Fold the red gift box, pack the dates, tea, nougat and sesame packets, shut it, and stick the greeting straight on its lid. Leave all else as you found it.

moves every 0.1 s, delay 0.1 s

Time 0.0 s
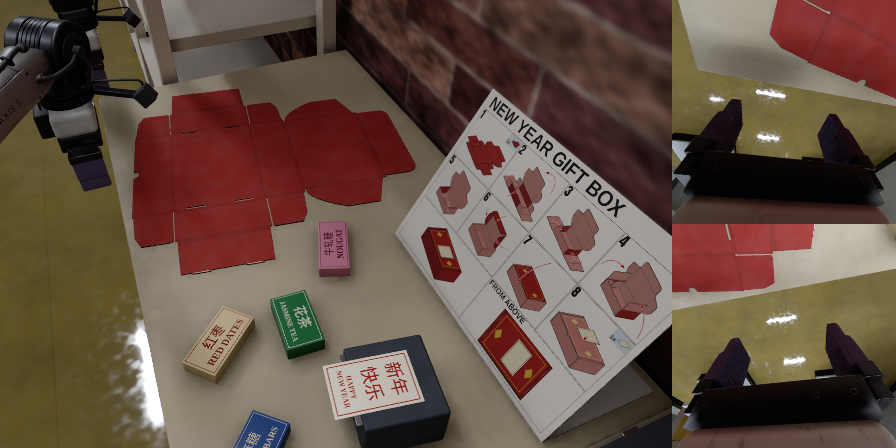C544 R409626411500600500540500409094e383593335 L375644505500600500541500409094e329607572

hold
B500496502
B500486506
B500473511
B499459517
B499448522
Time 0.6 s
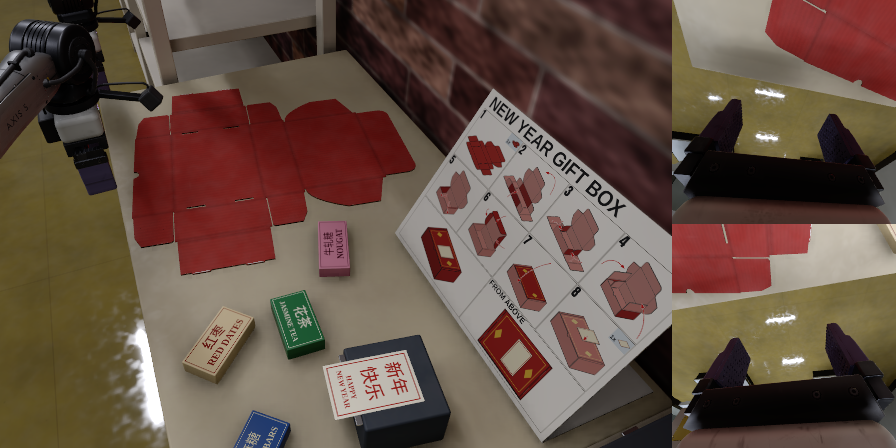C544 R414627407500600500543500410094e390593329 L376644500500600500543500410094e329607565

B498440525
B496436526
B495435527
B495439526
B494445524
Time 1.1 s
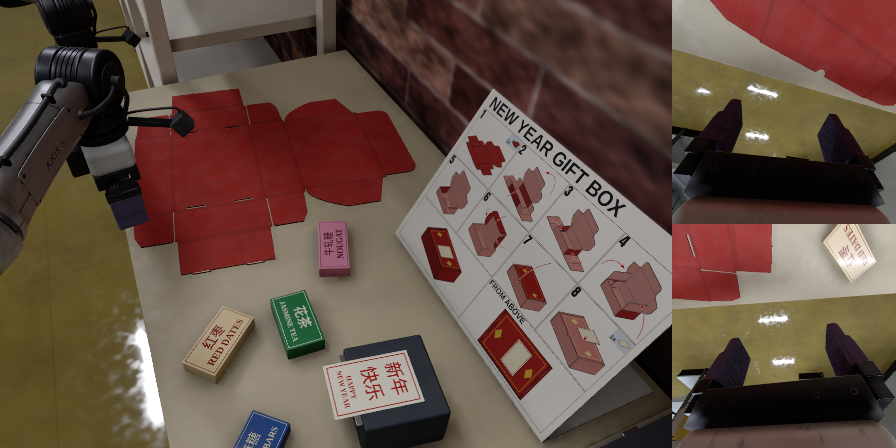C544 R427626390500600500551500414094e408593313 L383644479500600500551500414094e329607544

B494454520
B495464515
B496478509
B498491504
hold
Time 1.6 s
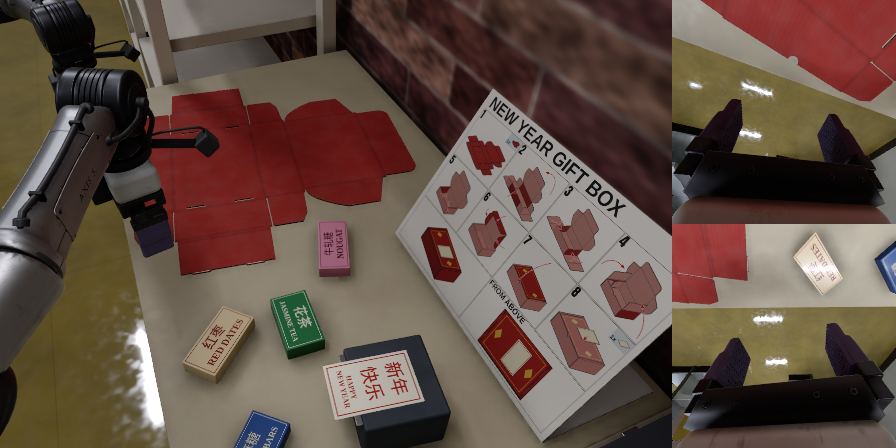C544 R437626379500600500555500417094e423593300 L387644466501600500556499417094e329607525

hold
hold
hold
hold
hold
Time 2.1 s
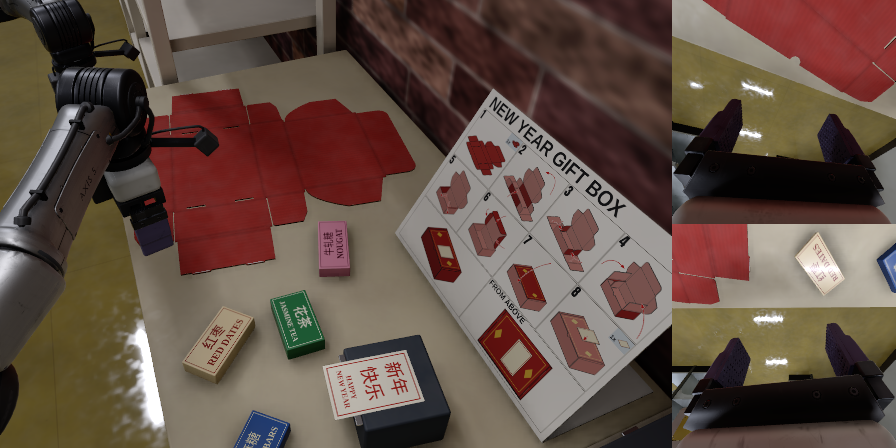C544 R436626380500600500555500417094e423593300 L386644467500600500556500417094e329607525

hold
hold
hold
R500499500 L500499500
R500494500e500494500 L500494500e500494500
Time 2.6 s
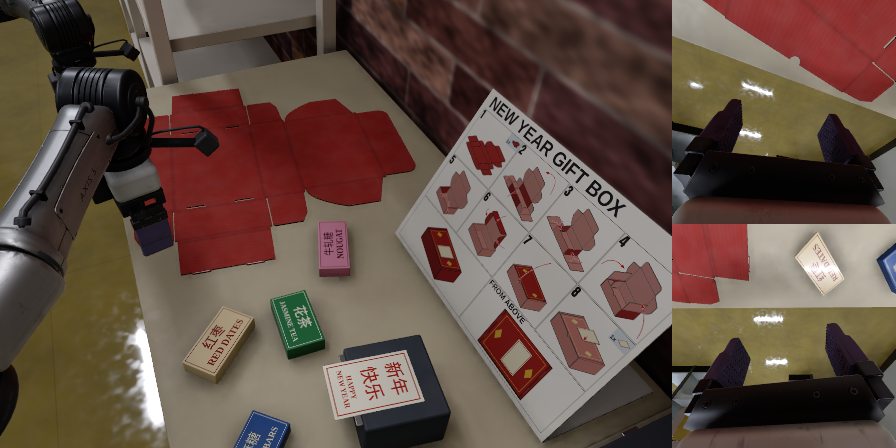C544 R436626380500600500555500417094e423593300 L386644467500600500556500417094e329607525

R500486500e500486500 L500486500e500486500
R500478500e500479500 L500478500e500479500
R500474500e500477500 L501474500e500476500
R500473500e500476501 L500473500e500475500
R500477500e500478500 L500477500e500478500
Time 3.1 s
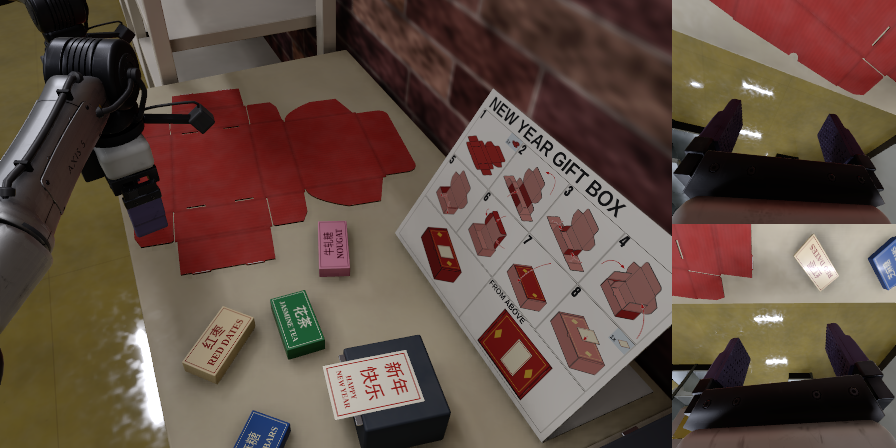C544 R436617380500600500555500417094e423585300 L386634467501600500556500417094e329599525

R500484500e500480500 L500484500e500482500
R500493500e500488499 L500493500e500489500
hold
hold
hold
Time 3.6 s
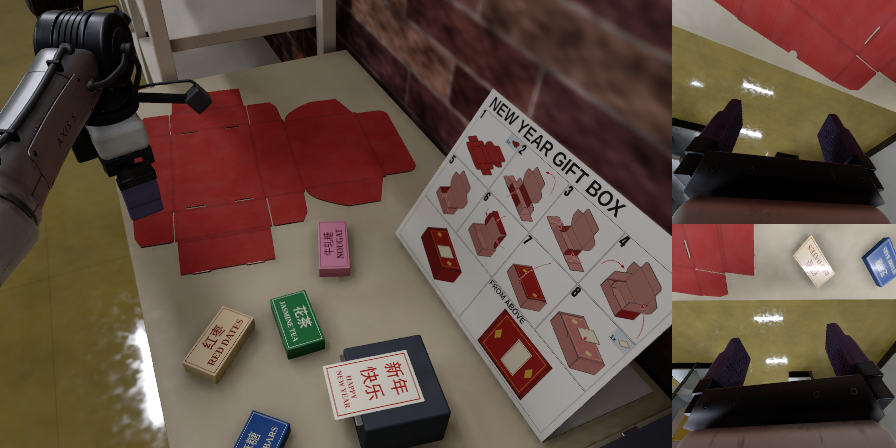C544 R436611380500600500555500417094e423578300 L386629467500600500556500417094e329591525

hold
R507512517501502499460 L512509517502502498460
R513525533502504499460 L524518533504505495460
R516531542502506498460 L531523543505506494460
R516530542502506498500 L531522542505506494460
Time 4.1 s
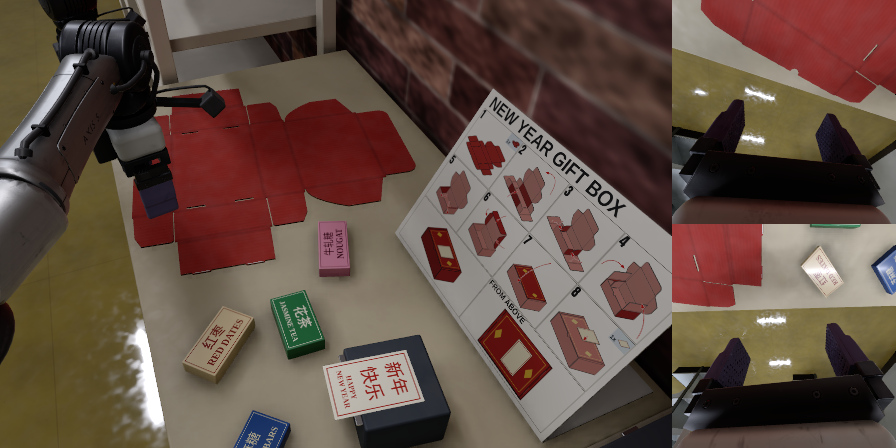C544 R440619391502600502551501414094e428579309 L394634478506600504551501414080e328594526

R516531540502506498500 L530524541505506494460
R516531540503505498460e514506537 L530523540505506493460
R516531541503505498460 L530523541505506493460
R516530541503506497460 L531523542505507493460e501506499
R516531541503506498460 L531523541505507493460
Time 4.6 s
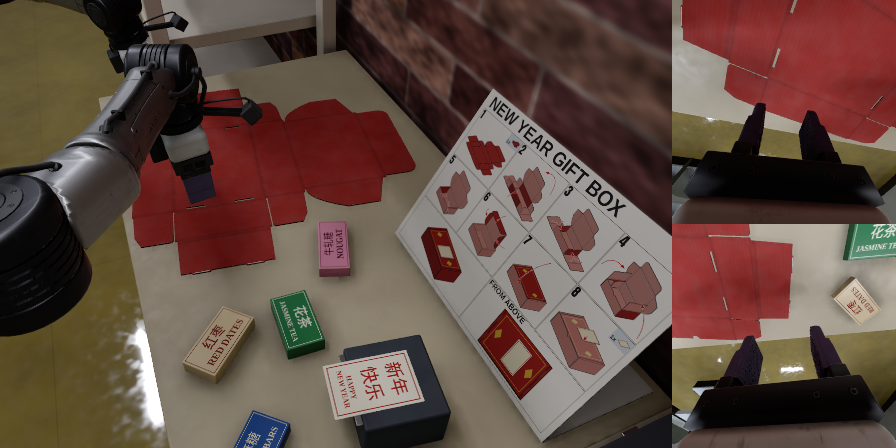C544 R448635412505600505542502409051e435583329 L410647499517598511541503409035e327599526

R516531541503506498460 L530522541505506493465
R516531541503506498460 L530523541505506494500
R516530540503505497467 L531522541505506493500
R516530541502505497500e502515542 L531523540505506493500
R516531541502506498500 L530523539505506493500
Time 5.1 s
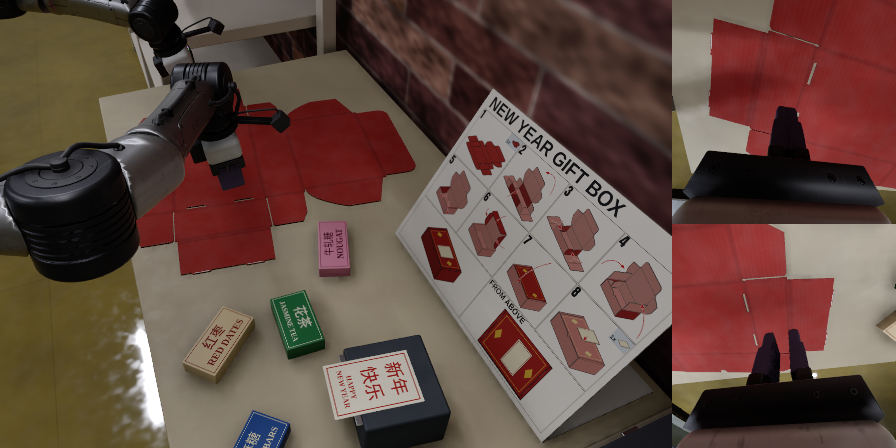C544 R456651433509599508533505406006e438591350 L425658521529594517532507405000e331606523

R516531541503506498500 L525527533505505495500
R516532539503506498500 L519530525504504496500
R513533531502504498500e493518537 L510530513
R509535523502503498500 L504525504
R505531512 L501515500500500499500
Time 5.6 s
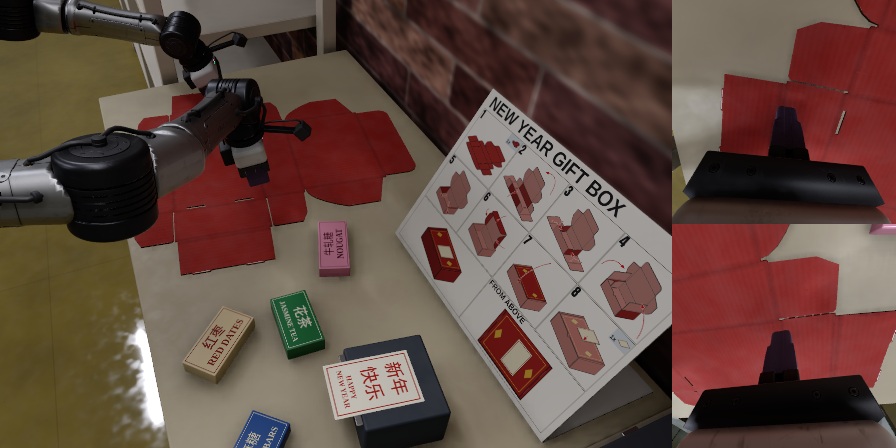C544 R463668451513599511525508404000e435601370 L433672532535592520527511404000e337614516

R501526504 L500507500
R501520500 L500506500
R500515500 L500510500
R500508500
L500508499
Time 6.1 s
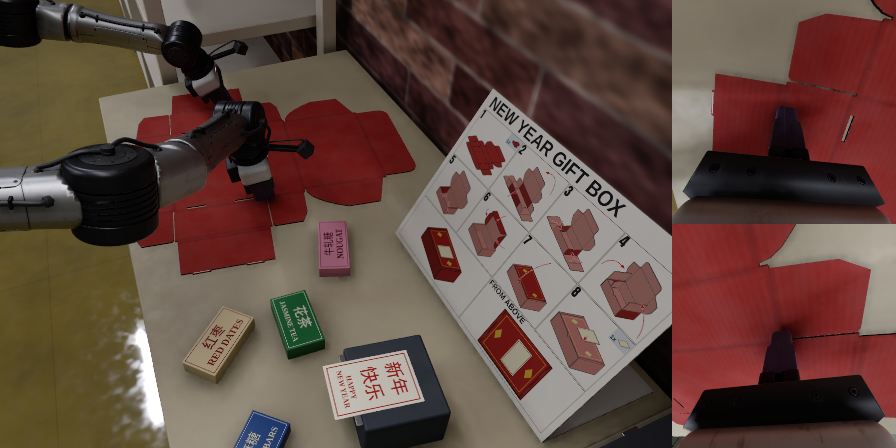C544 R464676452513598512525508404000e433606372 L433675532536591520527510404000e337615515

hold
hold
R498507499500499500500 L492508496499499500500e495500505
R496507498500497499500 L485508493498497501500
R494507497499496499500 L478508490497496503500
R491507495499495499500 L474509488496496503500
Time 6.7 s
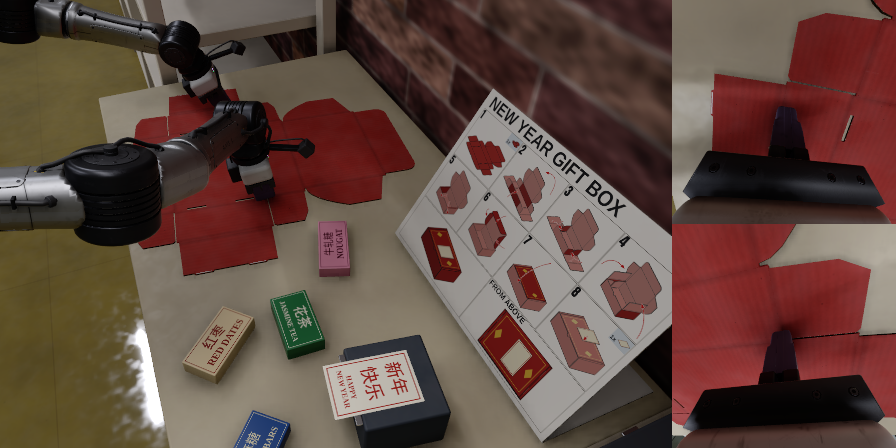C544 R464676452513598512528508404000e434607372 L430675530534592519530509405000e334614519

R489507494499495500500 L472509487496495504500
R488507494499494500500 L471509486495494505500
R489507495499494499500 L470509485495494505500
R489507495499494499500 L469509484495494505500
R489507495499494500500 L469509484495494505500
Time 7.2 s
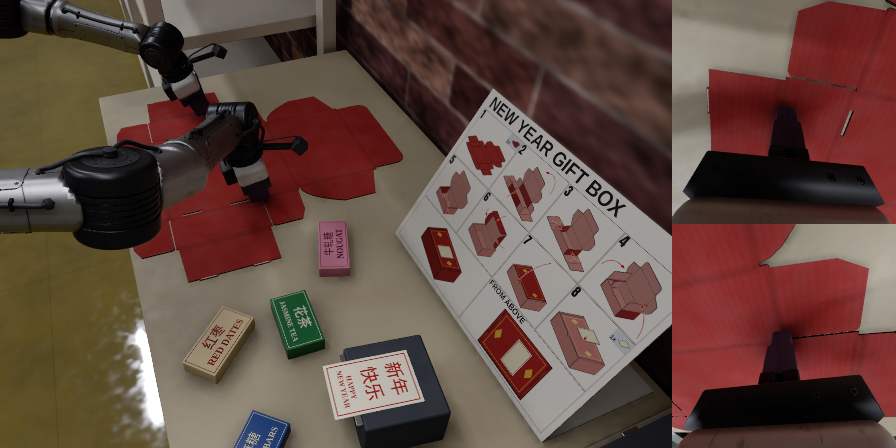C544 R461676451514598512537506407000e434606370 L419675525528595516538504407000e327615523

R489507495498493500500 L469509484495494505500e485500509
R489507496498493500500 L470509484495494505500e486499508
R489507496499494500500 L471509484496494505500
R489507496499495500500 L472509485496494505500
R489507496499495500500 L474509485496495505500
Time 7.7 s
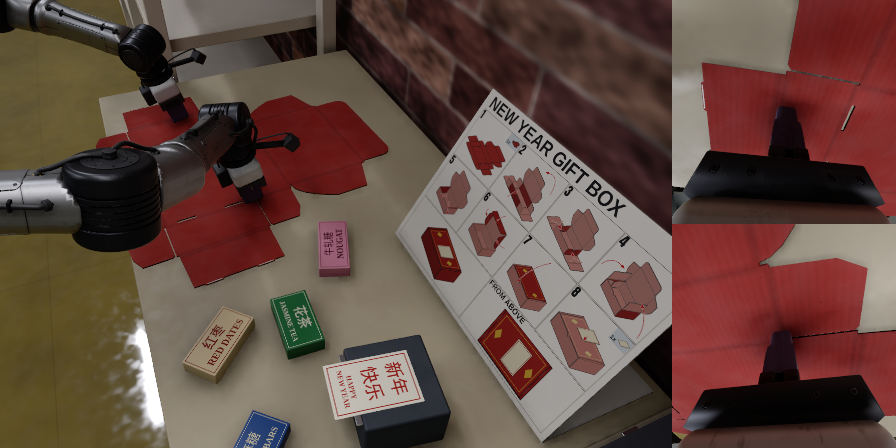C544 R458676450514598512547505412000e434606368 L407676519521597512547501412000e319614528

R490507497499495500500 L477509487497495504500
R491507497499496500500e500499500 L480509489497496504500
Re500499501 L485508492
R494506497
R495498497
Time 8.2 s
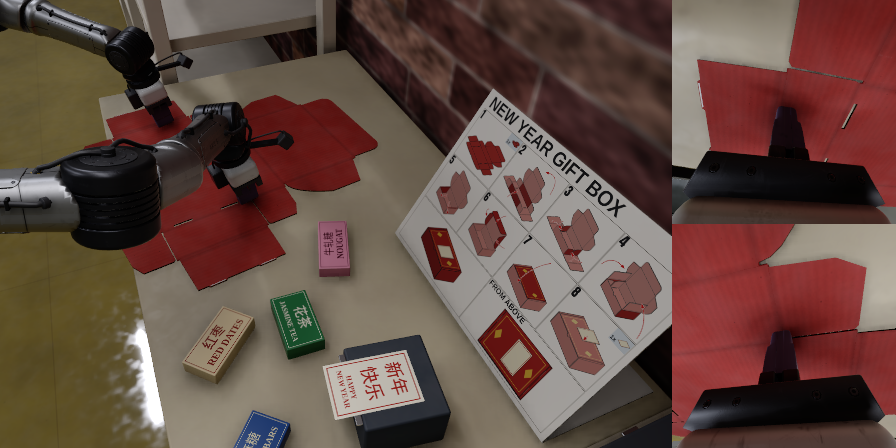C544 R456676450514598512553503415000e435604368 L400676515516598509553499415000e315614530

R498490495499500501500 L494508497
R513484484497500504500
R529486472495500506500
R538494464494500507500
R537504464494500507500e501501494
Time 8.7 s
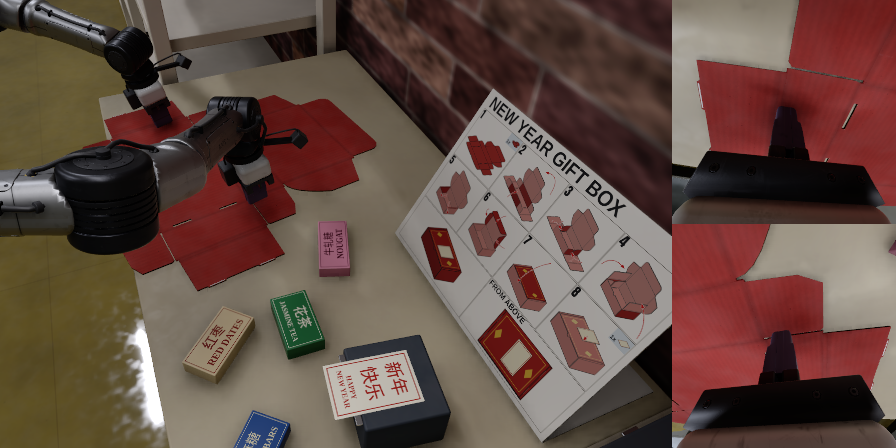C544 R463671443508599507553502415000e436602365 L400676515516598509553499415000e315614530

R530511470495500506500
R522513479496500504500
R510510488
R503505495
hold
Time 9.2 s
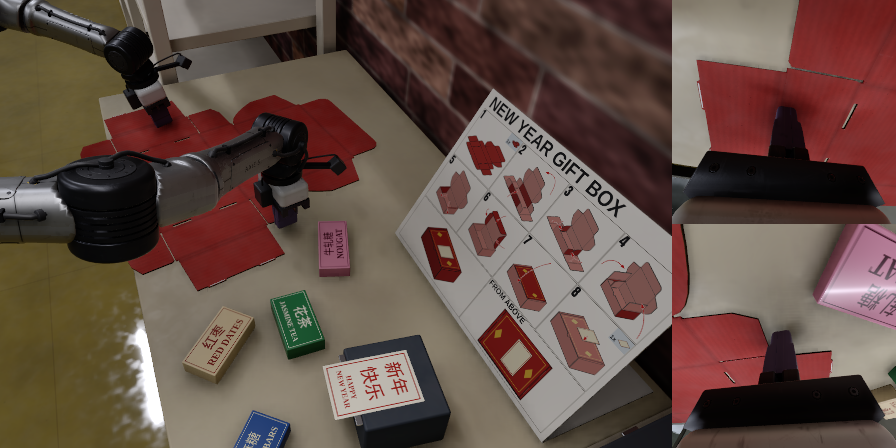C544 R476675432500600500553500415000e435605364 L400676515516598509553499415000e315614530

hold
R498501499
hold
R498503500
R496508503499500501500
R494510505
R494507505
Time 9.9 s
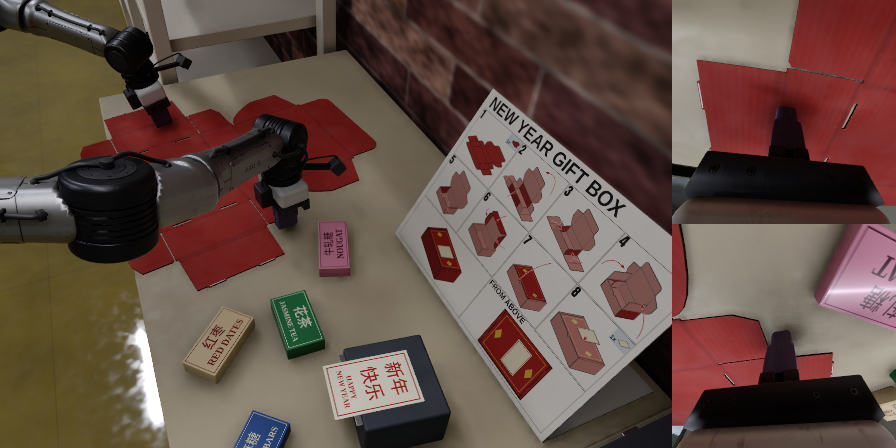C544 R475676433500600500553500415000e435606365 L400676515516598509553499415000e315614530

R496503504
R496502503
R496500502
R497498501
R497494501502499501500
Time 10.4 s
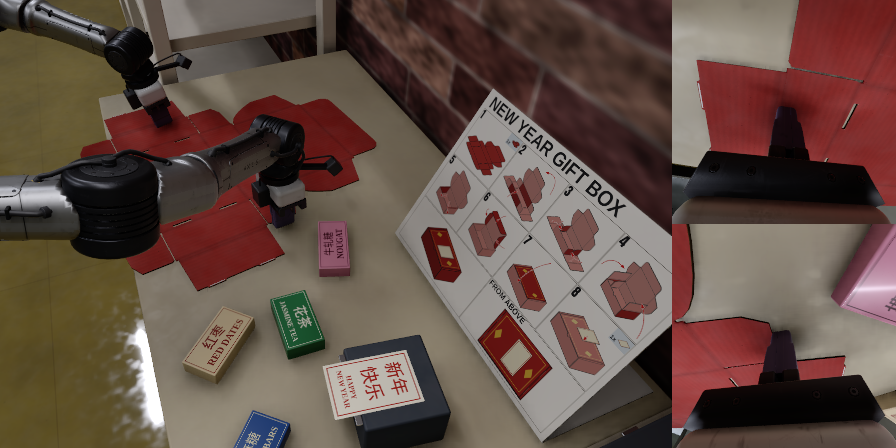C544 R474677435500600499552499415000e435607367 L400676515516598509553499415000e315614530

R496489502505499503500
R495485503508500505500
R494483505510500506500
R493483508511500507500
R492484510511500507500
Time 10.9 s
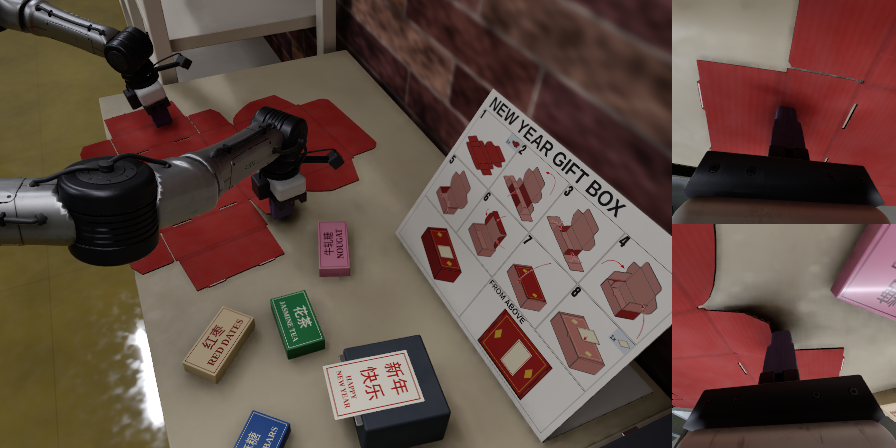C544 R473671436495599509552510415000e436605363 L400676515516598509553499415000e315614530

R491486511509500506500
R490488511506499504500e501495500
R490490511502500502500
R490494511498500499500
R490497512494500496500
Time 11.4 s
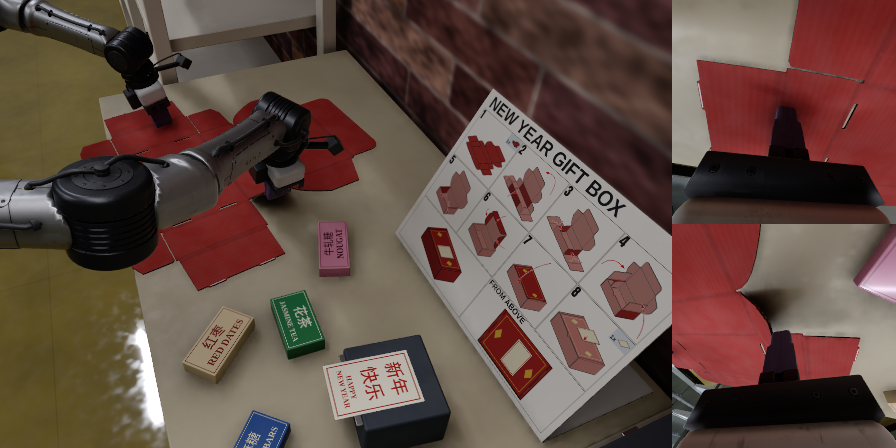C544 R470663441487597520551524417000e436602362 L400676515515598509553499415000e315614530

R488498516491499495500
R485499519489499494500
R486496519487500493500
R486497519489500493500
R485502521
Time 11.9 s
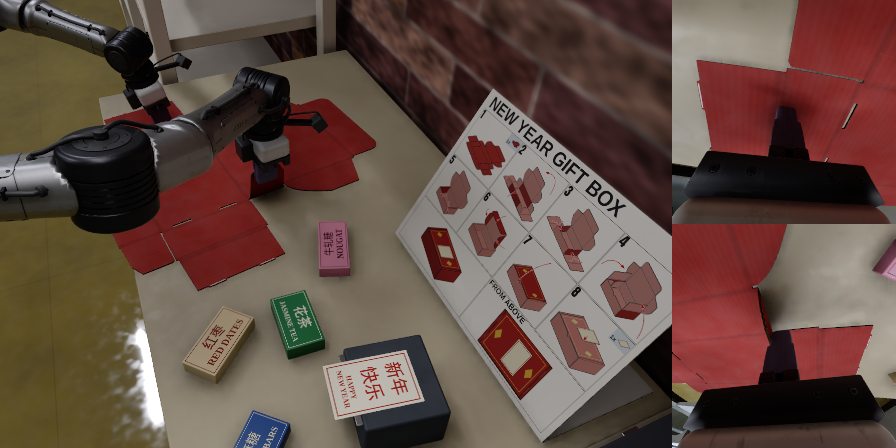C544 R465661450498600502553503415000e433598376 L400676515516598509553499415000e315614530

R486509520
R486515519
R487518517e492508519
R488520516
R490521513
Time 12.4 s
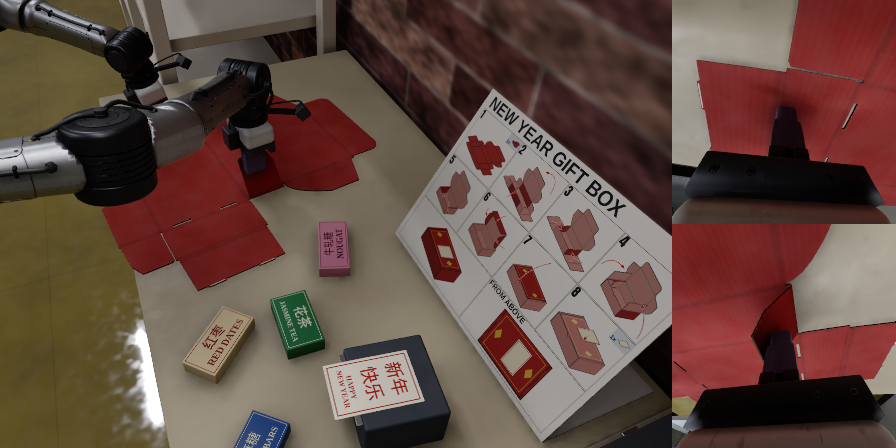C544 R458666460500600500553500415000e429602386 L400676515516598509553499415000e315614530

R492522509
R495519505
R497513502
R498507499
hold
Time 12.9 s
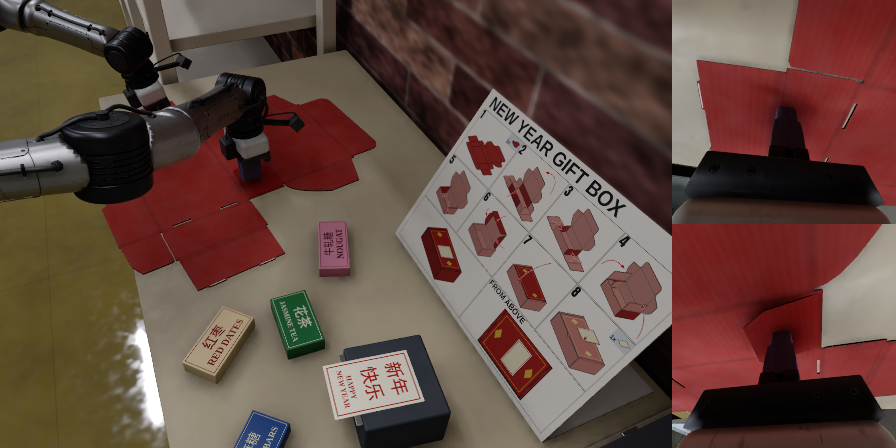C544 R456675464500600500553500415000e426607391 L400676515516598509553499415000e315614530

R500495496
R503483492
R507473486
R511471479e512479479
R514476474
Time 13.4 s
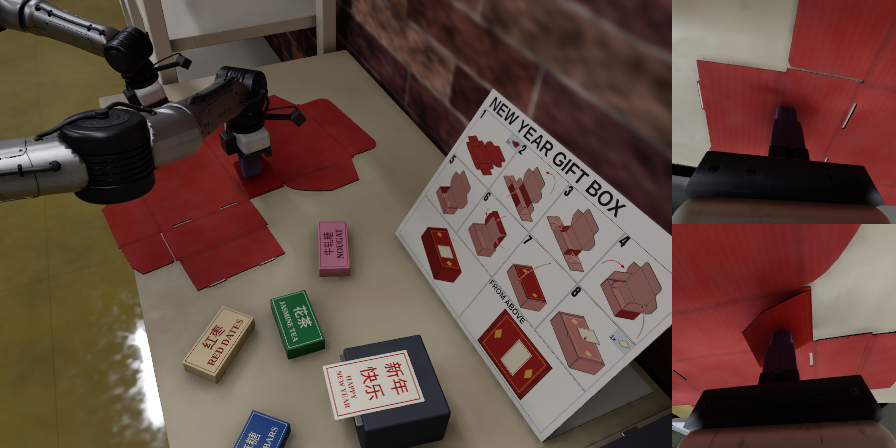C544 R458667461500600500553500415000e430601384 L400676515516598509553499415000e315614530

R517483470
R513491474
R506496485
hold
hold
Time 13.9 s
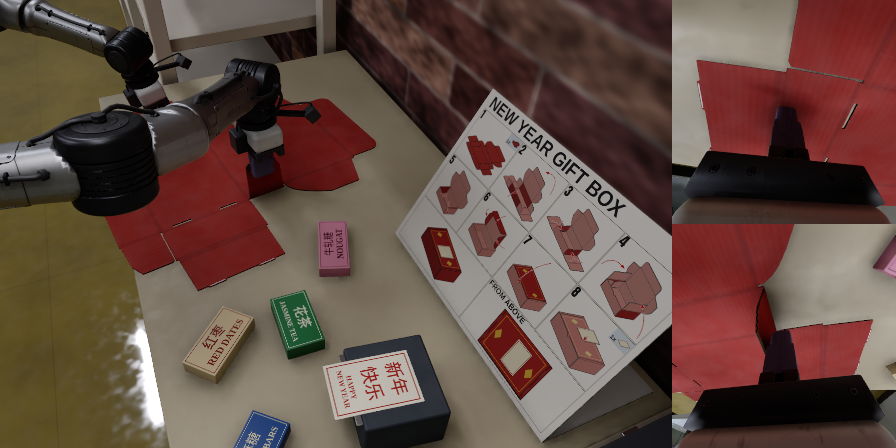C544 R464660450500600500553500415000e433598376 L400676515516598509553499415000e315614530

hold
hold
hold
R498502498
hold
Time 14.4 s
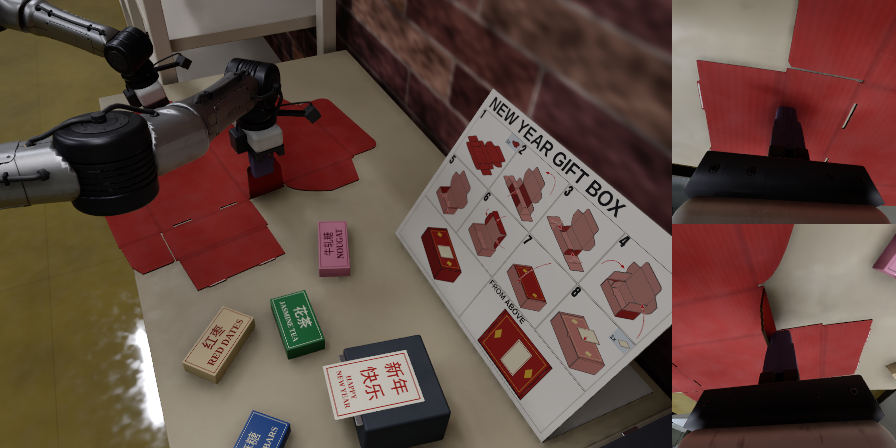C544 R464660450500600500553500415000e433598376 L400676515516598509553499415000e315614530

hold
hold
R482501489 L497498497
R465503482e508494472 L499490500
R458512482e506497474 L510485511498500503500e510489498
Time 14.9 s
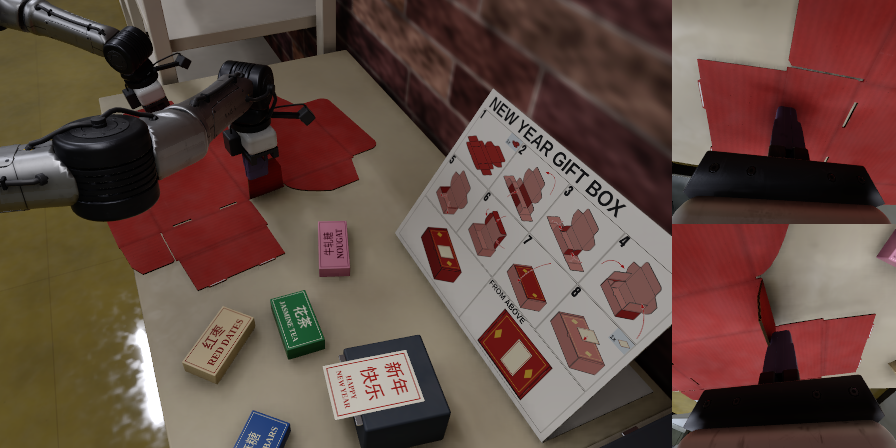C544 R457661446500600500553500415000e435597370 L399674515515598508553499415000e314614530

R462520491 L522487525496500507500
R470526500 L530492535495500508500
R478529505 L529503534495500508500
R483526505 L522510525497499507500
R487521503 L516513517498500505500
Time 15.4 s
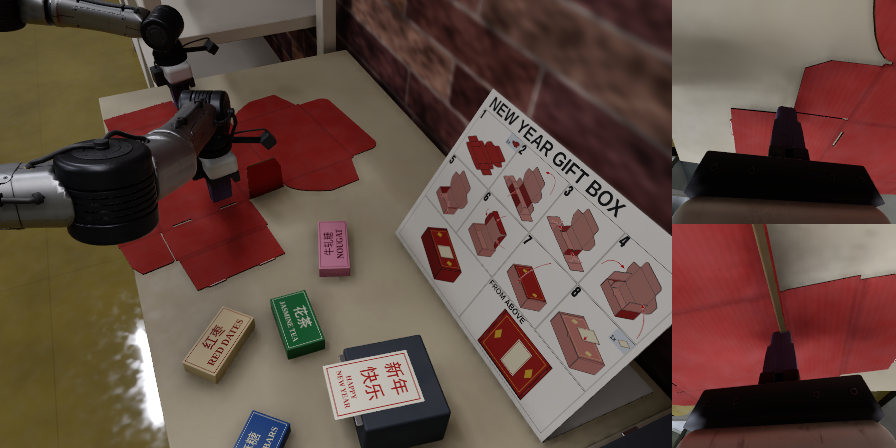C544 R442674445500600500553500415000e435602368 L411673529502600501553499415000e330612522

R494516502 L509509509499500502500
R498513501 L503504504
R499509500
hold
hold
hold
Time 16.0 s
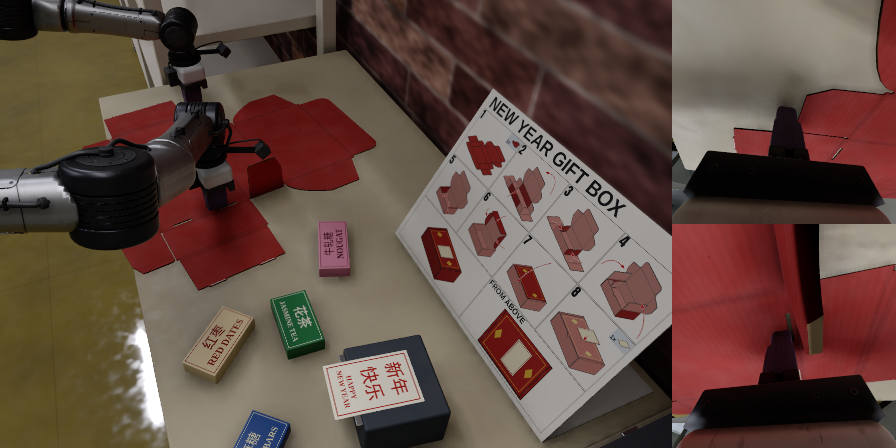C544 R441677446500600500553500415000e435604369 L414675532500600500553500415000e334613519

hold
hold
L498500500
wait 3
L500505499
L502508498
L503508496
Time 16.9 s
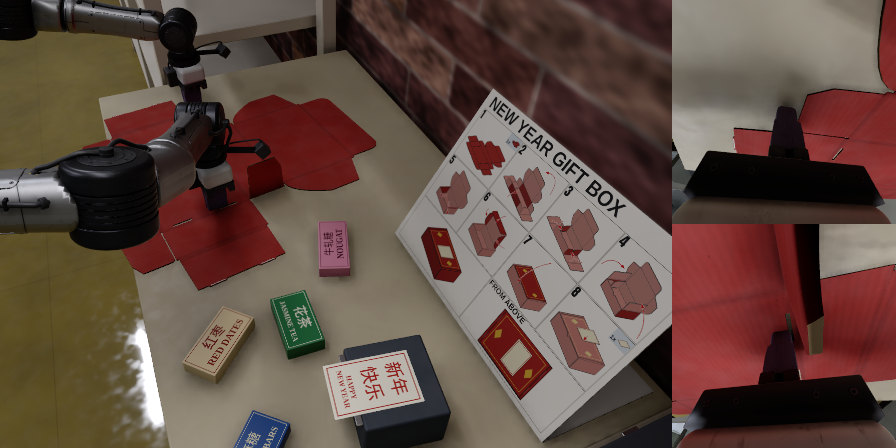C544 R441677446500600500553500415000e435604369 L414676531500600500553500415000e335614518

L502504496
L501502496
L502501495
L502499495
L501496497
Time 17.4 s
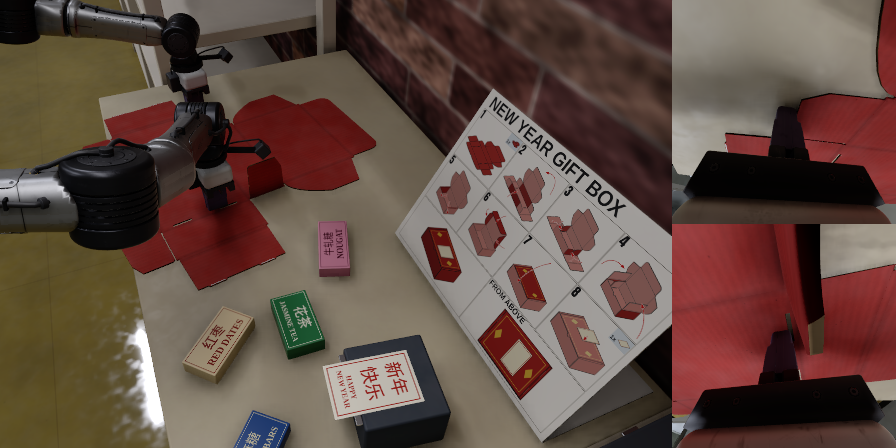C544 R441677446500600500553500415000e435604369 L415677530500600500553500415000e336615517

L500491497496500498500
L501486496493500496500
L502483494491500495500
L503482492490501494500
L505483490489501494500
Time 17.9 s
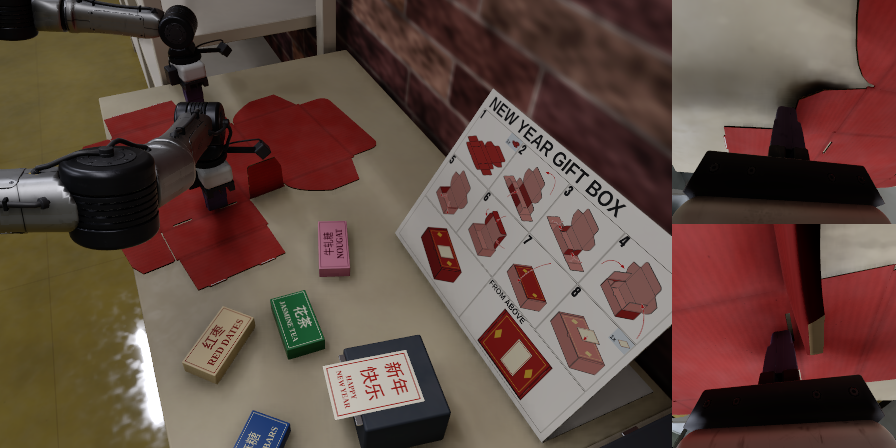C544 R441677446500600500553500415000e435604369 L416672529505600493553491416000e334613519

L506484489489500494500
L506486487492500495500e498496503
L506489487
L506492487500501500500
L506495487504500503500
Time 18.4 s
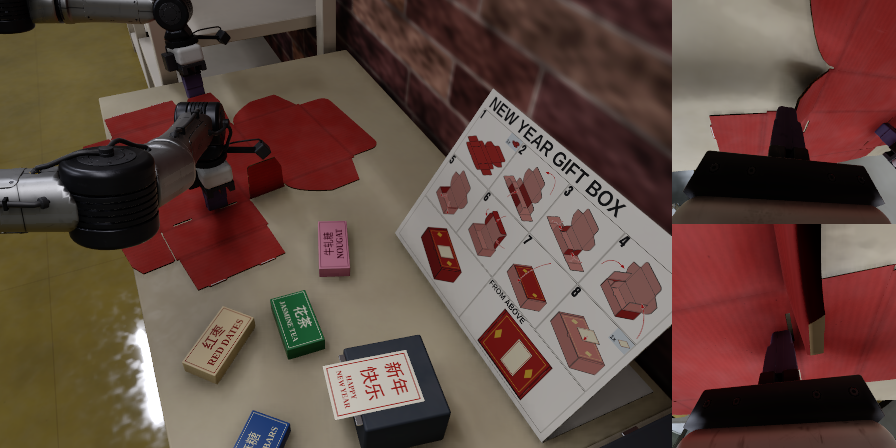C544 R441677446500600500553500415000e435604369 L418664525513597479552475418000e332611521

L508497484507500505500
L510498480509500506500
L512500477511501507500
L512496479513500507500
L512499479509500505500
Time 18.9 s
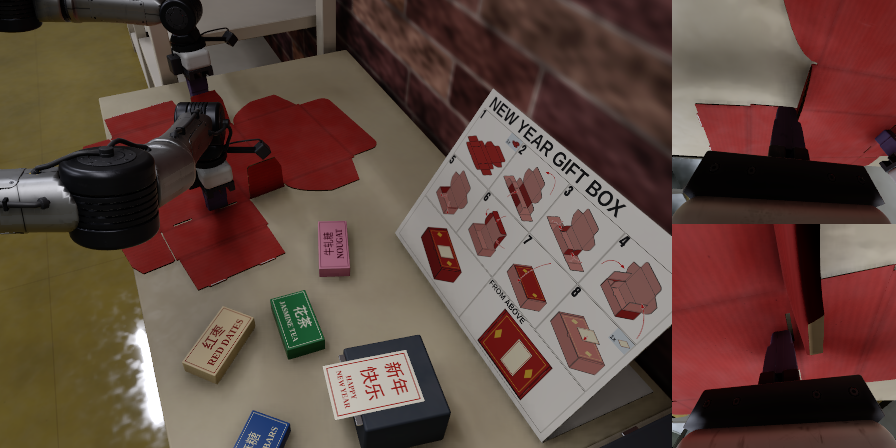C544 R441677446500600500553500415000e435604369 L424661516503600494553493415000e342607514

L512504478
L512511479
L511516481
L509519482
L508521484
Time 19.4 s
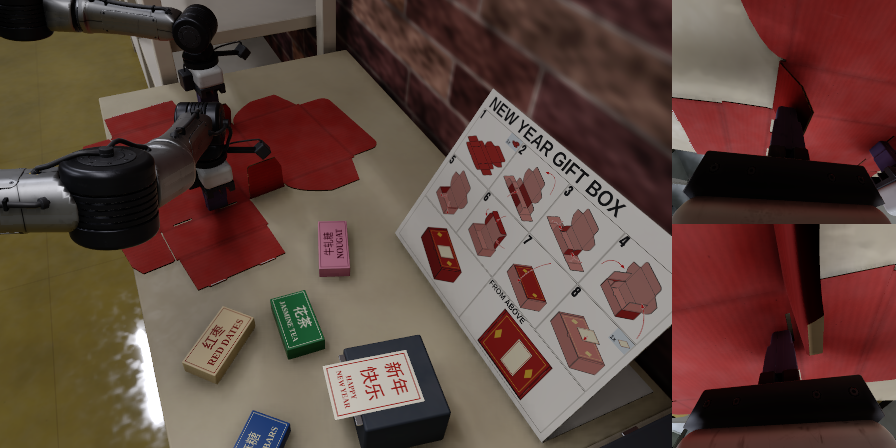C544 R441677446500600500553500415000e435604369 L431665506500600500553500415000e350610505

L506521488e509507486
L504520492
L501515496
L500510498
L499505499
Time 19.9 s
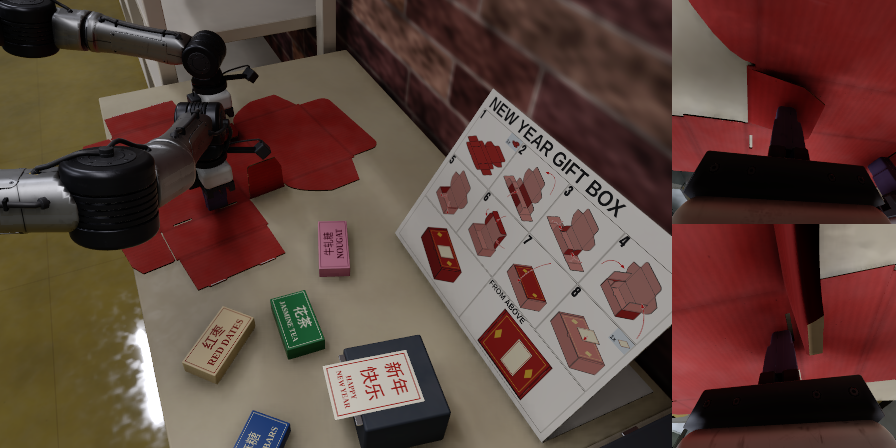C544 R441677446500600500553500415000e435604369 L433674501500600500553499415000e353613500

L499500500
L496489504
L493477509
L489470517
L486472523
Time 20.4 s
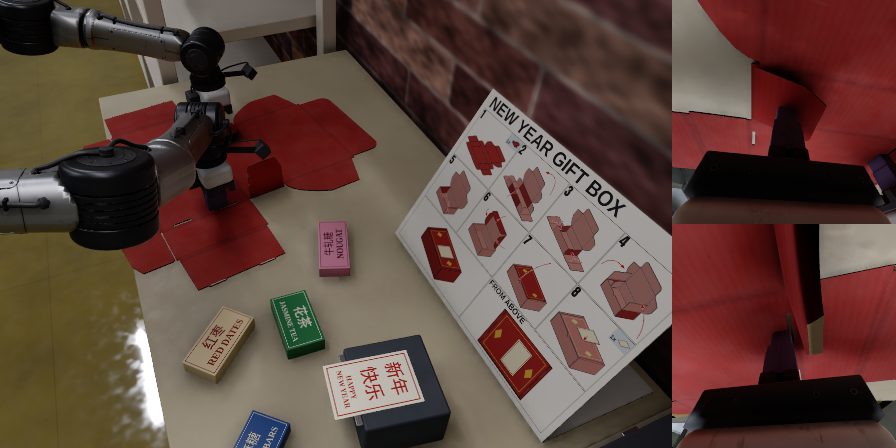C544 R441677446500600500553500415000e435604369 L432670502500600500553500415000e351611502

L482478528
L481486529
L487494519
L495498507
hold
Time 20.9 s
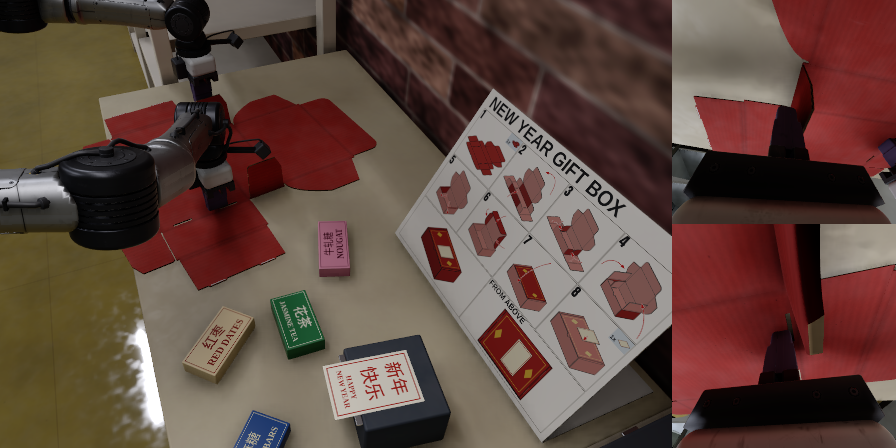C544 R441677446500600500553500415000e435604369 L425660514501600500553499415000e343607513

hold
hold
hold
R498502500 L483501492505508499500e486496515
R498495500 L467500484509516498500e470493528
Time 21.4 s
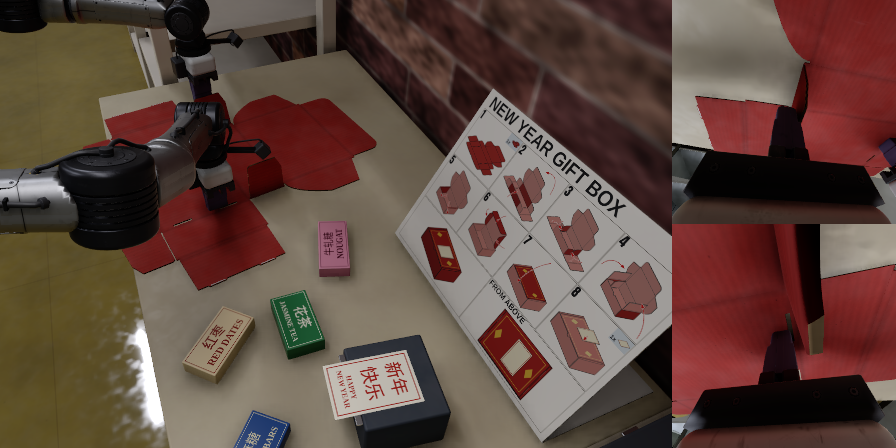C544 R441677446500600500553500415000e435604369 L424660514501600500552500415000e341606515

R495490504499500501540 L456501479512520497500e463494531
R490488513498500504540 L453503474513523497500e466494526
R486490522497500505540 L454504469514525497500
R483493525496500506540e492497530 L455506466514526497500
R481494525496500506540 L456508463514526497500
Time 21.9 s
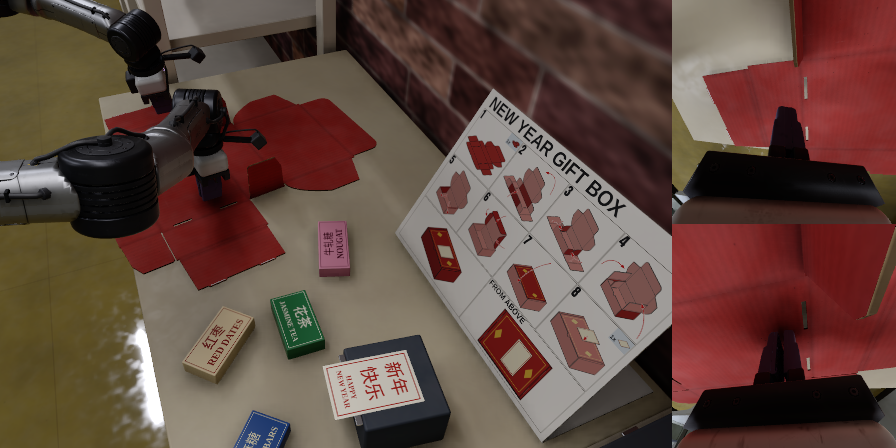C544 R438673450496600497553500415009e434603374 L404661503509598520520518404000e326603526

R483493524496500506540 L457510461514525497500
R484494523496500506540 L459510460514525497500
R484495522497500506540 L459510460514525497500e502504498
R486500518497500505540 L458509460514526497500e507505495
R491507512498500503536 L459509460514526497500e513507491
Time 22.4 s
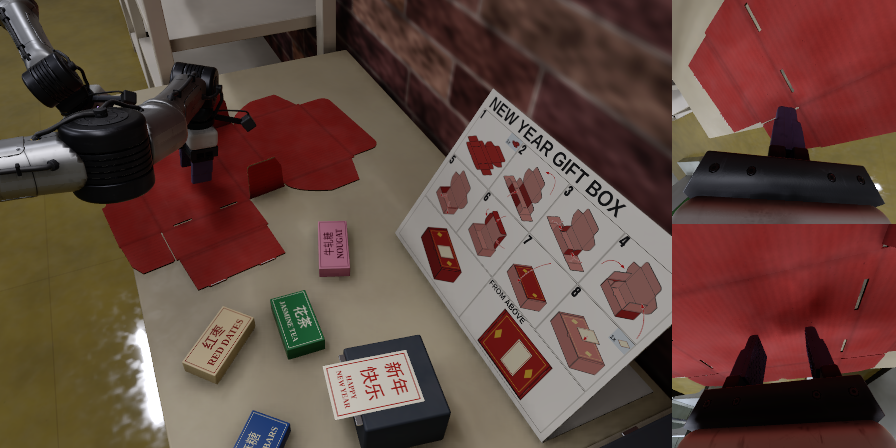C544 R427670464484598490553500415059e427604391 L380666480530588537475545414000e323605528

R496513505 L462511461514525497500e518512488
R499514501 L468516466514525496500e521515484
R501513499 L481526476515526496500
R500510500 L499539492515526497500
R500509501 L510539503512521498500e502516494
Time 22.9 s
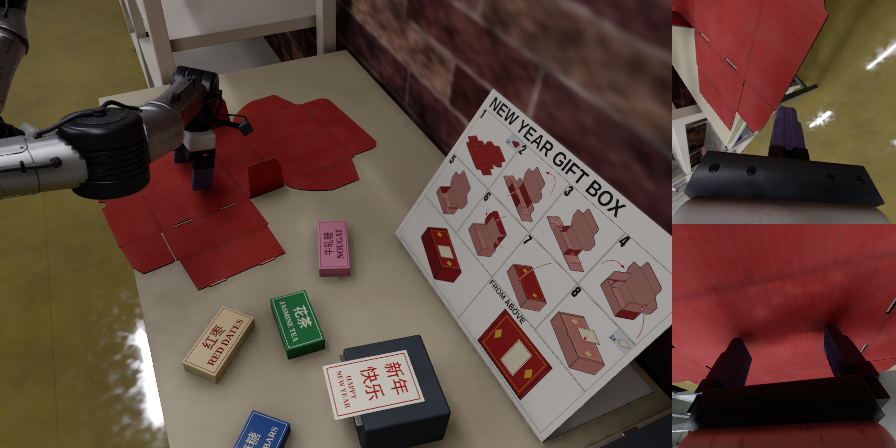C544 R426676466482598488553500415090e425608393 L365675464554575539445566449000e332612521

R500509501 L507522504506511499500
R499511500
L499500500500500500500
hold
L500500501
hold
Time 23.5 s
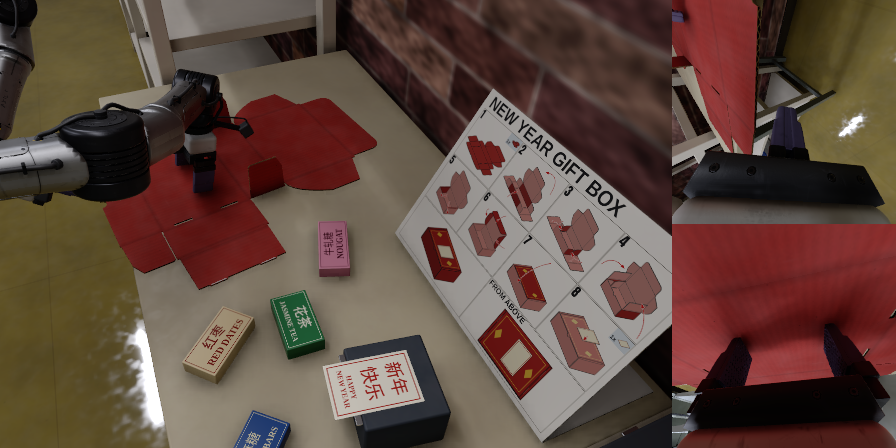C544 R426676466482598489553500415090e424608393 L368684465560571537440571463000e331615520

L503499503e497500502
L510497508e490501507
L513493511e488498509
L509487508e492494507
L505480504e498487505
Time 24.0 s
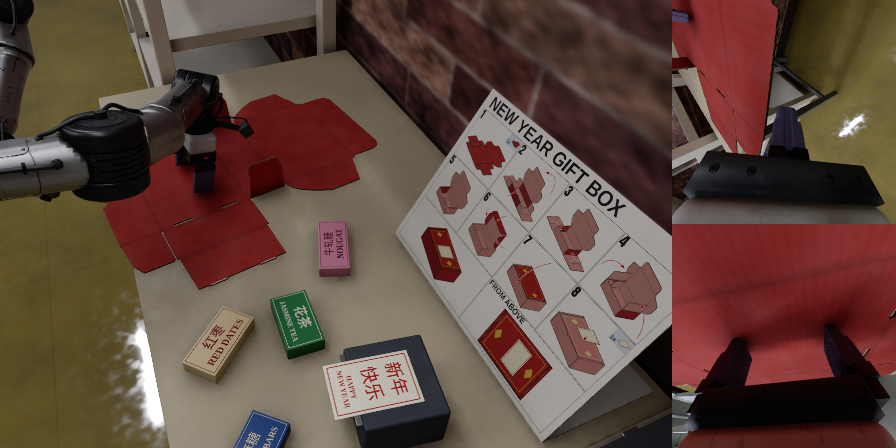C544 R426676466482598489553500415090e425608393 L372682468560571537440571463000e327614523

L505476503
L509474506
L513474508
L515476509498500503500
L516480508494500509500
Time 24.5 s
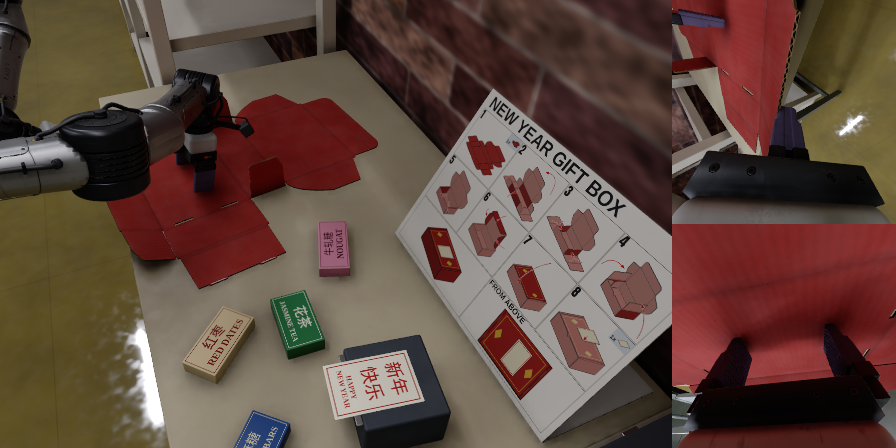C544 R426676467483598489552500415090e424608393 L375671470560571537440570462000e327607525

L516485509491500514500e496469505
L517488510490500517500e496470505
L518490511489499517500e498475502
Re498507501 L518493511489499517500e499482501
L518496511489500518500
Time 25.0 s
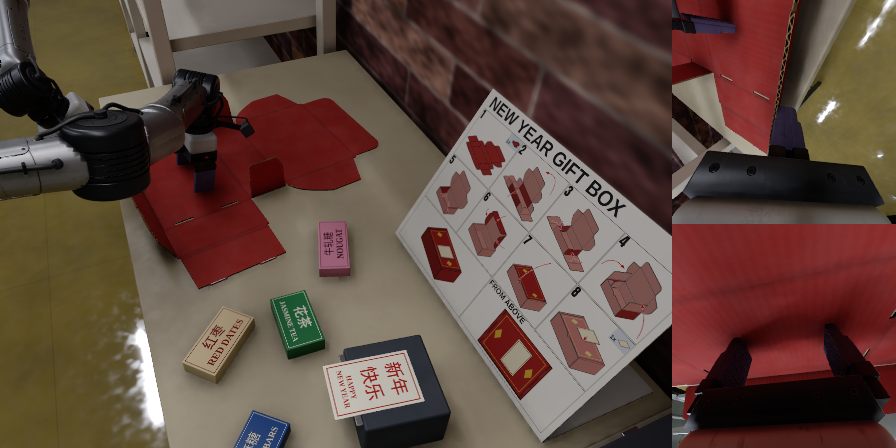C544 R426676467483598490552500415090e424608393 L382664475540588525425548454000e324593528

L517499511490500518500
L517502511489499517500
L517505511489499518500
L517509511490500516500
L516514511494500510500
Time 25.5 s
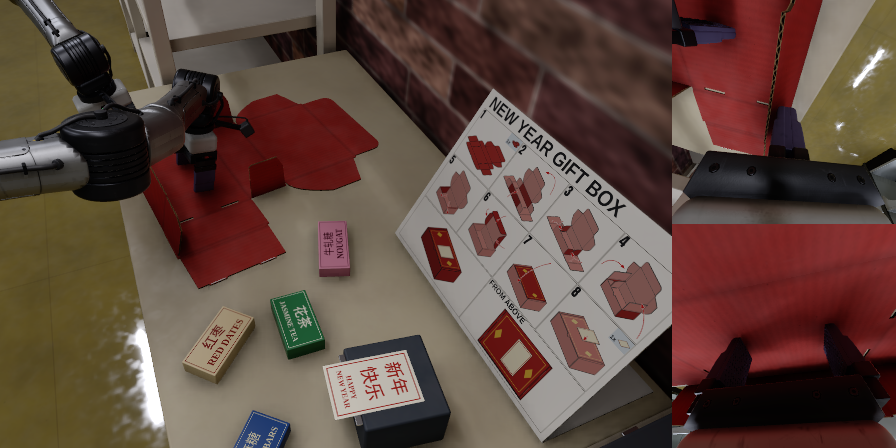C544 R426676467483598490552500415090e424608393 L393664481507600504415508447000e329591525

L514519509497500505500
L510521507
L507522505
L505524504
L503523503
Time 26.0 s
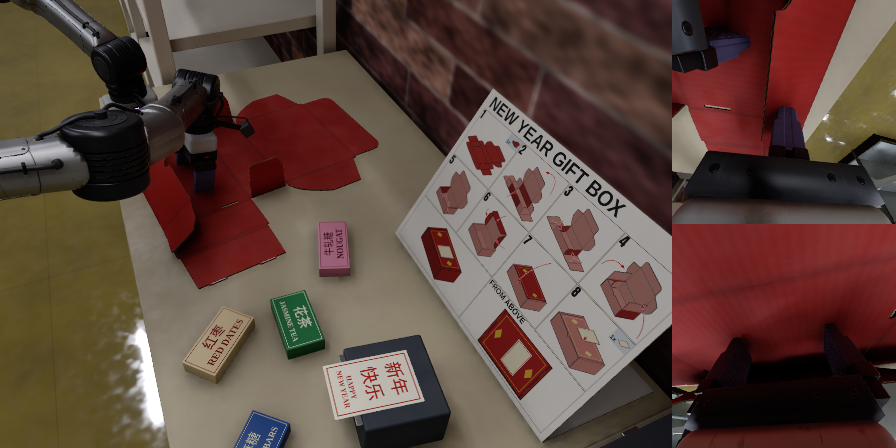C544 R426676467483598490552500415090e424608393 L398669484500600499415500447000e332595523

L502521502
L500515501e504505497
L496504499
L490492495501499499500
L483483491502499497500
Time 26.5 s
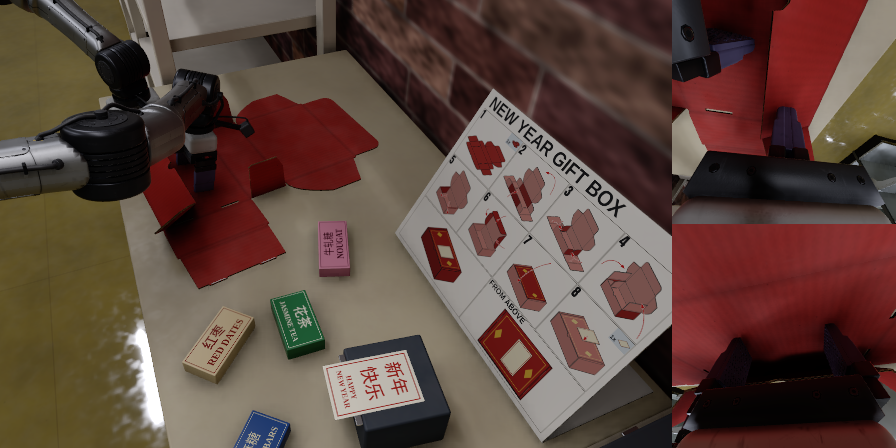C544 R426676467483598489552500415090e424608393 L398670484501600500415501447000e332594523

L475482486503500496500
L469487482
L460496486500500500530e483493510
L449508499e470497517
L445514510500500500540
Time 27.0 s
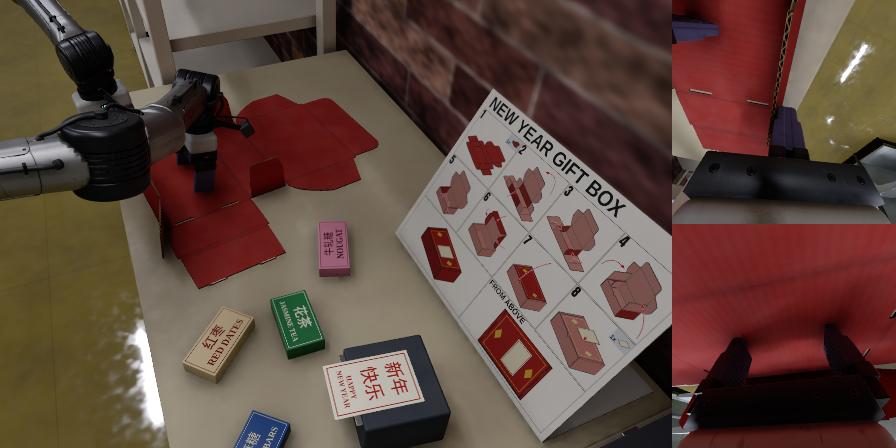C544 R426676467483598489552500415090e424609393 L384663478505600503415506447000e322590529

L449517516501500500540
L458516517500500500540
L463513517500500500539
L470511513
L483506506
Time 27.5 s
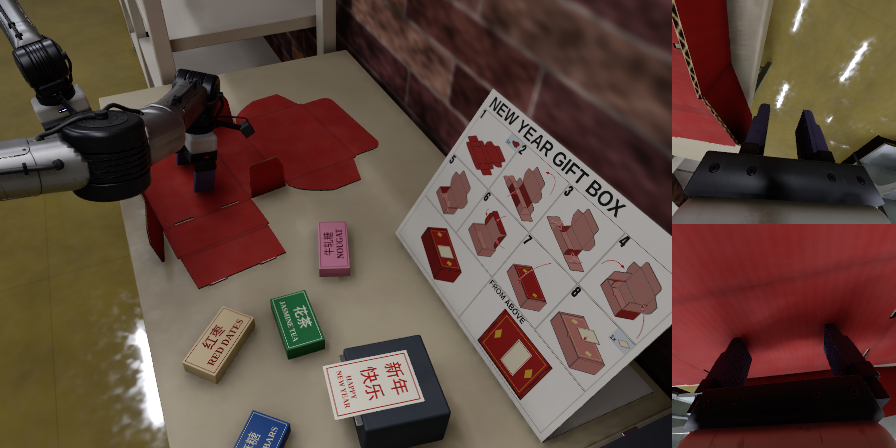C544 R426676467483598489552500415090e424608393 L363670485506600503415507447039e306592536

L494502501
hold
hold
L513501507
L528501514500501500500
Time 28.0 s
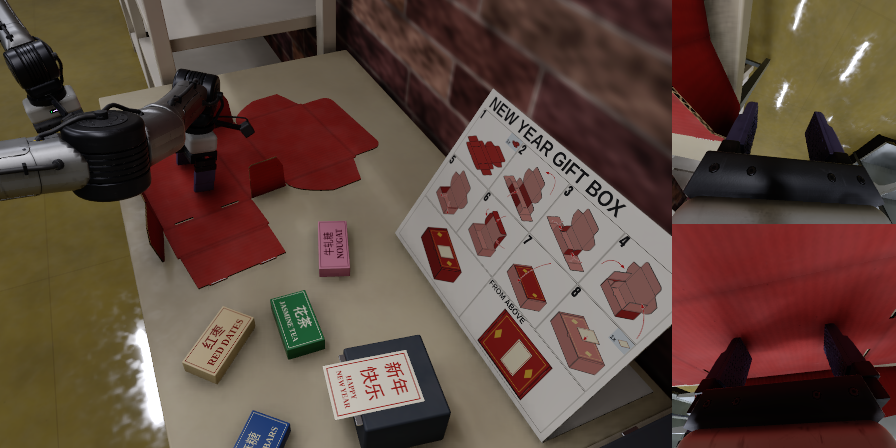C544 R426676467483598489552500415090e424608393 L359671487506600503415507447060e302593537

L535500516e520496494
L535499513
L535499503
L534499491
L530499479
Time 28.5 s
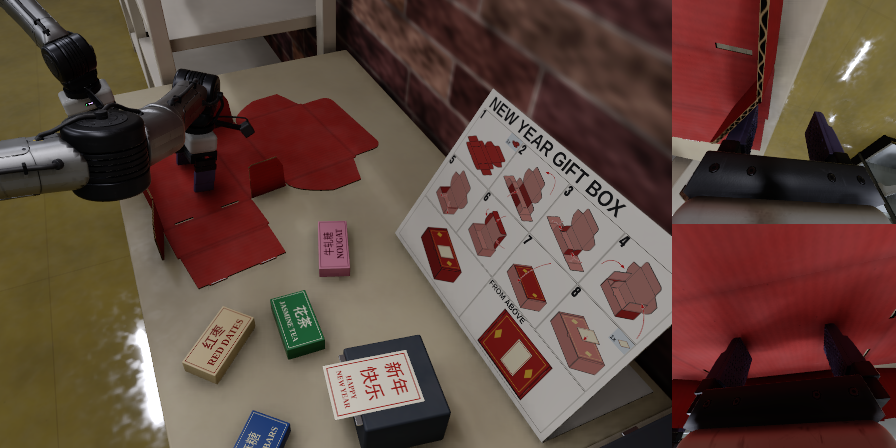C544 R426676467483598489552500415090e424608393 L377671493506600503415507448060e315593533

L524499471500500500485
L519500466e532500483
L516500466
L509501477
hold
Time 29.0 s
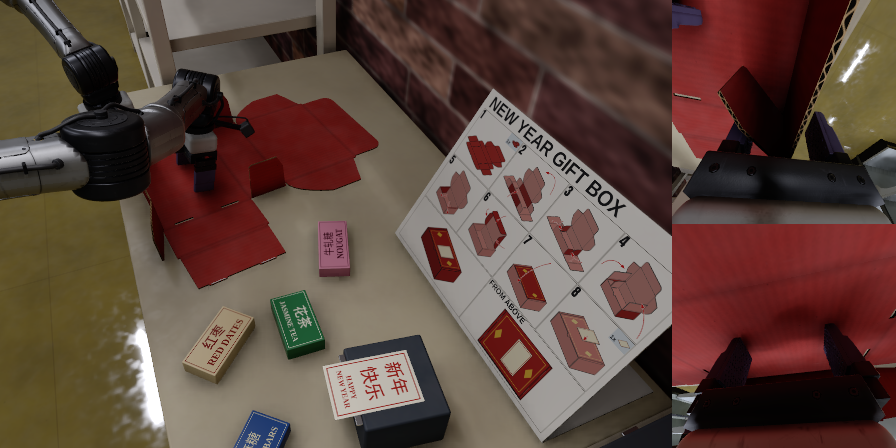C544 R426676467483598489552500415090e424608394 L390670478506600503415507448052e330594525

hold
L497500500500500500465
hold
hold
hold
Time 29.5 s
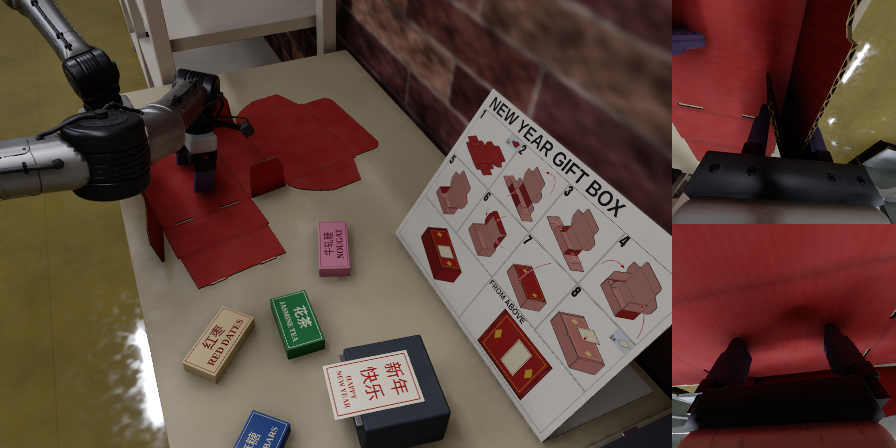C544 R426676467483598489552500415090e424608394 L390670477506600503415507448023e330594525

hold
hold
L497501498500501500521
hold
hold
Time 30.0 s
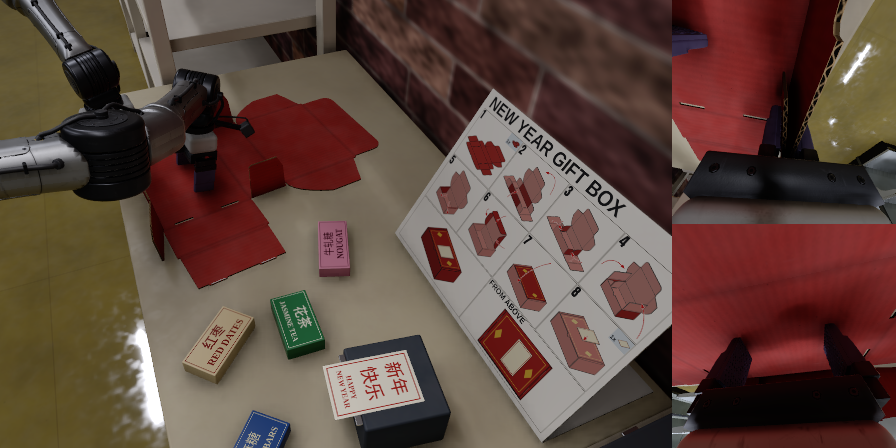C544 R426676467483598489552500415090e424608393 L390670477507600504415508448011e330593525

L497501499499500501500
hold
hold
L498499499500500500508
L498486499
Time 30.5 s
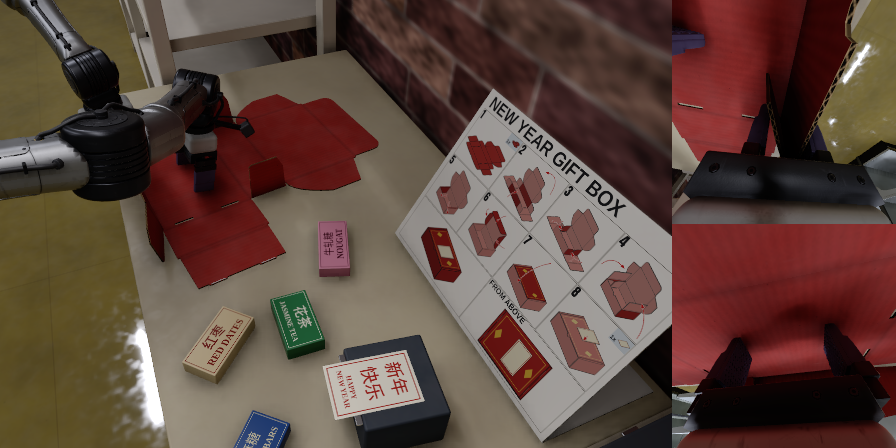C544 R426676467483598489552500415090e424608394 L390670477506600503415507448032e329594525

L497472499
L497464498
L499466500500500501540
L512472511499500501540
L527481525499500502540e505490496
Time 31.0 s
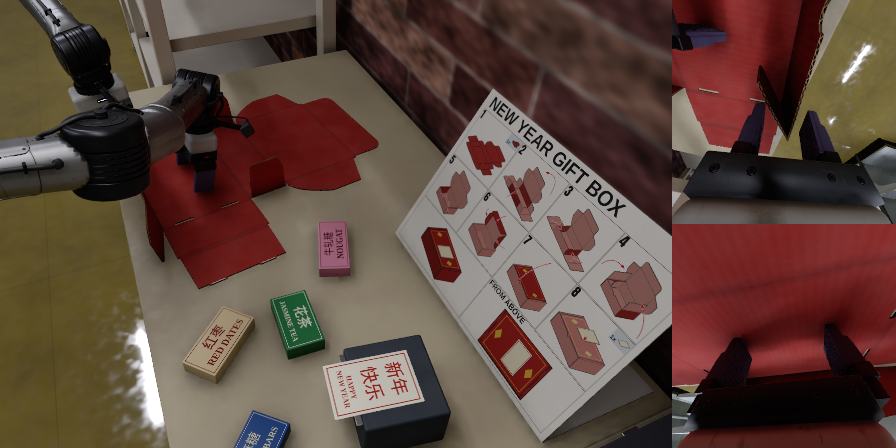C544 R426676467483598489552500415090e424608394 L390656477506600504415507448054e327585526

L536490532499500502535e510495493
L538497533499500502500
L538502533
L538503533499500501500
L538504533499500502500
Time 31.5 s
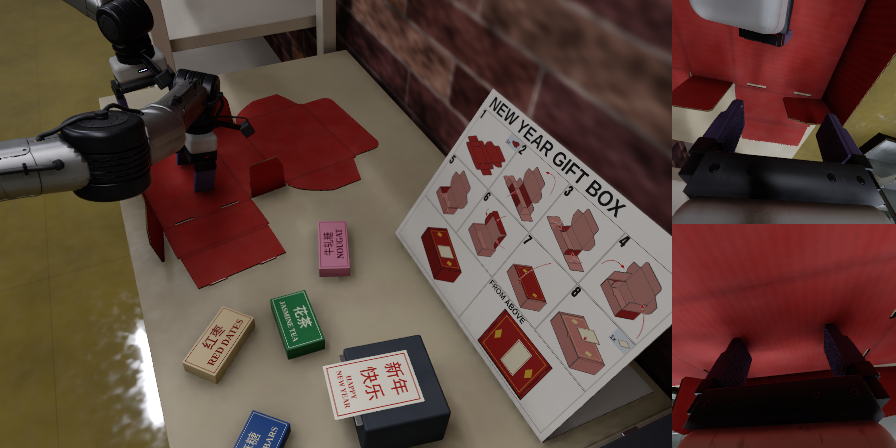C544 R426676467483598489552500415090e424608393 L409652495503600501415503448093e334587521

L538504534e527509479
L538505533500500501500
L536504531500500501500
L522505519
L508502507500500500500
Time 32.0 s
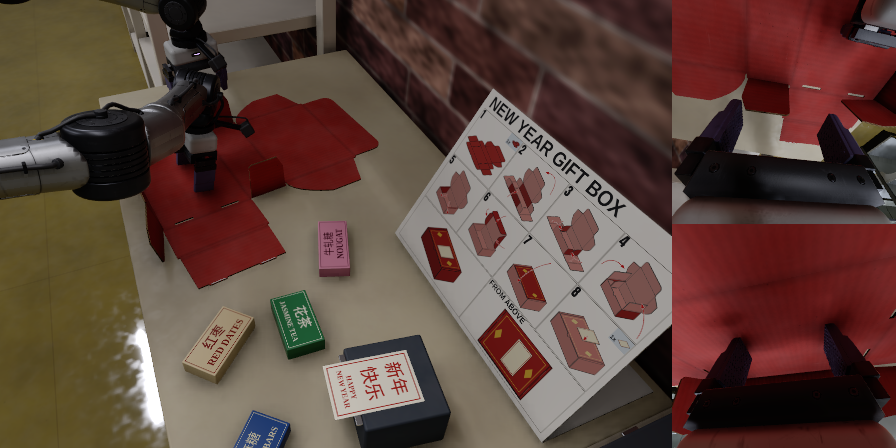C544 R426676467483598489552500415090e424608394 L428653512500600500415500448093e348593509

hold
hold
hold
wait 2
L498502499
hold
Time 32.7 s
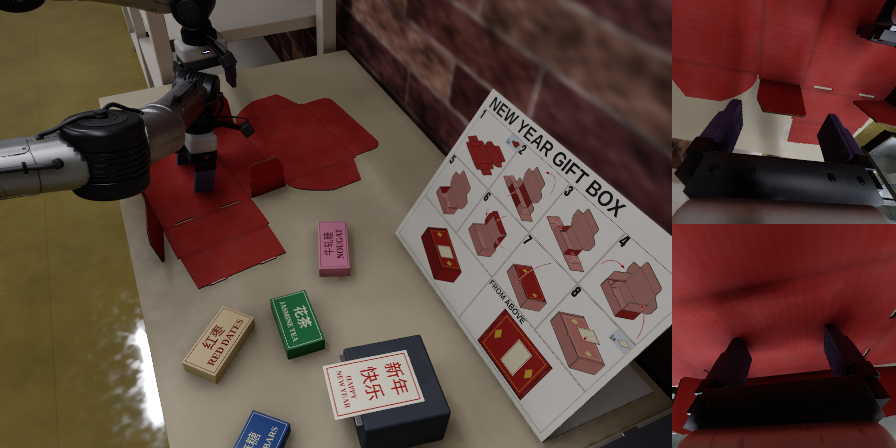C544 R426676467483598489552500415090e424608394 L429653513500600500415500448093e348593509

hold
hold
L499516499
L499530499
L497532497
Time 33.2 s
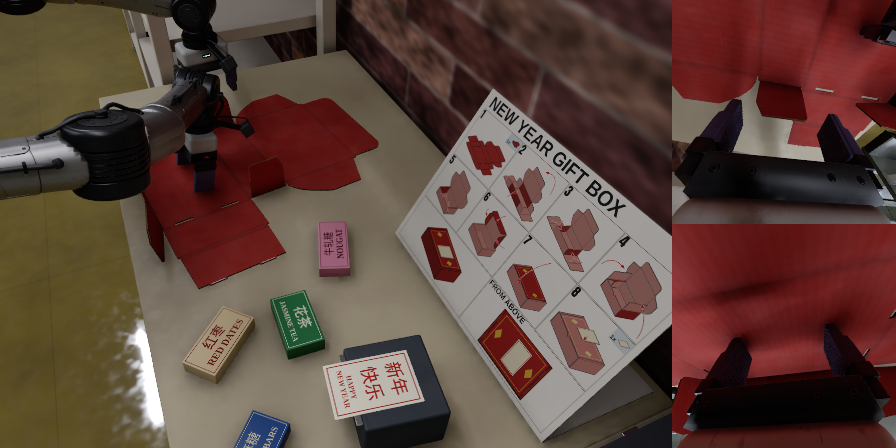C544 R426676467483598489552500415090e424608393 L429658513500600500415500448093e349595509

L495521497
L492508496
L489497495e493490510
L486488493e489485514
L482486490
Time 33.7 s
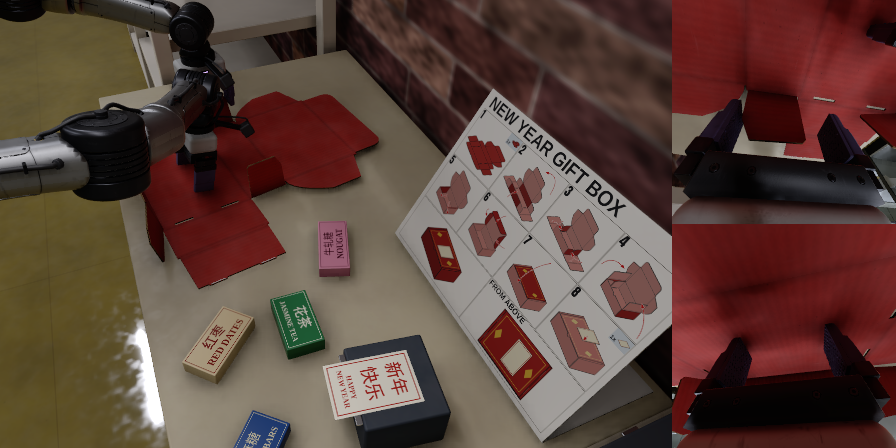C544 R426676467483598489552500415090e424608393 L426662510501600500415501448094e346596511

R497511497501499498500 L479486488
R497512497503499496500 L478489487
R498512497503500495500 L476493485
R498512497503500495500 L473499484
R498512497503500495500 L473503484
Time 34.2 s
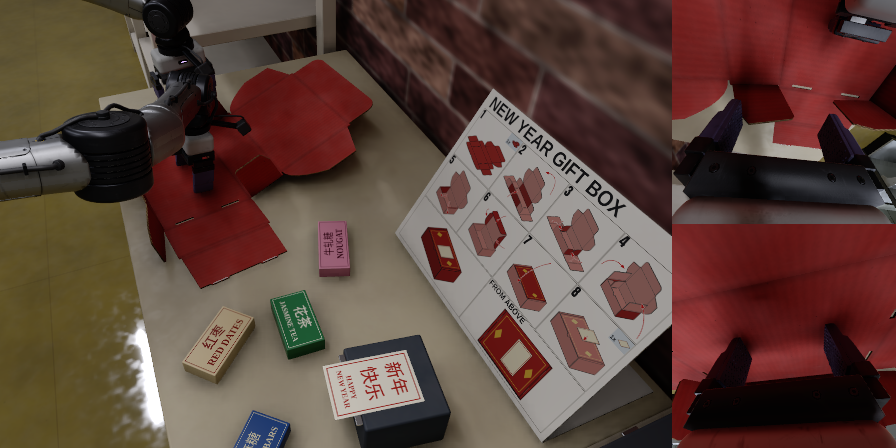C544 R426676467490599494553500415090e426607391 L417654505503600501415503448094e337590519

R498512497503500495500 L474506485e488496509
R498511497502500497500 L475509486
L477511487
L482512489
L486513492
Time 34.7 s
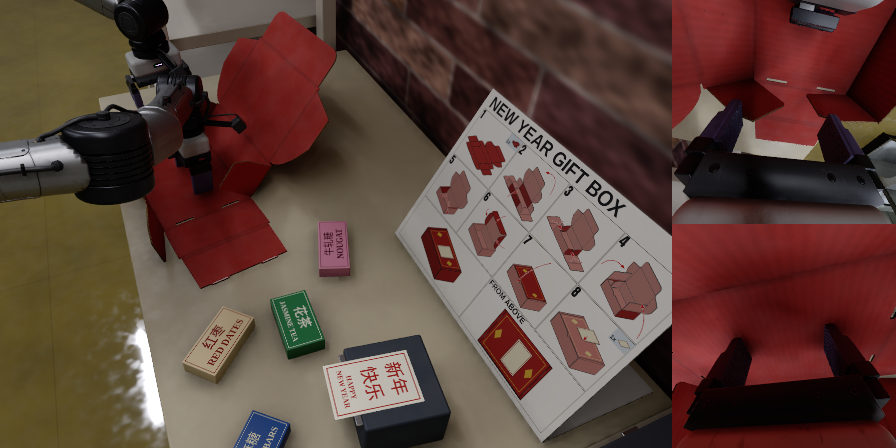C544 R426677467496600498553500415090e427607389 L408654500503600502415504448093e332587523

L490515495
L493516497
L495516498
L495516498
hold
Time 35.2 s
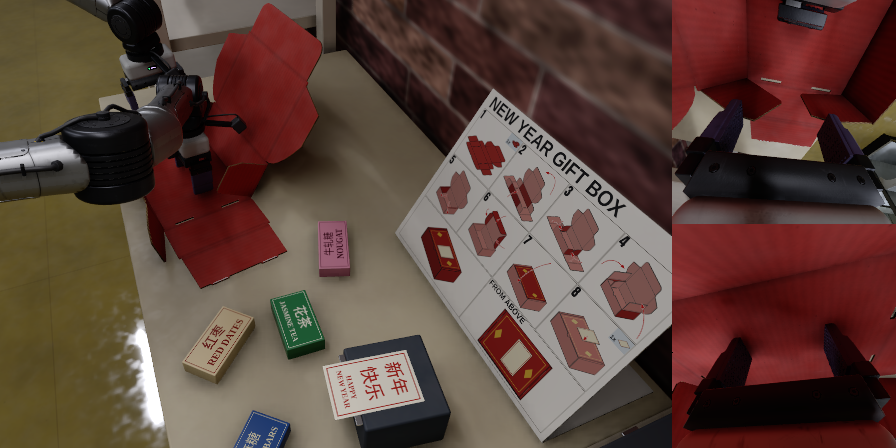C544 R426677467496600498553500415090e427607389 L407654499504600502415505448093e330587524

hold
L492518496498500505460
R497508497500500501470 L489521494498500505460
R495496495e502494499 L487523493497501506460
R492480493499498501500e505483494 L488523494497501506460
R492461489500487500500e509473488 L491520496497500505465
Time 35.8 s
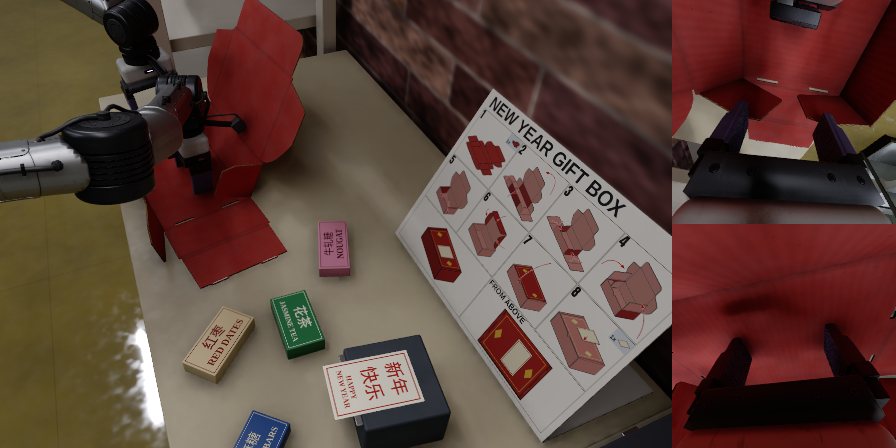C544 R425675466496600497553500415090e428603388 L404656497504600503415505448068e330588525

R495451486500475499500e510470482 L495516497
R495453479500469499500
R493464472500467499500
R490480460500467498500e512482462
R487492451501467498500e512488456
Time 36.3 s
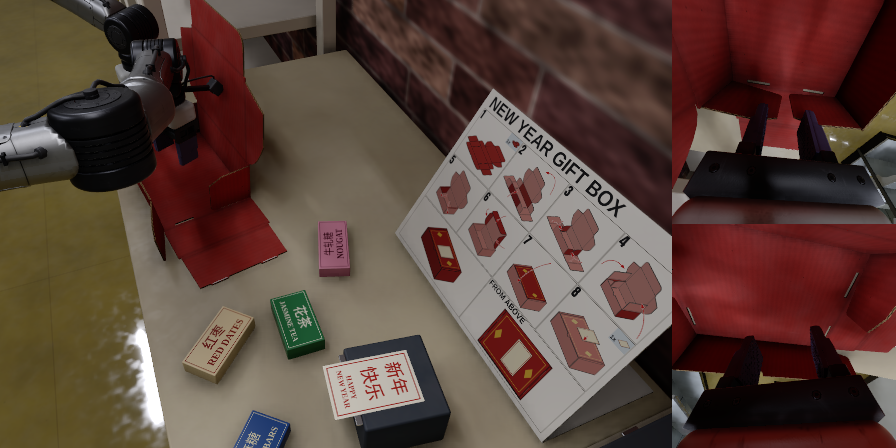C544 R423655458499600497582499443060e432592379 L403659497502600501415502448039e330590525

R486499446501468499500e510491453
R486500444500468499500
R486500444500467499500
R485500444500467499500
R485501444500467498500
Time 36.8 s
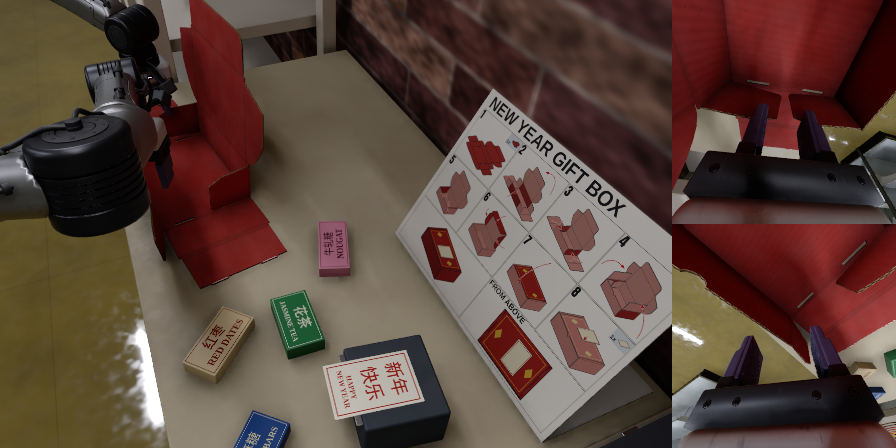C544 R416653429504600500600496504060e438588350 L403659496501600501415501448039e330590525

R486502445500468498500
R487511451500471499500e495503455
R490522459500476499500e495508462
R495541476500486500500e498519483
R499553491500495500500
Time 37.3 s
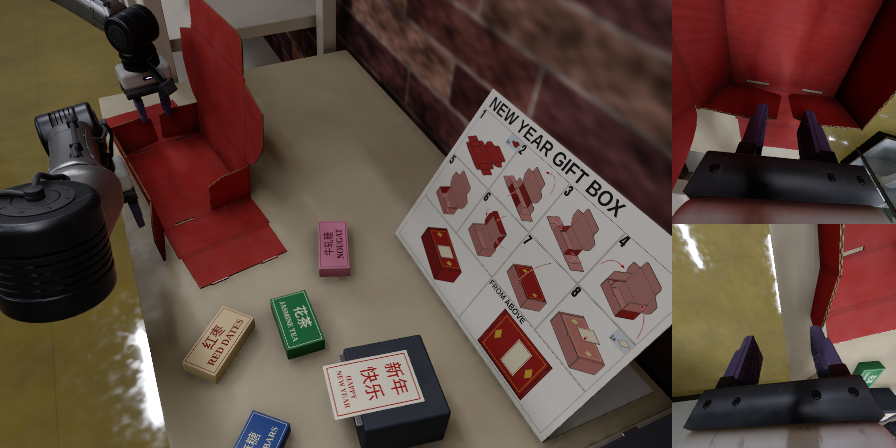C544 R410658405506600504585493552060e436591330 L403659496501600500415501448039e330589525

R500539499
R500514500
hold
hold
hold
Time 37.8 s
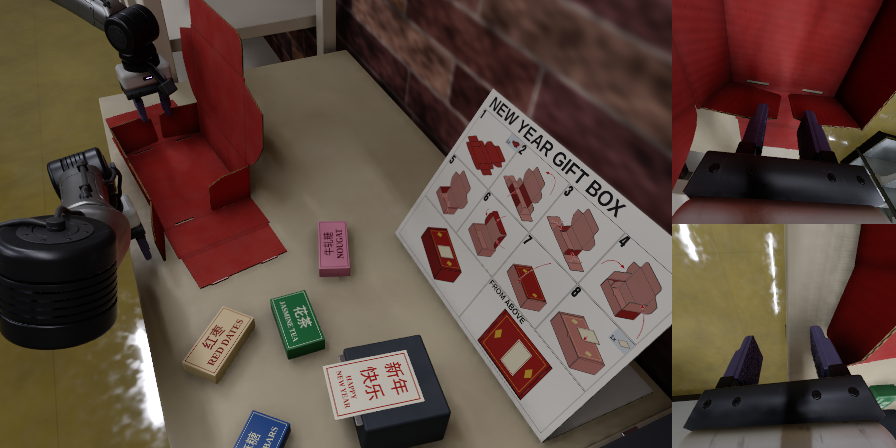C544 R411671404506600504584493553060e436597331 L403659496501600500415501448039e330590525

hold
hold
R499500499
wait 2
R511500508
R523500518
R529499524
R527499526
R517499530
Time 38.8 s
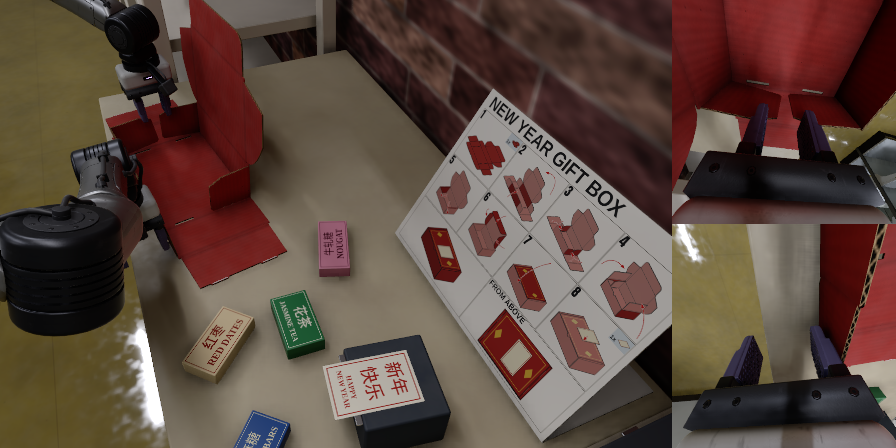C544 R420671412506600503584493553060e437596337 L403659496501600500415501448038e330590525

R506499534e503497533
R494500534
R486500533500500500485
R479501531
R477500529500500500460
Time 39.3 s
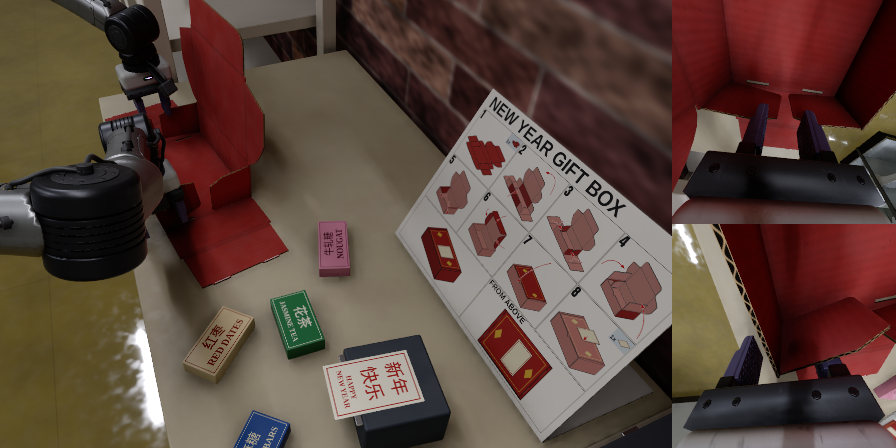C544 R421670428506600503585494553060e438596352 L403659496501600501415501448038e330590524

R484501518500500500460
R493501506500500500463
hold
hold
hold
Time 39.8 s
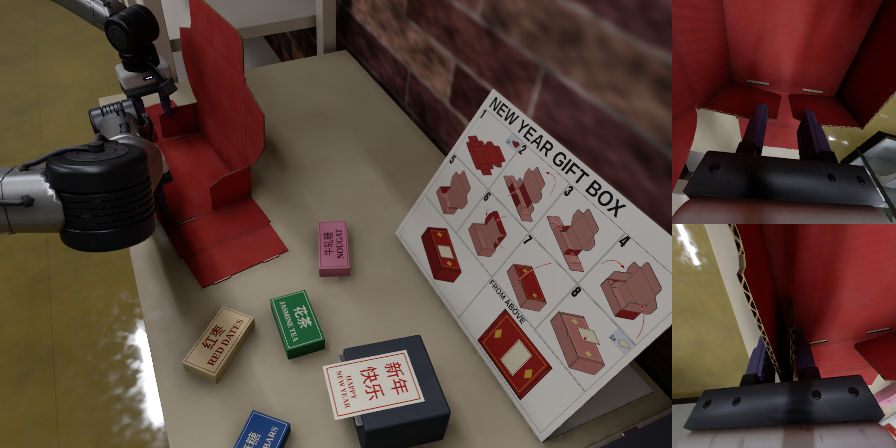C544 R415670436506600503585493553016e437598361 L403659496501600500415501448039e330590525

hold
R498501497500499501497
hold
hold
R498501497499499501521
hold
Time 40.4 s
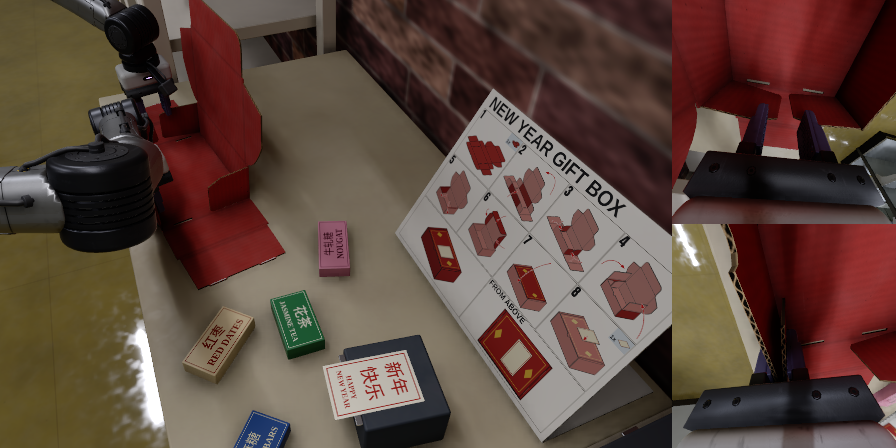C544 R415670436506600504585493553010e437598361 L403659497501600501415501448038e330590525

hold
hold
hold
R499500499
R499498499500500500508
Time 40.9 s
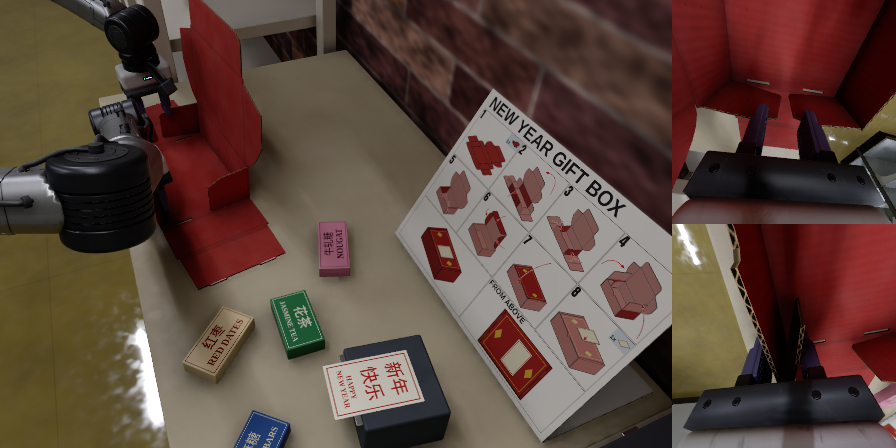C544 R415671436506600503584494553032e437598361 L403659496501600501415501448038e330590525

R498485499
R497472498
R497465497
R500467496500502501460
R512478488500513501500e501483485
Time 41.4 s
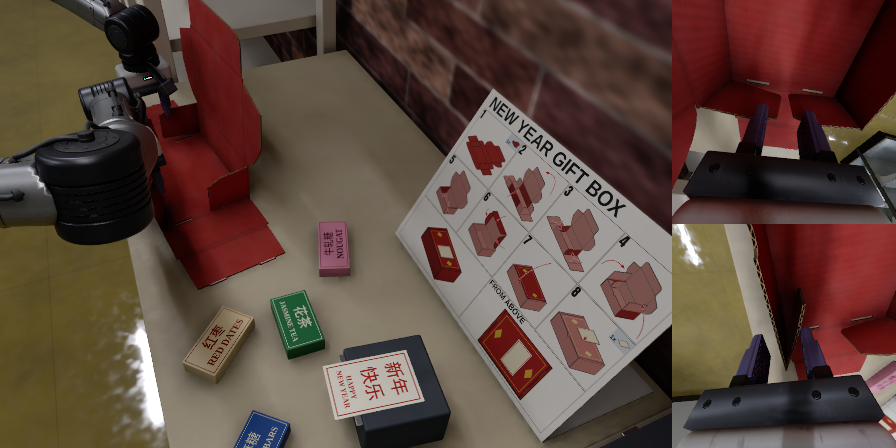C544 R414657435506600503585494552040e437591358 L403659496501600500415501448038e330590525

R526492479500525501500
R533500474500531501500
R534502473500532502500
R534501474500532502500
R534501474500532502500
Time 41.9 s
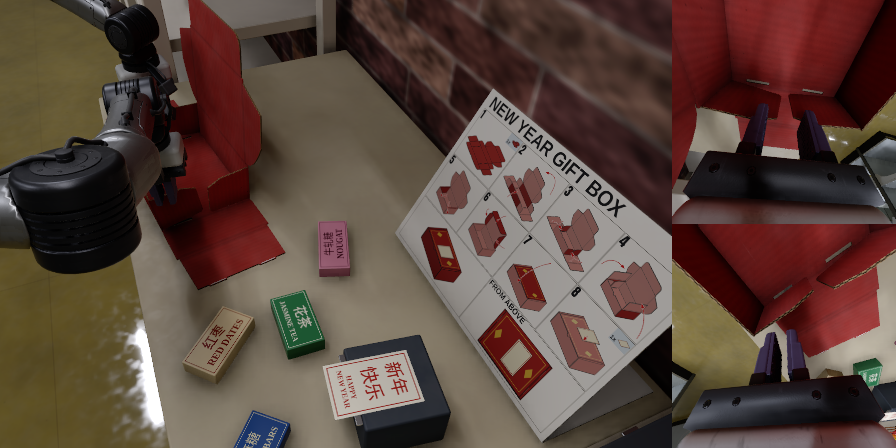C544 R430655424504600501600496503002e438590344 L403659496501600500415501448038e330590525

R534501474500532501500e498500476
R534503474500531501500e497498477
R533506475500531501500
R532510475500532501500
R532512476500532501500
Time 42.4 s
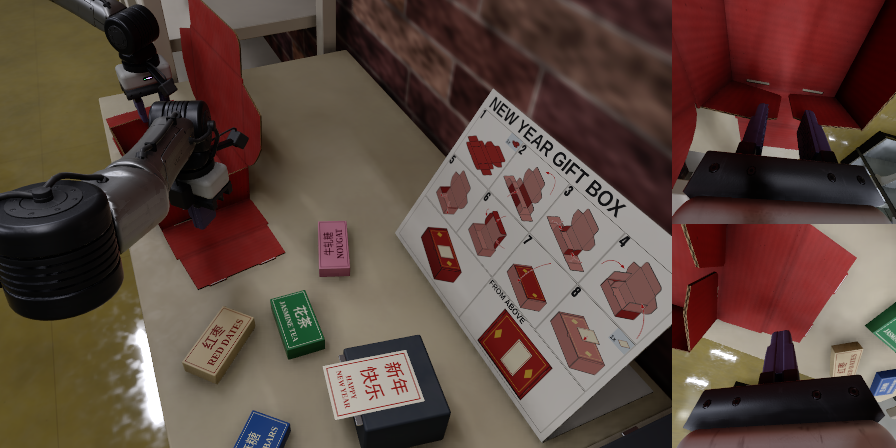C544 R447657412502600500588498453000e437590334 L403659496501600500415501448039e330590525

R531517476500531501500
R528522478500529501500
R523527481500525501500
R514533489500515500500e500512502
R504534495500505500500
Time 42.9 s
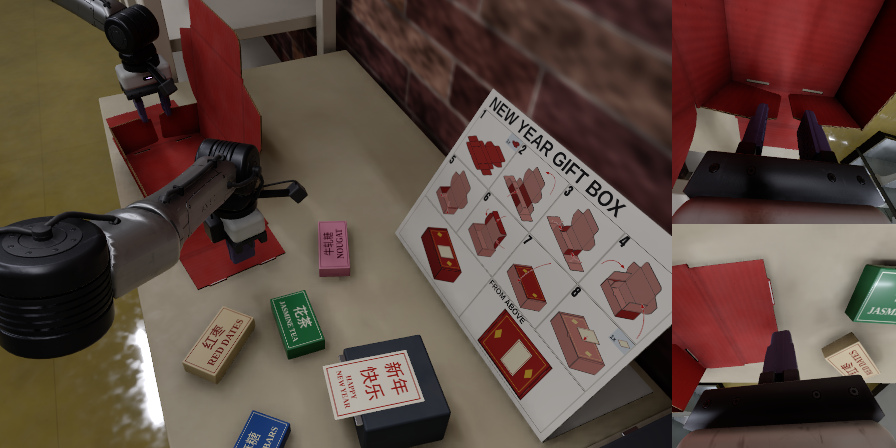C544 R462670402500600500553500415000e436597329 L403659496501600500415501448038e330590525

R499522499
hold
hold
R499500499
R499501499
R497505499
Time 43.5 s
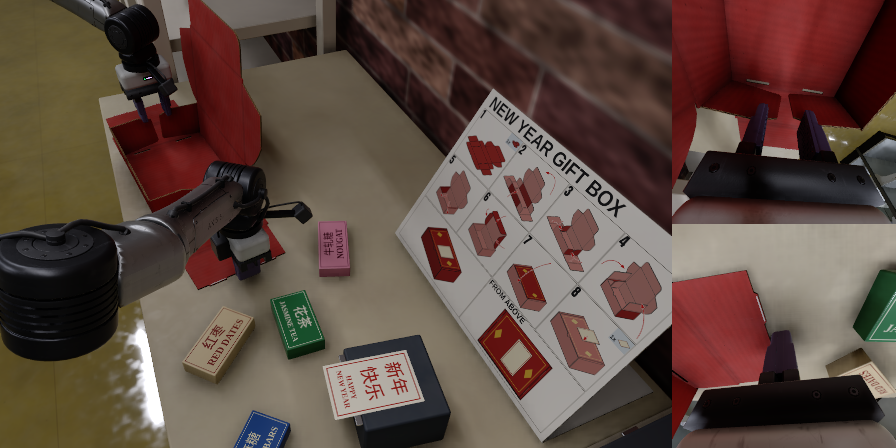C544 R462675402500600500553500415000e436599330 L403659496501600500415501448038e330590525

R495508500500501500500
R495507502
R496504503
R497502503
R497501502
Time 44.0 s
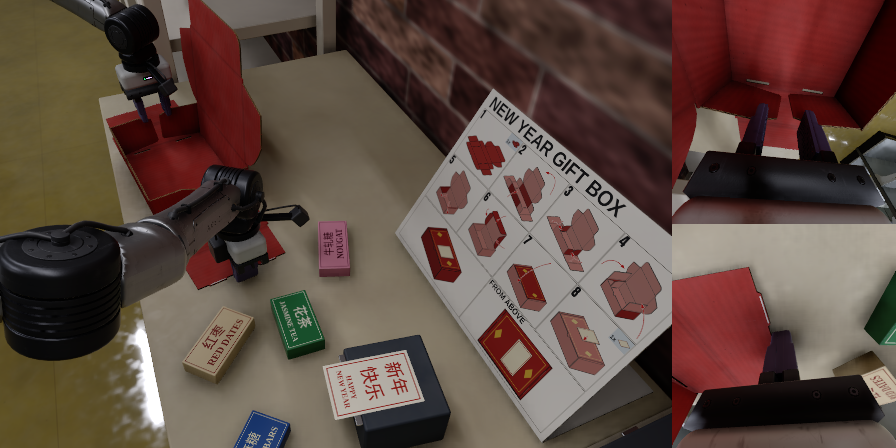C544 R461678403500600500552500415000e436601331 L403659496501600500415501448038e330590525

R497499501
R497497500
R497492501502500501500
R497488502504500502500
R497484504506500504500
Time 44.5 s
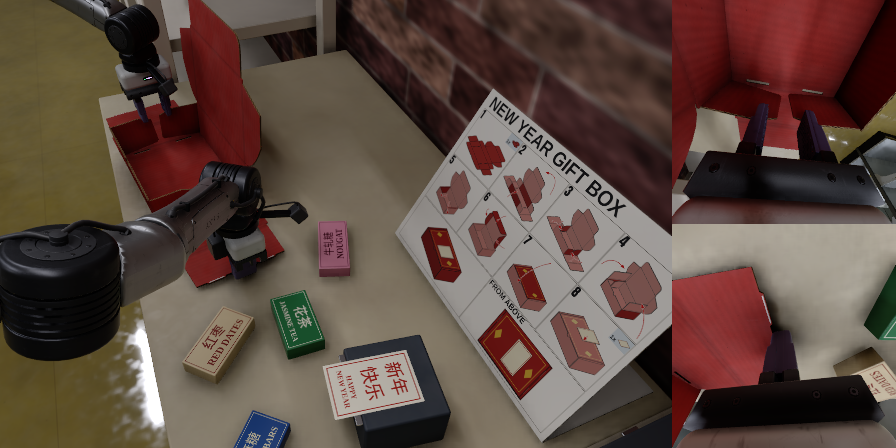C544 R460675403499600502552502415000e436600330 L403659496501600500415501448038e330590525

R496483506508500505500
R494483509509500505500
R492485511509499505500
R491487512
R491488513e502493506
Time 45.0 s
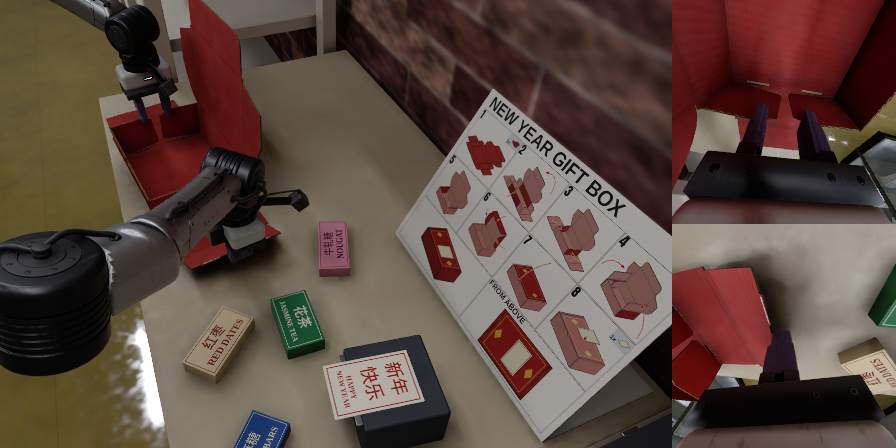C544 R459667406491599513552516416000e435599326 L404659496501600500415501448038e330590525

R490489514499500499500
R490491514496500497500
R489494516494500496500
R487498519493500496500
R486503520493499496500
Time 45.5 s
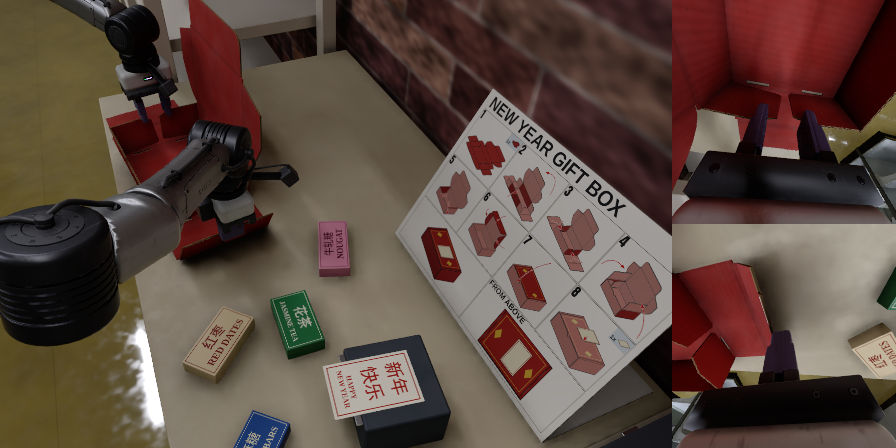C544 R455660412497600505552506415000e437594333 L404659496501600500415501448038e330590525

R486505521494499497500
R489493516497500498500
R490482513499500499513
R489478515
R486479520500500500526
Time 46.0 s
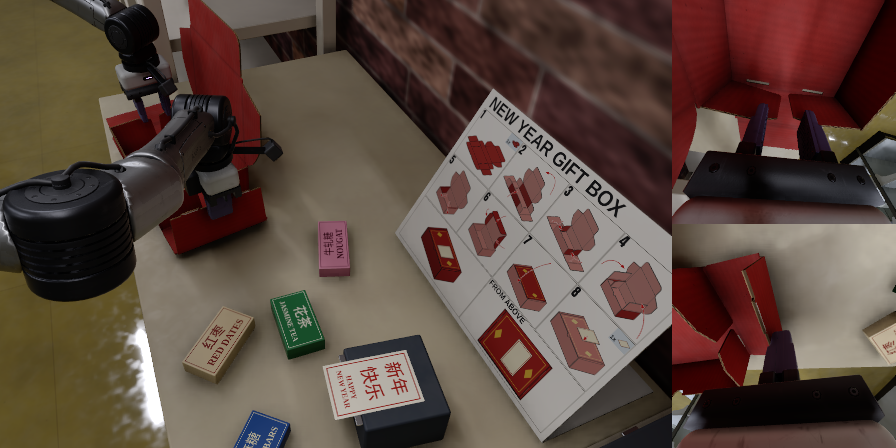C544 R449656422500600500553500415000e438591343 L403659496501600500415501448038e330590525

R485482522e501489521
R486485521500500500539e500488518
R487491519502500501500
R488496518503500502537
R488498518504500503500
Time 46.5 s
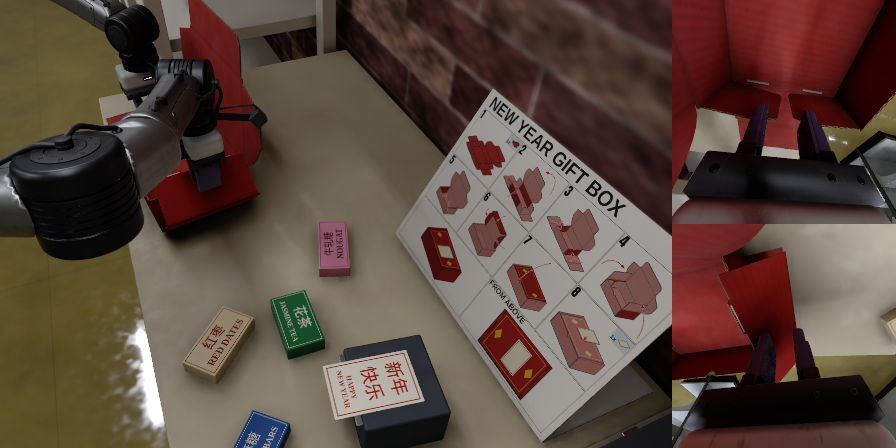C544 R442649432499600502552502415033e438588351 L403659496501600500415501448038e330590525

R488502517505500503532
R490506515505500503500
R491508512506500503524
R492509510507500504500
R494511508508500505500
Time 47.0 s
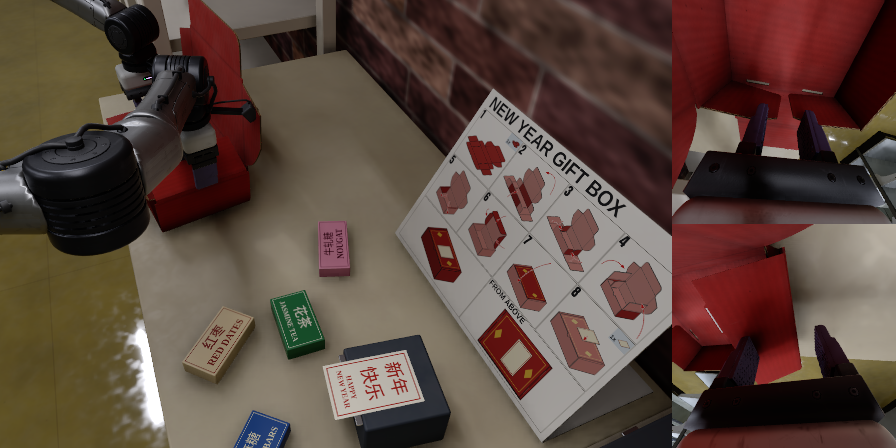C544 R438651440494599511552512416074e438590354 L403659496501600500415501448038e330590525

R495512505509500506500
R496511503509500506500
R498507501506500504500
R498503500
hold
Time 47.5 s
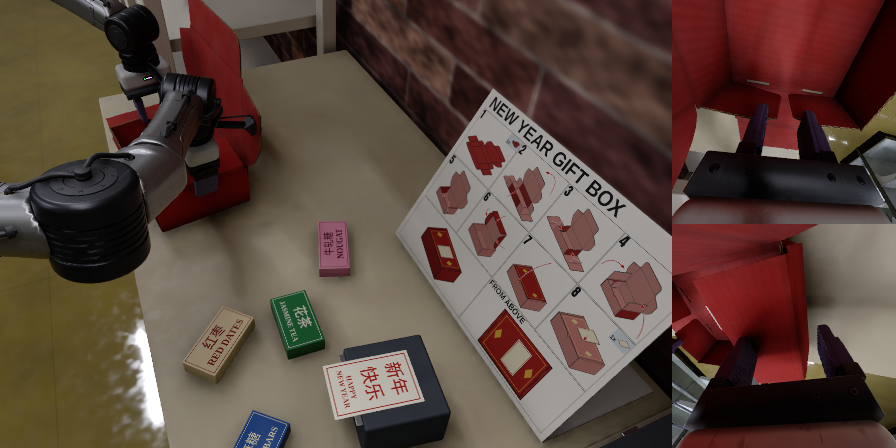C544 R436655442485596524550528418075e438597351 L403659496501600500415501448038e330590525

R499501499
hold
R499502499499500500493
R496509503499500499500
R494515506497500498484
R494517507494500497500e499500519
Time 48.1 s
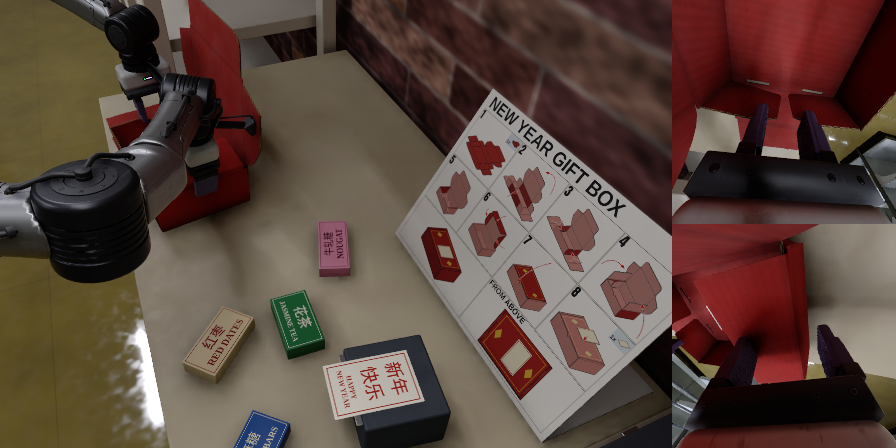C544 R436656443486596523550527418075e438597352 L403659496501600500415501448038e330590525

R495515505491500495477
R498515501489500493500
R500516497488500493487
R500518497488500493500
R500518496488500493492
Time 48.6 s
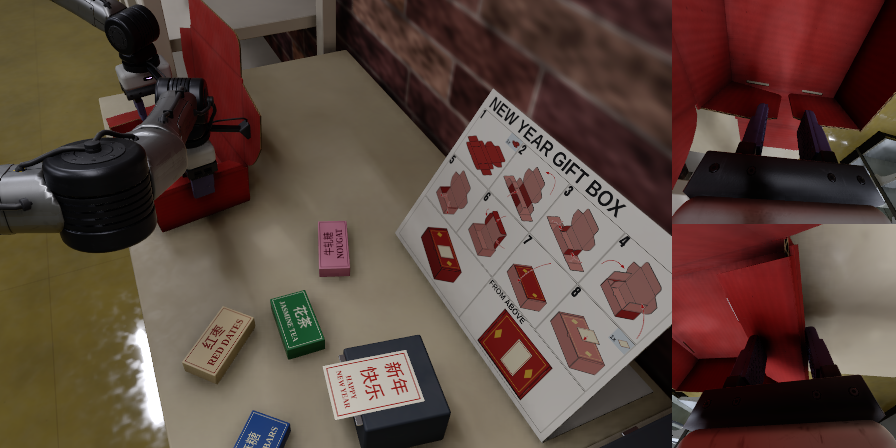C544 R435664444497600505552506415046e436597364 L404659496501600500415501448038e330590524

R501516493489500493500
R501514493490500494491
R502511491490500495500
R502510492491500495492
R503511491493500496500
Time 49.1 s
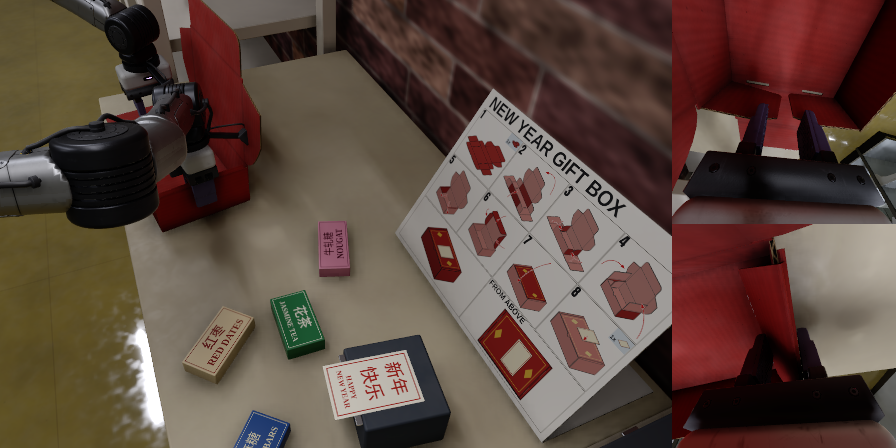C544 R437669441508599487552485416031e435596370 L403659496501600500415501448038e330590525

R504510491496500498490
R503509493497500499490
hold
R498500499500500500495 L500501499500500500500
hold
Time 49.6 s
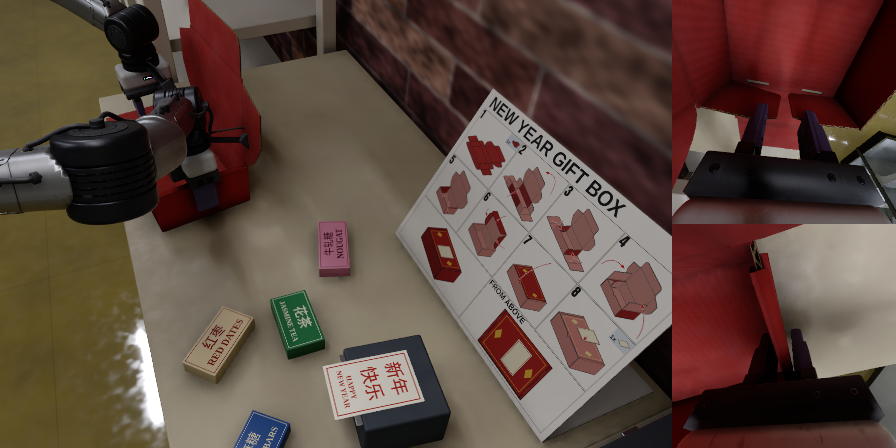C544 R438670439510598484552481417020e435597370 L403659496501600500415501448040e330590525

hold
hold
hold
hold
hold
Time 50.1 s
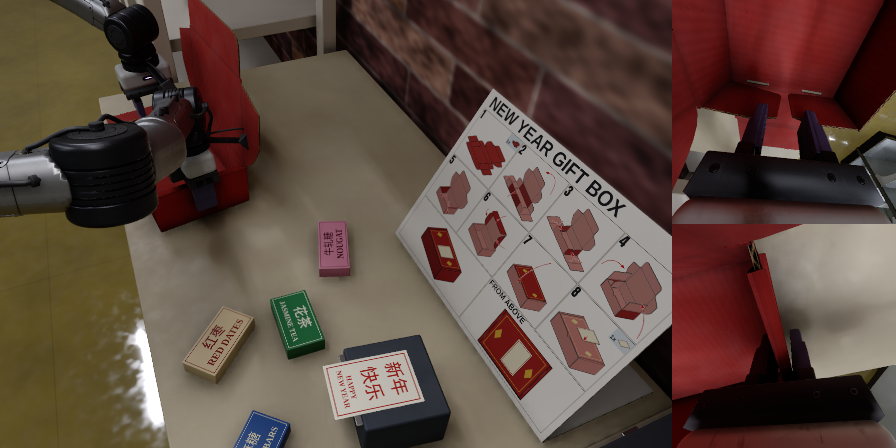C544 R438670439509598485552482416018e435597369 L403659496501600500415501448040e330590525

R502503500497500499508
R504506499496500498497
hold
R501506498
R501505498499500499490
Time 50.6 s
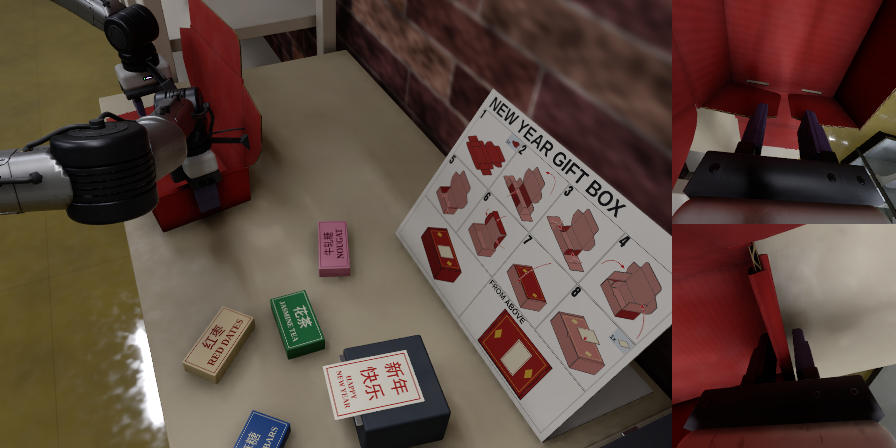C544 R439671439511598482551479417024e435597371 L403659496501600501415501448040e330590525

R501507497
R501510497
R501512496
hold
R501510496
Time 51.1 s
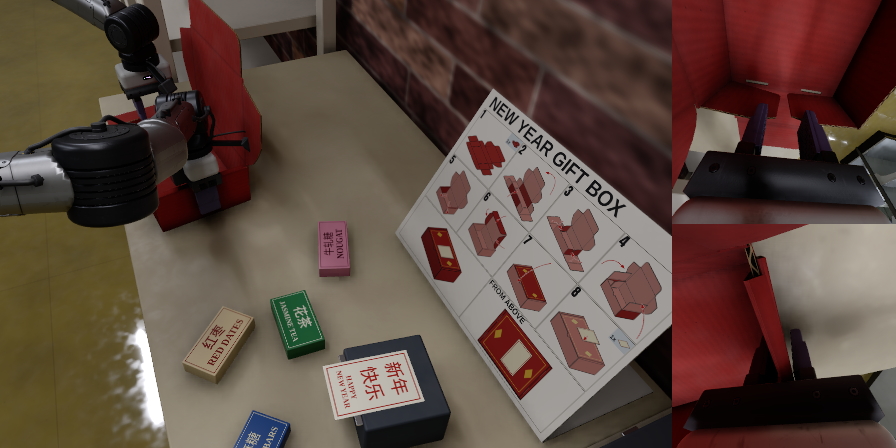C544 R439672439511598484552480417019e435598370 L403659496501600500415501448040e330590524

R501511496497500499503
R501512496497500499508
R501513496
R501514496
R501515495
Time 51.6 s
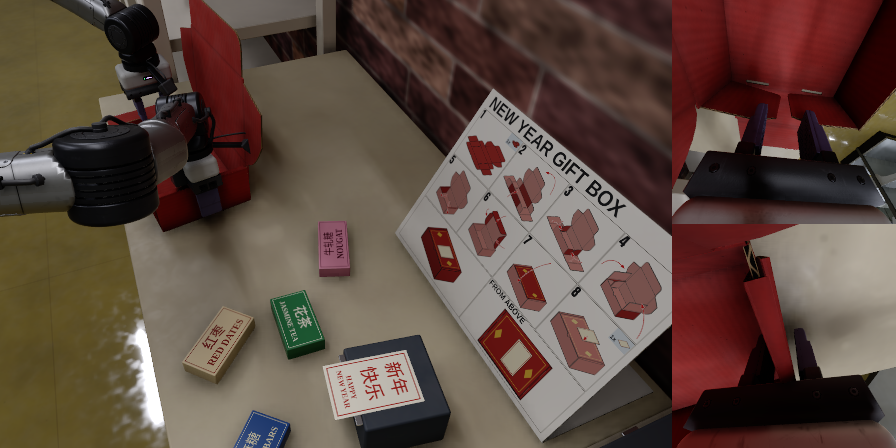C544 R439673439512598482551479417027e435598371 L403659496501600501415501448040e330590524

R501516495
R501516495
R502517495
hold
hold
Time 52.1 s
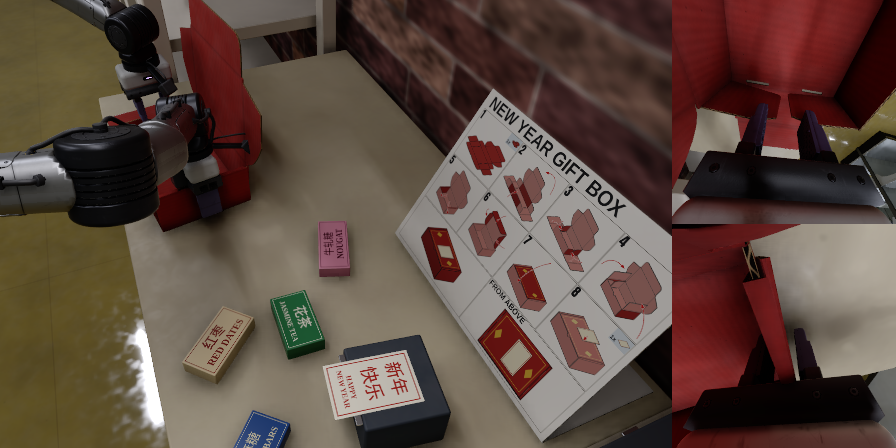C544 R439674439512598482551478417027e435599371 L403659496501600501415501448039e330590524

L499501499
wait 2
R501505498 L501501495
R500494500500500501500 L503499492
R499491502505500503500 L503487493
R498491502510500506500e504496484 L500475499500498500460
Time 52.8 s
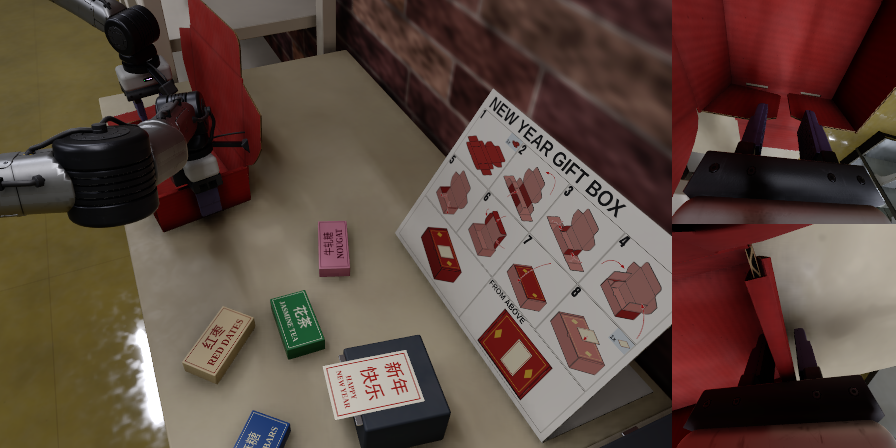C544 R439672439511598482552479417027e435599371 L404658494501600500415501448040e331590524

R497494503512500507500 L493478512500487500500e488486507
R497495503512500507473 L485492524500475500500e480491512
R497497503508500505500 L482499530500469500500e476495514
L481502531499468500500e477499513
L482500530499468500500
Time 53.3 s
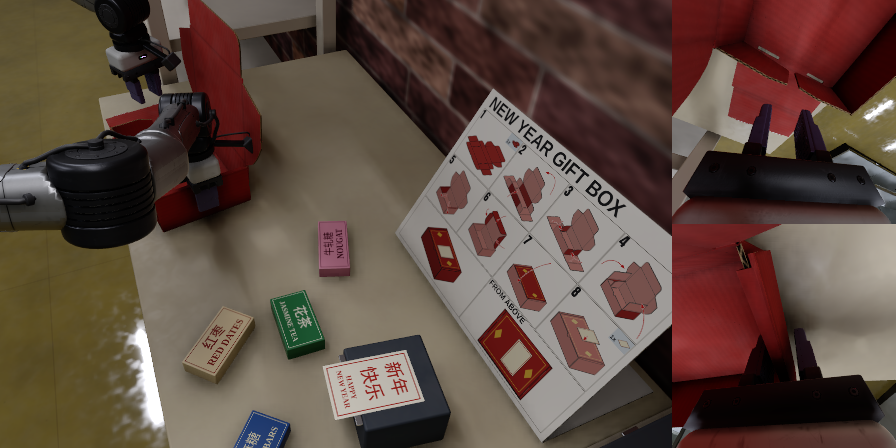C544 R438670440500600499553499415027e436598363 L398651503501600500438501421026e324585528

L482501531500468500500
L482503530500468500500
L482505529500468500500
L483509528500468500500
L484512528500468500500e484502506
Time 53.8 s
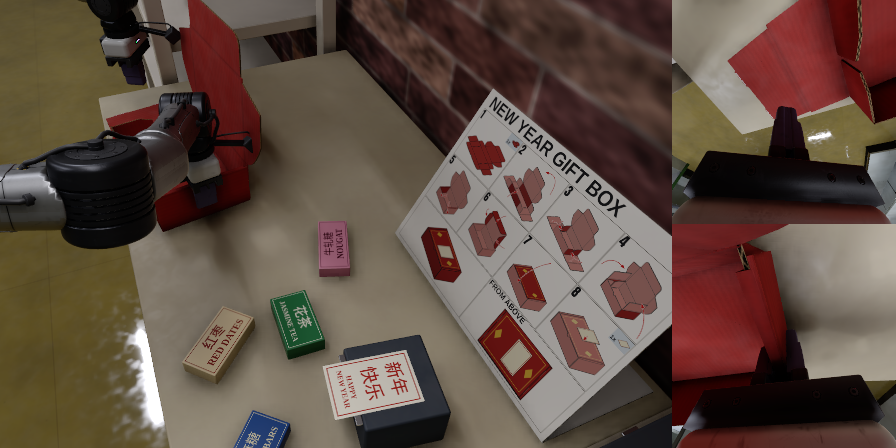C544 R438669440500600499553499415009e436598363 L388653521501600500498500400000e310586534

R500502500 L484516526500469500500
R500503500 L485518525500469500500
L486524523500471500500
L489529519500476500500
R500504499 L493534511500486500500
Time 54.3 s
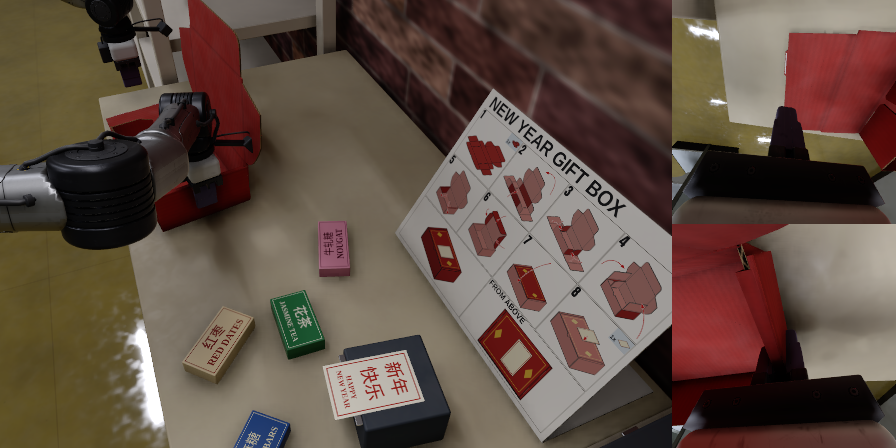C544 R438669440500600499553499415009e436598363 L381663532501600500545500411000e304589536

L497534505
L499523501500499500500
hold
hold
hold
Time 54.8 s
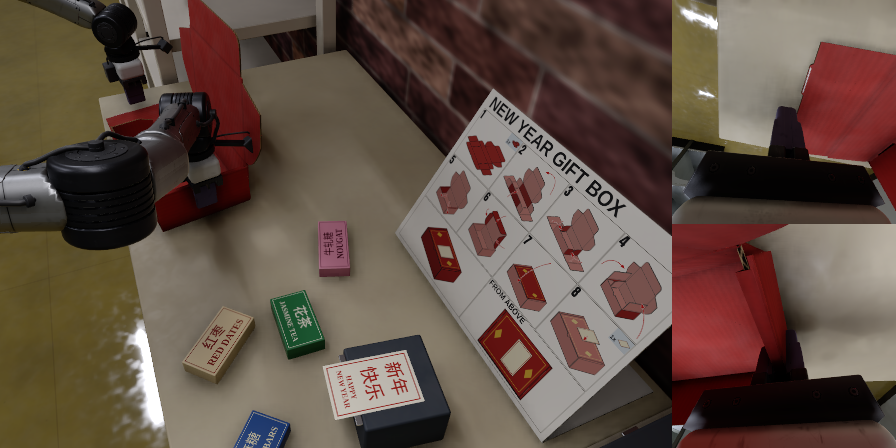C544 R438669440500600500553499415009e436598363 L380674534501600501553500415000e304596536

hold
hold
L501499500
L502499500
Le504495499
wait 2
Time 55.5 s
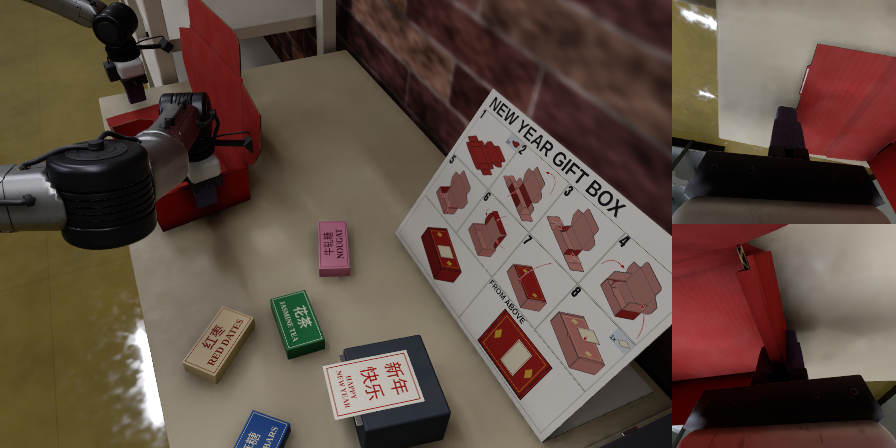C544 R438669440500600500553499415009e436598363 L380673534501600501553500415000e305594536

L497505501
L495509501
L497510500
L501509497
L503506495
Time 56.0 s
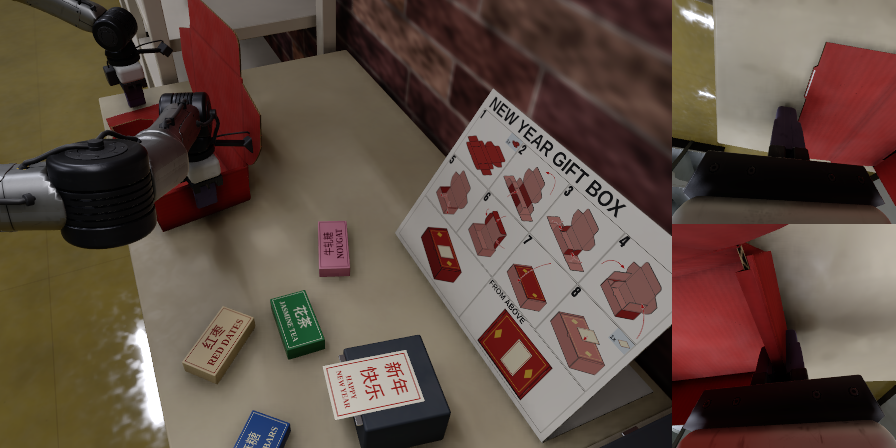C544 R438669440500600500553499415009e436598363 L380677534501600501553500415000e305596536

L503504495
L502502496
L502501496
L501500497
L501497498499500499500
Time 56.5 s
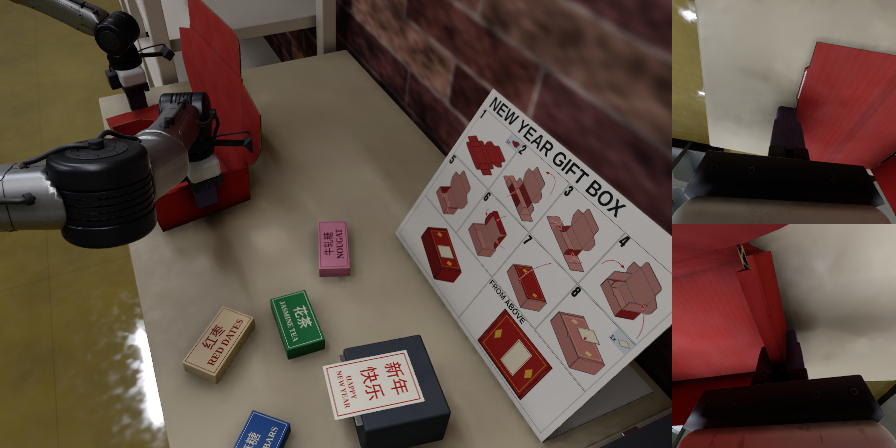C544 R438669440500600499553499415009e436598363 L381677533501600501553500415000e306597535

L500492498498500498500
L501487497496500498500
L502485496494500497500
L503484494492500495500
L505483491491500494500
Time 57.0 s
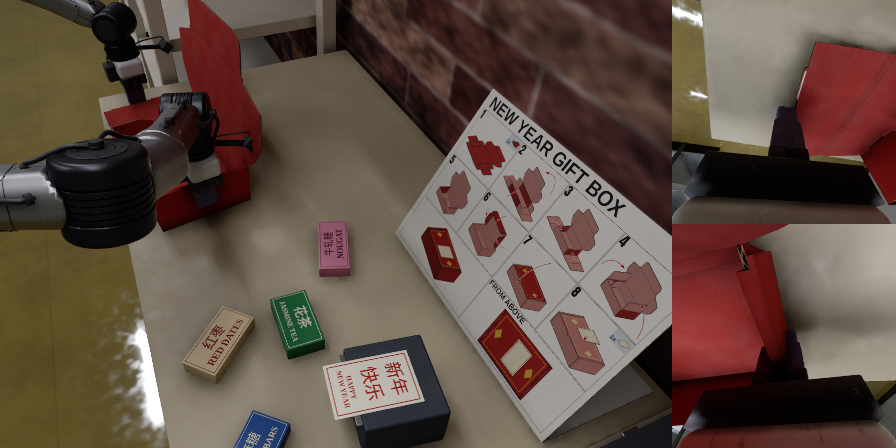C544 R438669440500600499553499415009e436598363 L381671532506600493553491415000e303596537

L506484489492500495500
L507486487495501497500
L508488486
L508489486501500501500
L508490485504500502500
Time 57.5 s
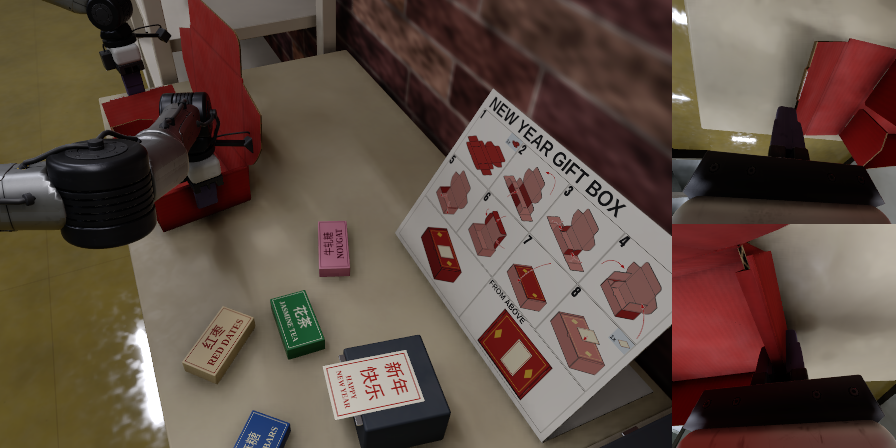C544 R438669440500600499553499415009e436598363 L384664527509599487552484416000e302594537

L509494483506500503500
L510498481507500504500e522491493
L511503479507501505500e526491491
L511502479507501504500e525495491
L509492483e515494494
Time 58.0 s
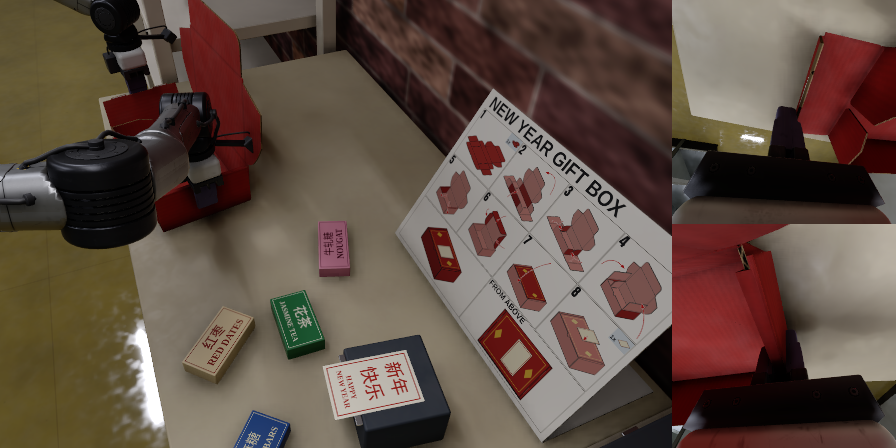C544 R438669440500600499553499415009e436598363 L389662519502600499552498415000e312589534

L507482485501500501513e511489495
L509478483
L512478479500500500526
L513481477
L512485479500500500533
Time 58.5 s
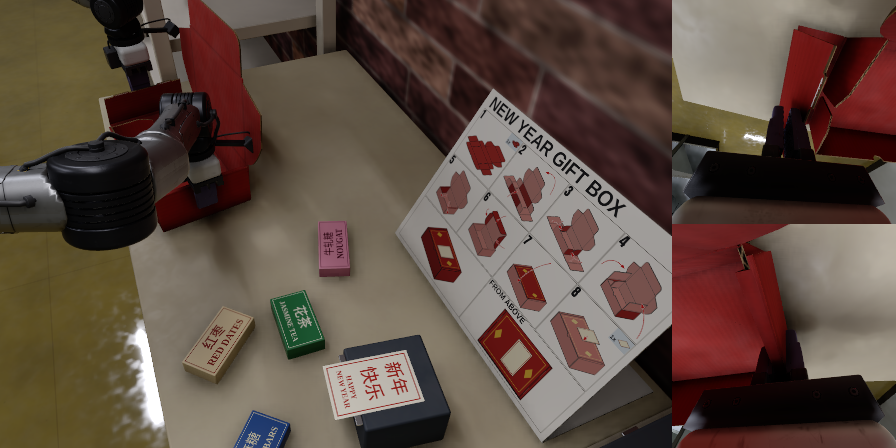C544 R438669440500600499553499415009e436598363 L395652509501600500553500415015e318584531

L512490480498500499500
L511494481496500498528
L511499481496500497500
L510502482496500497523
L509505484495500497500
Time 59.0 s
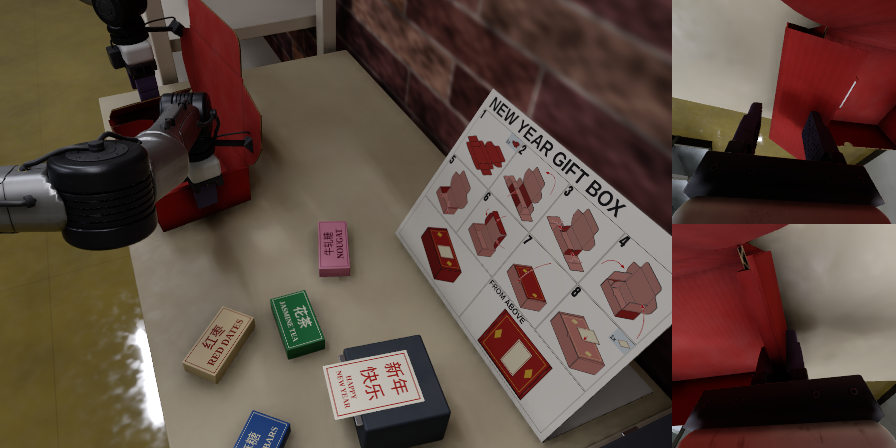C544 R438669440500600499553499415009e436598363 L401649500505600495553493415060e323584528

L507507486494500497515
L506509489493500496500e501507500
L505511491492500495500
L503511494491500494500
L502510496491500495500
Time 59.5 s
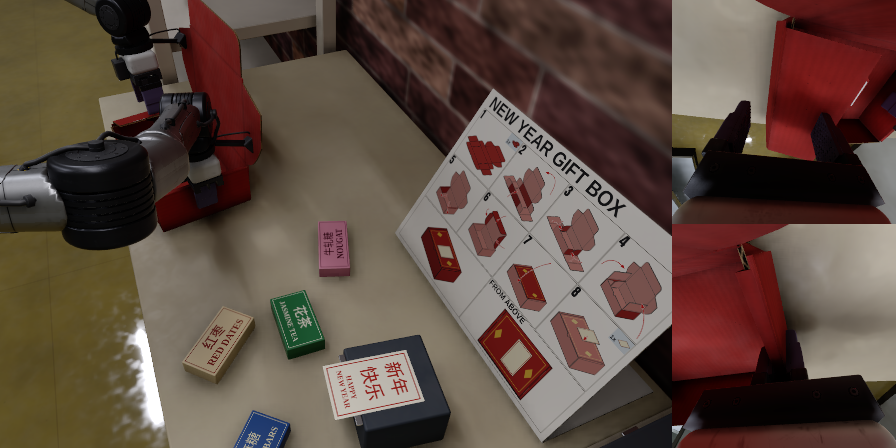C544 R438669440500600499553499415009e436598363 L404653494512598484552480417075e324588528

L501507497494501497500
L500503499
hold
hold
hold
L502508496501499500493
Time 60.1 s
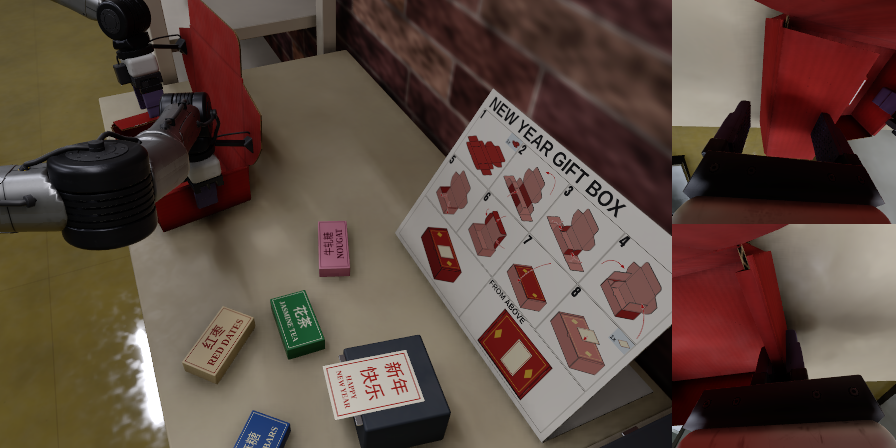C544 R438669440500600499553499415009e436598363 L405655493516596477550472418076e322592529

L505515492502499501484
L505518492506500503500
L503515495509500505482
L501514498511500507500
L499515500512500508492
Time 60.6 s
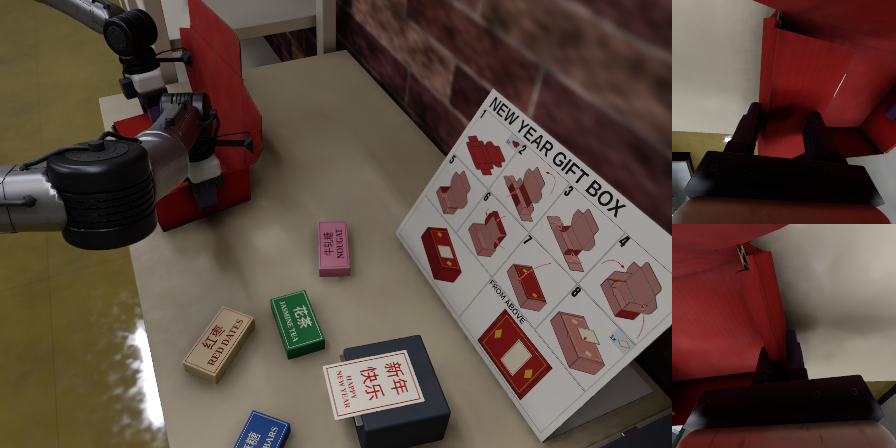C544 R438669440500600499553499415009e436598363 L406661491509599487552485416052e329593525

L498518502513500508500
L496518502512500507493e517498488
L495515505511500507500e514497489
L495513506511500506490
L494510507510500506492
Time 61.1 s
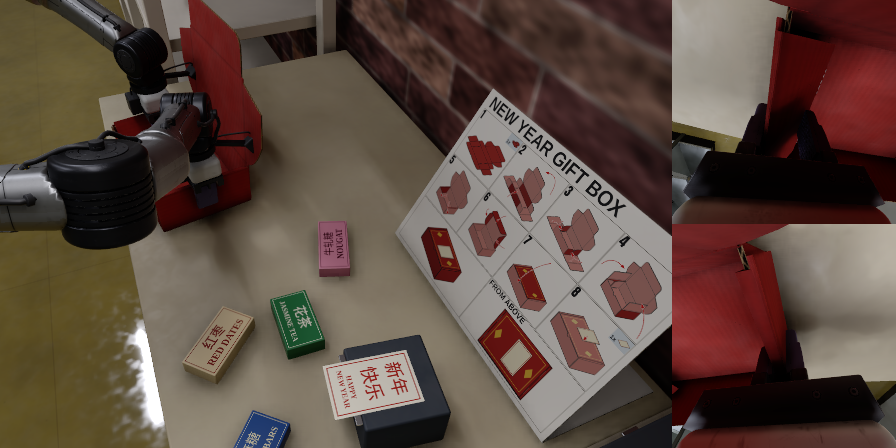C544 R438669440500600499553499415009e436598363 L405668494496600508553509416033e337592519

L494508507509500505492
L494509508506500504500
L494509509504500503490
L495507508503500502484
L496504506502500501500
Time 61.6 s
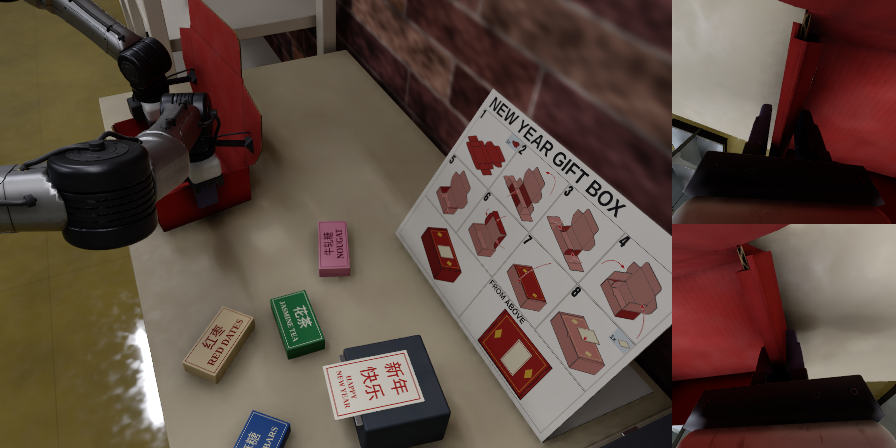C544 R438669440500600500553500415009e436598363 L404671496491598517552519417025e339592518

hold
L498503503
L498506503
L498509504
L497511504
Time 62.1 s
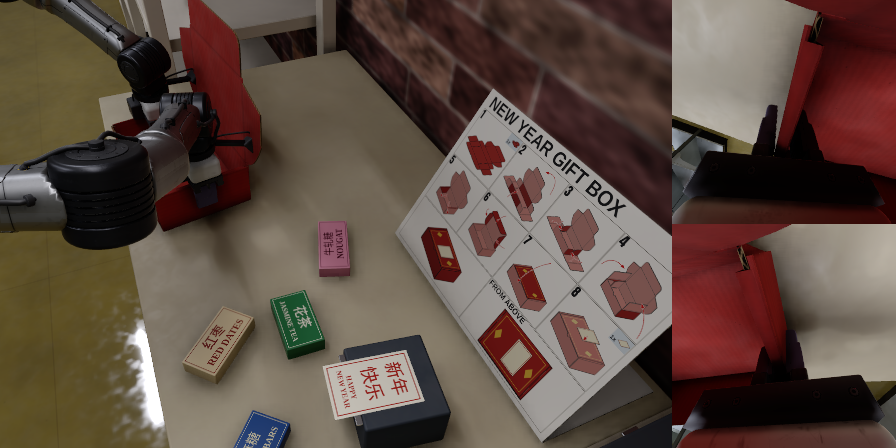C544 R438669441500600500553499415009e436598363 L403671497491598516552518417019e339592518

L497512503502500501510
L497511503502500502503
hold
L496511503
L496512503501499501509
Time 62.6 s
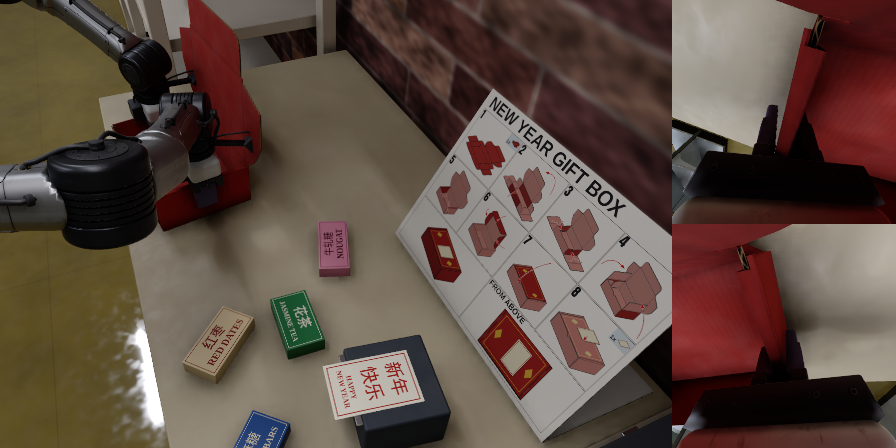C544 R438669441500600500553500415009e436598363 L403672497491598517552519417022e339593518

L496513503
L496514503
L496515504
L496516504
L496516504
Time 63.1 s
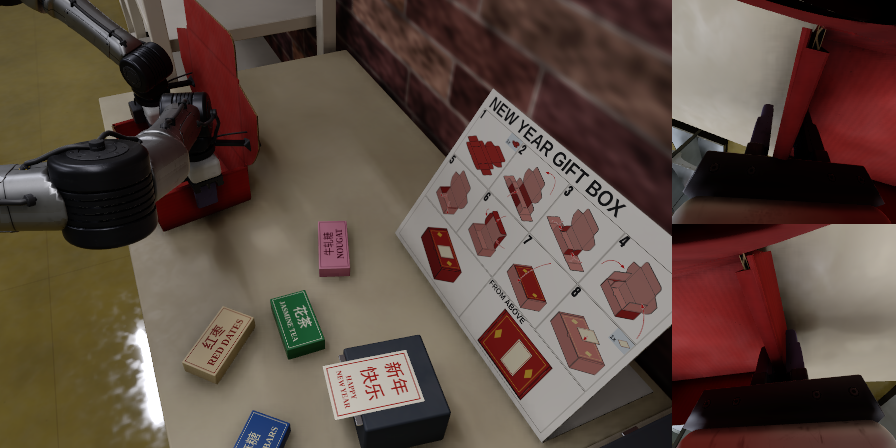C544 R438669441500600500553500415009e436598363 L403673497491598517552520417027e339594518

L496517504
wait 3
R499502499499500500517 L497506502500500501513
R499501499 L498495500e501494500
L499488499e500490500
R499499499 L501481497500501499500e498485501
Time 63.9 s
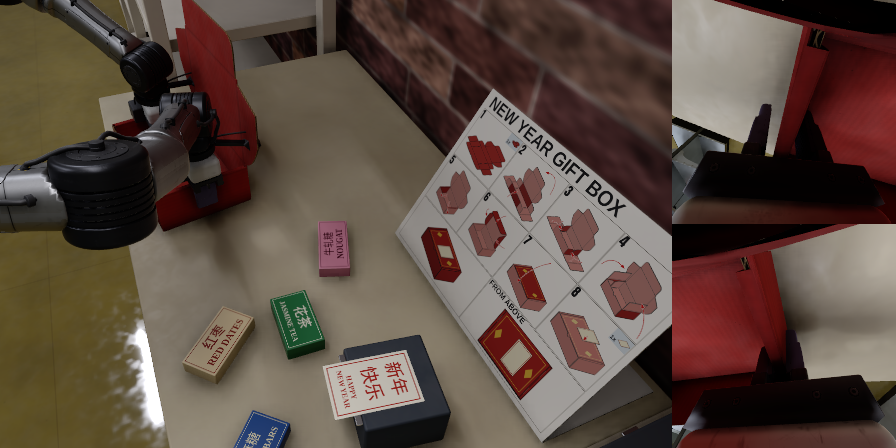C544 R438669441500600499553499415009e436598363 L403671497490598518552520417040e339592518

R500490500 L502471497501508497500
R500477500 L501461497502515495500
R501460498 L497459497502519495500
R502452493500499500500 L491463496502519495500
R506462474500494500500 L482468495502519495500
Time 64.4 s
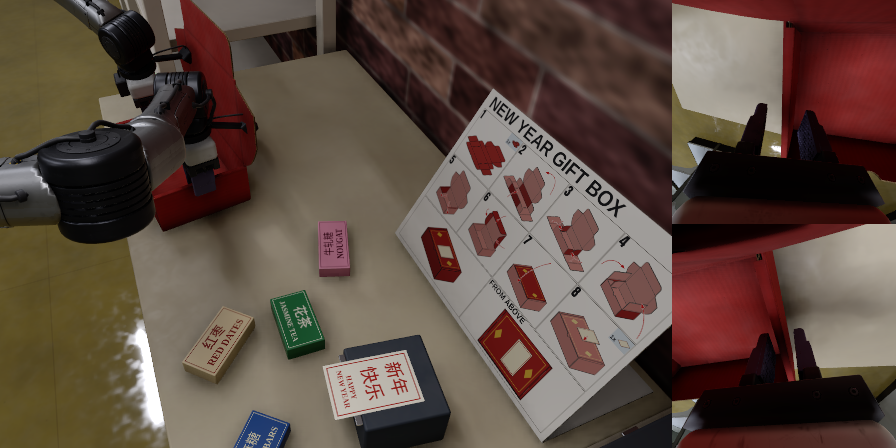C544 R438657440501600499553499415026e437594361 L402655496500598521534520408040e335582520

R510480454500488500540e502486454 L474472494502519495500e470476516
R513495441500486501540e500494445 L468475493502519495500
R514501439500486501540e496497442 L466476492502519495500
R514503440499486500540 L466476494501519495500
R514502441499486500540 L466476494502519495500
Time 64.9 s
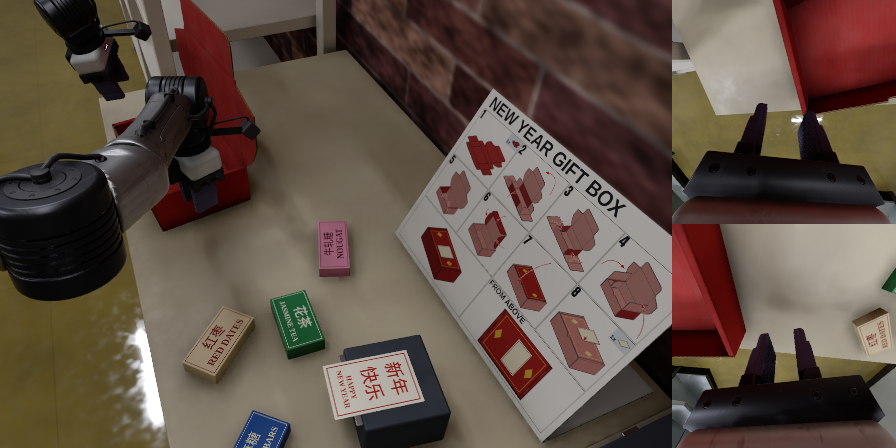C544 R445650411501600499571499430033e436588332 L386639492519596522500522402040e316570529

R514502441499486500540 L466475494502519495500
R514503440500486500540 L469478493502518496500
R514504440500486500535e480503450 L480486496501511497500
R514507441499486500500e478503453 L492495498500504499500
R514514443499486500500e478504460 L500500500
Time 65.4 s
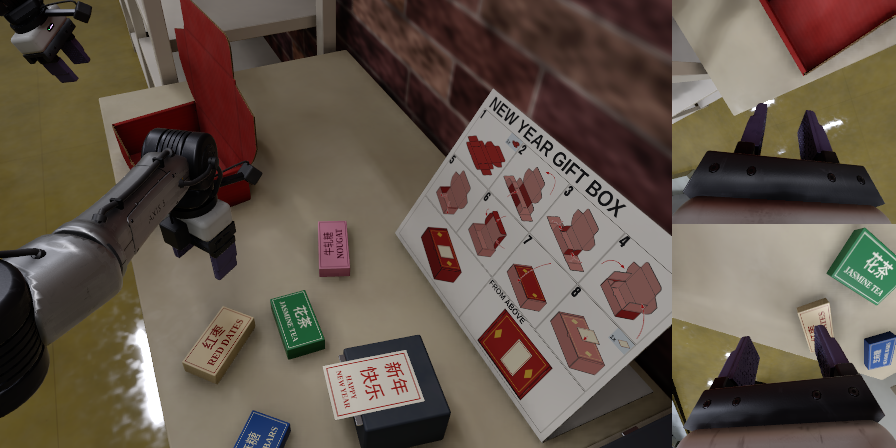C544 R453652381501600499587499450078e427589305 L373630489531593518478526406040e301566534

R513519448500487501500
R508514467500492500500
hold
R500501501
hold
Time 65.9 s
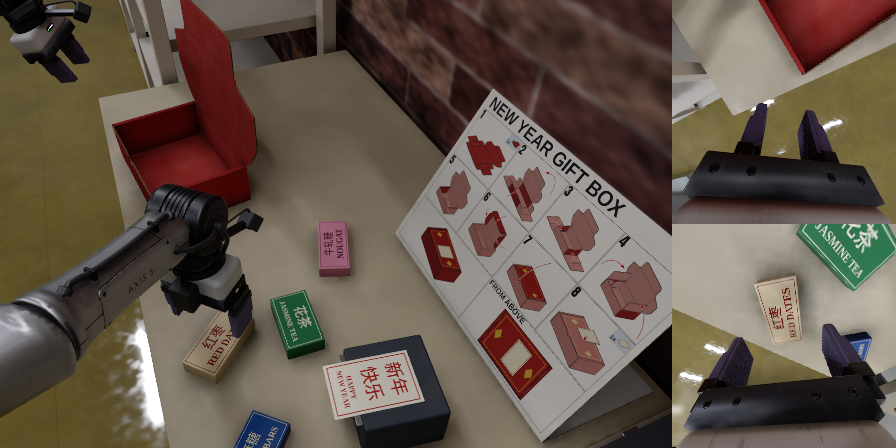C544 R456657366501600499592499462086e421591295 L374630489530593518479525406040e301567533

hold
hold
hold
L500501500
hold
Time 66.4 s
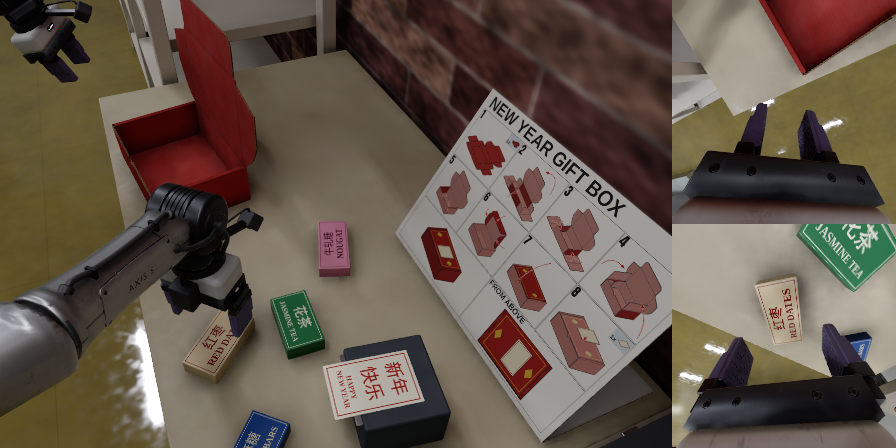C544 R456657366501600499592499461086e421591295 L374630489530594518479525406040e301567533

hold
hold
R500522500500500501500
R500543500
R499548501
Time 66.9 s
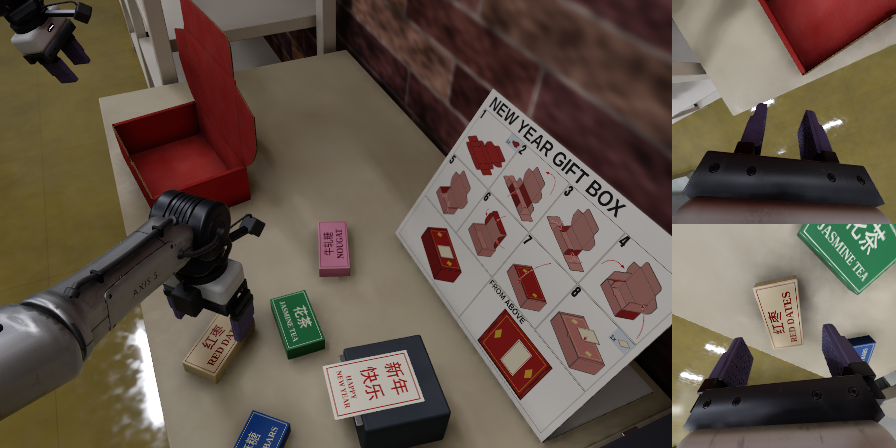C544 R456666366500600499592500461086e423594297 L374631489530594518479525406040e301567533

R499535501501500500500
R500520500
hold
hold
R500500500500500500460
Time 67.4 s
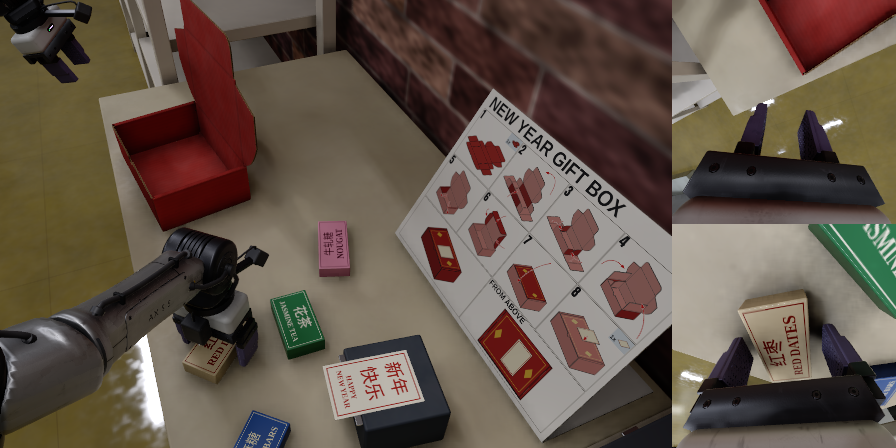C544 R456675367500600500592500461086e424597299 L374630489530594518479525406040e301567533

R500500500500500500460
R500500500500500500460
hold
hold
R500500500500500500460
R500500500500500500460
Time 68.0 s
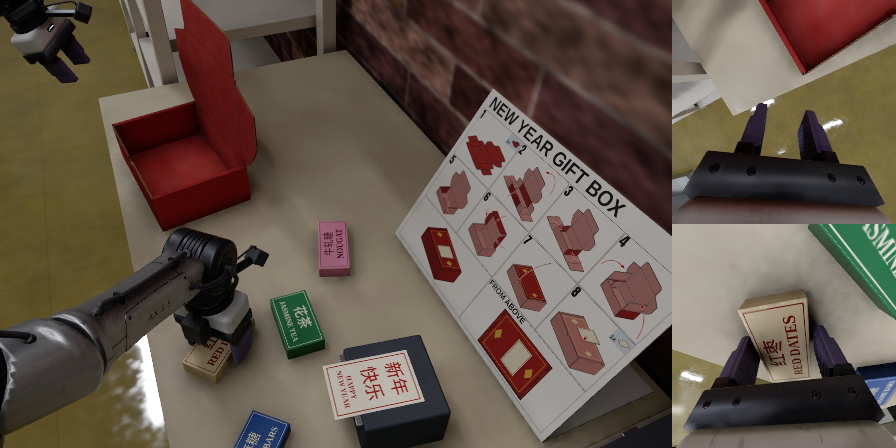C544 R456675367500600500592500461058e424597299 L374631489530594518479525406040e301567533

R500500500500500500460
R500500500500500500490
R500500500500500500490
R500498500500500500490
R500488500
R500476500
R500467500e497487494
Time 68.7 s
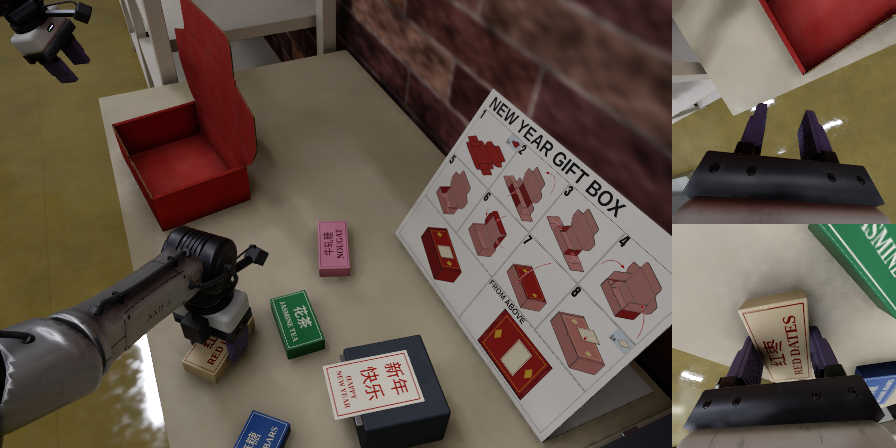C544 R456672367500600500592500461055e423596297 L374631489530594518479525406040e301567533

R501467500
R501478500
R500492500
hold
hold
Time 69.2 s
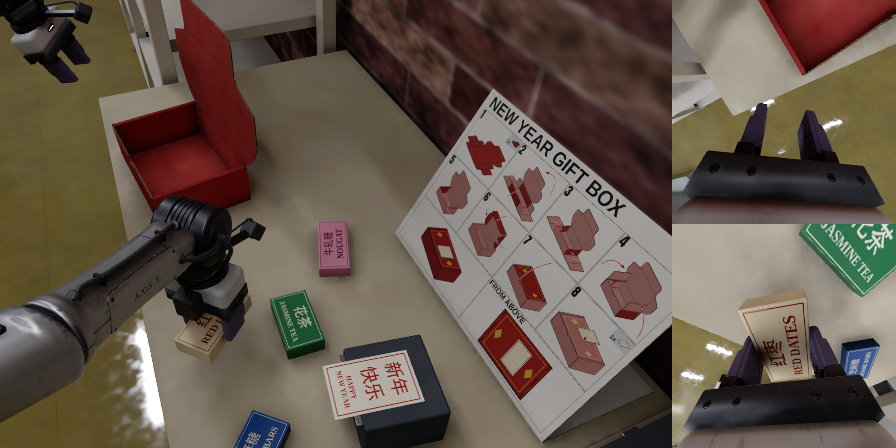C544 R456661366500600500592500461055e422592296 L374631489530594518479525406040e301567533

hold
hold
R501500500
R501500501
R501500501
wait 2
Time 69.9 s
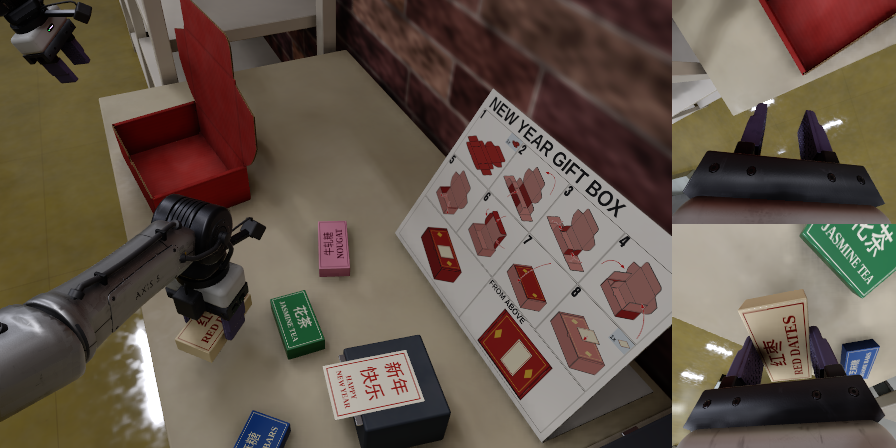C544 R456662367500600500592500461055e422593296 L374631489530594518479525406040e301567533

hold
R496479513500504500500
R491462528500508500500
R487466544500510500500
R484485554500510500500
R481497559500510500500e523494547
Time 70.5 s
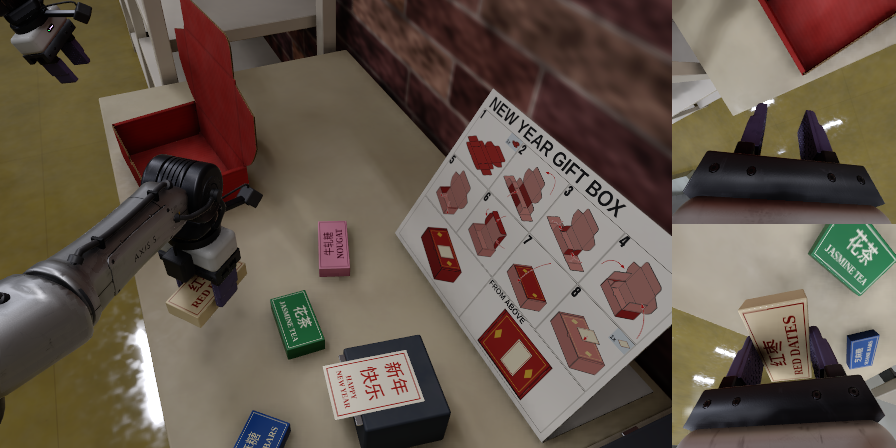C544 R452650380500600500587500451055e428589306 L374631489530594518479525406040e301567533

R480499560500510500500e521493549
R481499559500510500500
R482498559500510500500
R482499558501510500500
R481499559501510500500e508498556
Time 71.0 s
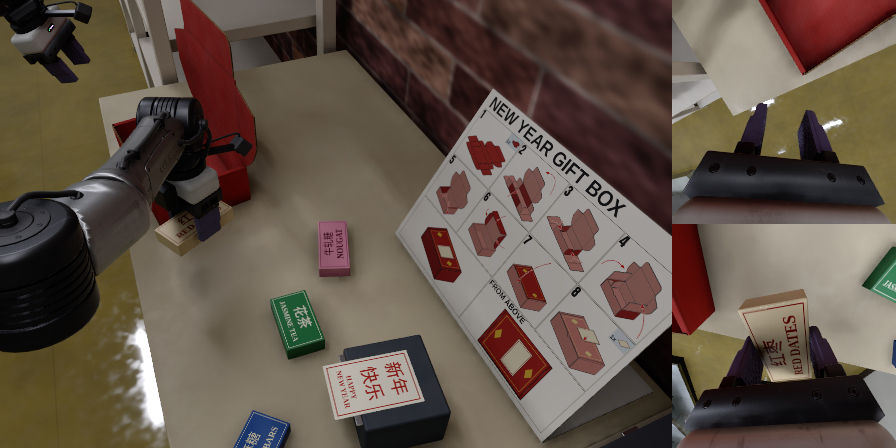C544 R442650411500600499577500436055e437588334 L374630489530594518479525406040e301567533

R481500558500510500500e505498558 L500500500e501497499
R482498559500510500500e501498559
R482498560501510500500
R482500559500510500500
R480498559500510500500
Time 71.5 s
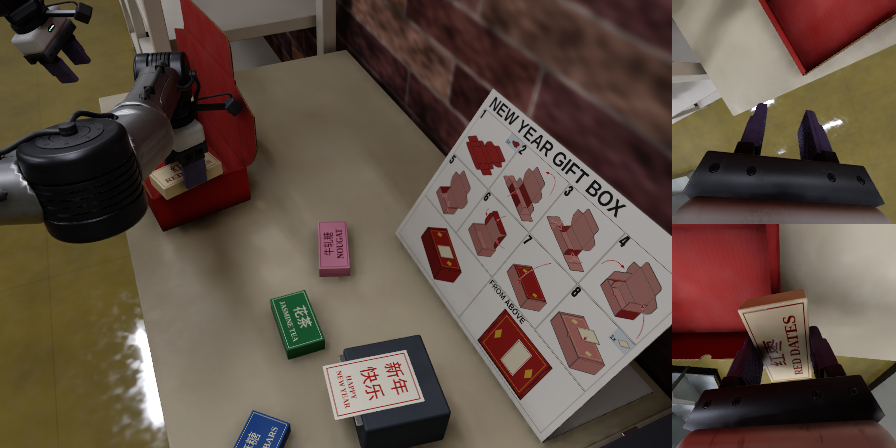C544 R432650441500600500564500423055e436588365 L374631489530594518479525406040e301567533

R480500559501509500500
R479501557501507500500e483504555
R477505554500505500500e479503553
R477519546
R481535534
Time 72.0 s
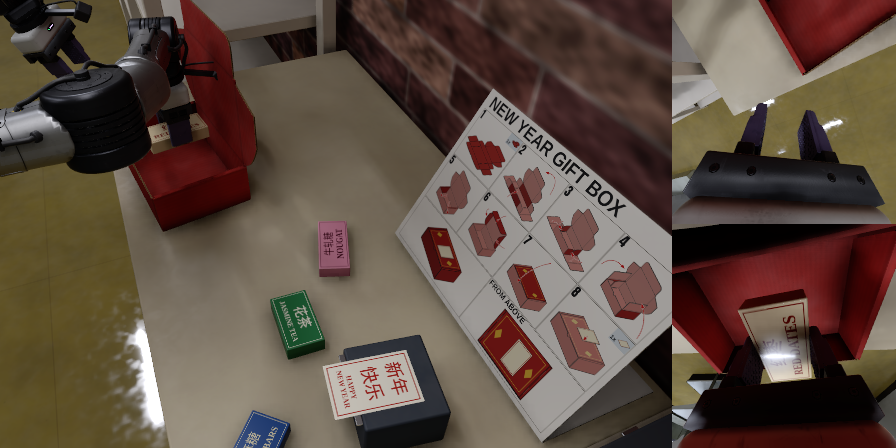C544 R420651471499600499553500415055e426592393 L374630489530594518479525406040e301566533

R489543518501500499500
R497545505
R501538499
R501528499e497514501
R501515500e498506502
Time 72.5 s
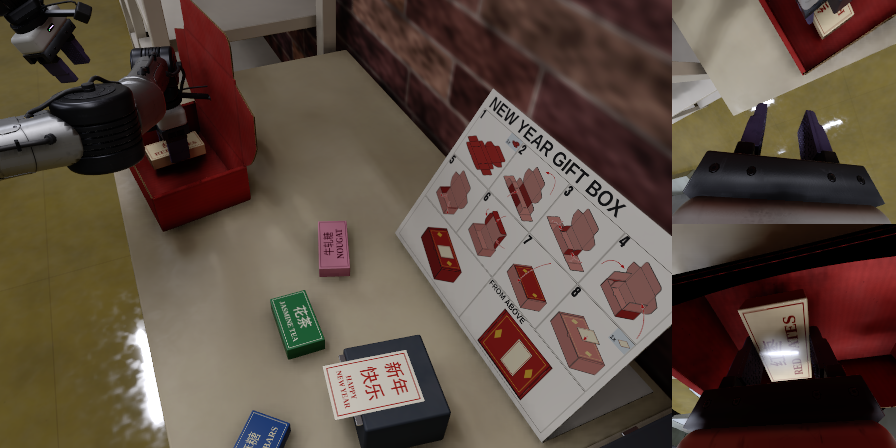C544 R416671478500600500552500415055e422604399 L374630489530594518479525406040e301566533

R501508500500500500517e499503500
hold
hold
hold
hold
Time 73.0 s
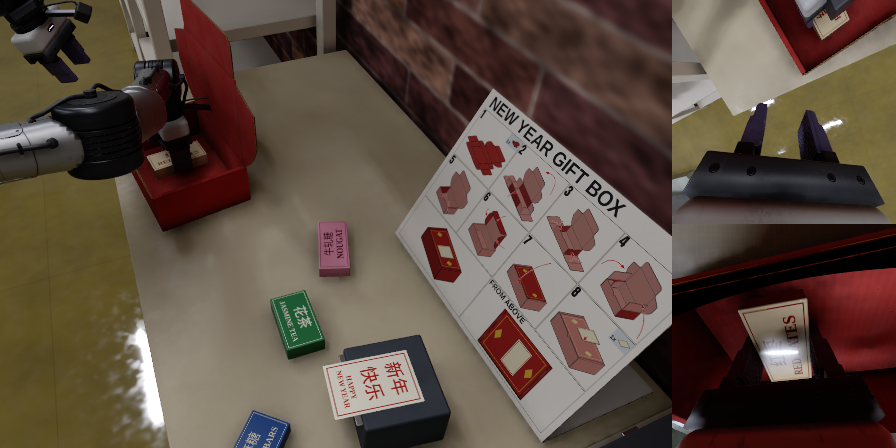C544 R416675478500600500553500415057e421605400 L374630489530594518479525406040e301566533

hold
hold
hold
R500474500
R501449498
R506440491500503500500e512463486 Le500500500
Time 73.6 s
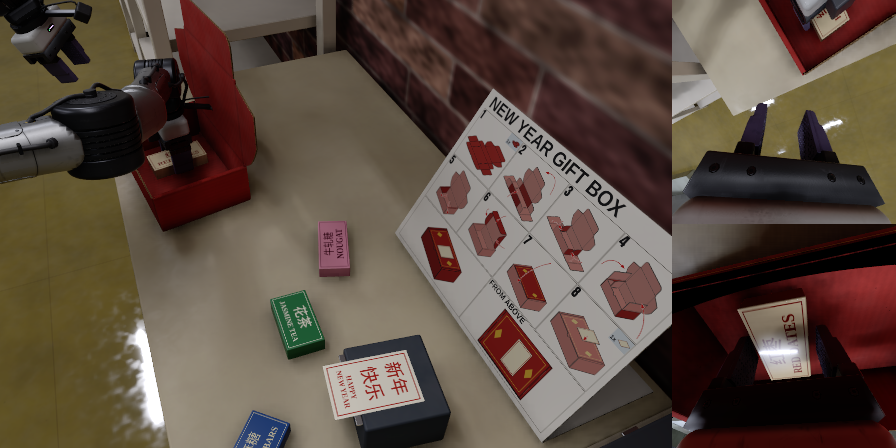C544 R416671477500600500552500415072e422603399 L374631489530594518478525406040e301566533

R512449481500508500516e514467477
R520466465500516500500e519477464 Le501498499
R528484453500523501500e521486454
R532497446499526501500
R532499445499527500500
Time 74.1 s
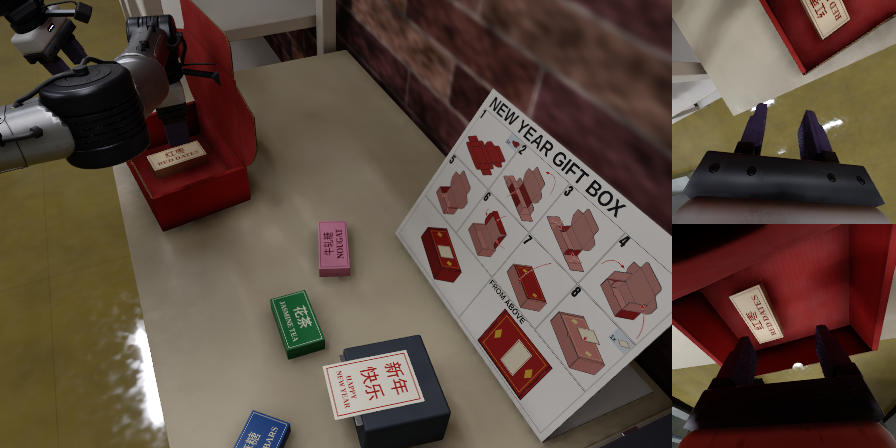C544 R426649462500600500529500404078e433588379 L374631489530594518478525406040e301566533

R532500445499527500500
R531500446500526500500e510498447
R532500445500526500500e506495447
R532501445500526500500
R532501446500525501500
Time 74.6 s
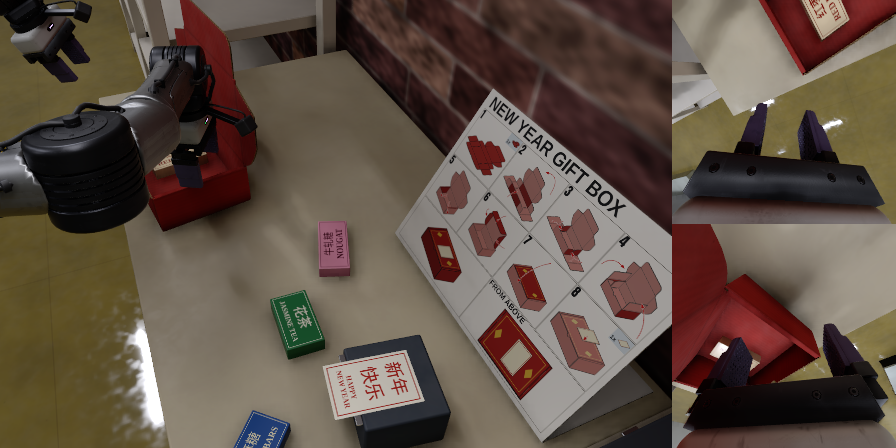C544 R443649433500600500481500402088e438587351 L374631489530594518479525406040e301567533

R532499446500525500500
R534501447499526500500e496500457
R536503448499526500500e494498461
R538504450499526500500
R539505451500526500500
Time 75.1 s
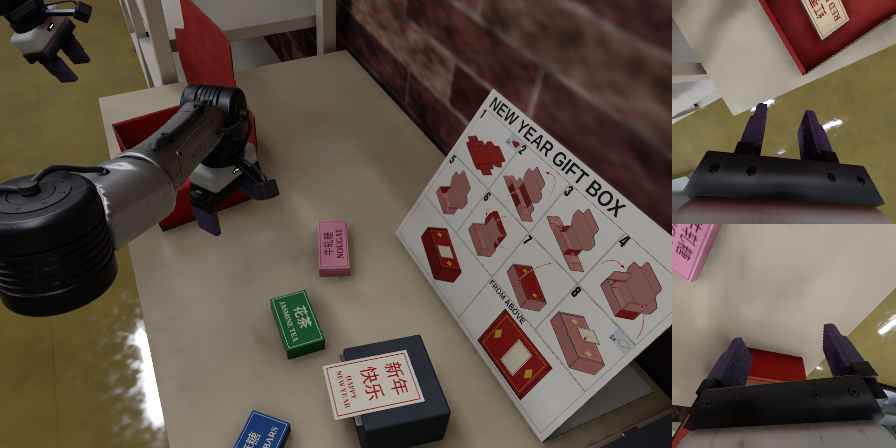C544 R459649408500600500443500418088e436587332 L374630489531593518479525406040e301566533

R540505452500526500500
R539509451500526500500
R536516452499526500500e494505482
R531521456499524499500
R519515472500515499500
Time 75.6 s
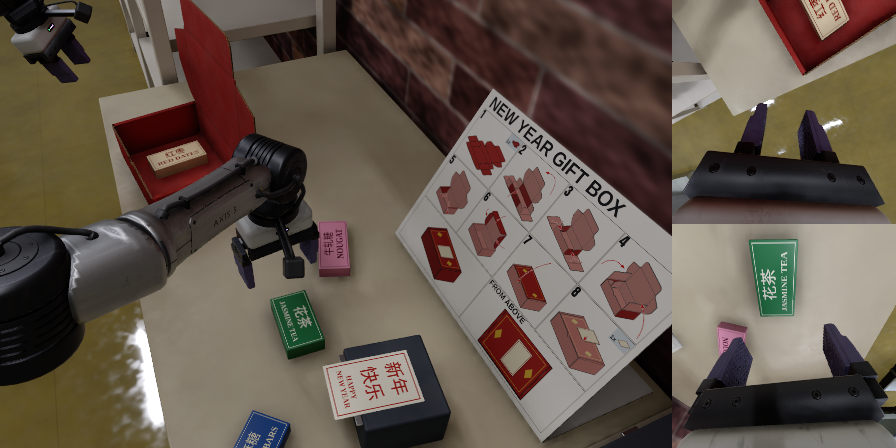C544 R479654383499600500411499454088e433590318 L374630489530594518479525406040e301566533

R507507489
hold
hold
hold
hold
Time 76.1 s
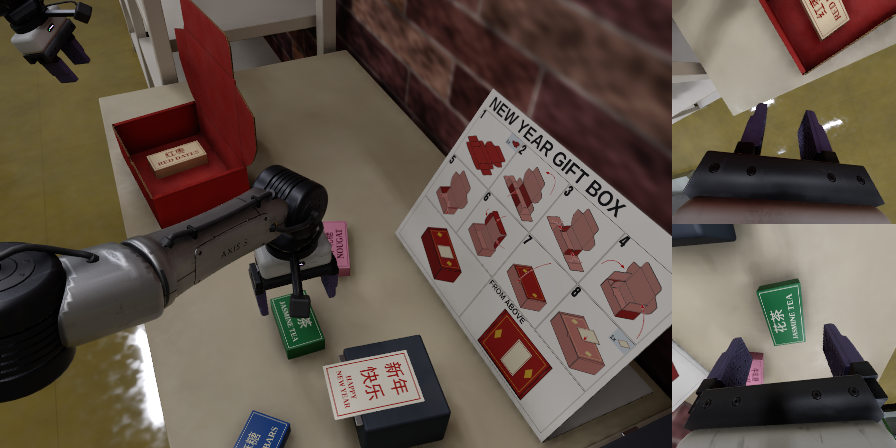C544 R484658376500600500406500466088e432592316 L374630489530594518479525406040e301566533

R499520500
R499540501
R498545501
R498533501
R499518499
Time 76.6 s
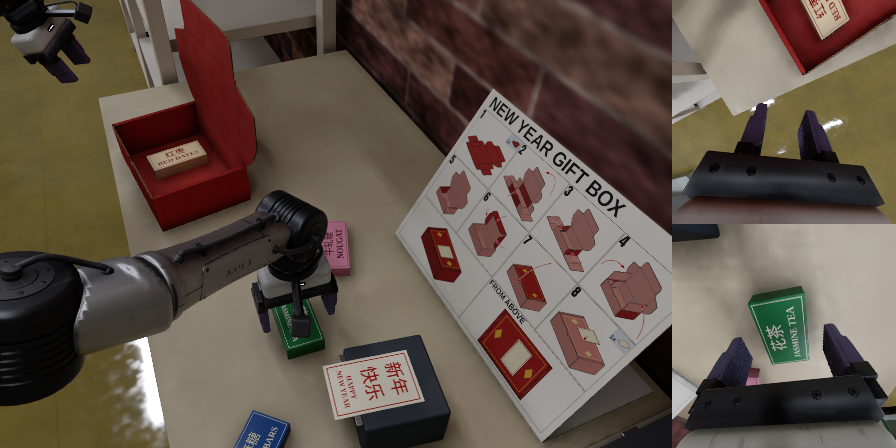C544 R484671376499600500406499465088e433597319 L374630489530594518479525406040e301566533

R500506499
hold
R500500500500500500460
R500500500500500500460
R500500500500500500460
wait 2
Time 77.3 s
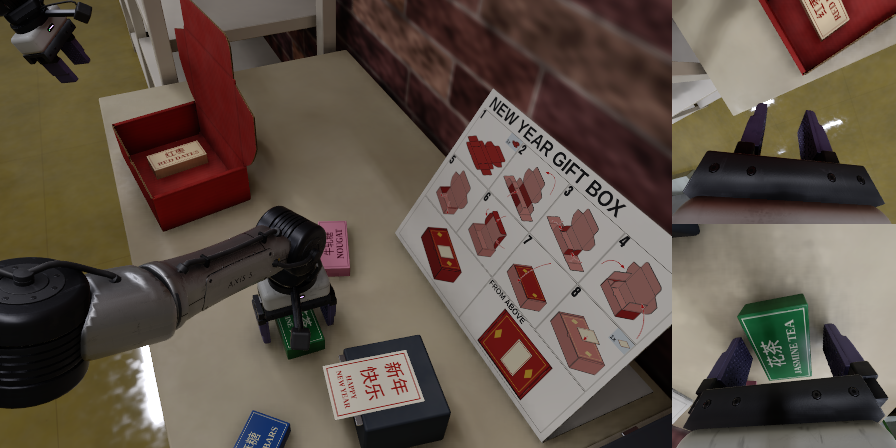C544 R484675376500600500406500466088e433599319 L374630489530594518479525406040e301566533

hold
R500500500500500500460
R500500500500500500460
R500500500500500500460
R500500500500500500490
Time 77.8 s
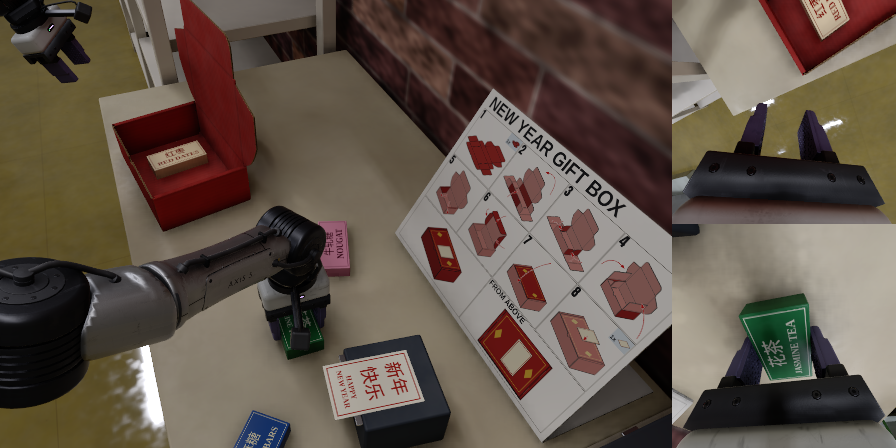C544 R484675376500600500406500466057e433599319 L374630489530594518479525406040e301566533

R500498500500500500490
R500488500500500500490e500491498
R500476500500501500490
R501467500
R501466500
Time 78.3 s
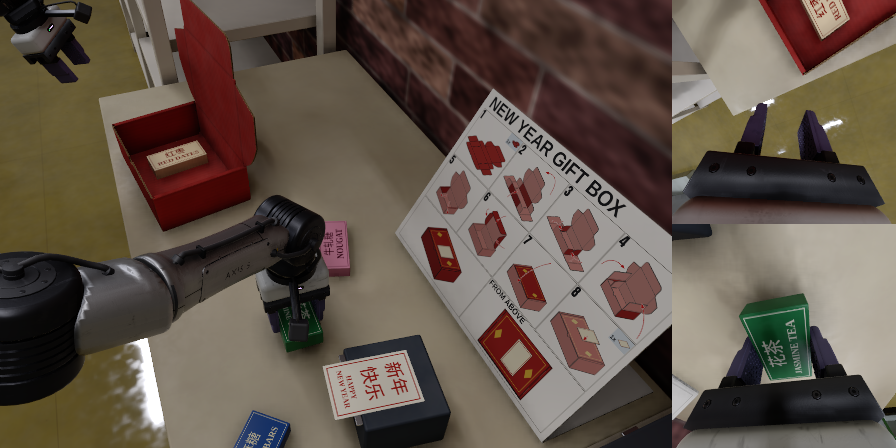C544 R484669376500600500406500466056e433597318 L374631489530594518479525406040e301566533

R500478500
hold
hold
hold
R494481510500487500500
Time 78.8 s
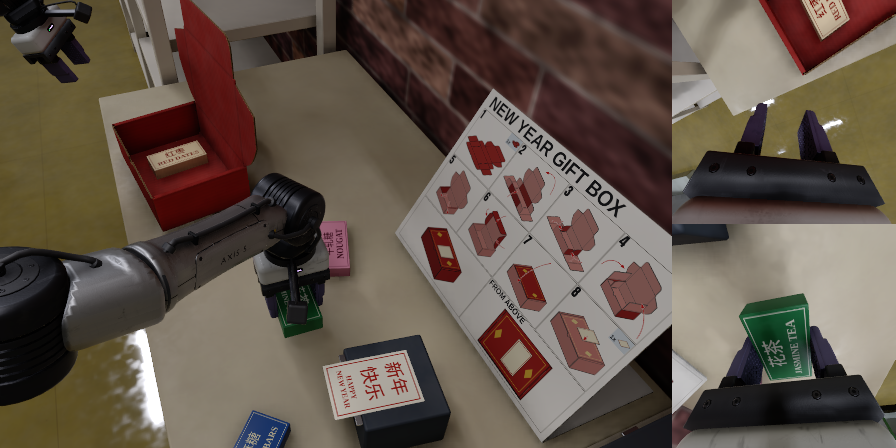C544 R484661376500600500406500466056e432593316 L374630489530594518479525406040e301566533

R487464521500474500500
R477466532500467500500e502483507
R469483538500467500500
R464494544500468500500
R463498546500468501500
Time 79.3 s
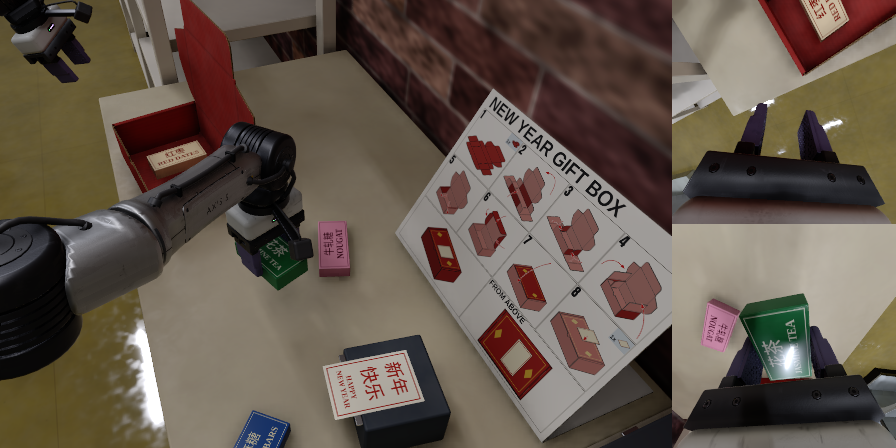C544 R471650392500600500436500423056e434588321 L374631489530594518479525406040e301566533

R464499546500468501500e508498529
R465499547500468500500e507495531
R466499548500468500500
R467499549500468500500
R469499551500468500500
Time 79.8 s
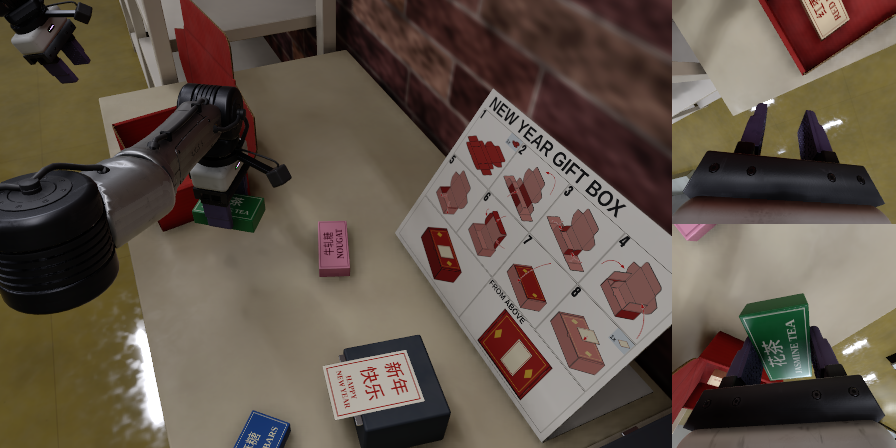C544 R452649417500600499489499401056e437587338 L374631489530594518479525406040e301566533

R471500551500468500500e503501547
R471500551500468501500e500498546
R471500552501469501500
R470502551501474500500
R469504551501480500500
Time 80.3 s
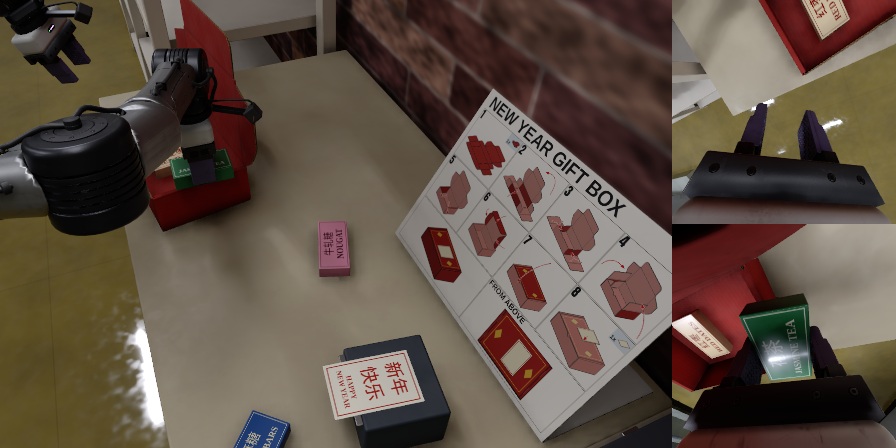C544 R438650441499600499540500408056e437587358 L374631489530594518479525406040e301566533

R472517547500488500500e490511547
R476530540e489515543
R486541523
R495547508
R501541499
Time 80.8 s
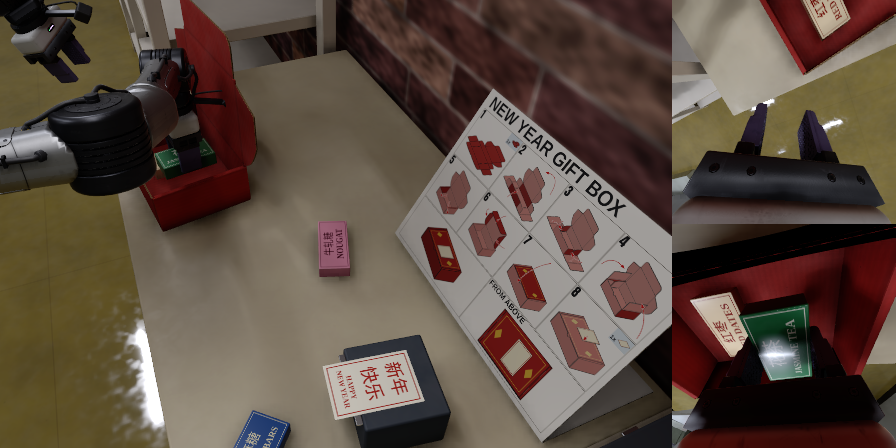C544 R426665460499600499553500415056e432598381 L374630489530594518479525406040e301566533

R501530498
R501516500
R501508500500500500517
hold
hold
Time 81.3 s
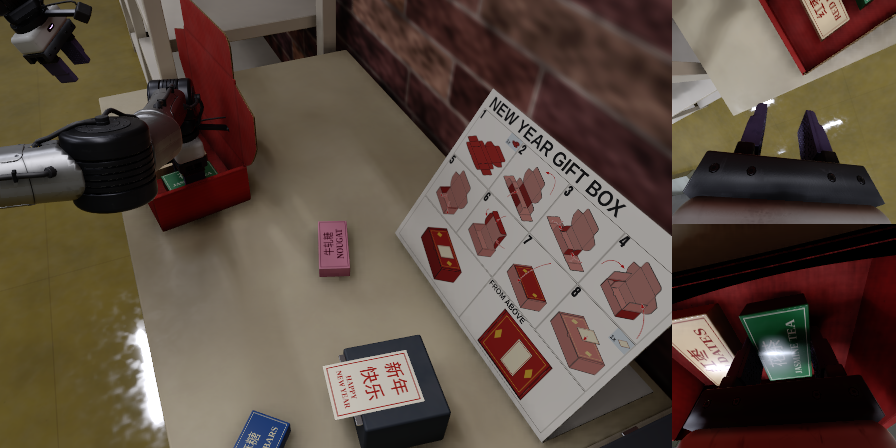C544 R427674460500600499553500415056e431603382 L374630489530594518479525406040e301566533

hold
hold
hold
hold
hold
R500474500e502482498
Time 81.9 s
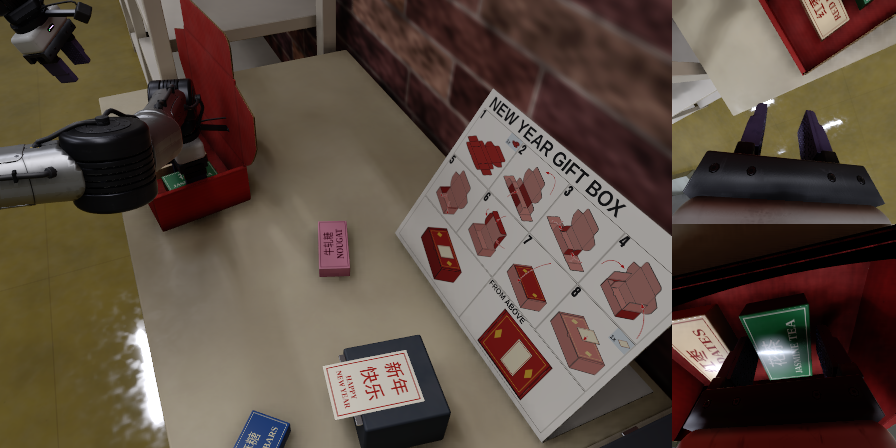C544 R427674460500600499553500415073e431603382 L374630489530594518479525406040e301566533

R501449498e505468493 Le500500501
R507438491501497499500e508464483
R513449478500494500510e509473472
R521465462500488500500e510478461
R528486451499483500500
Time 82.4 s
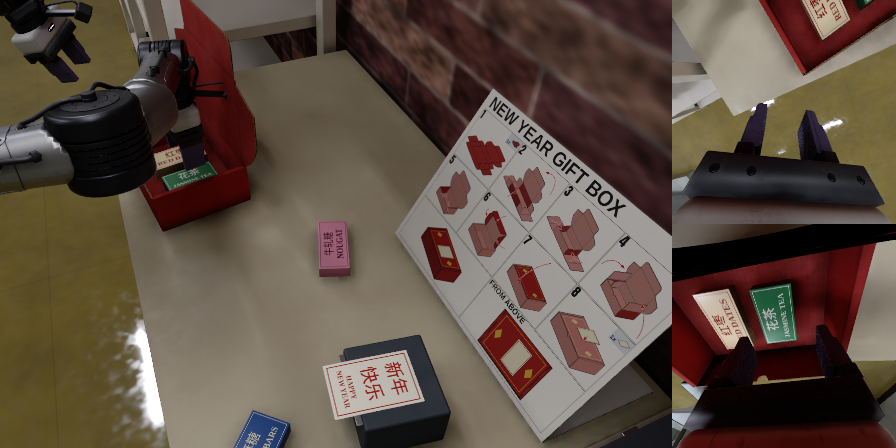C544 R430651454500600500558500418073e435588371 L374630489530594518479525406040e301566533

R532497445499480501500
R532498444500480501500
R532501444500481500500e503499447
R533501447500481500500e499497451
R541502455500480500500e498500463
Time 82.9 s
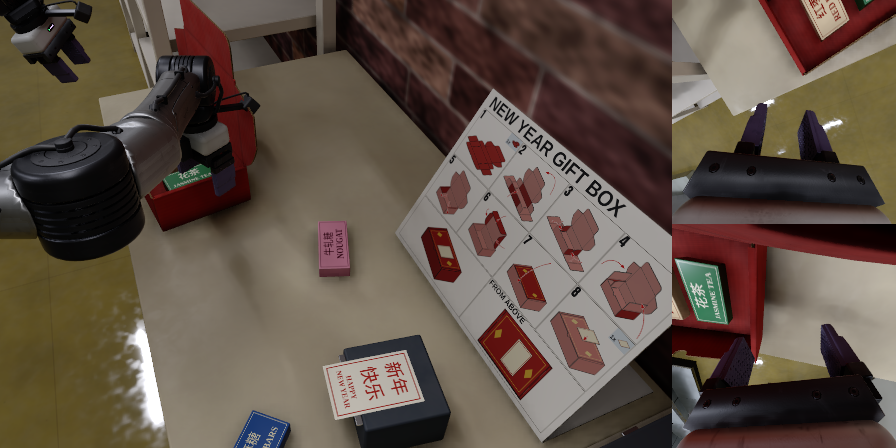C544 R447649425500600500582500443083e438587343 L374630489530594518479525406040e301566533

R549503467499478500500e498505479
R555502489499478500500e501505507
R559505509500479500500e503508531
R559506518500481499500e503510545
R558508516500481499500e499512549
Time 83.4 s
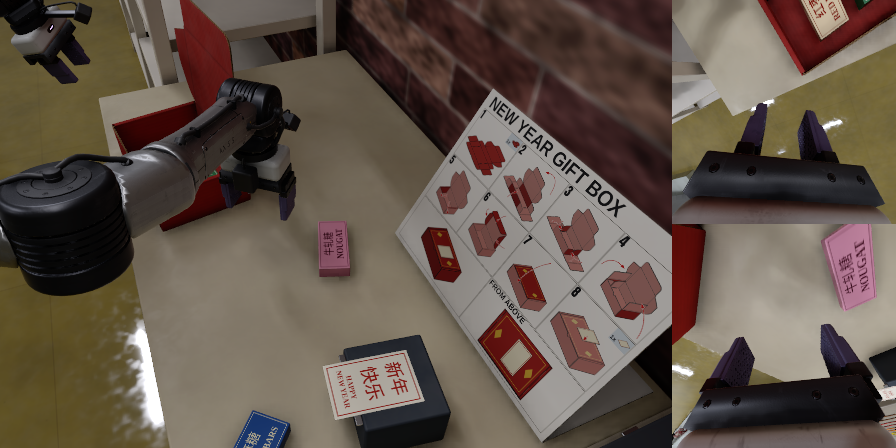C544 R474650417499600500597501478083e438591348 L374630489530594518479525406040e301566533

R555516502500481499500e498518544
R550521488500481499500e496519536
R533517486500488499500
R513507494500495499500
hold
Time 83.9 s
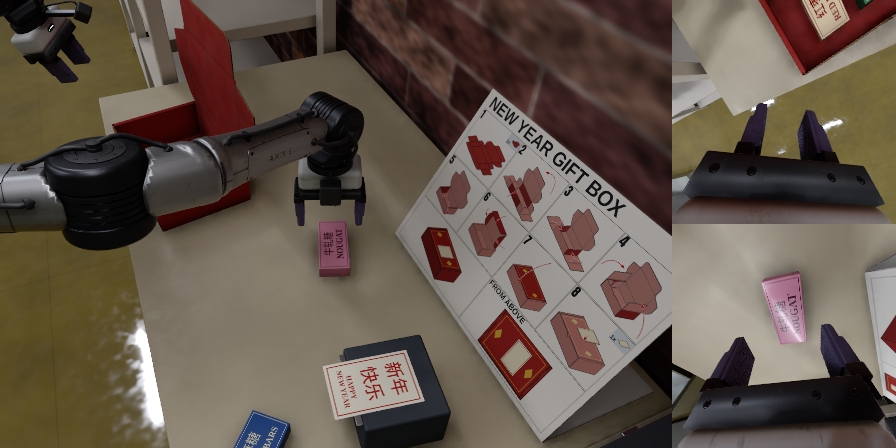C544 R497658416499600500600501505083e436598364 L374630489530594518479525406040e301566533

hold
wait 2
R500500501
hold
R500500501
hold
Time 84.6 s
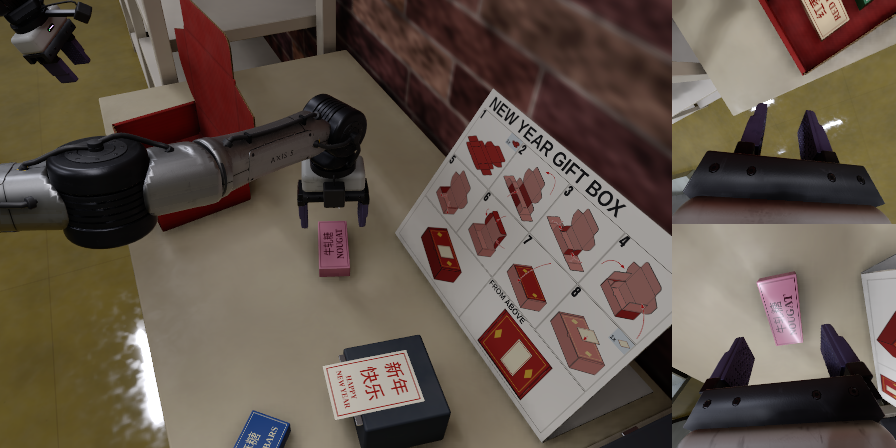C544 R497658416500600500600500506083e436598364 L374630489530594518479525406040e301566533

hold
R500521501
R500541501
R498547500
R499534500
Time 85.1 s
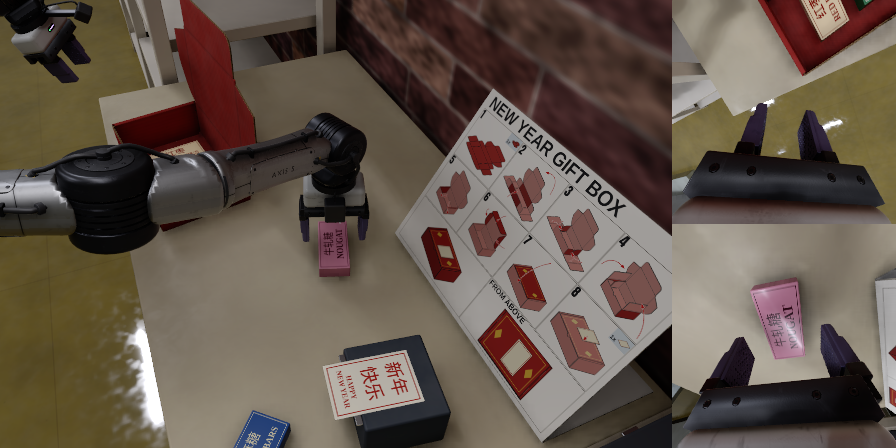C544 R497671417499600500600501506083e435606368 L374630489530594518479525406040e301566533

R501518500
R501506500
hold
R500500499500500500460
R500500500500500500460
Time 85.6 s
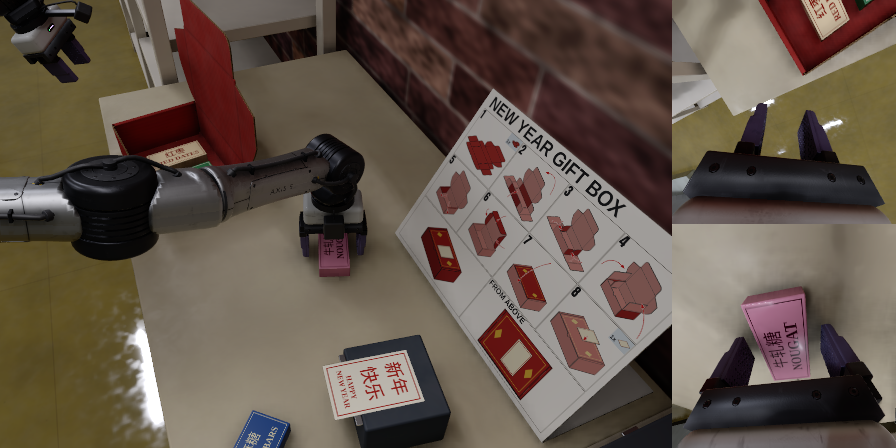C544 R497675416500600500600500506083e434609369 L374630489530594518479525406040e301566533

R500500500500500500460
hold
R500500500500500500460
R500500500500500500460
R500500500500500500460
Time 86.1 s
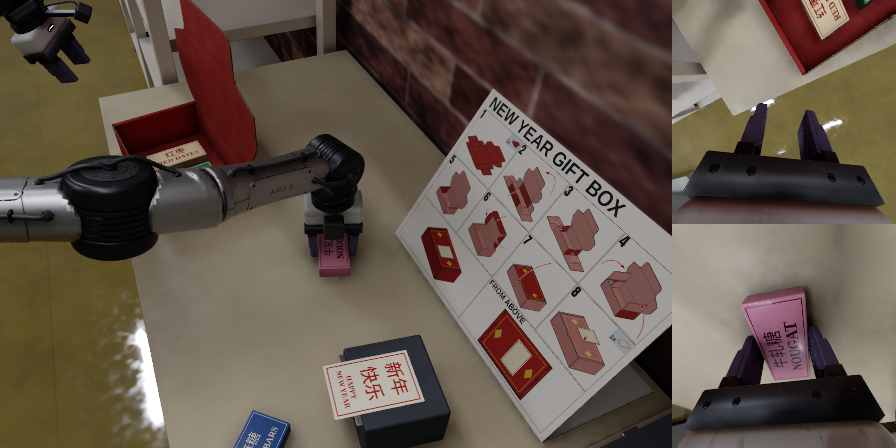C544 R497675416500600500600500506052e434609369 L374630489530594518479525406040e301566533

R500500500500500500490
R500498500500500500490
R500488500500500500490
R501476500
R501467500
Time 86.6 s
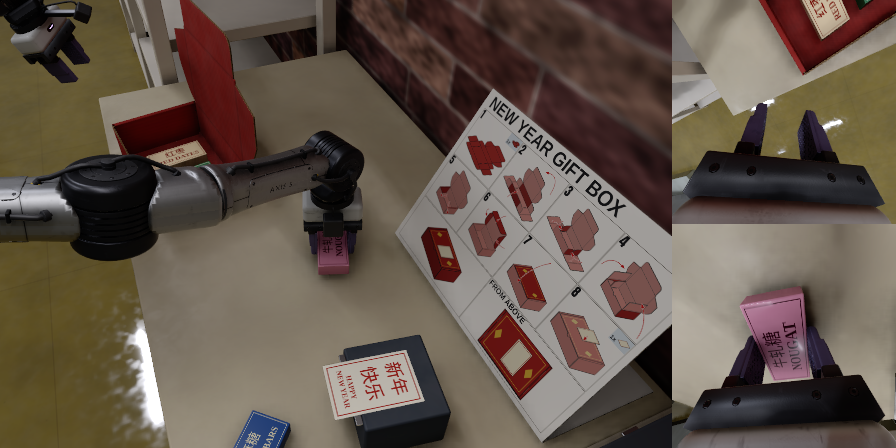C544 R497672416500600500600500506051e434608368 L374631489530594518479525406040e301566533

R501466500e503478490
R500477501
hold
hold
hold
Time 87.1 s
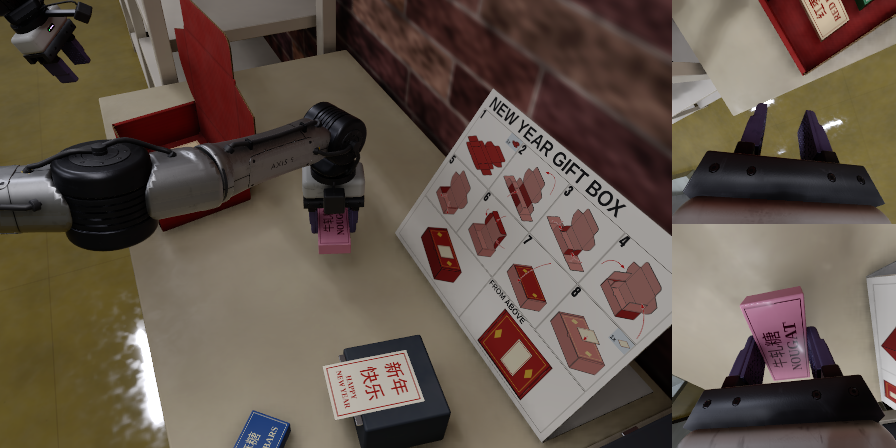C544 R497661417500600500600500506051e436600365 L374631489530594518479525406040e301566533

hold
hold
hold
R487479504500508500500
R472461506500515500500
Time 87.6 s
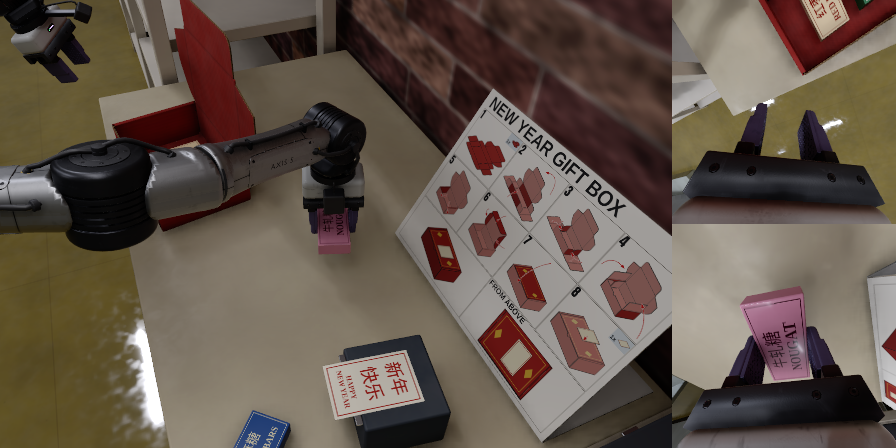C544 R495659417499600500600501502051e436599363 L374630489530594518478525406040e301566533

R459465499500517499500e505472454
R450485489500517500500e502482451
R442496484500517501500e499487452
R438498485500517502500
R438498497500519501500
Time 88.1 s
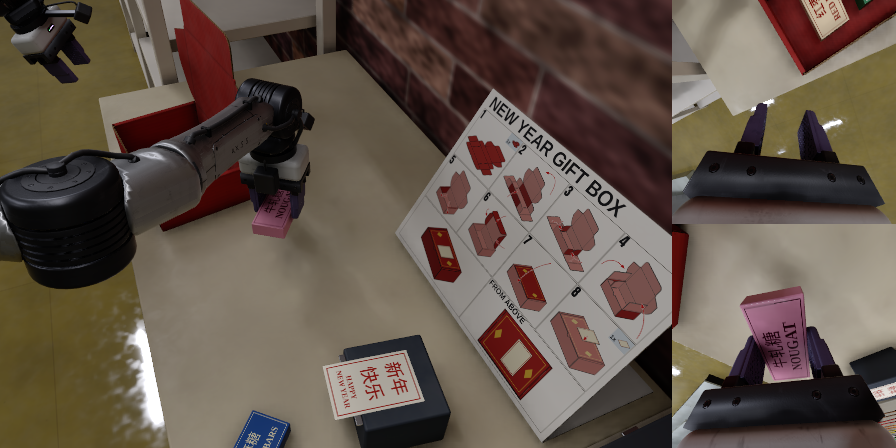C544 R469650413501600500596499471051e437589339 L374631489530594518478525406040e301566533

R442498515500520501500
R449499535500520501500
R458500549500519501500e503497540
R465500556500518500500e502498551
R467499558500518500500e498499554
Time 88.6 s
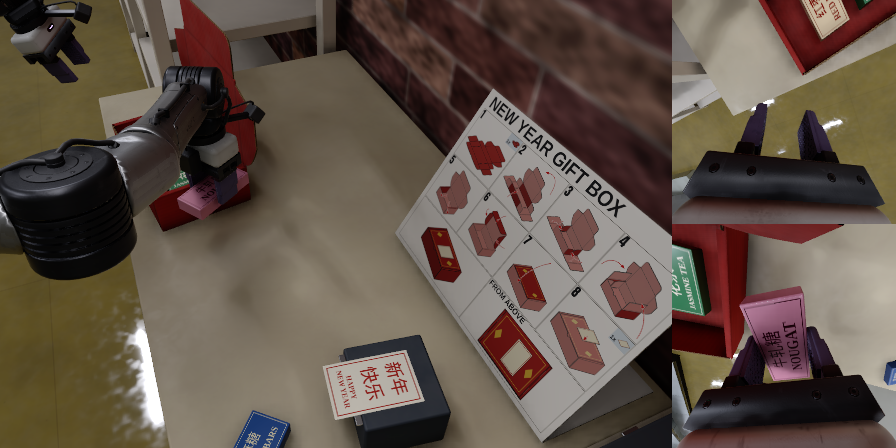C544 R444649430500600499580499440051e438588350 L374630489530594518479525406040e301566533

R467500557501518500500e495499556
R466501556500517500500
R466498557501517500500
R467500557501517500500
R468504556500513500500
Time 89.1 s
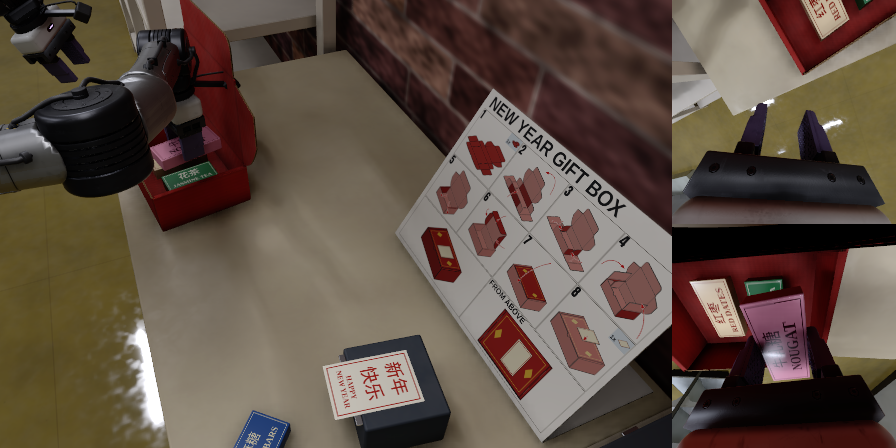C544 R427649460500600500557500418051e432589379 L374630489530594518479525406040e301567533

R467509554500506500500e477507554
R474523542e479512544
R485537525
R495542509
R499534501
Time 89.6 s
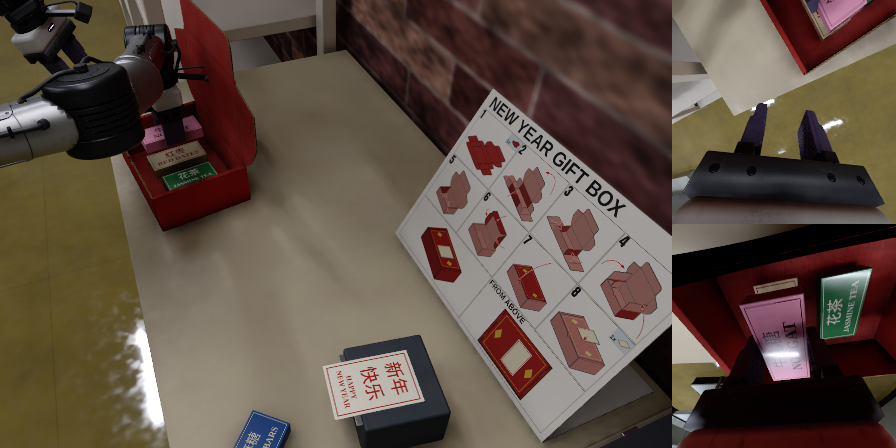C544 R415662478500600499553500415051e423597399 L374631489530594518479525406040e301566533

R502521499
R501510500500500500517
hold
hold
hold
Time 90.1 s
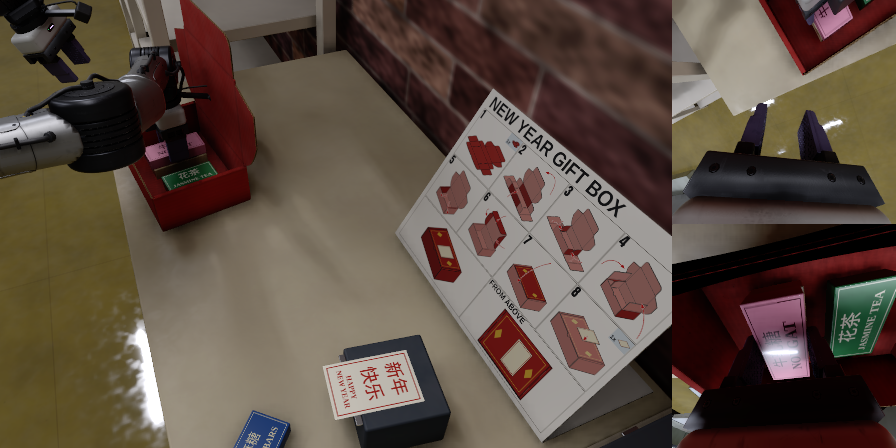C544 R415668478500600500552500415063e422601399 L374630489530594518479525406040e301566533

hold
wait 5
R500501499
hold
hold
hold
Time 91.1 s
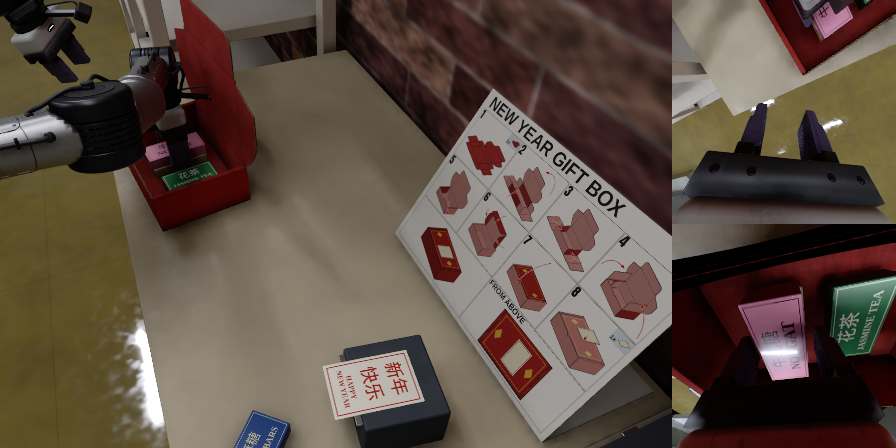C544 R416668477500600500553500415068e422601399 L374630489530594518479525406040e301566533

R501473499
R502449495e508467489
R509448478501497500500
R517467458500495500517
R521485442500493500500
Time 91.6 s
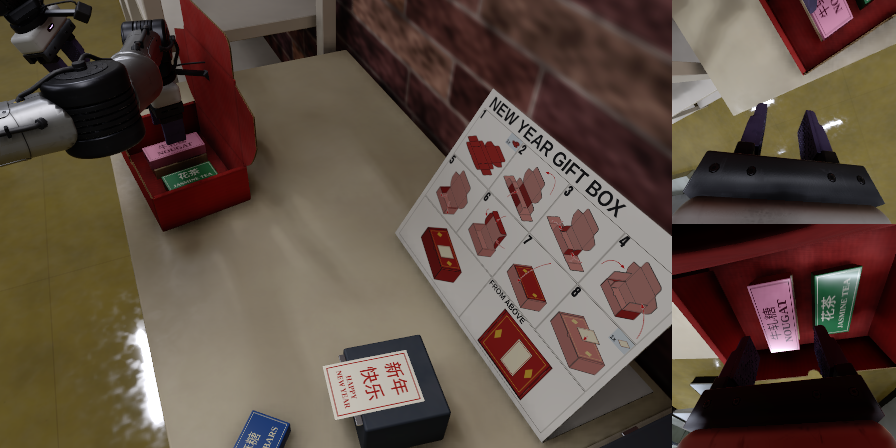C544 R418652472500600500555500416068e429590388 L374630490530593518479525406040e301566533

R522496437499492500500e521492441
R523501437499492500500e517494439
R523501437500492501500e513496438
R523501437500492501500
R523502436499492500500
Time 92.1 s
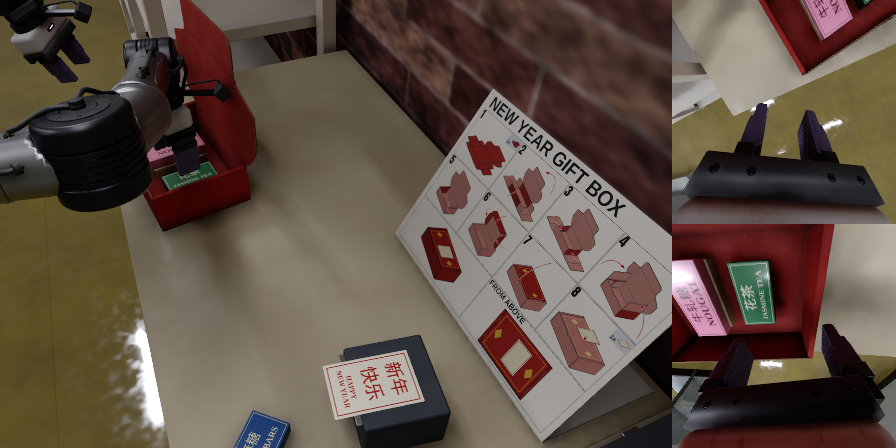C544 R430649440500600501566500425085e437587356 L374630489530593518479525406040e301566533

R523502436499492500500
R523501437500492500500
R523501437500492500500e491498440
R522501437499492500500
R522501438499492500500
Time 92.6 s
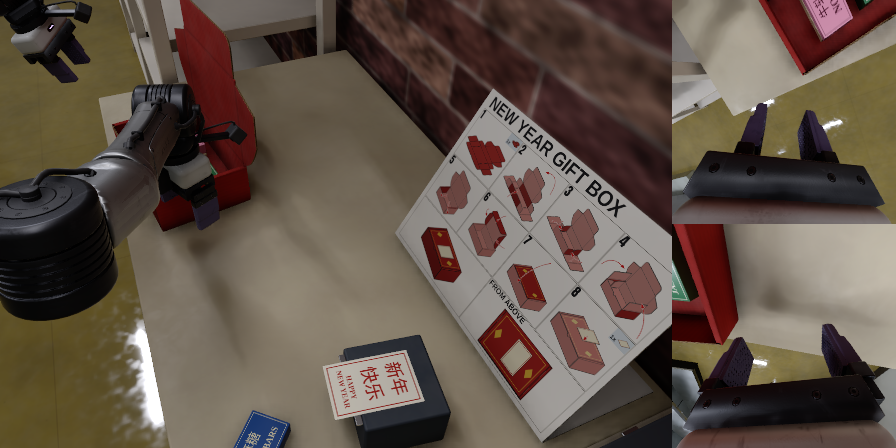C544 R442650407500600500576500435085e435587324 L374630489530594518479525406040e301566533

R523501437500492500500
R523501437500493500500
R523501438499493500500
R523501439499492500500e476500460
R523501439500492500500
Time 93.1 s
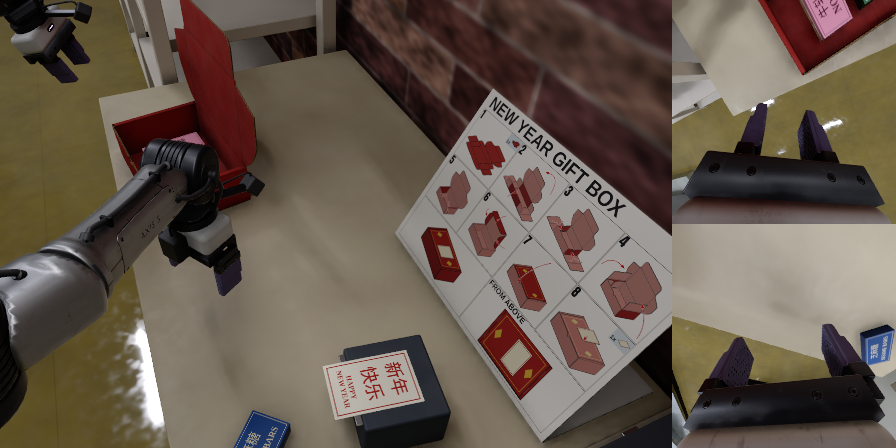C544 R453651377500600500584500446085e426590302 L374630489530594518479525406040e301566533

R523501438500492500500
R522502437500492500500
R522503438500492500500
R522505438499492500500
R522513440499492500500
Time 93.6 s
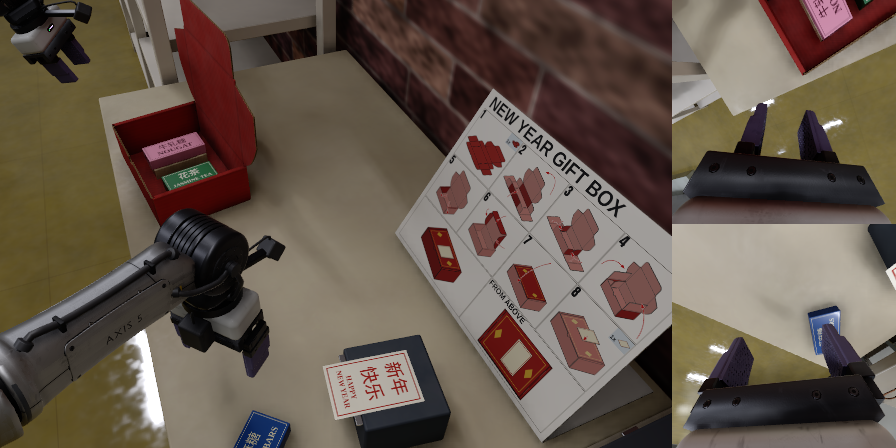C544 R467652342500600501592501460085e411592282 L374630489530594518479525406040e301566533

R520520446500493500500
R512515466500496499500
R504506488499498499500
hold
hold
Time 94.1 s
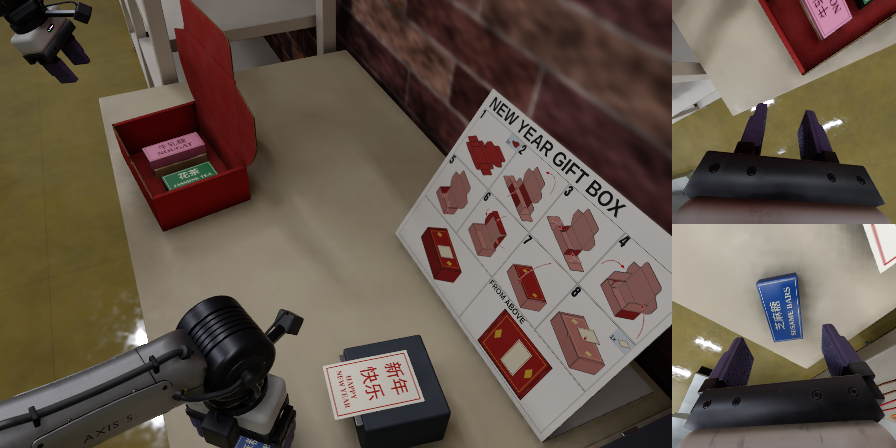C544 R473658323500600500595500468085e407593279 L374630489530594518479525406040e301566533

hold
hold
R501521501
R501542503
R500546503
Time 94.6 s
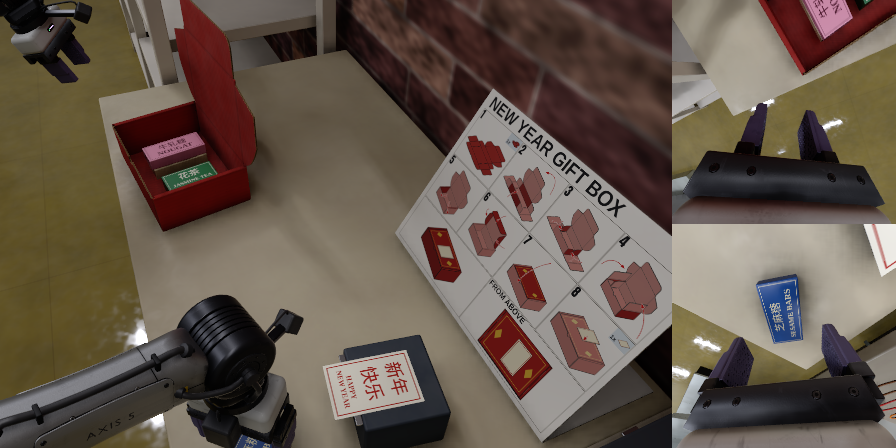C544 R474663324500600499595500468085e409595281 L374630489530594518479525406040e301566533

R499534502e509504508
R500518500e505500505
R500506500
hold
R500500500500500500460
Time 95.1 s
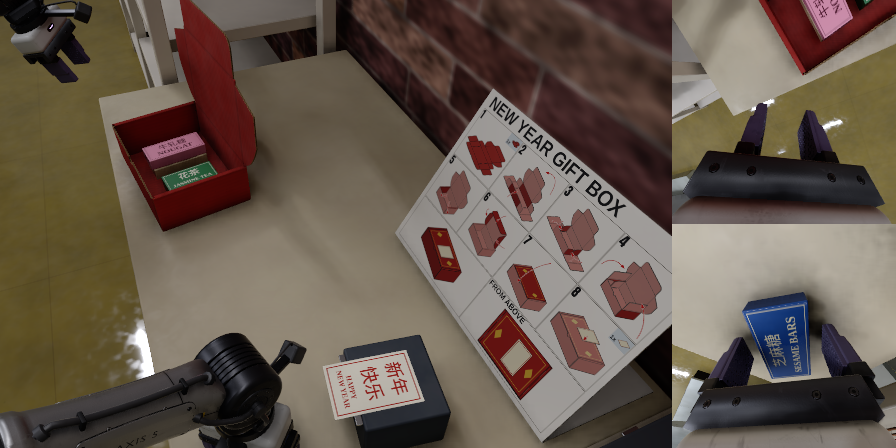C544 R474675325500600500595500468085e412595283 L374630489530594518479525406040e301566533

R500500500500500500460
R500500500500500500460
hold
R500499500500500500460
R500500500500500500460
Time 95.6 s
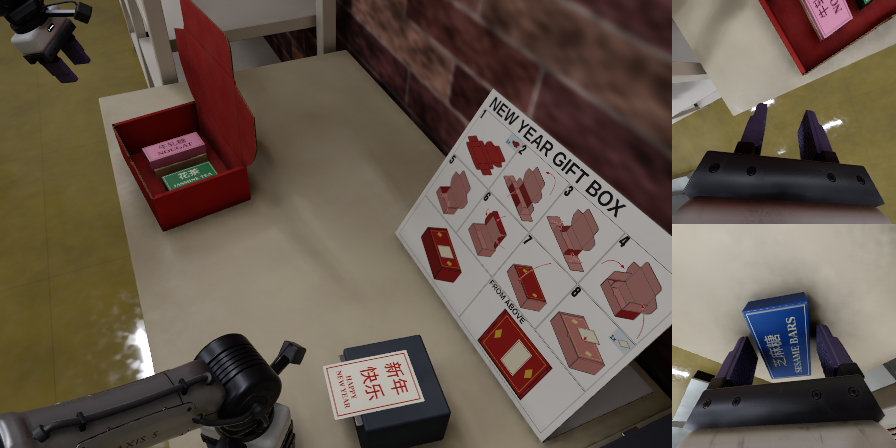C544 R474675325500600500595500468065e412595283 L374630489530594518479525406040e301566533

R500500500500500500460
R500500500500500500460
R500498500500500500490
R500488500500500500490
R500476500500500500490
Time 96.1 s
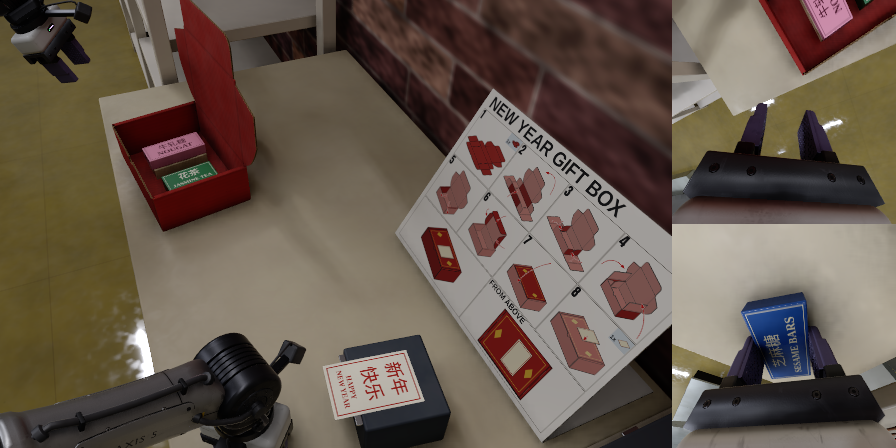C544 R473674325500600500595500468054e411595283 L374630489530594518479525406040e301566533

R501467500
R501467500
R500478500
hold
hold
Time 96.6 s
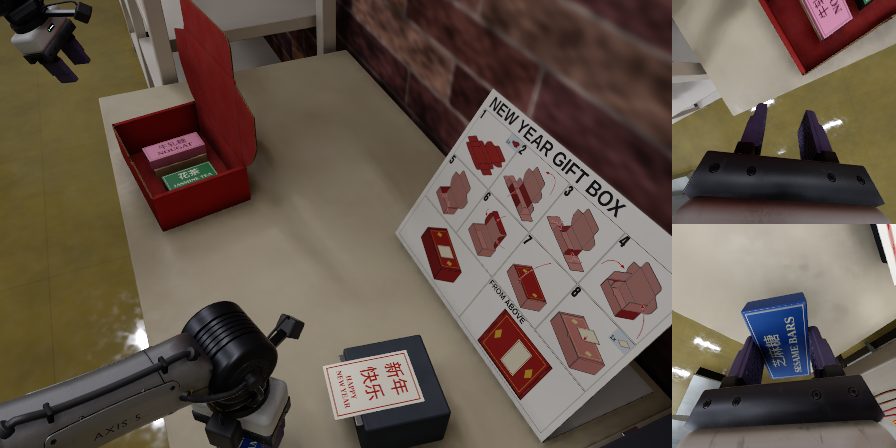C544 R474661325500600500595500468054e409593280 L374630489530594518479525406040e301566533

hold
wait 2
R496479514500504500500
R491462529500508500500
R487467546500510500500
R484485556500510500500
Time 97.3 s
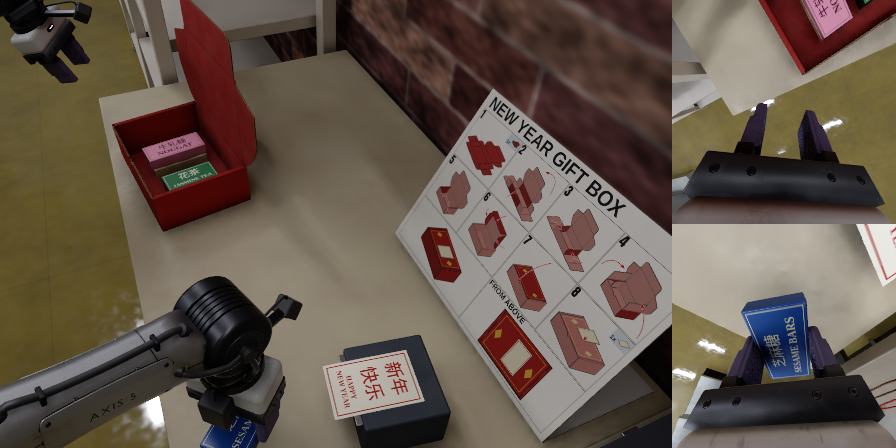C544 R471652332500600500592500461054e410592281 L374630489530594518479525406040e301566533

R481496562500509500500e522493523 Le500501500
R481498563501509500500
R482498561501509500500
R481499560500509501500
R481499561500509500500
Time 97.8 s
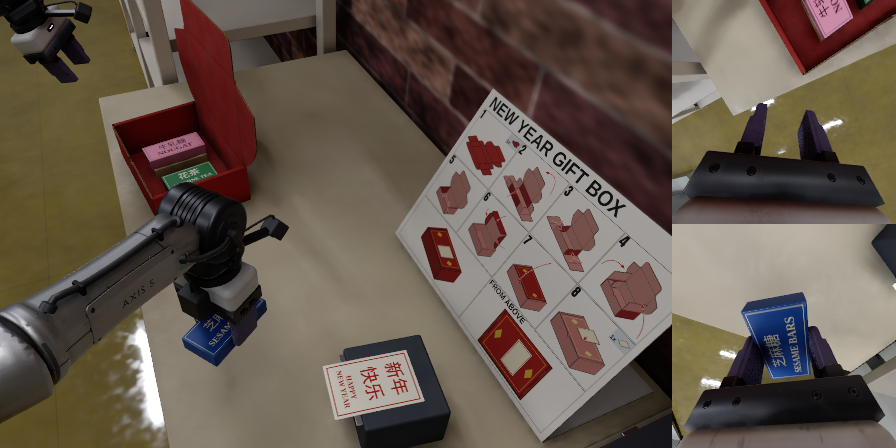C544 R462650361500600500585499447054e419590292 L374630489530594518479525406040e301566533

R481500562501510500500e524494541
R482500561501510500500e523493545
R482498560500509500500e521494547
R481499561500509500500e519496551
R481499562501509500500
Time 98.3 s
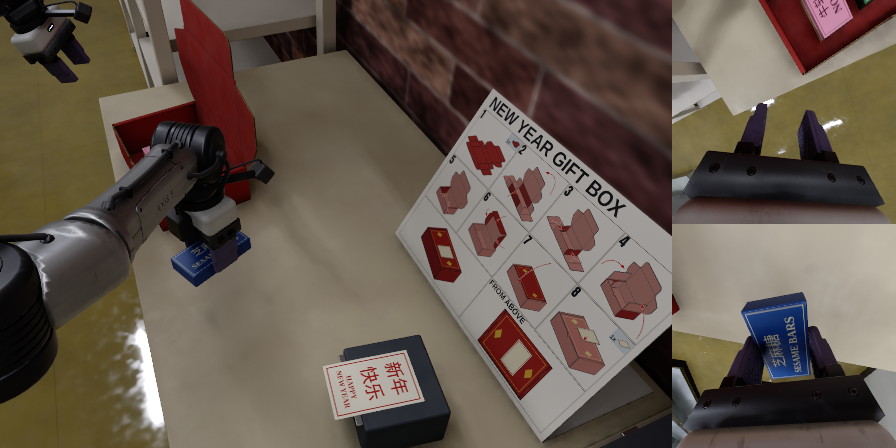C544 R451650395500600499574499432054e433587320 L374630489530594518479525406040e301566533

R482499562501509500500
R482498561500509500500
R482500560500509500500
R481499561500509500500e502498559
R480500560501510500500e499498559
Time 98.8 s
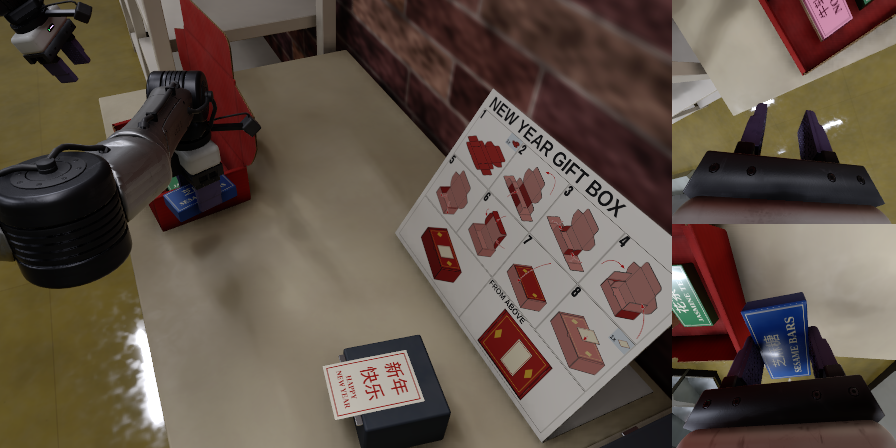C544 R442649424500600500563499422054e438587344 L374630489530594518479525406040e301567533

R480500560501509500500e495502558
R477505558501505500500e491504558
R474514552500502500500
R479526536
R488538519
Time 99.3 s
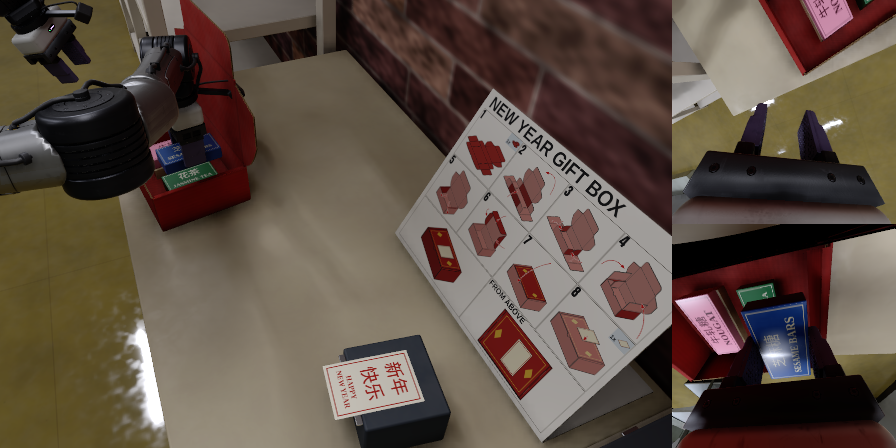C544 R430652454500600500553500415054e434589375 L374631489530594518479525406040e301567533

R497537506
R500528500
R501516499
R501508500500500500517
R501502500
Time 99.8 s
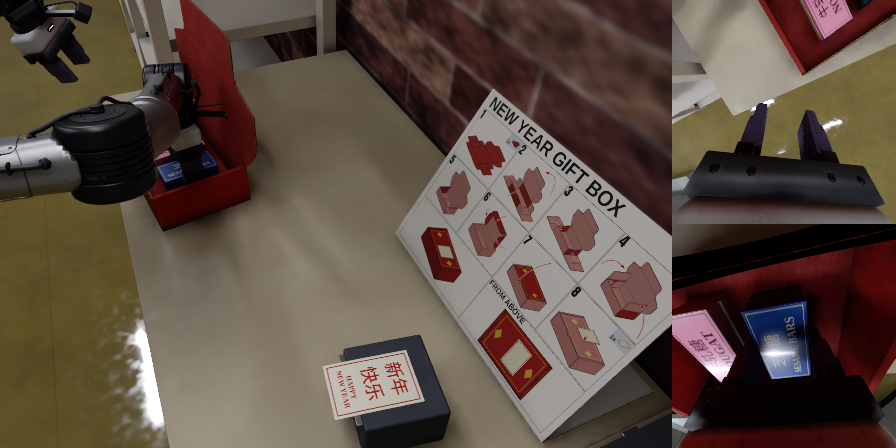C544 R427667459500600500552500415054e432599381 L374630489530594518479525406040e301566533

hold
hold
hold
hold
hold
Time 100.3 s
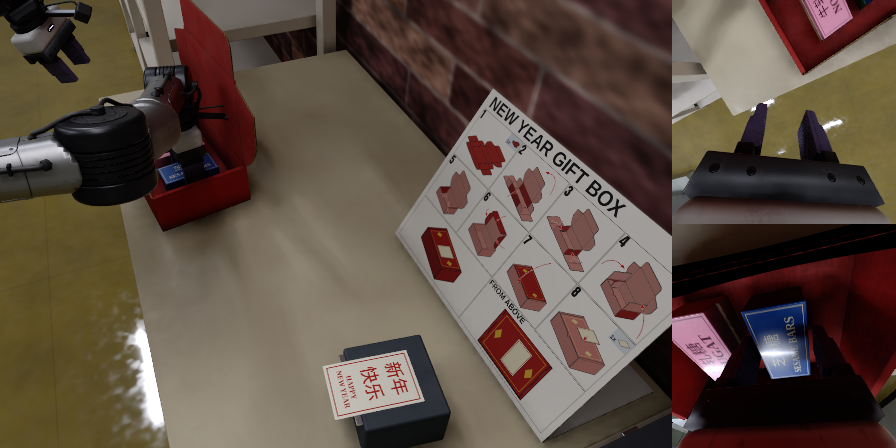C544 R427668460500600500552500415071e432599381 L374630489530594518479525406040e301566533

hold
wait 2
R500477500e502485496 L515492511499508504500
R501455498500498500500e503472494 L531484523499517508500e507494497
R508447493500491500500e505469487 L539478529498521510500e513492495
R513453487500483500469e505473482 L540478529498521510500
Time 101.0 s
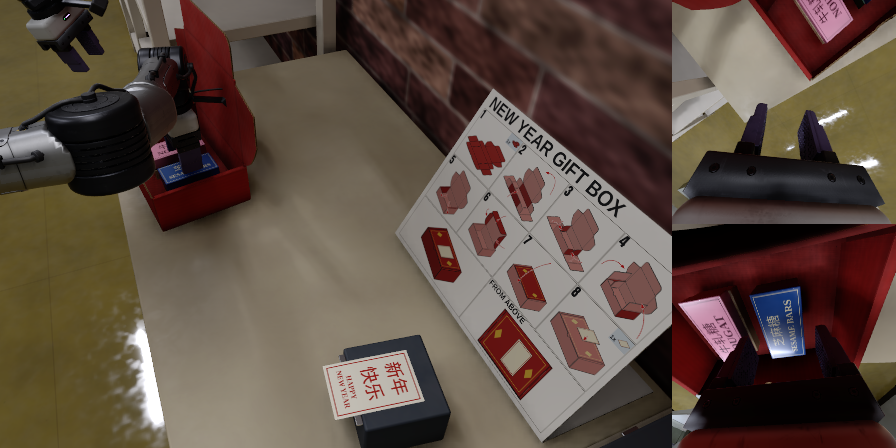C544 R427656459500600500554500416071e432593380 L381626495526596513463522410040e302566533

R516461479500475501500 L537481528498521510500
R519463474500470501500 L537481528498521510500
R522465472500468501500 L539484528498521510500
R522465473500468500500 L542489528499521510500e541504482
R521465473500468500500 L543496528499521510500e547506476
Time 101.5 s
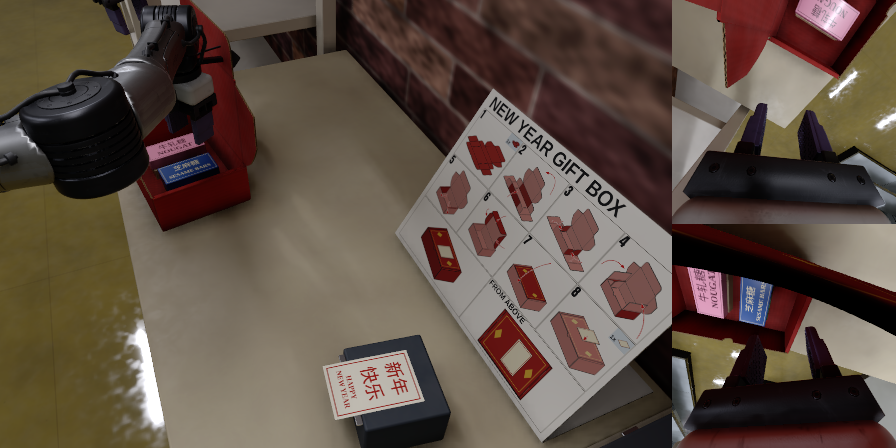C544 R438634446499600500590501457041e436581364 L404616512508600501426506433040e320566526

R521466473500467500500 L540500525499519509500
R523467474500467501500 L526502516499512505500
R524469478500467501500e499487482 L510501506500505502500
R527477489500468500500
R531486501500468500500
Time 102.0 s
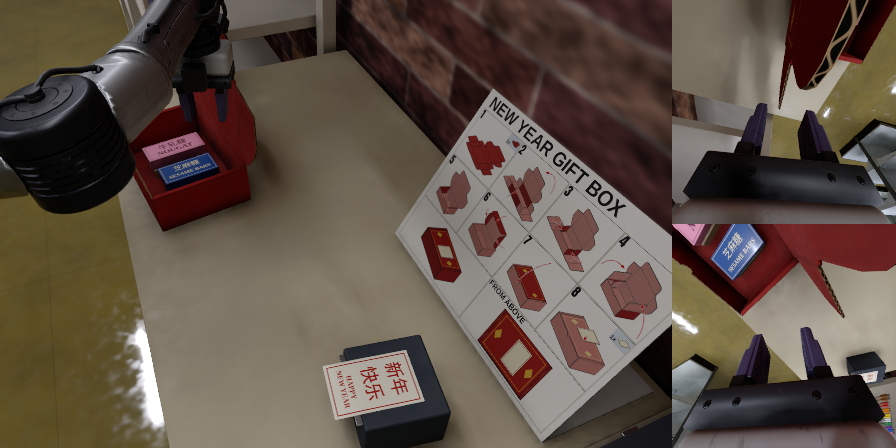C544 R449619435498600500600502509040e436576355 L415616519499600498415498447040e334569519

R536494513500467500500 L500500501501500499500
R537499520500469500500
R524502515500480500500 L500500500
R509502506
hold
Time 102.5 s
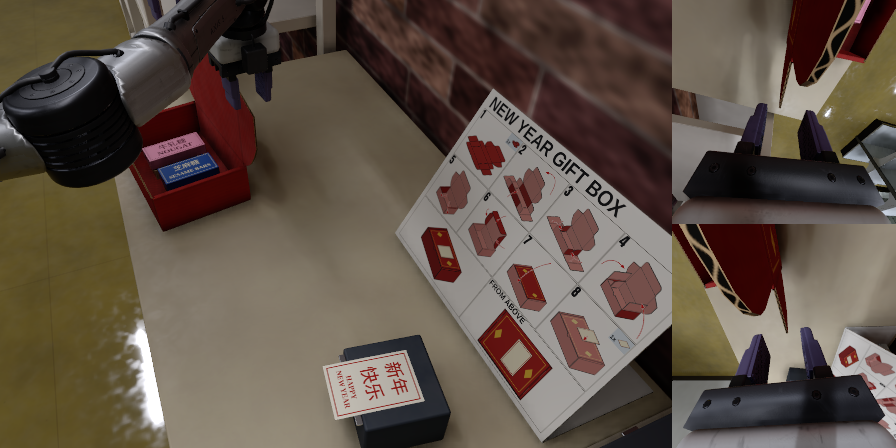C544 R464616441497600499585503553040e435577365 L415616520500600499415499447040e333569519

hold
R499512504 L504513498500500501500
R497525508500501500486e501510506 L508525495500499501486
R495530508e501511507 L507530492
R495524507500500500460 L505524493500500500460
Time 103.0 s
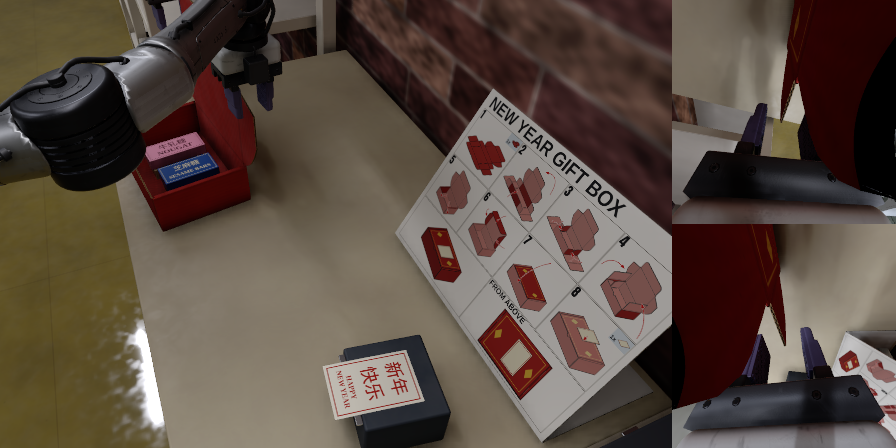C544 R464623442498600499585502552040e435579366 L417623518499600499415498447040e335572518

R497514504500500500500 L502514496
R499505502
hold
hold
hold
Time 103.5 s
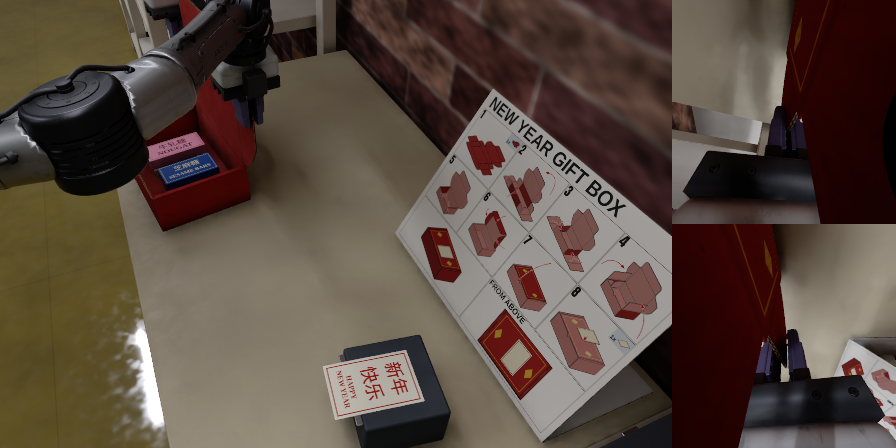C544 R462628444498600499585503552004e435582368 L418628516499600499415498447002e337575518

hold
hold
R499500499500502500500 L500500500500498500500
R495500498499513500500 L496500497500487500500
R490500496499527500500 L492500493500473500500e493493504
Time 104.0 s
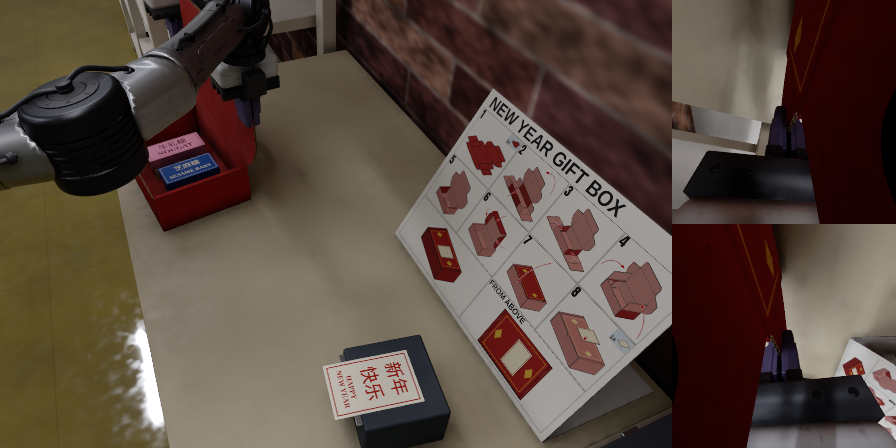C544 R462628443498600499589503546002e435582367 L417628516499600499419498441002e336575518

R484500496499538499500 L489500488501462500500e491488504
R481499497499545499500 L489500484501455501500
R479499501499548500500e500493496 L491500481500452501500
R479499504498548500500e499493501 L494500480500452501500
R480500508499548500500e499495505 L497500479501452500500
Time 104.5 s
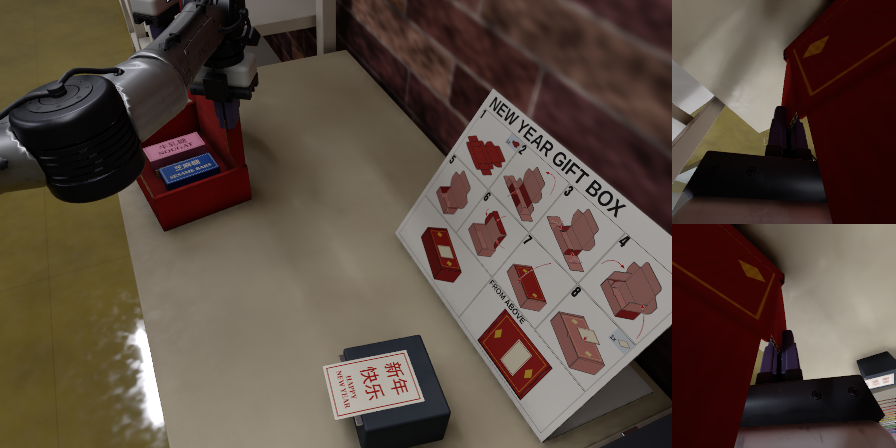C544 R452628443499600499595501470002e436580363 L412628508499600499484499401002e333569519

R480501510500547499500e498494504 L499500478501452499500
R481502509502542497500 L499502479502457496500
R481503507504535495500 L498503481503465493500
R481506502507525492500 L493506483504475489500e490485502
R481509498509516488500 L489509485506484486500
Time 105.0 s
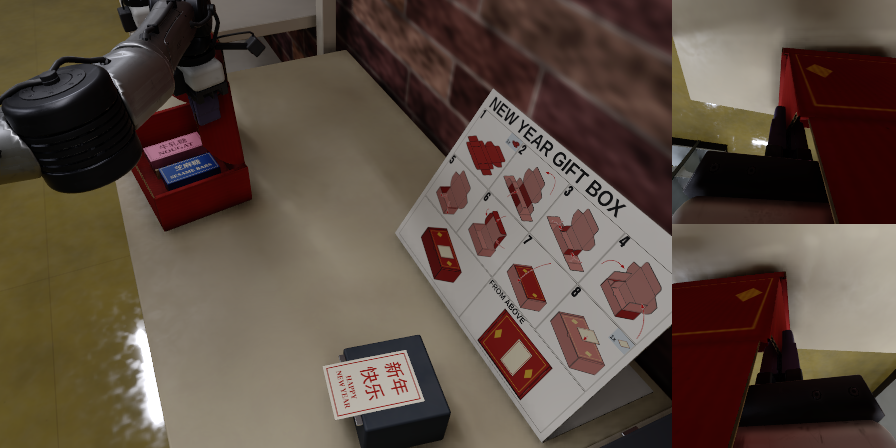C544 R443629446508600505554500416002e435577362 L411629498508600505551500414002e331563518

R480513493511508484500 L484513487510492482500
R479517490512502480500 L481517488512497479500
R479521488513500478500 L480521488514499478500
R481524488513500477500 L481524488514500477500
R483526490513500476500 L484527490514500476500
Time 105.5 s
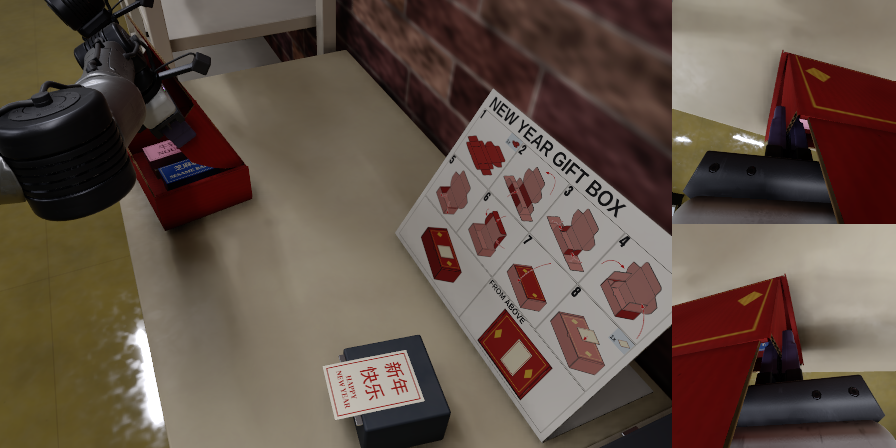C544 R433638441544586527548503413002e437579353 L402638492544586527556497417002e324559521

R486528492514500476500e502523503 L486529491514500476500e504542513
R489528494513500478500 L490528493513500478500e506556513
R492525496511500481500 L493526495511500481500e504559511
R495518498508500486500 L496519497508500486500e503543506
R497512499505500491528 L498513498505500491528e503528501
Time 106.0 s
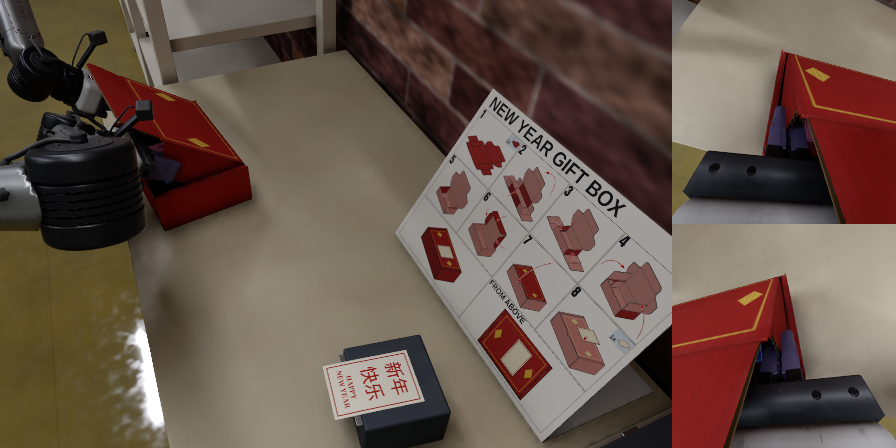C544 R428650437569558543550504413002e438590354 L397650488570558542555495416002e326578526

R499506500501500496500 L500506500503500497500e501515500
R501502500499499498500 L500503501502501500500e498510501
Le498504501
L500501501501500501500
R501500501499500500500
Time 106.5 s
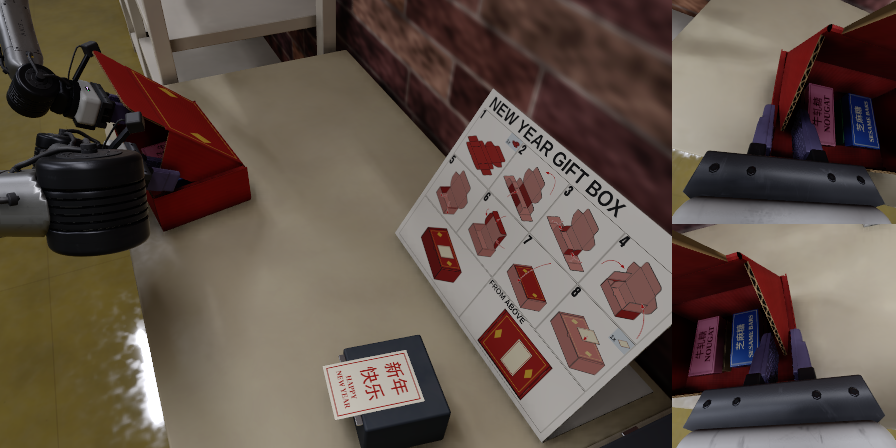C544 R427652437572553545551504414028e437594356 L396652488573552544554496416030e326587527

hold
hold
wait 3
L501499501
hold
L500499501
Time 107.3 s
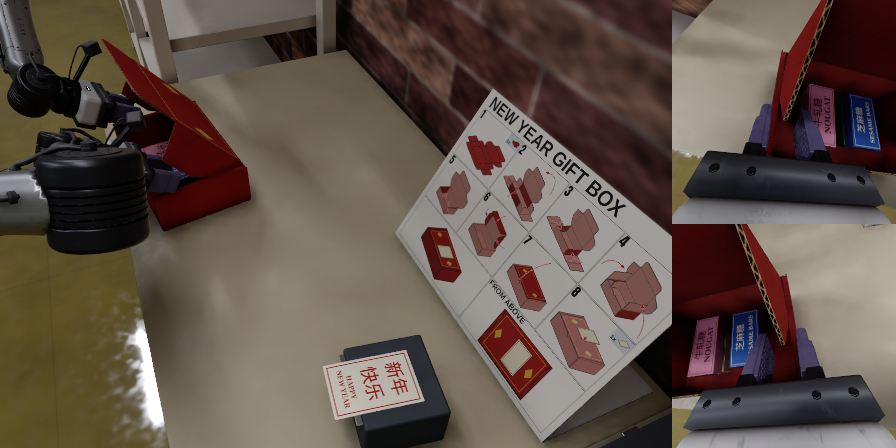C544 R428652437572553545551503414030e437594356 L396652488573552545554497416030e326586527

hold
hold
R488491492498500502500 L488491493499501503500
R479482483496499504500 L477480487500503506510
R489481469496498503500e501484471 L477466484506510509500e491464500
R510487459496496501540e499483448 L486457485512518511500e489449497
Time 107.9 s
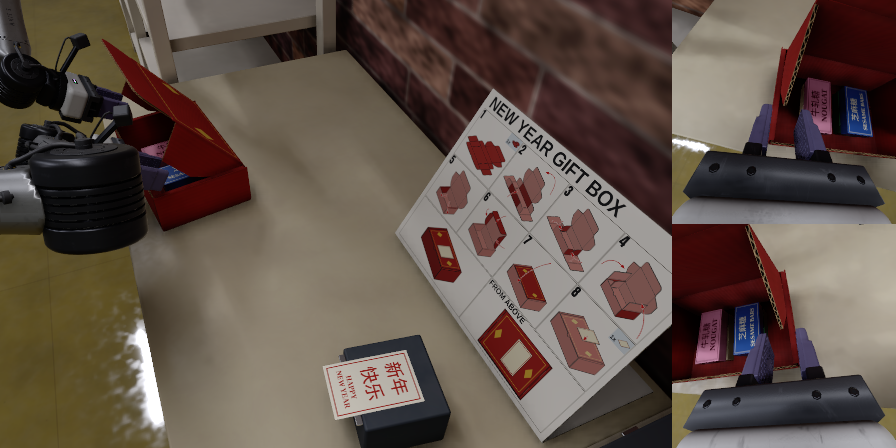C544 R422647431570557543552501415030e438590351 L389645484571557542549503413035e323579528

R531491462494489499540e494480433 L492451485516523512500e486441493
R543494474491481499540e489477433 L493451485517524512500e482440489
R548496489488476498540e487483446 L495454485517524512500e482442485
R549497501487475498540e490488465 L499458483517524512500e485445480
R547499516487475498540e497490492 L509464477517524512500
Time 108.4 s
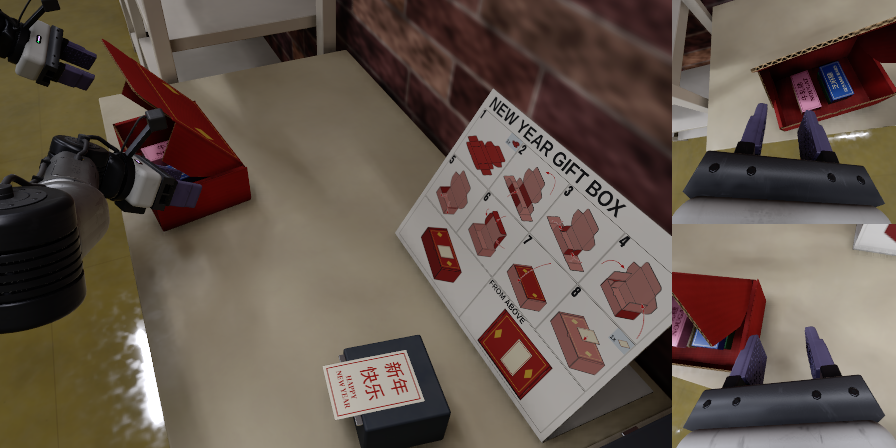C544 R441644420558563552573488433054e434582325 L386623477573561529510533406040e316555524

R543500528488476498535e503489516 L519472472517523512500
R540501536488476498500e506490529 L528478468517523512500
R537501537489477498500e507493538 L531482466517523511500
R532501534490479498500e505487541 L529486468515521510500
R528502530491482498500 L526489471513519509500
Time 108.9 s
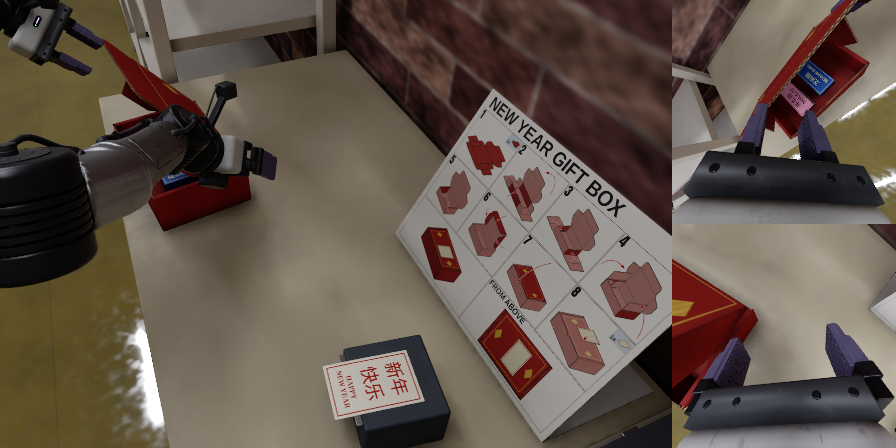C544 R462644435536573558593475473094e435578332 L398610461570569519464557426040e321533505

R526502529492484498500 L524492474511517508500
R523501529492483498500e503509535 L523494474511517508500
R521502529491483498500e505529529 L522496474511517508500
R514506531490481498500e504536532 L519498477510514507500
R500509539489477498500e500529545 L510498487506508504500
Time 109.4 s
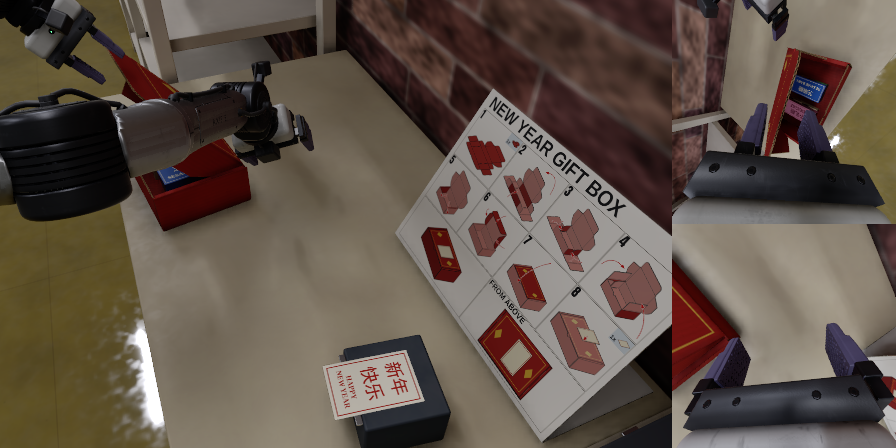C544 R476646452520582554595470511094e437582355 L412606447563577514434561456040e332525485

R486513545488475498500e495522554 L503499497
R475515548488476497500e490516556 L499500501
R470517542490480497500e488513549
R470518532494488498500e490511536
R476516520e494507522
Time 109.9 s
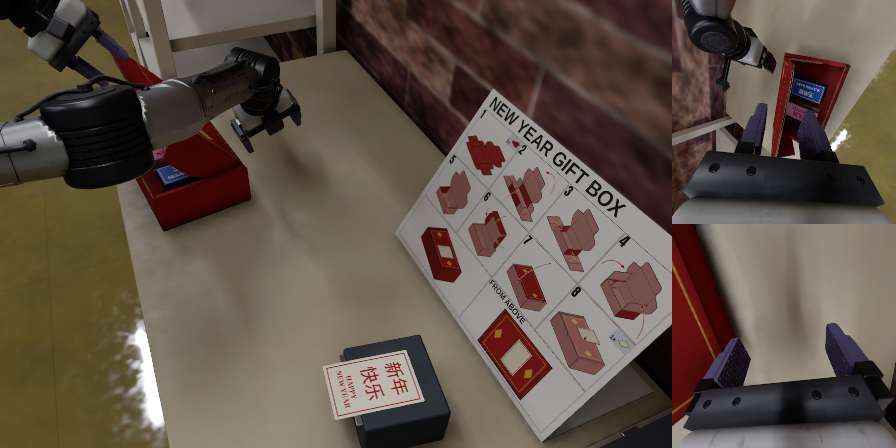C544 R464654473505590543582472549094e432591380 L412606446562577514433561459040e333525484

R486508510500499500500
hold
hold
hold
L507511505500500499500
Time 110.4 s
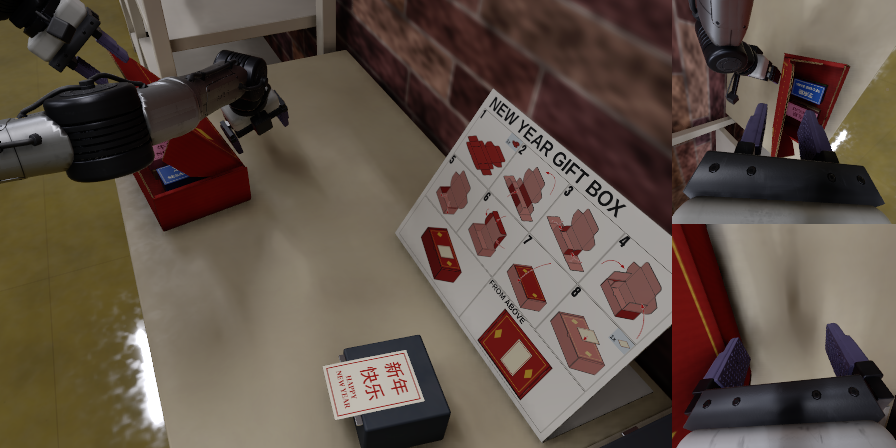C544 R460656476504590543582472550094e431591382 L413606446562577514433561459040e333525484

L515521509501500499486
R501500500 L517525509
L514520508500500499460e514514500
L508512505e507508500
hold
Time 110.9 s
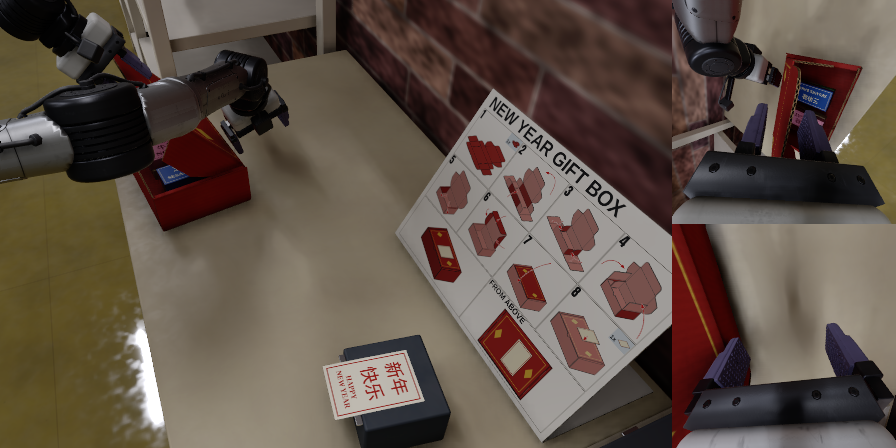C544 R460656476504590543582472550094e431591382 L419616450563576514434563459030e340532485

hold
hold
hold
hold
hold
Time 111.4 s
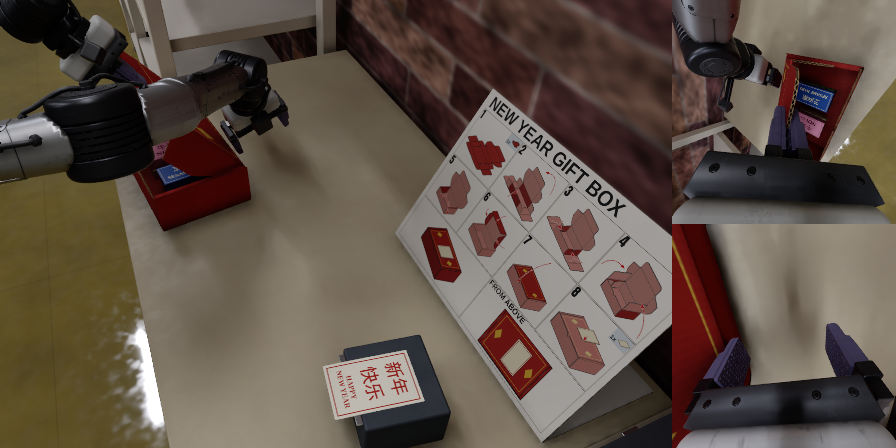C544 R460656476504590543582472550094e431591382 L419616450563576514434563459003e340532485

L500500500501500499500
L498502499505499493500
L496505498509499486500
L495508498514499478500
L495509497517500473500
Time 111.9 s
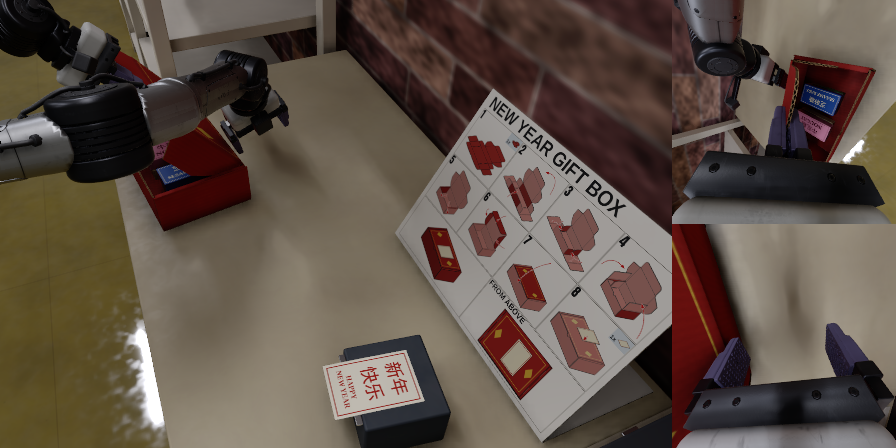C544 R460656476504590543582472550094e431591382 L418617449573566521443574464002e341533484

L496510497519500470500
L498511497520501468500e536543490
L499512498520501467500e536559499
L500512499520500467500e534562494
R499500500500500499500 L501512500519499467500
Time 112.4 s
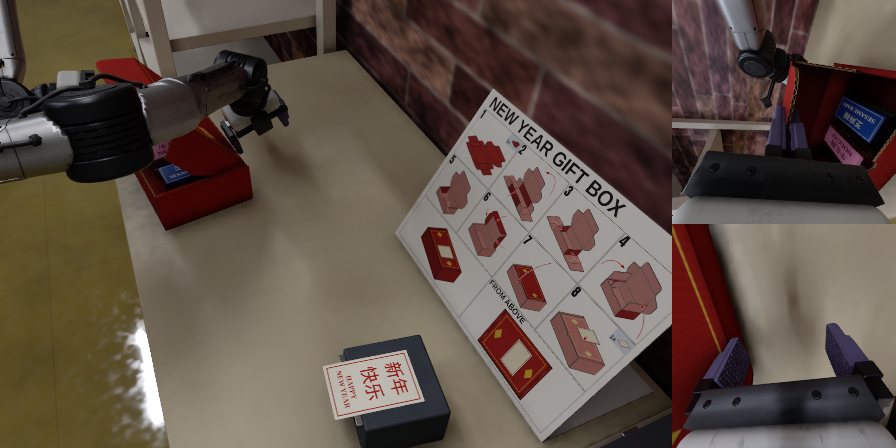C544 R460656476504590543582472550094e431592382 L416624448594504533497600498002e359557480

R499499499501500498500 L502512501518499469500
R499500498 L502508501513500478500
L502504501507500488500
L504507494502502495500e500530519
R499500500 L503508491501503495500e486564563
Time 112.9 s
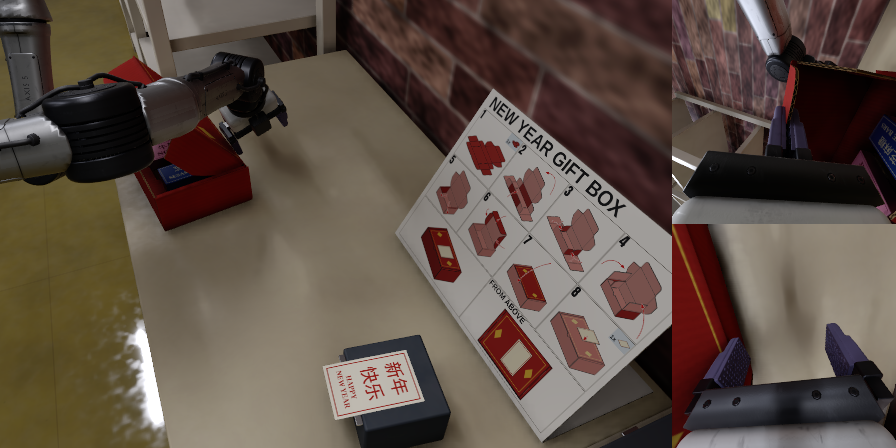C544 R460656475506590544581470550093e432591381 L418628447589466530530594518002e366574475

R498500500500500499500e501500500 L500502502504500493500e473582577
Re500497499 L498499511505498491500e477557550
R498500499501500499500 L499500510504497491511e491526515
R500499499502500497500 L501503503502498494500e499511501
R501498498503500495500 L501504501500498498524e498511502
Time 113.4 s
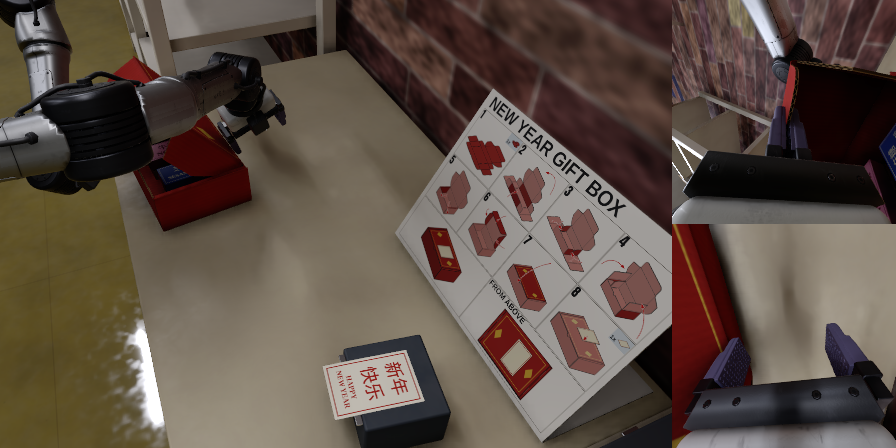C544 R459655476507589545581469549093e432590381 L417629448585454526540588524002e359596495

R499496499504500492500 L500509501496498505500e493517509
R498494499506500490500 L499515500493499512531e488523515
R497493498507500488500 L498519499488499519500e482530520
R497492497508500486500e502483490 L496521498485500524520e477534523
R496492497508500486500e502488490 L495521498483500528500e478529520
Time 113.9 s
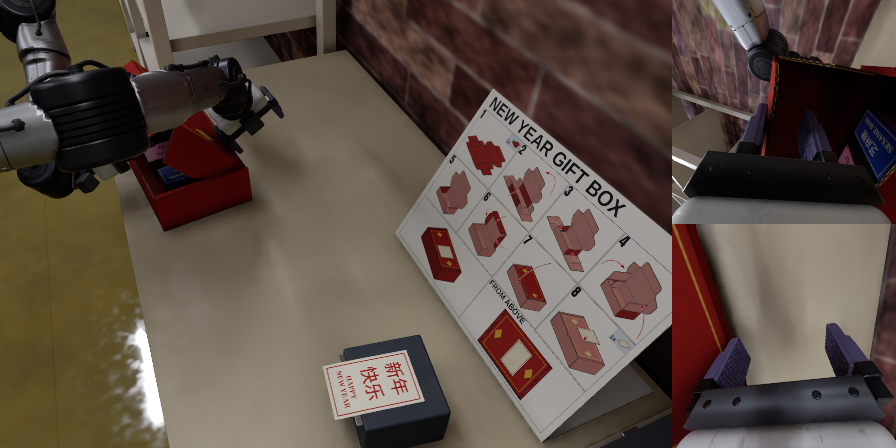C544 R459652475522582553574450545093e433584377 L417635448591474532523596514045e354606500

R495493497508500486500 L494521497483500530503e485515514
R495494497508500487500 L495519497482501531500e490503511
R495494497508500488500 L495517497481501531500e491500510
R495495497508500488500 L494515496481500530500e493497509
R495495497507500488500 L493515496482500529500
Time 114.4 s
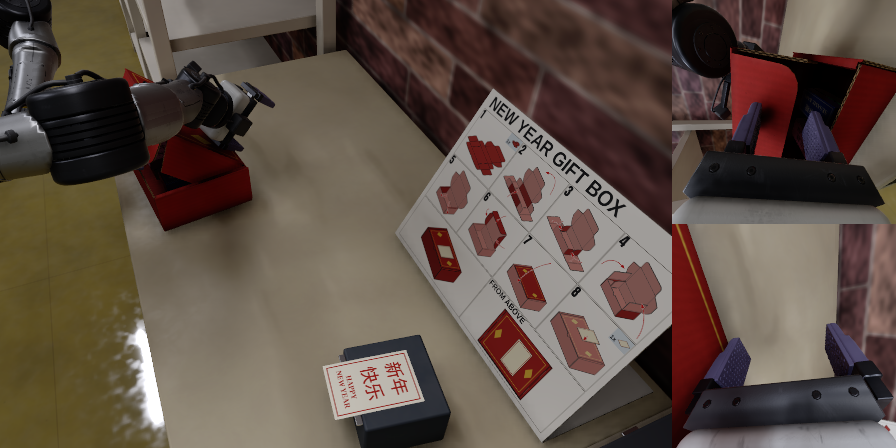C544 R457648474542563566557425535093e435585369 L413644446588537530468592480052e346613508

R494496497507500488500 L494515496485501524500
R494497496507500488500 L496516498489501518503
R493497496508500488500 L496518498494501511500
R493498496508500488500 L496519497497500505500
R493498496508500488500 L496519497
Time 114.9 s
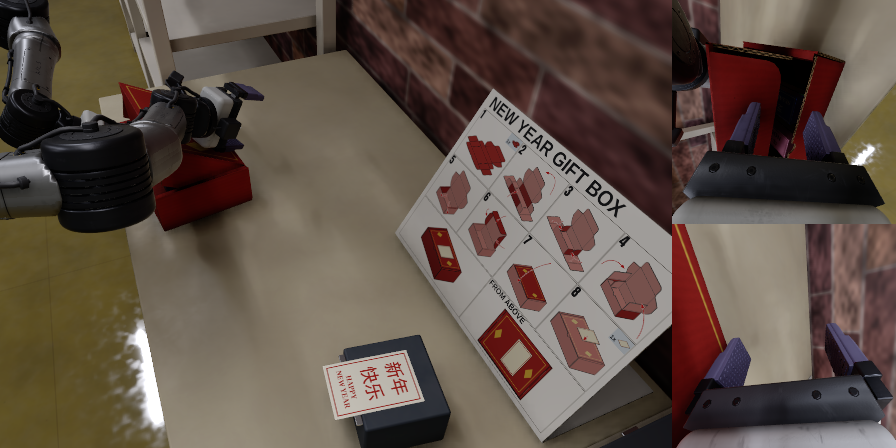C544 R455645472553543573539411524092e437596363 L410653444574563522445576466054e344615509

R493499496507500489500 L495518497
R494499496506500490500 L495515497
R495500496505500491500 L495512496
R496501497504500494500 L496508497
R498502498502500497500
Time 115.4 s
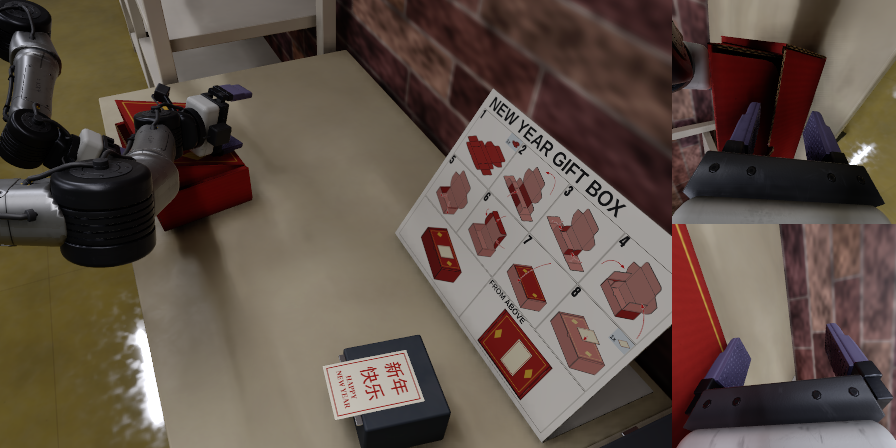C544 R453643471559527576524404515092e436603360 L408660443574564522445576465054e344621508

hold
L501500500
hold
R499503498501500498500e500501499 L496500497
R499502497503500495500 L490500494e501500499
R498502497504500493500 L482500495e498500502
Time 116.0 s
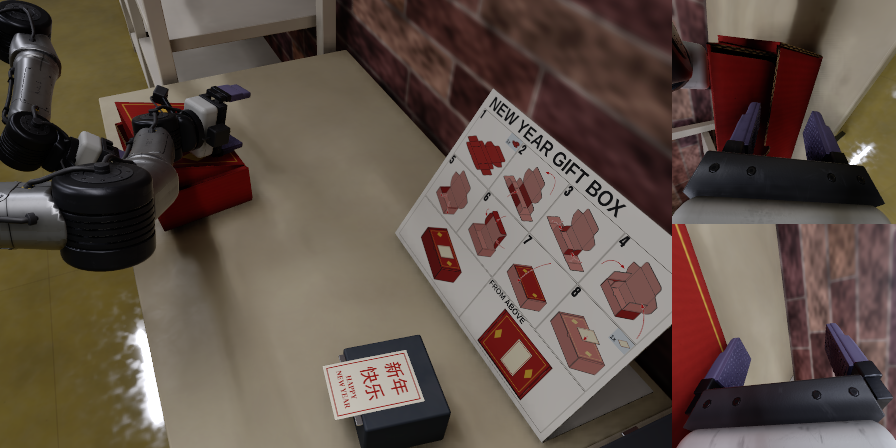C544 R452643471559525577522403514092e436603360 L406660442574564522445576465054e344621507

R498502496504500493460 L476499500500501500473e493500507
R501492494503500495460 L472492511498500507500e487493516
R505481490501500497460 L472483520495498515500e483483524
R516476475500503498460 L481473526493498520500e482473526
R527481459499506500460 L492469528493498522500e485467523
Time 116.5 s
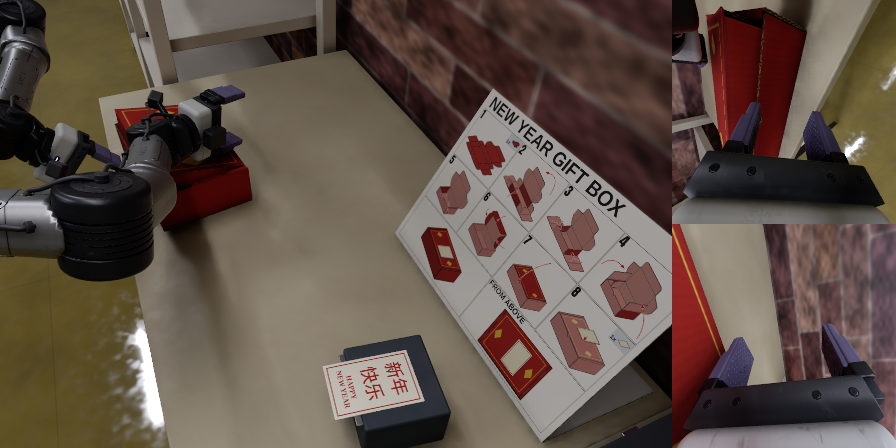C544 R452640468561517578515402509081e437604357 L395657445567571520438569463052e339618513

R533487446499508500460 L503467527493498522500
R531490443499509500465 L510467525493498521500
R525495441499509500500e494494452 L517472524493497521500
R518500440499509500500e492495452 L524479524493497522500
R511507438499509500500e488500450 L532490522492498522500
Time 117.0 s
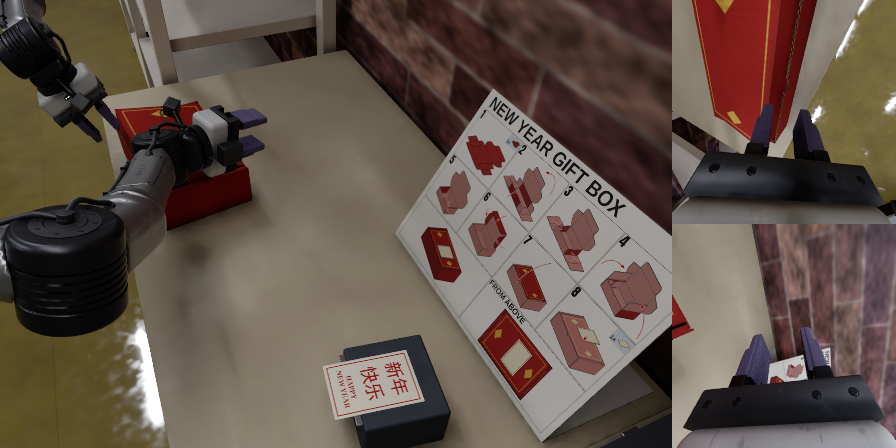C544 R468632439572518567517402509031e435597328 L397640460531594510419532452028e335600520

R505513437499508500500e485505451 L535502518492498521500
R501513437500508500500e482503452 L531514514495498517500
R500517437499509500500e480505454 L523531510497499512500
R500514437499509500500e477502455 L512535505498499506500
R500516437499508500500e474502455 L504536502
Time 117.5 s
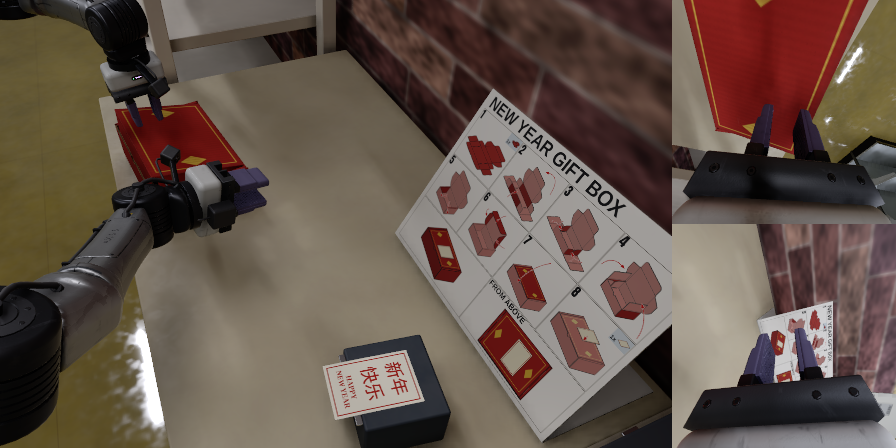C544 R470639407581519555518402508028e426599303 L412646468501600500415501447028e344604513

R500515437499508500500e472501458 L500530500
R500515437499509500500e471500461 L500526500
R500514438499509500500 L501516500
R501514438499508500500 L501506501
R504515437499508500500 L501490505
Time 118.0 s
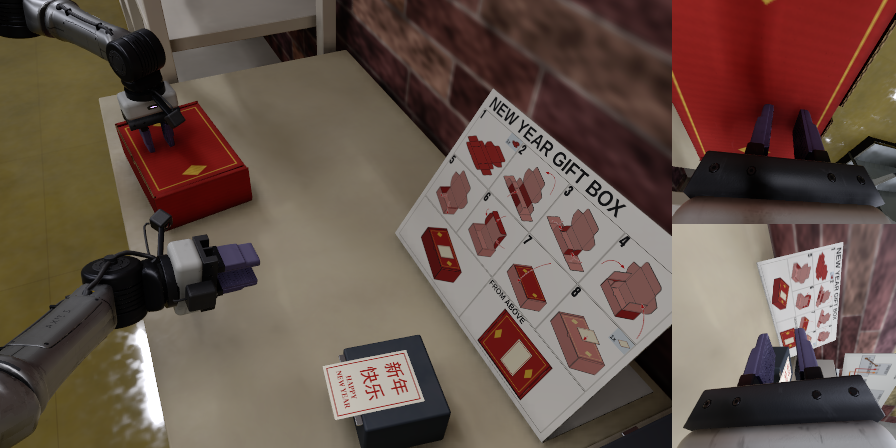C544 R470646374589520542519402507028e411599282 L413658469501600500415500447027e343609512

R508516437499509500500 L502475513
R517517443499509500500 L503472527
R527518448499509500500 L503482540
R532518455499508500500 L503490546
R530515462499507500500 L503492545
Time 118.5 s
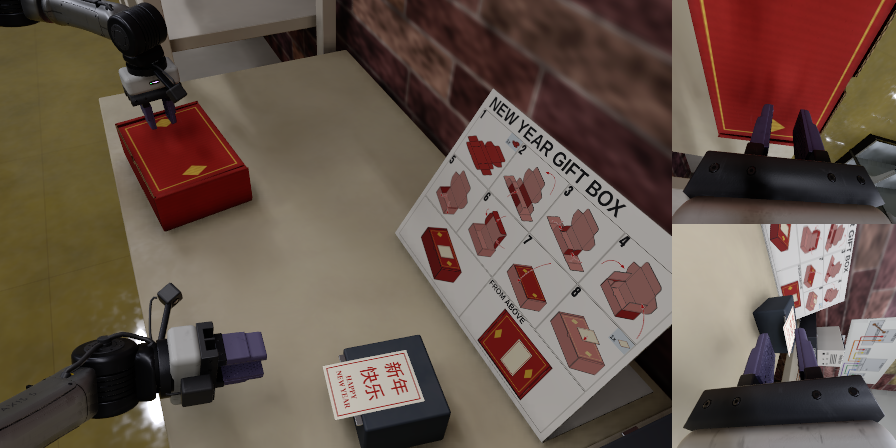C544 R479655344594520528520402505028e402597274 L414649481501600500415500447028e339604517

R520510476500505500500 L502495531
R509503491 L501498514
hold
R500500500 L500500499
hold
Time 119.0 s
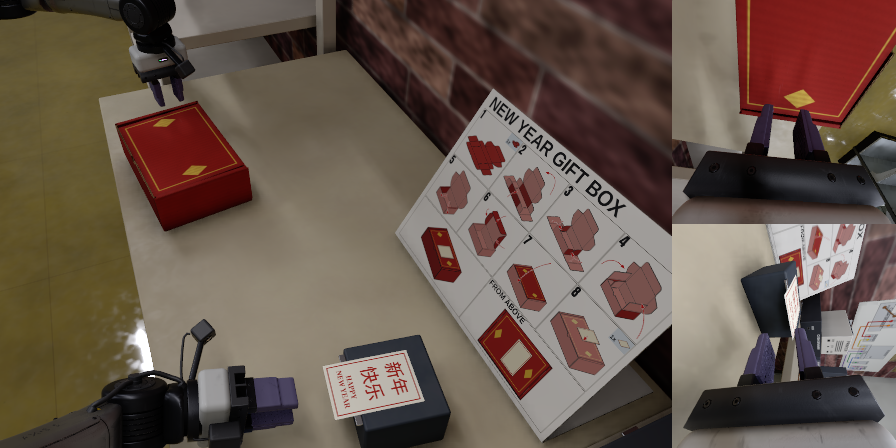C544 R486659335595520522520402504028e403598275 L414647492501600500415500447028e337603519

hold
hold
R500500501
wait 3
R511500503
R521500506
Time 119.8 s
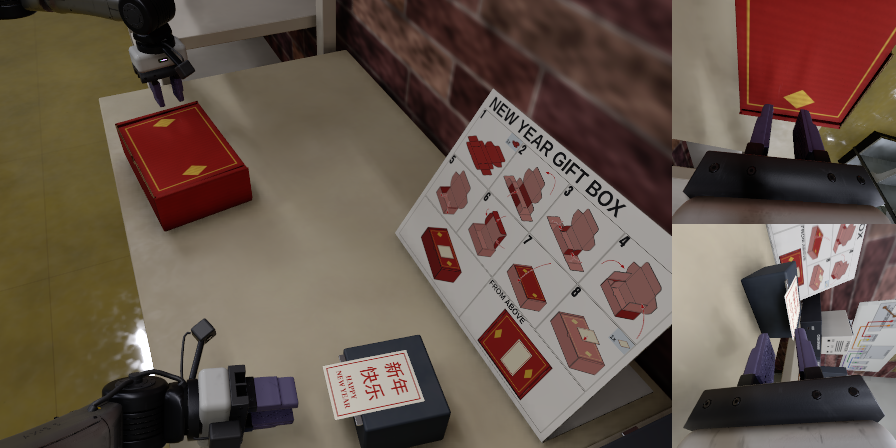C544 R487659336595520522520402504028e404598276 L414647492501600500415501447028e337603519

R527500507
R526501506
R522501505e515500513
R517500504e511500511
R510499503
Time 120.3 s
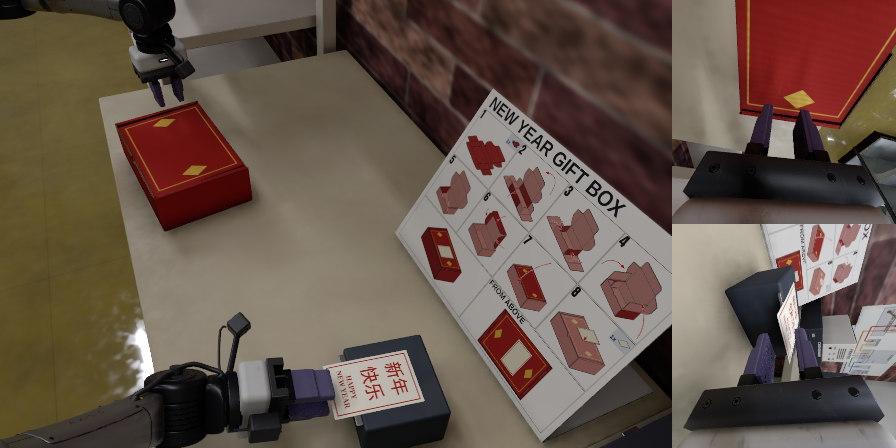C544 R498659339595521522520402504028e410600281 L414647492501600500415501447028e337603519

R503502500
hold
R500499500499500500472
R500499500
R500500500500500500500
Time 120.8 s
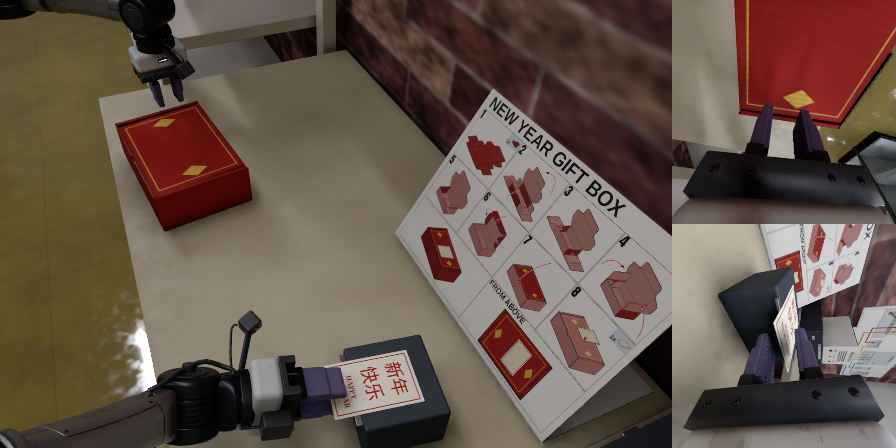C544 R501659339595521522520402505026e411600283 L414647492501600500415501447028e337603519

hold
R500500500
hold
hold
hold
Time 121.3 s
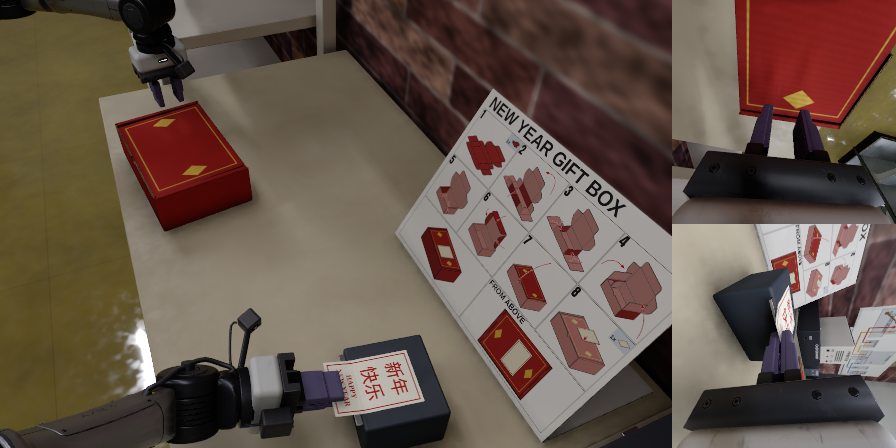C544 R501658339596519522519402504000e411600283 L414647491501600500415501447028e337603519

R500504500
R500499500
R500492500
R500481500
R499472500
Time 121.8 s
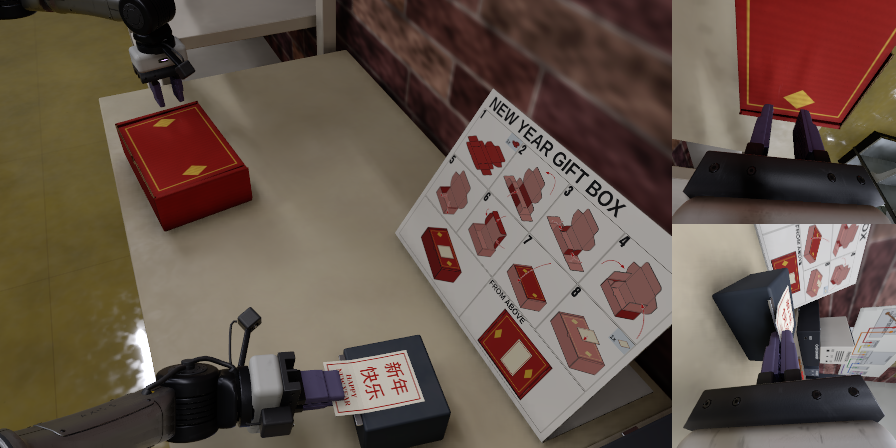C544 R501656339595520522519402505000e410599282 L414647492501600500415501447028e337603519

R494464499
R491462498
R493475498
R498490499
hold
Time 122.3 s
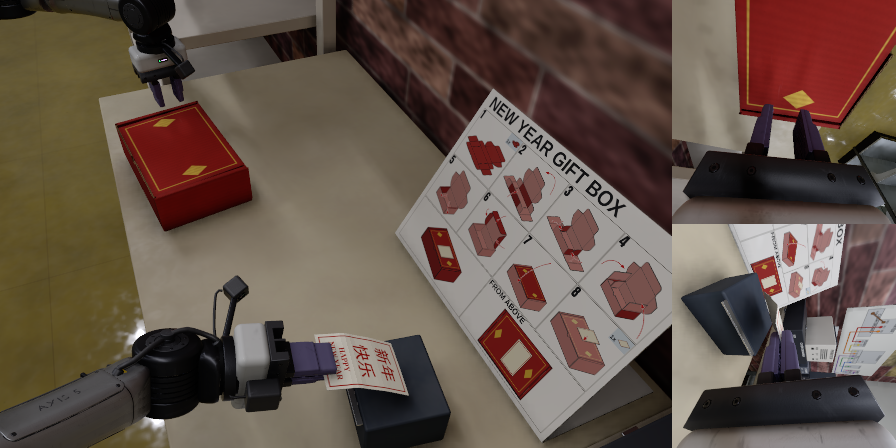C544 R498641339595521522520402505000e403596275 L414647491501600500415501447028e337603519

hold
hold
hold
hold
R500501499
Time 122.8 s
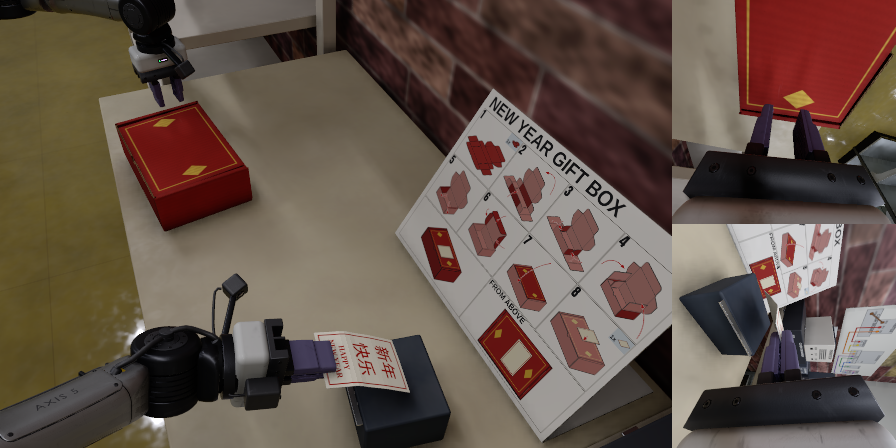C544 R498640339595521522520402505000e403596275 L414647492501600500415501447028e337603519

hold
hold
hold
R486499521500498500500
R472499542500496500500
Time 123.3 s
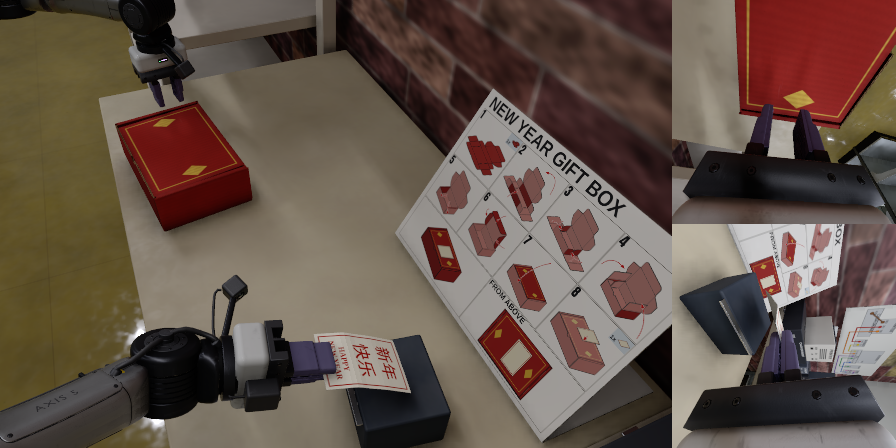C544 R498640339595521522520402505000e403596275 L414647492501600500415501447028e337603519

R465500554500495500500
R465501554500495500500
R466500552500495500500e520503518
R466499552500495500500e522501521
R466499553500495500500
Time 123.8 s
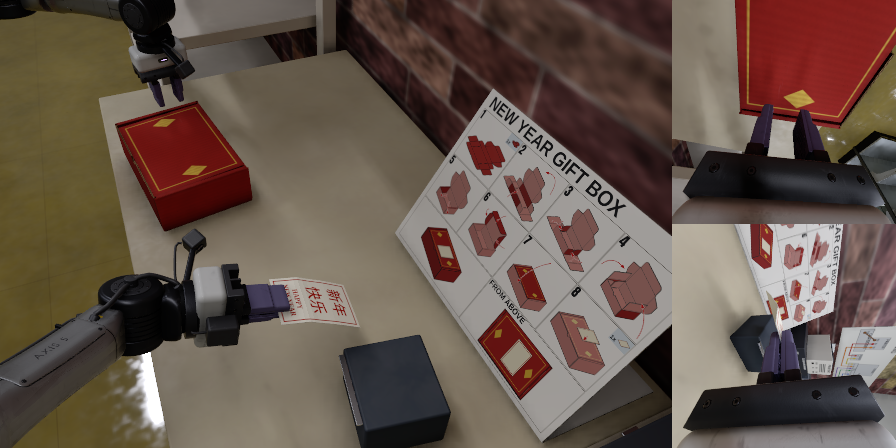C544 R480640366593521530520402507000e412597283 L414647492501600500415501447028e337603519

R465501552500495500500
R465501552500495500500
R466500552500495500500
R466499552500495500500e527507543
R466500552500495500500e527505548
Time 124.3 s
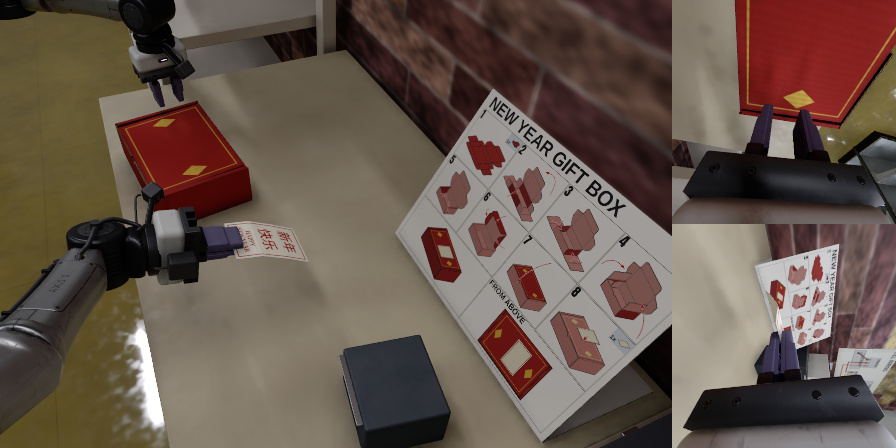C544 R463640390590521538519402508000e422600297 L414647492501600500415501447028e337603519

R466500552500495500500
R465500553500495500500
R465500553500495500500e518512558
R465500552500495500500e515509559
R466500552500495500500e510510562
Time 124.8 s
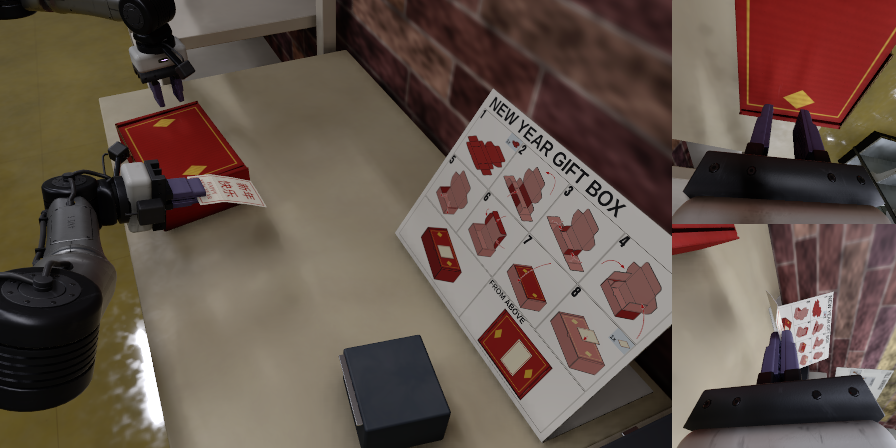C544 R443640419586521546518402510000e435605330 L414647492501600500415500447028e337603519

R466502552500496500500e506512562
R467504552500497500500e500514564
R467505552e495515565
R468507552500499501500e491515563
R470508551e486515560
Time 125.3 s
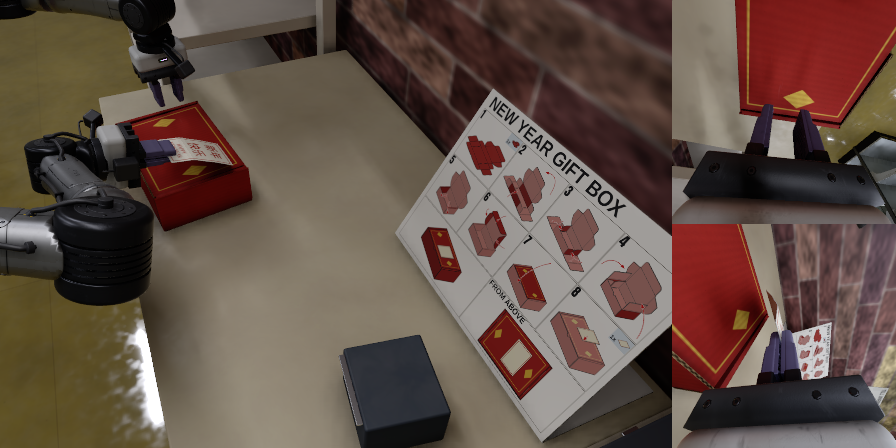C544 R427641444584521551517402511000e435611357 L414647492501600500415501447028e337603519

R474508544e485513550
R479507534e486510538
R488504519
R496501506
hold
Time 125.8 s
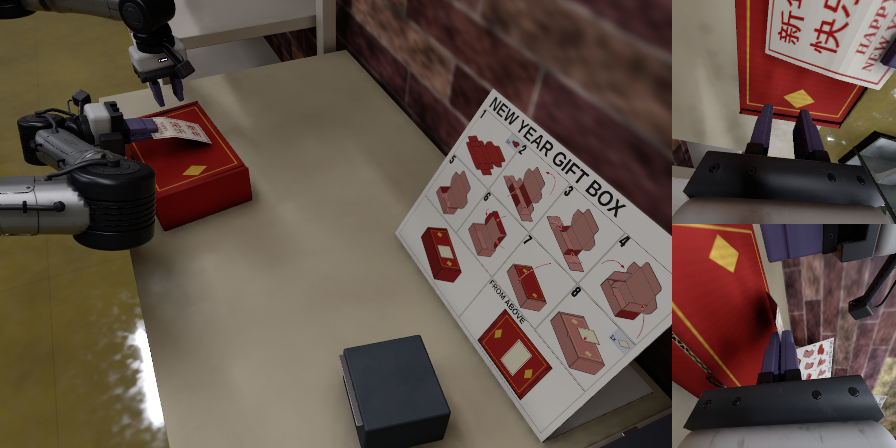C544 R414645464583521551518402511000e428617380 L414647492501600500415501447028e337603519

R501500499
hold
hold
hold
R500500501
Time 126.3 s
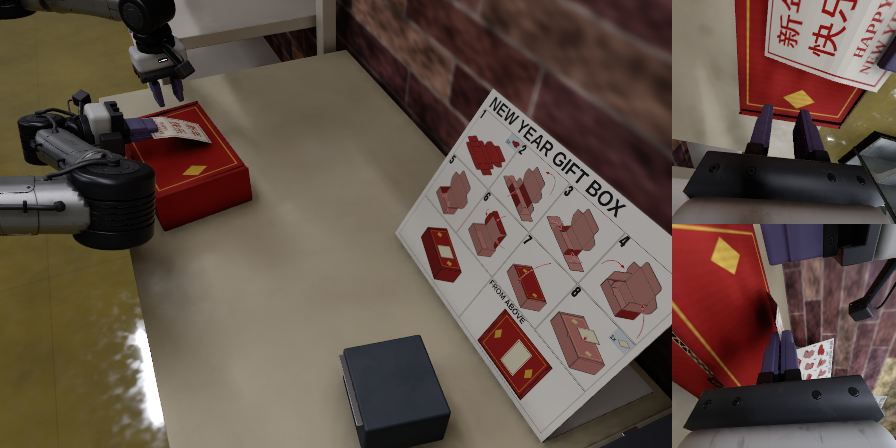C544 R414645464583521551518402511000e428617380 L414647492501600500415501447028e337603519

hold
hold
hold
hold
R500506499
R500512499 L501500498
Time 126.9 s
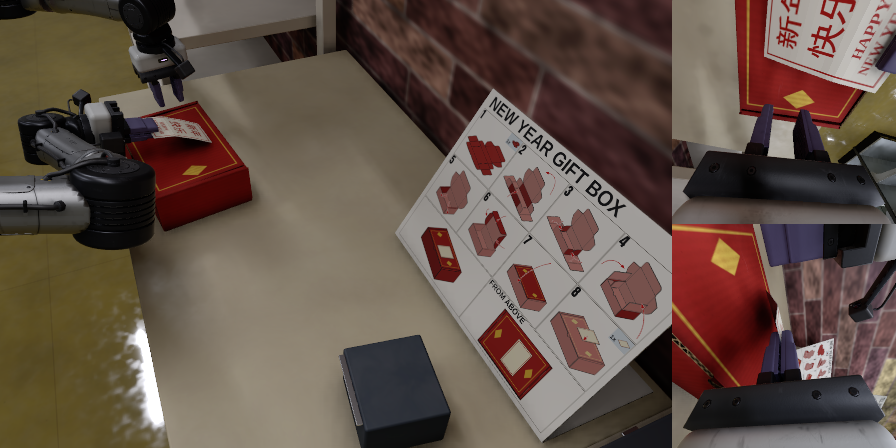C544 R414645464583521551518402511000e428617380 L414647492501600500415501447028e337603519

R498516498 L507500487500501500500
R497515498 L514500475
R497514498 L518500468e523496480
R498512498 L518500468e522497479
R498510499 L518501469500501500500e522500477
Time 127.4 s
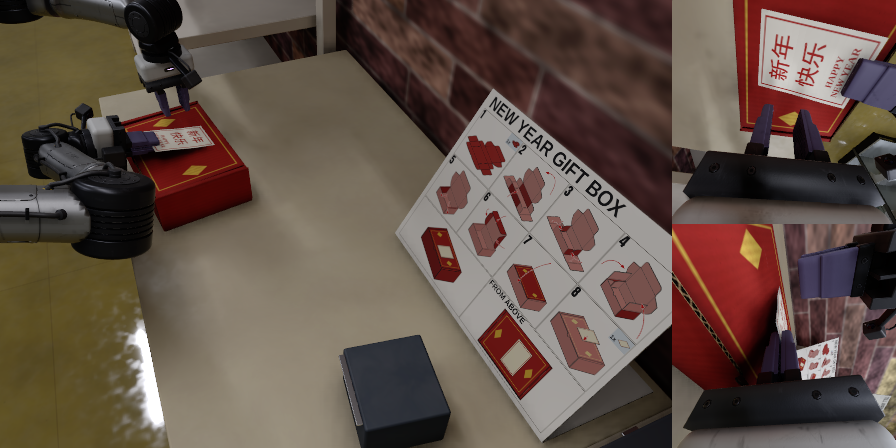C544 R413653463583521551518402511000e427622380 L421647480501600500415501448028e345602511

R498506500 L516505471e519503478
R499503500 L511516479
L506525489
R500500500 L502525497
L501517500
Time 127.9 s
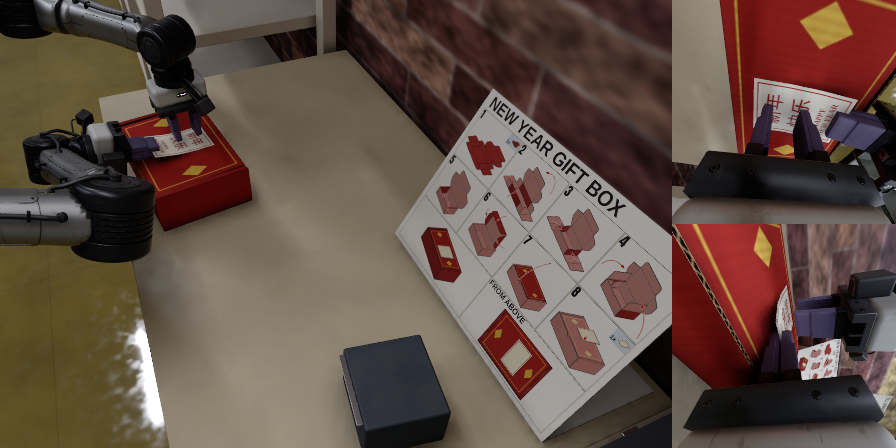C544 R413655463583521551518402511000e426623380 L426654471500600500414500448028e351605504

L500510500
R500499500501500499514 L500508500
R500496500
R500493500
R500494499
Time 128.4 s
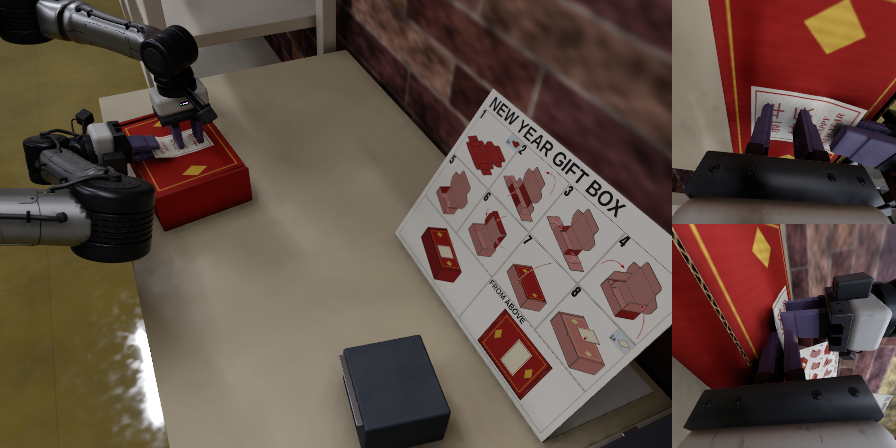C544 R413654463583520551518402510014e427623380 L426657471500600500414500448027e351608503

R498495498
R491494494e501496502
R481492489e500497504
R472489484e498500505
R468487481e496502507 L499504499
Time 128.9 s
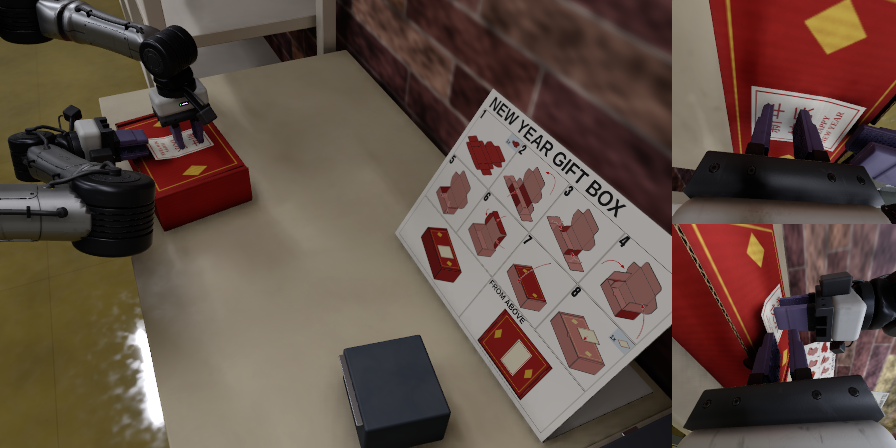C544 R406650459583520551517402510014e426622381 L426657471501600500414501448027e351608504

R470487482e496508504 L497496498
R476487486499499500500e489536490 L494487496500500500500
R484484486e485551478 L483485490502500496500
R491482484500501500536e483548476 L473491486504500493500
R496479484e485536480 L476502487503500494500
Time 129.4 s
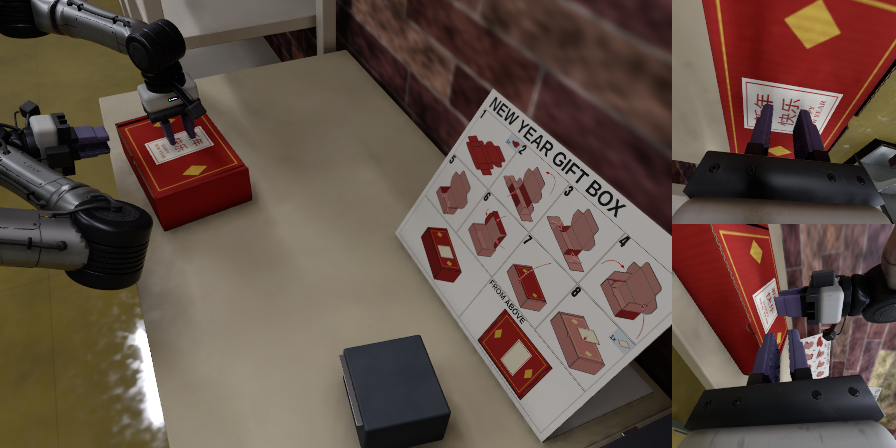C544 R395642451583521552518402511014e421638376 L420653467506600503415507449028e348606508

R499478485e487528483 L488508493
R501478485e487524486 L497511497500500500500
R501479486e487522489 L500509499
R500487491e491514494 L500509500
L499508500
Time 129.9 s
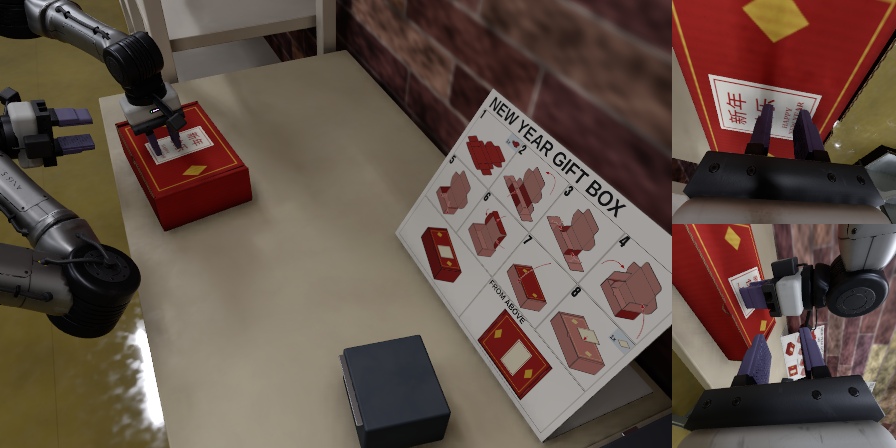C544 R395632443583521551518402511046e415650370 L417658465508600504415509449028e346608509

L500505500
hold
hold
hold
hold
L500495500498500504500
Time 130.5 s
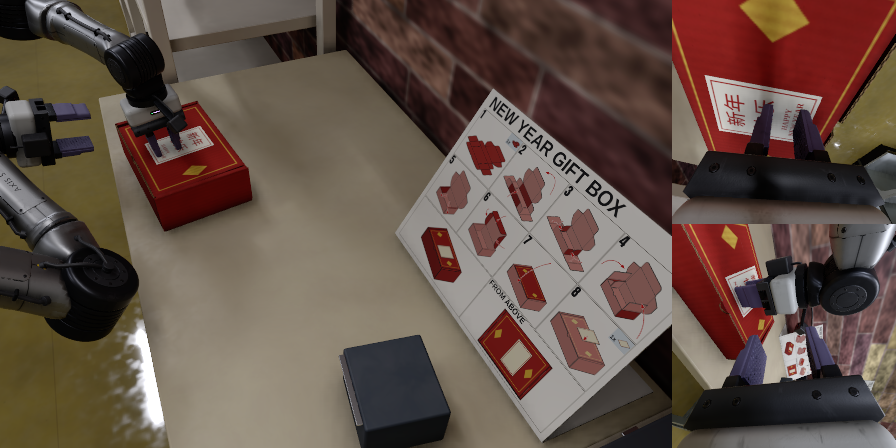C544 R395631444583521551518402511050e415650370 L417658465508600504415509449028e346609509

L499484501496500507522
L494467509497500505500
L486457518
L474461527e476478527
L465472532e467482532
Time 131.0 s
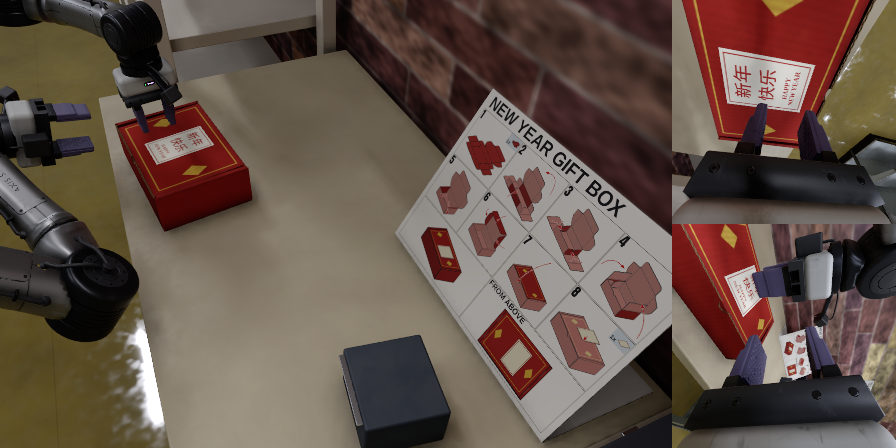C544 R395631444583521551518402511050e415650370 L413644470501600500414501448045e345603512

L460480535
L459483536
L458485536
L461486534
L475491522
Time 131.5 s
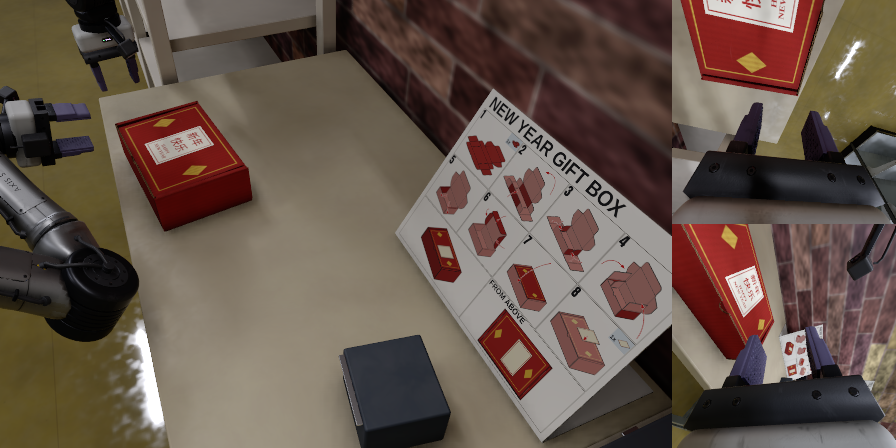C544 R395631444583521551518402511050e415650370 L392634488501600500414501448050e324597528

L490497508
hold
hold
hold
hold
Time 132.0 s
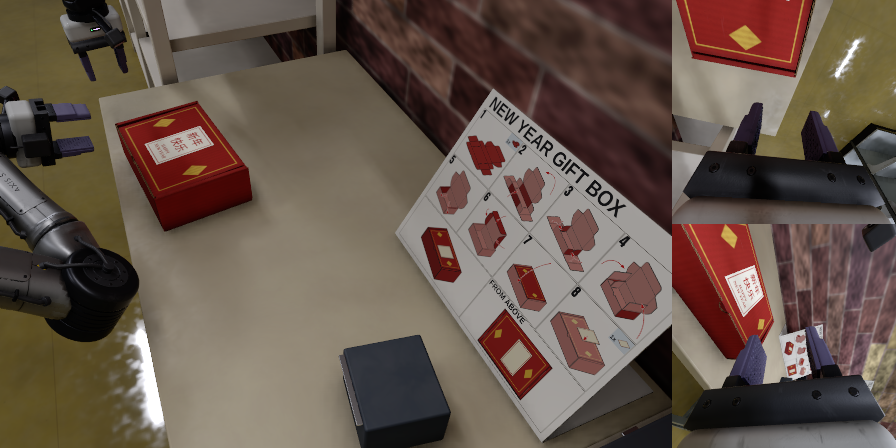C544 R395631443583521551518402511050e415650370 L387632491501600500414501448050e317596532

hold
hold
hold
hold
hold
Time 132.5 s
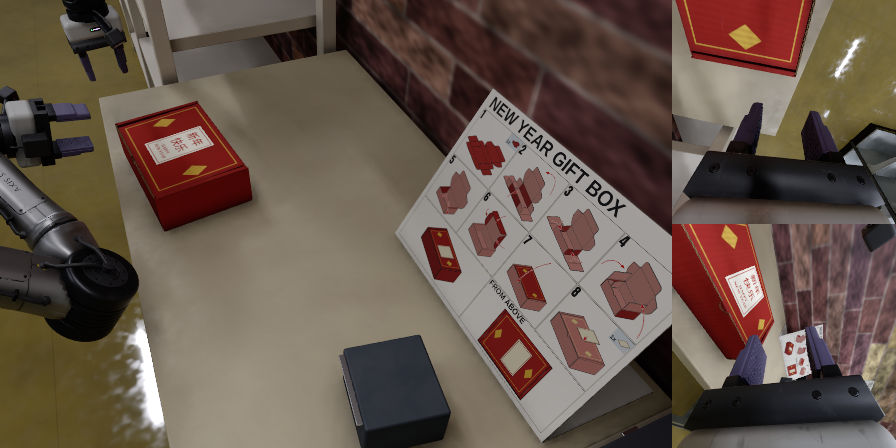C544 R395631444583521551518402511050e415650370 L387632491501600500414501448050e317596532

hold
hold
hold
hold
hold
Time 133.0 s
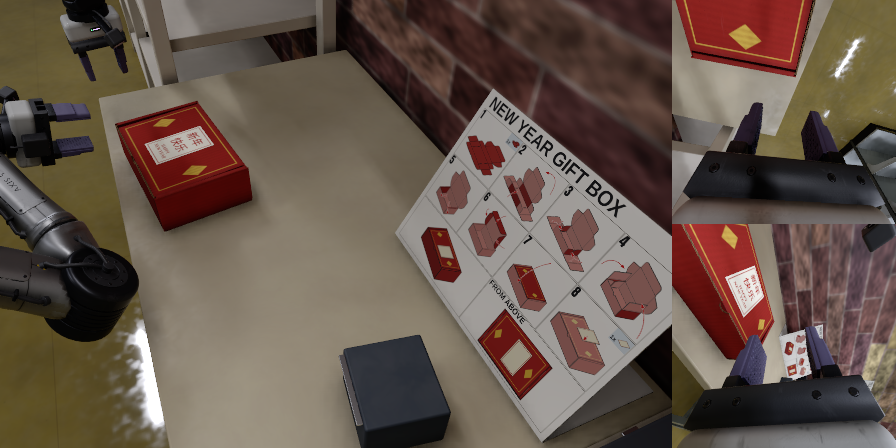C544 R395631444583521551518402511050e415650370 L387632491501600500414501448050e317596532

done
